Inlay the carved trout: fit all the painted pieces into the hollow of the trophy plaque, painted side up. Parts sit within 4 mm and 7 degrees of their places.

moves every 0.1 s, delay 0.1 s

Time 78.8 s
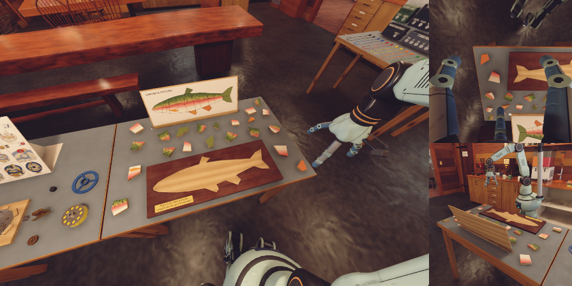C556 R602608318500600500403500525142t500418647i571541647m429541647e564510249

hold
B502500503
B506501512
B511503525
B517504537
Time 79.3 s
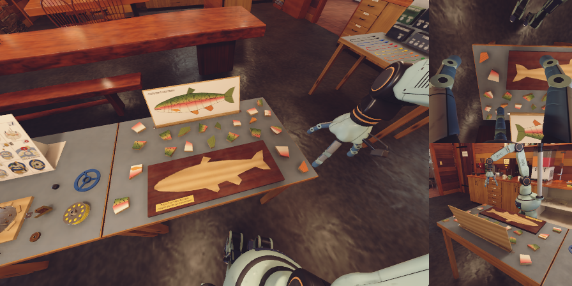C556 R602608319500600500403500525142t500418647i571541647m429541647e564510249

B522505548
B527506557
B530507563
B532508569
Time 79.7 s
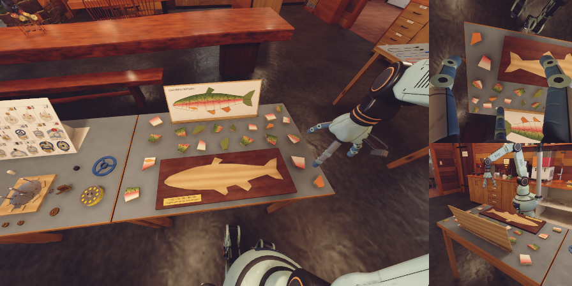C556 R602608318500600500403500525142t500418647i571541647m429541647e564510247

B533509573
B534509575
B534509574
B534509573
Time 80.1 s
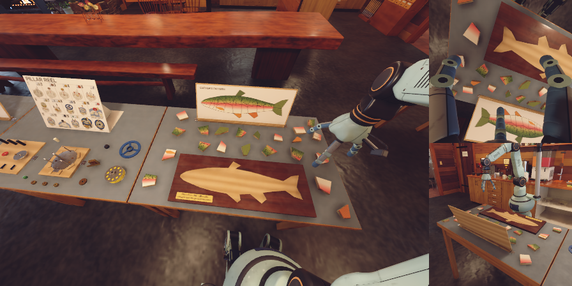C556 R602608318500600500403500525142t500418647i571541647m429541647e564510247

B532508569
B528507562
B523505552
B519504542
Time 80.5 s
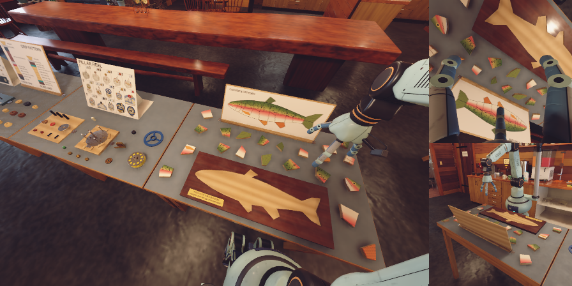C556 R602608318500600500403500525142t500418647i571541647m429541647e564510247

B514503531
B510502520
B504501508
hold
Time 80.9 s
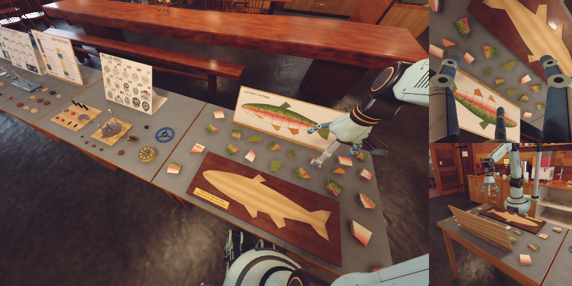C556 R602608318500600500403500525142t500418647i571541647m429541647e564510248

hold
hold
hold
R505507499500502500500t500505500i495497500m505497500
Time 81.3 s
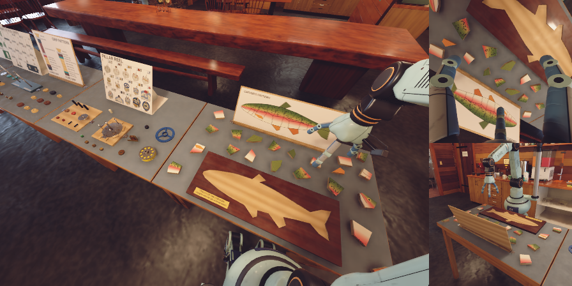C556 R602608318500600500403500525142t500418647i571541647m429541647e564510249

R511514496500504500500t500512500i490494500m510494500
R520518493500506500500t500511500i490494500m510494500
R529521491500509500500t500509499i491495499m509495499
R538525488500512500500t500506500i491495500m509495500
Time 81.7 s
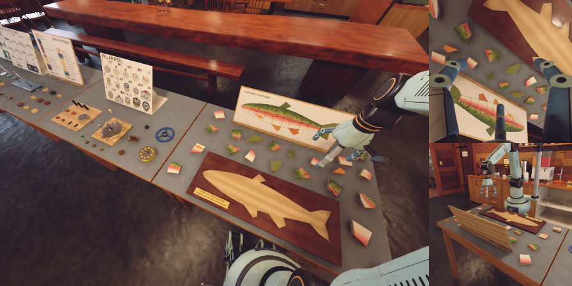C556 R608614316500600500405500532123t500430647i560535647m440535647e566511251

R545530486500514500500t500505500i490495500m510495500
R548532485500515499500t500506500i490494500m510494500
R547532485500515499500t500507500i491494500m510494500
R547533485500515499500t500508500i496498500m504498500
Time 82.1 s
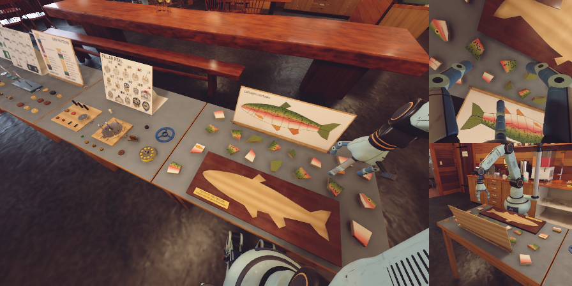C556 R628627310499600500414500551100t500438647i549528647m451528647e576516257

R547533485500515499500t500508500i496498500m503498500
R548533485500516499500t500508500i498499500
R549533485500516499500t500505500i487493499m513493499
R547532485500515499500t500501500i499500500m501499500
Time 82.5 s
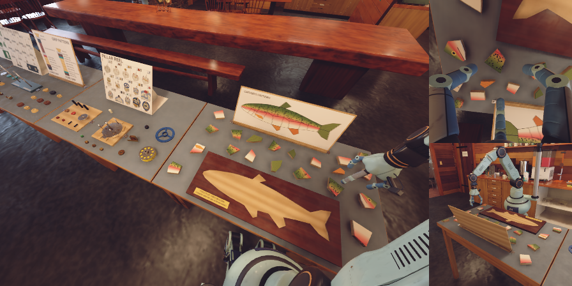C556 R649642303499600500429499570087t500448647i544525647m456525647e592524263

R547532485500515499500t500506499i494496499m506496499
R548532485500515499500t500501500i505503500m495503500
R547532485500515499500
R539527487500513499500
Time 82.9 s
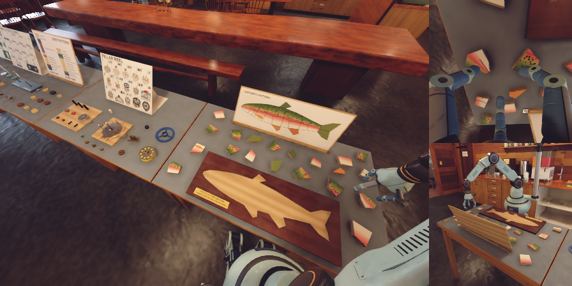C556 R669656296499600500446499584079t500451646i540523646m460523646e608537265

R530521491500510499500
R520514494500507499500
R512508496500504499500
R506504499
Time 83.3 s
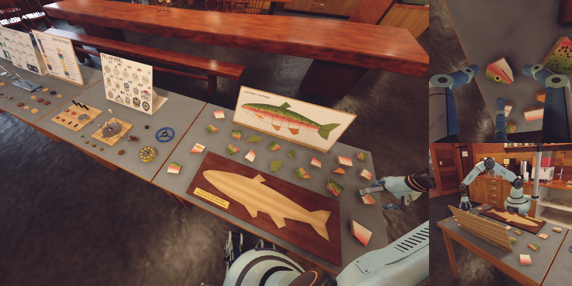C556 R681664291499600500459500591084t500450647i543525646m457525646e619548265

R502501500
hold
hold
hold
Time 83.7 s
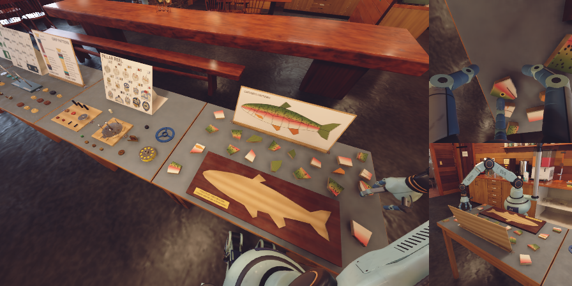C556 R682665291500600500459500591084t500450647i543525646m457525646e620549265

hold
R500499502500497500500
R501498503500492500500
R501499505500486500500
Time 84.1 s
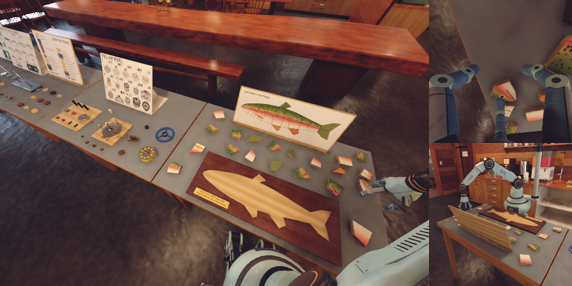C556 R682664292500600500456500590084t500450647i543525646m457525646e620549265

R501500506500480500500
R502500508500473500500
R503500510500468500500
R503500511500467500500
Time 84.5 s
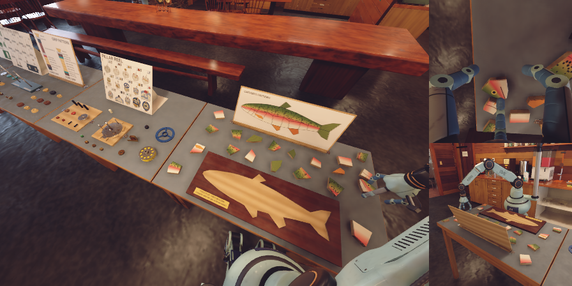C556 R683664295500600500428500569084t500450647i543525646m457525646e620550266

R504500511501467500500
R503500509501473500500
R502500507500479500500
R501500505500485500500
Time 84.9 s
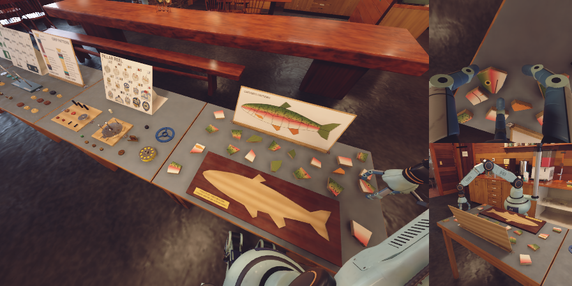C556 R685664299499600500405499531084t500450647i543525646m457525646e620552268

R501500503500491499500
hold
hold
R500500500
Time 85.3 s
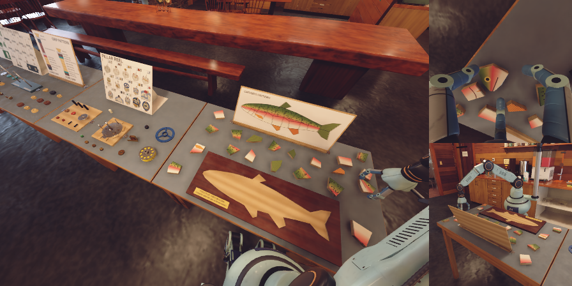C556 R685664300500600500402500519084t500450647i543525646m457525646e620553269

hold
R500504500
R500512500500499500500
R500517501
R500517501
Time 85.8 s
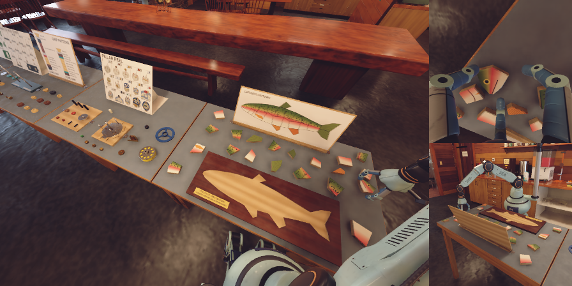C556 R685668300500600500402500519084t500450647i543525646m457525646e621554269

R500513500
R500508500
R500504500
hold
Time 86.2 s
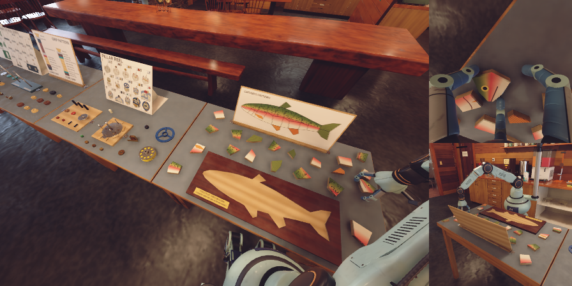C556 R685673301500600500402500519084t500450647i543525646m457525646e623558270

hold
Rt500509500m505497500
hold
Rm505497500
Rm505497500
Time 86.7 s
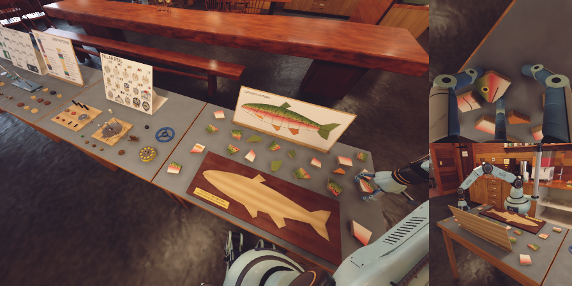C556 R685673301500600500402500519077t500457647i543525646m460523647e623558270

Rt500503500m505497500
Rt500504499
Rt500505499
Rt500505499
Rt500505499
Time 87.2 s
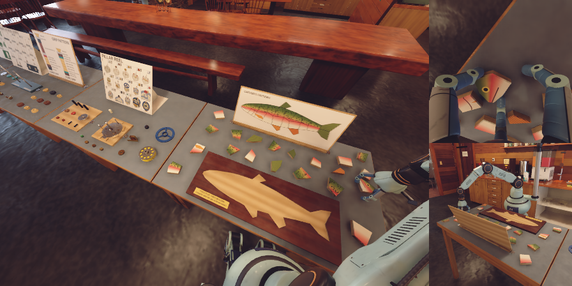C556 R685673301500600500402500519074t500459647i543525646m463523647e623558270

hold
hold
R500494500
R499486500
R493479500500499500500
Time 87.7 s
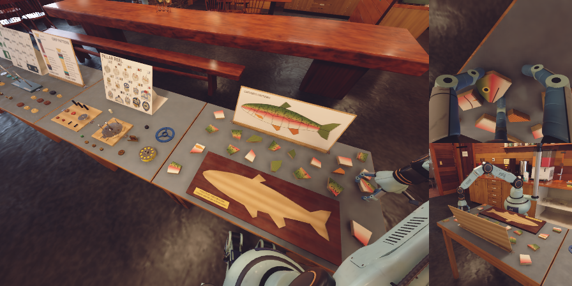C556 R685671301500600500402500519074t500460646i543525646m463524647e622557270

R486476501500497501500
R475477502500496501500
R464481503500495500500
R451488504500493500500
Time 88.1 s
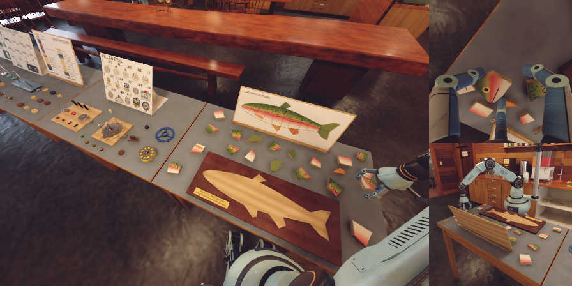C556 R676661301500600500401500514074t500460646i543525646m463524647e617548269

R442496504500491500500
R439500504500491501500
R440500504500491501500
R439499504500491501500
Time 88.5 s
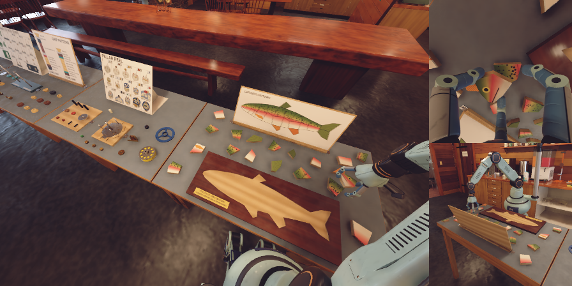C556 R652659303500600500400500501074t500460646i543525646m463524647e603535269

R439499504499491501500
R439500504499491501500
R438500505500491501500
R439500505500491501500
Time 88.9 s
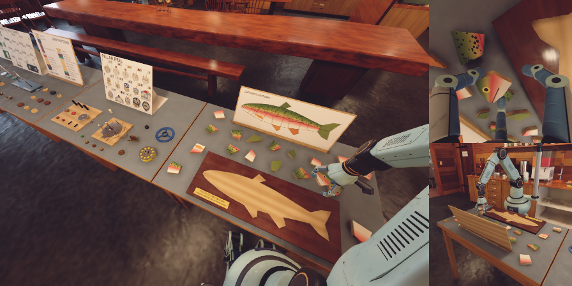C556 R625659305500600500401500487074t500460646i543525646m463524647e589527270

R439500504500491501500
R439500504500491501500
R440499505500491501500
R440499505500491501500
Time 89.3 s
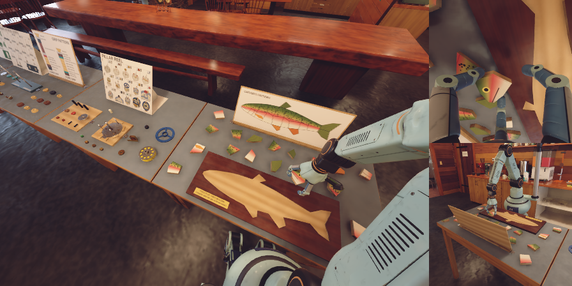C556 R597659308500600500404500474074t500460646i543525646m463524647e576522270

R439500505500491501500
R438500505500491501500
R440500505500491501500
R440500504500491501500
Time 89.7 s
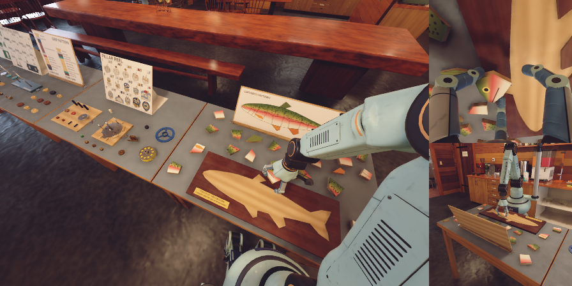C556 R570659310501600500408501460074t500460646i543525646m463524647e564520271

R440500505500491501500
R439500505500491501500
R438500505500491501500
R439500505500491502500
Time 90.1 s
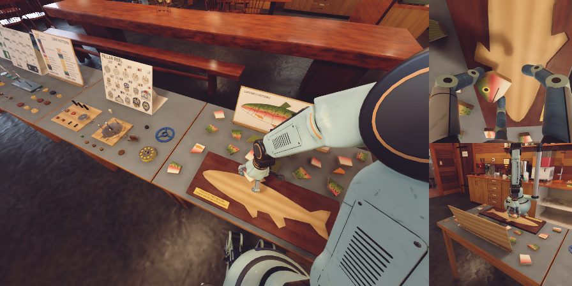C556 R544659312501600500415501448074t500460646i543525646m463524647e553520272

R438500505500491502500
R439500505500492501500
R439501505500492501500
R448505505500492501500
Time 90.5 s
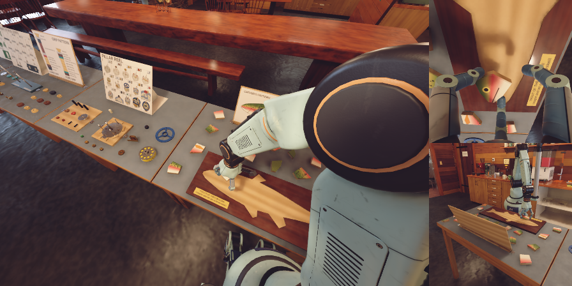C556 R517659314501600500422500437074t500460646i543525646m463524647e540522274

R460508504500494501500
R473508503500496501500
R484506502
R493503501500499501500
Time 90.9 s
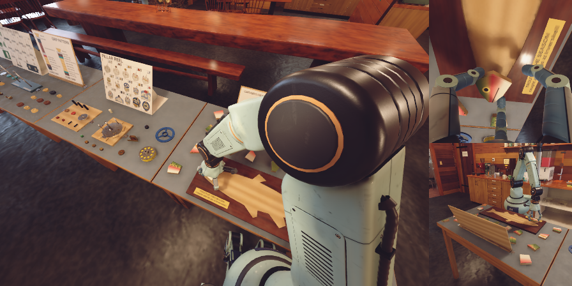C556 R502662316501600500428500431074t500460646i543525646m463524647e531527277

R498501500
hold
hold
R501504502500500503500
R503509504499501504500
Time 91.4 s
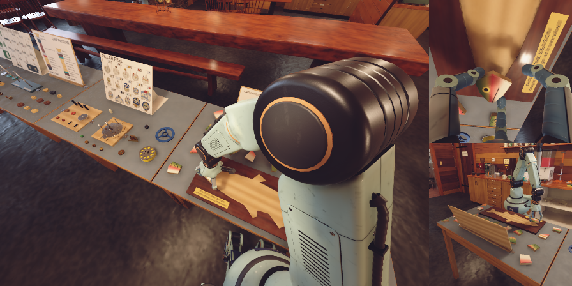C556 R500663316500600500428500430074t500460646i543525646m463524647e530528278

R503510503499501503500
R501509501
R501508499
R501506499
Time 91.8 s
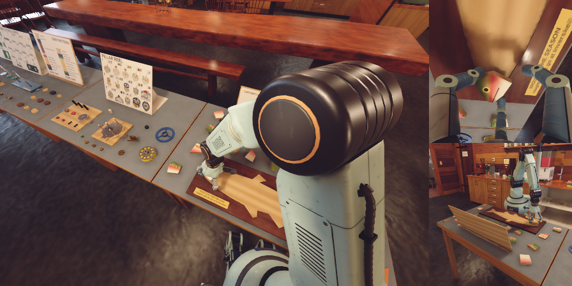C556 R501667317495600499428496431074t500460646i543525646m463524647e530530281

R500505500
R500504501
R499503501
R499502500
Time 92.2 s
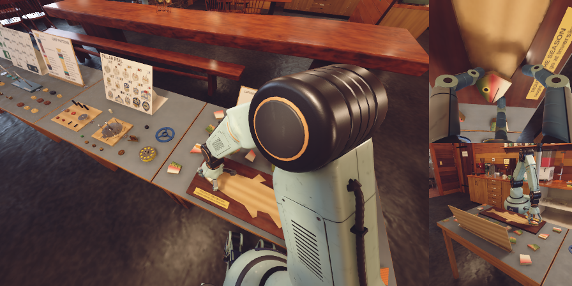C556 R501669317495600499428496431074t500460646i543525646m463524647e529531282

hold
Rt500499500
Rt500498501
Rt500497501
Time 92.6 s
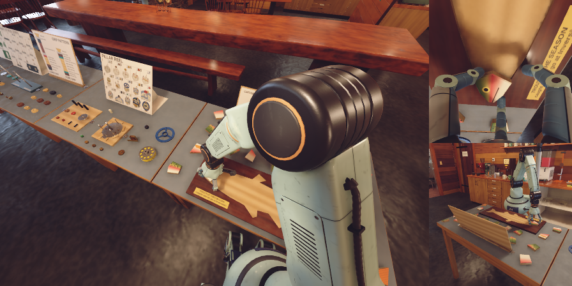C556 R501669317495600499428496431074t500458646i543525646m463523647e529532282

Rt500494500m495503500
Rt500494499m494504500
Rm494504500
Rt500500499m498502500
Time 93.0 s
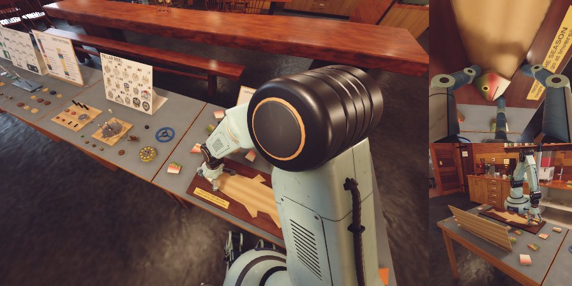C556 R501669317495600499428496431081t500452647i543525646m459525647e529532282

Rt500503500m501500500
hold
Rm501499500
Rm501499500
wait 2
R500494500t500495500m497500499
R501486501
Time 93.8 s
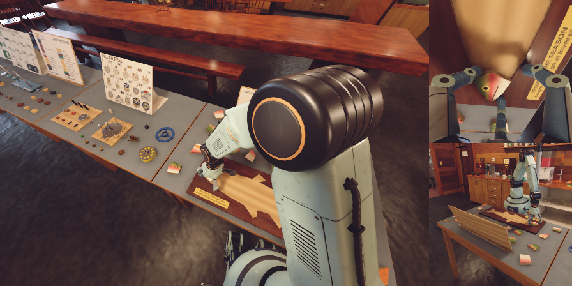C556 R501669317495600499428496431080t500454646i543525646m459526647e529532282

R506479503500502499500m497500500
R512476506499504499500
R521485511498508500500
R530494517497511499500
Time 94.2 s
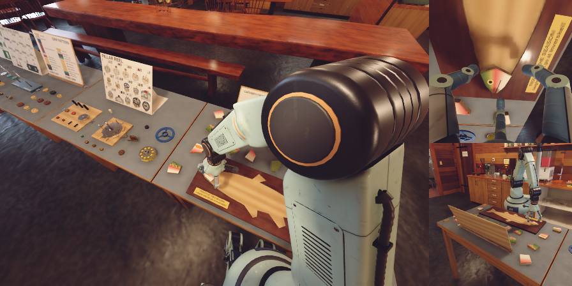C556 R504661318496600499426496433085t500449646i543525646m456526647e533527278

R540499523495515499500
R547501526494518499500
R550501527495519499500
R551500527495519499500
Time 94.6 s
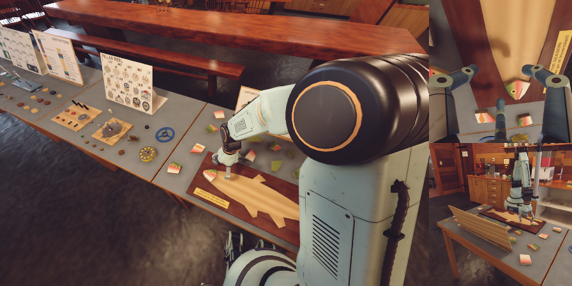C556 R521660327496600493413493452085t500449646i543525646m456525647e541529282

R552500528495519499500
R552501528495519500500
R551501527494519500500
R551500527494519501500
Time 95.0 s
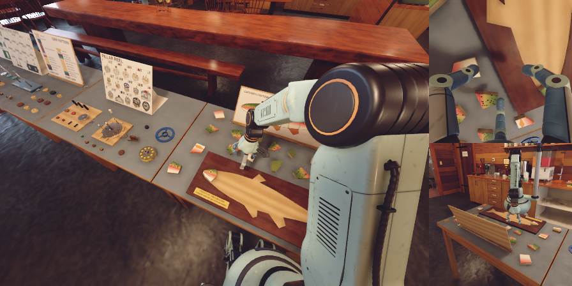C556 R543660339492599486403490480085t500449646i543525646m456525647e553534289

R551500527495519501500
R551501527496519501500
R551501527496519502500
R550502526496518503500
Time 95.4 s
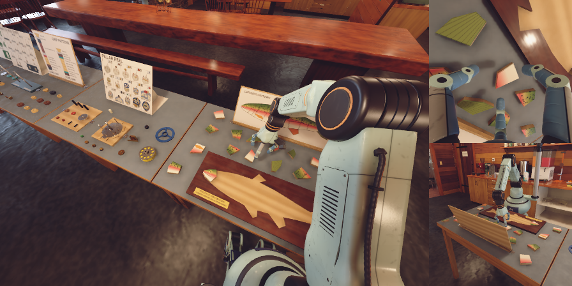C556 R566660350485597481401487510085t500449646i543525646m456525647e565543296

R542506522496515502500
R532510517497512502500
R522509512499508501500
R513506507500505500500
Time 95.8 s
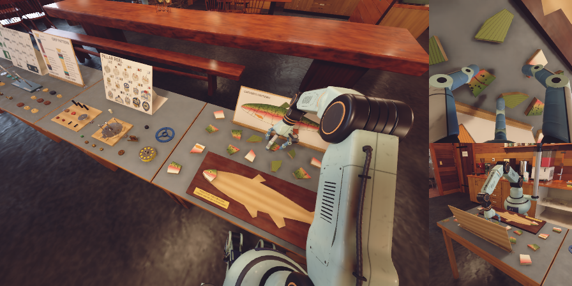C556 R584662360476595480407484534085t500449646i543525646m456525647e577557302

R506502503
hold
R500500500500500500500
hold
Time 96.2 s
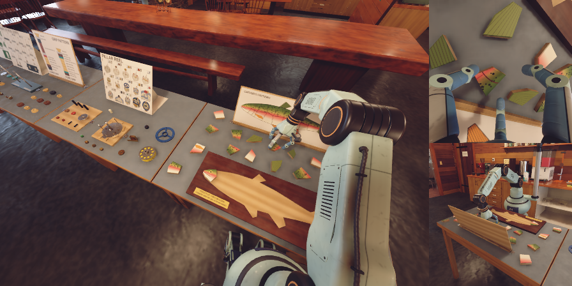C556 R588663362475595480409484538085t500449646i543525646m456525647e579560303

R500502500t500505500i496497500m504498500
R500508500
R500514500500499500500t500505500i496497500m504498500
R500517500t500505500i496498500m504497500
R500515500t500501500i499500500m501499500
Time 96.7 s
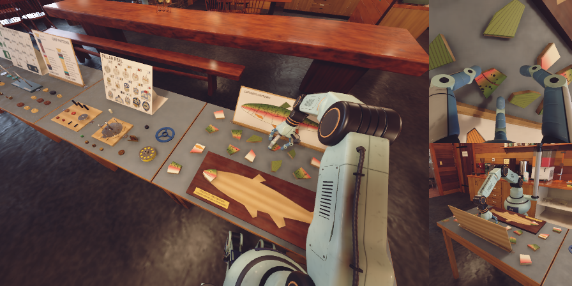C556 R588667362475595480409484538077t500454646i540523646m459524647e579562304

R500511499t500504499i494497499m506497499
R500506500t500502500i498499500m502499500
Rt500504500i496497500m505497500
Rt500500501i501500501m500500501
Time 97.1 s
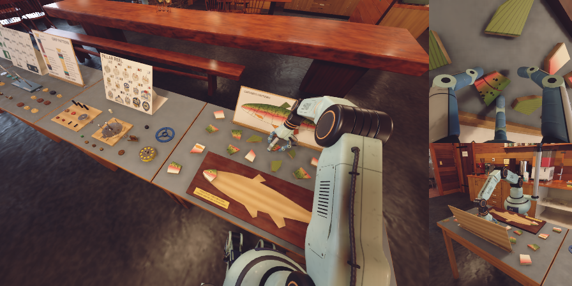C556 R588671362475595480409484537067t500458646i536521646m464521646e580565305

Rm499500500
hold
Rt500507500m504497500
Rm504498501
Rt500506500
Rm504498500
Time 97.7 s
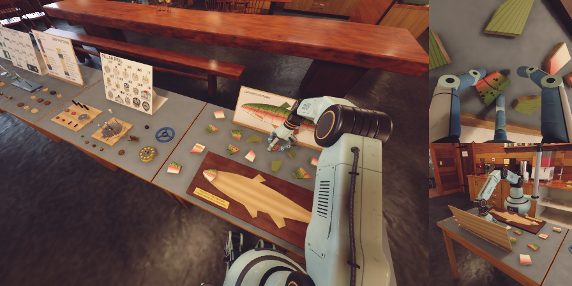C556 R588672362475595480409484537062t500463647i536521647m466519647e580565305

Rm505497500
Rt500501500m506497499
Rt500502499m506496498
Rt500504499
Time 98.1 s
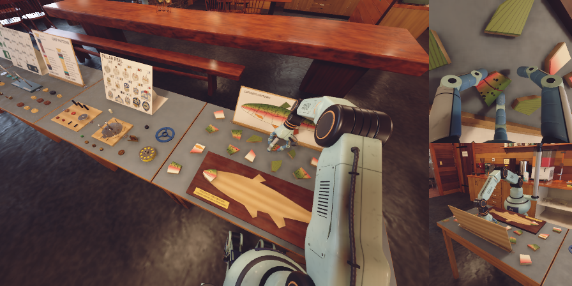C556 R588672362475595480409484537059t500465647i536521647m470518648e580565305

Rm505496499
Rt500506498
Rt500507498
Rt500507498
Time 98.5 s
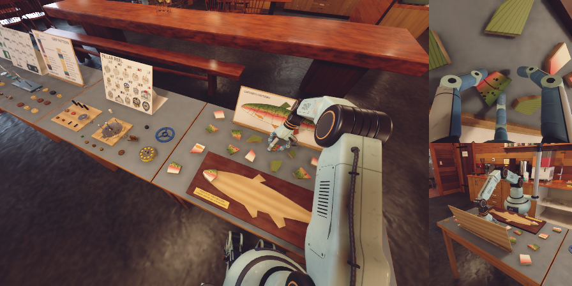C556 R588672362475595480409484537057t500465647i536521647m472518647e580565305

hold
R500499500
R500493500
R499486499
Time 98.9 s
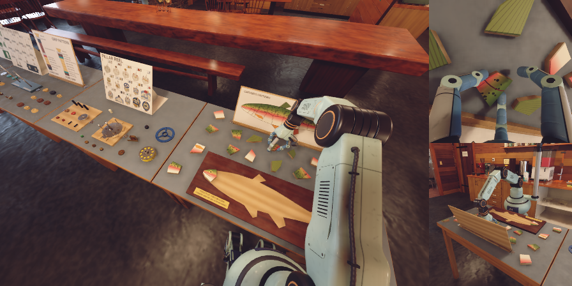C556 R588671362475595480409484537056t500467646i536521647m472519647e580565305

R495479497500503500500
R489476494500506500500
R479480488500509500500
R469487483500513500500
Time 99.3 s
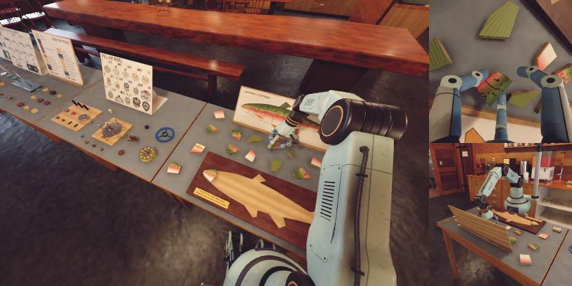C556 R586663360475595481410484541056t500467646i536521647m472519647e578558302

R459493478500518500500
R452497474500521501500
R450499473499522501500
R449500472499522500500
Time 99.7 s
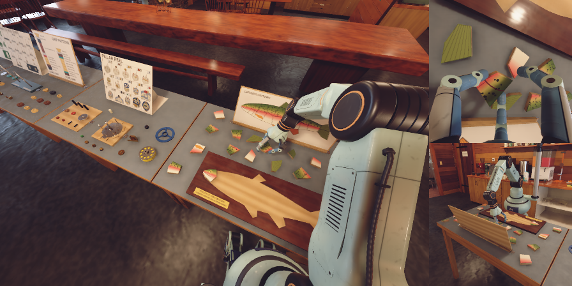C556 R568660351471595489424484563056t500467646i536521647m472519647e571543295

R449500472500522500500
R449499472500522501500
R449499472500522501500
R449499473500522501500
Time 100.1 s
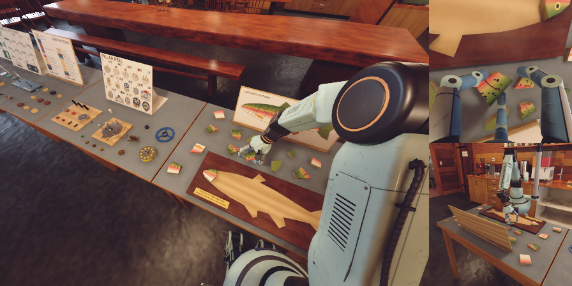C556 R545660340469595500450484585056t500467646i536521647m472519648e561532287

R449500472499522501500
R451500473499521500500
R457502477500519500500
R467504482500514501500
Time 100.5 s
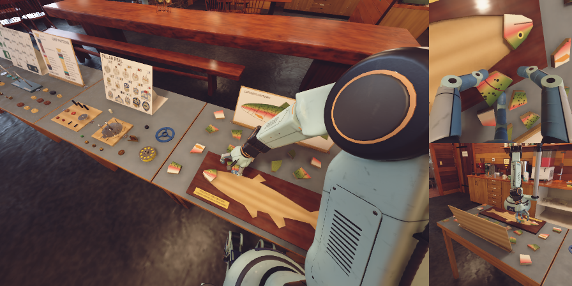C556 R522660328471595510481484597056t500467646i536521647m472519648e550525279

R478504488500509501500
R487503494500505501500
R494502497
R498500500500501500500
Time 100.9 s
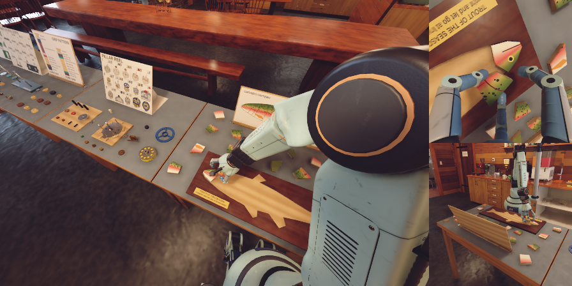C556 R512662322472595515497484599056t500467646i536521647m472519648e544524278

R500500501500500500500
R500500500
hold
R499500500
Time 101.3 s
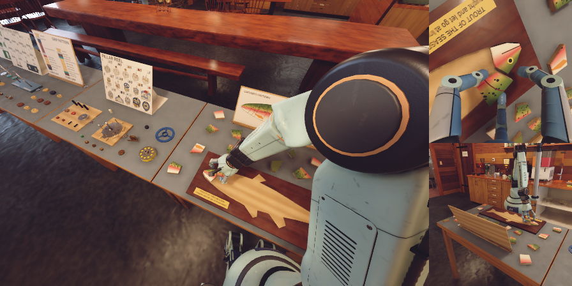C556 R511662322472595515498484599056t500467646i536521647m472519648e543525278

R498503500503501499500
R500508498505501498500
R501510497503500498500
R500509498
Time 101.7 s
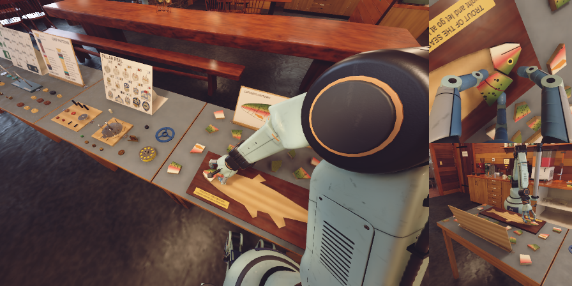C556 R511664322474595518498480598056t500467646i536521647m472519648e542525278

R499507499
R498506499
R498505500
R498504501
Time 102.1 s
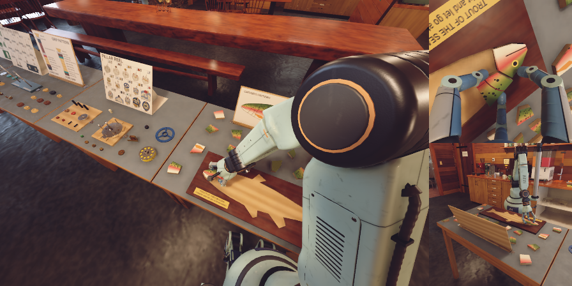C556 R511667321474595519498480598056t500467646i536521647m472519648e541527281

R498502502
R499502501
Rt500498501
Rt500497501
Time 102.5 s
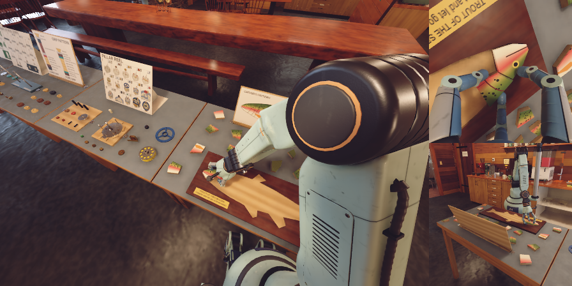C556 R510668322474595519498480598056t500467646i536521647m472520647e540528282

Rt500497502
Rt500500501
Rt500495500m496503500
Rt500494500
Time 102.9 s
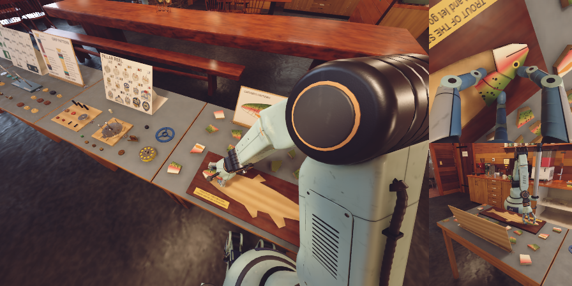C556 R510668322474595519498480598057t500464648i536521647m474517647e540528282

Rt500495499m496503500
Rt500494499m495504500
Rt500494500m494504501
Rm493503501
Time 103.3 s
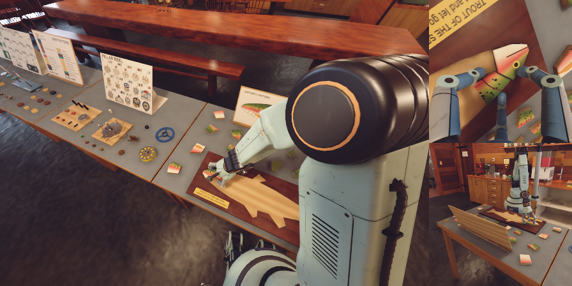C556 R510668322474595519498480598062t500460647i536521647m471520646e540528282

Rt500498501
Rt500501502m494500501
Rt500503502m496498501
Rt500503500m501498500
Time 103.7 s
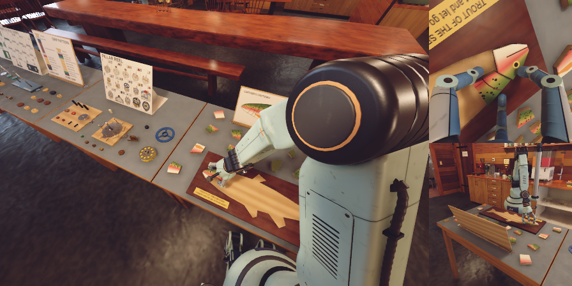C556 R510668322474595519498480598066t500459648i536521647m467523647e540528282

Rt500503499m503496500
Rm503495500
Rt500501499m501495501
R499499501t500499500
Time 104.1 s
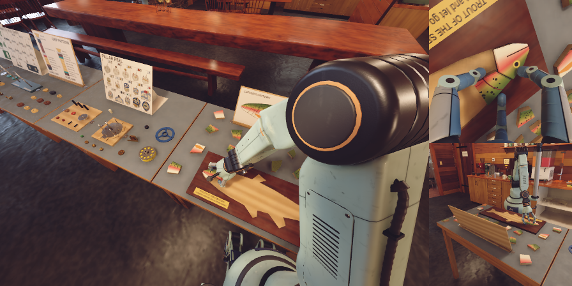C556 R510668322475595519498480598062t500462647i536521647m469521647e540528282

R499490500t500498500
R499482500500500500500
R499486499503500496500
R498494498505501493500
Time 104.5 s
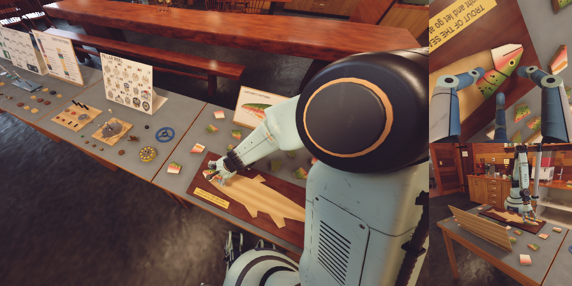C556 R510663322475595520497479598062t500460647i536521647m469518648e541525278

R496497500506501494500
R497498500504501495500
R499500498503501495500t500501500
R500499498503501494500
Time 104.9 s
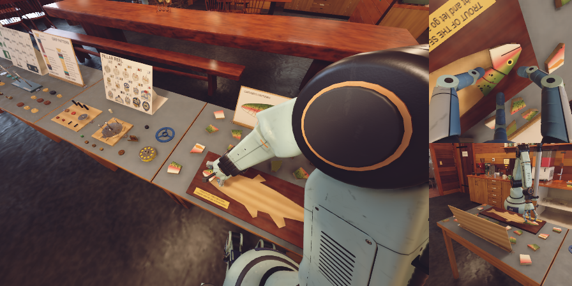C556 R509662321484595527497472596062t500460647i536521647m469518648e538524275

R498498499505501493500
R497498498506502492500
R498503498505502493500
R499510499
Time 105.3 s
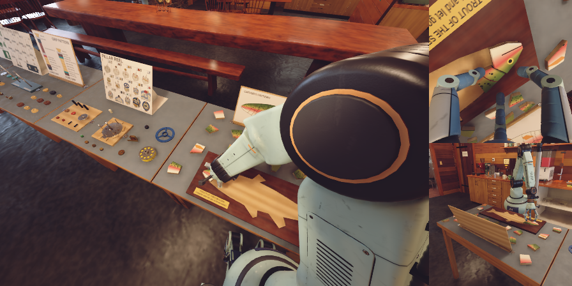C556 R509662321495594534495466594062t500461647i536521647m469518648e535523273

R500512500
R501508501
R502504502
R502502503
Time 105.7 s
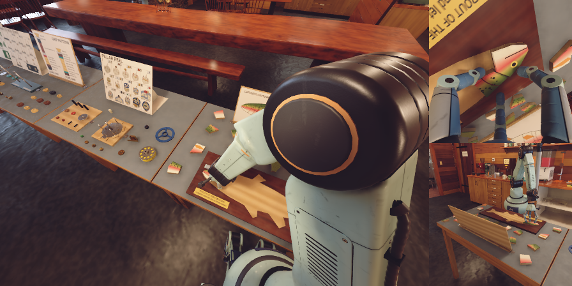C556 R509666321497594535495465593062t500461647i536521647m469518648e531526276

R502500503
R502500503
hold
hold
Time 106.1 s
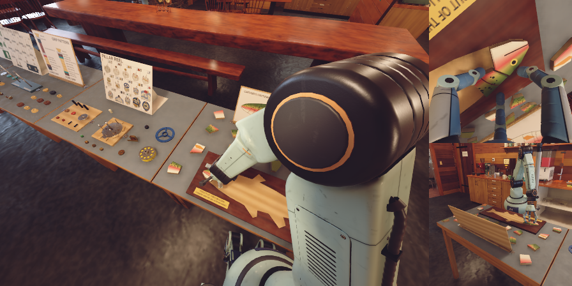C556 R510666322497594535495465593062t500461647i536521647m469518648e532526277

R499499499
R498499498
hold
hold
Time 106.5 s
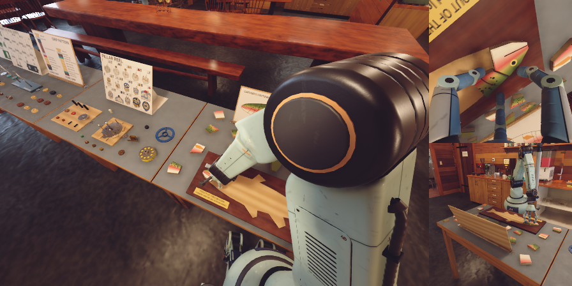C556 R509666322497594535495465593062t500461647i536521647m469518648e532526277

R500499500i498499500m498502499
R500493500t500497500i500501500m495503499
R501487499m495503499
R507487499500501499500
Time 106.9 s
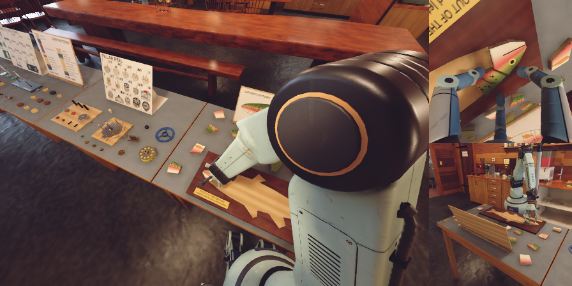C556 R509664322497594535495465593064t500459647i536521647m466520647e532525276

R515489500499503499500
R526494500499506499500
R537498500499509499500
R549500500498511498500
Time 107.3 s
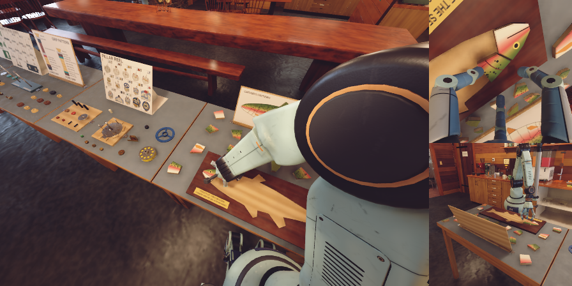C556 R518660322500594534501466594068t500458647i536521647m464521647e537522272

R559501500498513497500
R562501500498514497500
R563500499498515497500
R563500499498515497500
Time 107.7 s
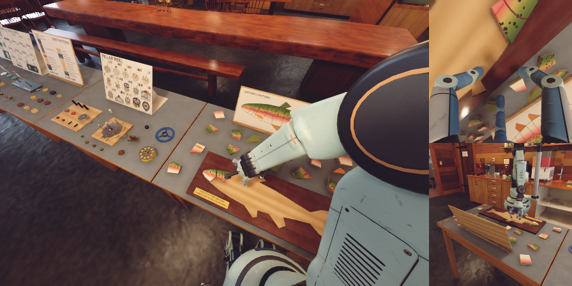C556 R543660321509595531518468593068t500458647i536521647m464521647e547520272

R563501500497514497500
R562501500497514497500
R563500500497515498500
R562500500497515498500
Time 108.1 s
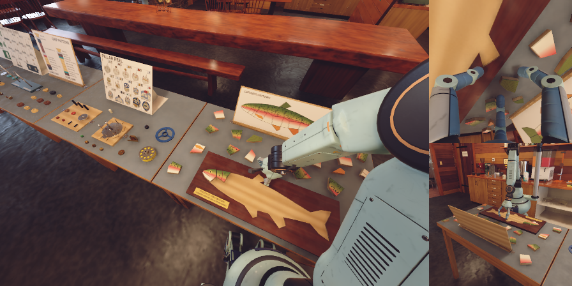C556 R571660320518595524537471588068t500458647i536521647m464521647e558520272

R563500500497515497500
R563500501497514497500
R563499501497514498500
R564499501497514499500
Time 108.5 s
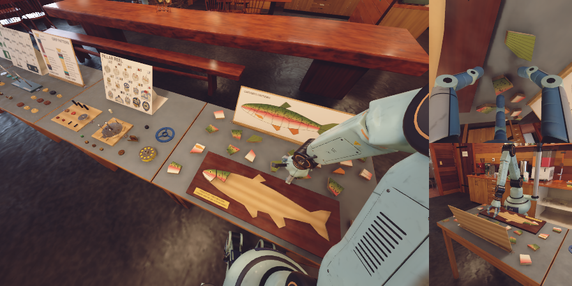C556 R599660319524596515555474579068t500458647i536521647m464521647e568522273

R564499501497514499500
R564500501496515498500
R563500501496515498500
R564500501497514499500
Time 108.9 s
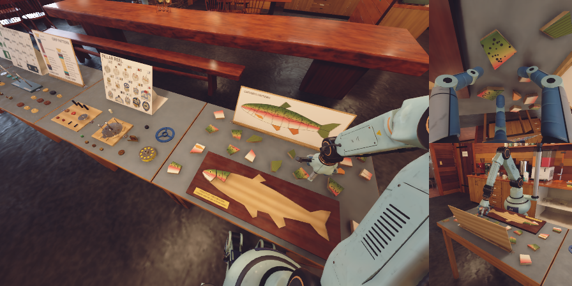C556 R627660319527596504571477567068t500458647i536521647m464521647e580527276

R563500501497514499500
R564500501497514499500
R564500501497514499500
R563500500497514499500
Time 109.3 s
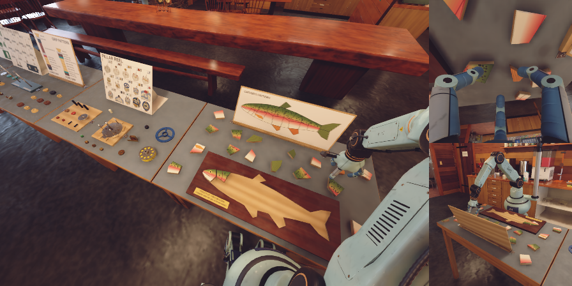C556 R655660318527596494584480551068t500458647i536521647m464521647e594536278

R563500500496514500500
R564501500496514500500
R562502501497514498500
R552506500497512498500
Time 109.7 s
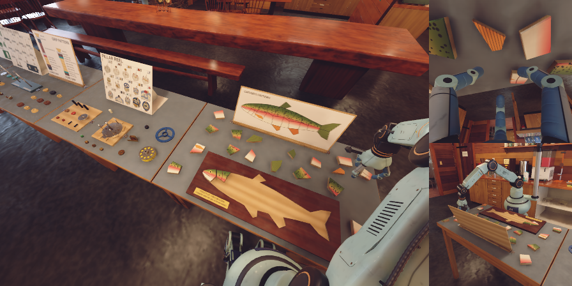C556 R682660317523596483593483533068t500458647i536521647m464521647e609552281

R540509500497509498500
R528508500498505498500
R517506500499503498500
hold
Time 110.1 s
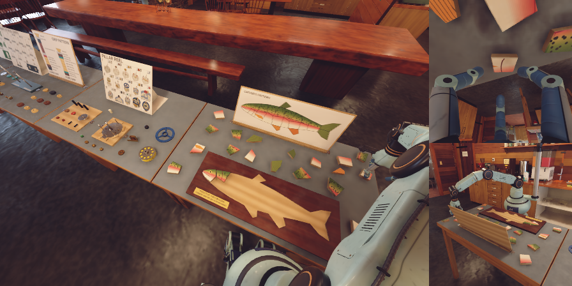C556 R698663317522595477596483522068t500458647i536521647m464521647e619571282

R502501500
hold
hold
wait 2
R500506500
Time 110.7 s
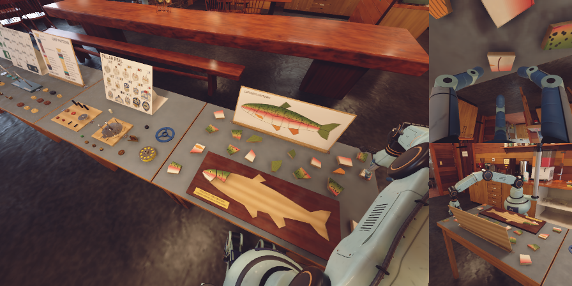C556 R699663317523594477596482521068t500458647i536521647m464521647e621573282

R500507500
R501504500
hold
hold
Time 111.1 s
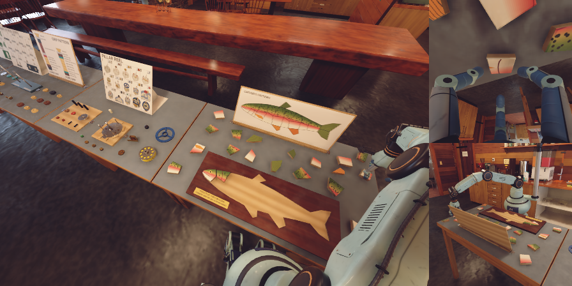C556 R699665317523594477596482521068t500458647i536521647m464521647e621574282

hold
hold
R500503500498501499500
R501507501496501498500
R501511501
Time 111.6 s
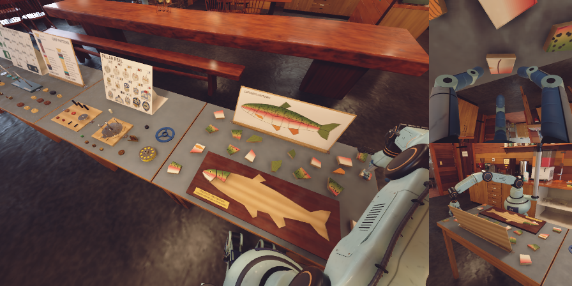C556 R700666317524594475596481521068t500458647i536521647m464521647e621575283

R500512501
R500510500499500500500
R500506500
hold
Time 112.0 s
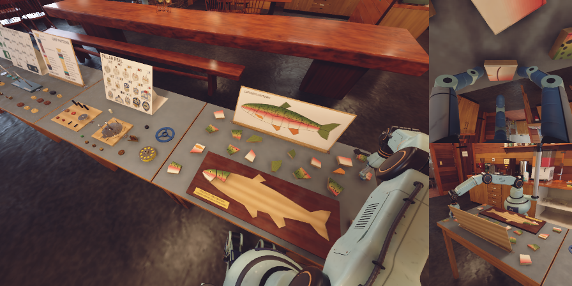C556 R700671317524593472596481521068t500458647i536521647m464521647e621580284

hold
hold
Rt500507500i496497500
hold
Rt500507500i496497500
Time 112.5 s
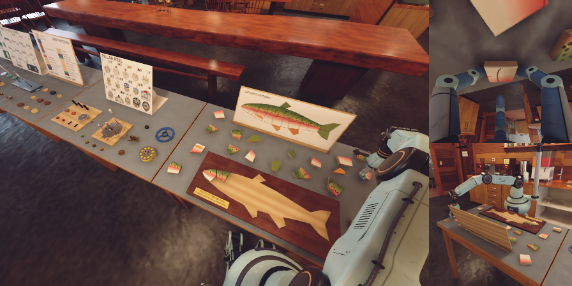C556 R700671317524593472596481521064t500462647i535520647m464521647e621581284

Rt500503500i496497500
Ri496497500
Rt500502499i496497500
Ri496497500
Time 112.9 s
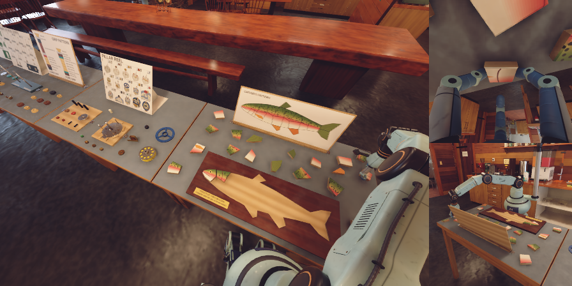C556 R700671317524593472596481521059t500465647i531518647m464521647e621581284

Rt500504499
hold
Rt500505499
Rt500505499i497497499
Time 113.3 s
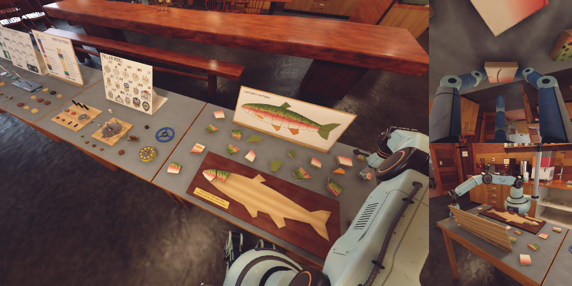C556 R700671317524593472596481521058t500466647i531519648m464521647e621581284

hold
R500499500
R500493500
R499486500
R493480500500499500500
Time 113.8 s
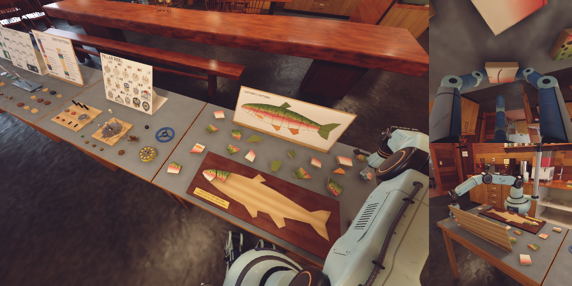C556 R700670317524593472596481521058t500467646i531519648m464521647e621580284

R486476499500496500500
R475481499500493500500
R463489498500491500500
R450495497500487500500
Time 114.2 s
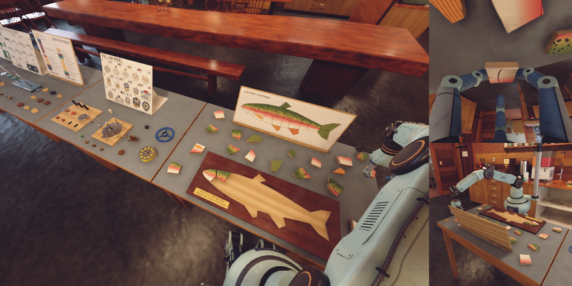C556 R694661317526593474594481527058t500467646i531519648m464521647e616566283

R442498496500484500500
R438499496500484501500
R438500496500484501500
R439500495499484501500
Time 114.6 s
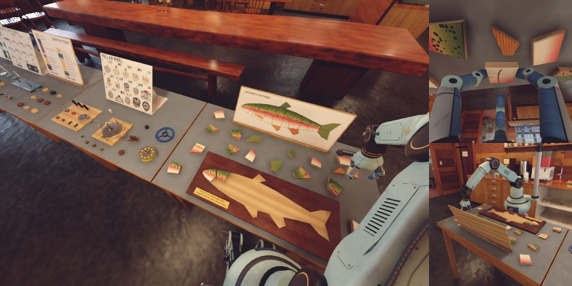C556 R670660316532593481586480547058t500467646i531519648m464521647e602546282

R439500495499484501500
R439500496500484501500
R438500496500483501500
R438500496499483501500
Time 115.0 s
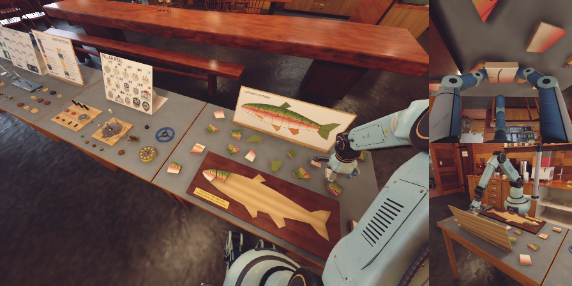C556 R642660315536593490571480568058t500467646i531519648m464521647e587533279

R439500496499484501500
R439500496500484501500
R438501496500483501500
R440501496499484501500
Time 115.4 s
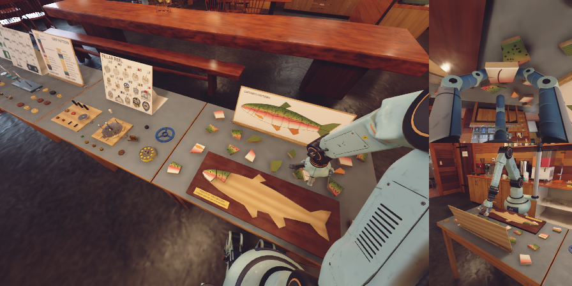C556 R615660314537593499551480584058t500467646i531519648m464521647e574526276

R440500496500484501500
R440501496500484501500
R439501496500483500500
R440500497500483500500
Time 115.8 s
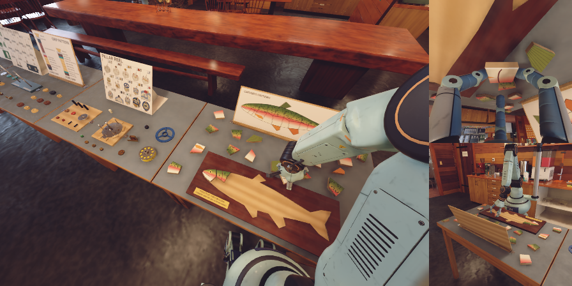C556 R588660313536593508528481594058t500467646i531519648m464521647e561522274

R440500497500484501500
R439501497499484501500
R439501497499483501500
R439501498500483501500
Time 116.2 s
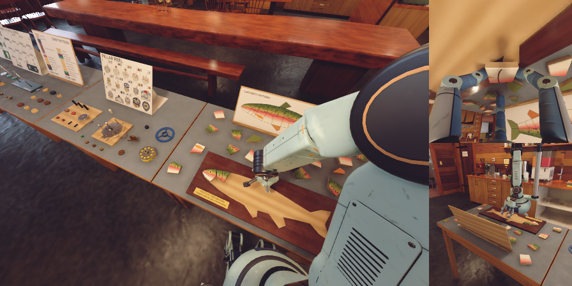C556 R561660311533593517504481598058t500467646i531519648m464521647e549520272

R438500498500483501500
R439500498500483500500
R441501497500484500500
R450502498500487501500
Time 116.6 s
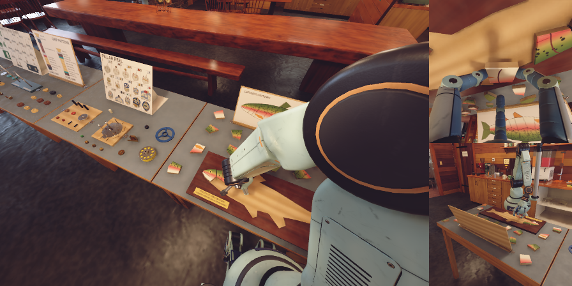C556 R534660310528593525478481596058t500467646i531519648m464521647e537521271

R461503499500489501500
R473504500499492501500
R484504500499496501500
R492503501500498501500
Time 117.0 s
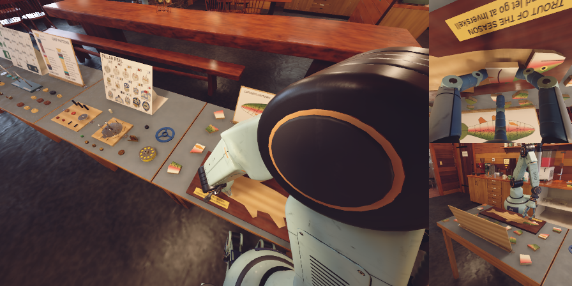C556 R516661310523593529462481591058t500467646i531519648m464521647e528523270

hold
hold
hold
R500503499500501500500
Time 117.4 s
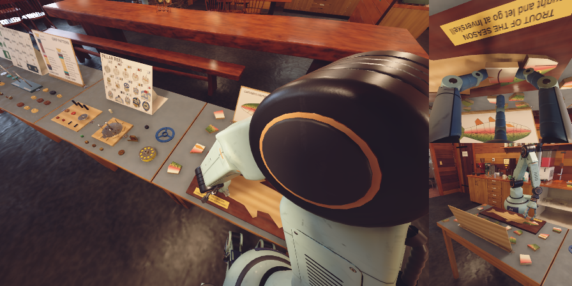C556 R514662310522593529461481590058t500467646i531519648m464521647e527524271

R500507499
R500509500
R501509501
R501507501
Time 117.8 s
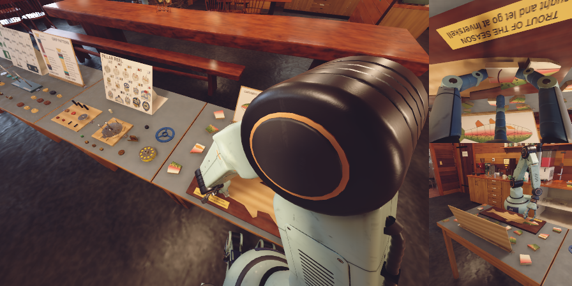C556 R514665310522593529462481590058t500467646i531519648m464521647e525525272

R501506501
R501505501
R500504500
R500503500
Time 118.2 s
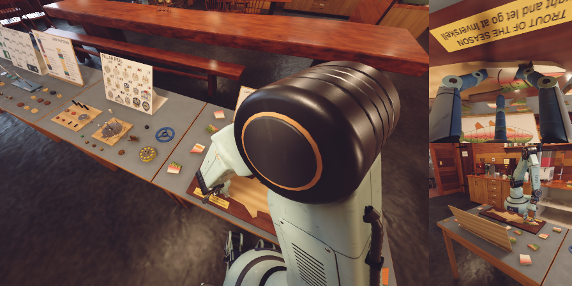C556 R514667310522593529462481590058t500467646i531519648m464521647e524527274

R500503500
hold
hold
hold
Rt500494500i505503500
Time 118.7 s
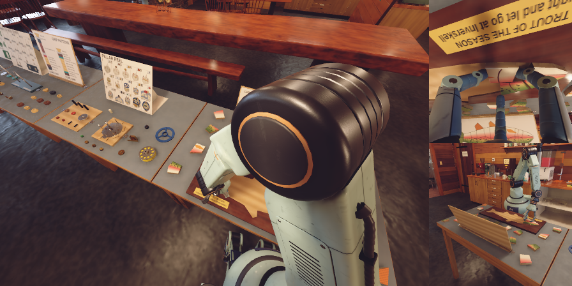C556 R514668310522593529462481590058t500467646i531519648m464521647e523528275

hold
Rt500494500i505503500
Rt500498500i502501500
Rt500501500i501499499
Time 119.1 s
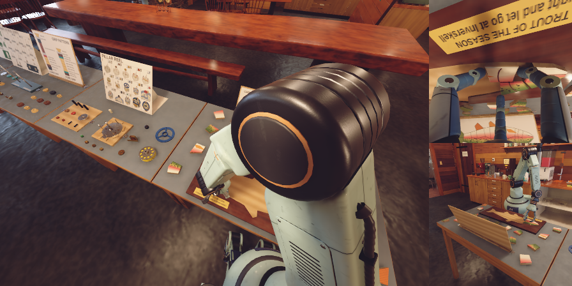C556 R514668310522593529462481590066t500461647i536522648m464521647e523528275

hold
Ri500499499
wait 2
R501497500504500505500
R502495499508500510500
R503495498509500511500
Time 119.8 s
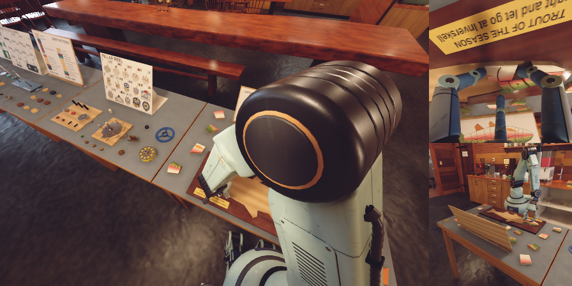C556 R514667310518593533463475589064t500462647i536521647m464521647e524527274

R502496498508500511500
R500498500505500507500
R500500502
R496500505
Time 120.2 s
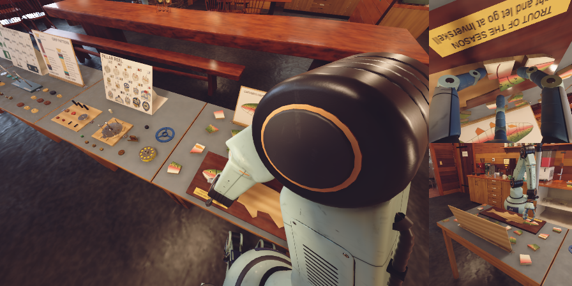C556 R515666310507591542467463587064t500462647i536521647m464521647e528525273

R493500506
R491500506
R492500506
R494500504
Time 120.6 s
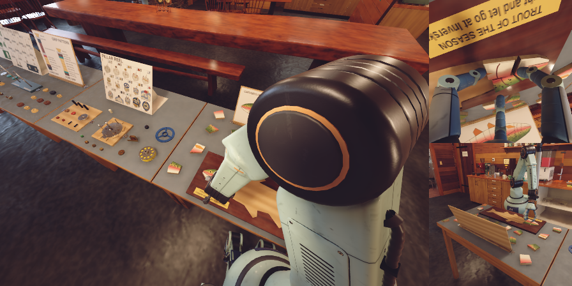C556 R512666313507591542467463587064t500462647i536521647m464521647e527526274

R496500503
hold
hold
hold
R500493500t500492500i504502500m497502500
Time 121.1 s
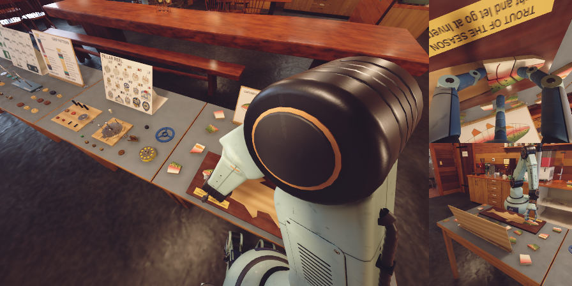C556 R510666314507591542467463587064t500462647i536521647m464521647e526526274

R500486500499500502500
R500486501496500510500
R501490502493500517500
R502494501491500516500
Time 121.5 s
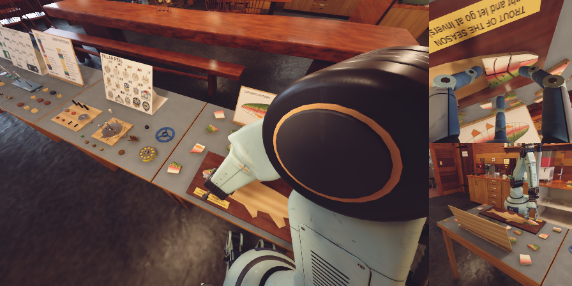C556 R510662314501592540469463587074t500455647i539523647m461522647e531522271

R502496500491499512500
R501498501493499508500
R501499502496502504500
R500500504497504502500
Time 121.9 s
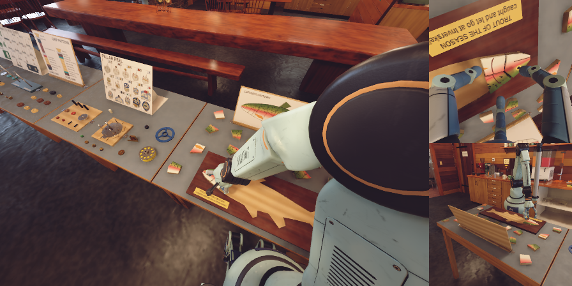C556 R510660314483594528475468591075t500455646i539523647m461523647e539520270

R500500506498505501500
R499500507498505501500
R498500504498504500500
hold
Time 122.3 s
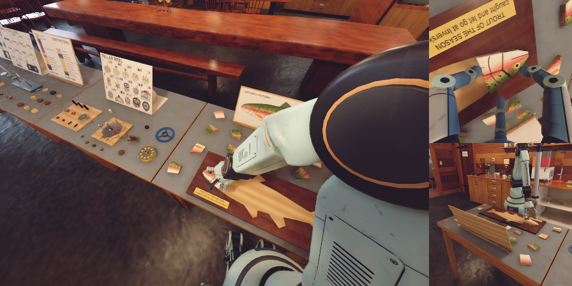C556 R510660316482595526483471594075t500455646i539523647m461523647e540521271

R499500501500500499500
hold
hold
R500500501500500500500
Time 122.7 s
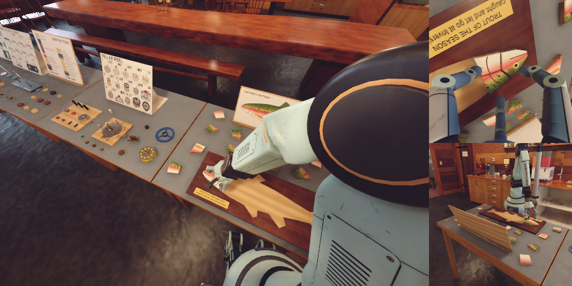C556 R510660317482595526484471594075t500455646i539523647m461523647e540521272

R500500503498503501500
R499500506496505503500
R498499508496506504500
R498499514495511505500
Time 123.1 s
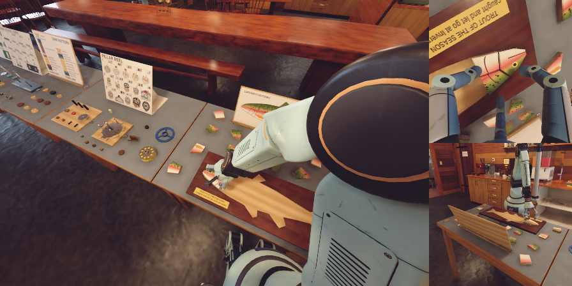C556 R510660318481595524488474596075t500455646i539523647m461523647e540521273

R497500520494516506500
R496500525492520506500
R494499535488529507500
R492499545485536507500
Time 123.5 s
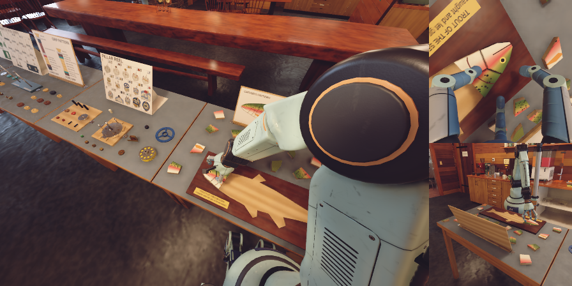C556 R508660326478596520512483598075t500455646i539523647m461523647e541524277

R492500551482540506500
R492500551483540504500
R491500551484541500500
R491500550486541498500
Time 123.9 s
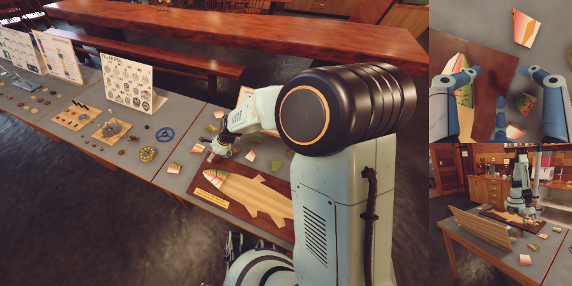C556 R505660347478597508565509576075t500454646i539523647m461523647e539534288

R490500549490541496500
R491500549493542495500
R490500550497543495500
R490500549500543495500
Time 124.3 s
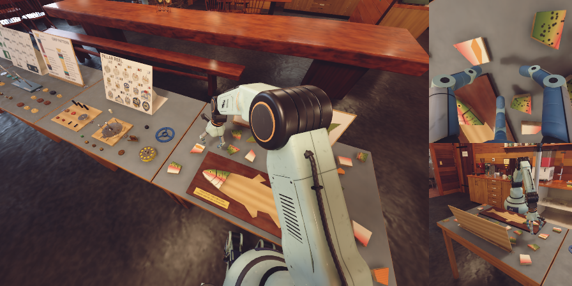C556 R502660369486599502597513521075t500454646i539523647m461523647e534550299

R490501550501544500500
R491504548502542506500
R493507542502536507500
R494509532503527506500
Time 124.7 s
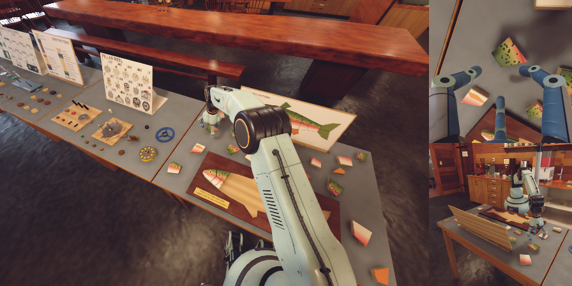C556 R499661390490599508590513457075t500454646i539523647m461523647e530569307

R496507522503518504500
R498504514502511502500
R499502507502505501500
R499501502501502501500
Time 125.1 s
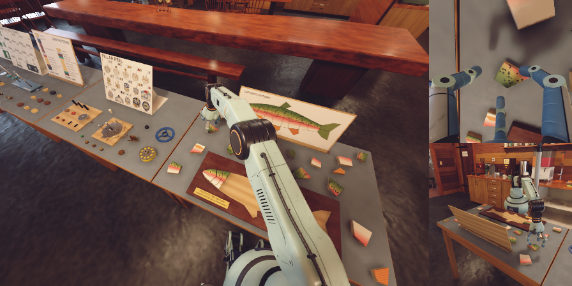C556 R497664401487598514572518433075t500454646i539523647m461523647e529582311

hold
hold
R499507501500498500500
R499515501
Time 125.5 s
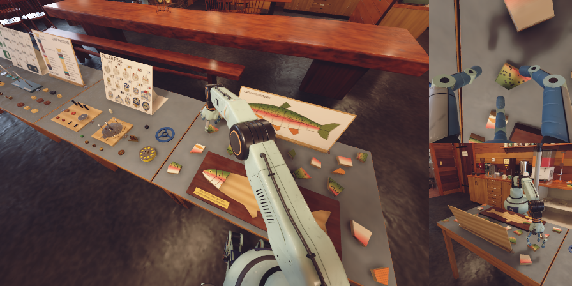C556 R497664401487598515570520432075t500454646i539523647m461523647e529582311

R500517500500499500500
R500515500
R500510500
R500506500
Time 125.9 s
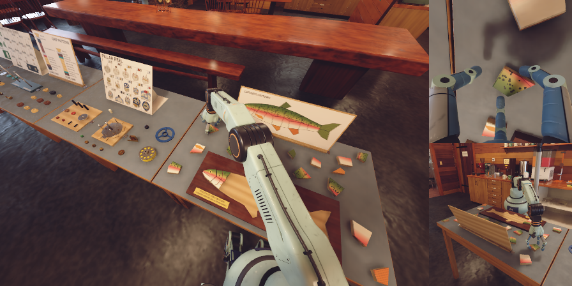C556 R497670401487598514572519433075t500454646i539523647m461523647e528587312

R500502500
hold
hold
Ri495497500m505497500
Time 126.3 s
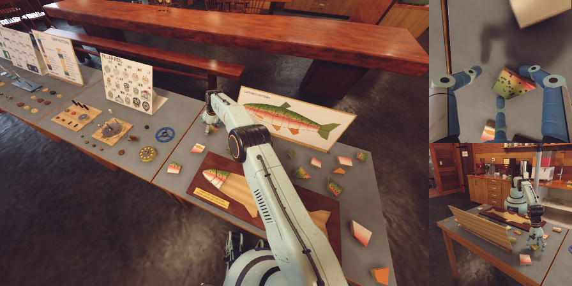C556 R497672401487598514572519433075t500454646i539523647m461523647e528588312

hold
Ri495497500
Ri495497500m504497500
Ri495497500m504497500
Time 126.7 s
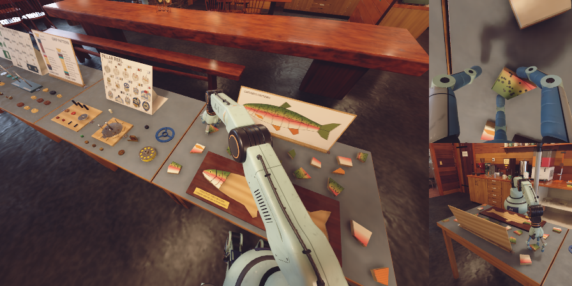C556 R497672401487598514572520433068t500454647i535520647m465520647e528588312

Ri495497500m504498500
Ri495498499m505498500
Ri493498499m506499500
Ri492499498m507500499
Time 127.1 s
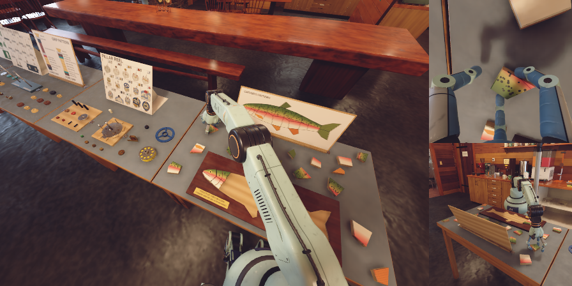C556 R497672401487598514572520433065t500454647i533518647m466518647e528588312

Rm508500498
Ri492500498m509501498
Ri491501498
R500499500
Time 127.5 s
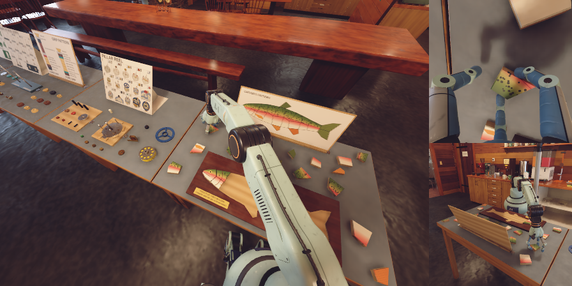C556 R497672401487598514572520433064t500454647i532518647m467519647e528588312

R500494500
R500487499500499500500
R501479496500495500500
R503475493500490500500
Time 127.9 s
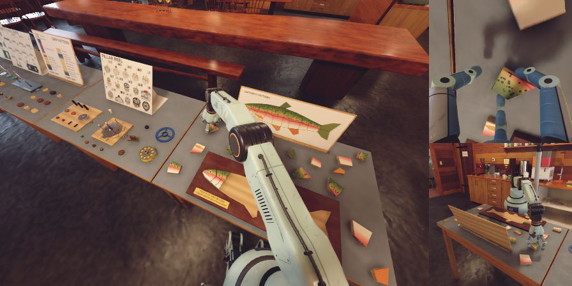C556 R497668401486598514573520434065t500454647i532519647m467520647e528586311

R507479487500483500500
R509486480500476500500
R512492474500468500500
R514498470499462500500
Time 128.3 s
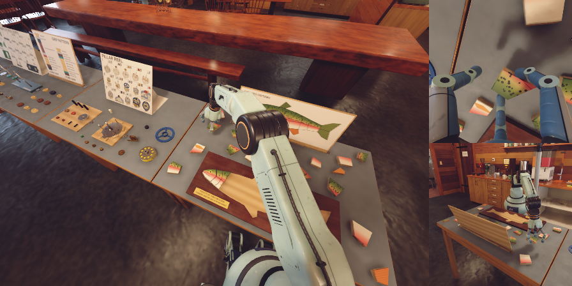C556 R500660394483598510589520459065t500454647i532519647m467520647e531572309

R515500468499459500500
R514500468499459500500
R514500467499458500500
R514500468499459500500
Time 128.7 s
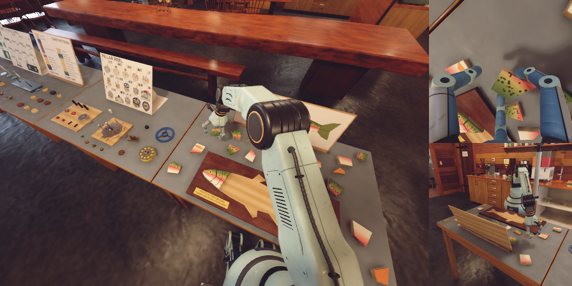C556 R506660379480598498596520519065t500454647i532519647m467520647e536561306

R514500468500459500500
R514500468500458500500
R513500468499459499500
R514500468499459499500
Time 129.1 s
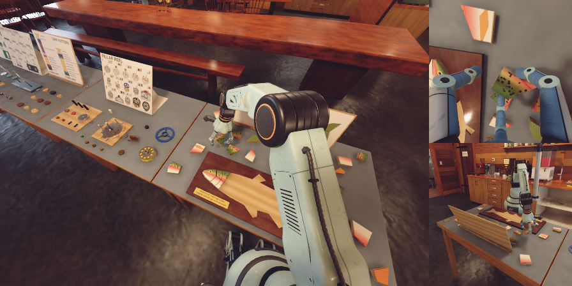C556 R512660365485598487567520572065t500454647i532519647m467520647e538553302

R513500468499459500500
R513500467499458500500
R513500467500458499500
R513500467500459499500
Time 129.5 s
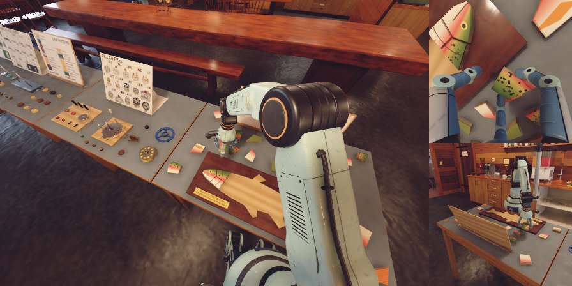C556 R518660350496598481512520597065t500454647i532519647m467520647e539546297

R513499467499459499500
R514499467499459500500
R513500468500459500500
R513500467500459499500
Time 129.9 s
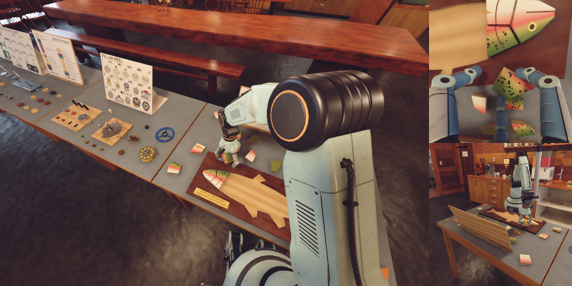C556 R524660335508598482453519586065t500454647i532519647m467520647e539537290

R513500466500459499500
R513500468500461500500
R511503473499466500500
R509506478499473499500
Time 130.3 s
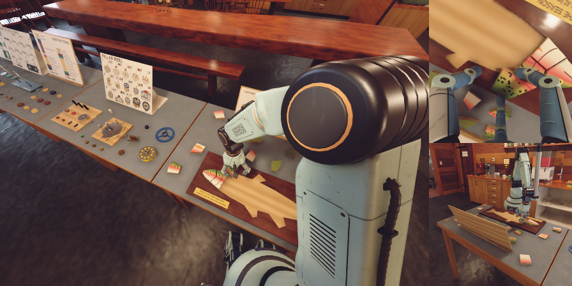C556 R530660321517598490412519543065t500454647i532519647m467520647e539529282

R505505485500482499500
R503503491500489500500
hold
hold
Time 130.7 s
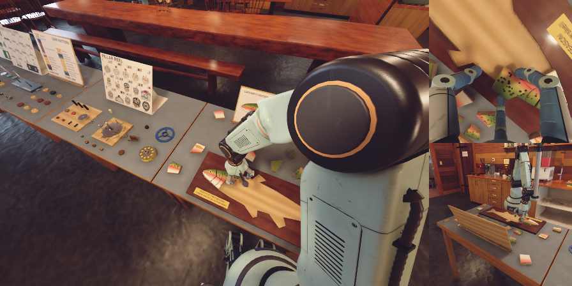C556 R532662315519598495404520520065t500454647i532519647m467520647e539526279

R500500500
hold
R500501499
R501504499503500499500
R502507498505500499500
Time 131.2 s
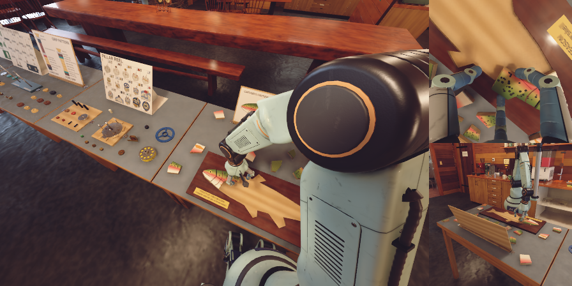C556 R532663315519598495404520520065t500454647i532519647m467520647e539526279

R500508498
R499509500
R499507501
R499506501
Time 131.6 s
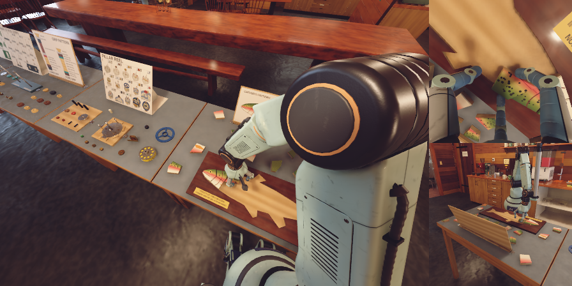C556 R532666315520598498404520521065t500454647i532519647m467520647e538528280

R498505501
R499504501
R500503501
R500502501
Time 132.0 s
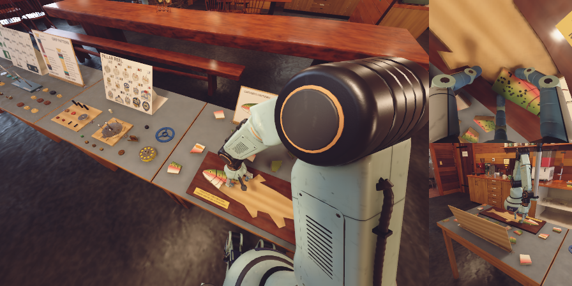C556 R531668315520598498404520521065t500454647i532519647m467520647e537529282

hold
R500501500m505500499
Ri493499499
hold
Ri505503500m496502500
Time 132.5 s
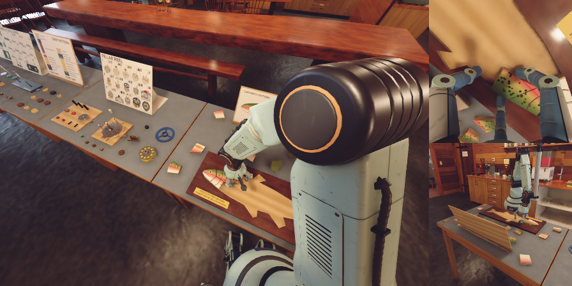C556 R531669316520598499404520521065t500454647i532519647m467520647e537529282

Rm495503500
Rm494503501
Ri504502500m494504501
Ri501501500
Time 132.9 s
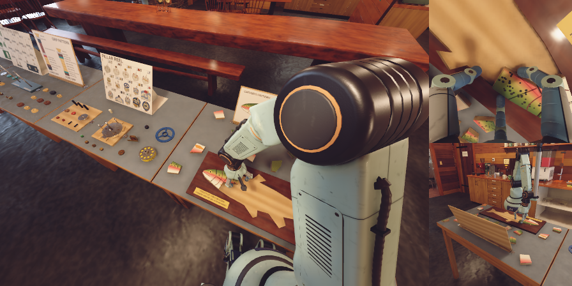C556 R531669316520598499404520521070t500454647i537522647m465521646e537529282

Rm495504501
Ri499500500
Rm497504501
Ri499499500m498503501
Rm499503500
hold
Rm500502500
Rm501502501
R500500500t500497500i505502500m495502500
R500495500m494503500
R499487501500499500500t500498500m493503500
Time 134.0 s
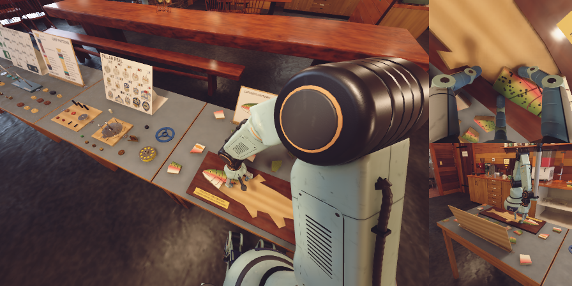C556 R531668316520598499404520521073t500454647i538522647m463522647e537529282

R496480504500497500500m497501500
R491479509500493500500m500499500
R484486517500487501500m501499500
R477495524499481501500
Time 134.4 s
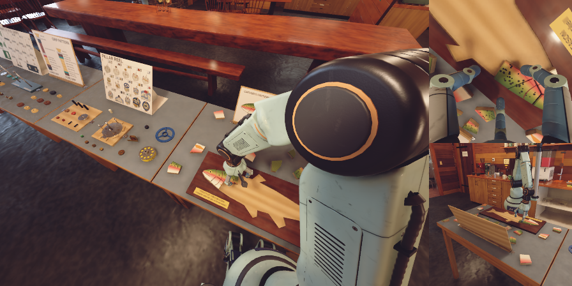C556 R529661318520598500403519516081t500452646i542524647m457524647e538526278

R470500532499476502500
R465501538499471502500
R463500540499470502500
R463500540498469502500
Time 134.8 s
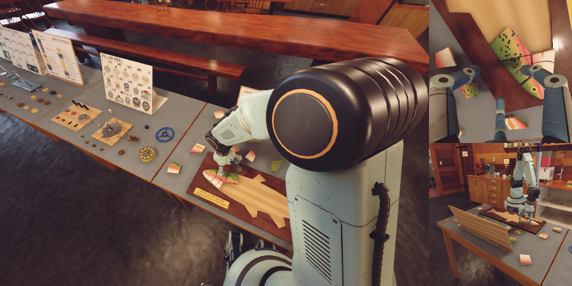C556 R517660331517599505403517481080t500452647i542524647m458524647e533530282

R463500540498469502500
R463501540499469502500
R463503540499470502500
R463505540498470502500
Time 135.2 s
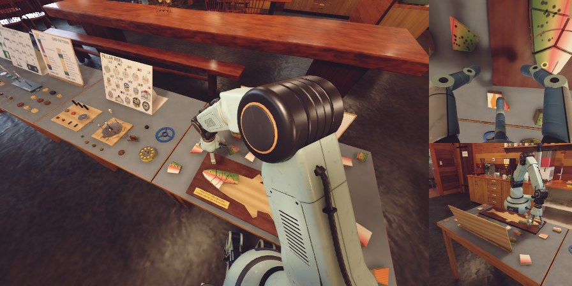C556 R501660349511599508422514438080t500452647i542524647m458524647e526539289

R469508534498474502500
R476510527499479501500
R484508518500486501500
R490506511501492501500
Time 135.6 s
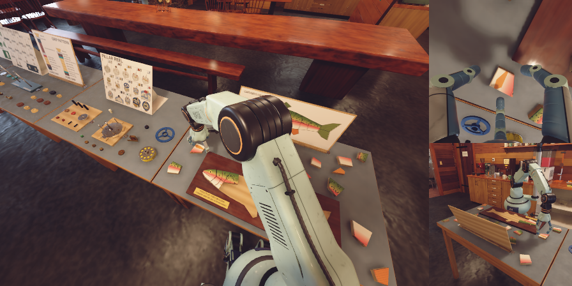C556 R487663364507600507452510413080t500452647i542524647m458524647e520553296

R496503505
hold
R501500500500500500500
hold
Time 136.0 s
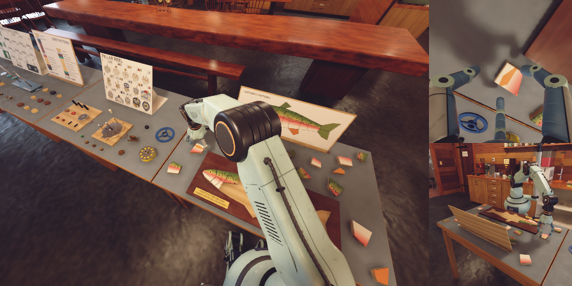C556 R485664367505600508458510410080t500452647i542524647m458524647e518557298

R500500500
R500501500
R500508500
R500515500500499500500
R500516500
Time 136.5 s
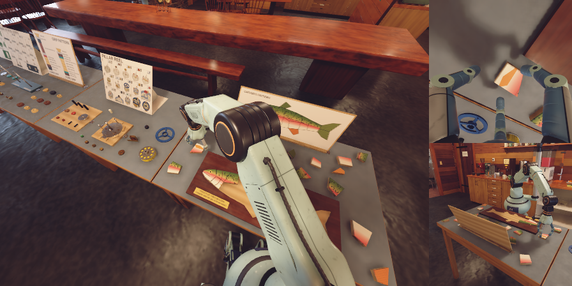C556 R485666367505600508458510410080t500452647i542524647m458524647e518558298

R500514501
R500510500
R500506500
R500503500
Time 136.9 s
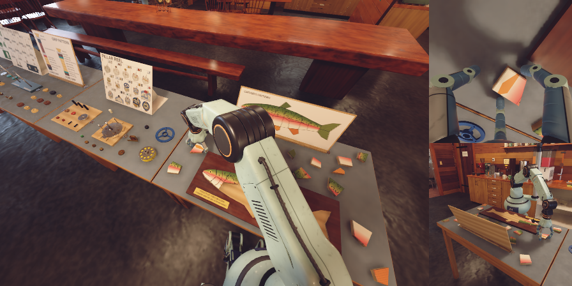C556 R485672367505600508459510409080t500452647i542524647m458524647e517561300

hold
hold
hold
Ri494497500m506497500
hold
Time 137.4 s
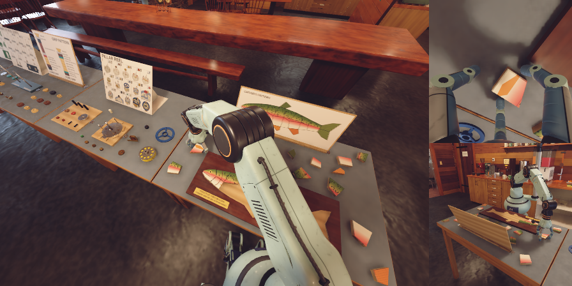C556 R485673367505600508459510409080t500452647i542524647m458524647e517562300

Ri494497500
Ri495497500m505497500
Rm505498500
Ri495497499m505498500
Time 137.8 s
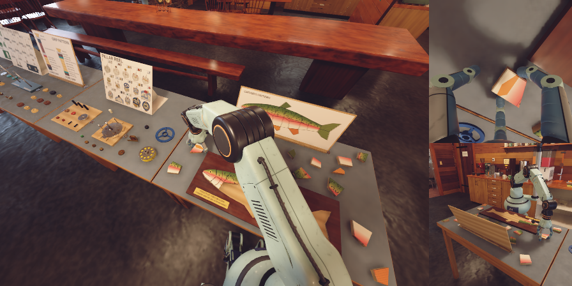C556 R485672367505600508459510409071t500452647i536520647m464520647e517562300

Ri493497499m506498499
Ri493498499m507498499
Ri492499499
Ri492500499m508499499
Ri491501499m508500499
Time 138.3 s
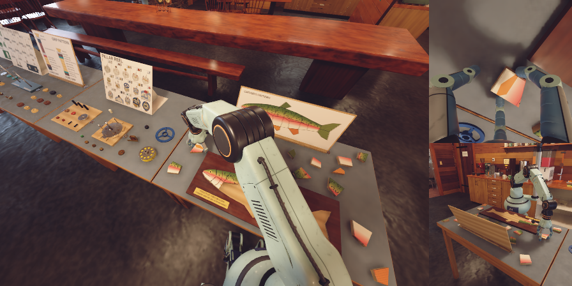C556 R485672367505600508459510409069t500452647i535519647m465519647e517562300

hold
R500499500
R500493500
R501486500500501500500
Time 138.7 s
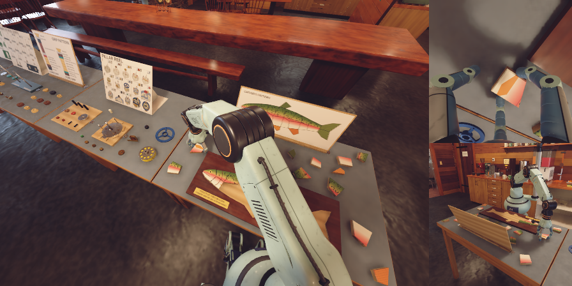C556 R485672367505600508459510409070t500452647i534520647m465520647e517562300

R502479497500504500500
R504476493500509500500
R506478488500517500500
R509484483500524500500
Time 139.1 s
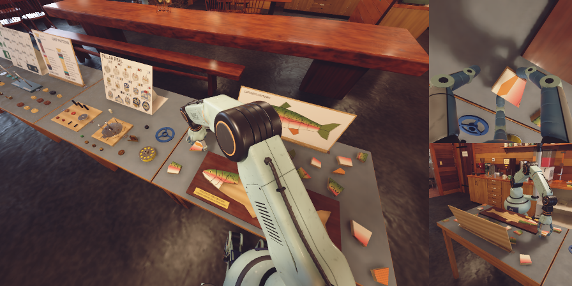C556 R486664366506599508453510412070t500452647i534520647m464520647e519555297

R513492477499532500500
R515497473499537500500
R516499472499539500500
R516500472499540500500
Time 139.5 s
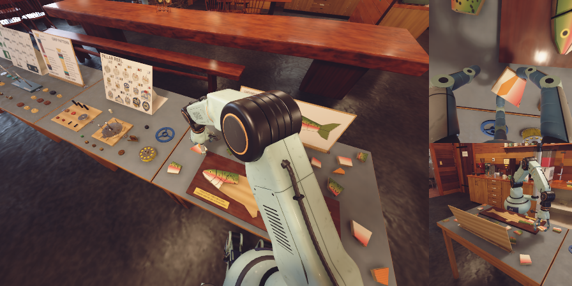C556 R491660356508600505418510443070t500452647i534520647m464520647e522546293

R516500472499541500500
R516500473499540499500
R517500471499541499500
R517500471499540500500
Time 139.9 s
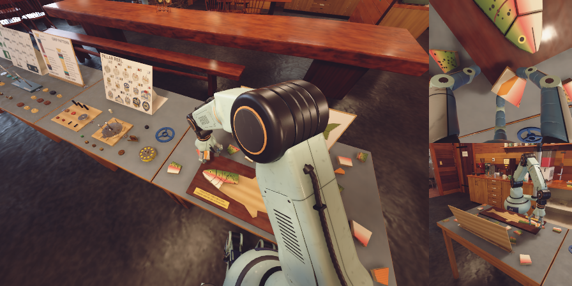C556 R498660343510600499400510500070t500452647i534520647m465520647e525540289

R516500472499540500500
R516500472500541500500
R516500472500540500500
R517500472499540500500
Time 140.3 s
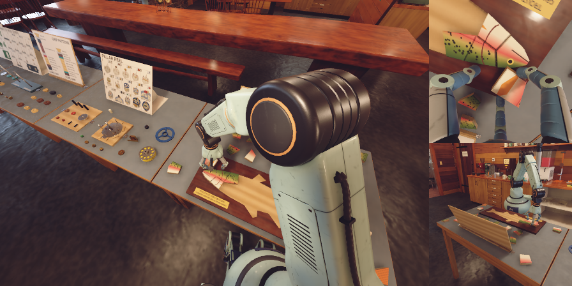C556 R505660330507600494419509559070t500452647i534520647m465520647e530533284

R517500472499540500500
R517499472499540500500
R517499472499540500500
R517500471500541500500
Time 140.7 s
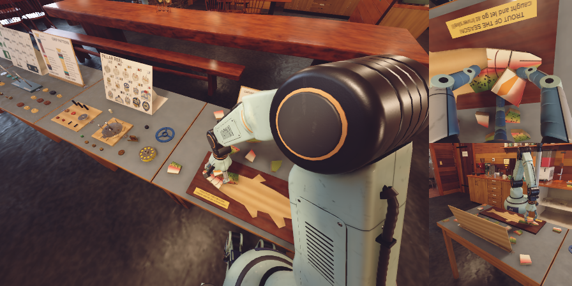C556 R512660318502600491467509594070t500452647i534520647m465520647e536527279

R516502471500540500500
R516504472499539500500
R514505476499533500500
R511506481500525500500
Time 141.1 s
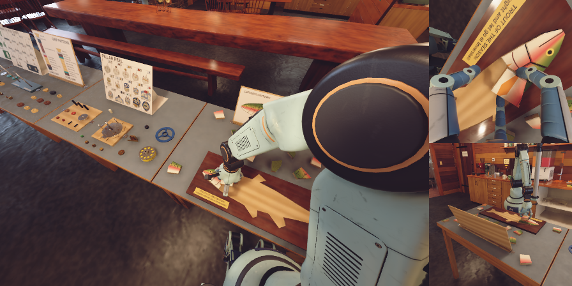C556 R519661305496600491528509595070t500452647i534520647m465520647e541522274

R507504488500517500500
R504502493499510500500
R502501497
R500501499500501500500
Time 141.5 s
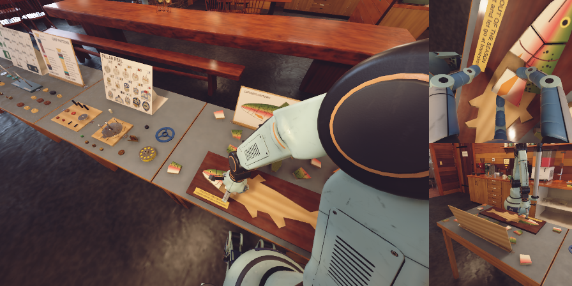C556 R522662299493599492554510583070t500452647i534520647m465520647e543521272

hold
hold
R500504500
R500508500
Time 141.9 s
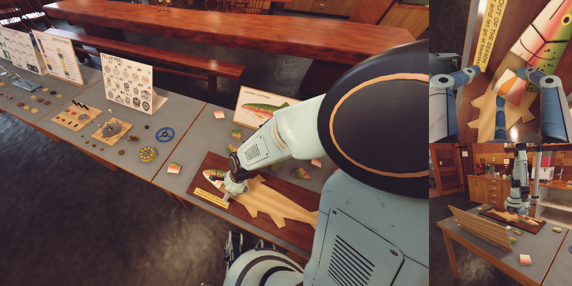C556 R522663299493599493555510583070t500452647i534520647m465520647e543521272

R500509501
R500508502
R500507501
R500506501
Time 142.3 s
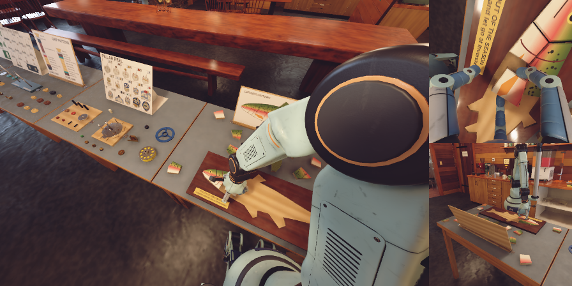C556 R522666299493599492555510583070t500452647i534520647m465520647e542523276

R500505501
R500504500
R500503500
R500503500
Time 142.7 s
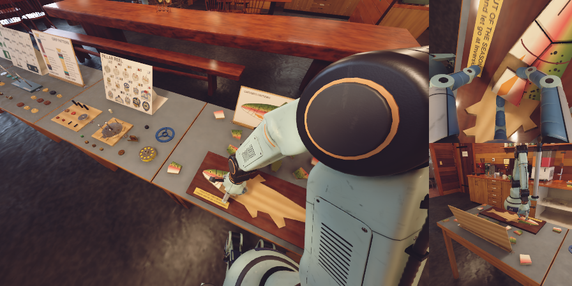C556 R522669299493599492555510583070t500452647i534520647m465520647e541525278

hold
hold
hold
Ri504503500m496502500
Ri505503500m495503500
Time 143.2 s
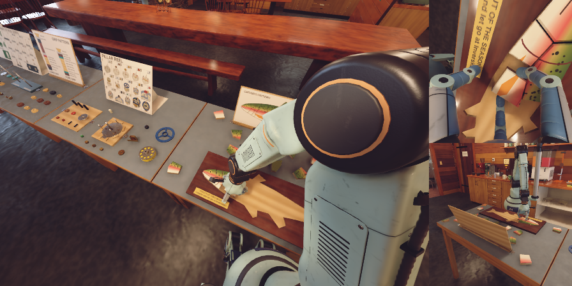C556 R522669299493599493555510583070t500452647i534520647m464520647e541525278

Ri505503500m495503500
Ri505503500
Ri501501500m500501500
Ri499500500m501499500
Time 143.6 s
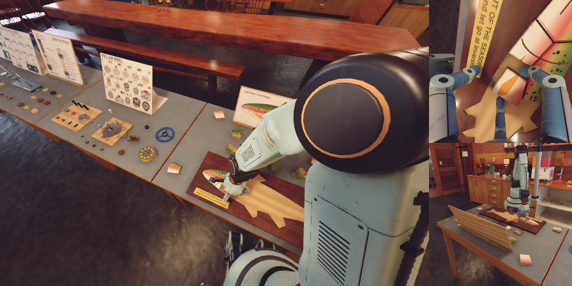C556 R522669299493599493555510583077t500452647i539523647m460523647e541525278

Ri497499500m502499500
Ri496498500
Ri499499500
Ri501500500
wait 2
R501497499503499505500i501500500
R501494498506499509500
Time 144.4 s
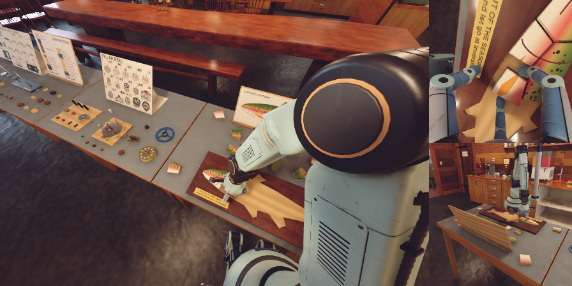C556 R522669299493599493555510583075t500452647i538522647m461522647e541525278

R502494499506500509500
R502496499505500508500
R503498501504500507500
R506499507503500504500
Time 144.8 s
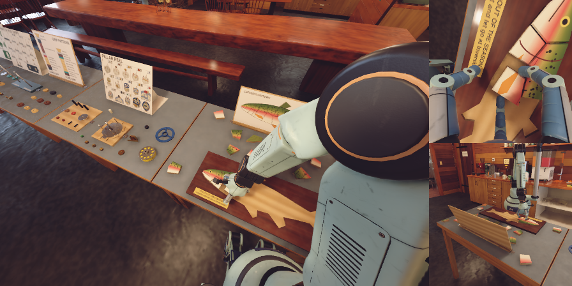C556 R522667299481598501553510584075t500452647i538522647m461522647e545523276

R506499511
R498500508
R491500504
R488500502m500500499
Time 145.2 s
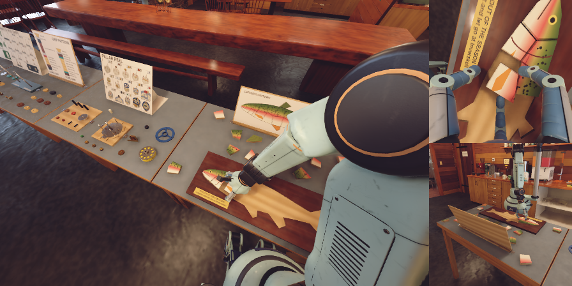C556 R523667302477597503553510584075t500452647i538522647m461522647e547523276

R489500501
R492500501
R495500501
hold
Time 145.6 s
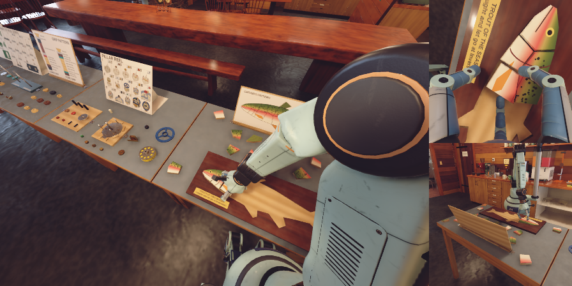C556 R519667303477597503553509584075t500452647i538522647m461522646e545523276

hold
R500498500
R499491500
R498485499
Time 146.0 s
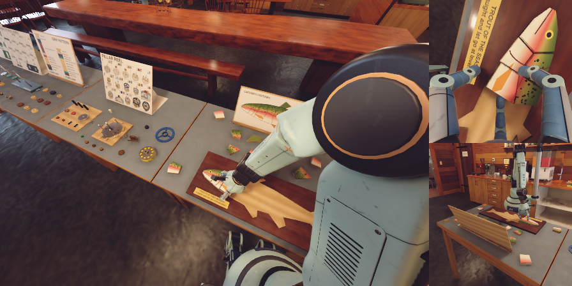C556 R519667303477597503553510584075t500452647i538522647m461522646e545523276

R492489495500500498500
R485498491499500495500
R481502489499500494500
R482502490499500495500
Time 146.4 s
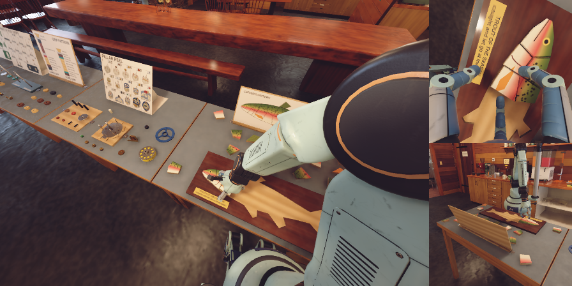C556 R515663301481598503553508584075t500452647i538522647m461522646e542521272

R490503494
R497505498
R500506500500500500500
R500504500
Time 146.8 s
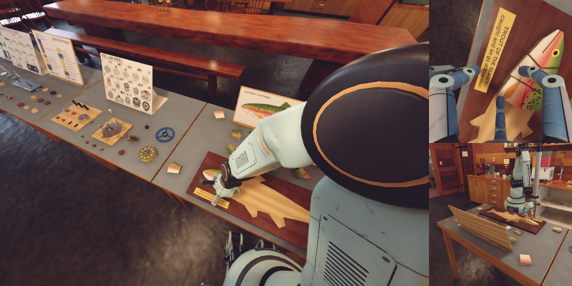C556 R511665298485599502554506584075t500452647i538522647m461522646e538521272

R500502500
Rm500501501
Rm501500501
Rm502500501
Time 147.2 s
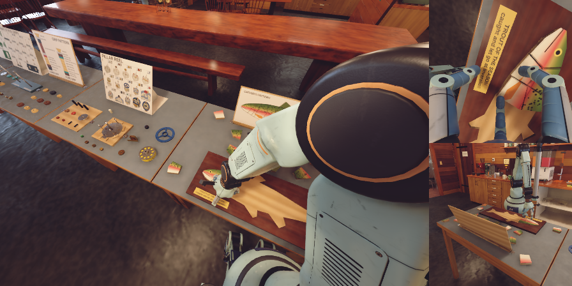C556 R511665298486599502554506584074t500452647i538522647m462522646e538522273

R498500500i504502499m496503501
R498494500m495503501
R500488500m494503501
R506486499i501501500m497501500
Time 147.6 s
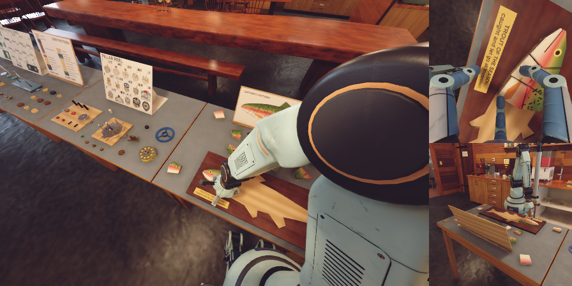C556 R511664298486599502554506584078t500452647i541523647m460523647e538521272

R514489497501500500500m499500500
R526494494502499500500m501500500
R537498492502498500500
R549500496502497500500
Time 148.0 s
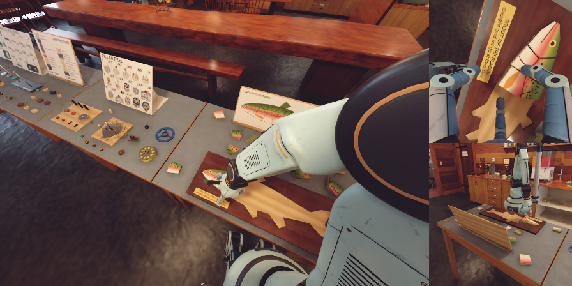C556 R517660296485599504553505585081t500452647i542524646m457524647e543517267

R559500502503497500500
R564501506503497500500
R564502506503497499500
R564502503503497499500
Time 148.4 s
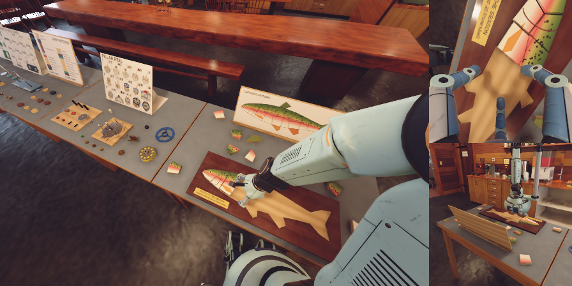C556 R540659297484598507549502587080t500452647i542524646m458525647e555516264

R564502499503497499500
R563502492503497499500
R562502487503497499500
R562502481503497499500
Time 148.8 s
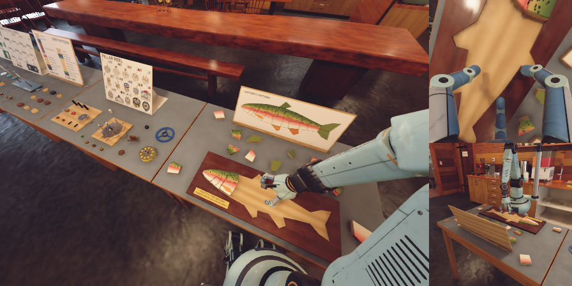C556 R568659296483598511545498589080t500452647i542524646m458525647e567516263

R560501476503497499500
R556501471503497499500
R554501465503497500500
R552501462503497500500
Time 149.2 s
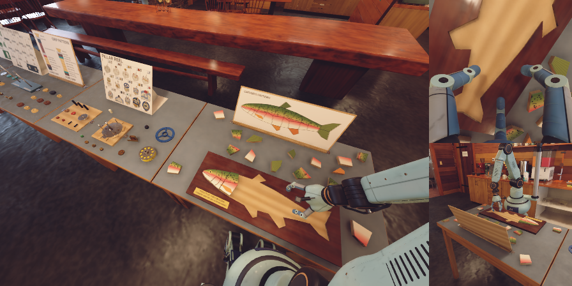C556 R594660285482597516541493591080t500452647i542524646m458525647e580517259

R551501463502497500500
R554501471502497500500
R559501480502497500500
R562501484502497500500
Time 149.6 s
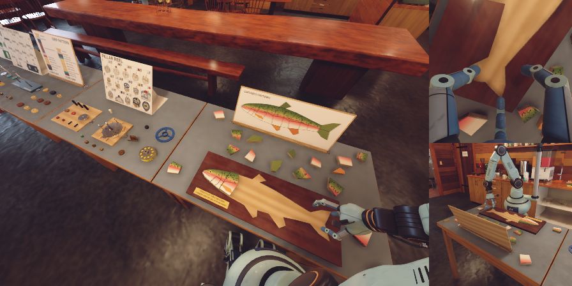C556 R617659270480596520537488592080t500452647i542524646m458525647e594520252

R561502484502497500500
R551505487502498500500
R540508490502498500500
R527508493
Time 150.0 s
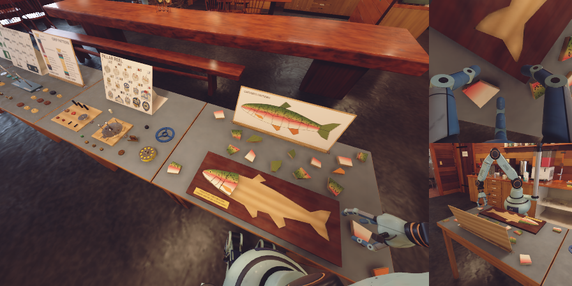C556 R642660263478595523534485593080t500452647i542524646m458525647e609528247

R516506496
R507503498500500499500
hold
hold
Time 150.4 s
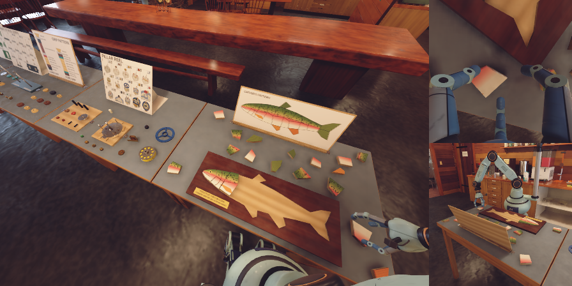C556 R650663261478595524532484593080t500452647i542524646m458525647e615532245

hold
R499507500t500497500i503501500m498501500
R498514499
R499517499i502501500m498501500
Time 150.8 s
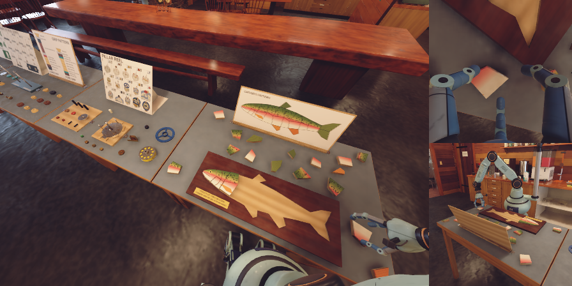C556 R650665261478595524532484593083t500450647i543525646m457525647e616533245

R500515499
R500510499
R500506500
hold
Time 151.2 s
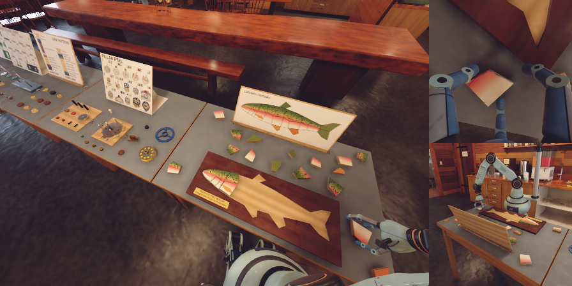C556 R650670261478595524532484593085t500449646i544525646m456526647e619537246

hold
hold
Rt500508500m506496500
hold
Rt500506500m506496500
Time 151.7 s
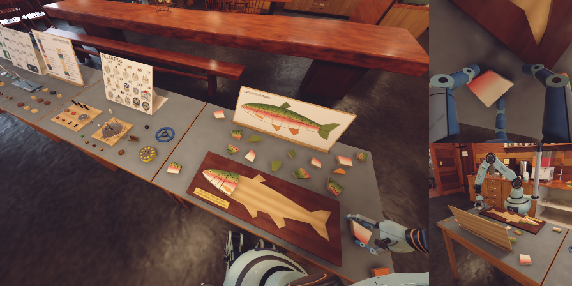C556 R650671261478595524532484593080t500453647i544525646m459524647e619537246

Rm505497500
Rt500502500m506496499
Rt500503500
Rt500505500
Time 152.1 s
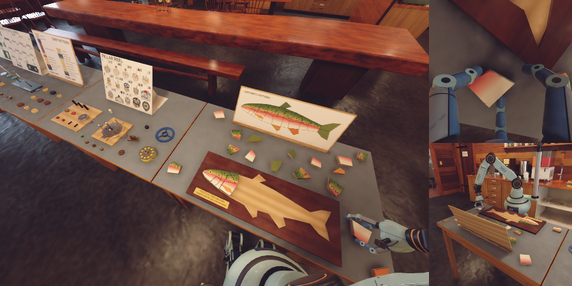C556 R650671261478595524532484593076t500455647i544525646m463522647e619537246

Rt500506499
Rt500507499
Rt500507499
hold
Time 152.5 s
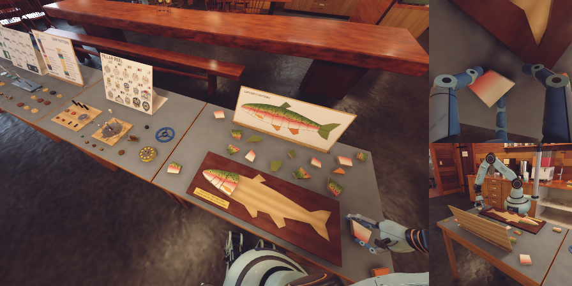C556 R650671261478595524532484593075t500457647i544525646m463523647e619537246

hold
R500493500
R499486500
R495479501500496500500
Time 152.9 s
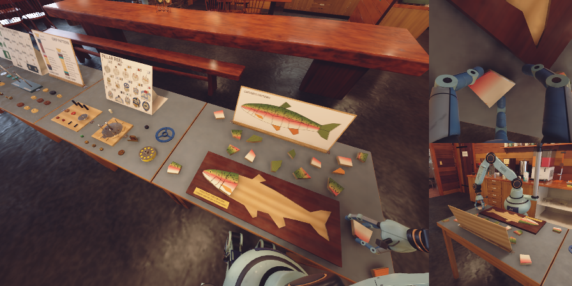C556 R650669261478595524532484593075t500458647i544525646m463524647e619536246

R488476503500491500500
R479481507500483500500
R470489510500476500500
R462495513500468500500
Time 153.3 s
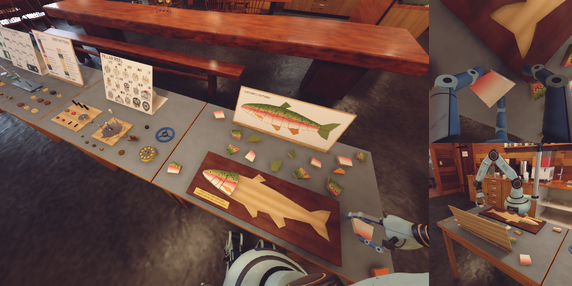C556 R643660263475595520514484598075t500458647i544525646m463524647e611530247

R455498515500462501500
R451500515500460501500
R450500516500460500500
R451499518500460500500
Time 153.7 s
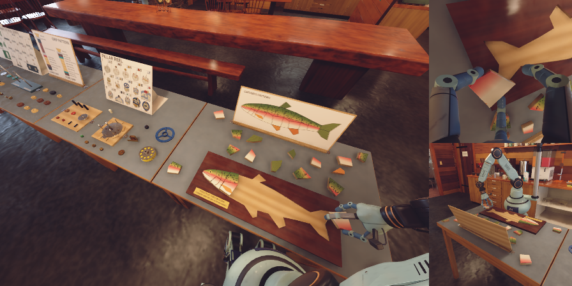C556 R623660269468595503459484590075t500458647i544525646m463524647e602526254

R453499520500460501500
R456500526500460501500
R460500531500461501500
R459500532500461501500
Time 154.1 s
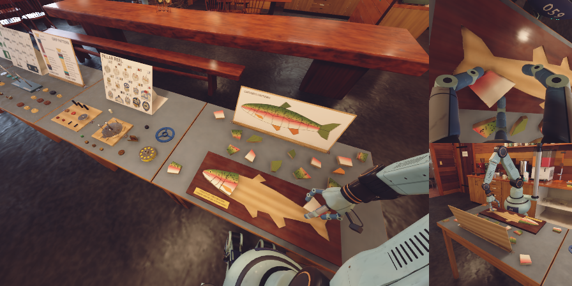C556 R603660279473595483414484549075t500458647i544525646m463524647e589523264

R456500530500460500500
R453500526501460500500
R451500522501461501500
R449500517500460501500
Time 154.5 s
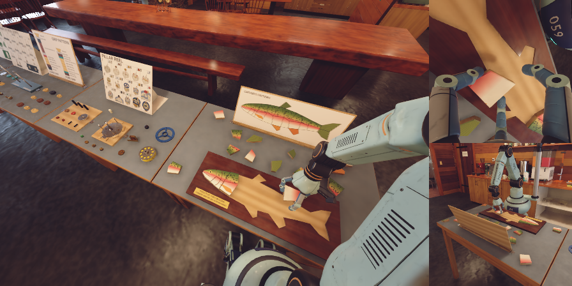C556 R584660291488595470402484491075t500458647i544525646m463524647e575524273

R449500514500460501500
R448500510500460501500
R448500506500461501500
R447500501501460501500
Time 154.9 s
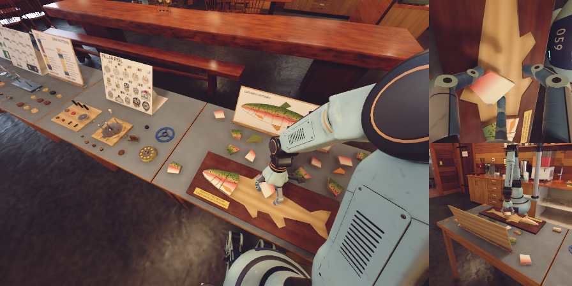C556 R562660297507594468425484435075t500458647i544525646m463524647e560524277

R449500497501462501500
R458501494500468501500
R467503492500474501500
R479504493500483501500
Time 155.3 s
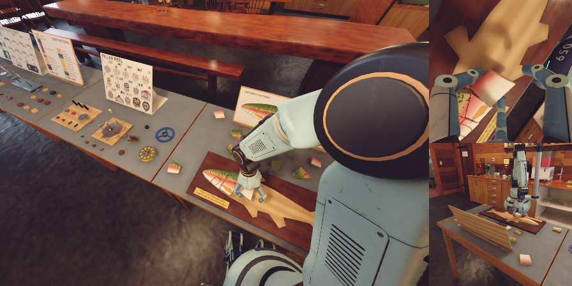C556 R542660296523594477470484406075t500458647i544525646m463524647e545523276

R488504495500491501500
R495502497500496501500
R499500499
hold
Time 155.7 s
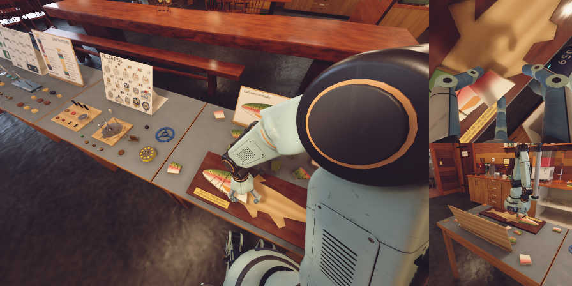C556 R537661294525595480483484403075t500458647i544525646m463524647e540523275

hold
R500504501498500501500
R500508502497500502500
R500510503498499502500
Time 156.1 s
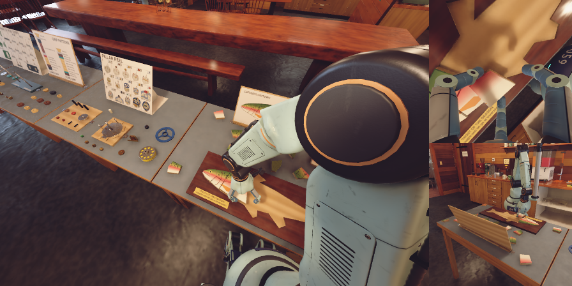C556 R537663295524595478483482403075t500458647i544525646m463524647e540524276

R500509502499499501500
R500507501500499500500
R500506501500499500500
R499505501
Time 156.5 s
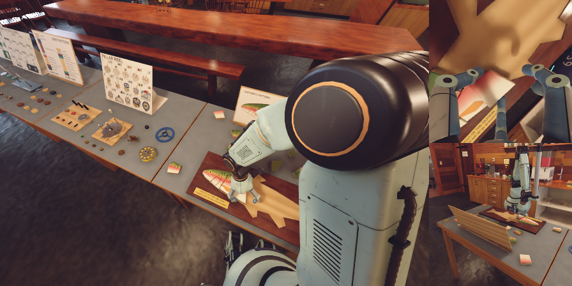C556 R537666295523595477484480403075t500458647i544525646m463524647e539527280

R499504500
R499503499
R499502499
hold
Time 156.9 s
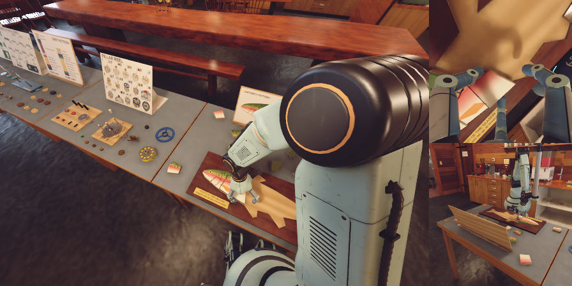C556 R537668295523595477484480403075t500458647i544525646m463524647e538528281

hold
Rt500493500m494503500
R500500500500499500500t500492500m494504500
Rt500491500m494504500
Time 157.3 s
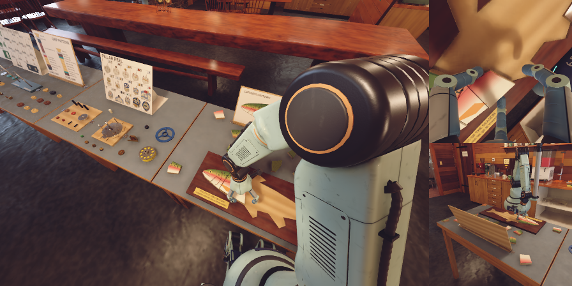C556 R537668295523595477485480403078t500455647i544525646m461525647e538528281

Rt500496500m494504500
Rt500501500m494503500
Rt500503500m495501500
R500501500m497499501
Rm500497501
Rm502495501
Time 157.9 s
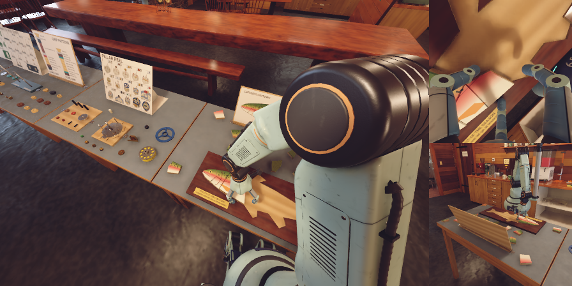C556 R536668295523595477485480403085t500452647i544525646m456529646e538528281

hold
hold
R501494500
R501487500
R500482500t500501500
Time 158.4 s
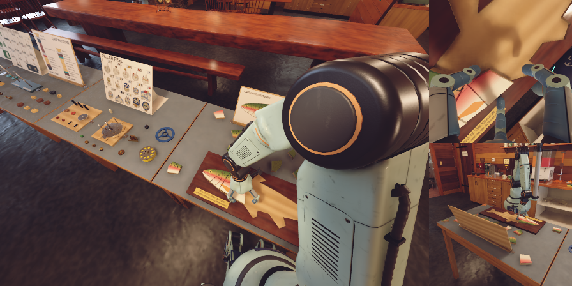C556 R537666295523595477485480403082t500452647i544525646m457525647e539527280

R500481500
R500488500
R500496500
hold
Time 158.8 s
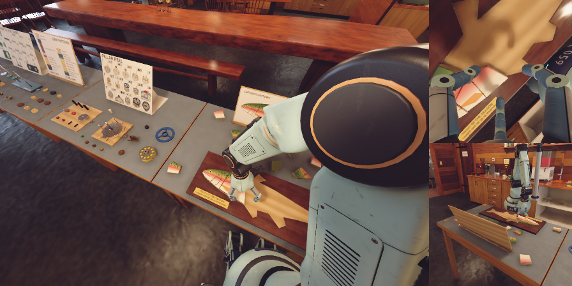C556 R537660295523595477485480403081t500453647i544525646m458524647e540523275

hold
B499498500
B497493500
B494485500
B491478500
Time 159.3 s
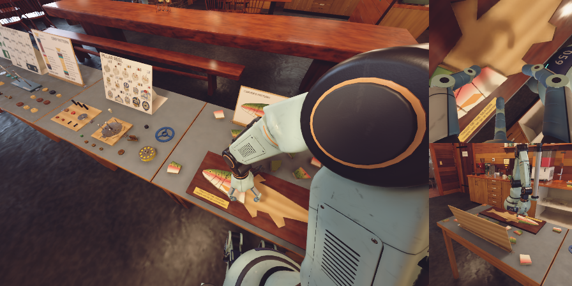C556 R537660295523594477485480403081t500453647i544525646m458524647e541523275

B490473500
B489469500
B488469500
B488470500
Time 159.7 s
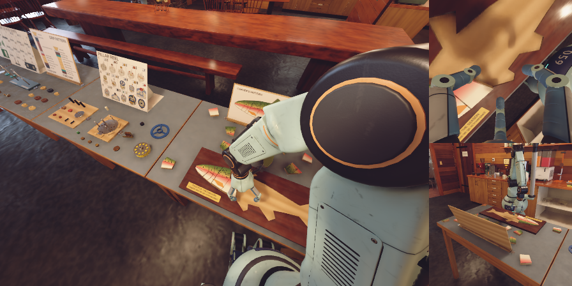C556 R537660295523595477485480403081t500453647i544525646m458524647e541523275

B490474500
B492479500
B495486500
hold
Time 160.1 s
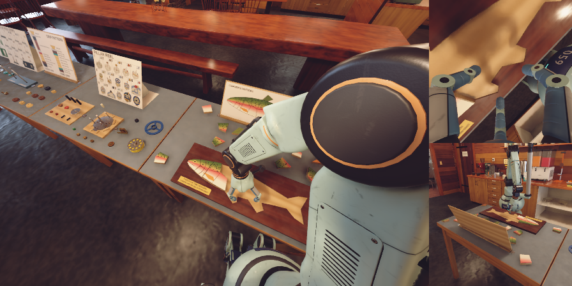C556 R536660295523595477485480403081t500453647i544525646m458524647e540523275

hold
hold
hold
hold
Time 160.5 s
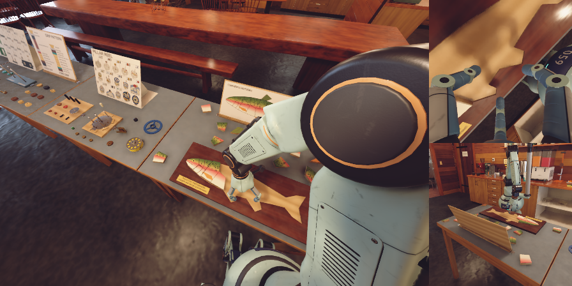C556 R537660295523595477485480403081t500453647i544525646m458524647e541523275

hold
hold
R499500506500503501500i497498500m501500499
R498500514500508502500
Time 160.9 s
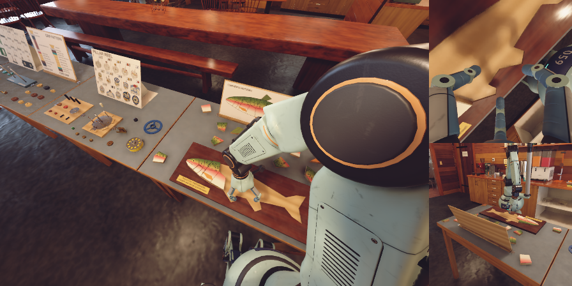C556 R537660295523595477485480403081t500453647i544525646m458524647e540523275

R496500526501513503500
R494500536502519504500
R493500547503525506500
R491500555504529507500
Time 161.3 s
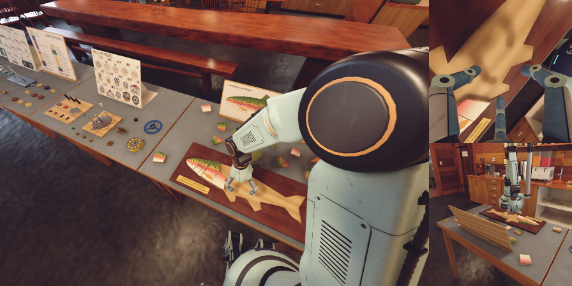C556 R535660306515596475468480407079t500453647i541524646m459524646e542526279

R491500558504531507500
R490500558505532506500
R490500558507532505500
R490500557508532504500
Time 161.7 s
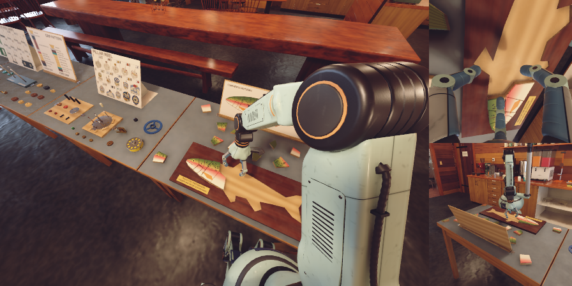C556 R530660331494598479431481430079t500453647i541523646m459524646e546533288

R490500557508532504500
R490501557508531504500
R489501559509532502500
R489500556509531501500
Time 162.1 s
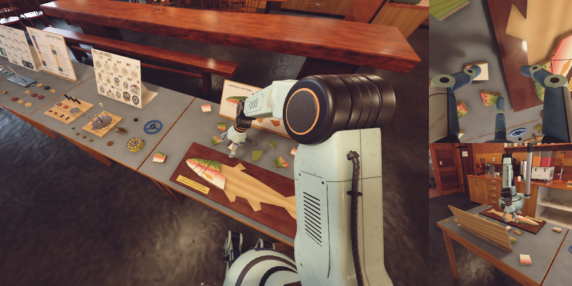C556 R526660357482598495407482468079t500453647i541523646m459524646e547541295

R488500556509531500500
R488500557509531499500
R487500558509532499500
R487501555509531498500
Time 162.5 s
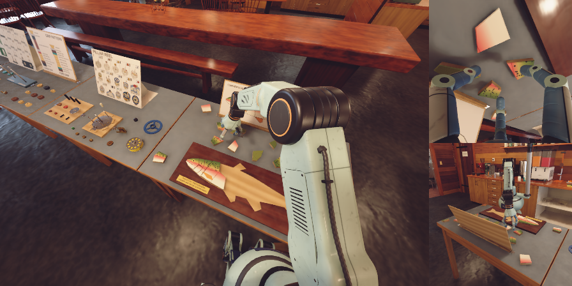C556 R522660383485598515402483513079t500453647i541523646m459524646e543551302

R489505548507527497500
R491509538506521497500
R494508525505514498500
R495505515503508499500
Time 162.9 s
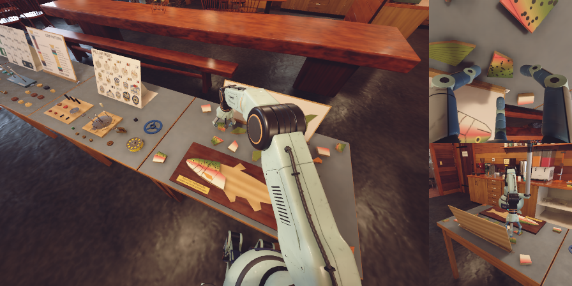C556 R518662404498596528414484548079t500453647i541523646m459524646e537567309

R497503507502504499500
hold
R500500500
hold
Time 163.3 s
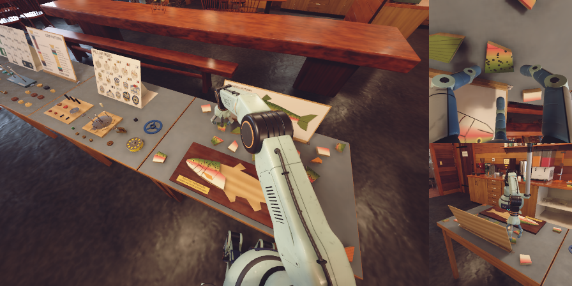C556 R517663408501595530418484555079t500453647i541523646m459524646e535573310

R500501500
R501508500
R503515501
R502517501
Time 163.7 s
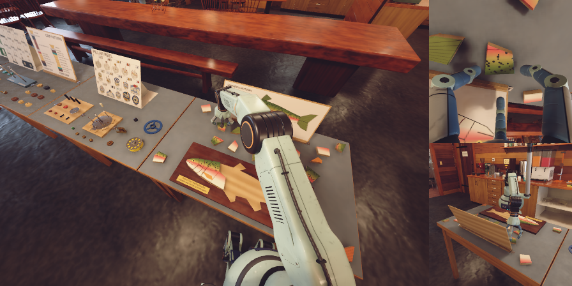C556 R518665408501595530418484554079t500453647i541523646m459524646e535573310

R500514500
R500510499
R500506500
hold
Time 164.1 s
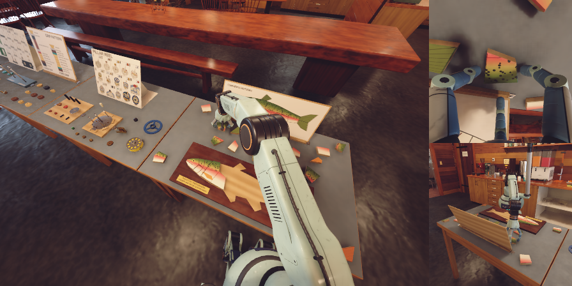C556 R518671408501595530418484555079t500453647i541523646m459524646e535577311

hold
R500500500
hold
Rt500508500i495497500
hold
Ri495498500
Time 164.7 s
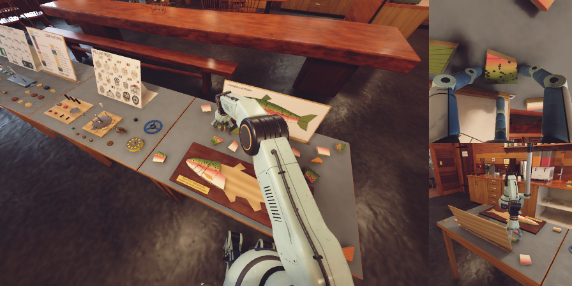C556 R518671408501595530418484554074t500457647i539522647m459524646e535578311

Ri496498500
Ri496498500
Ri496497500
Ri496497500
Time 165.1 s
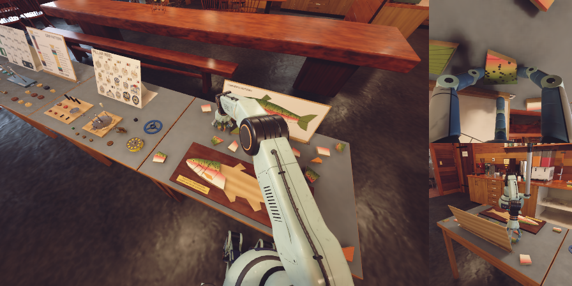C556 R518671408501595530418484554069t500460647i535521647m459524646e535578311

Rt500502499
hold
Rt500503499
Rt500504499
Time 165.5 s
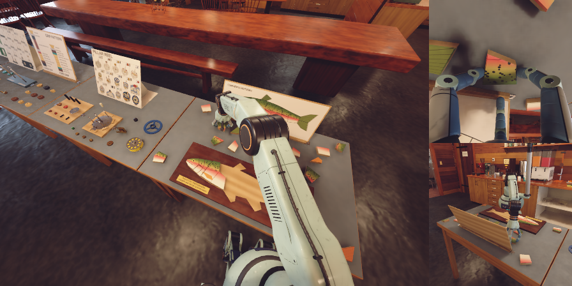C556 R518671408501595530418484554069t500460646i534520647m459524646e535578311

hold
hold
R500493500
R500485499
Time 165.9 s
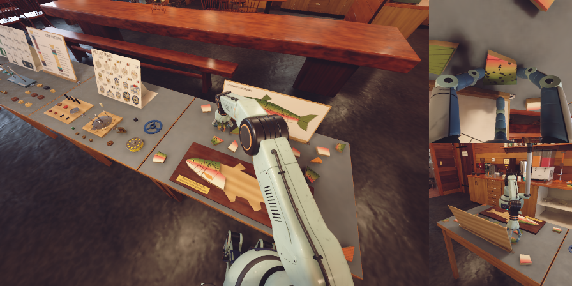C556 R518671408501595530418484554068t500461646i534521647m459524646e535578311

R500478494
R501476487500501500500
R502480477500502500500
R503488467499503500500
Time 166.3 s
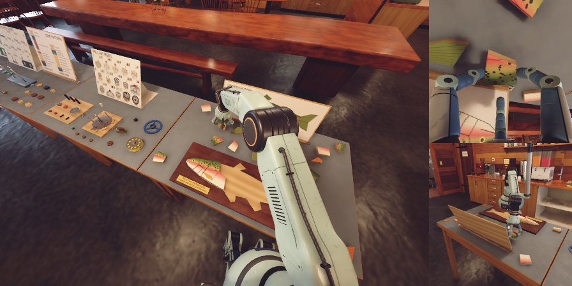C556 R518662404502595531418483555068t500461646i534521647m459524646e536569309

R504495457499505500500
R505498449499506500500
R505499444499506500500
R505500444499506500500
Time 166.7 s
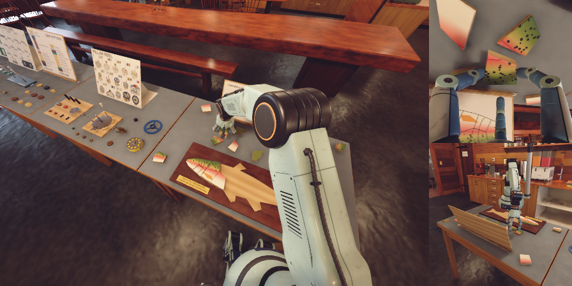C556 R520660384503595531423483561068t500461646i534521647m459524646e537550300

R505500445499506500500
R505500445499506500500
R505500445499505499500
R505501446499505499500
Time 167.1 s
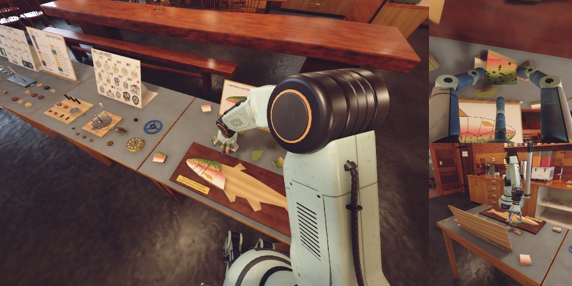C556 R522660360506595530428483568068t500461646i534521647m459524646e538536289

R504501446499506500500
R504501448499506500500
R504502454499505500500
R504505465499504500500
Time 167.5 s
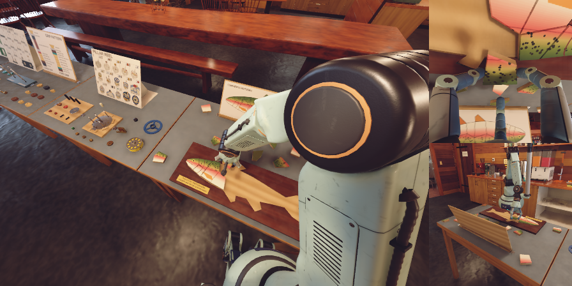C556 R523660337508595530434483573068t500461646i534521647m459524646e538527279

R502506476499503500500
R501505486
hold
R500501498
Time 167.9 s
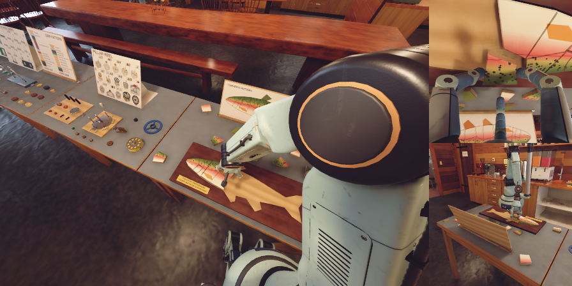C556 R524662327509595529436483575068t500461646i534521647m459524646e538524276

hold
hold
R501504500
R501508500
R501509500
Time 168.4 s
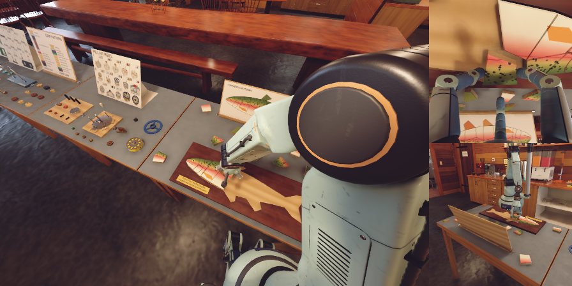C556 R524662327509595529436483575068t500461646i534521647m459524646e538525277

R500508499
R499507499500499499500
R499506499
R499505500
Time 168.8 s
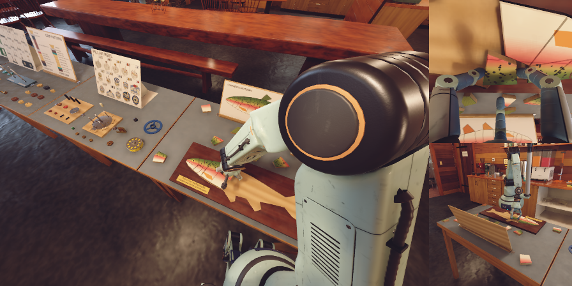C556 R524666327510595529436484575068t500461646i534521647m459524646e536527279

R500504500
R500503500
R500503500
hold
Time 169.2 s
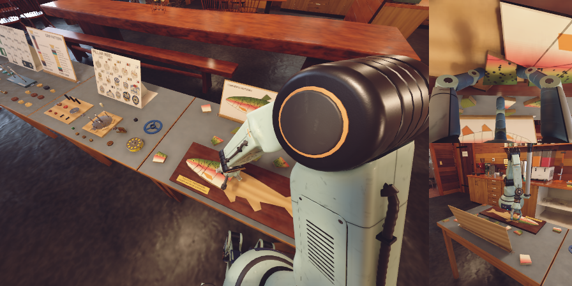C556 R524668327510595529436484575068t500461646i534521647m459524646e536528281

hold
Rt500500501
hold
Rt500493501i504502500
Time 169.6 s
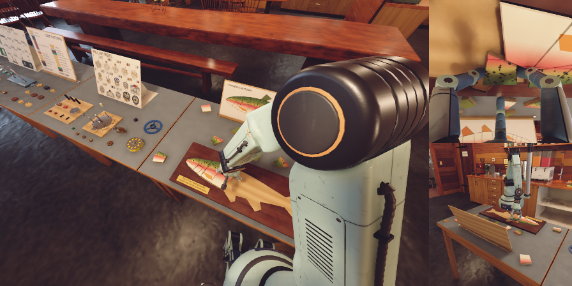C556 R524668327510595529436484575068t500460646i533521647m459524646e536529281

Rt500493500i505503500
Rt500495499i505503500
Ri506504500
Rt500501499
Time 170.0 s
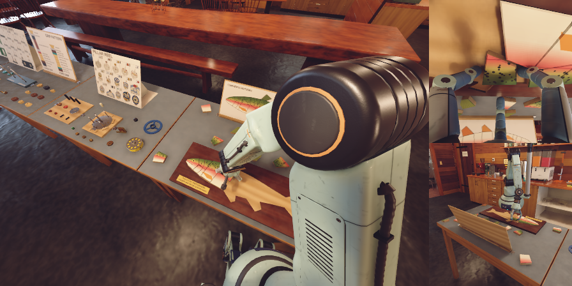C556 R524668327510595529436484575075t500454647i536523647m459524646e536529281

hold
Ri503500501
Rt500501500i502499501
Ri501497501
Ri500496500
Ri499495500
hold
Ri500497499
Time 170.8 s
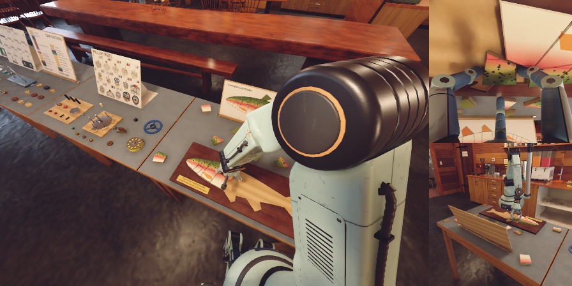C556 R524668327510595529436484575074t500455646i536521647m459524646e536528281

R501500500501500501500i501500499
R502497500503500505500i502503499
R502494500504500510500i502505500
R502494499504500510500i502503500
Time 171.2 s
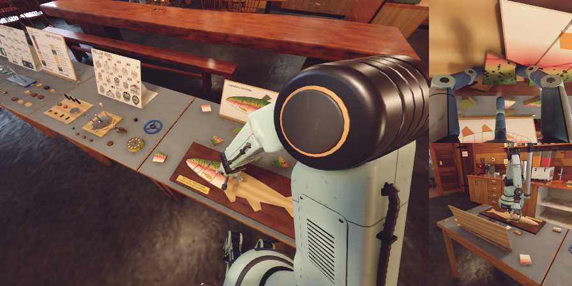C556 R524668327507595531436480575073t500455646i537520647m459524646e537528280

R503496499503500509500
R501498499502500508500i501499500
R498499496502500505500
R494499496
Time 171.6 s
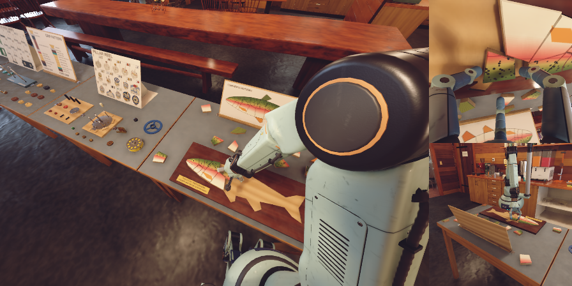C556 R525666326493593535440468573075t500455646i538523647m459524646e542526279

R491500501
R489500507
R490500509
R491500508
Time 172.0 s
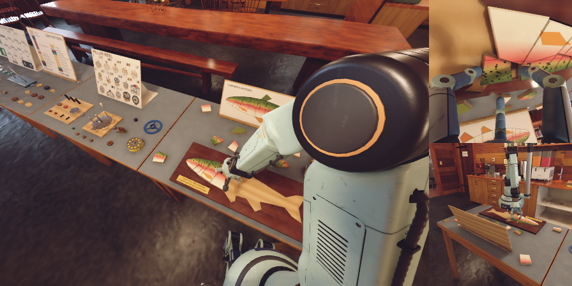C556 R521666327492593536440466573075t500455646i539522647m459524646e540526279

R493500506
R495500504
hold
R499499501
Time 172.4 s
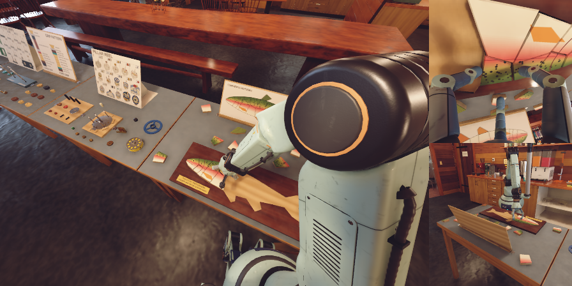C556 R518666330492593536440466573075t500455646i539522647m459524646e539527280

hold
R500500500
hold
hold
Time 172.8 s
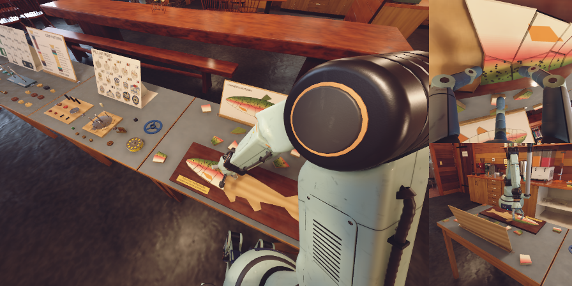C556 R518666330492593536440466573075t500455646i539522647m459524646e539527280

R500493500t500494500i506503500m497502500
R501487500499500500500
R505487501498499498500
R509490503498497496500i502501500
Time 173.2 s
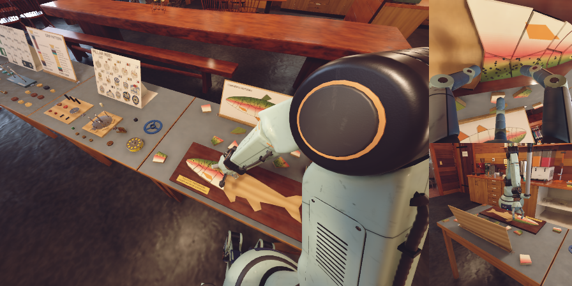C556 R518663330492593536440467573082t500451646i542524647m457525646e540525278

R511493502497496497500
R513496503497496498500
R517499504497495499500
R518500504496495499500
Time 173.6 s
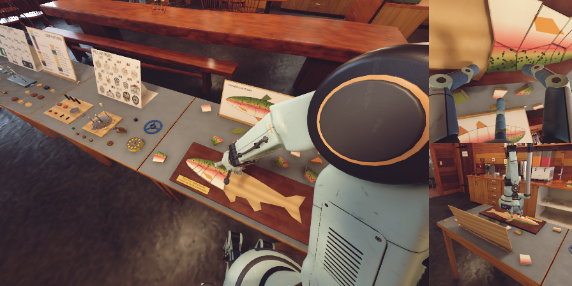C556 R523660331494594532436472571085t500449646i544525647m456526646e543523275

R518500504496495499500
R520500504496494499500
R521500505496493500500
R522499505497493500500
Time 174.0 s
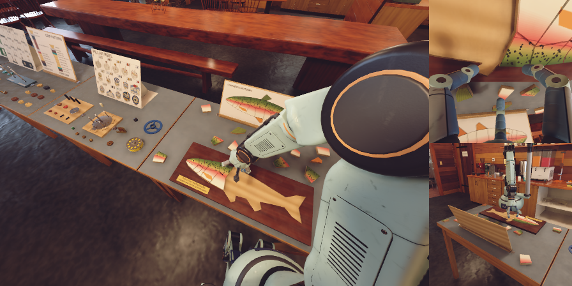C556 R531660332493596527430476567085t500449646i544525647m456526646e547523276

R522500505497494500500
R521500505497494500500
R532500507496490499500
R548500510494486498500
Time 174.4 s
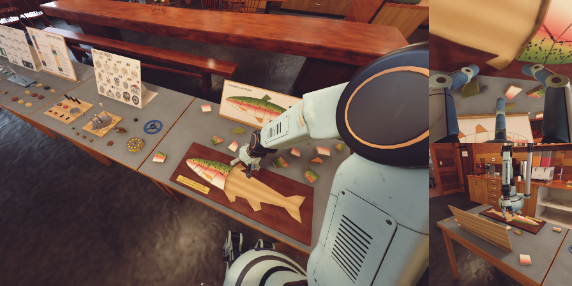C556 R541660334490597521424479561085t500449646i544525647m456526646e553524278

R557500512494483497500
R558501512494483496500
R558502512494483495500
R558504512494483494500
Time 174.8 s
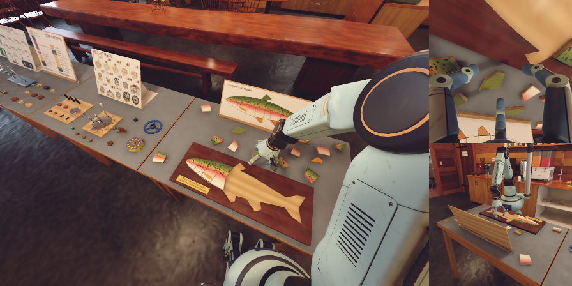C556 R563660338490599510411486543085t500449646i544525647m456526646e563527281

R551508511495485493500
R540511509496488494500
R527510506497492495500
R517507504499495497500
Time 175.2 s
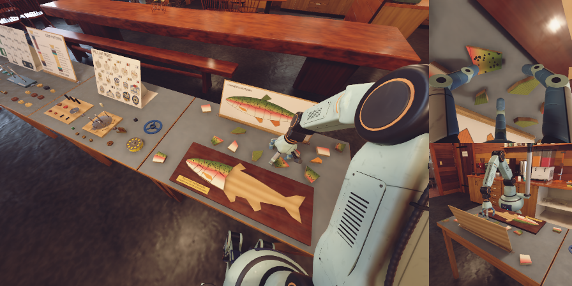C556 R586663342496600501403496523085t500449646i544525647m456526646e571535287

R508503502500497498500
hold
R500500500
hold
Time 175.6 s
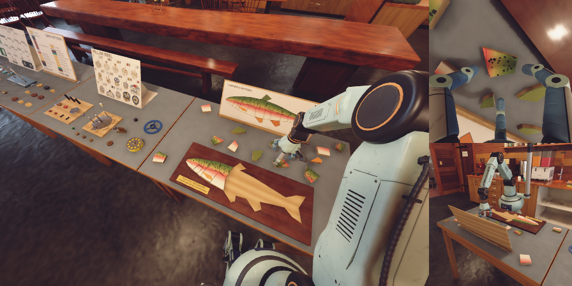C556 R591665343499600499402499518085t500449646i544525647m456526646e573537289

hold
R499505500
R498513499499499500500
R498517499
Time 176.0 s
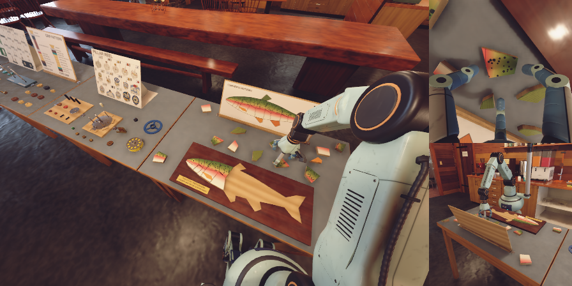C556 R591666343499600499402499518085t500449646i544525647m456526646e573537290

R499516500
R500511500
R500507500
R500504500
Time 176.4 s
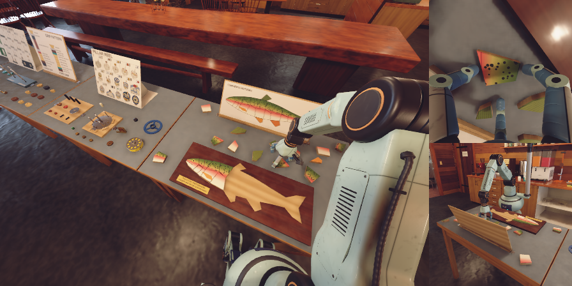C556 R590672343499600498401499517085t500449646i544525647m456526646e574541293

hold
R500500500
hold
Rt500502501i497498500
Rt500507501i494497500
Rt500507500
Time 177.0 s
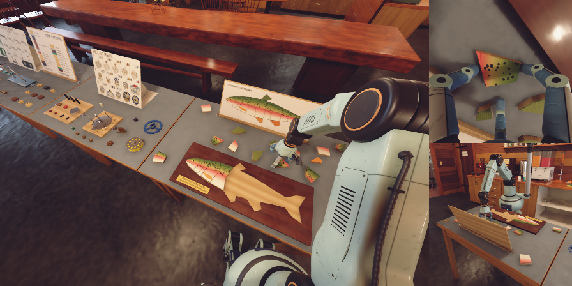C556 R590673343499600499401499517085t500450646i544525647m456526646e574542293

Rt500505500i494497500
Ri495497500
Rt500502500i495497500
Rt500504499i495496499
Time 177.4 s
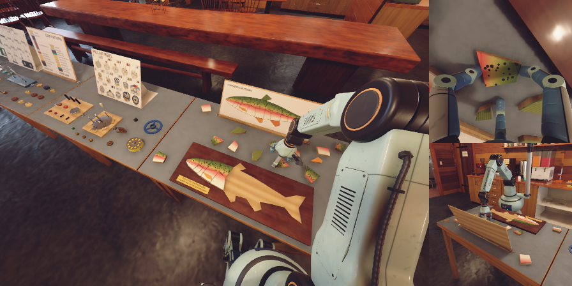C556 R590673343499600499401499517077t500456647i538522647m456526646e574542293

Rt500505499
Rt500506499
hold
Rt500506499
hold
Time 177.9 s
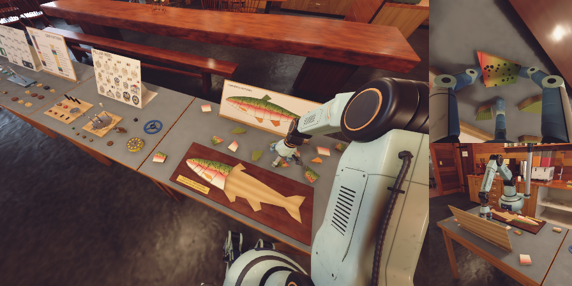C556 R590673343499600499401499517075t500457646i536523647m456526646e574542293

hold
R500493500
R500486500500501500500
R497479498501504500500
R492476496500509500500
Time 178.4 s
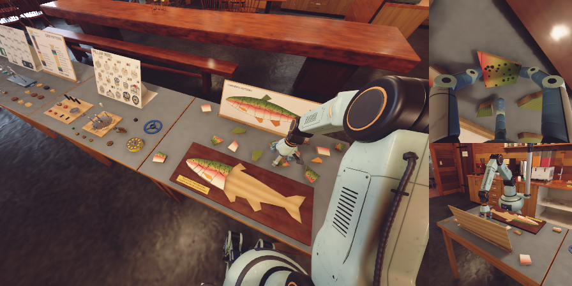C556 R590670343499600499402499518075t500458646i536523647m456526646e574540292

R486477494499516500500
R481483493500522500500
R475490489500530500500
R470497487500535500500
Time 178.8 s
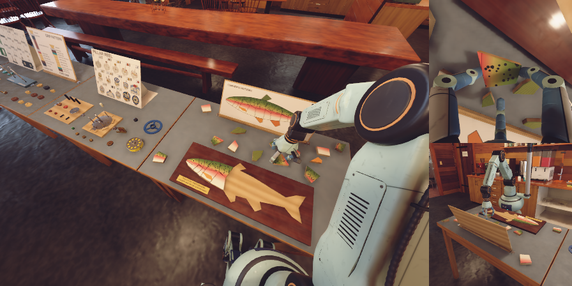C556 R584660341499600500408499540075t500458646i536523647m456526646e570533286

R468500486500538501500
R468500486499538501500
R468500486499538501500
R468500487500538500500
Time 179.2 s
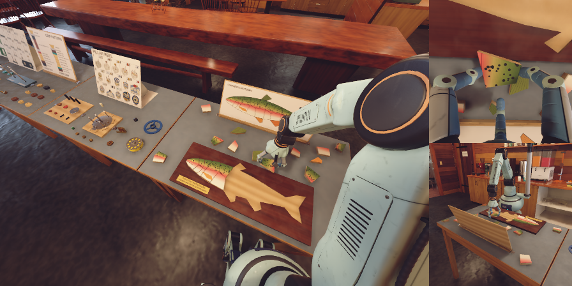C556 R571660335499600500443499582075t500458646i536523647m456526646e563528282

R468500486500539500500
R469500486500538501500
R469499486500538501500
R468500486500538501500
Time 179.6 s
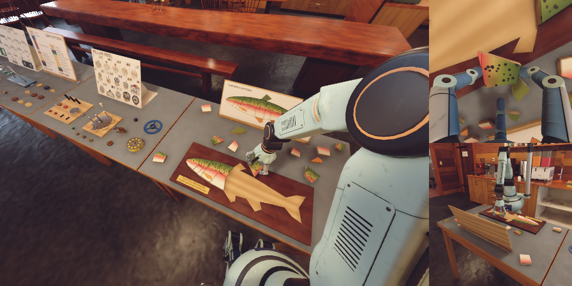C556 R557660329499600501498499600075t500458646i536523647m456526646e557525280

R467502486500538501500
R468505487500538501500
R474506489499532501500
R480507491499524500500
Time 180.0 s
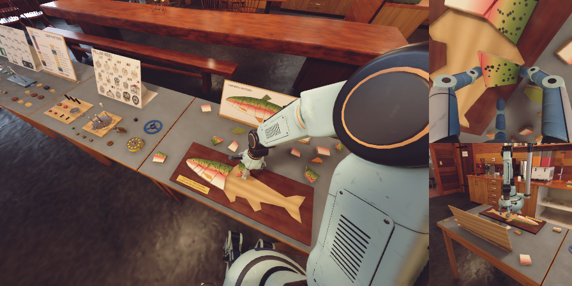C556 R542661323500600502554499584075t500458646i536523647m456526646e551524278

R487505494500516500500
R492503496500510501500
R496501498500505501500
hold
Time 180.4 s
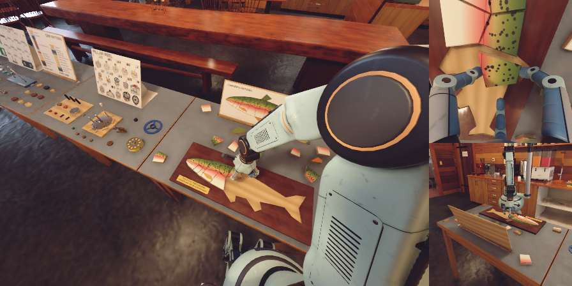C556 R536663320500600501574499567075t500458646i536523647m456526646e547525278

hold
hold
R500504500
R500508500
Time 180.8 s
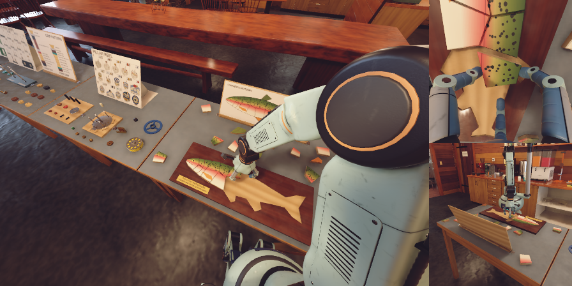C556 R535663320500600501575499566075t500458646i536523647m456526646e547525278

R499510500
R499509500
R498507500
R498506501
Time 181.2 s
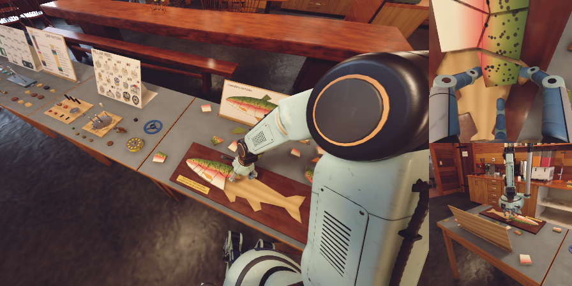C556 R535667320500600501575499566075t500458646i536523647m456526646e546527281

R499505501500499500500
R501504501500498500500
R501503501
R500503501500499500500
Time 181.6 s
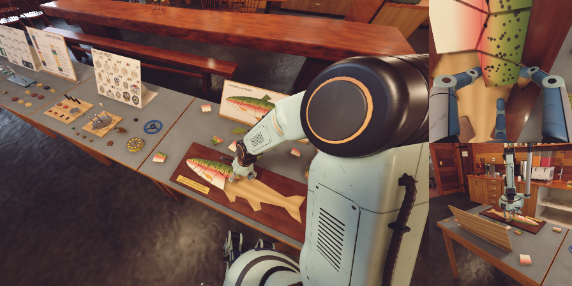C556 R535669320500600501574499567075t500458646i536523647m456526646e546529283

hold
hold
hold
Rt500493500i506503500
Rt500492500
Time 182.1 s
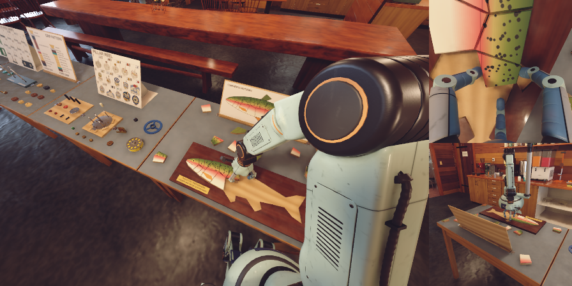C556 R535670321500600501574499568075t500458646i536523647m456526646e546529284

Rt500491500i506504500
Rt500498500i504502500
Rt500502500i502500500
Rt500504500i503499500
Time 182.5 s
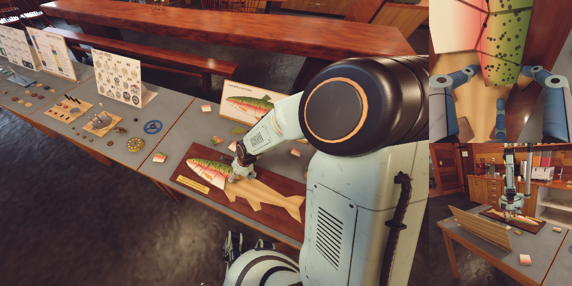C556 R535670321500600501574499568084t500449646i541526647m456526646e546529284

Ri503498500
Rt500502500i503497500
hold
hold
R500494500t500496500i502502500
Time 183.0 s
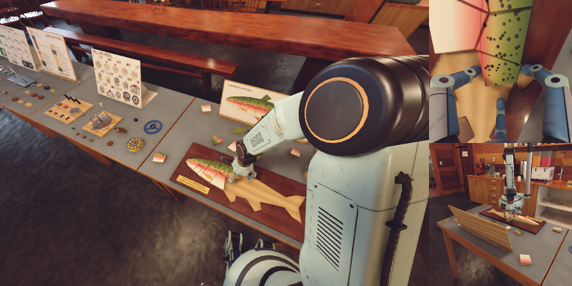C556 R535670321500600501574499567081t500453646i542524646m456526646e546529284

R501486500
R506479501500499500500
R514476503500498500500
R525483505500498500500
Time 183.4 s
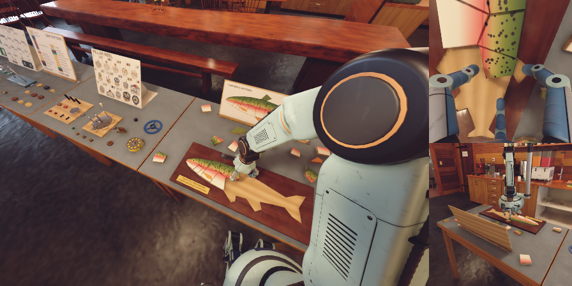C556 R537663321500600502573499568085t500450646i544525646m456526646e547526280

R535493507500497500500
R546498510500495500500
R554500511500494499500
R558501511500494499500
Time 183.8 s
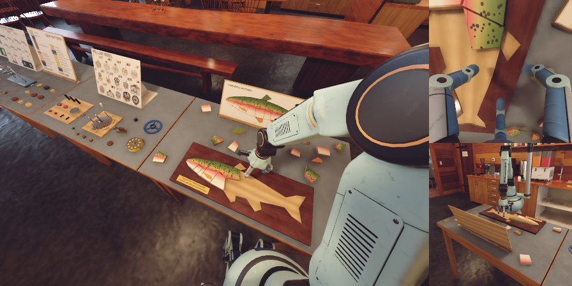C556 R554660324499600502569499573085t500449646i544526646m456526646e555523277

R558500512500494499500
R558500512500494499500
R559500511500494499500
R559501511500494499500
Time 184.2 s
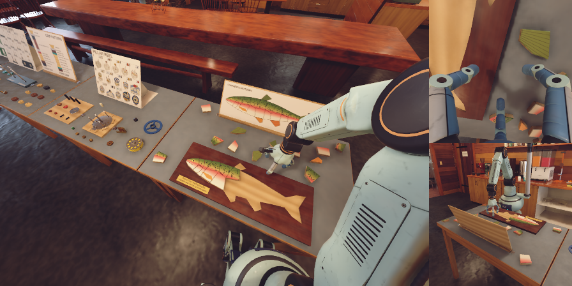C556 R579660329499600502562499579085t500449646i544526646m456526646e566526279

R558501512500494499500
R559501512500494499500
R557500511500495499500
R558500512500494499500
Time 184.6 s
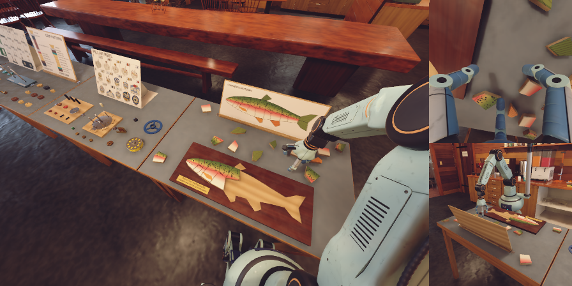C556 R605660334499600501554500584085t500449646i544526646m456526646e578531282

R558501512500494499500
R559502512500494499500
R557504511500494499500
R548508510501495499500
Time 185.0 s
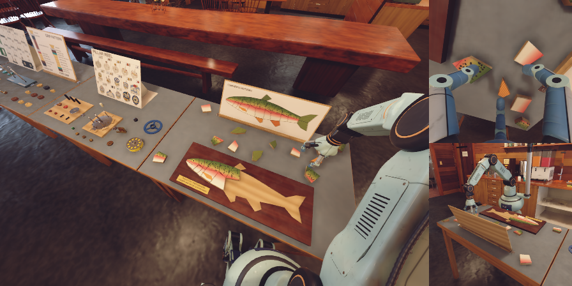C556 R631660338499600501546500589085t500449646i544526646m456526646e590540285

R536511508501497499500
R525509505500498499500
R514506503
R507503501
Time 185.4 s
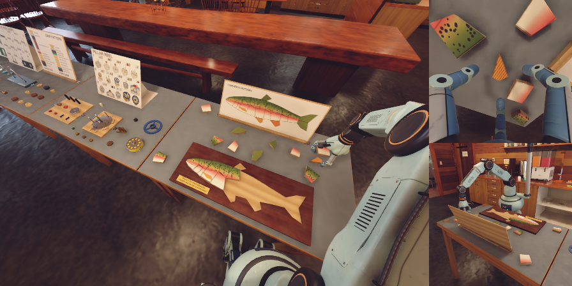C556 R646664341499600501542500591085t500449646i544526646m456526646e599550287

hold
hold
hold
R499500501500499500500
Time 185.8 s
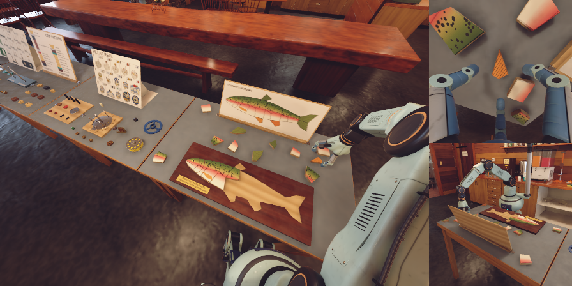C556 R647665341499600501542499591085t500449646i544526646m456526646e601552287

hold
Rt500512500i490494500m510494500
R499501499500499500500
R499502498t500512500i490494500m510494500
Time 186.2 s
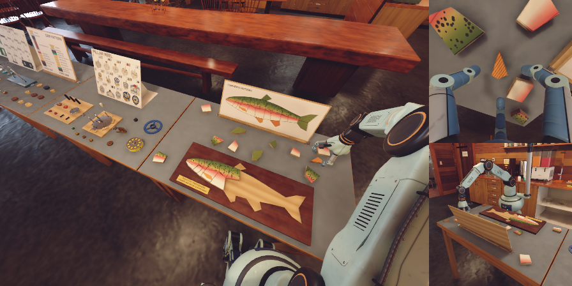C556 R646665341499600501541499591075t500456646i540523647m460523647e600552288

R499504499t500511500i490494500m510494500
R500506500t500502500i497498500m503498500
R500509500t500506499i492495498m508496498
R500511500t500501500i499500500m501500500
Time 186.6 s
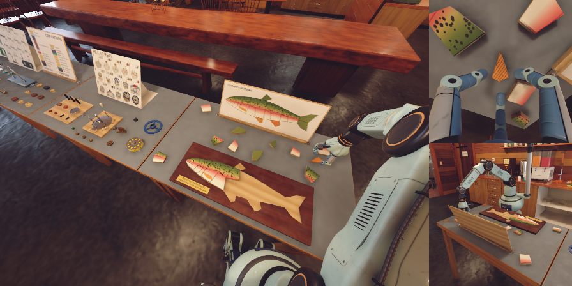C556 R646667341499600501540500592054t500466646i530518647m470518646e601552288

R500513500t500505499i495497499m505497499
R500512500t500501501i499499501m501499501
R500509500t500502500i497498500m503498500
Rt500499501i501501501m499500501
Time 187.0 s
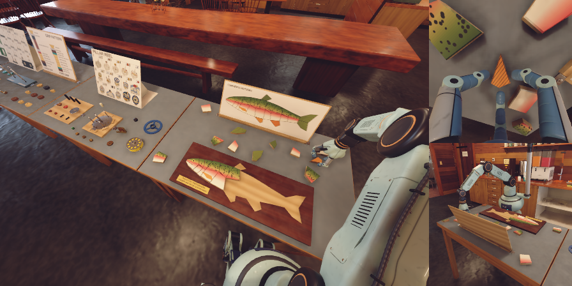C556 R646672341499600501540500592045t500469646i526515646m473515646e602555289

R500501500t500500501i500500501m500500501
Rt500500501i501500500
Rt500501500
hold
Rt500506500i497499501m504498500
hold
Rt500506500m504498500
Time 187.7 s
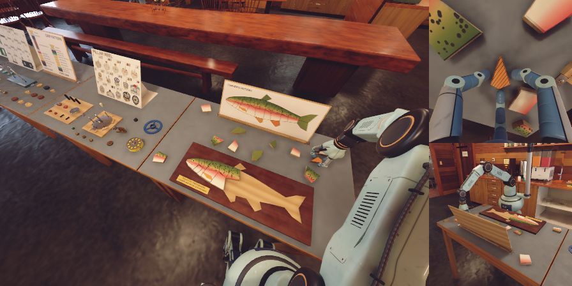C556 R646673341499600501540499592043t500471647i526515647m474515647e602556289

Ri497498501m504498500
Rm503498500
Ri497498500
Ri496498499
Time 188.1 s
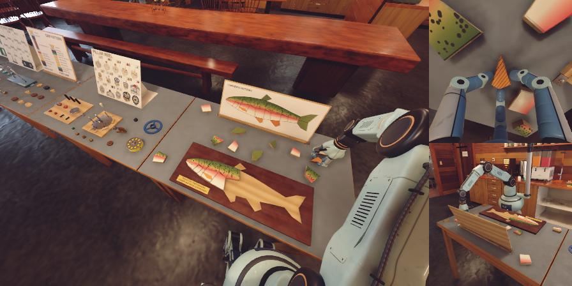C556 R646673341499600501540499592033t500477647i523513648m479512647e602556289

Ri495497499
hold
Rt500501499i496497499
Ri496497499
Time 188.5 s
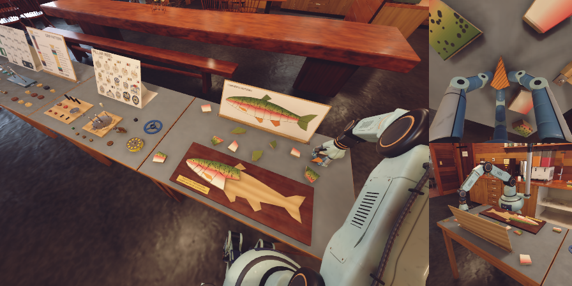C556 R646673341499600501540499592030t500476647i519511648m480512647e602556289

Rt500502498i496497499
Rt500503498i496496499
R500496500t500504498i496495499
R500490500t500505499i496494498
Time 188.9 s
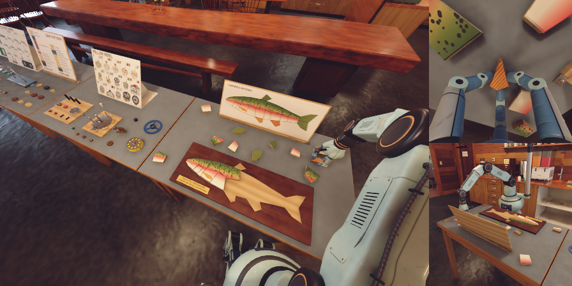C556 R646673341499600501540499592029t500476646i517511648m480512647e602556289

R497483499
R491477496500502500500
R481477492500504500500
R471481489500505500500
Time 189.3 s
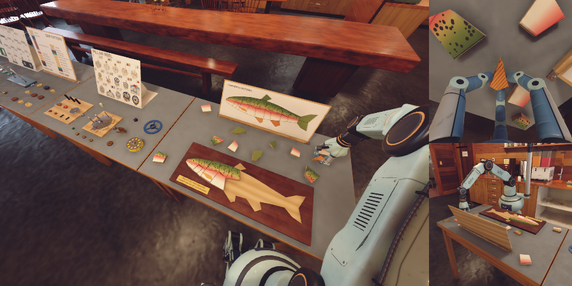C556 R644666340500600501541499591028t500477647i517510648m480512647e599550287

R461487484500507501500
R451494480500509501500
R445498477499510500500
R444499477499510500500
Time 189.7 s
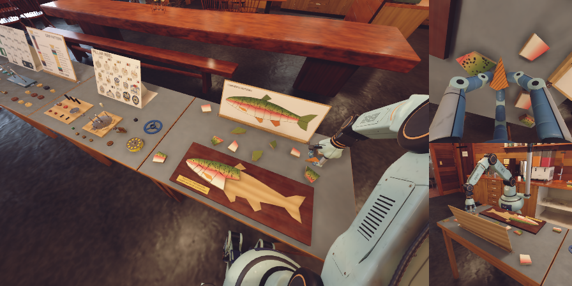C556 R628660334500600502551499586028t500477647i517510648m480512647e590538282

R444500478500510501500
R445500478500510501500
R445500477499510501500
R444500477499510501500
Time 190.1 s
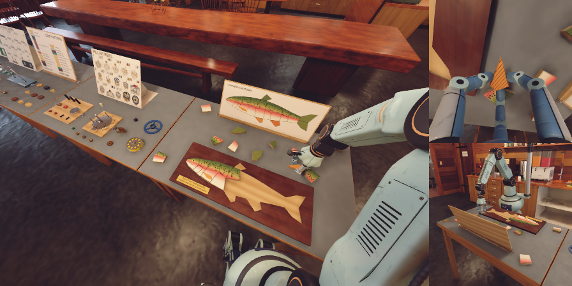C556 R603660324500600502564498577028t500477647i517510648m480512647e577528277

R444500477500511501500
R444499477500511501500
R443499477500510501500
R444500477499510501500
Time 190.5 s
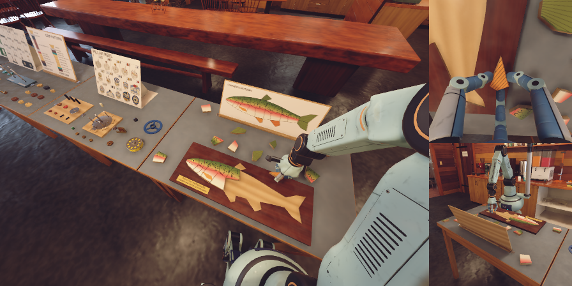C556 R578660314500600502575499566028t500477647i517510648m480512647e566521272

R443500477499510501500
R445500478500510501500
R443500477500511501500
R443500478500511501500
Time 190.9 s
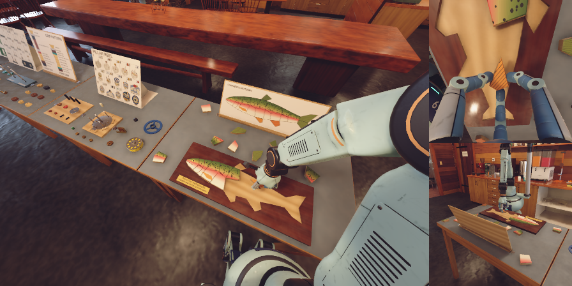C556 R553660304501600502584499554028t500477647i517510648m480512647e556518268

R449503480500509501500
R457508483499507501500
R469510488499506501500
R481508493500504501500
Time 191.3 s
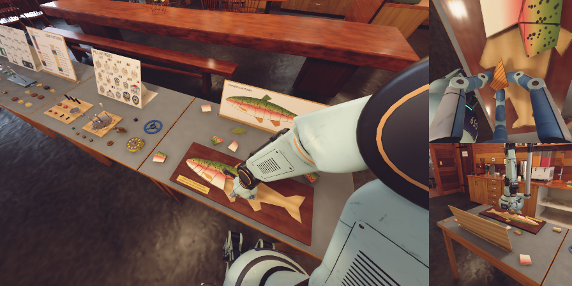C556 R531661296501600502591498541028t500477647i517510648m480512647e545517267

R490505496
R496502498
hold
hold
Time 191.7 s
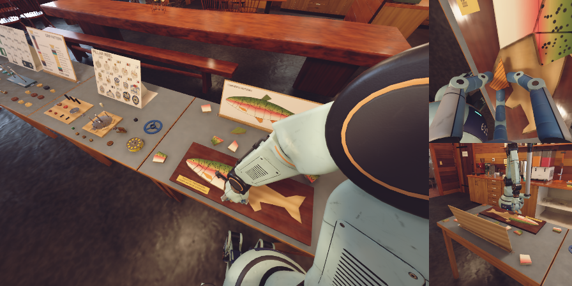C556 R525663293501600502592499538028t500477647i517510648m480512647e542519269

R500504502496500503500
R499508503493499505500
R499510503495499504500
R499509502498499502500
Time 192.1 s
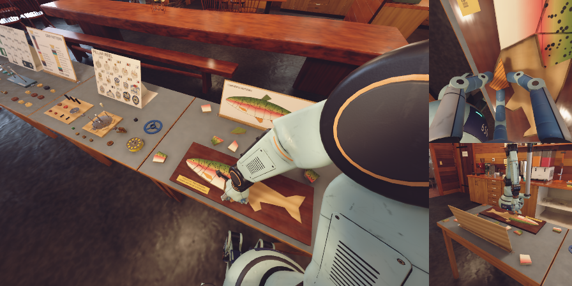C556 R525665294496600496592505538028t500477647i517510648m480512647e542521272

R499507501
R499506501
R500505500
R500504499
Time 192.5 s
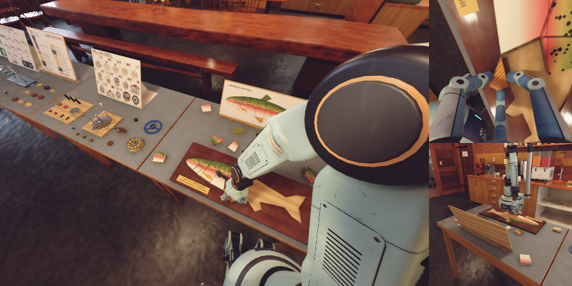C556 R525668294495600494592507539028t500477647i517510648m480512647e541523276

R500502499501499500500
R500502499t500501500i497498498
R500502500500500500500i497497498
Ri496496498
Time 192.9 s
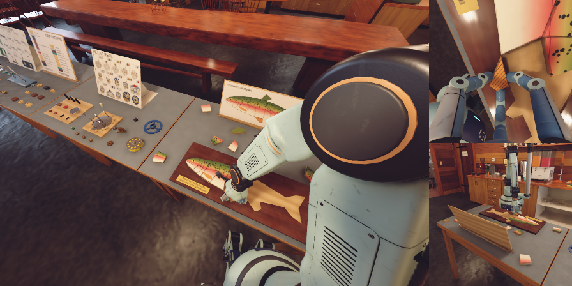C556 R525669294495600495591507540028t500477647i517510648m481512646e541524276

Rt500503499i495495497
Rt500504499i495494498
Rt500496499i502499499m497502499
Rt500497498i504500499
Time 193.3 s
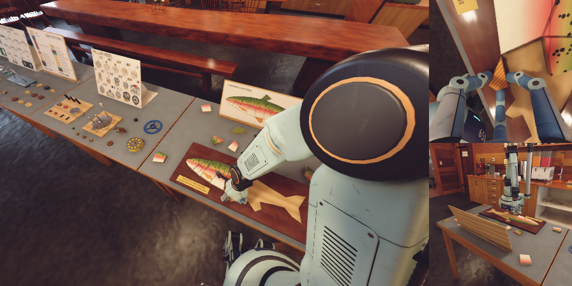C556 R525669294495600495592506540028t500476647i516510647m480511646e541524276

Rt500497498
Rt500496501i504503501m496503501
Ri501503501m494503502
Rt500498501i500502501m494503502
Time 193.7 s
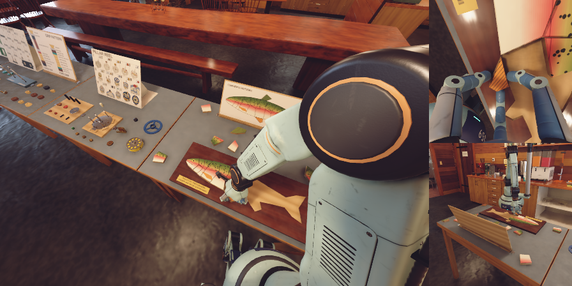C556 R525670294495600495592507540034t500472646i520510646m479512645e541524277

Rm494503502
Rt500501500m494503502
hold
hold
R500491499
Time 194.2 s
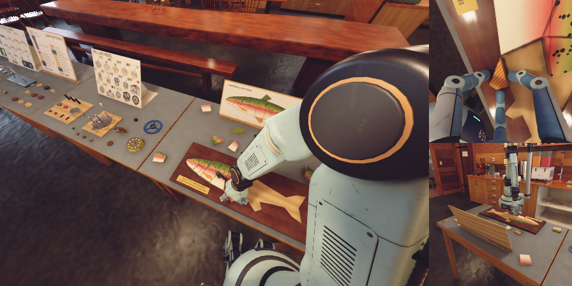C556 R525670294495600495592507540038t500470647i520512647m476514646e541524276

R500483498499500500500m497502501
R499486492496500499500m501500500
R497494486492500499500t500501500m502499500
R496498483489499498500i501500499m502499500
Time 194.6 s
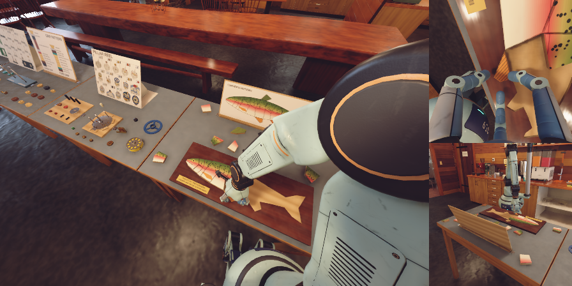C556 R524664292496600491592507539040t500471647i520512647m473515647e542521272

R497499484489499498500m502499500
R499502490
R500505496498500500500
R500505499
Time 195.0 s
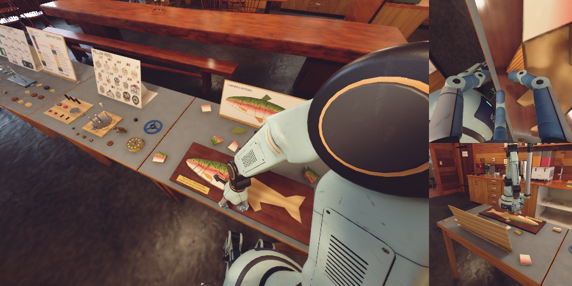C556 R523665286498598479591510539038t500471647i521512646m475514647e541522273

R500504501
hold
Ri501501501
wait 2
R500494500t500498500i507504501m498501500
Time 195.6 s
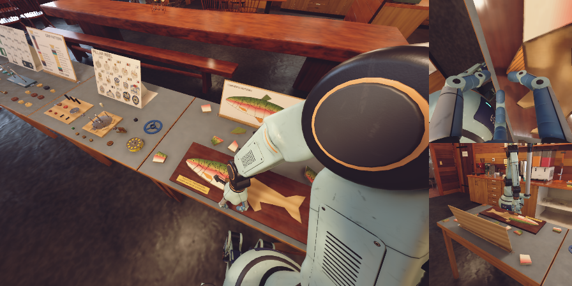C556 R523666286498598479591511539037t500471647i520512646m475514647e540523275

R500488500i509505501
R502486505500497500500i505503500
R506488511500492500500
R513493519501485500500
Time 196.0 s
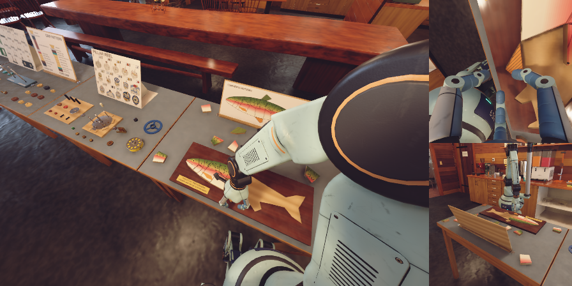C556 R524661288498598479590511542045t500470647i527516647m474515647e542520271

R521498525502478500500
R528500534503471500500
R533500542504466500500
R533500545504465501500
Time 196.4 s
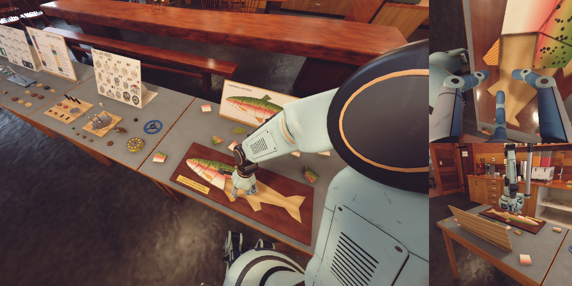C556 R535660300504598483568509572045t500469647i527516647m474515647e545521273

R534501545503464501500
R535501546503464501500
R535500546504464502500
R535500546503463503500
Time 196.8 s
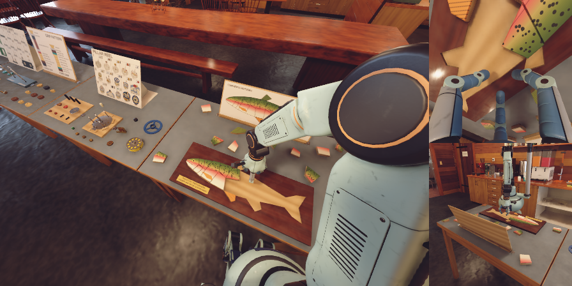C556 R550660320509599491521507598045t500469647i527516647m474515647e551524278

R535500545502464502500
R534500545503465502500
R535500545502464503500
R535500545501464503500
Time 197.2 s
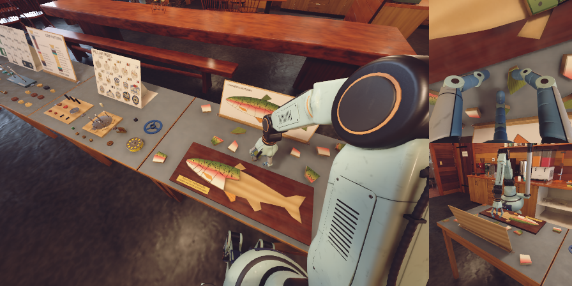C556 R566660340506600498466504594045t500469647i527516647m474515647e558530285

R535501546501464503500
R535503546500464503500
R534505544500465503500
R528508538500470502500
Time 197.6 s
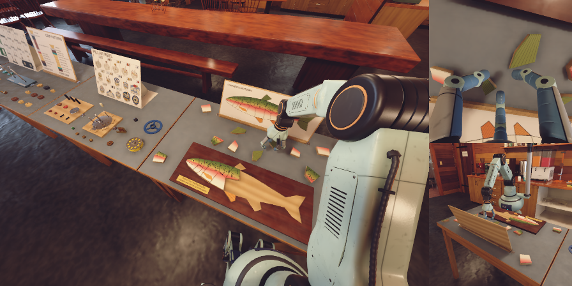C556 R581660360501600500422501563045t500469647i527516647m474515647e566540294

R522510529500476501500
R515509520500484501500
R508506512501491501500
R504503505501496500500
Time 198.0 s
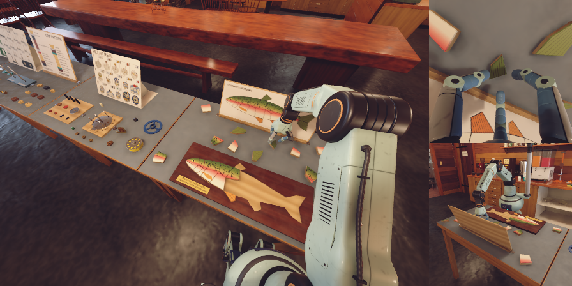C556 R590664371499600499407499536045t500469647i527516647m474515647e572553301

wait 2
R500500500500500500500
hold
R500501500t500496500i503502500m496502500
R500507500
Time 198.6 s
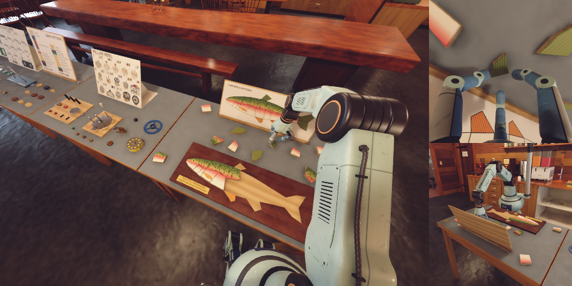C556 R591664372499600499406499534045t500469647i527516647m474515647e573555302

R500514499500499500500
R500517500
R500515500
R500510500
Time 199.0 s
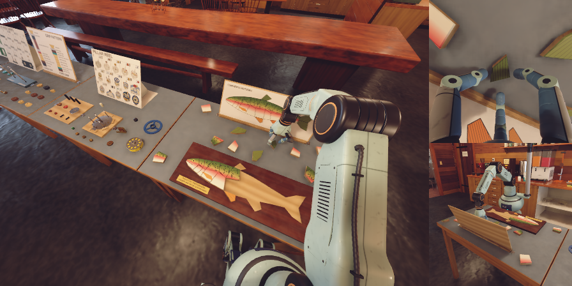C556 R591669372499600499405499533053t500466647i530517647m470517647e573557303

R500506500
hold
hold
hold
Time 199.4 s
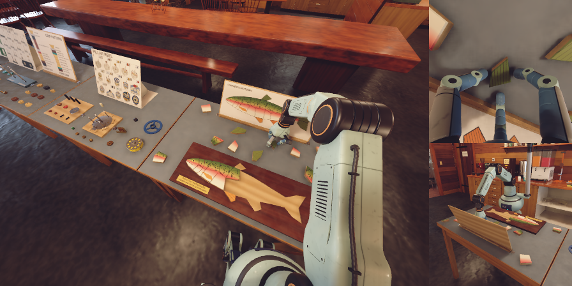C556 R591673372499600499406499533053t500466647i530518647m470517647e573559304

Rt500506500i498498501
hold
Rt500506500i497498501
Rt500504500i496498501
Rt500502500i496498500
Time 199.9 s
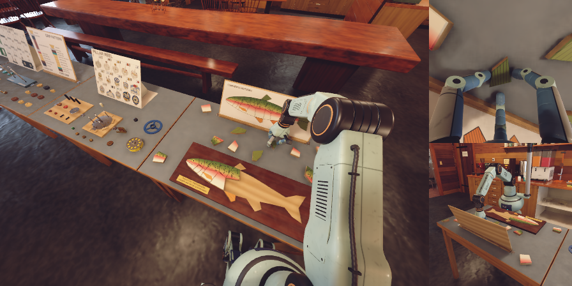C556 R591673372499600499406499533047t500472647i528516648m470517647e573559304

Ri495498500
Ri495497499
Rt500501499i494496498
hold
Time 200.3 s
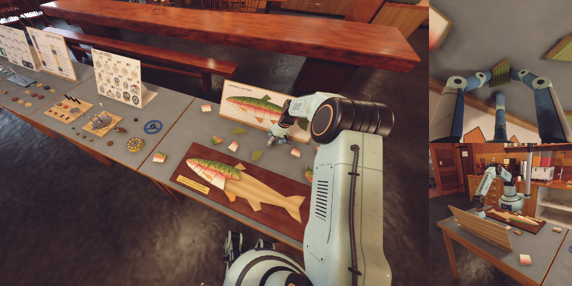C556 R591673372499600499406499533044t500473647i524514648m470517647e573559304

Rt500503498
Rt500504498
Rt500505499
R500499500t500506499
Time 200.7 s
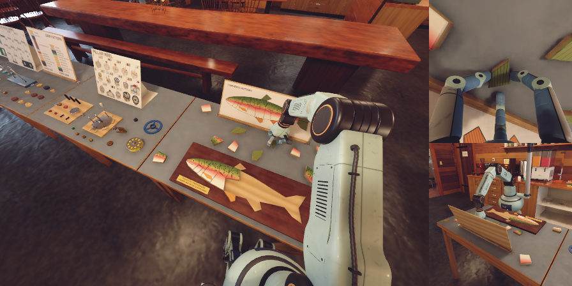C556 R591673372499600499406499533043t500473646i522514647m470517647e573559304

R500493500
R500486499
R501480495
R503476490
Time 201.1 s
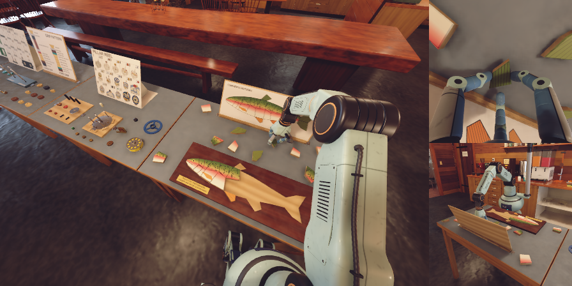C556 R591668371499600499406499533042t500475646i522515648m470517647e573557303

R507477483
R509484476
R510491473
R509497475
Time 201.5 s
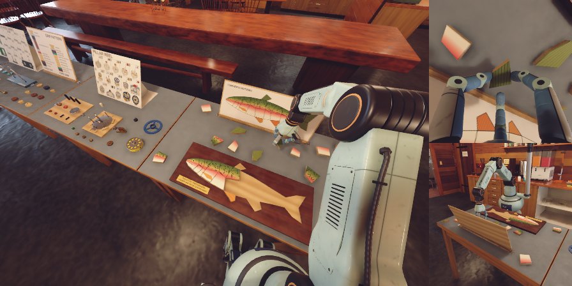C556 R594660363499600500406499533042t500475646i522515648m470517647e574547297

R506500483
R504500489
R502500495
hold
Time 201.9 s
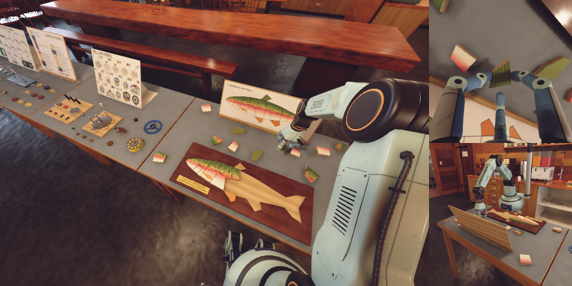C556 R596660356499600499406499533042t500475646i522515648m470517647e575542293

R500500500
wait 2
B501502500
B501505500
B502509500
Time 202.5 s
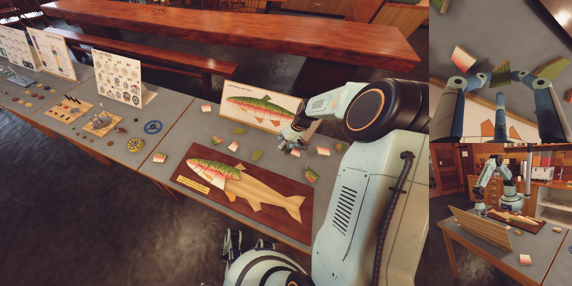C556 R596660356499600499406499533042t500475646i522515648m470517647e575542293

B503513500
B504517500
B505520500
B506523500
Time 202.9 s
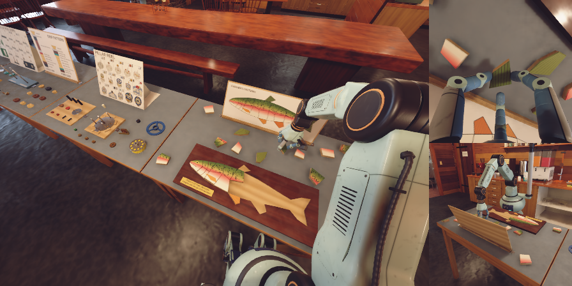C556 R596660356499600499406499533042t500475646i522515648m470517647e576542292

B507526500
B508529500
B508530500
B508532500
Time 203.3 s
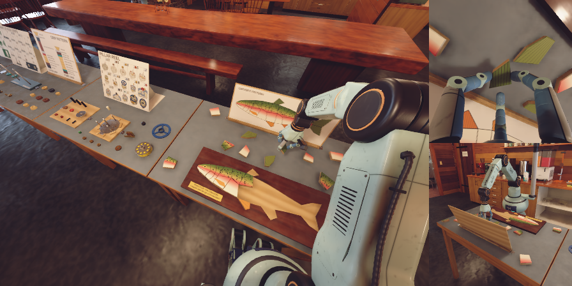C556 R596660356499600499406499533042t500475646i522515648m470517647e577542292

B509535500
B509537500
B510537499
B510538499
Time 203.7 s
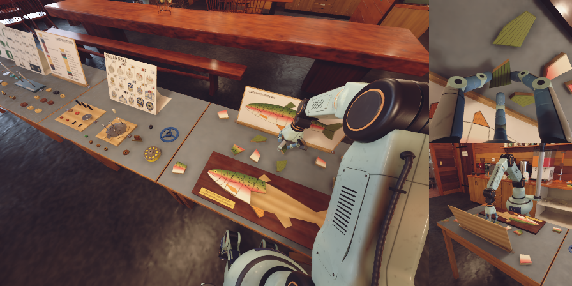C556 R596660356499600499406499533042t500475646i522515648m470517647e577542292

B510538500
B510538500
B510538500
B509537500
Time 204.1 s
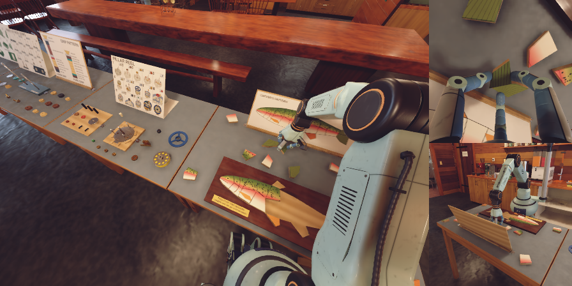C556 R596660356499600499406499533042t500475646i522515648m470517647e577542292

B509536500
B509534500
B508533500
B507530500
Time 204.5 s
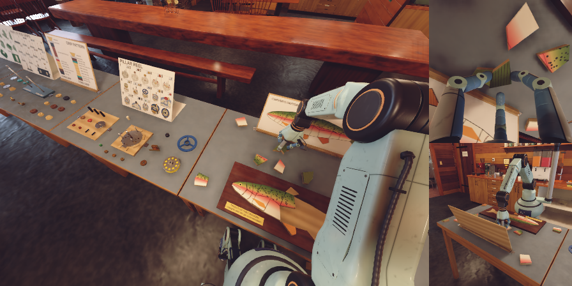C556 R596660356499600499406499533042t500475646i522515648m470517647e577542292

B507528500
B507524500
B506522500
B505518500
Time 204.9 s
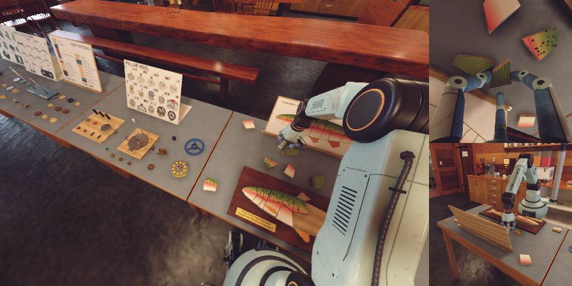C556 R596660356499600499406499533042t500475646i522515648m470517647e576542292

B504516500
B503512500
B502508500
B501504500
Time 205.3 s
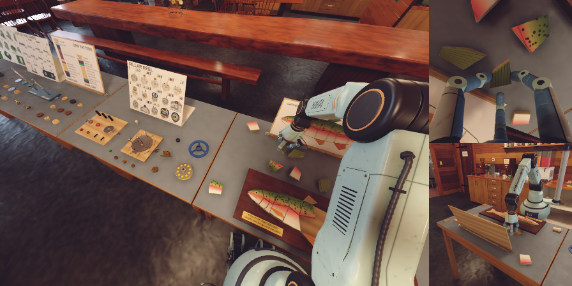C556 R596660356499600499406499533042t500475646i522515648m470517647e576542293

hold
hold
R502500495500503500500
R504500488500507500500
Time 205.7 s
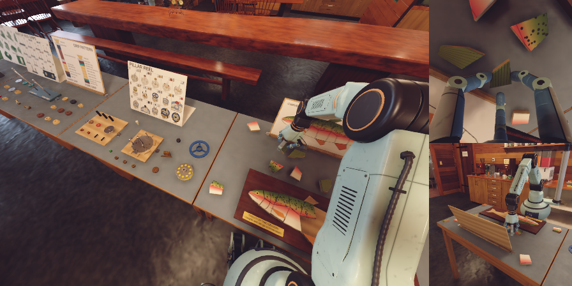C556 R596660355499600499406499533042t500475646i522515648m470517647e575542293

R507500478500513500500
R511500470500518500500
R515500460500523500500
R517499452499528500500
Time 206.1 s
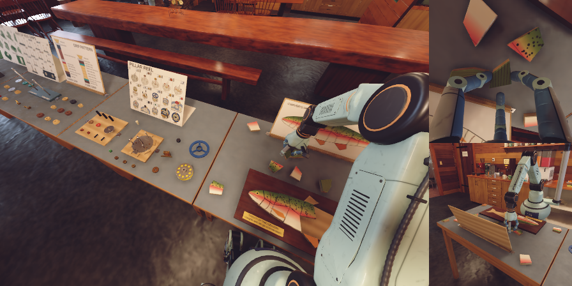C556 R600660344499600500416499554042t500475646i522515648m470517647e577538289

R518499450499529500500
R518500450500529500500
R518500450500530500500
R517500451499529500500
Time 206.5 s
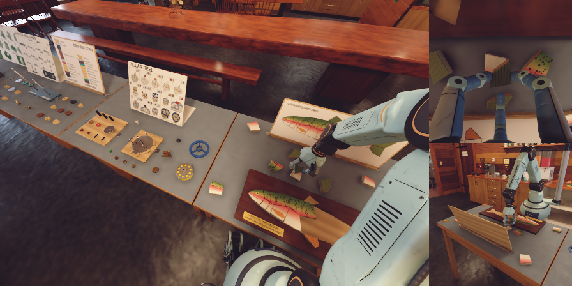C556 R607660322498600501447498585042t500475646i522515648m470517647e580529278

R517500450499529500500
R518501450499529500500
R515505458499525500500
R512508468499519500500
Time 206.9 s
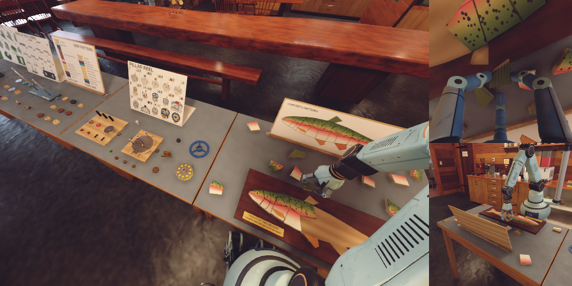C556 R615660301498600501489498599042t500475646i522515648m470517647e583524269

R508508479499513500500
R504505487499508500500
R502502494
R501501498
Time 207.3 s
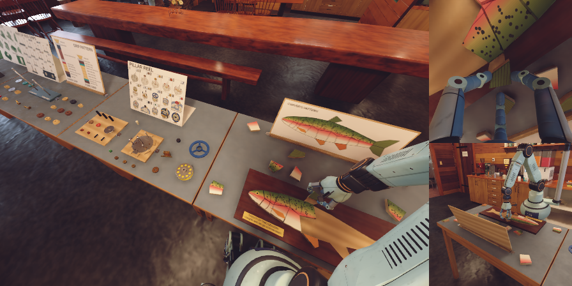C556 R617663292498600501506499600042t500475646i522515648m470517647e587524266

hold
hold
R499503498500501499500
R498506495
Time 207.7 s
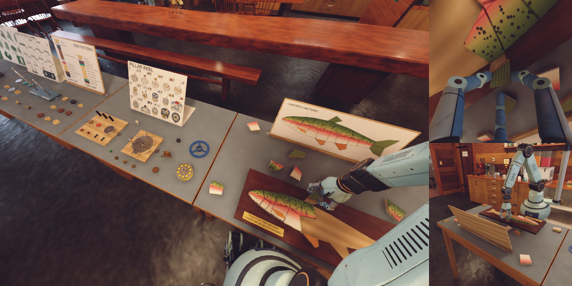C556 R618663292499600501506499600042t500475646i522515648m470517647e587524266

R498508496500500500500
R499508498500499500500
R499508498
R499506498500499500500
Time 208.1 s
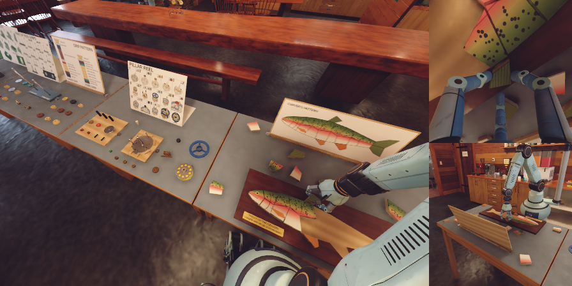C556 R617667290499600501506499600042t500475646i522515648m470517647e588525267

R499504499
R499503500
R500502500
R500502500
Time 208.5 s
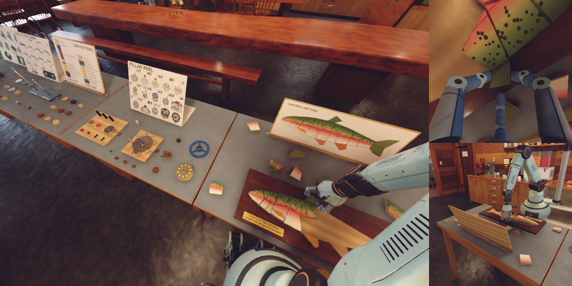C556 R616669290499600501506499600042t500475646i522515648m470517647e589526269

R500501500
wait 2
Rt500495500i503502500
hold
Rt500496499i503502499
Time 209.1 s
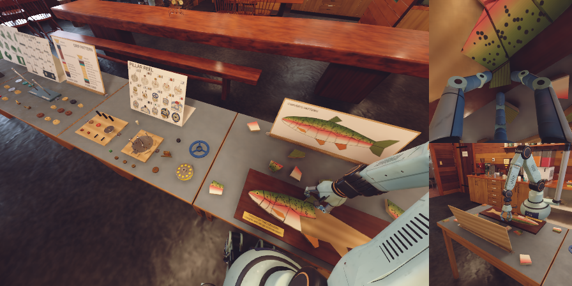C556 R617669290499600501506499600043t500474646i523516648m470517647e590527269

Rt500498500i503501500
Ri502500500
Rt500500501i502499500
hold
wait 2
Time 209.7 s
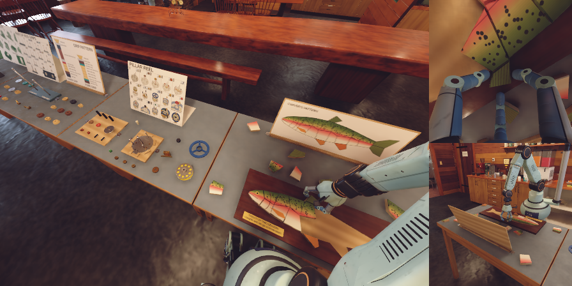C556 R617669290499600501506499600049t500470647i527516647m470517647e590527269

R500493500t500487500i510505500m493504500
R500486501t500480500i516509500m487508500
R497479506
R494477513500499500500
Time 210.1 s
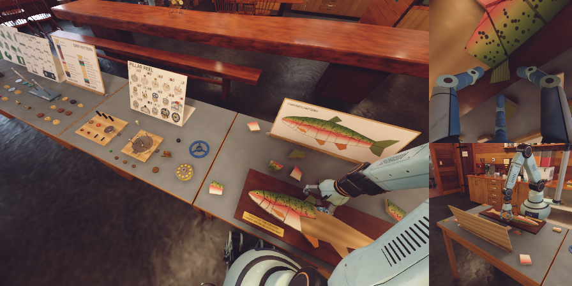C556 R616665290499600501506499600073t500455647i538522647m461522647e588525267

R489485523
R483495533500498501500
R477500542500498501500
R473500550500498500500
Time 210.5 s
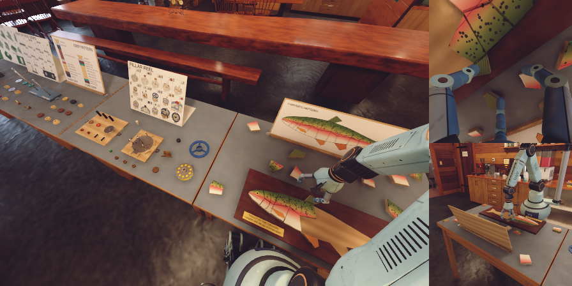C556 R611659302499600501503500600083t500450647i543525647m457525647e582522267

R470500554501497500500
R470500553501497501500
R470500553501498501500
R469500554501497500500
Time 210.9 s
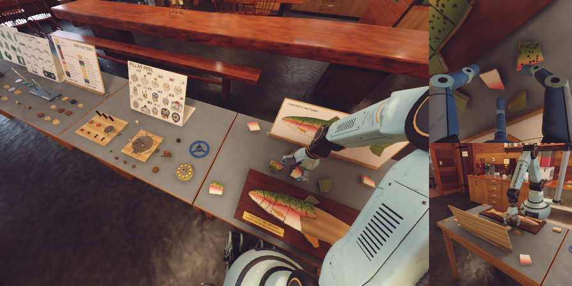C556 R598659326499600500500500600084t500450647i543525647m457525647e576527277

R469500553501497500500
R469501554501497501500
R470501553501498501500
R472500552501498500500
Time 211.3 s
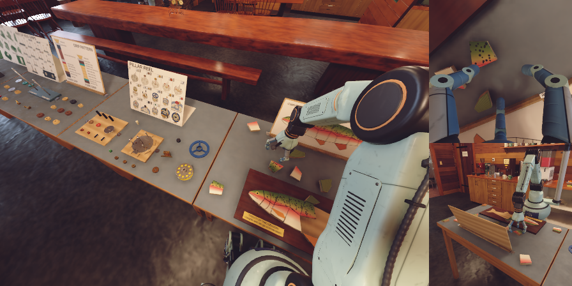C556 R585659349499600500496500600084t500450647i543525647m457525647e571535288

R472500553501497500500
R473501554500497501500
R475503556501497501500
R478505556501497500500
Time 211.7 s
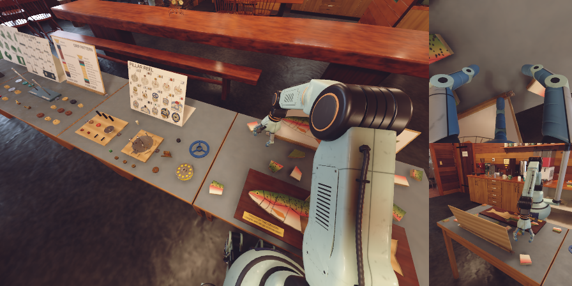C556 R573659373499600500492500600084t500450647i543525647m457525647e565548299

R485509549501498500500
R492512539
R499509525501499500500
R502506516501499500500
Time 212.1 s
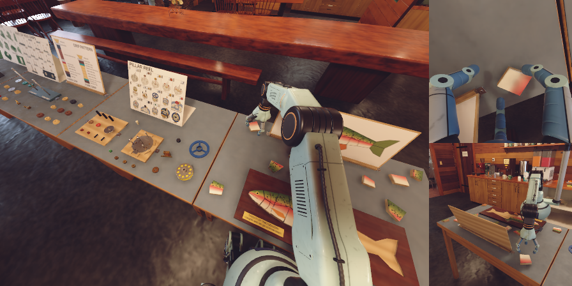C556 R568663392499600500489500599084t500450647i543525647m457525647e561569310

R502503508
hold
hold
hold
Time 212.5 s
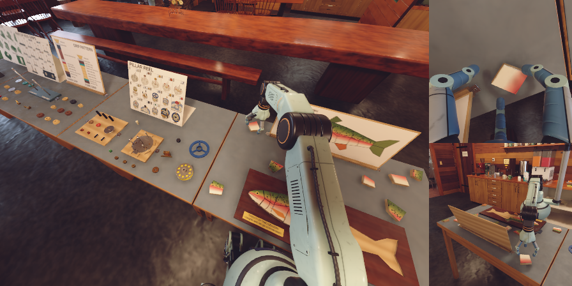C556 R568664396499600500488499599084t500450647i543525647m457525647e561576313

R502508501500499500500
R503515502500498500500
R502517502
R501514501
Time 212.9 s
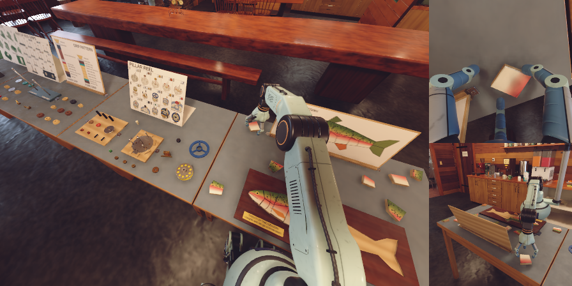C556 R569668396499600500487499599084t500450647i543525647m457525647e561579313

R500511500
R500506500
hold
hold
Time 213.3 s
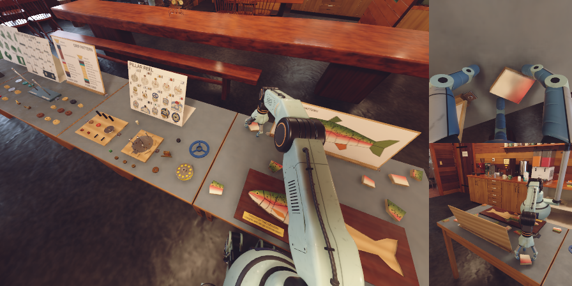C556 R569672396499600500487499599084t500450647i543525647m457525647e562582314

R500500500
hold
Ri494496500m506496500
hold
Ri494496500m506497500
Ri495497500m505497500
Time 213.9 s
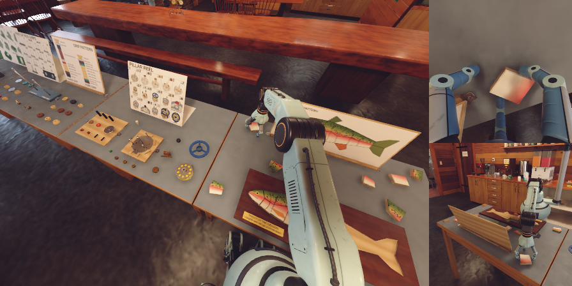C556 R569672396499600501487499599076t500450647i539522647m461522647e562582314

Ri494497499m505497500
Ri493497499m507497499
Ri493498499m507498499
Ri492499499m508499499
Ri491500499m508500499
Ri491501499m509501499
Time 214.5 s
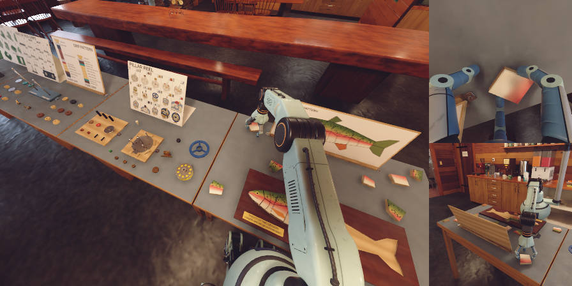C556 R569672396499600501487499599073t500450647i537520647m463520647e562582314

hold
hold
R500493500
R500486499
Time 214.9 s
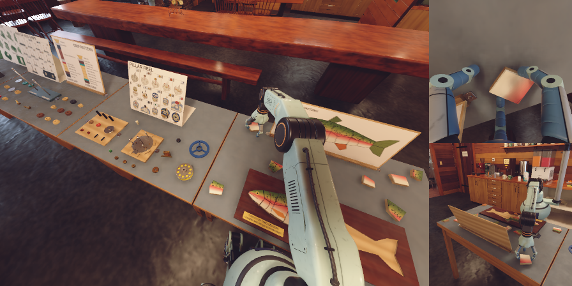C556 R569672396499600500487499599074t500450647i537521647m463521647e562582314

R498479495
R497475489
R498477479
R500482469
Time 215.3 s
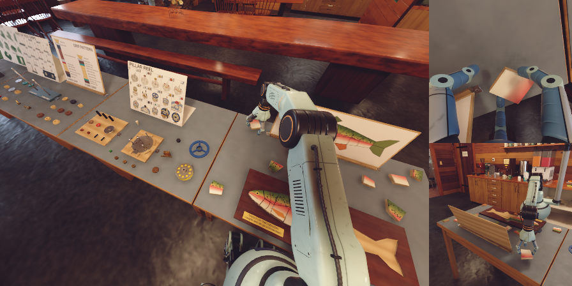C556 R568663392499600501487499599074t500450647i537522647m463521647e561573312

R505490460
R511496454
R516499452
R520500453
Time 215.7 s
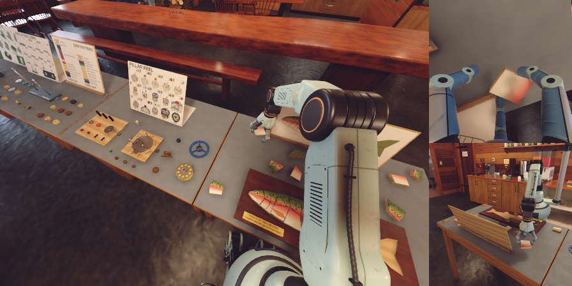C556 R571659374499600501487498599074t500450647i537522647m463521647e563552302

R525500456
R528500461
R529500476
R527500491
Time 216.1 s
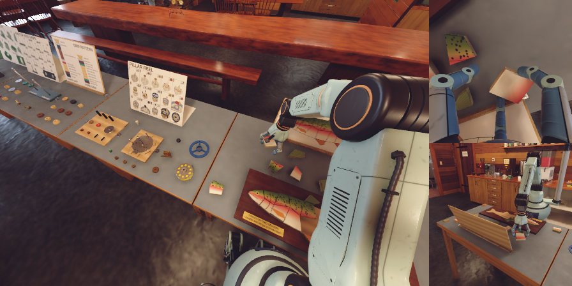C556 R582659356499600501487499599074t500450647i537522647m463521647e568540293

R518500501
R509500506
R503500505
hold
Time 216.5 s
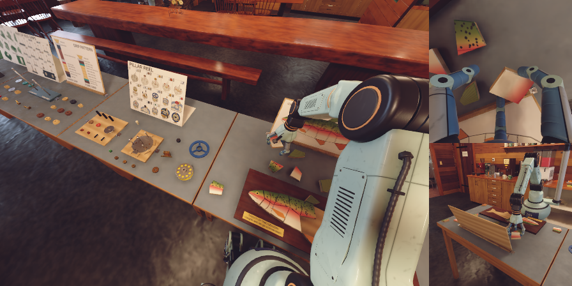C556 R589659357499600501487499599074t500450647i537522647m463521647e572540293

hold
hold
B499498500
B498495500
B497491500
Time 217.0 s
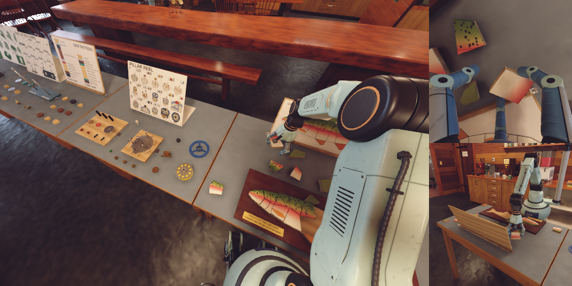C556 R589659357499600500487499599074t500450647i537522647m463521647e572541293

B495487500
B493483500
B492480500
B491477500
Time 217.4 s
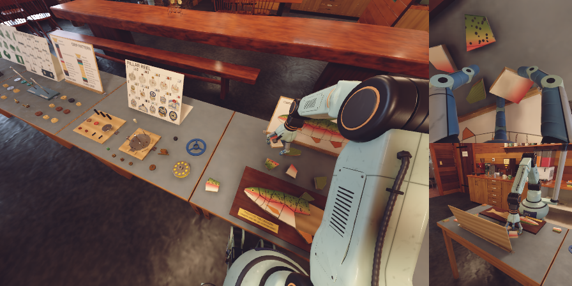C556 R589659357499600500487499599074t500450647i537522647m463521647e571541293

B490474500
B488471500
B487469500
B487467500
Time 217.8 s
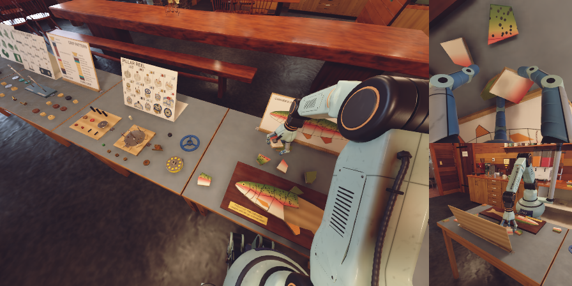C556 R589659357499600500487499599074t500450647i537522647m463521647e570541294

B487465500
B486463500
B485463500
B485462500
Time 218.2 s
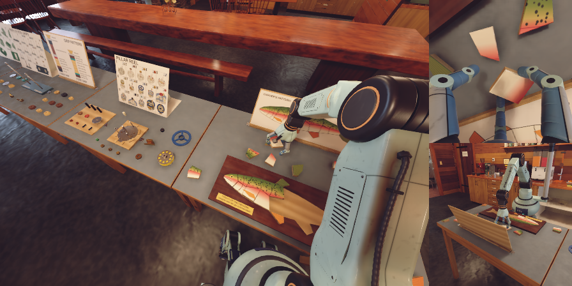C556 R589660357499600500487499599074t500450647i537522647m463521647e570541294

B485462500
B485462500
B485462500
B485463500
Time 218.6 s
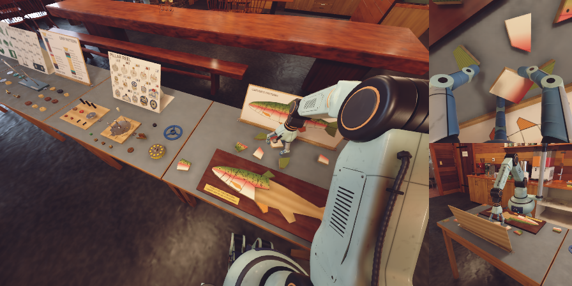C556 R589659357499600500487499599074t500450647i537522647m463521647e570541294

B486465500
B487467500
B487469500
B488470500
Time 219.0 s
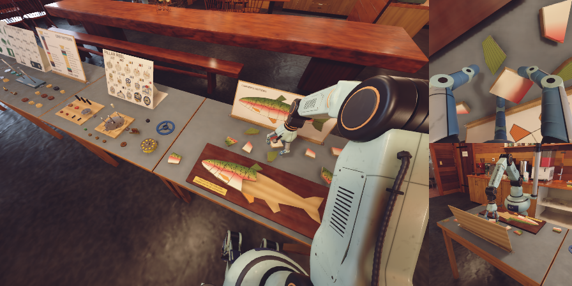C556 R589659357499600501487499599074t500450647i537522647m463521647e570541294

B489473500
B491476500
B492479500
B493483500
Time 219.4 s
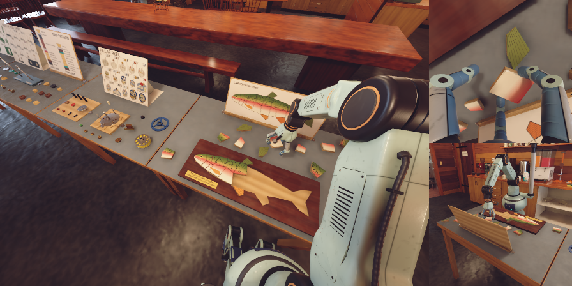C556 R589659357499600501487499599074t500450647i537522647m463521647e571541294

B494487500
B496490500
B498493500
R500500501
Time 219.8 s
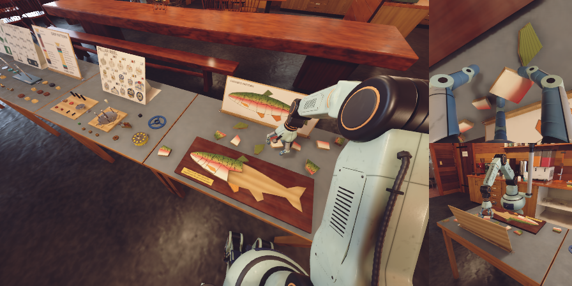C556 R589659357499600501487499599074t500450647i537522647m463521647e571541293

hold
hold
hold
hold
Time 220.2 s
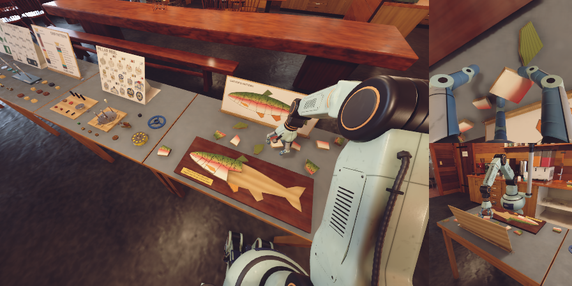C556 R589659357499600500487499599074t500450647i537522647m463521647e572541293

R496500496500501500500
R490500491500502500500
R482500483500504500500
R475499476500506500500
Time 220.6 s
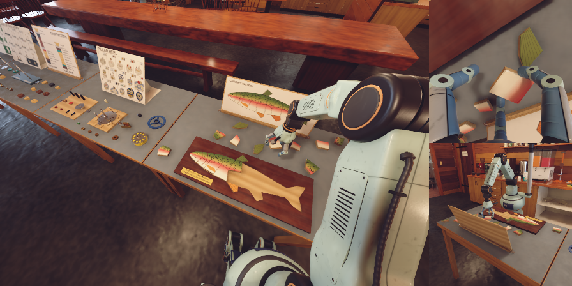C556 R586660354499600501489499599074t500450647i537522647m463521647e571539292

R466499469500508500500
R460500464500509500500
R458500462500509500500
R457499460499509501500
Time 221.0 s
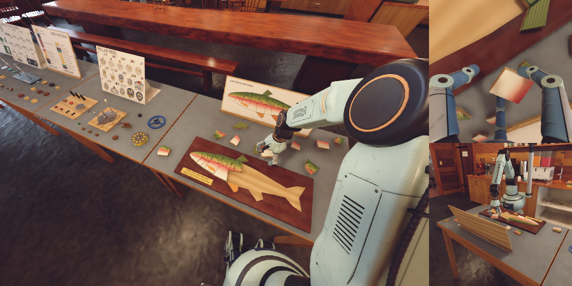C556 R570660340499600501501499600074t500450647i537522647m463521647e564531286

R458499460499510501500
R459500461499510500500
R458500461500509500500
R459500463500509501500
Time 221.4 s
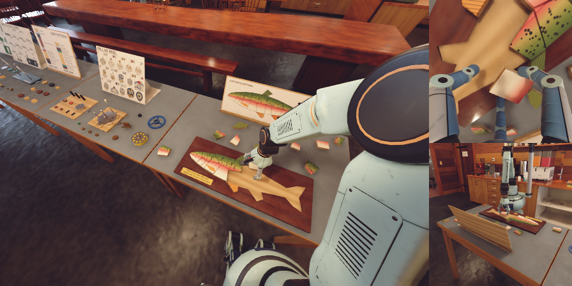C556 R551659323500600501516499599074t500450647i537522647m463521647e556524278

R465504468499508501500
R473509475499506501500
R482508484500504501500
R489505490500503501500
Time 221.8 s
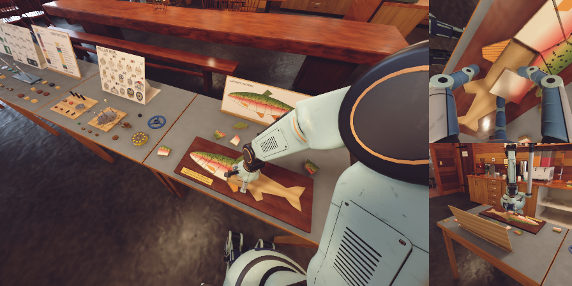C556 R537662310500600501526499596074t500450647i537522647m463521647e549521273

R495502495
hold
hold
R500500500
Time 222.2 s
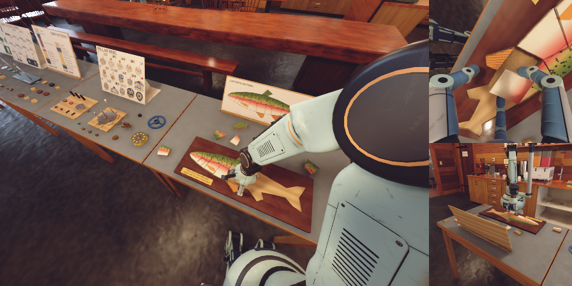C556 R535663308499600501528499596074t500450647i537522647m463521647e547521273

R500501500
R500505500500499500500
R501508501500498500500
R501510501
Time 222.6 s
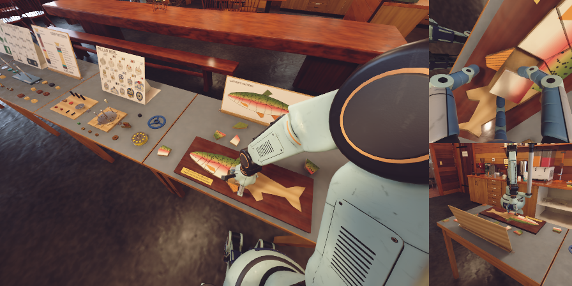C556 R535664308499600501527499596074t500450647i537522647m463521647e547522274

R500509500500499500500
R500508499
R500506500
R500504500
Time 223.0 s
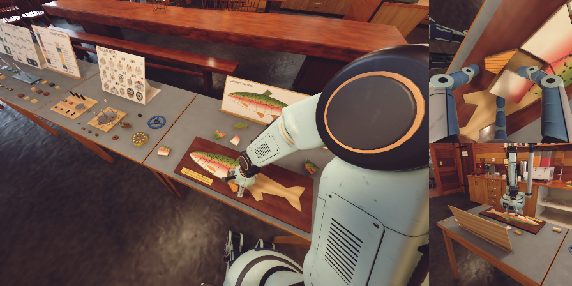C556 R535668308499600501526499597074t500450647i537522647m463521647e546524278

R500503500
R500502500
R500502500
hold
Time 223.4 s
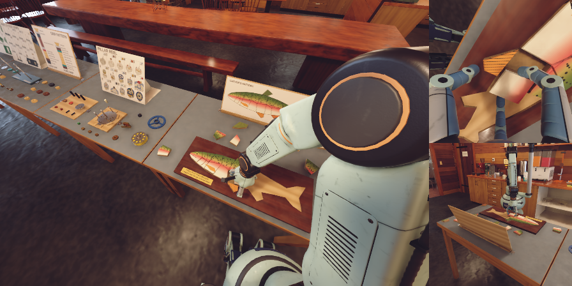C556 R535669309499600501526499597074t500450647i537522647m463521647e546525279

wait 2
Ri506503500m495503500
Rm494503500
Ri506504500m494503500
Ri504502500m497501500
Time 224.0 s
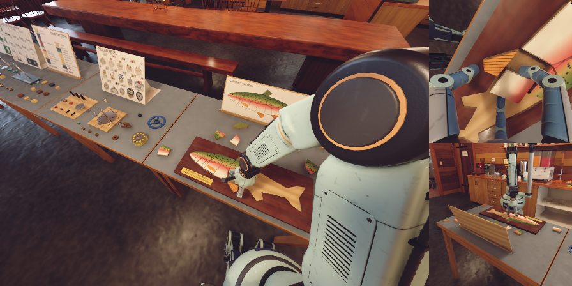C556 R535669309499600501526499597079t500450647i540523647m460523647e546525279

Ri501500500m501500500
hold
Ri499499499
Rm501499499
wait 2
R500499499501500505500
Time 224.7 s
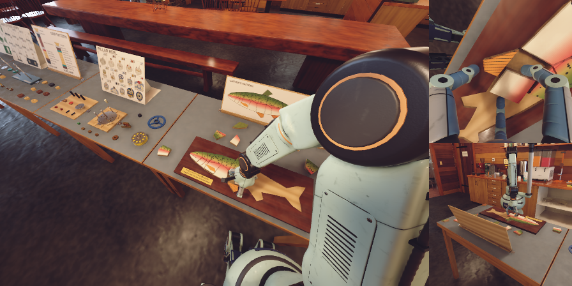C556 R535669309499600501526499597080t500450647i542524646m460523646e546525279

R501497499502500510500
R503496500503500511500
R503496500503500510500
R501497503502500507500
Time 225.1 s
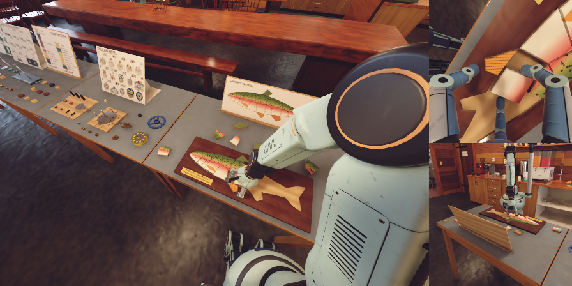C556 R535668308486599504526499596081t500450647i542524646m460523646e550524278

R500499506
R494500506
R486500505
R483500504
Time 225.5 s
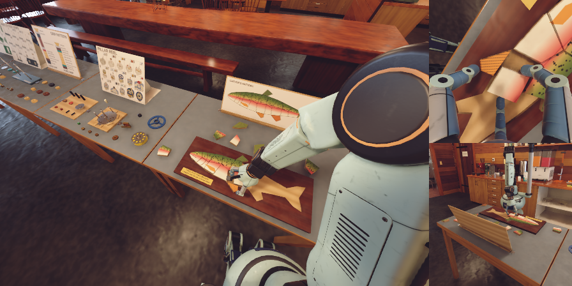C556 R533668310482598506526499596081t500450647i542524646m459523646e552524278

R483500503
R487500502
R492499502
R496499501
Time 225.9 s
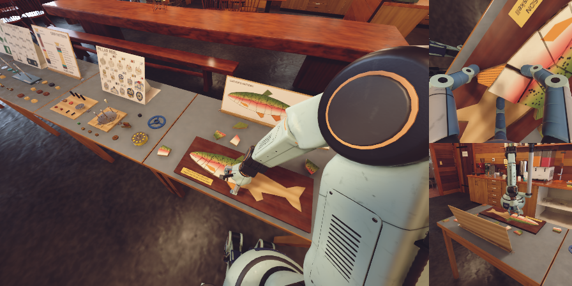C556 R527668312482598506526499596081t500450647i542524646m459523646e548525279

hold
hold
R500493500i502501500m497502500
R500486501
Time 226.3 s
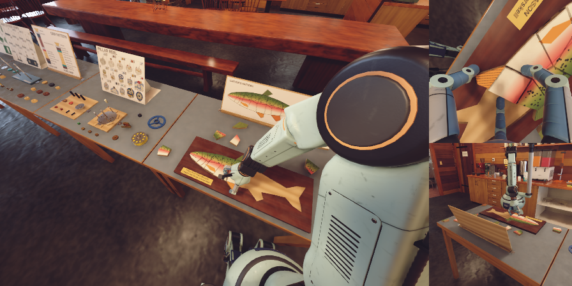C556 R527667312482598506526499596081t500450647i542524646m459523646e548525279

R501483506500497500500i501501500
R502483513500494499500
R505489524500490498500
R507497534499486497500
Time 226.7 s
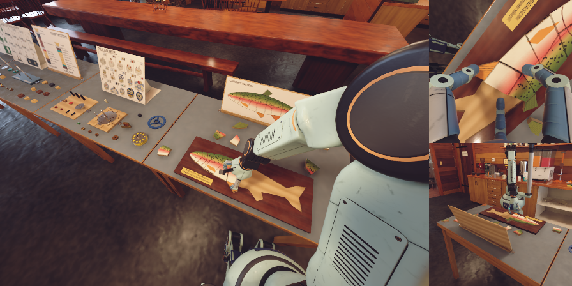C556 R527660316482598505520499598084t500450647i543525646m457525646e549522274

R508500546499481496500
R509500553500478495500
R511500556501476495500
R511501557502475495500
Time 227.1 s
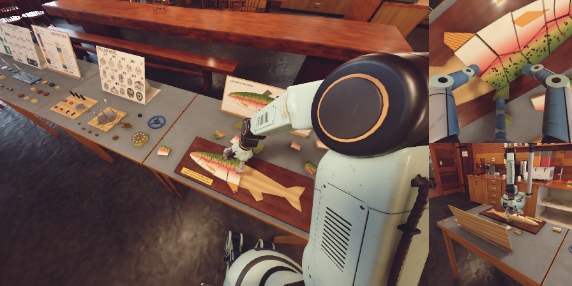C556 R532660336488599499490500599084t500450647i543525646m457525646e549528283

R510503556502476495500
R510505555502477495500
R509509546503480496500
R507511536503484497500
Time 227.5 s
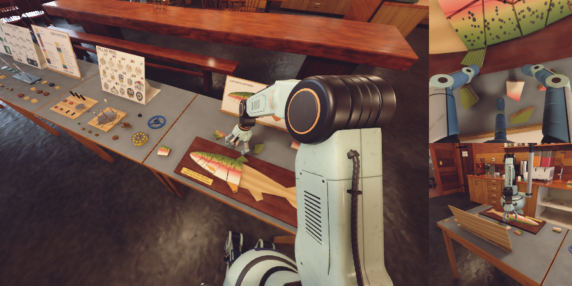C556 R537661360495600498455500589084t500450647i543525646m457525646e548541295

R504508523502490498500
R502505515502494498500
R501503507502497499500
hold
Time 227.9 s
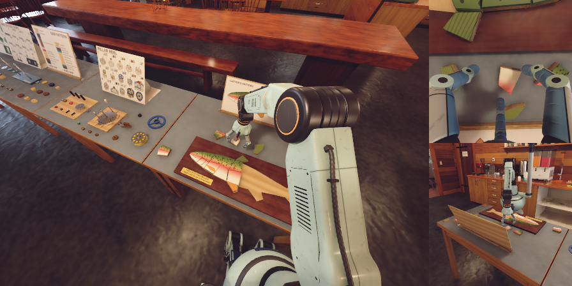C556 R539664370499600499443500582084t500450647i543525646m457525646e548549301

hold
hold
R502507500500499500500t500502500i497498500m503498500
R503515501t500506500i493496500m508496500
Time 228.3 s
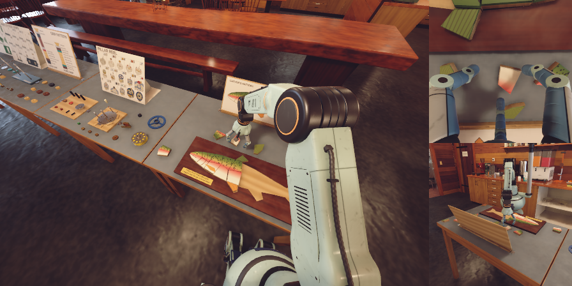C556 R539665370499600500442499582084t500450647i543525646m457525646e548550301

R502517501500499500500t500502500i498498500m503499500
R501514501t500506499i493496499m507496499
R500510500t500499500i502501500m498501500
R500506500t500499500
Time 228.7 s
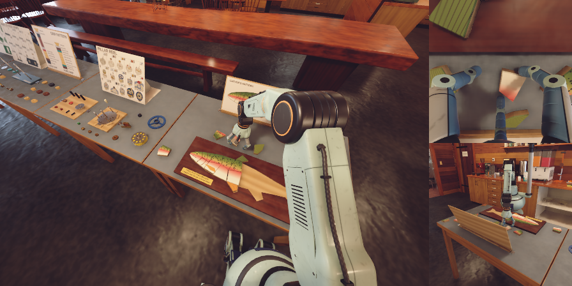C556 R540672370499600500441499581071t500455646i537521646m463522646e548553304

R500503500
Ri501501500
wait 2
Ri495497500m504497500
hold
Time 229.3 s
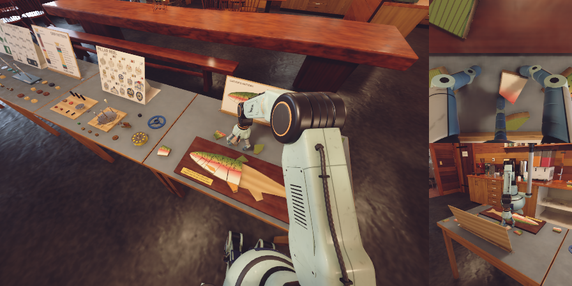C556 R540673370499600500441499581077t500453647i540523646m460523646e548554304

Rm504497500
Ri496497500m504498500
Ri496498500m504498500
Ri496498500m504498500
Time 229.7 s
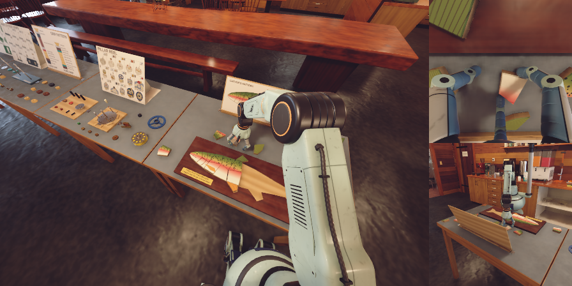C556 R540673370499600500441499581069t500453647i535520646m465520646e548554304

Ri496498500m504498500
Ri496498500m504498500
Ri495498500m505499500
Ri494499500m505499500
Ri493499499m506500500
Ri492499499m507500499
R500499500
R500494500
R500487499
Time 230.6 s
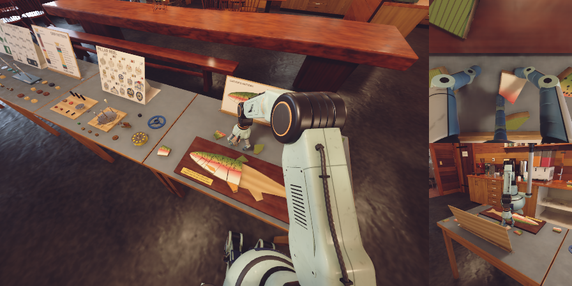C556 R540672370499600500441499581066t500453647i533518647m466519647e548554304

R500479493500499500500
R501475486500497500500
R503477475500495500500
R505483464499494500500
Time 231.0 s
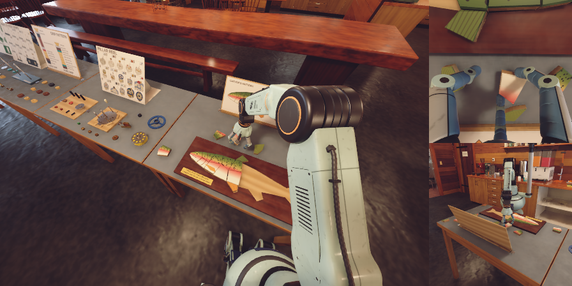C556 R540664367499600500440499580066t500453647i533518647m466519647e549547300

R506490453499492500500
R506497445500490500500
R507499442500489500500
R507500441499489500500
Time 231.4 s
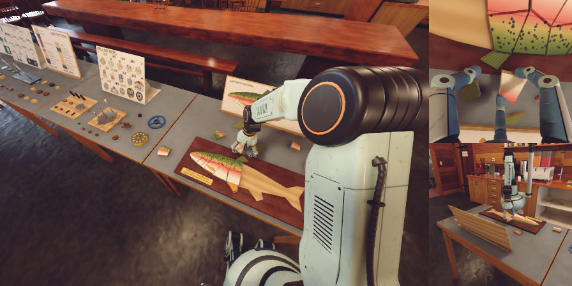C556 R542660347499600501430499572066t500453647i533518647m466519647e550533289

R507500441499489500500
R506500443499490500500
R505504452499491500500
R504508462499493500500
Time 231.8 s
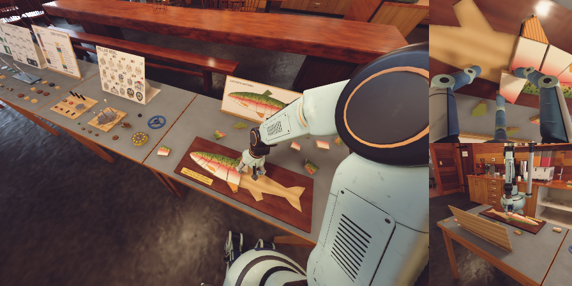C556 R545660321498600501420498559066t500453647i533518647m466519647e552523276

R503508475499496500500
R502505485499497500500
R501502493
hold
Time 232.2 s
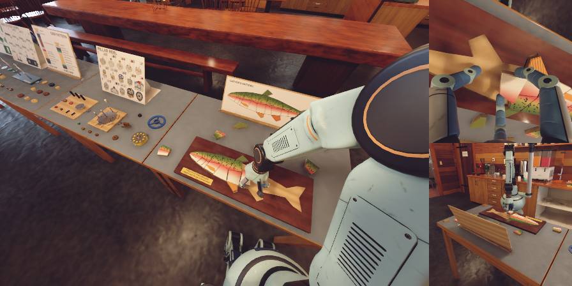C556 R546663309498600500415499553066t500453647i533518647m466519647e553521274

hold
hold
hold
R500504500498501501500
R500508500496501502500
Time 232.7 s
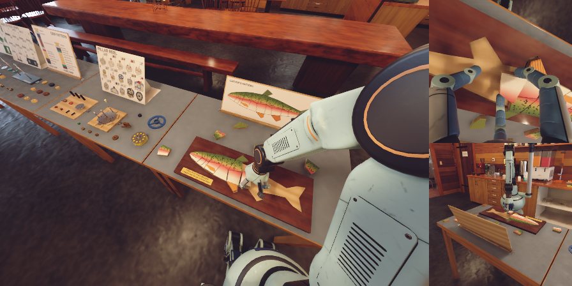C556 R546663308498600499415499552066t500453647i533518647m466519647e553521274

R500509501497501501500
R499509501
R499508501
R499506501
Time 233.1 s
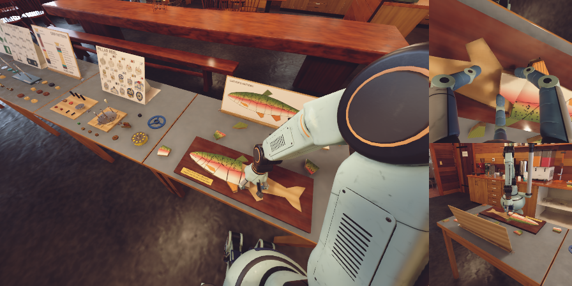C556 R546667308497600495416500554066t500453647i533518647m466519647e553524278

R499504500
R499504499
R500504499
R500503499
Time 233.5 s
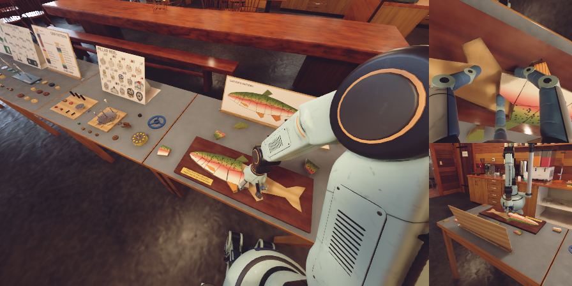C556 R545669309497600496416500554066t500453647i533518647m466519647e552526280

hold
hold
Ri505503500m496502500
Rm495503500
Ri505503500m495503500
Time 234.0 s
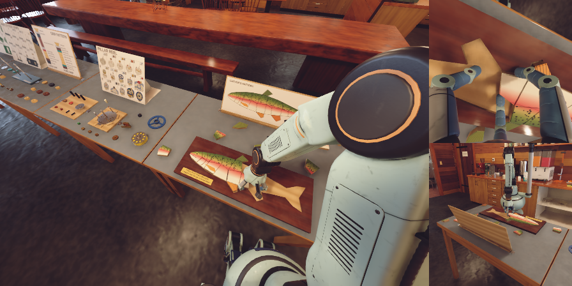C556 R545670308497600496416500554067t500453647i533518647m466519647e552526280

Ri504502500
Ri501501500m500501500
Rm501500500
Ri499500499
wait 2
R500493500t500499500i504503500m496502499
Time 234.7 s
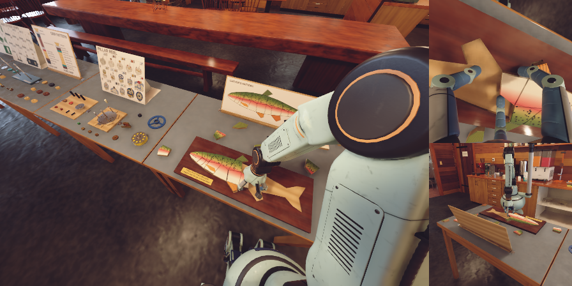C556 R545670308497600496416500554073t500453647i537521647m462522647e552526280

R501486500
R507479502500502500500
R514477505500504500500
R525484508500506500500i501500500
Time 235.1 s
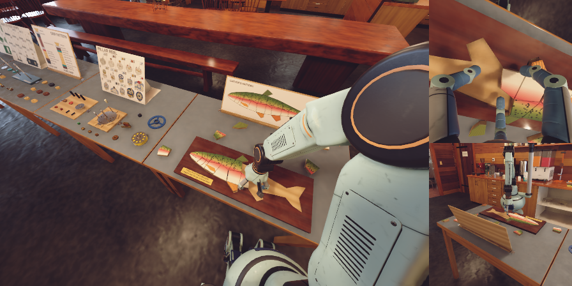C556 R547664309497600496416500555078t500453647i541524647m459524646e554522276

R536494511500508500500
R548499515500511500500
R557500518501513499500
R561500519501514499500
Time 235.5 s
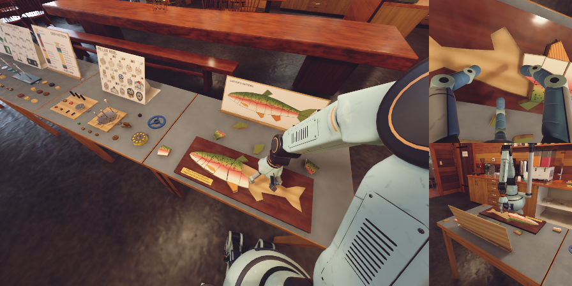C556 R562660313496600497424499565079t500452647i541524647m458524646e561521273

R560501519501514499500
R560501519500514498500
R561500519500514498500
R561500519501514498500
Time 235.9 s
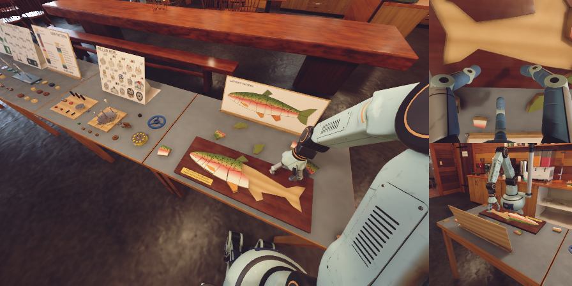C556 R588660321496600498439499579079t500452647i541524647m458524646e572526277

R561501519501514498500
R560502519500514498500
R559504519500514498500
R549508516501511498500
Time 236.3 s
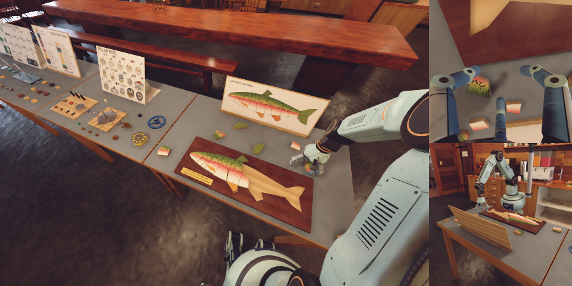C556 R616660329497600499458499591079t500452647i541524647m458524646e585533281

R538511512501509499500
R526510508501506499500
R516507505500504499500
R507503502500502499500
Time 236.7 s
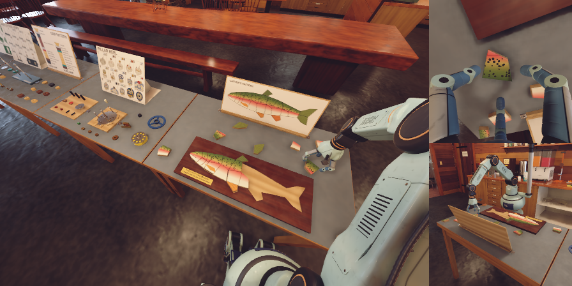C556 R633663334498600500471499596079t500452647i541524647m458524646e594543285

hold
hold
hold
hold
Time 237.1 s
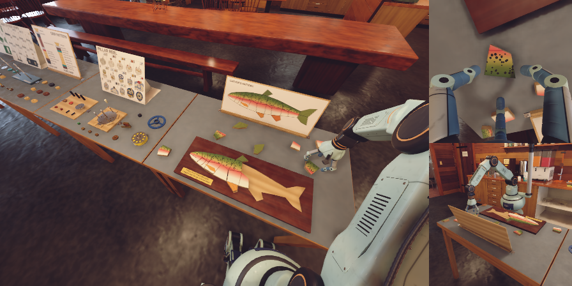C556 R635664335498600500472499596079t500452647i541524647m458524646e595544285

hold
R500508499
R500515498
R500517498
R500515499
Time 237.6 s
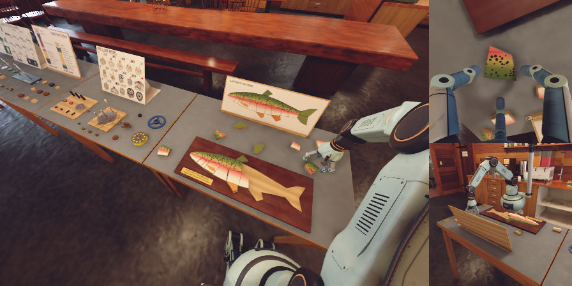C556 R635667335498600500472499596079t500452647i541524647m458524646e596545286

R500510500
R500506500
hold
hold
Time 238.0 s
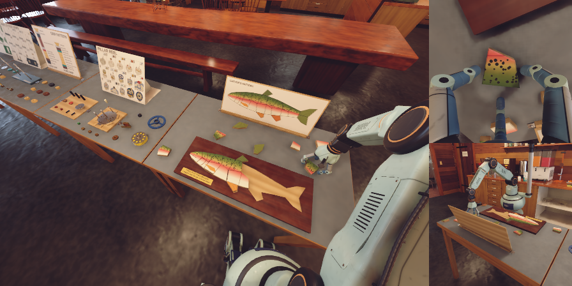C556 R635672334498600500472499596079t500452647i541524647m458524646e597548287

hold
Rt500508500i495497500
hold
Ri495497500
Ri495497500
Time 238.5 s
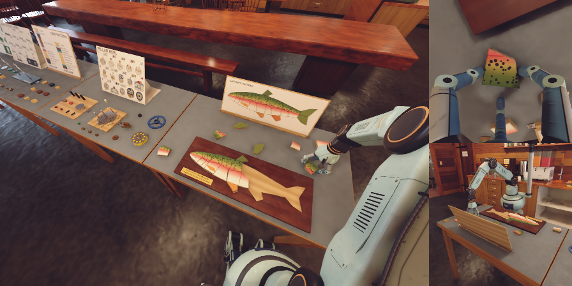C556 R635672334498600500472499596072t500459647i537521647m458524646e597548287

Ri495497500
Rt500502500
Rt500503500i495497500
Rt500504499i495496499
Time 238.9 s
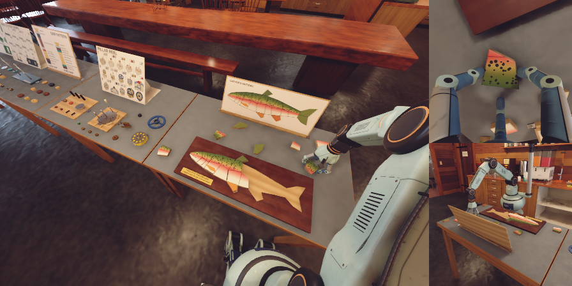C556 R635672334498600500472499596070t500459647i534520647m458524646e597548287

Rt500505499i495495499
Rt500505499i495494499
Rt500505499i496493499
hold
R500499500
R500493500
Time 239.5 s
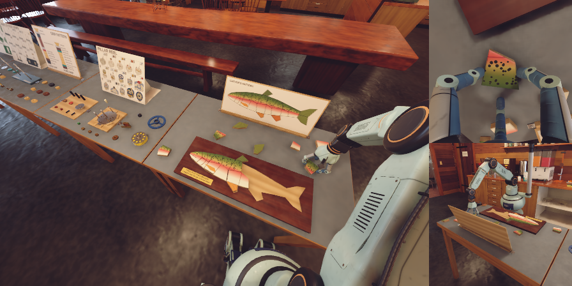C556 R635672334498600500472499596069t500460647i534520647m458524646e597548287

R499486500
R494480499500499500500
R487476498500498500500
R477478497500497500500
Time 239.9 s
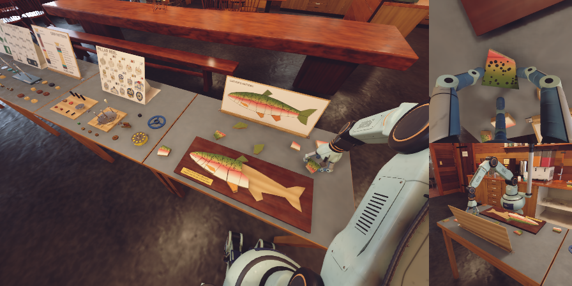C556 R634667334499600500472499596069t500460647i534520647m458524646e595544285

R467483497500496500500
R456491496500494500500
R448497494499492500500
R445500493499492501500
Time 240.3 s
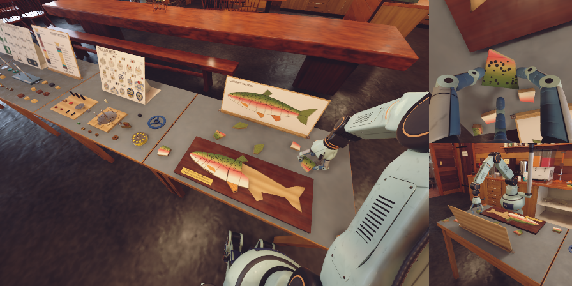C556 R620660333499600501465499594069t500460647i534520647m458524646e586535282

R444500493500492501500
R444500493500492501500
R445500493500492501500
R446500494500493501500
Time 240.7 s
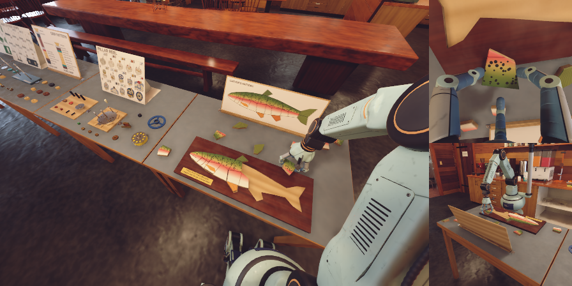C556 R595660330499600500454499589069t500460647i534520647m458524646e574529280

R444499494500493500500
R443500493499492500500
R446501493499492501500
R455505494500494501500
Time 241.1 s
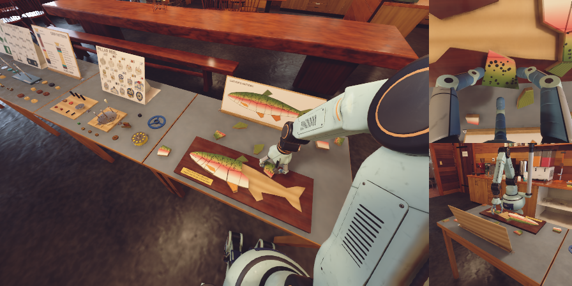C556 R570660328500600500444500583069t500460647i534520647m458524646e563526279

R465508496500495501500
R476508497500496501500
R485505499500498501500
R493502500
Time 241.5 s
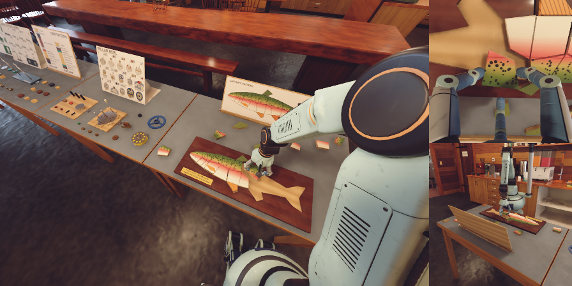C556 R555662326499600500438500578069t500460647i534520647m458524646e556526280

hold
hold
hold
R501503500
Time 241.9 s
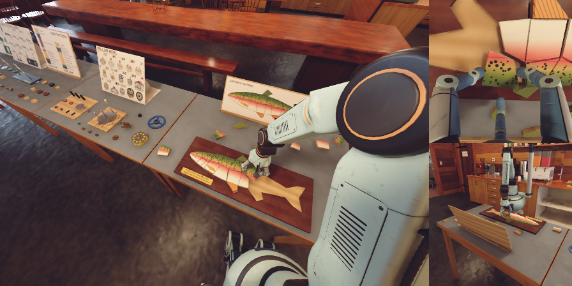C556 R553663326499600500437499578069t500460647i534520647m458524646e556526281

R502507499500501500500
R501509499
R500509500500501500500
R499508500
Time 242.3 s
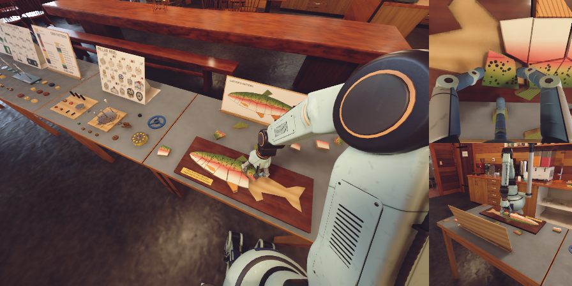C556 R553665326499600500438499578069t500460647i534520647m458524646e556528282

R499506499
R500505499
R500504500
R500503500
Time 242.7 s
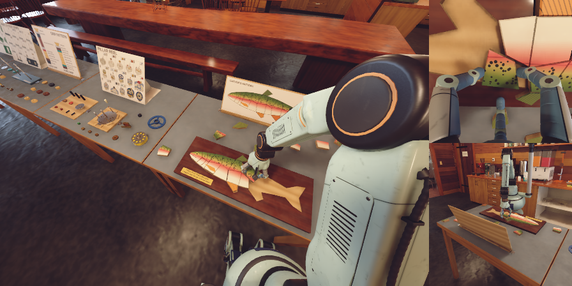C556 R553668325499600500438499579069t500460647i534520647m458524646e556529284

R500502500
hold
Rt500501500i495497499
Ri494496499
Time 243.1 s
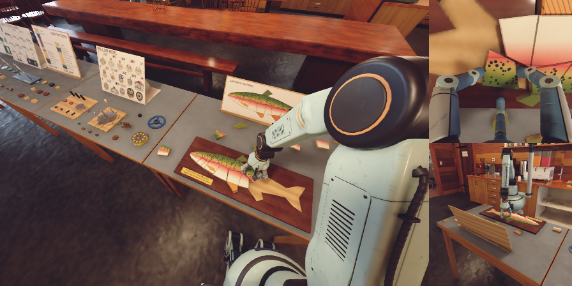C556 R553669325499600500438499579069t500460647i534520647m458524646e556530285

hold
Rt500494500i503501500
Rt500493500i505501500
Rt500493499i505501500
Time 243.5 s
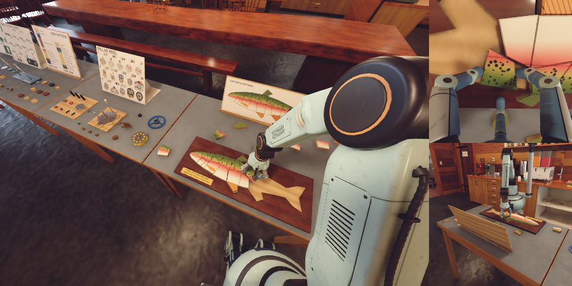C556 R553669325499600500438499579071t500456647i533520647m458524646e556530285

Rt500497500i505503500
Rt500501500i503502500
Ri501502500
Rt500502500
hold
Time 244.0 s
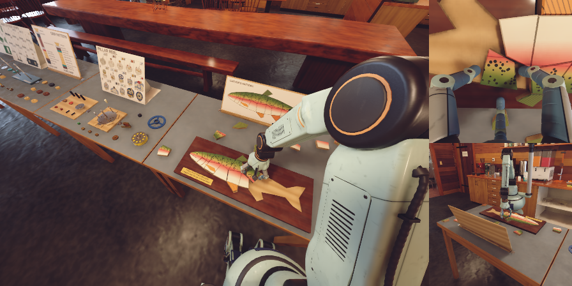C556 R553669325499600500438499579077t500453647i538523647m458524646e556530285

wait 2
R501498500502500505500
R502496499504500510500
R502496499504500512500t500501500
R501496499504500511500i501500500
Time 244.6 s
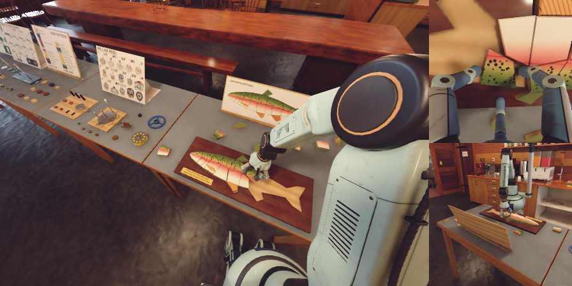C556 R553668325492600503439493579077t500453647i538523647m458524646e558529284

R498497498503500507500t500501500i501499500
R494499497t500501500
R491500501
R490500507
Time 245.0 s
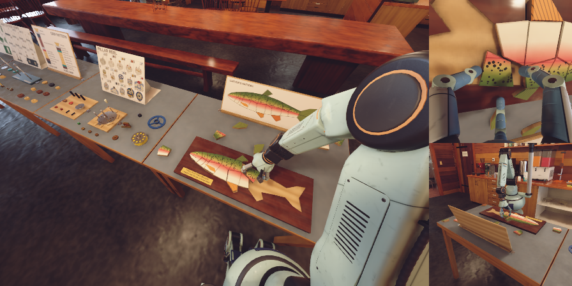C556 R552667325481598507440483578076t500454647i539522647m458524646e561528282

R490500511
R491500510
R493500507
R495500505
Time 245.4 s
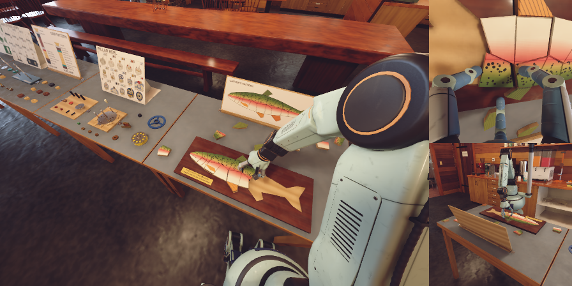C556 R548667328481598507440483578076t500454647i539522647m458524646e559529284

hold
hold
hold
R500493500t500497500i503502500
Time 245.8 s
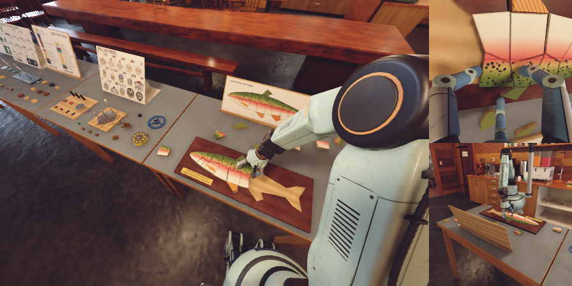C556 R546667330481598507440483578076t500454647i539522647m458524646e558530284

R499486501500499500500
R497482505500497499500t500498500
R493483511500494499500
R486489520500489498500
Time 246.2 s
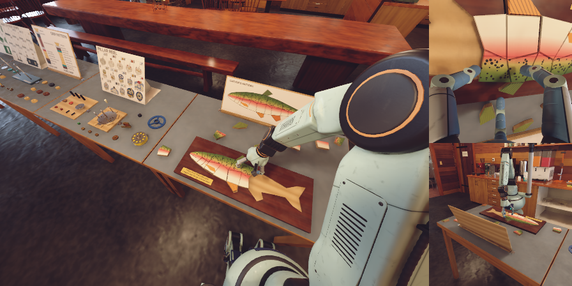C556 R546662331481598507439483577080t500452647i541524647m458524646e557527281

R481497529499484497500
R475500538499479497500
R470500545500475497500
R468500546500475496500
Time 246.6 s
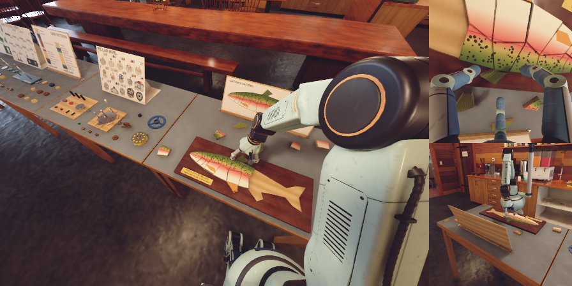C556 R538659343484599501421486560080t500452647i541524647m458524646e553531286

R468501546501474496500
R468501547502474496500
R468501547502474496500
R468503547502474496500
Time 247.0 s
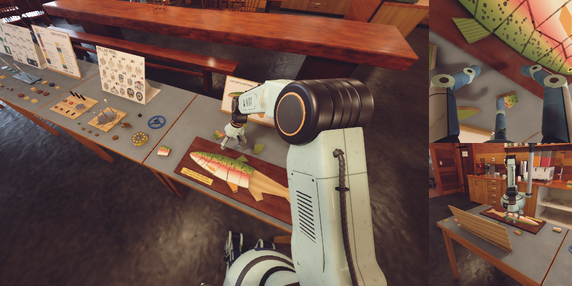C556 R524660364491600496403492524080t500452647i541524647m458524646e543545298

R468506547503474497500
R473509538503479498500
R479510531503483498500
R486508521503489499500
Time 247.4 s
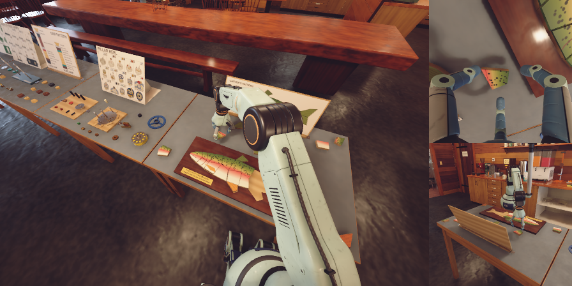C556 R512662383498600496401497487080t500452647i541524647m458524646e534567307

R492506513502493500500
R497502506
R499500502501499500500
R500500500
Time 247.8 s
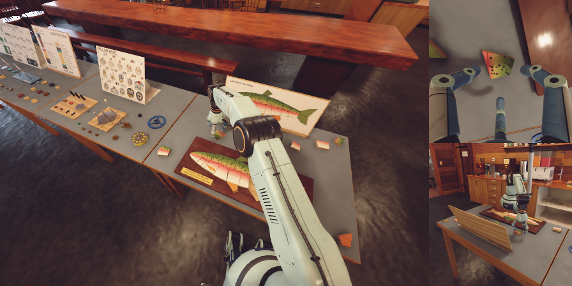C556 R508664389499600498403499475080t500452647i541524647m458524646e530578310

hold
R500501500t500501500i499499500m501499501
R500507501500501500500t500505499i494497499m506497500
R500515501t500501500i499500500m501500500
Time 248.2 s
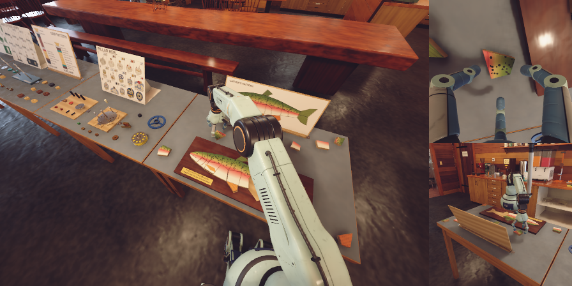C556 R508665389499600499403499475080t500452647i541524647m458524646e530577310

R500517500t500504499i495497499m505497499
R500515500t500499500i502501500m499501500
R500510500
R500506500
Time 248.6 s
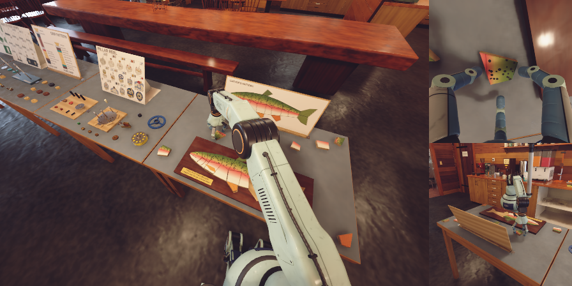C556 R508671390499600498403499475071t500456646i537522646m462522646e530581311

R500502500
Rm499500500
R500500500
hold
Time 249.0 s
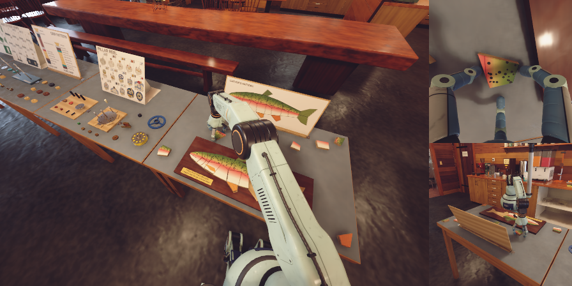C556 R508673390499600498403499475076t500454646i540523647m460523646e530582311

Rt500507500i495497500
Ri496497500
Rt500507500i496497500
Ri496497500
Ri496498500
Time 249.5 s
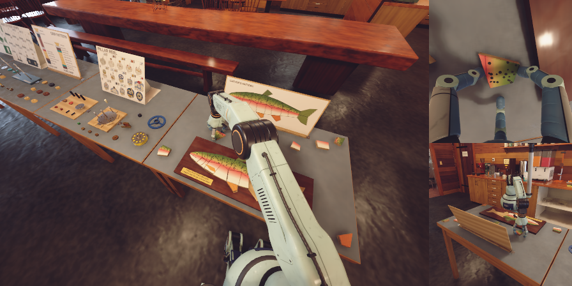C556 R508673390499600498403499475068t500461646i536521647m460523646e530582311

Rt500502500i496498500
Rt500503500i496498500
Rt500504500i496497500
Rt500505500
hold
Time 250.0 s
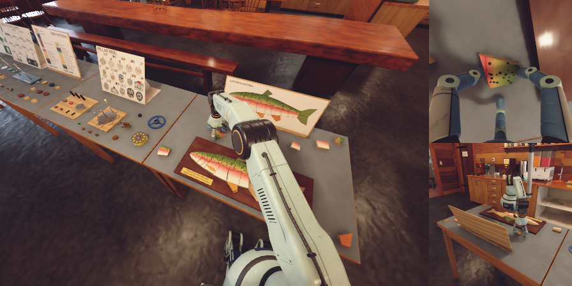C556 R508673390499600498403499475066t500463647i534521647m460523646e530582311

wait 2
R500494500
R500486499500501500500
R503479496500504500500
R507476492500509500500
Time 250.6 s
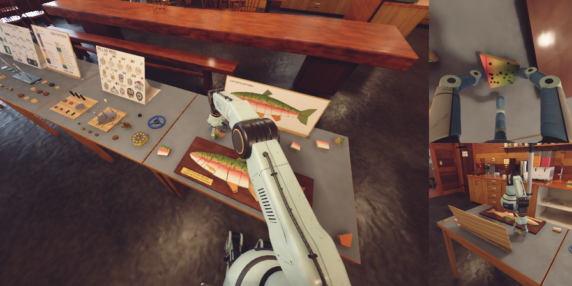C556 R508670389499600499403499476065t500463647i534521647m460523646e530580311

R513476485500517500500
R518482477500525500500
R523490470499532500500
R528496465499538500500
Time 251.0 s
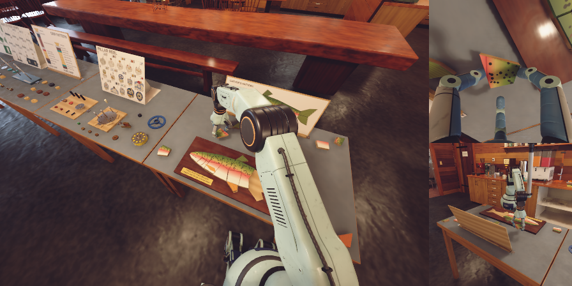C556 R513661383499600500400499500065t500463647i534521647m460523646e534563306

R529499463499541500500
R529500463499541500500
R529500463499541500500
R530500463499541500500
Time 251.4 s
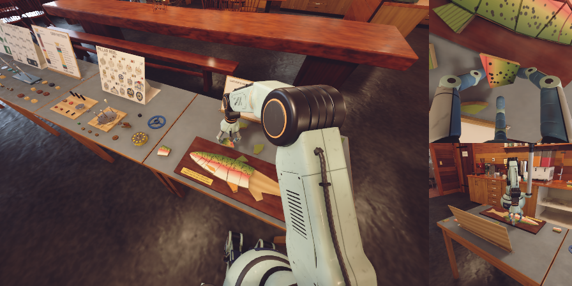C556 R525660367498600500418498557065t500463647i534521647m460523646e541546298

R529500463499541500500
R529499463499540500500
R529499464499540500500
R529500463499541499500
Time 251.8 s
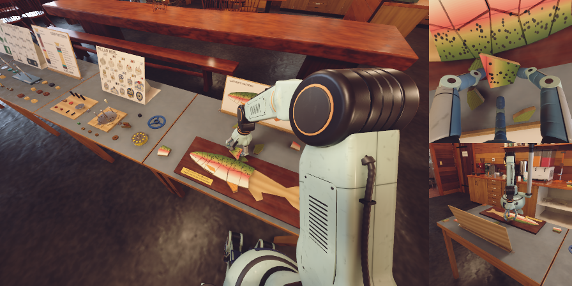C556 R537660350498600501467498594065t500463647i534521647m460523646e548535290

R528500463499541499500
R529500463499541500500
R529501464499540500500
R529502464499540500500
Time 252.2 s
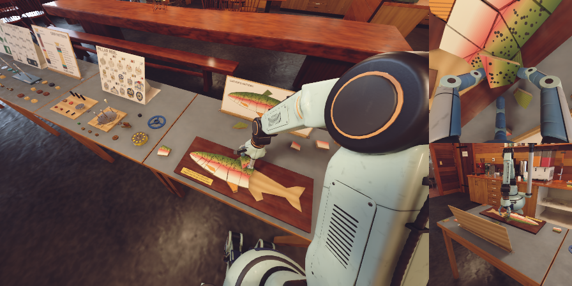C556 R550660334499600502528499596065t500463647i534521647m460523646e554527282

R524505469500534500500
R518507476500526500500
R512507485499517499500
R508504491499511499500
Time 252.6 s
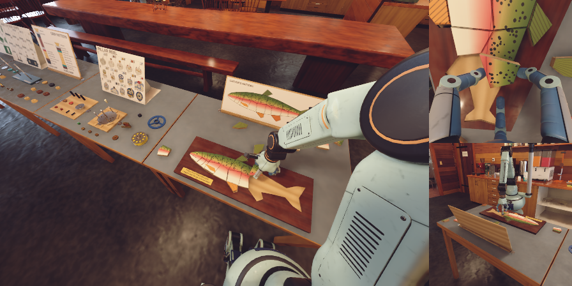C556 R560662320499600502572499569065t500463647i534521647m460523646e559523277

hold
R501500499500501500500
hold
hold
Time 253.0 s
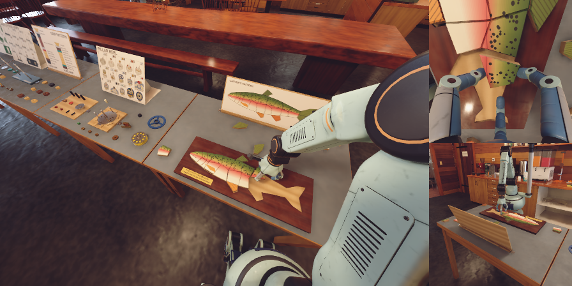C556 R563663317500600502579499561065t500463647i534521647m460523646e560523276

R499504500502499499500
R498508499504498498500
R498509499503499499500
R499509499
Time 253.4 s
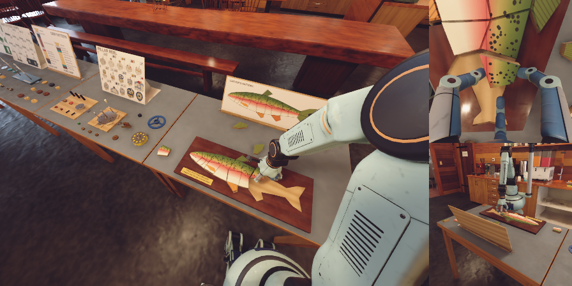C556 R562665317502600505578496562065t500463647i534521647m460523646e560524277

R499508499500501500500
R499506499
R499505500
R500504501
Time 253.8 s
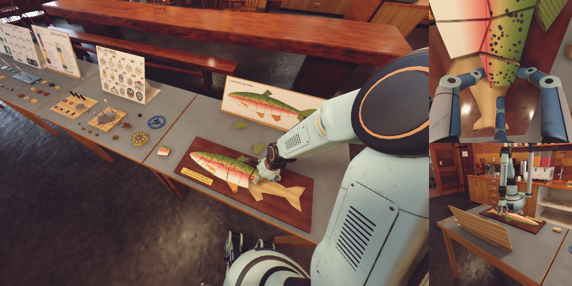C556 R562668317502600505579495562065t500463647i534521647m460523646e559526280

R501503501
R501503501501501500500
hold
R500500500500500500500
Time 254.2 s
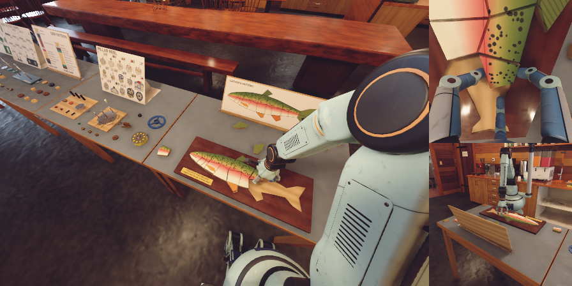C556 R562670317502600506579495561065t500463647i534521647m460523646e560527281

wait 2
Rt500493500i505503500
hold
Rt500492500i505503500
Ri503501500
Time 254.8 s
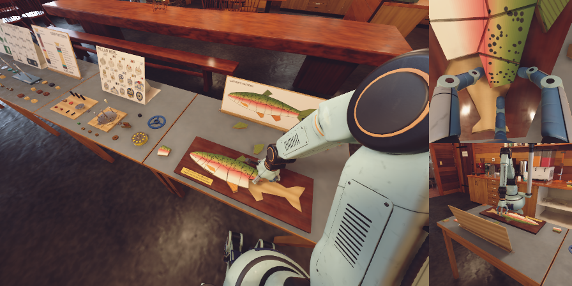C556 R562670317502600506579495561071t500459647i536523647m460523646e560527281

Rt500499500i501499500
Rt500501499i500499499
Rt500502499i500499499
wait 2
R500493500t500492500i506503500m495503500
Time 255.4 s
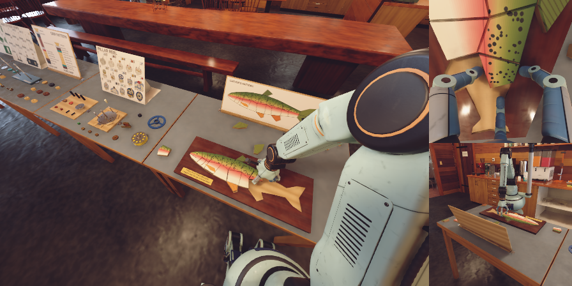C556 R562670317502600506579495561073t500457646i539523647m460523646e560527281

R501486501
R506480503500503500500
R513477506500506500500
R524484510499510500500
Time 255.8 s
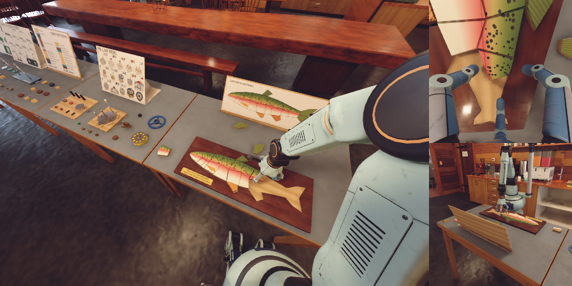C556 R564663318502600506581495559086t500449646i544526647m456525646e560523277

R534493515499515500500
R546499522499520500500
R554500525499524500500
R557500526500526500500
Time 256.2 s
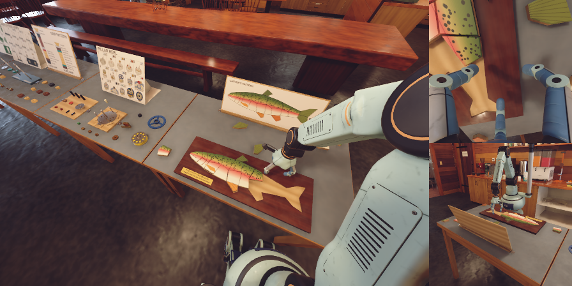C556 R581660326502600504593496536086t500449646i544526647m455526646e566524276

R556500526500525500500
R557500526500525500500
R557501526500525500500
R557501526500525500500
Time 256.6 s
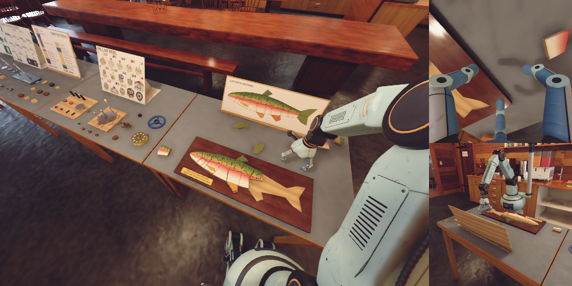C556 R606659337502600502600498498086t500449646i544526647m455526646e577532282

R556501526500525500500
R557500527500525500500
R557500526500525500500
R557502526500525500500
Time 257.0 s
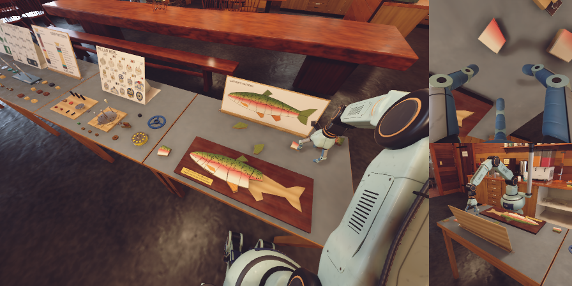C556 R632659348502600501592499460086t500449646i544526647m455526646e590544289

R555504525500524499500
R548508522501521499500
R537511518501516500500
R525510512501511500500
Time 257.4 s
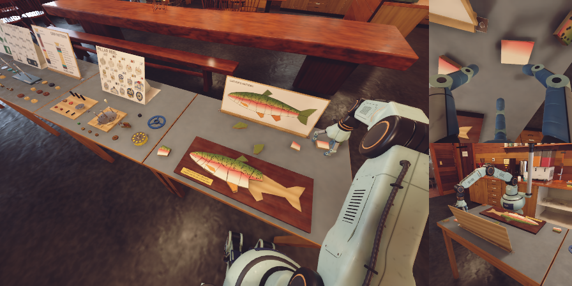C556 R654662358501600500573499432086t500449646i544526647m455526646e602564294

R514506507501507499500
R506502503
R502501501
hold
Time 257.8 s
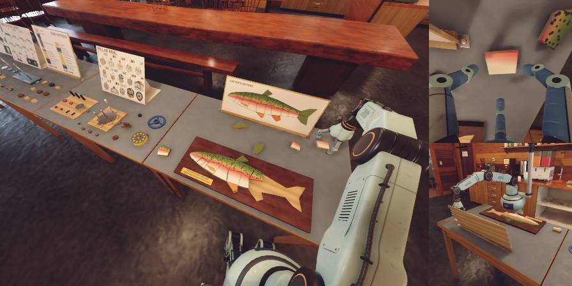C556 R660664360501600500566499425086t500449646i544526647m455526646e607576296

hold
R502508501500497500500
R504515501500494500500
R503517500
R501515500
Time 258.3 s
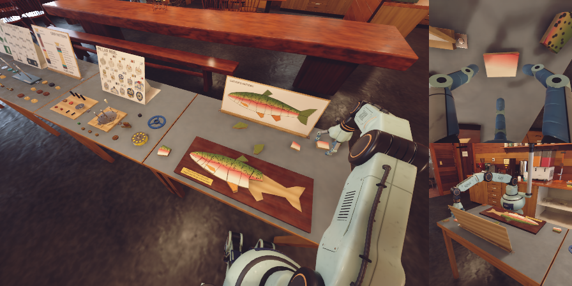C556 R661667360501600500570499428086t500449646i544526647m455526646e607579296

R500510500
R500506500
hold
hold
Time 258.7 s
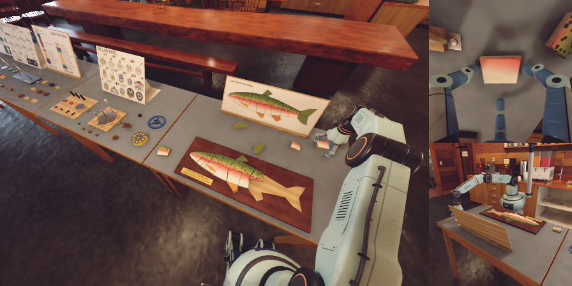C556 R661672361501600500570499429086t500449646i544526647m455526646e608582296

hold
Rt500508500i494496500
hold
Ri494497500
Ri495497500
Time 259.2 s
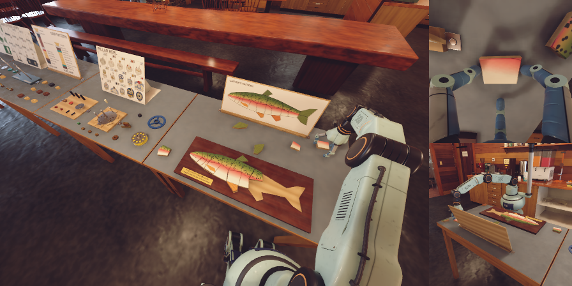C556 R661672360501600500570499429080t500455646i541523647m455526646e608582296

Rt500502500i495497500
Rt500503500
Rt500505500
Rt500506500
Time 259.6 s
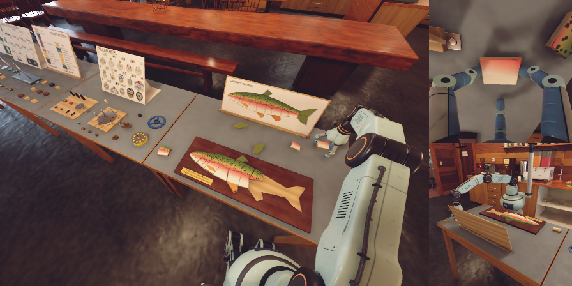C556 R661672360501600500570499429076t500456647i537523647m455526646e608582296

Rt500506500i497497499
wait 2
R500494500
R499486500
R495479497
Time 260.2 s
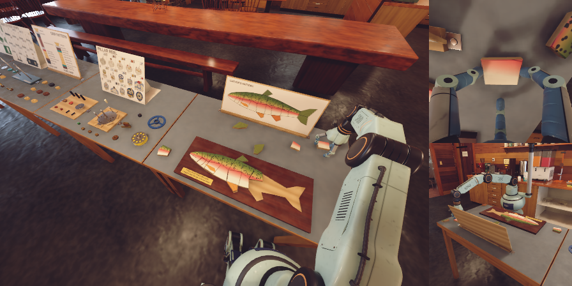C556 R661671360501600500570499429076t500458647i538524647m455526646e608581296

R488475493
R477478486500499500500
R467483481
R457490475499499500500
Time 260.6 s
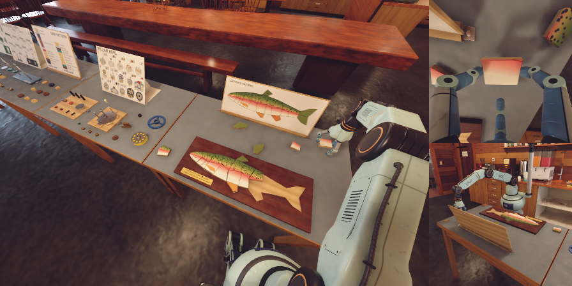C556 R655662357502600501571499429076t500458647i538524647m455526646e604567294

R450496470
R447499468499499500500
R447500468
R446500468499499501500
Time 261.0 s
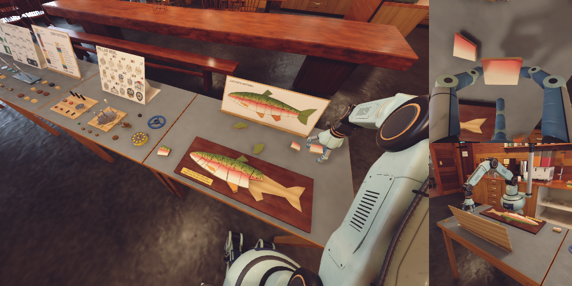C556 R634660345503600501572499430076t500458647i538524647m455526646e592545288

R447500468
R447500468500499501500
R447500469
R447500469499499501500
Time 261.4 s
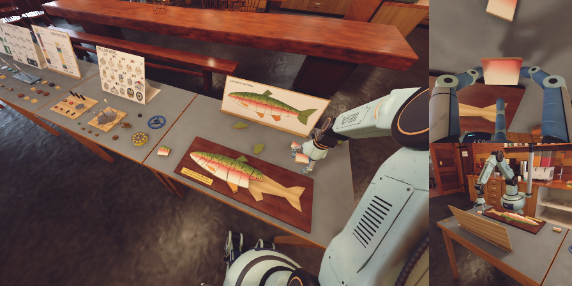C556 R610660331502600501573499432076t500458647i538524647m455526646e581532281

R446500469
R447500469499499501500
R447500468
R447500468499499501500
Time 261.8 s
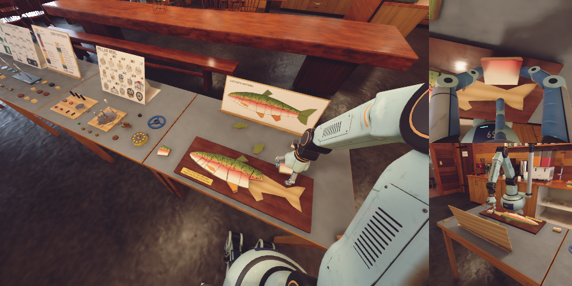C556 R586660318502600501574499433076t500458647i538524647m455526646e570523274

R448500469
R456504474500499501500
R466508480500499501500
R477508487
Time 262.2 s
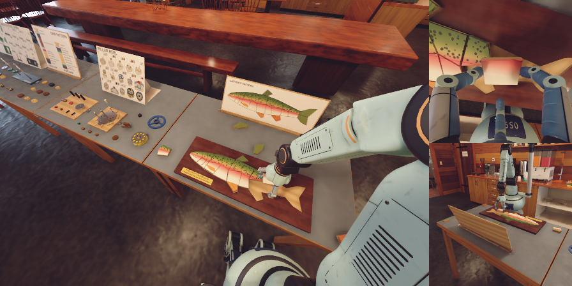C556 R565660305502600501575499434076t500458647i538524647m455526646e560519269

R486506492
R493503496
hold
hold
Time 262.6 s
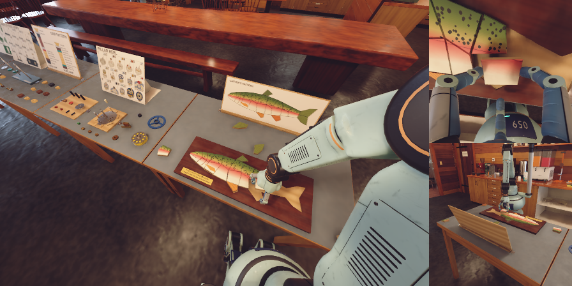C556 R557663301502600501575499434076t500458647i538524647m455526646e557519270

hold
R500504501500499500500
R499508502
R499510502500499500500
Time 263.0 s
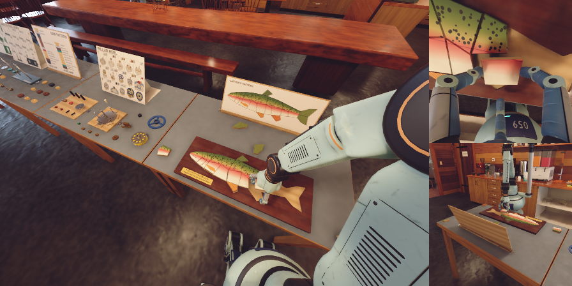C556 R557664301501600501575499434076t500458647i538524647m455526646e557519271

R500509502500498500500
R501507501
R501505501500499500500
R500505500
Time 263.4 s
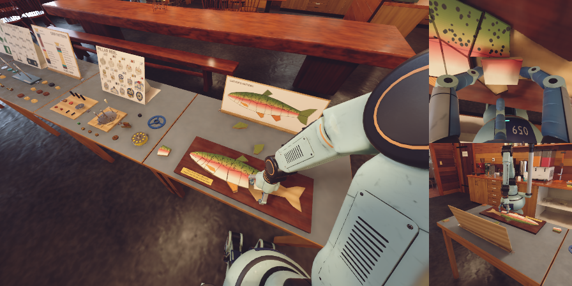C556 R557667302501600500577499436076t500458647i538524647m455526646e557522275

R500504500
R500503500
R500502500
hold
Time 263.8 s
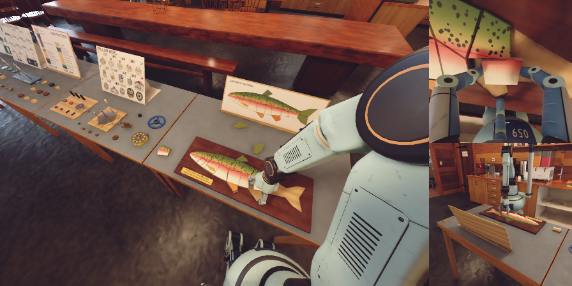C556 R557669302501600500577499436076t500458647i538524647m455526646e557523277

Rt500497499
hold
Rt500497498
Rt500496499i504503500
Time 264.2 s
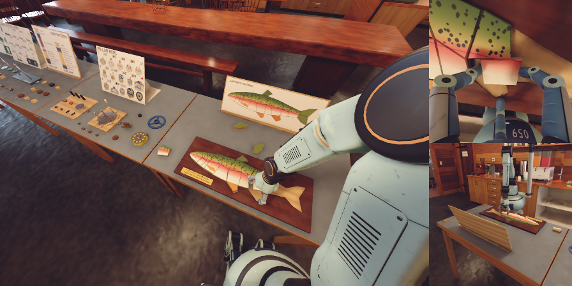C556 R557669302501600500577499436077t500455647i537523646m456526646e557524277

Ri506504500
Rt500498501i506505501
Rt500501501i503502500
Rt500502501i499500500
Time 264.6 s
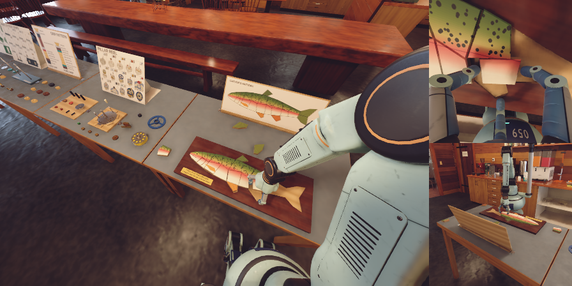C556 R557669302501600500577499436083t500451646i541526647m456526646e557524277

hold
Rt500501500i499499500
Rt500501500
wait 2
R501499499501500504500
R502497499501500509500
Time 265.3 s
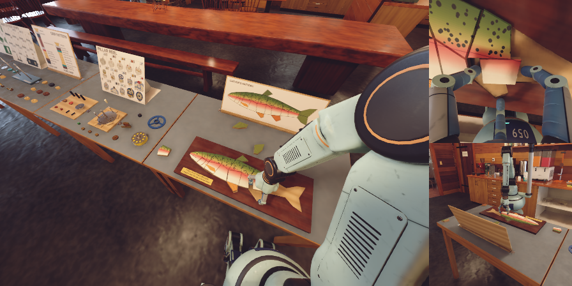C556 R557669302500600500577500436081t500453647i541526647m456526646e558524277

R503496500502500511500
R501496501502500511500i500499500
R499497501502500508500i501499500
R497498500
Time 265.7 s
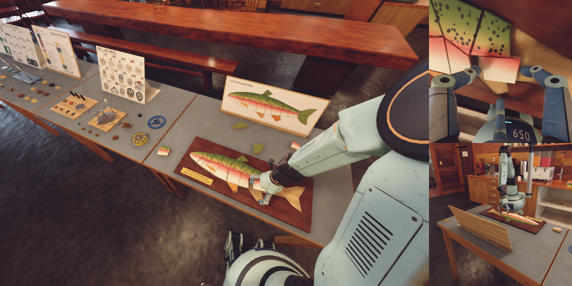C556 R557668302485599503576513436081t500453647i541525647m455526646e562523275

R494500500
R492500500i501500500
R491500500
R492500501
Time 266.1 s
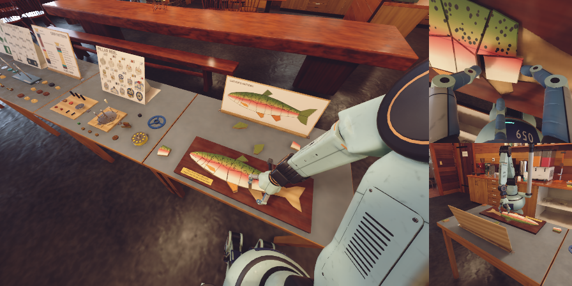C556 R555668302484599504576515436081t500453647i542525647m455526646e562523275

R493500501
R496500500
R498500500
hold
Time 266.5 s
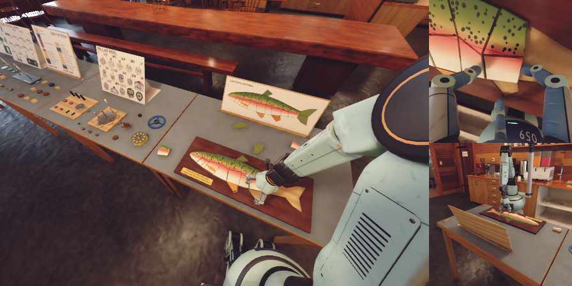C556 R552668302484599503576515436082t500453647i542525647m455526646e561523275

hold
R500493500t500495500i502501500
R501486499
R505482496500503500500
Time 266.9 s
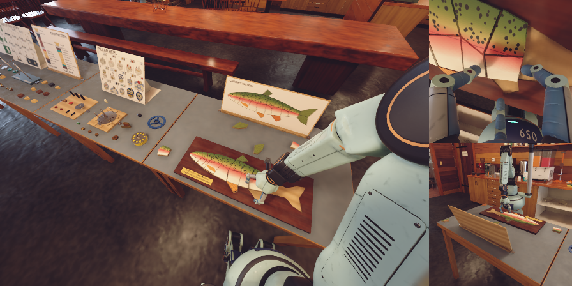C556 R552666302484599503576515436084t500451647i543525647m455526646e560522274

R511483494499506499500
R521489491498511499500
R531496488498515499500
R542500488498520498500
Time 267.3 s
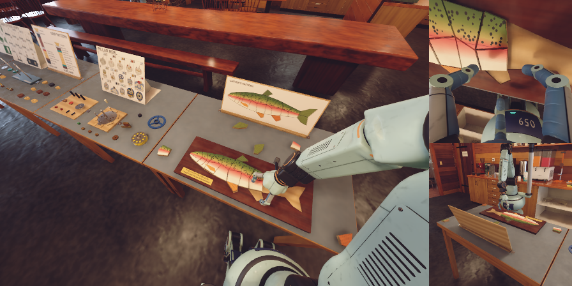C556 R559660298485599504567513427086t500449647i544526647m455526646e562517266

R551501489497524497500
R554501486496525497500
R554501482496526498500
R551501478497525498500
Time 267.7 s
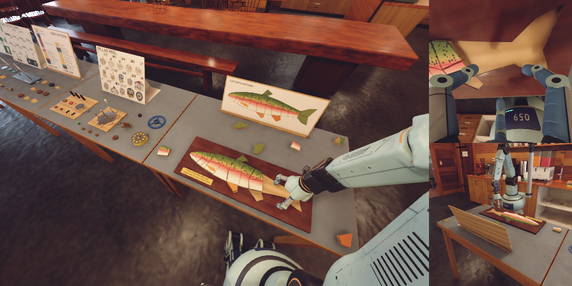C556 R581660292489599504538508408086t500449647i544526647m455526646e570517263

R550501473496526498500
R548501469496526498500
R545501466496526499500
R543501461495526499500
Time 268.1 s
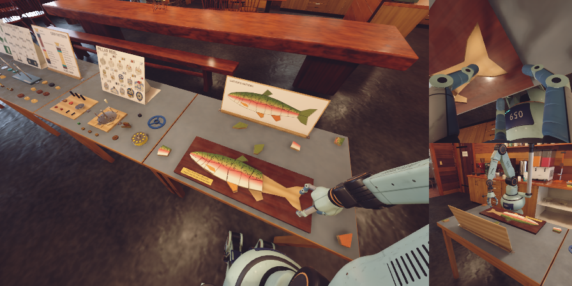C556 R602660280491600504499504400086t500449647i544526647m455526646e579517259

R540501459495525499500
R538502458495526500500
R537505460496525500500
R534509469496521500500
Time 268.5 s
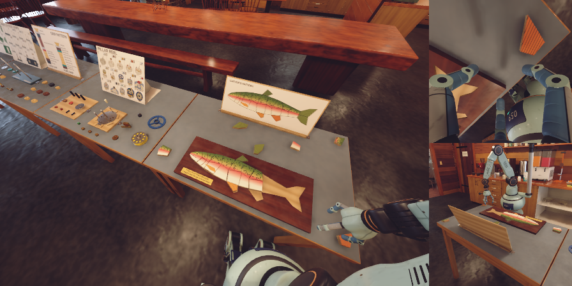C556 R619660262491600501461498408086t500449647i544526647m455526646e589518253

R530511477497517501500
R521509487498511500500
R512506493498507500500
R505503497
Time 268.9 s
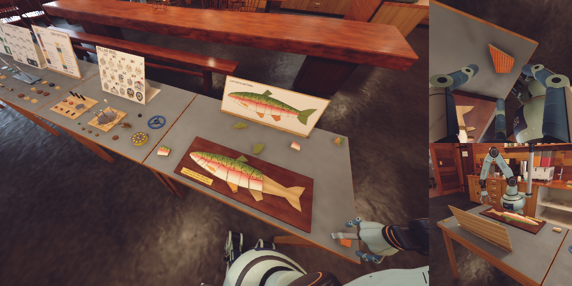C556 R630664253490599500441494419086t500449647i544526647m455526646e599522250

hold
hold
hold
R498503499500499499500t500512500i490494500m510494500
R497506497500498499500
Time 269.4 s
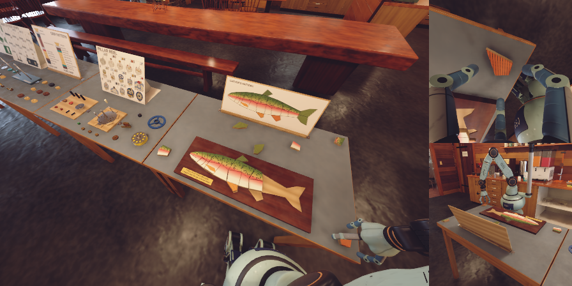C556 R631664252490599500440494420086t500449647i544526647m455526646e601523250

R498508498t500511500i491494500m510494500
R499510500t500504499i495497499m505497499
R500512500t500502500i498499500m503498500
R500513500t500504499i496498499m503498499
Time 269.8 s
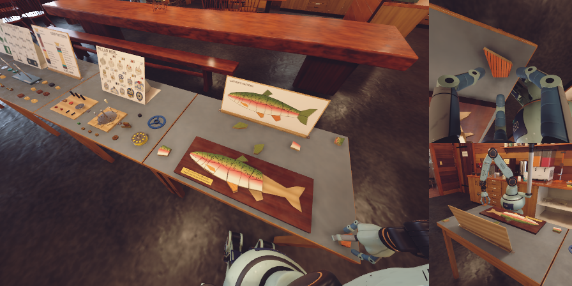C556 R630668252490600500441494419062t500461647i534519647m466520646e603525251

R500510500t500500501i500500501m500500501
R500506500t500499500
Ri501501500
hold
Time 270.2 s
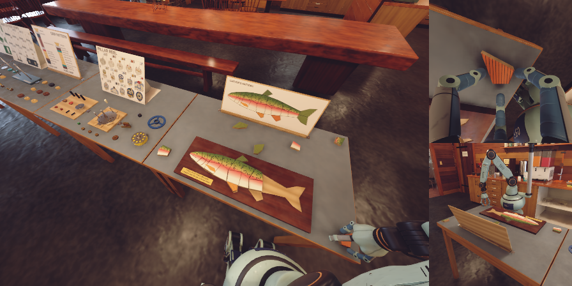C556 R630672252490600500441494419059t500462647i533519647m467519647e607528252

hold
Rm501500500
Rt500506501i497498501
Rt500506500i498498501
Rt500506500i498498501
Rt500504500i496498501
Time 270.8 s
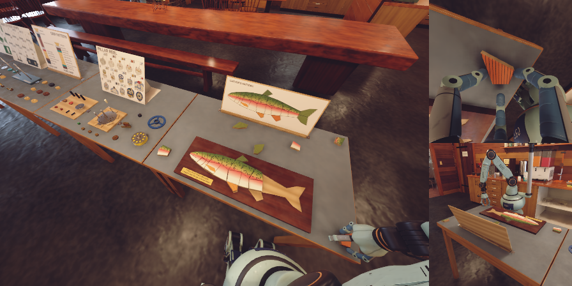C556 R630672252491600500441494419055t500467647i531518647m467519647e607528252

Ri496498500
Rt500501500i495498500
Ri495497499
Rt500501499i495496499
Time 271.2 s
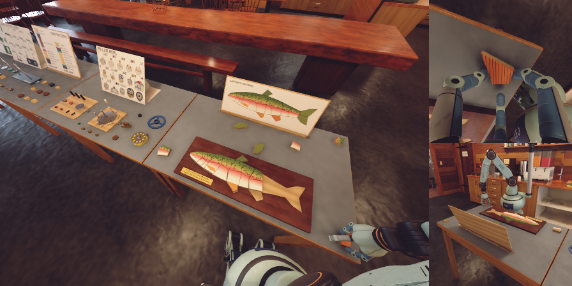C556 R630672252491600500441494419051t500469647i527517648m467519647e607528252

Rt500502499
Rt500504498
Rt500505498
Rt500505499
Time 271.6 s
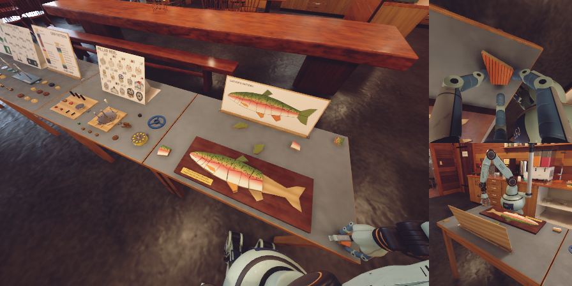C556 R630672252491600500441494419050t500469646i526516648m467519647e607528252

hold
R500499500
R500494500
R499487501500499500500
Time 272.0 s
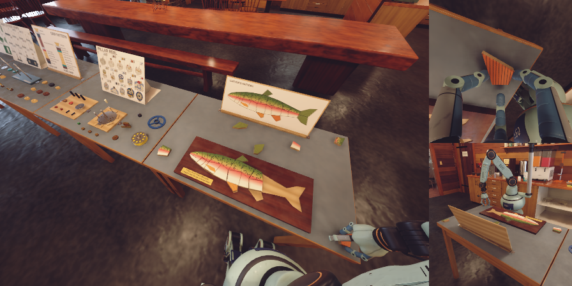C556 R630672252491600500441494419049t500470646i526517648m467519647e606528252

R494479503500495500500
R488476507500491501500
R479478514500484501500
R472485521500477500500
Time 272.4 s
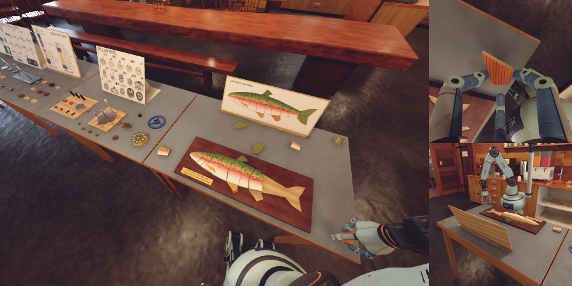C556 R626663254490600499450494413049t500470646i526517648m467519647e598522251

R468492533500469500500
R465497544500463500500
R462500548500460501500
R458500544500460501500
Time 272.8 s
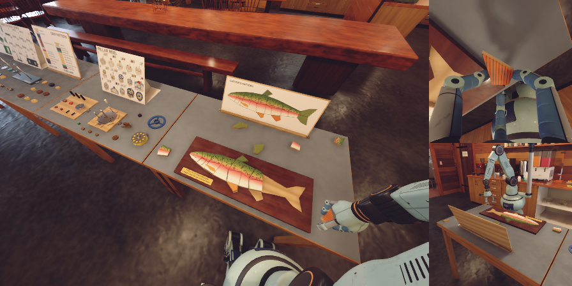C556 R612660270493600493498493400049t500470646i526517648m467519647e586518256

R454500538501461501500
R450500532501461501500
R446500526501461501500
R442500521501461501500
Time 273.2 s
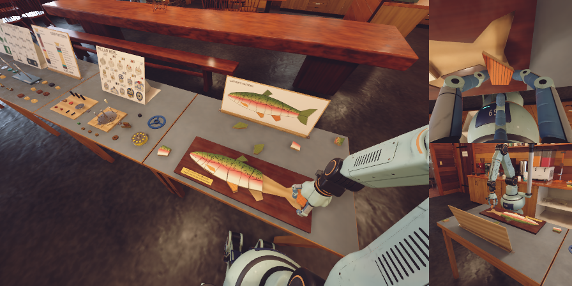C556 R591660286498599490555493417049t500470646i526517648m467519647e574518263

R440500514500461502500
R440501509500461502500
R449504504501467501500
R460507500501474501500
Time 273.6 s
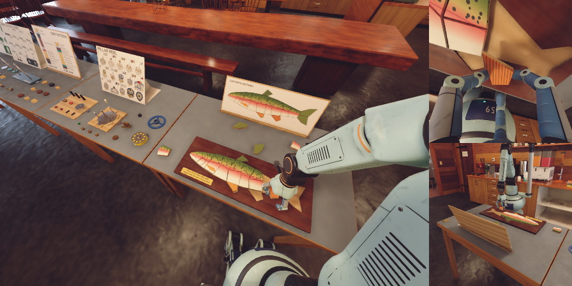C556 R566660292504599490592493461049t500470646i526517648m467519647e562517266

R473507499500483502500
R484506498500490502500
R493503499500495501500
hold
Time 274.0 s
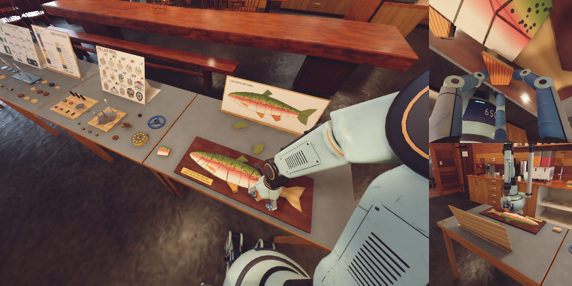C556 R556663291505599491598494484049t500470646i526517648m467519647e556518269

R500500500
hold
R500501500
R499504501
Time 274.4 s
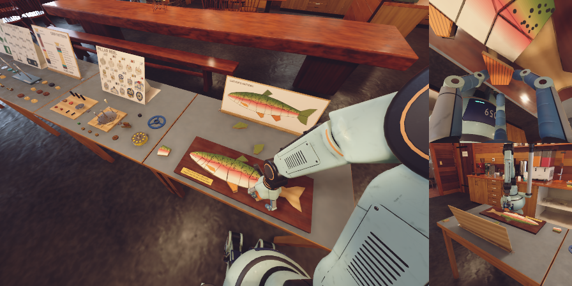C556 R556663292505600491599494484049t500470646i526517648m467519647e556518269

R498508501500501500500
R499509501500502500500
R500509501
R500507501500501500500
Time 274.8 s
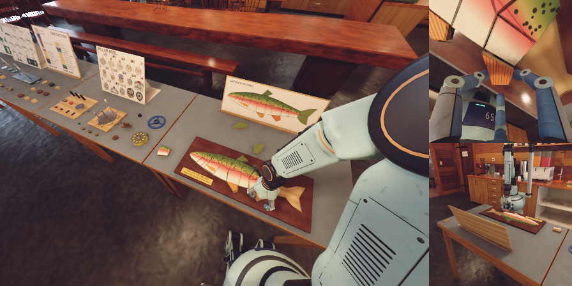C556 R555666292505600491598494482049t500470646i526517648m467519647e555520272

R500506501500501500500
R500504501
R500504500
hold
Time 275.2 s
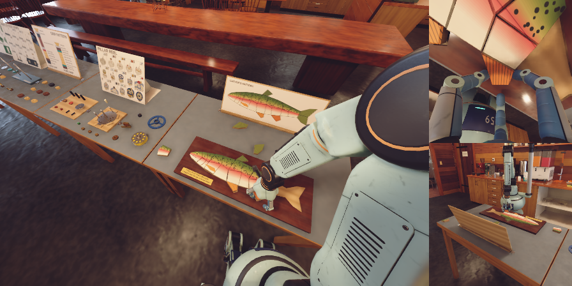C556 R555668292505600491598494481049t500470646i526517648m467519647e555522275

R500501499
R500501500t500499500
hold
hold
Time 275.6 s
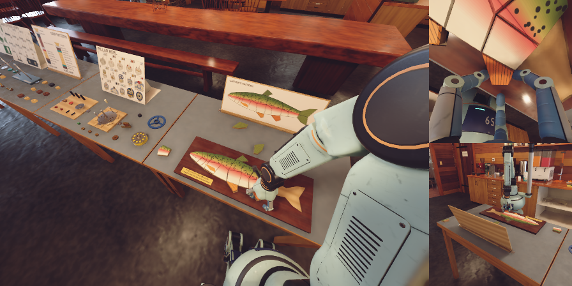C556 R555669292505600491598494481050t500469647i525517648m467519647e555523276

Rt500501500
Rt500503500
Rt500499500i504502500
Rt500497500
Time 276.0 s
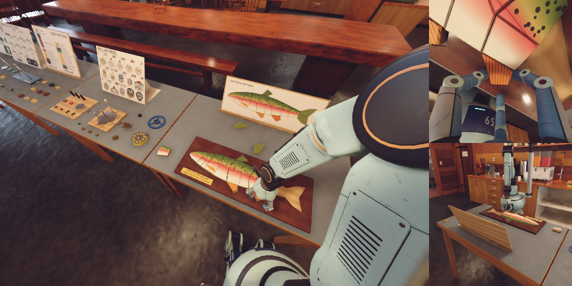C556 R555669292505600491598494481050t500469647i525516647m467519647e555523276

Rt500495500
Rt500494500i504502500
Ri504503500
Rt500498500
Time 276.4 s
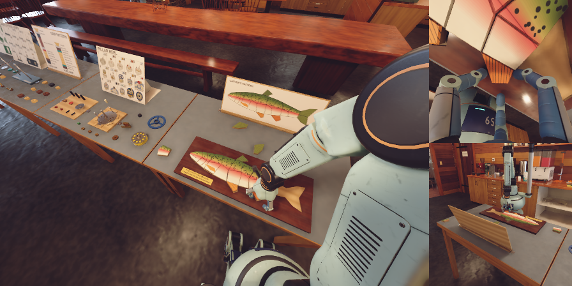C556 R555669292504600491598494481056t500464647i529518647m467519647e555523276

Rt500501500i502502501
Rt500505500i500500501
Ri497498501
Rt500504500
Rt500501500i497497500
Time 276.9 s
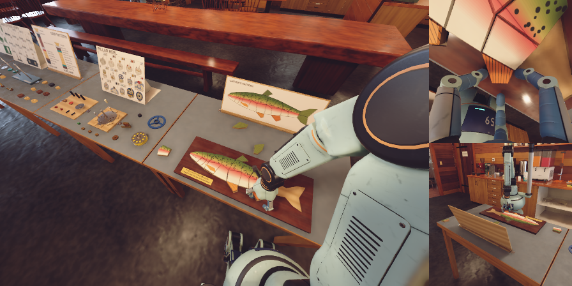C556 R555669292505600491598494481055t500467647i530520648m467519647e555523276

R500501499t500499500i496496499
Ri495495499
R500499499t500494500i504500498
R500493500i507503499
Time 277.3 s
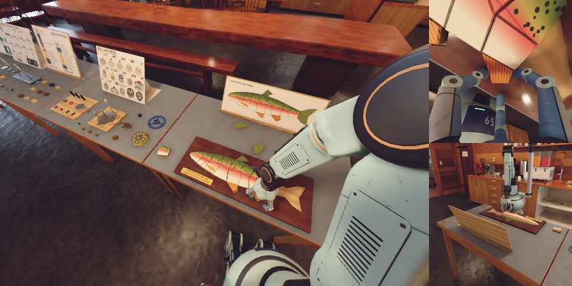C556 R555669292505600492598494481052t500467647i527517648m467519647e555522276

R501486501i506503499
R504480505500499500500
R509478510500498500500
R517487518501496500500
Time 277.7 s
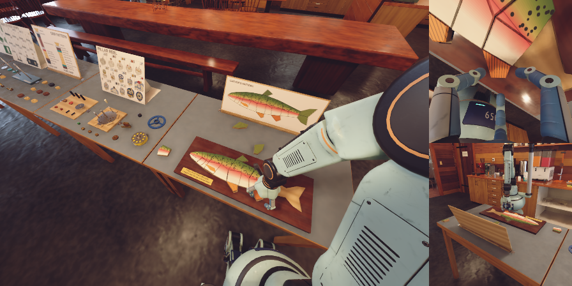C556 R556663293505600492598494482060t500462647i533519646m467519647e556519270

R525496526501495500500
R534500533501493501500
R538501538501492501500
R541501541502492500500
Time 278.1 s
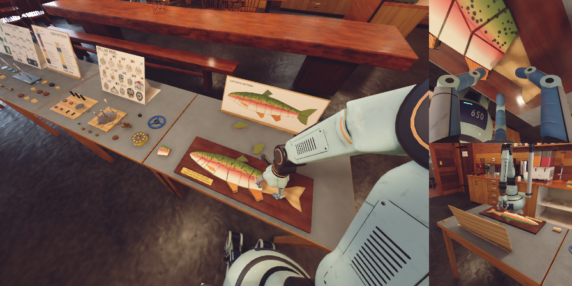C556 R567660304504600493599495490060t500462647i533519646m467519647e561519270

R540500541502492500500
R540500540502491500500
R541500542502491500500m499500500
R540500541502492500500
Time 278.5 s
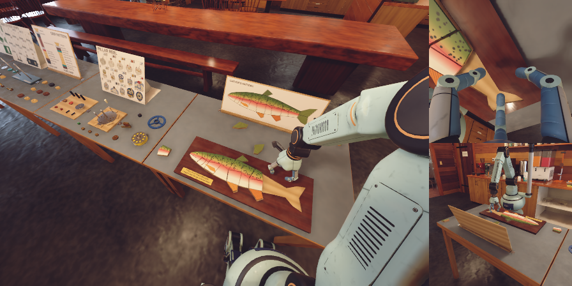C556 R585660322503600496600497502060t500462647i533519646m467519647e569525278

R541500542502491500500
R540501541502491501500
R540501541502492501500
R541502541502492500500
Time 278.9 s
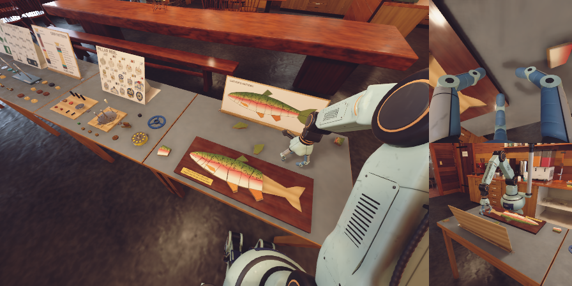C556 R603660340502600498599498515061t500462647i533519646m467519647e577535286

R538505539503492500500
R532509533502493501500
R526510525502494501500
R516508517
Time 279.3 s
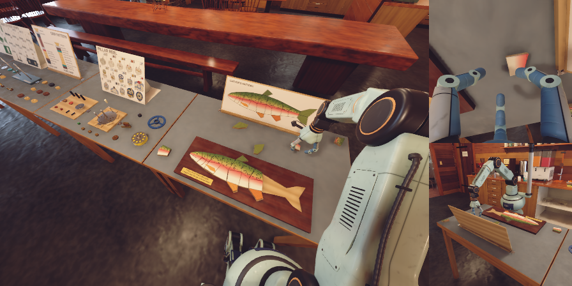C556 R620662356500600500596500527061t500462647i533519646m467519647e586549294

R509505510501498499500
R504503504
hold
hold
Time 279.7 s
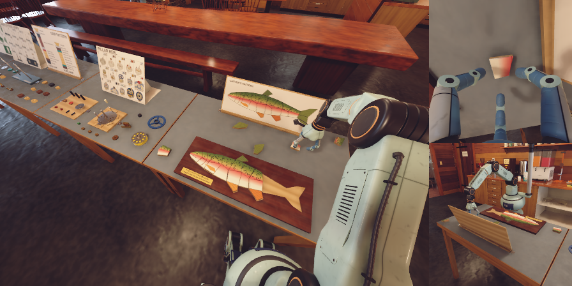C556 R625664361500600501595499531061t500462647i533519646m467519647e589555296

R500501500
R501507501500498500500
R502514501500496500500
R501517501
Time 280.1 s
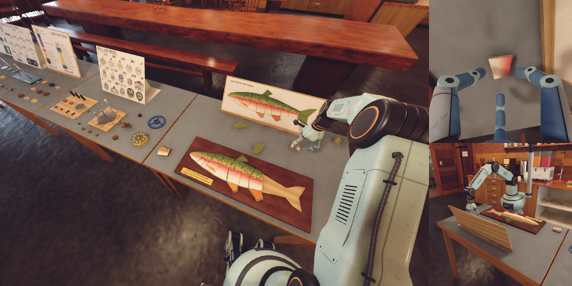C556 R625666361501600501595499532061t500462647i533519646m467519647e590556297

R500515500
R500510500
R500506500
hold
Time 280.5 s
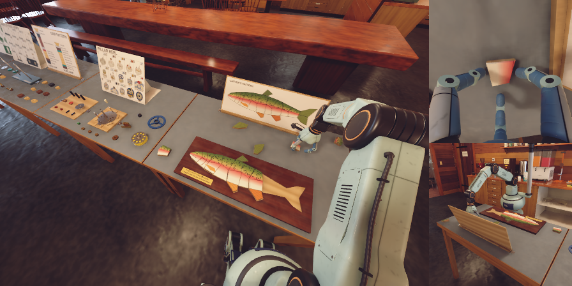C556 R625672361501600501594499534061t500462647i533519646m467519647e590559298

hold
hold
Rt500506500i497499501
hold
Rt500506500
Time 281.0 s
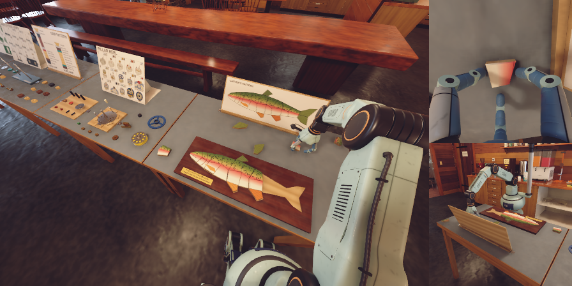C556 R625672361501600501594499534059t500463647i533519646m467519647e590560299

Rt500504500i497498501
Rt500502500i496498500
Ri496497500
Ri495497500
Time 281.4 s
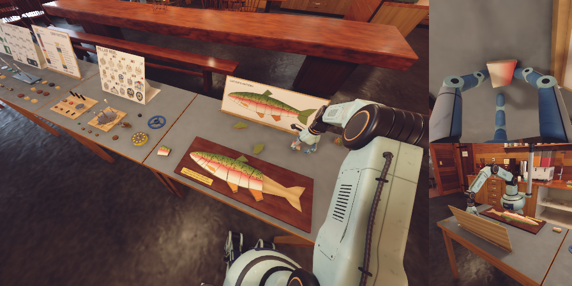C556 R625672361501600502594499534053t500469647i529517648m467519647e590560299

Rt500501500i496496499
Rt500502500
Ri497497499
Rt500504499
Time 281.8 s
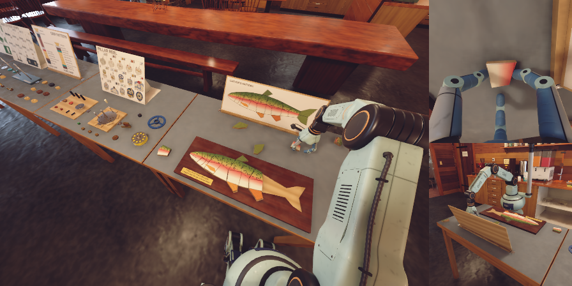C556 R625672361501600502594499534051t500469647i527516648m467519647e590560299

Rt500505498
R500499500
R500493500
R499486499
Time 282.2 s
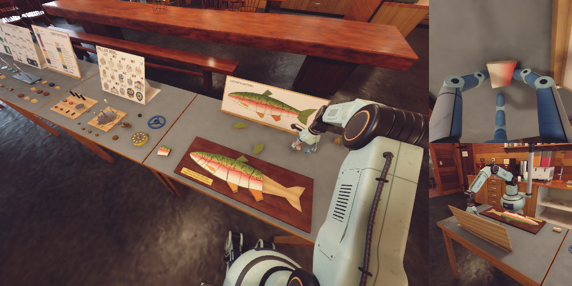C556 R625672361501600501594499534050t500470646i527517648m467519647e590560298

R495480495500499500500
R490475489500498500500
R482478480500496500500
R475484472500495500500
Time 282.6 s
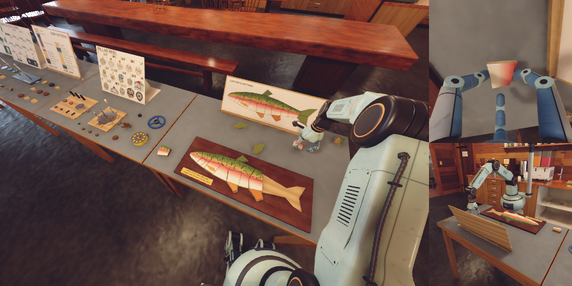C556 R622663358501600502593499536050t500471646i527517648m467519647e588552295

R467491463499493501500
R461497456499492501500
R458499453500491500500
R457500452499491500500
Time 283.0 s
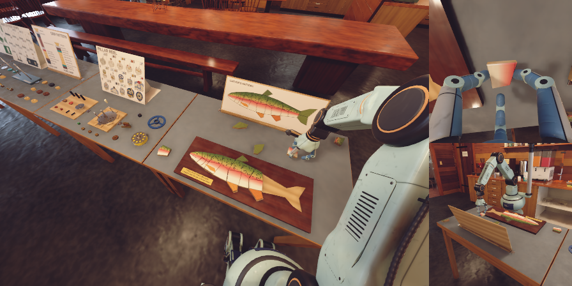C556 R607660341500600502589499546050t500471646i527517648m467519647e581537286

R456500452499491500500
R457500452499491501500
R457499452499491501500
R459500454499492501500
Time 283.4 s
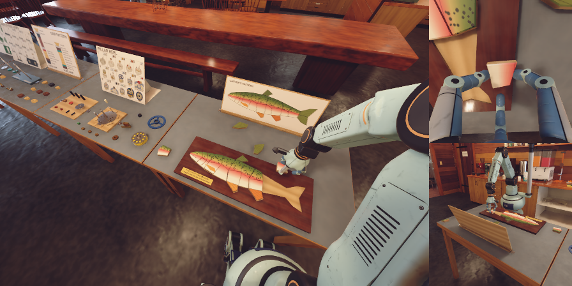C556 R587660320500600502581498558050t500471646i527517648m467519647e571525276

R464505460499493501500
R472508469499494500500
R482508480499496500500
R489505488500498501500
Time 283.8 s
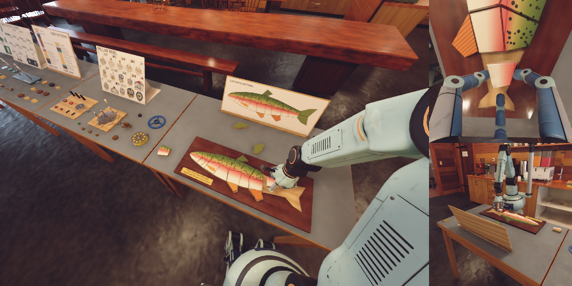C556 R573662304501600502575498566050t500471646i527517648m467519647e565520270

R495503494500499501500
hold
hold
hold
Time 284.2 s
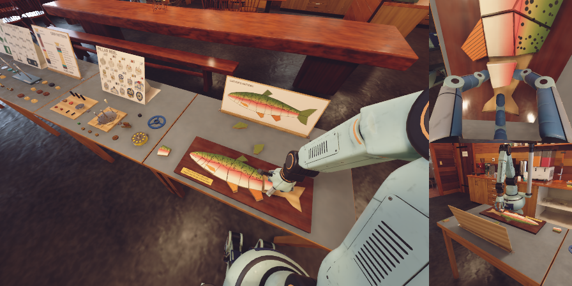C556 R571663302500600502574499567050t500471646i527517648m467519647e564520270

R499504500497502501500
R499507500494503502500
R499509501495503501500
R499509501
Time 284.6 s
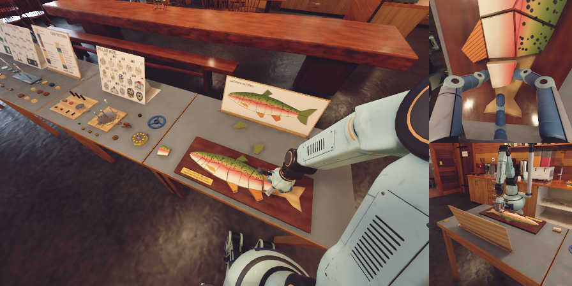C556 R570665302498600497576504565050t500471646i527517648m467519647e565521273

R499508501
R499506501
R499504501
R500504499
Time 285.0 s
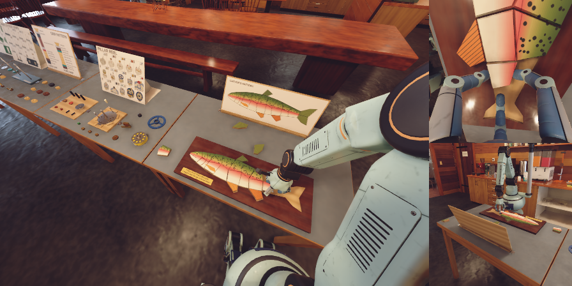C556 R570668302498600496577504564050t500471646i527517648m467519647e565524276

R500503498
R500502499
hold
hold
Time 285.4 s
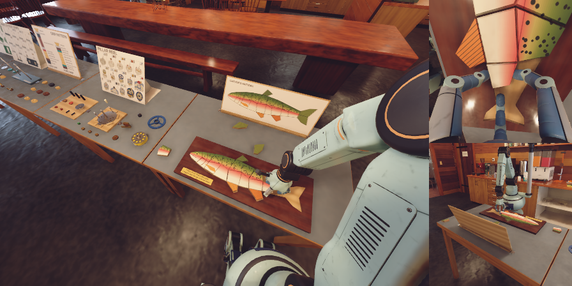C556 R570669302498600496577504564050t500471646i527517648m467519647e565525277

Rt500497500i504502500
R500501500t500496500
Rt500495500i504502500
Rt500498500i503502500
Ri502500499
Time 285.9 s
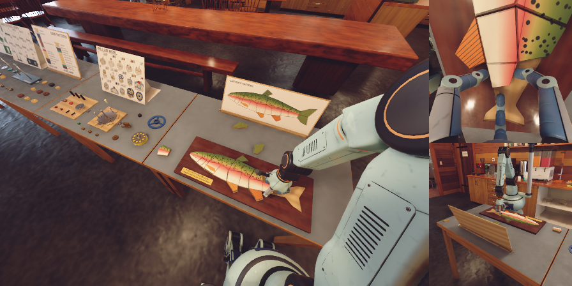C556 R570670302498600496577504564056t500467646i530519648m467519647e565525278

hold
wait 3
R500493500
R500485500
R500479500
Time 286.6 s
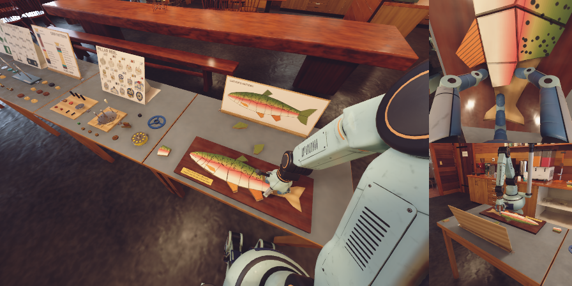C556 R570668302498600496577504564057t500466646i532519647m467519647e565524276

R500477500
R500484500
R500494500
hold
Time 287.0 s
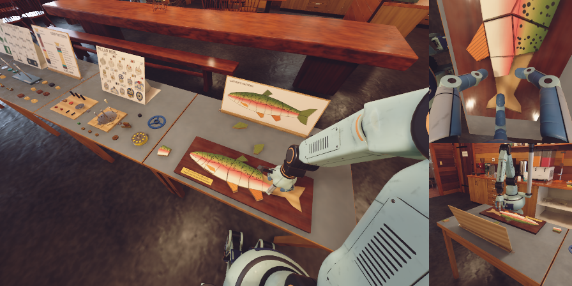C556 R570660302498600496577504564057t500466646i532519647m467519647e563519269

hold
B505501500
B517503500
R500500502 B531506500
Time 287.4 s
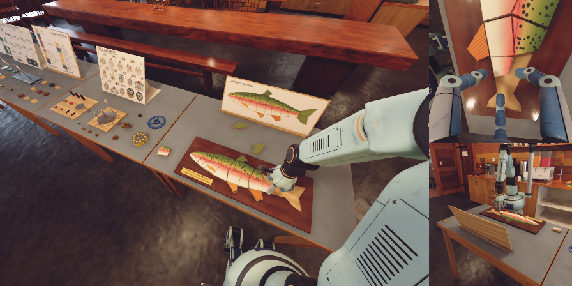C556 R570660302498600496577504564057t500466646i532519647m467519647e563519269

B540508500
B540508501
B530506501
B512502500
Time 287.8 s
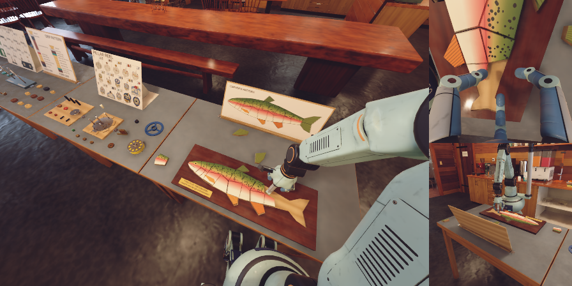C556 R570660302498600496577504564057t500466646i532519647m467519647e563518268

hold
hold
hold
hold
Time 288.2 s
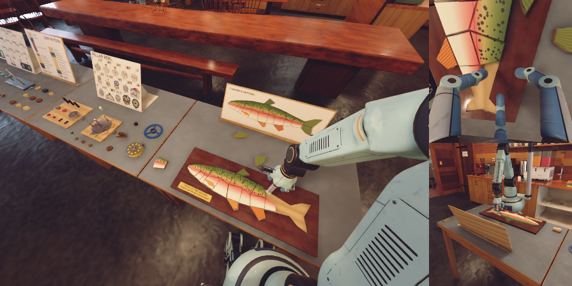C556 R570659302498600496577504564057t500466646i532519647m467519647e563519269

hold
hold
hold
hold
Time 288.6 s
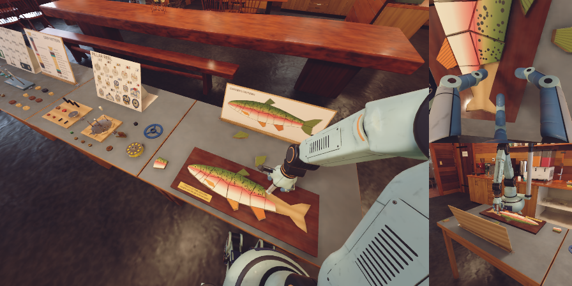C556 R570660302498600496577504564057t500466646i532519647m467519647e563519269

R506500503500498500500t500498501i499499500m502499500
R513500506500496499500
R524500511500494498500t500498500
R533500516500491497500
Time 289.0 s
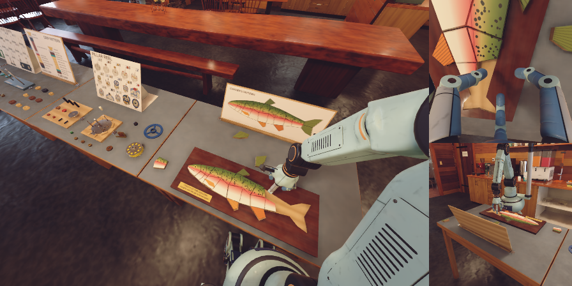C556 R573660303499600496575504567057t500465647i532518647m468519647e564519269

R544501521500488496500
R552501524500486496500
R555500525500484496500
R555500526501484495500
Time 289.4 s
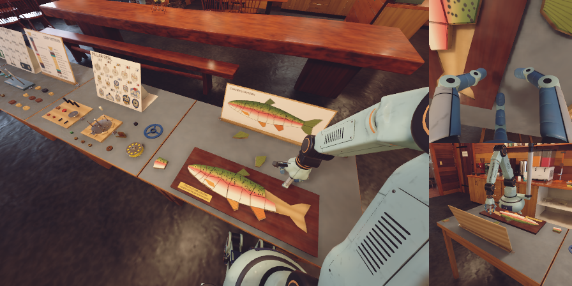C556 R591660312504600496562501578057t500464646i531518647m468518647e571523273

R556500526501484494500
R556500526501484494500
R556500526502485495500
R556500526502485495500
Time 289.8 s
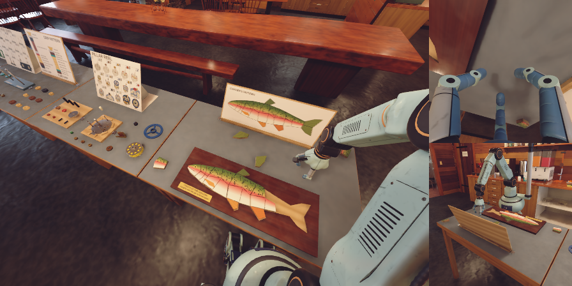C556 R616660323511599498541497591057t500464646i531518647m468518647e581529278

R557500527503484495500
R556501527503484496500
R555501525503484496500
R554500525503484495500
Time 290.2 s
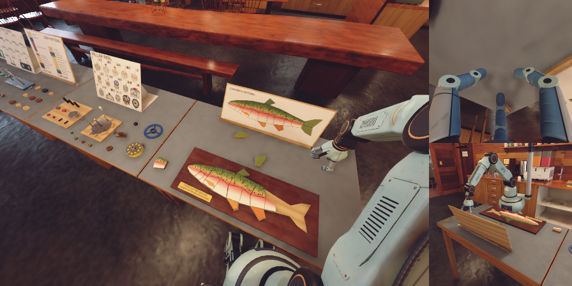C556 R642660334516599505518493598057t500464646i531518647m468518647e592538282

R556500526503484495500
R556500527504484496500
R556501526504485496500
R555501526504485496500
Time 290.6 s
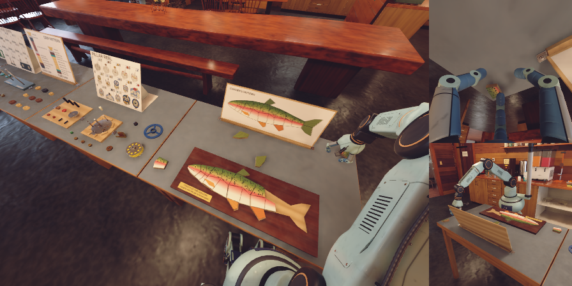C556 R666660345519597512494489599057t500464646i531518647m468518647e603551285

R547505522504486497500
R536509517504489498500
R524509512503493498500
R514506508502496499500
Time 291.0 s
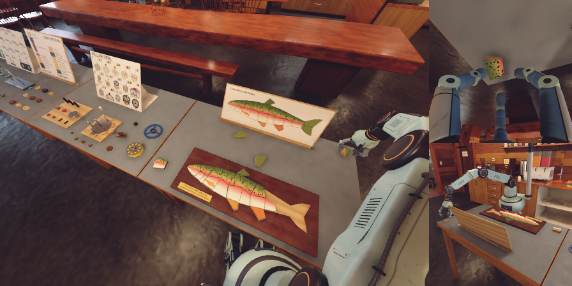C556 R686662354519596521474485595057t500464646i531518647m468518647e615570287

R506502505
hold
hold
R500500500
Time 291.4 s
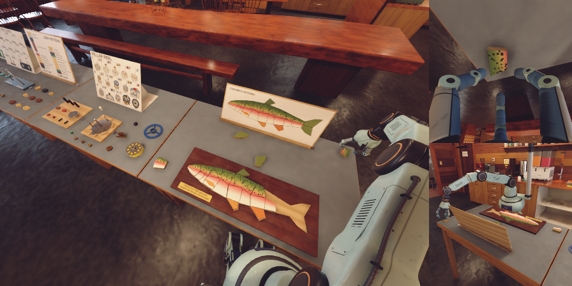C556 R690663356519596523470484594057t500464646i531518647m468518647e617576287

R500502500
R501508498500498499500
R501515497500496499500
R501516498500497500500
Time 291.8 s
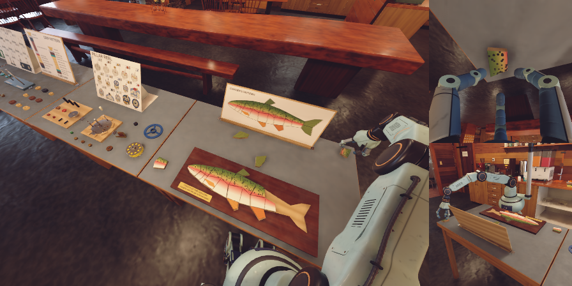C556 R691664356519595523469484594057t500464646i531518647m468518647e617577287

R501515499
R500511500
R500506500
hold
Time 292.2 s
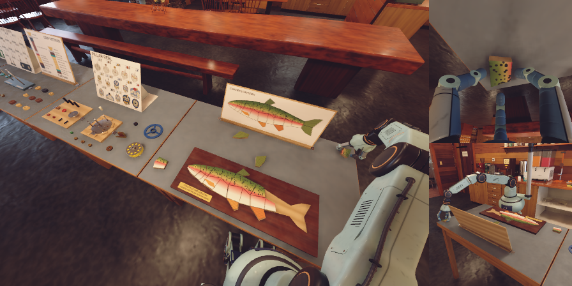C556 R691671355519595523466484593057t500464646i531518647m468518647e618580287

R500501500
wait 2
Rt500505500i496498500
Ri497498501
Rt500505501i497498501
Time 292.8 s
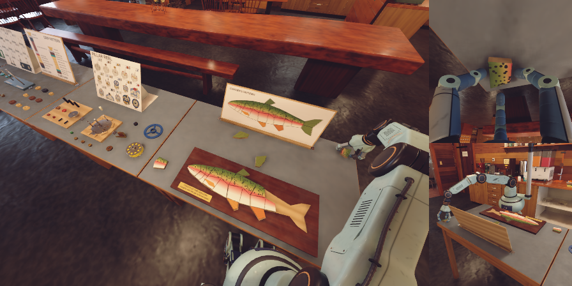C556 R691671356519595524466484593055t500465646i531518647m468518647e618581287

Rt500504500i497498500
Rt500503500i496498500
Ri496498500
Rt500502500i496498500
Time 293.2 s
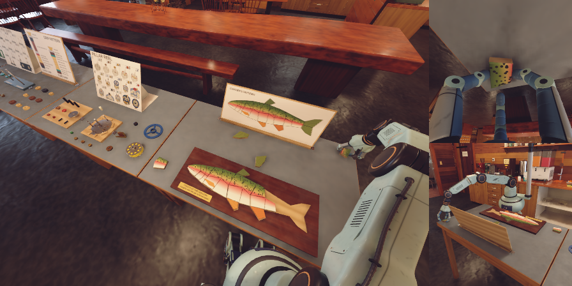C556 R691671355519595523466484593049t500470647i527515648m468518647e618581287

Ri495497499
Rt500503499
Rt500504499
Rt500505498
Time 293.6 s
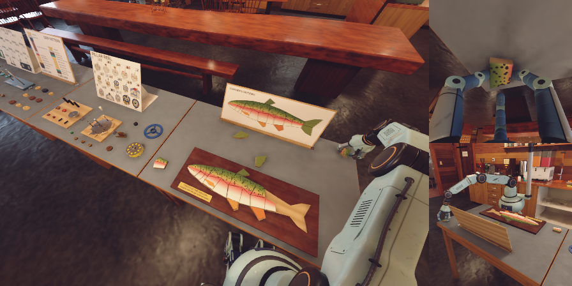C556 R691671355519595523466484593047t500471647i524515648m468518647e618581287

Rt500505498
R500499500t500505498
R500493500
R499487499
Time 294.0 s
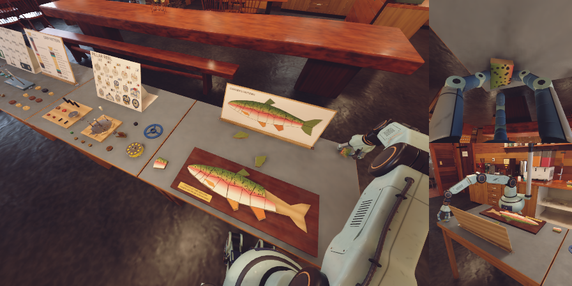C556 R691671355519595524466484593046t500473646i524516648m468518647e618581287

R497487498500499500500
R494491495500498500500
R486495488500498500500
R478499482
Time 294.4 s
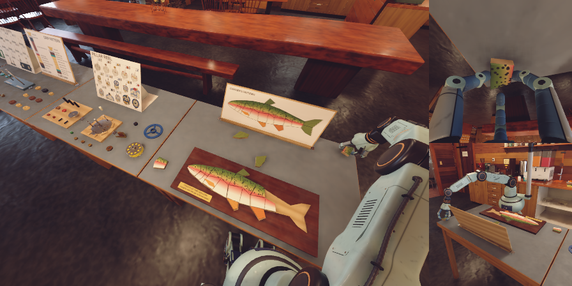C556 R689666354519595524465484592046t500473646i524516648m468518647e617575286

R481503485
R490506491
R496509497
R499510499
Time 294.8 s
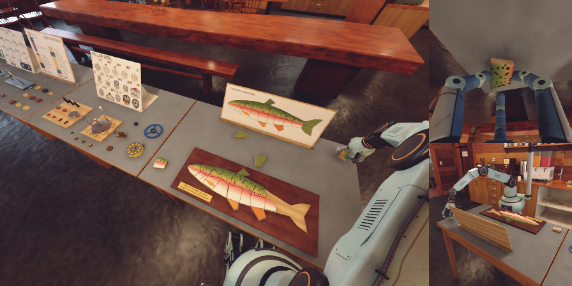C556 R682667349519595524464483592046t500473646i524516648m468518647e614564285

R500509500
R500505500
R500503500
hold
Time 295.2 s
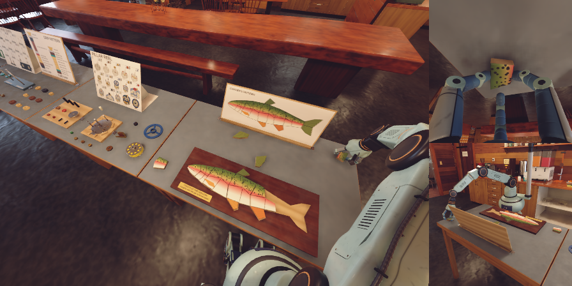C556 R682671348518595524464484592046t500473646i524516648m468518647e614566285

hold
hold
Rt500495500i504502500
hold
Rt500495499
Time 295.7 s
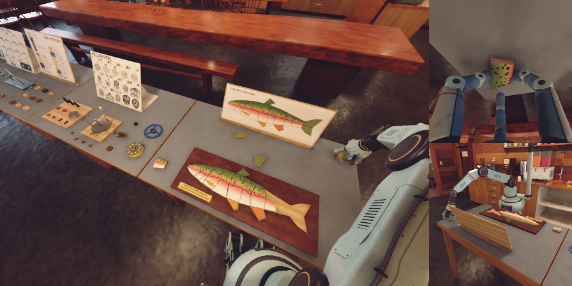C556 R682671348518595524464484592047t500472646i525517648m468518647e614566285

Rt500498500i503501499
Ri502500499
Rt500501501i501499499
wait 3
R500493500t500495500i503501500
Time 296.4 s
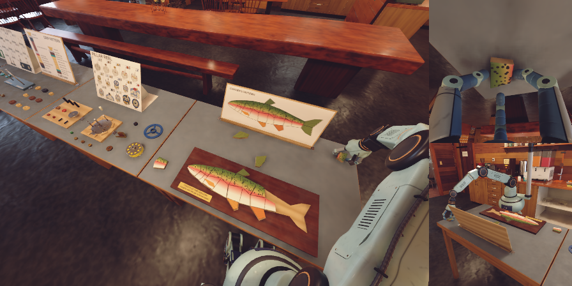C556 R682671348518595524464484592052t500468646i529517647m468518647e614566285

R500486500
R499483499499504501500
R499485499498509502500t500499500
R498491499497517503500
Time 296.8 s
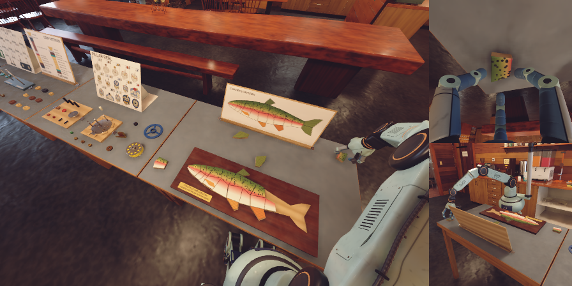C556 R682667348518596523467484593057t500464646i531518647m468518647e613563285

R497497497496524505500
R496500496495531508500
R496500495495536510500
R496500494496539511500
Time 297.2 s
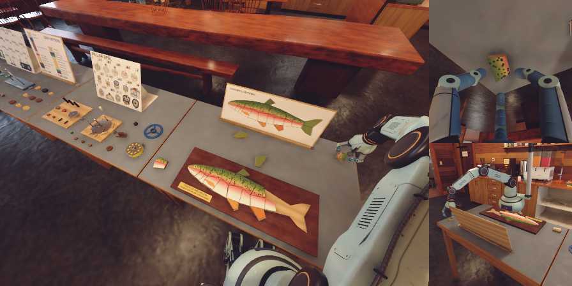C556 R681664347517598512501488599057t500464646i532518647m468518647e613565286

R496500494497539511500
R497500495498533509500
R498501496500525507500
R499501497501517505500
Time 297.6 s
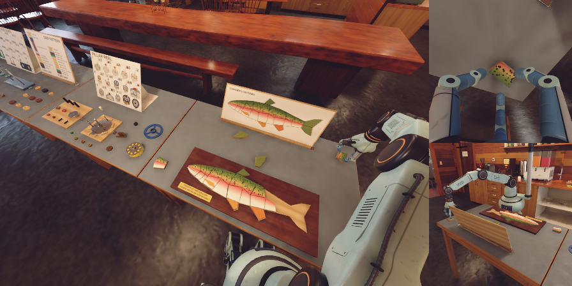C556 R678664344505600501555497583057t500464646i532518647m468518647e615573287

R499500498500510503500
hold
hold
R500500500501500500500
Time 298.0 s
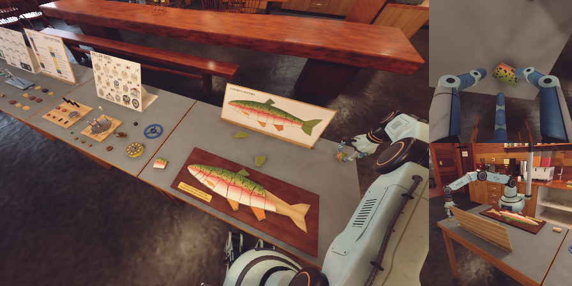C556 R678664343500600501569499572057t500464646i532518647m468518647e617575287

hold
R500500500500500500500
hold
hold
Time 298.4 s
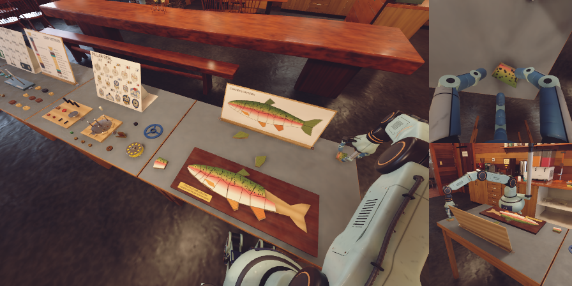C556 R678664343500600502569499572057t500464646i532518647m468518647e617575287

R499508502500499500500
R498515504
R499517503500499500500
R500514501
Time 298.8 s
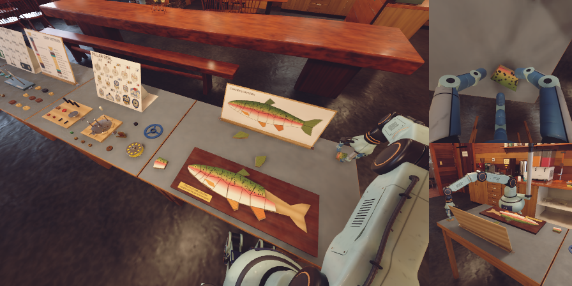C556 R677668344500600501569499573057t500464646i532518647m468518647e617577288

R500510500
R500506500
hold
hold
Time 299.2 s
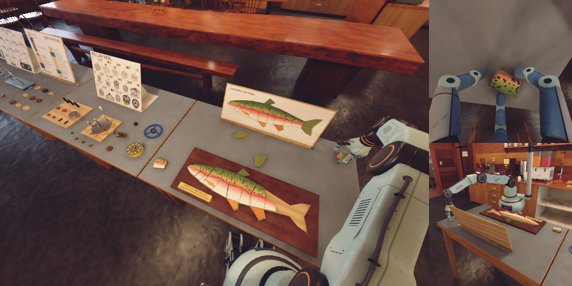C556 R678672344500600502568499573057t500464646i532518647m468518647e617580288

R500500500
hold
Ri496498500m504498500
Ri497498500m503498500
Ri497498500m503498500
Ri497498500m503498500
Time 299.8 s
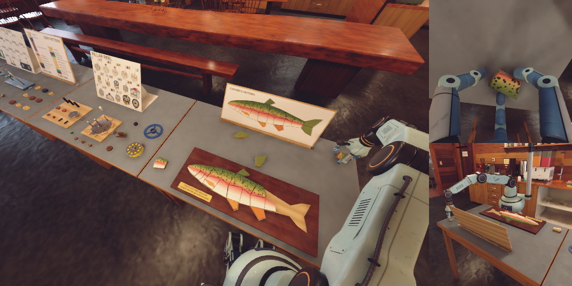C556 R678672344500600502568499573053t500464646i529517647m471517647e617580288

Ri497498500m504498500
Ri497498500
Ri496498500m504498500
Rm504498500
Rm504498500
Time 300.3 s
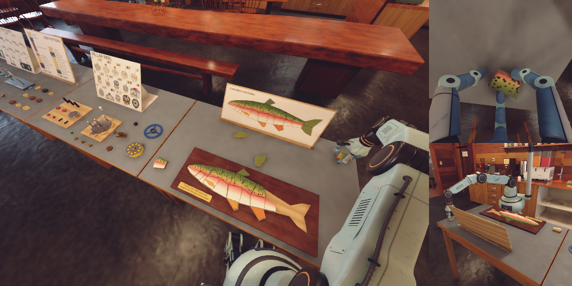C556 R678672344500600502568499573047t500464646i526515647m475514647e617580288

Ri496498500m505498499
Rm506498498
Ri494499499m507498498
Ri492499498
R500499500i492500498m507499498
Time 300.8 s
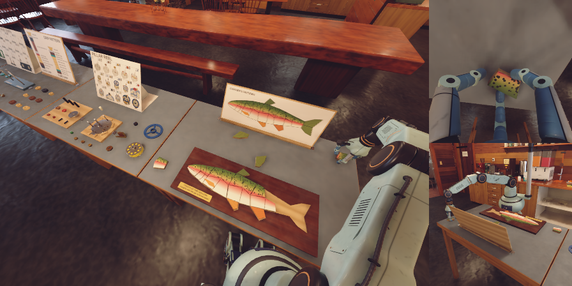C556 R678672344500600502568499573046t500464646i526514648m476513647e617580288

R500494500
R499486500
R494479497500497500500
R488475494500494500500
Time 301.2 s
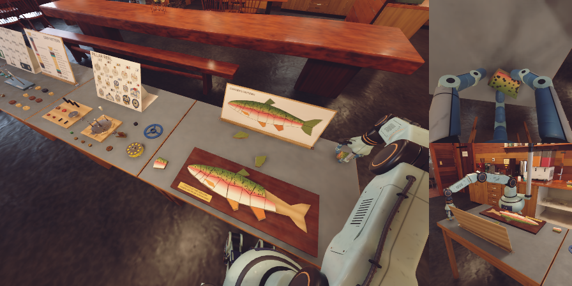C556 R677668344500600502568499573046t500464646i525514648m476513647e617578288

R478477490500489500500
R468484485500484500500
R457491480499479500500
R451496476499477501500
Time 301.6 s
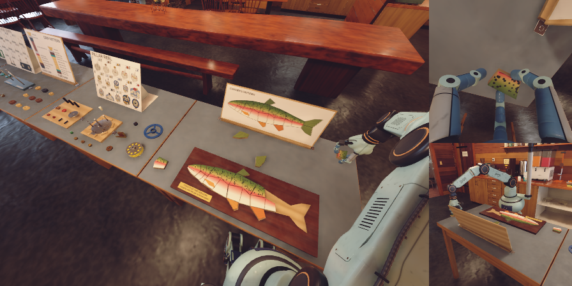C556 R665660339500600502552498585046t500464646i525514648m476513647e610560285

R448499475499475501500
R446500474499474501500
R446500474499474501500
R446500474500474501500
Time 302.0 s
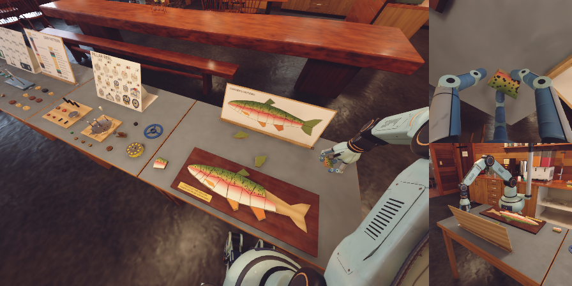C556 R642660328499600501516499599046t500464646i525514648m476513647e599542281

R446500474500474500500
R448499474499474500500
R448499475499474501500
R447500475499474501500
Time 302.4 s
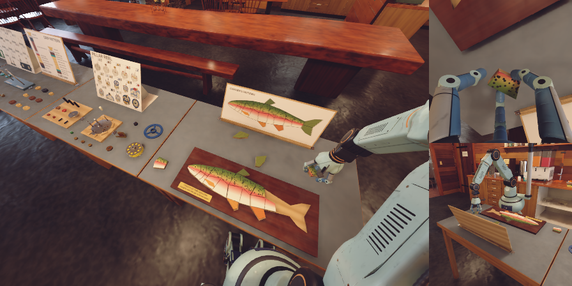C556 R618660317499600501476499597046t500464646i525514648m476513647e587530275

R448500475499475501500
R447500475499475501500
R446500475500474501500
R448500475500475501500
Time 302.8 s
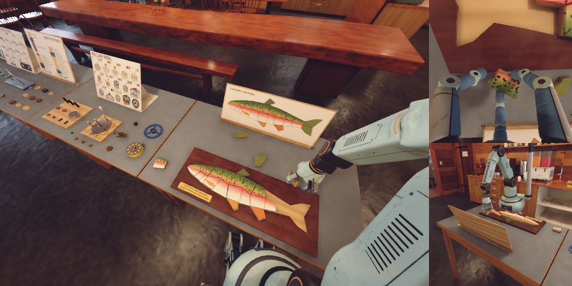C556 R595660306499600500440499580046t500464646i525514648m476513647e575522270

R457504479499479500500
R467508484499484500500
R478508490500489501500
R487505494500493501500
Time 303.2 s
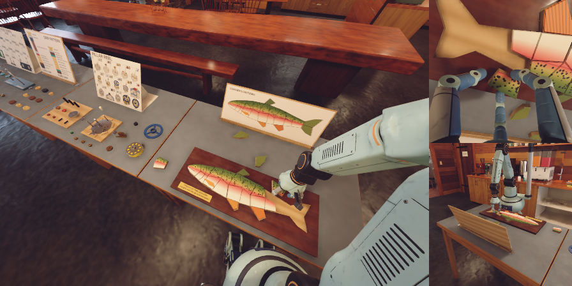C556 R577662298499600500419500559046t500464646i525514648m476513647e567519268

R493502497
hold
R500500500500500501500
hold
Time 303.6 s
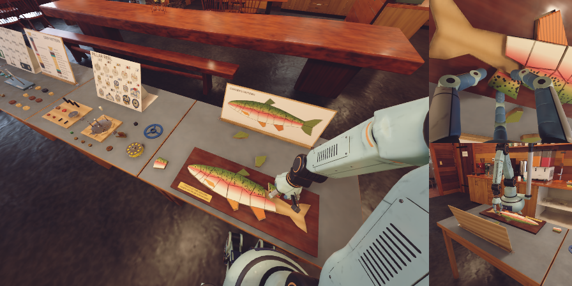C556 R574663297499600500417499556046t500464646i525514648m476513647e566519268

hold
R500504499500499500500
R500508499500498500500
R500510499
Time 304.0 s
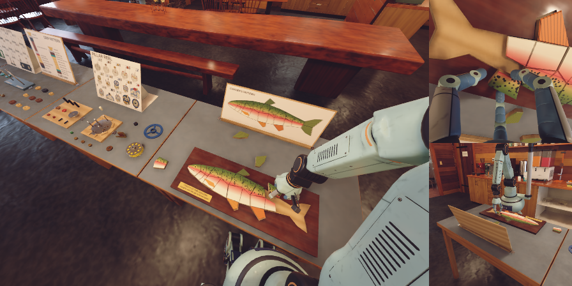C556 R575664296498600500416499555046t500464646i525514648m476513647e567519269

R500509500
R500507500
R500505500
R500503500
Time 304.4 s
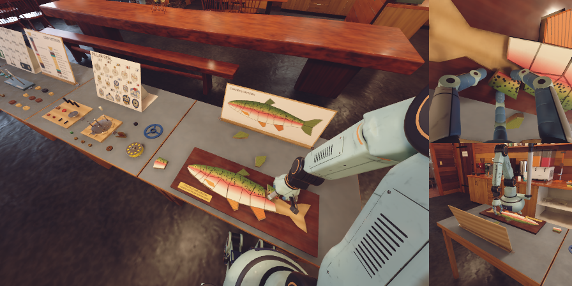C556 R575668296498600499416499554046t500464646i525514648m476513647e568522273

R500502500
hold
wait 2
Ri504502500m497502500
Rm497502499
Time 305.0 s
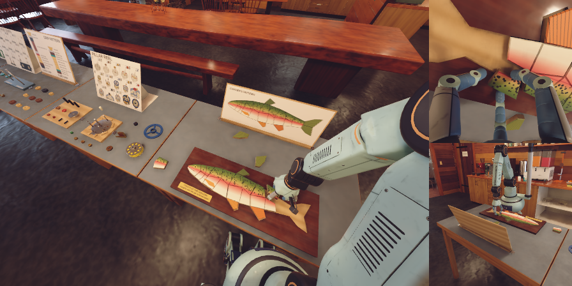C556 R575668296498600500416499554046t500464646i525514648m476513647e568522274

hold
Ri502502500m496502500
Ri501501499
Rm498502500
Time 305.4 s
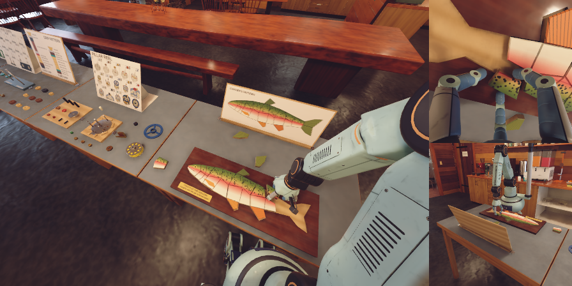C556 R575668296498600500416499554052t500464646i529517648m472516647e568522274

R500501500i500500499
hold
hold
hold
R501499501494500503500
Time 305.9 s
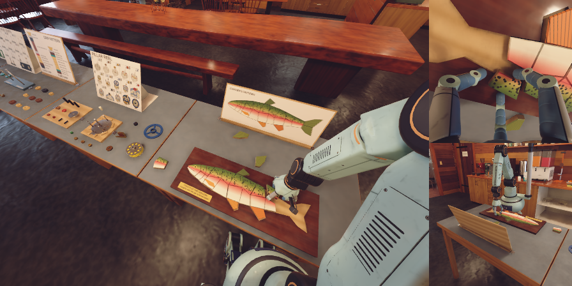C556 R575669296498600500416499554053t500464646i529517647m470517647e568523274

R501497502487500507500
R501497503485500509500
R501497502486500509500
R503498500492500506500
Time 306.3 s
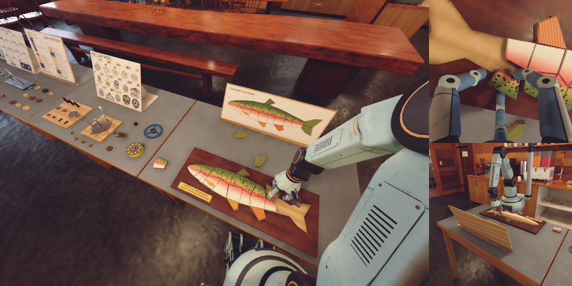C556 R575667296488598482416499554053t500464646i529517647m470517647e570525277

R503499498
R499500494
R495500491
R494500490
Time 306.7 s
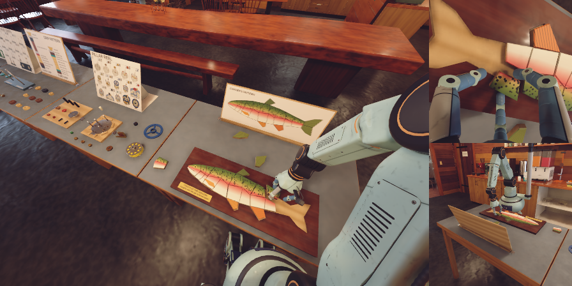C556 R575667295484596478416499554053t500464646i529517647m470517647e572527278

R494500492
R495500493
R497500496
R499500498
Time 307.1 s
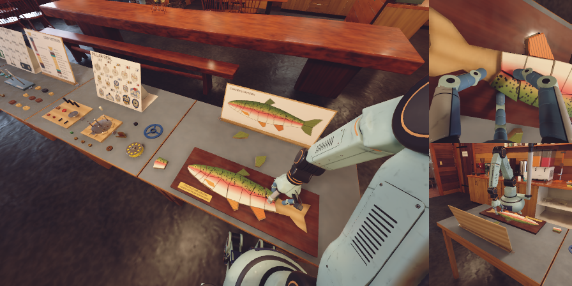C556 R572667291484596478416499554053t500464646i529517647m470517647e571525277

hold
R501500501
R501500503
R501500502
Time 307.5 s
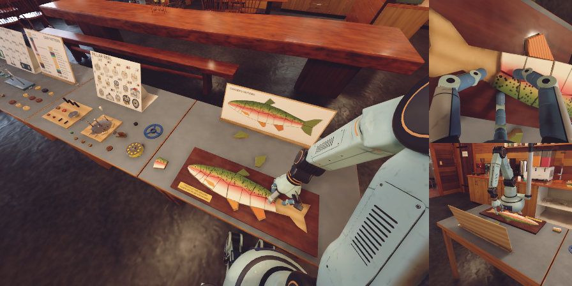C556 R572667291484596478416499554053t500464646i529517647m470517647e571525277

hold
hold
R500493500
R500487500
R500484500
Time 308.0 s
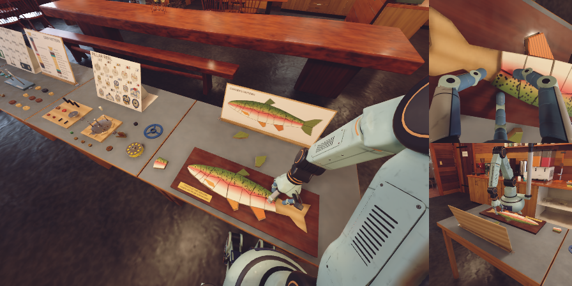C556 R572666292484596478416499554053t500464646i529517647m470517647e571525276

R500484500
R500490500
hold
R500500500
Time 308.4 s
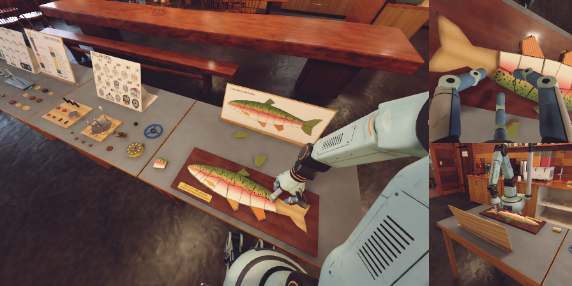C556 R573660292484596478416499554053t500464646i529517647m470517647e569521271

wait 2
B498502500
B494508500
B490516500
B485523500
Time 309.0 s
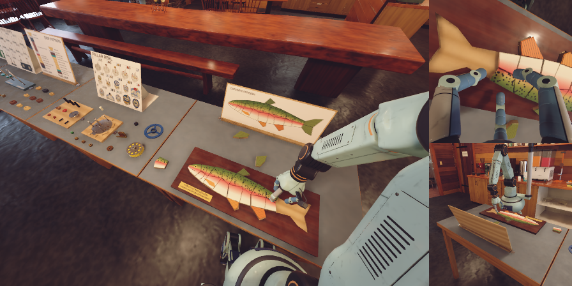C556 R572660292484596478416499554053t500464646i529517647m470517647e568521271

B481528500
B480530500
B481528500
B483525500
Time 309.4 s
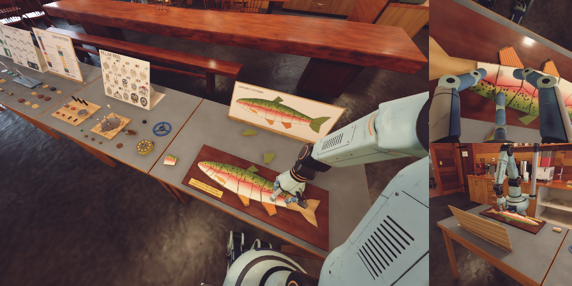C556 R573660292484596478416499554053t500464646i529517647m470517647e569521271

B487520500
B491513500
hold
hold
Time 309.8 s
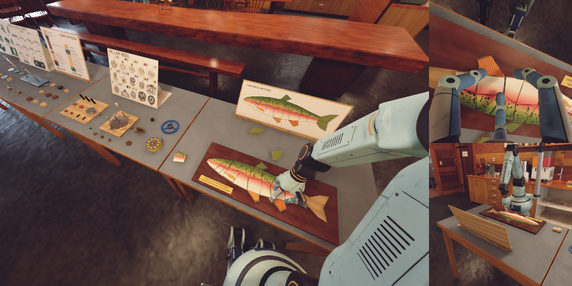C556 R573659292485596478416499554053t500464646i529517647m470517647e570521271

hold
hold
hold
hold
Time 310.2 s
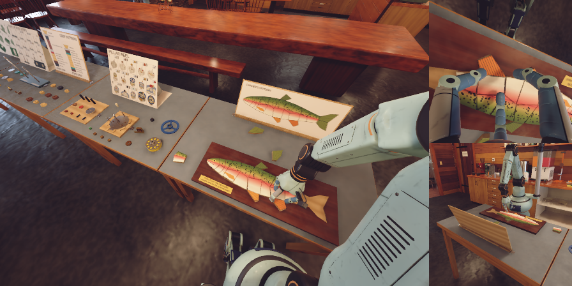C556 R572660292484596478416499554053t500464646i529517647m470517647e569521271

hold
R499500501i502501500m498501500
R495500505500503500500t500488500i512507500m488507500
R489500509501507499500i512507500
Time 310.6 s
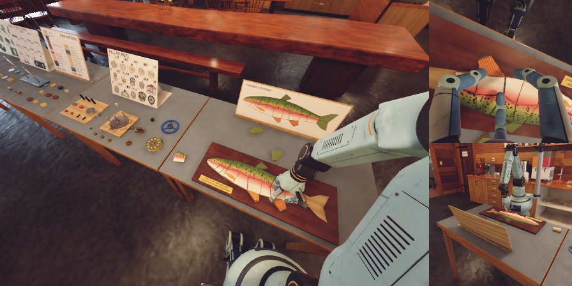C556 R572660292484596478416499554054t500464646i530517647m470517647e569521271

R478500511501511499500t500491500
R466500513502516499500
R454500518503522498500
R446499523503526498500
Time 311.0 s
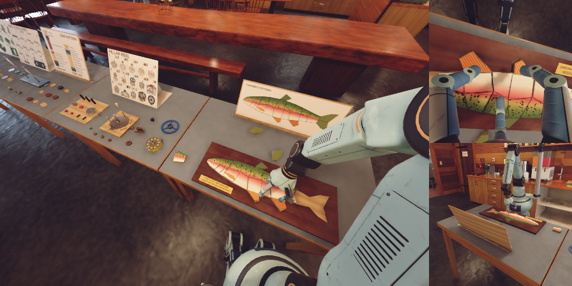C556 R563660297483597482426499568079t500452647i541524647m459524647e565521272

R441499527502527498500
R441500527502527497500
R440500528502528497500
R441499527502528497500
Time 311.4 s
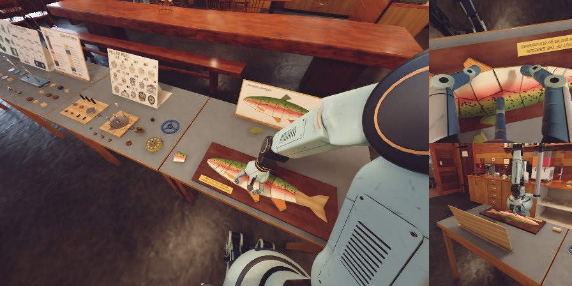C556 R539660308483598492458500591079t500452647i541524647m459524646e554521274

R441500527502528497500
R441500527501528498500
R440500528501528498500
R442500527500527497500
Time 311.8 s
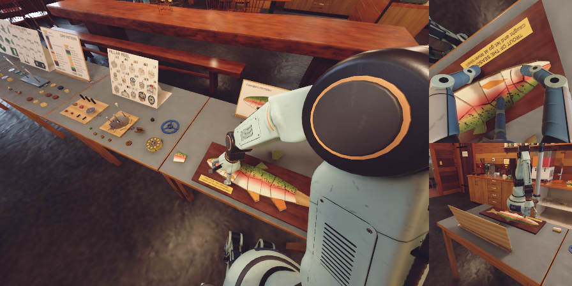C556 R513660321488599500500500600079t500452647i541524647m459524646e540525278

R440500528500528497500
R440500528500528497500
R441502527499527497500
R444505526499526497500
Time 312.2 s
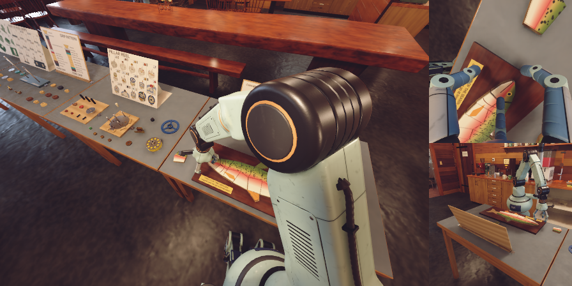C556 R487660334494600503541499591079t500452647i541524647m459524646e525534283

R452509523499523498500
R462511518499518499500
R475510512499512500500
R485506507500507500500
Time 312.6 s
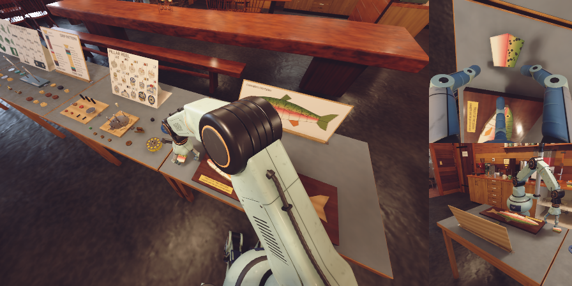C556 R467663344500600502569499572079t500452647i541524647m459524646e511549289

R494502503
hold
hold
hold
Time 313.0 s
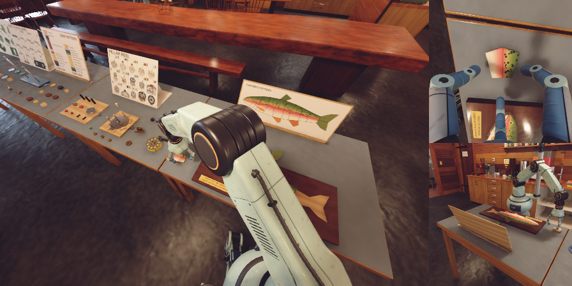C556 R463665346500600502574499568079t500452647i541524647m459524646e509553290

hold
R500508502
R500516504
R500518503
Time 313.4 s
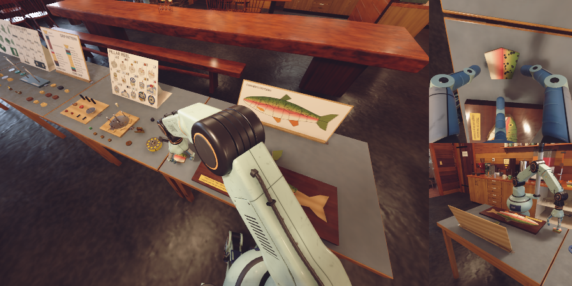C556 R463667346500600502573499568079t500452647i541524647m459524646e508554291

R500515501
R500510500
R500505500
R500503500
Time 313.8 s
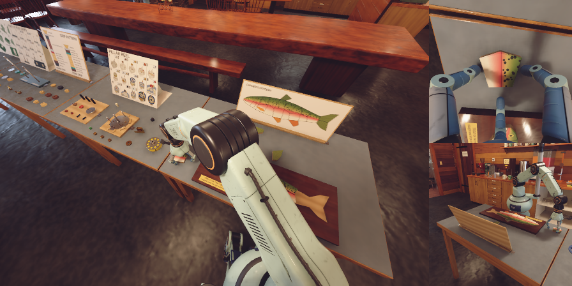C556 R463673347500600502573499568079t500452647i541524647m459524646e507558292

hold
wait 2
Rt500508500i495497500
hold
Rt500507500i495497500
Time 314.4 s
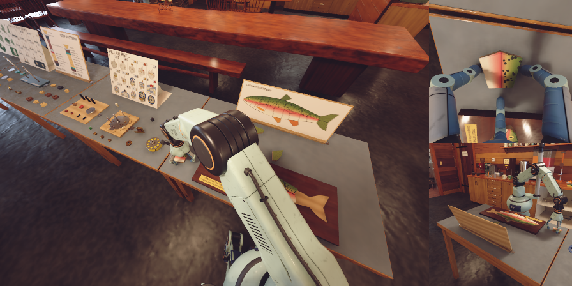C556 R463673347500600502573499568078t500454647i541524647m459524646e507558293

Ri495497500
Rt500502500i495497500
Rt500503500
Rt500504499
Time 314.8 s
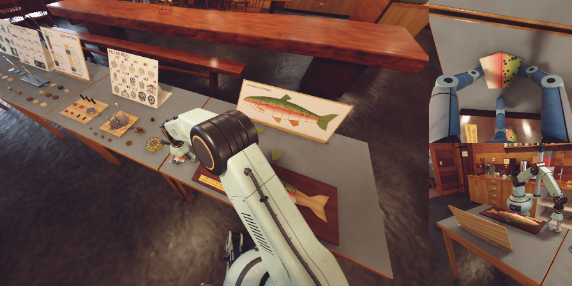C556 R463673347500600502573499568070t500459647i536521647m459524646e507558292

Rt500505499
Rt500506499
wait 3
R500493500
R501486500
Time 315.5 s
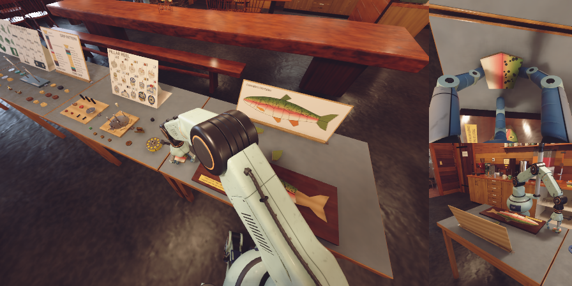C556 R463673347500600502573499568069t500462647i535522647m459524646e507558292

R507479498
R514475495
R524476491
R534482487500501500500
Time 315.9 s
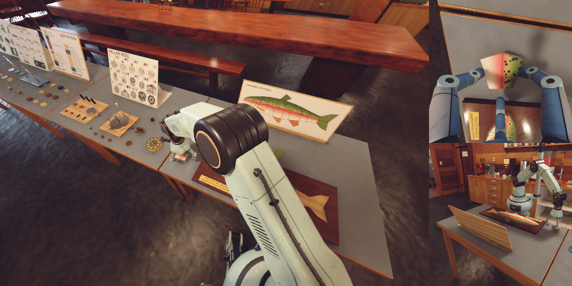C556 R466665346500600502573499568069t500462647i535523647m459524646e511551290

R545490483
R554497480499502500500
R557499479
R558500479499501499500
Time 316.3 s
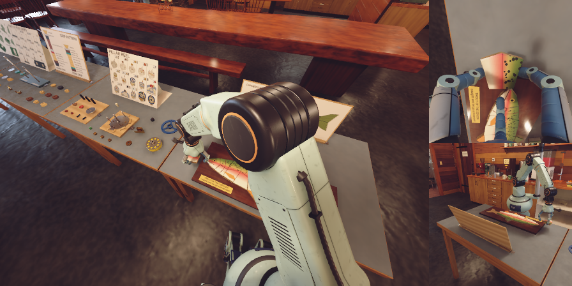C556 R484660338499600502575499566069t500462647i535523647m459524646e522538286

R556500479500502499500
R556500479
R557500479499501499500
R559500478499502499500
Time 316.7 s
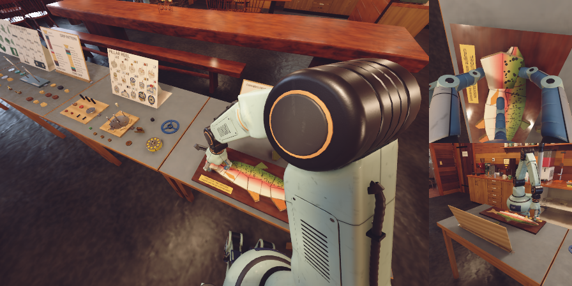C556 R509660329499600503576499565069t500462647i535523647m459524646e535528281

R558500479
R558500479500502499500
R558500479
R558499478499501499500
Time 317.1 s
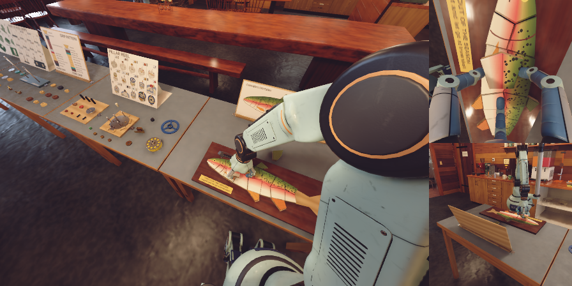C556 R535660319499600502578499563069t500462647i535523647m459524646e548522275

R556499479499501499500
R556500480500502499500
R557500480
R558500479499501499500
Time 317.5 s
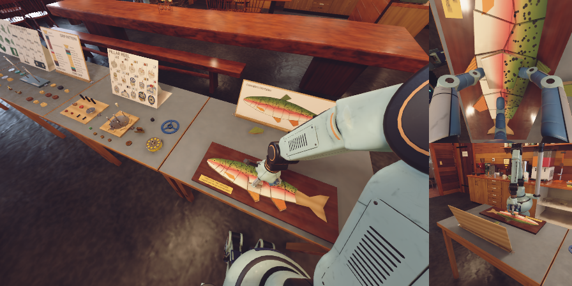C556 R560660309499600502579499561069t500462647i535523647m459524646e559519270

R558500479499502499500
R558500479
R558500479500501499500
R557502480500502499500
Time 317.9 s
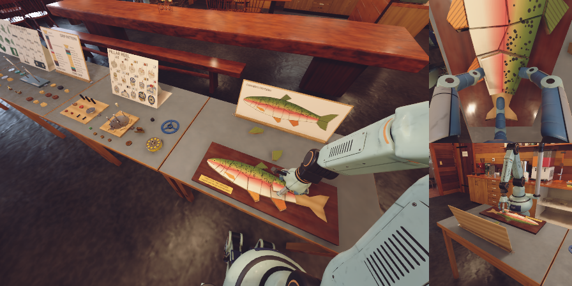C556 R585660299499600502580500560069t500462647i535523647m459524646e570518266

R548506483
R538509486499501499500
R526508492
R516506495
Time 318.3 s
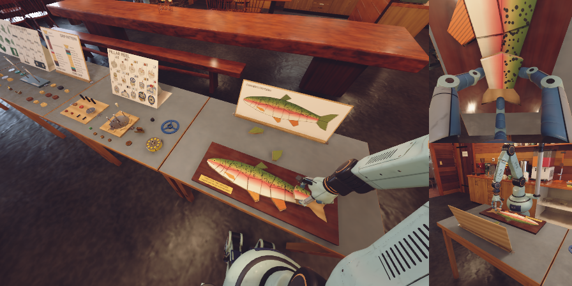C556 R605662291499600502582500558069t500462647i535523647m459524646e580520264

R507503498
R502501500
hold
hold
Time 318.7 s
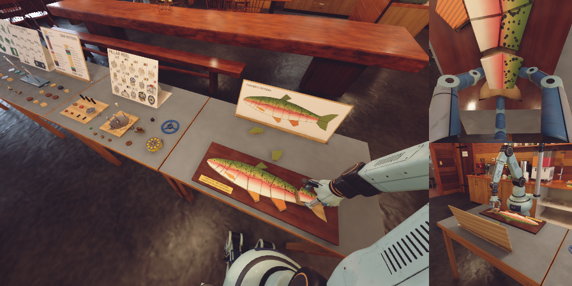C556 R610663289500600502582499558069t500462647i535523647m459524646e583521265

R499504499
R497507498500501500500
R497508499
R498509500500499500500
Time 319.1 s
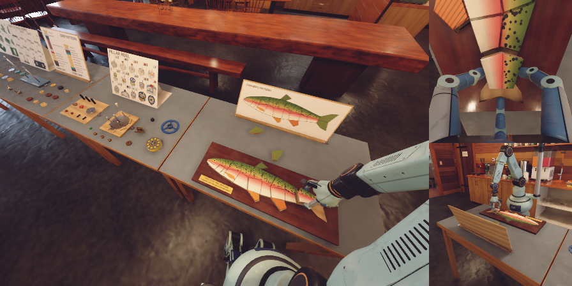C556 R609665289500600501582499557069t500462647i535523647m459524646e584522266

R498508500
R498506500
R499504500
R500503500
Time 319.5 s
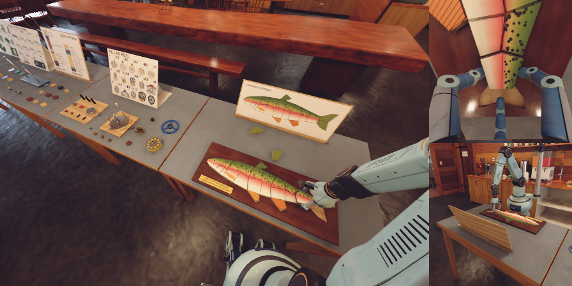C556 R608668289500600501582499558069t500462647i535523647m459524646e585524268

hold
R500501500
hold
hold
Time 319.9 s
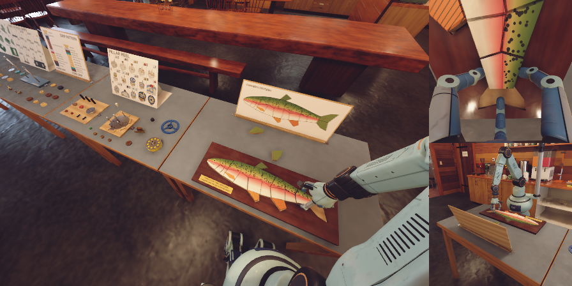C556 R608669289500600501582499558069t500462647i535523647m459524646e586525269

hold
Rt500493500i505503500
Ri506503500
Rt500492500i506504500
Rt500497500i503501500
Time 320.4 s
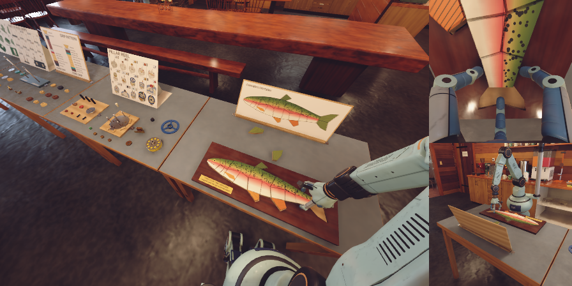C556 R608669289500600501582499558076t500456647i539525647m459524646e586525269

Rt500501500i500499500
Ri499498499
Rt500502500
hold
Rt500501500
Ri501499500
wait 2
R500494500t500496500i501501500
R500486501500499500500
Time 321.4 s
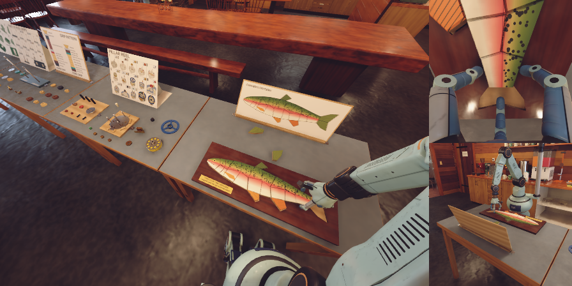C556 R608669289500600501582499558076t500456647i541523646m459524646e586525269

R498479506500495500500t500496500
R496477514500490500500
R493484526500483500500
R490495537500476500500
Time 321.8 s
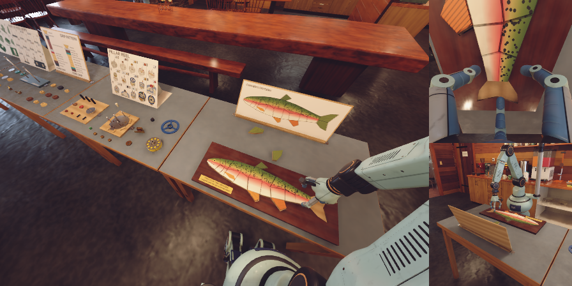C556 R608661292500600502577499564079t500452647i541524646m459524646e581520265

R487500549500468500500
R484500558501462500500
R483500561501460500500
R483500562500459501500
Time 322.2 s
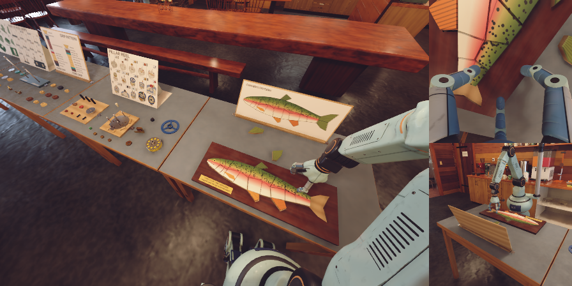C556 R602660312499600501540499592079t500452647i541524646m459524646e577524272

R483502561500460501500
R484505559501462500500
R485509551501467500500
R488511540501473501500
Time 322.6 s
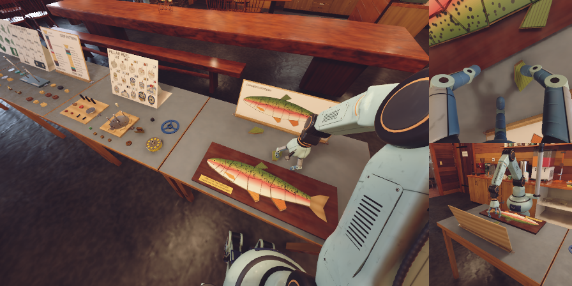C556 R596660339499600500480500598079t500452647i541524646m459524646e575533285

R493509526501483501500
R496506515501490500500
R498503507
R500500502501499500500
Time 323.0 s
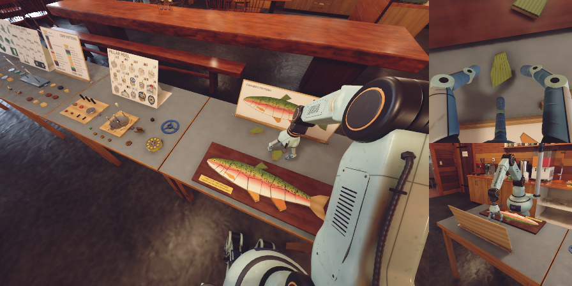C556 R592664352498600499452500588079t500452647i541524646m459524646e574542293

hold
R500500499
R500502500t500505500i496497500m504498500
R501508500
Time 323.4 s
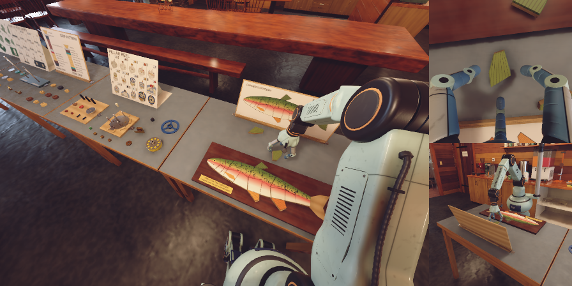C556 R592664352498600500451499587079t500452647i541524646m459524646e574542293

R502514501500499500500t500505500i496497500m504497500
R502516500t500505500i496498500m504497500
R501515500t500501500i499499500m501499500
R500511500t500505499i494497499m506497499
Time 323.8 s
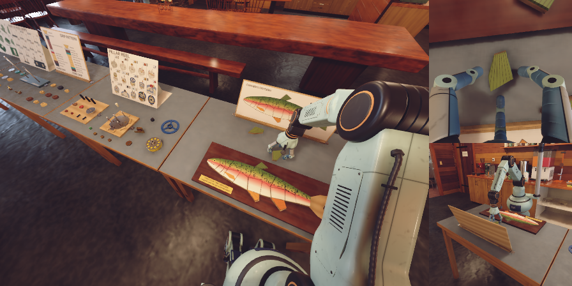C556 R593669352498600500450499587069t500458647i537521647m463521647e575545295

R500506500t500502500i498499500m502499500
R500502500t500504499i496498499m504498499
Rt500499500i501500500m500500501
Rt500499500
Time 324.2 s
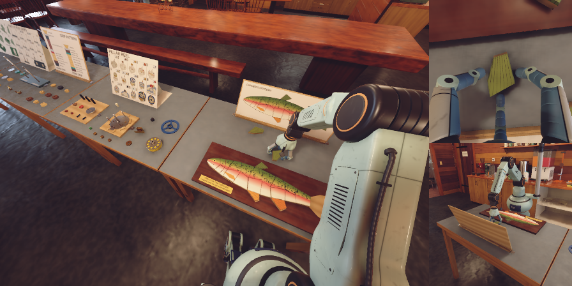C556 R593673353498600500450499587060t500462646i533519646m467519646e575547296

Ri501501501
Rt500505500i497499501m504498500
Ri497499501
Rt500505501i497498501m505498500
Rt500503500i496498500m504498499
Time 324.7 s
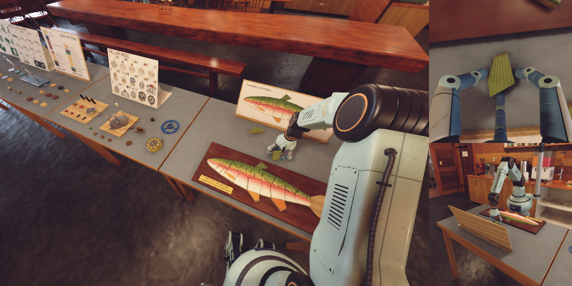C556 R593673353498600500450499587055t500465646i532518647m469518647e575547296

Rt500502500i496497500m504498500
Ri495497500m503498500
hold
Rt500501500i495497499
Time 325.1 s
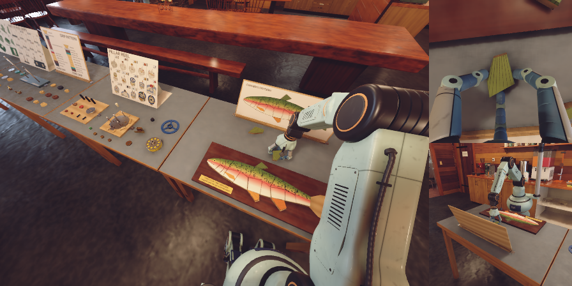C556 R593673353498600500450499587048t500467647i528516647m473516647e575547296

Rt500502500i494496498
Rt500503500i494496498
Rt500504500i495495498
Rt500505500
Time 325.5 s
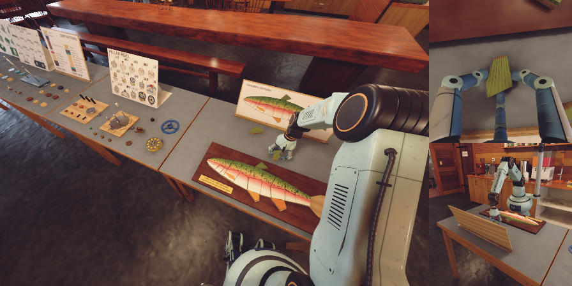C556 R593673353498600500450499587045t500467647i524515647m474515647e575547296

Rt500505499i496494499
R500499500
R500494500
R500487499
R502479494500504500500
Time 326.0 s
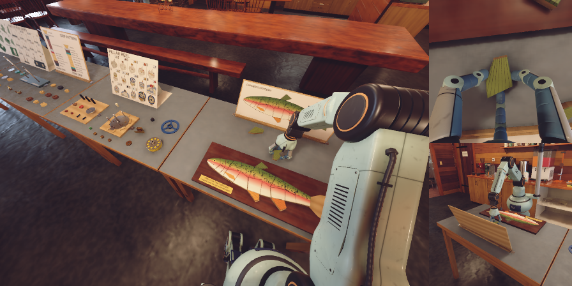C556 R593672352498600500450499587044t500468647i524515647m474515647e575546296

R505475486500509500500
R510477475500516500500
R514483464500524500500
R518491454500531500500
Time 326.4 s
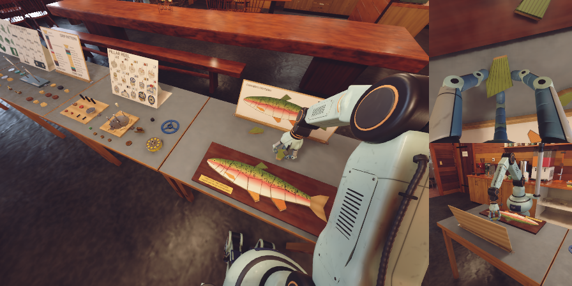C556 R595662346498600501463499593044t500468647i524515647m474515647e575537289

R522496445499537500500
R523499442499539500500
R523500441499539500500
R523500441499538500500
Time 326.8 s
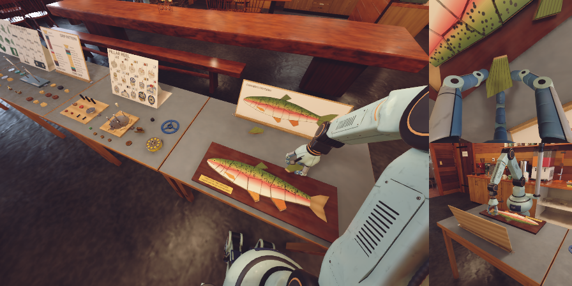C556 R603660323499600502516498599044t500468647i524515647m474515647e578528277

R523500441499538500500
R522500442499539500500
R522501442499539500500
R519505451499532500500
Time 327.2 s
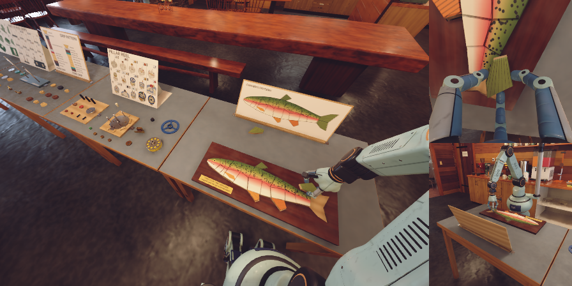C556 R613660297499600502569499573044t500468647i524515647m474515647e582522266

R515508462499525500500
R510508475499516499500
R506506485499509499500
R503503493499504500500
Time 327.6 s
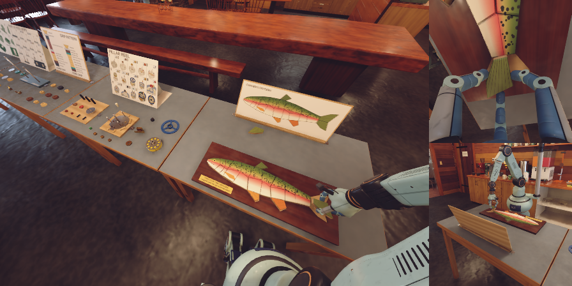C556 R619662280500600502591499541044t500468647i524515647m474515647e587521260

hold
hold
R499500500500500499500
hold
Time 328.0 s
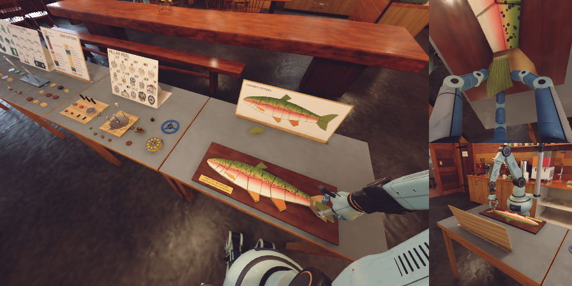C556 R620663278500600501593499537044t500468647i524515647m474515647e589521260

R500500500500500500500
R500501501500500501500
R500504501498501502500
R500507500496502504500
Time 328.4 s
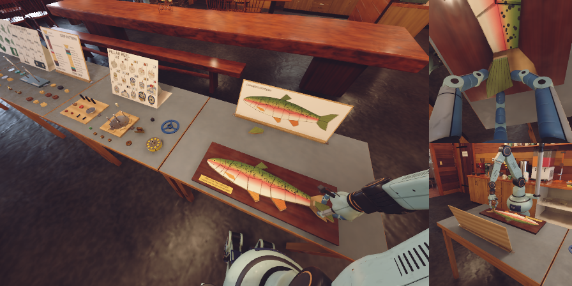C556 R620663278500600501593499537044t500468647i524515647m474515647e589521260

R500509501497501503500
R500509501
R500507501
R499506501
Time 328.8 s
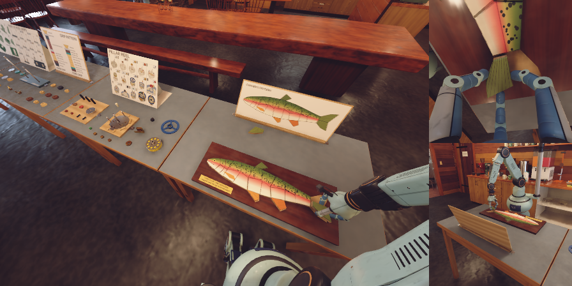C556 R620667278497600498593504536044t500468647i524515647m474515647e592524263

R499505500500499500500
R500503499
R500502499
R500502500
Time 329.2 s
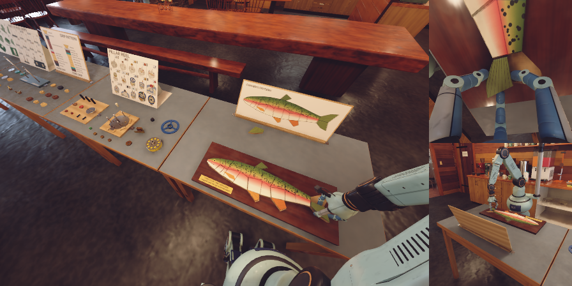C556 R620669278497600498593504536044t500468647i524515647m474515647e593526264

hold
Rt500500499i498497499
Rt500500498i497496498
Ri497495498
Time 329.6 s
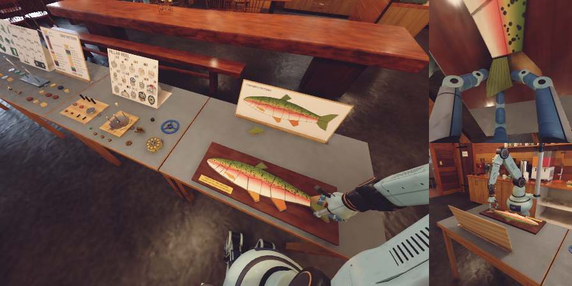C556 R620669278497600498593504536045t500467647i524515647m474515647e593526265

Rt500496499i503499499m496502500
Rt500494500i505500500m497502500
Rt500492501i505502501
Rt500498501i504503501m496503500
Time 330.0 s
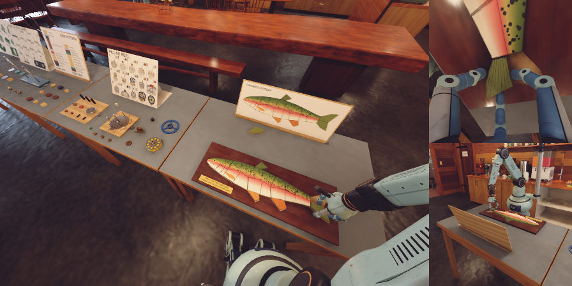C556 R620669278497600498593504536051t500461646i527514646m473516646e593526265

Rt500502501i501503501
Ri499501500m495503501
Rt500502500m494504501
Rt500501500
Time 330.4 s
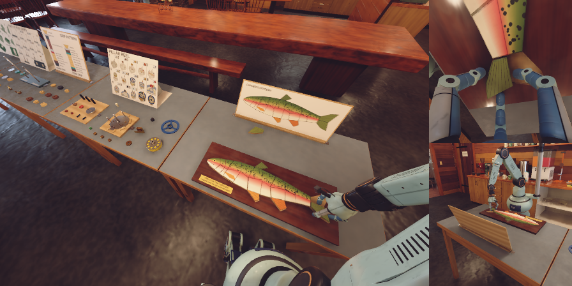C556 R620669278497600498593504536054t500462647i528517647m470517646e593526265

Ri499500500m495503501
Rm497501501
Rm499499501
Rm501498501
Rm502497501
R500499500m502497501
R500492500m503497500
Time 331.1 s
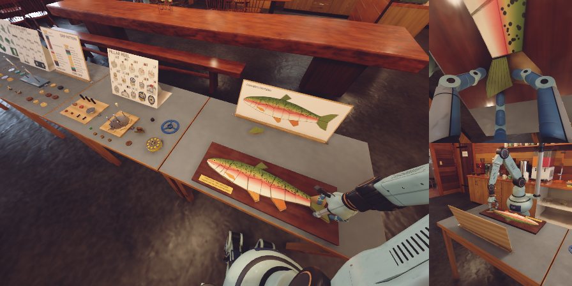C556 R620669278497600497593504536055t500463647i527517647m468518647e593526265

R500484500501500499500m502498500
R503486501504500495500i501500500
R506494502507500491500
R507497502508500492500i502500499
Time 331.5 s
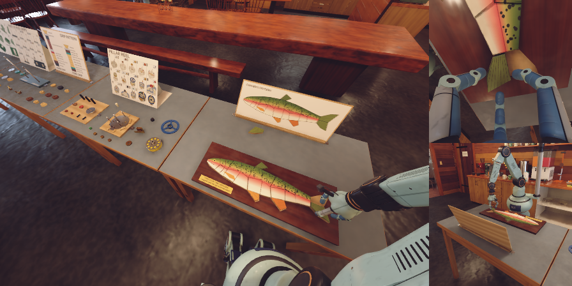C556 R620664278500600500593500537052t500463647i527516647m470515647e590522262

R505498500506500494500
R503499501505500494500
R503499502505500494500
R503500499503500496500
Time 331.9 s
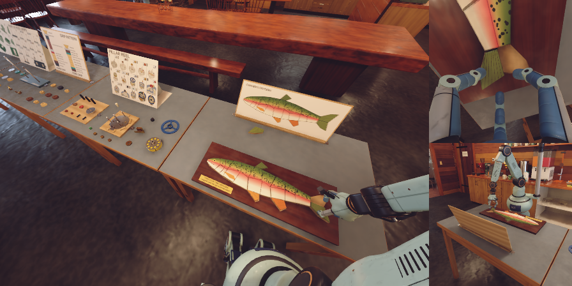C556 R623663279511599510592486536053t500463647i529516646m471515647e588521260

R503503498501500498500
R501505500
R500505501
R500504500
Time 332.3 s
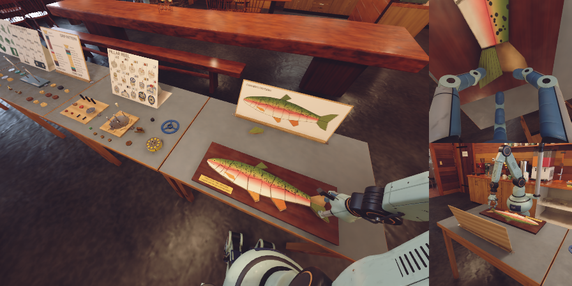C556 R624665279515598512592482535053t500463647i529517646m471515647e589521260

Rt500499500
Rt500495501
Rt500491502
R503500502t500490502
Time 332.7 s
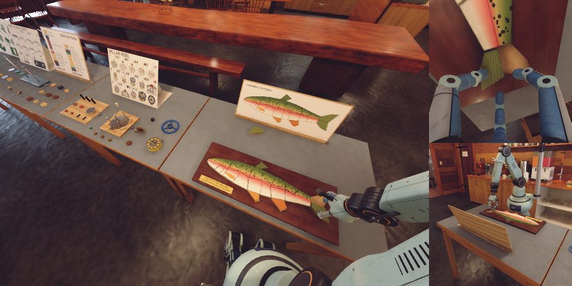C556 R623666278514598512592483535050t500467645i529517646m471515647e590522260

Rt500494501
hold
Rt500493502
R504495502t500492503i505503500m495504499
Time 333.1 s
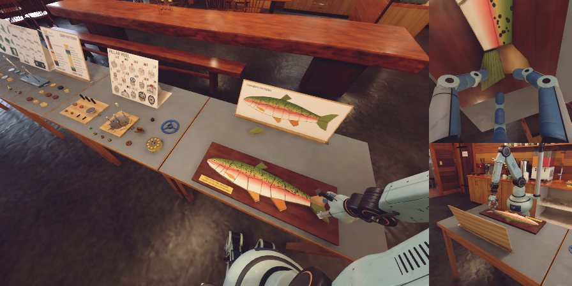C556 R623666278514598512592483535050t500467644i529517646m471515647e590522260

R503489503t500491504
R500484506500498499500t500492503
R496485510500495500500t500499500
R492490517499491500500t500502499
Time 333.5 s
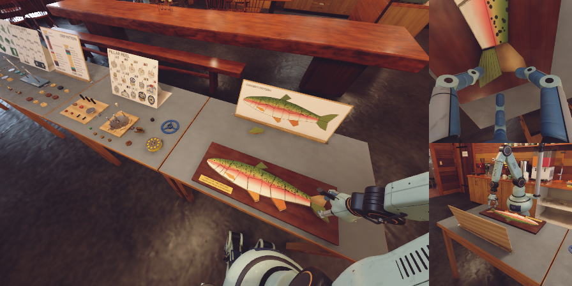C556 R623662280515598513591482536063t500458647i534519646m466519646e586519258

R487496526499485500500
R481499537499479501500
R476500547498475502500t500501500
R473499552498472502500
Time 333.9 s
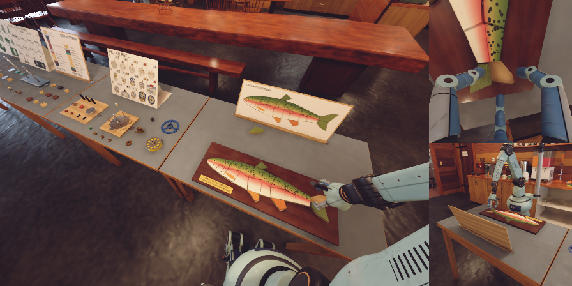C556 R618660291511598514581483556063t500460646i534519646m466519646e582519261

R471499554498471502500
R472500552498471501500
R472500553498470501500
R472500554498471501500
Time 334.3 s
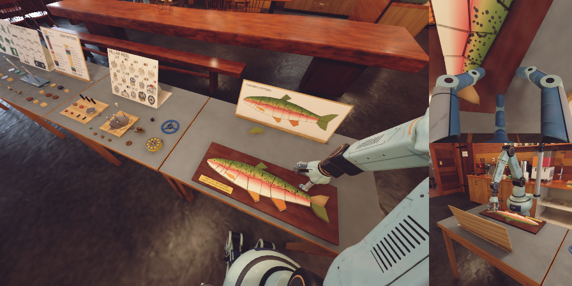C556 R606660313504599513551487585062t500461646i534519646m466519646e578523270

R472500553499471501500
R471500553499471501500
R472500552498472501500
R472500553498471500500
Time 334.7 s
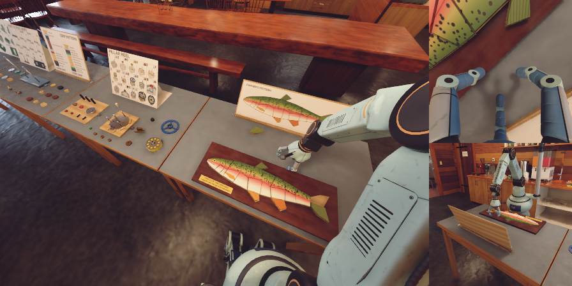C556 R594660337498600509509491599062t500461646i534519646m466519646e574530281

R472500552499471499500
R472500553499471499500
R472500552499471499500
R472502552499471499500
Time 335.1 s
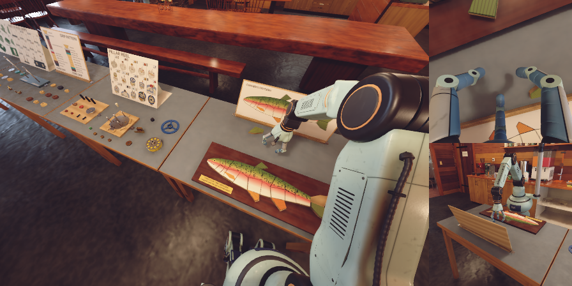C556 R582659360496600504465495594062t500461646i534519646m466519646e569541294

R471504552499472499500
R474507548500474499500
R479510539500479499500
R485510529501484499500
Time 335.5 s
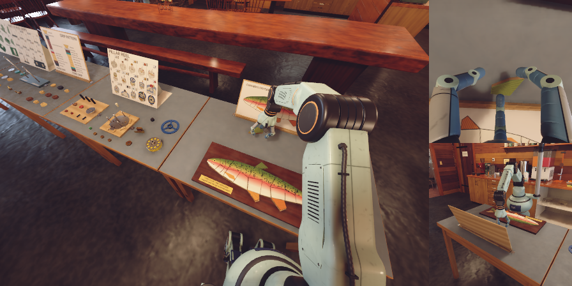C556 R570661382497600499430498571062t500461646i534519646m466519646e563559306

R490507519501490499500
R495504510501495499500
hold
R500500501
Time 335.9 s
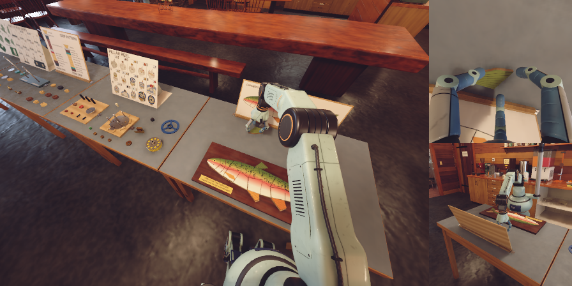C556 R565664391499600499418500558062t500461646i534519646m466519646e560571311

hold
hold
R501508501500501500500t500499500i501501500m499501500
R502516502
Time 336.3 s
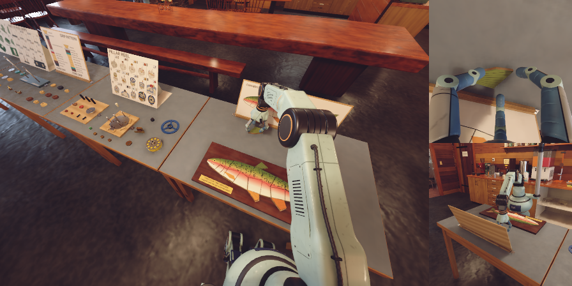C556 R565664392499600499418499558062t500461646i534519646m466519646e560571311

R502517502
R501514500
R500510500
R500506500
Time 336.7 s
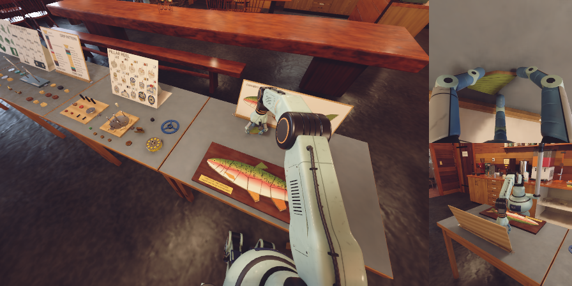C556 R566671392499600499419499558064t500460646i535520646m465520646e560576313

R500503500
hold
hold
hold
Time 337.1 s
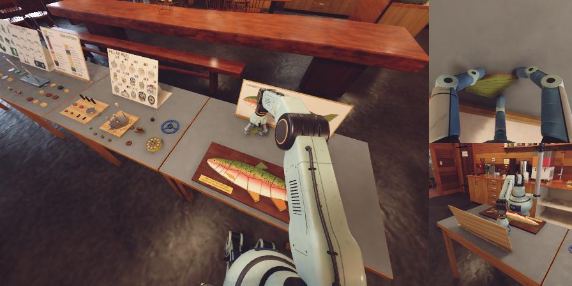C556 R566673392499600499419499558064t500460646i535520646m465520646e560577313

Rt500506500m503499501
hold
Rt500506500m503498501
Rt500504500m504498500
Rt500502500m504498500
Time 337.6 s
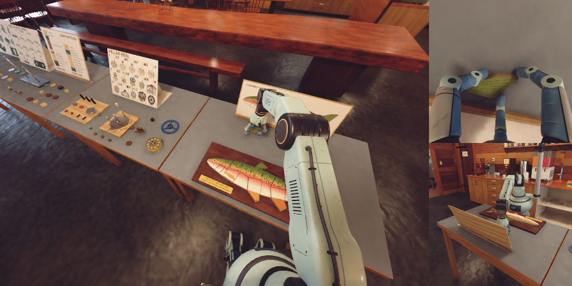C556 R566673392499600499419499558058t500466646i535520646m468519647e560577313

Rm504497500
Rt500501500m504497500
Rt500502500m504496499
Rt500503500
Rt500504500
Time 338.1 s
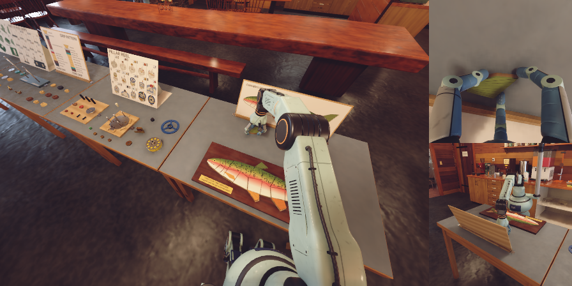C556 R566673392499600499419499558055t500467647i535520646m471517647e560577313

Rt500504499
Rt500505499
R500499500
R500493500
R500486499500501500500
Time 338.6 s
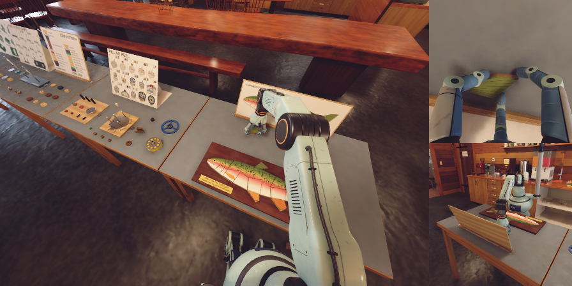C556 R566672392499600499419499558054t500469647i535520646m471518647e560577313

R503480495500505500500
R507475489500510500500
R513477480500517500500
R519482472500525500500
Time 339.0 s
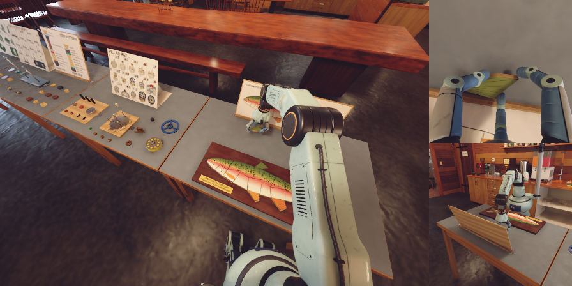C556 R568663389499600500426499567054t500469647i535520646m471518647e561569310

R525491464500532501500
R529497457499538501500
R530499454499541500500
R530499453499542500500
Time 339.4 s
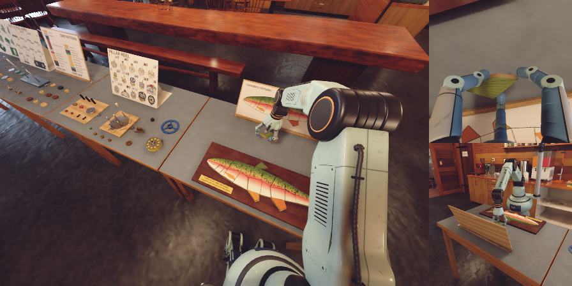C556 R579660372498600501469498595054t500469647i535520646m471518647e566551301

R531499453499542500500
R530500454499540500500
R531500453499541500500
R531500454499542500500
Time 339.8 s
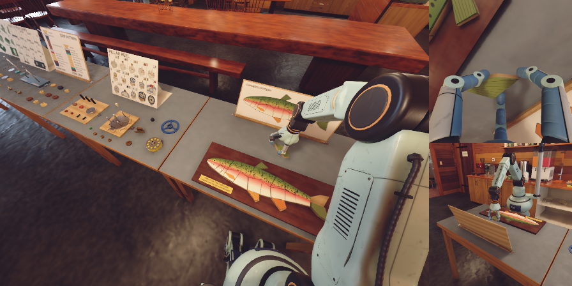C556 R592660351499600502531498595054t500469647i535520646m471518647e572539291

R531500454499542500500
R531500453499542500500
R530500453499541500500
R530500454499541500500
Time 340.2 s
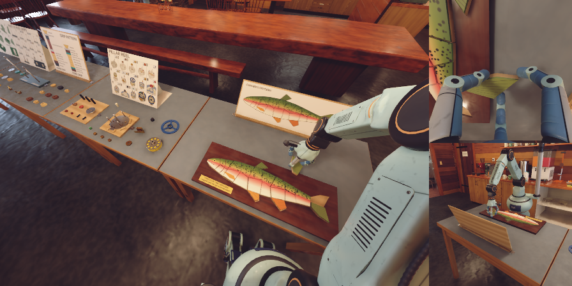C556 R605660330499600502582499557054t500469647i535520646m471518647e578531281

R530500454499541500500
R530500454499540499500
R530500454499540499500
R530500454499540500500
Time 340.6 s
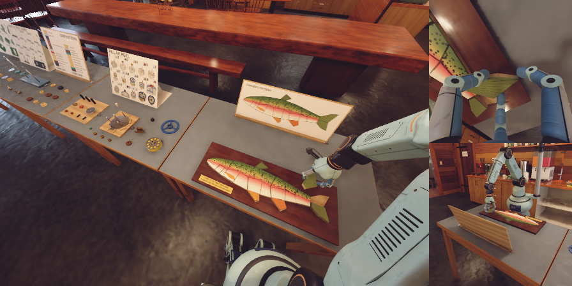C556 R618660309501600502600499497054t500469647i535520646m471518647e584526272

R525504462499534500500
R520509470499527500500
R513509481499518499500
R507506488499511499500
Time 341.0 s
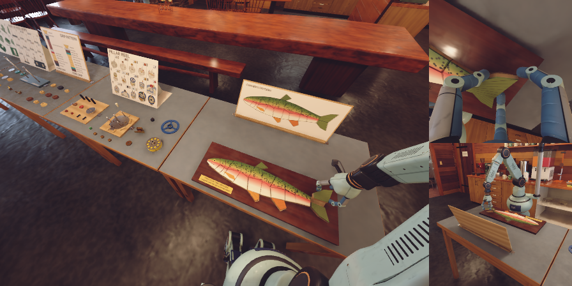C556 R628662294501600501588500452054t500469647i535520646m471518647e590525266

R503502494
hold
R500500500500500500500
hold
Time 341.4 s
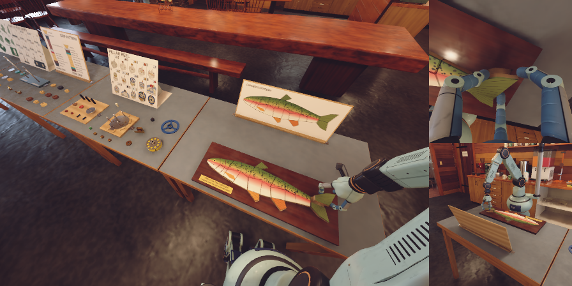C556 R630663292502600501584499446054t500469647i535520646m471518647e592526266

hold
R500503500500502500500
R499506500500504500500
R498508500
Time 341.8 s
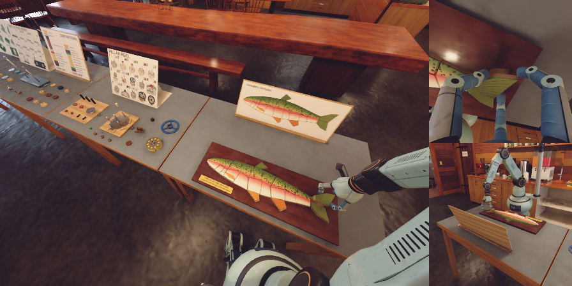C556 R630664291502600501583499444054t500469647i535520646m471518647e592526266

R497509499
R498508499
R498506499
R499504500
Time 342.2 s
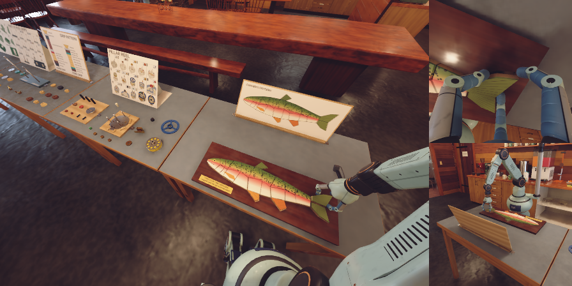C556 R629668291502600501582499443054t500469647i535520646m471518647e594528268

R500503500
R501503500
hold
hold
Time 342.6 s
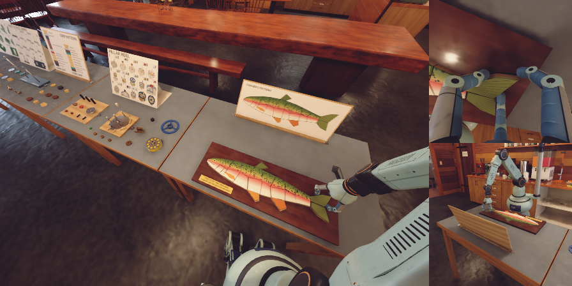C556 R629669291502600500582499443054t500469647i535520646m471518647e594529269

Rt500498499
Rt500497499
Rt500497499
Rt500496499m496503500
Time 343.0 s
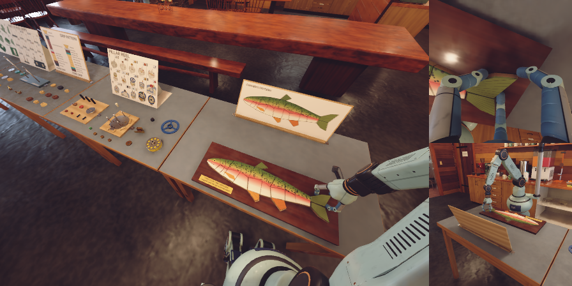C556 R629669291502600501582499443055t500466646i535520646m472517647e595529269

Rt500495499
Rt500496500m495503500
Rt500499501m496502500
Rt500501501m496502500
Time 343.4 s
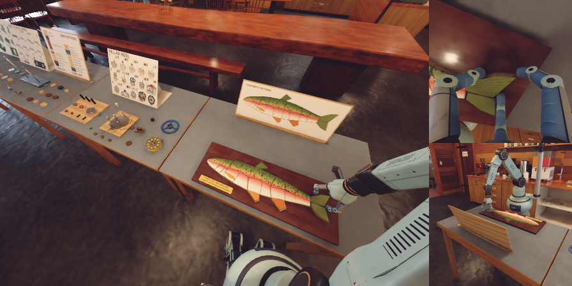C556 R629669291502600501582499443062t500461646i535520646m468520647e595529269

R500501500m497501500
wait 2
Rm497500499
hold
Rm496500499
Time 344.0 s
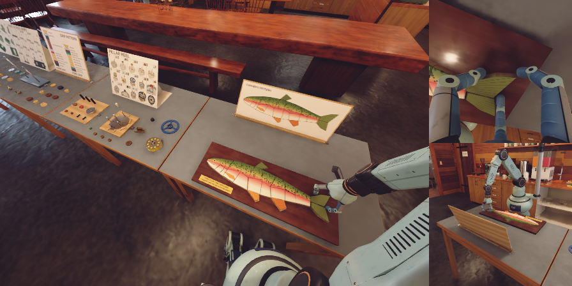C556 R629669291502600500582499443064t500462646i535520646m464521646e595529269

Rm499500500
Rm501500500
R500498500t500492500i505503500m498503501
R500493500t500480500i515509500m487508500
R499486500t500470500i525514500m477514500
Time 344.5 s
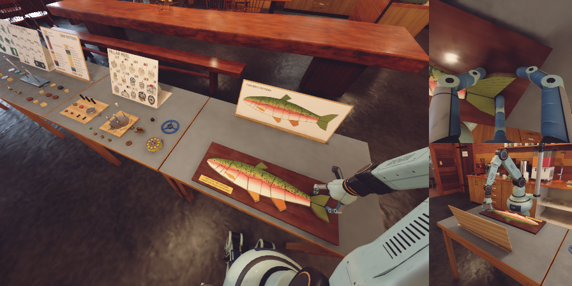C556 R629669291502600501582499443067t500461647i536521646m462521646e594529269

R495480501500501500500t500464500i531518500m470517500
R490475503500502500500t500478500
R481469506500503500500t500490500
R473465508500504500500t500496499
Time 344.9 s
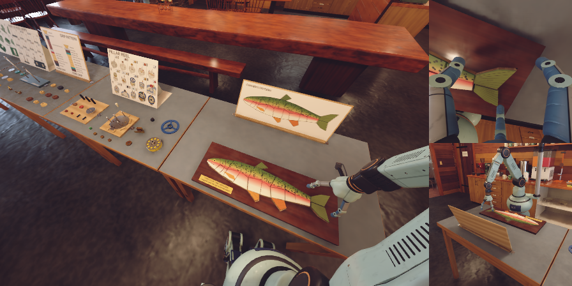C556 R626661292502600501581499442141t500421647i568540647m432539647e589524265

R464462510500505501500
R459462511499506501500t500498499
R456461513499506501500
R456461513500506501500
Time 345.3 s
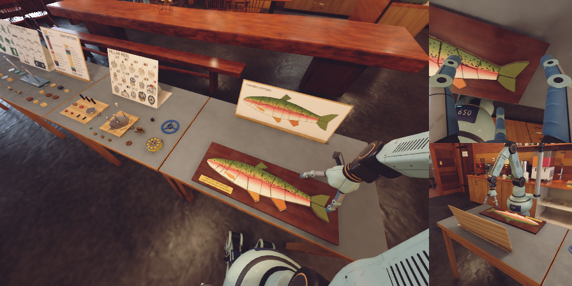C556 R612644296502600501577499436142t500418646i571541647m429541647e573514256

R456461513500507501500
R456461512500507501500
R455460513500507501500
R455460513500507501500
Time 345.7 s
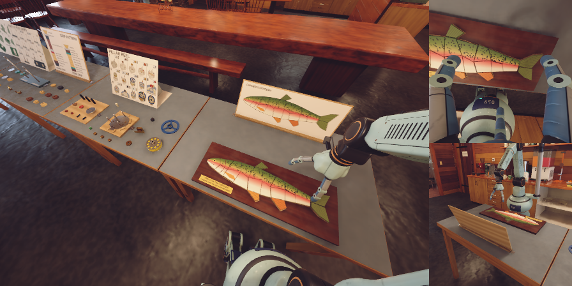C556 R593627302503600500570498429142t500418646i571541647m429541647e561508243

R456461513500506501500
R456461514500506501500
R462467511500506502500
R471475509499505502500
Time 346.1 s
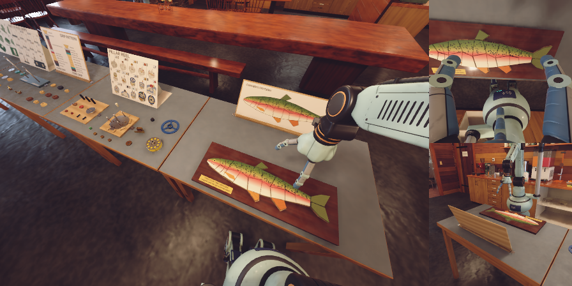C556 R573610308503600501563498422142t500418646i571541647m429541647e556506232

R481484506
R488490504500501501500
hold
R499499500
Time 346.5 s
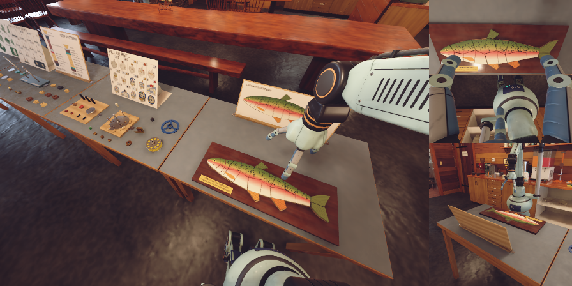C556 R564601310502600500559499419142t500418646i571541647m429541647e556506230

hold
hold
hold
hold
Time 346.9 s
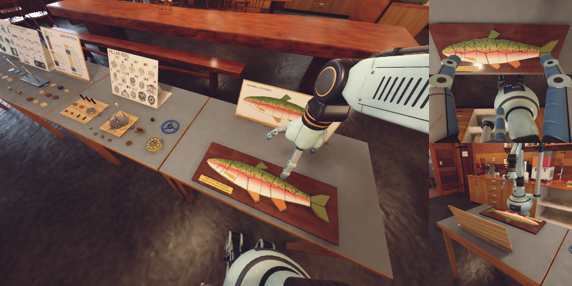C556 R564601310502600500559499419142t500418646i571541647m429541647e556506230

hold
hold
hold
hold
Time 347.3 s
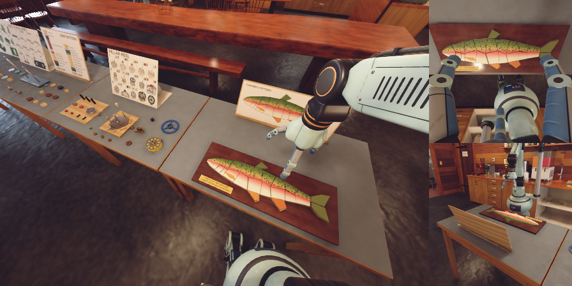C556 R564601310502600500559499419142t500418646i571541647m429541647e556506230

done
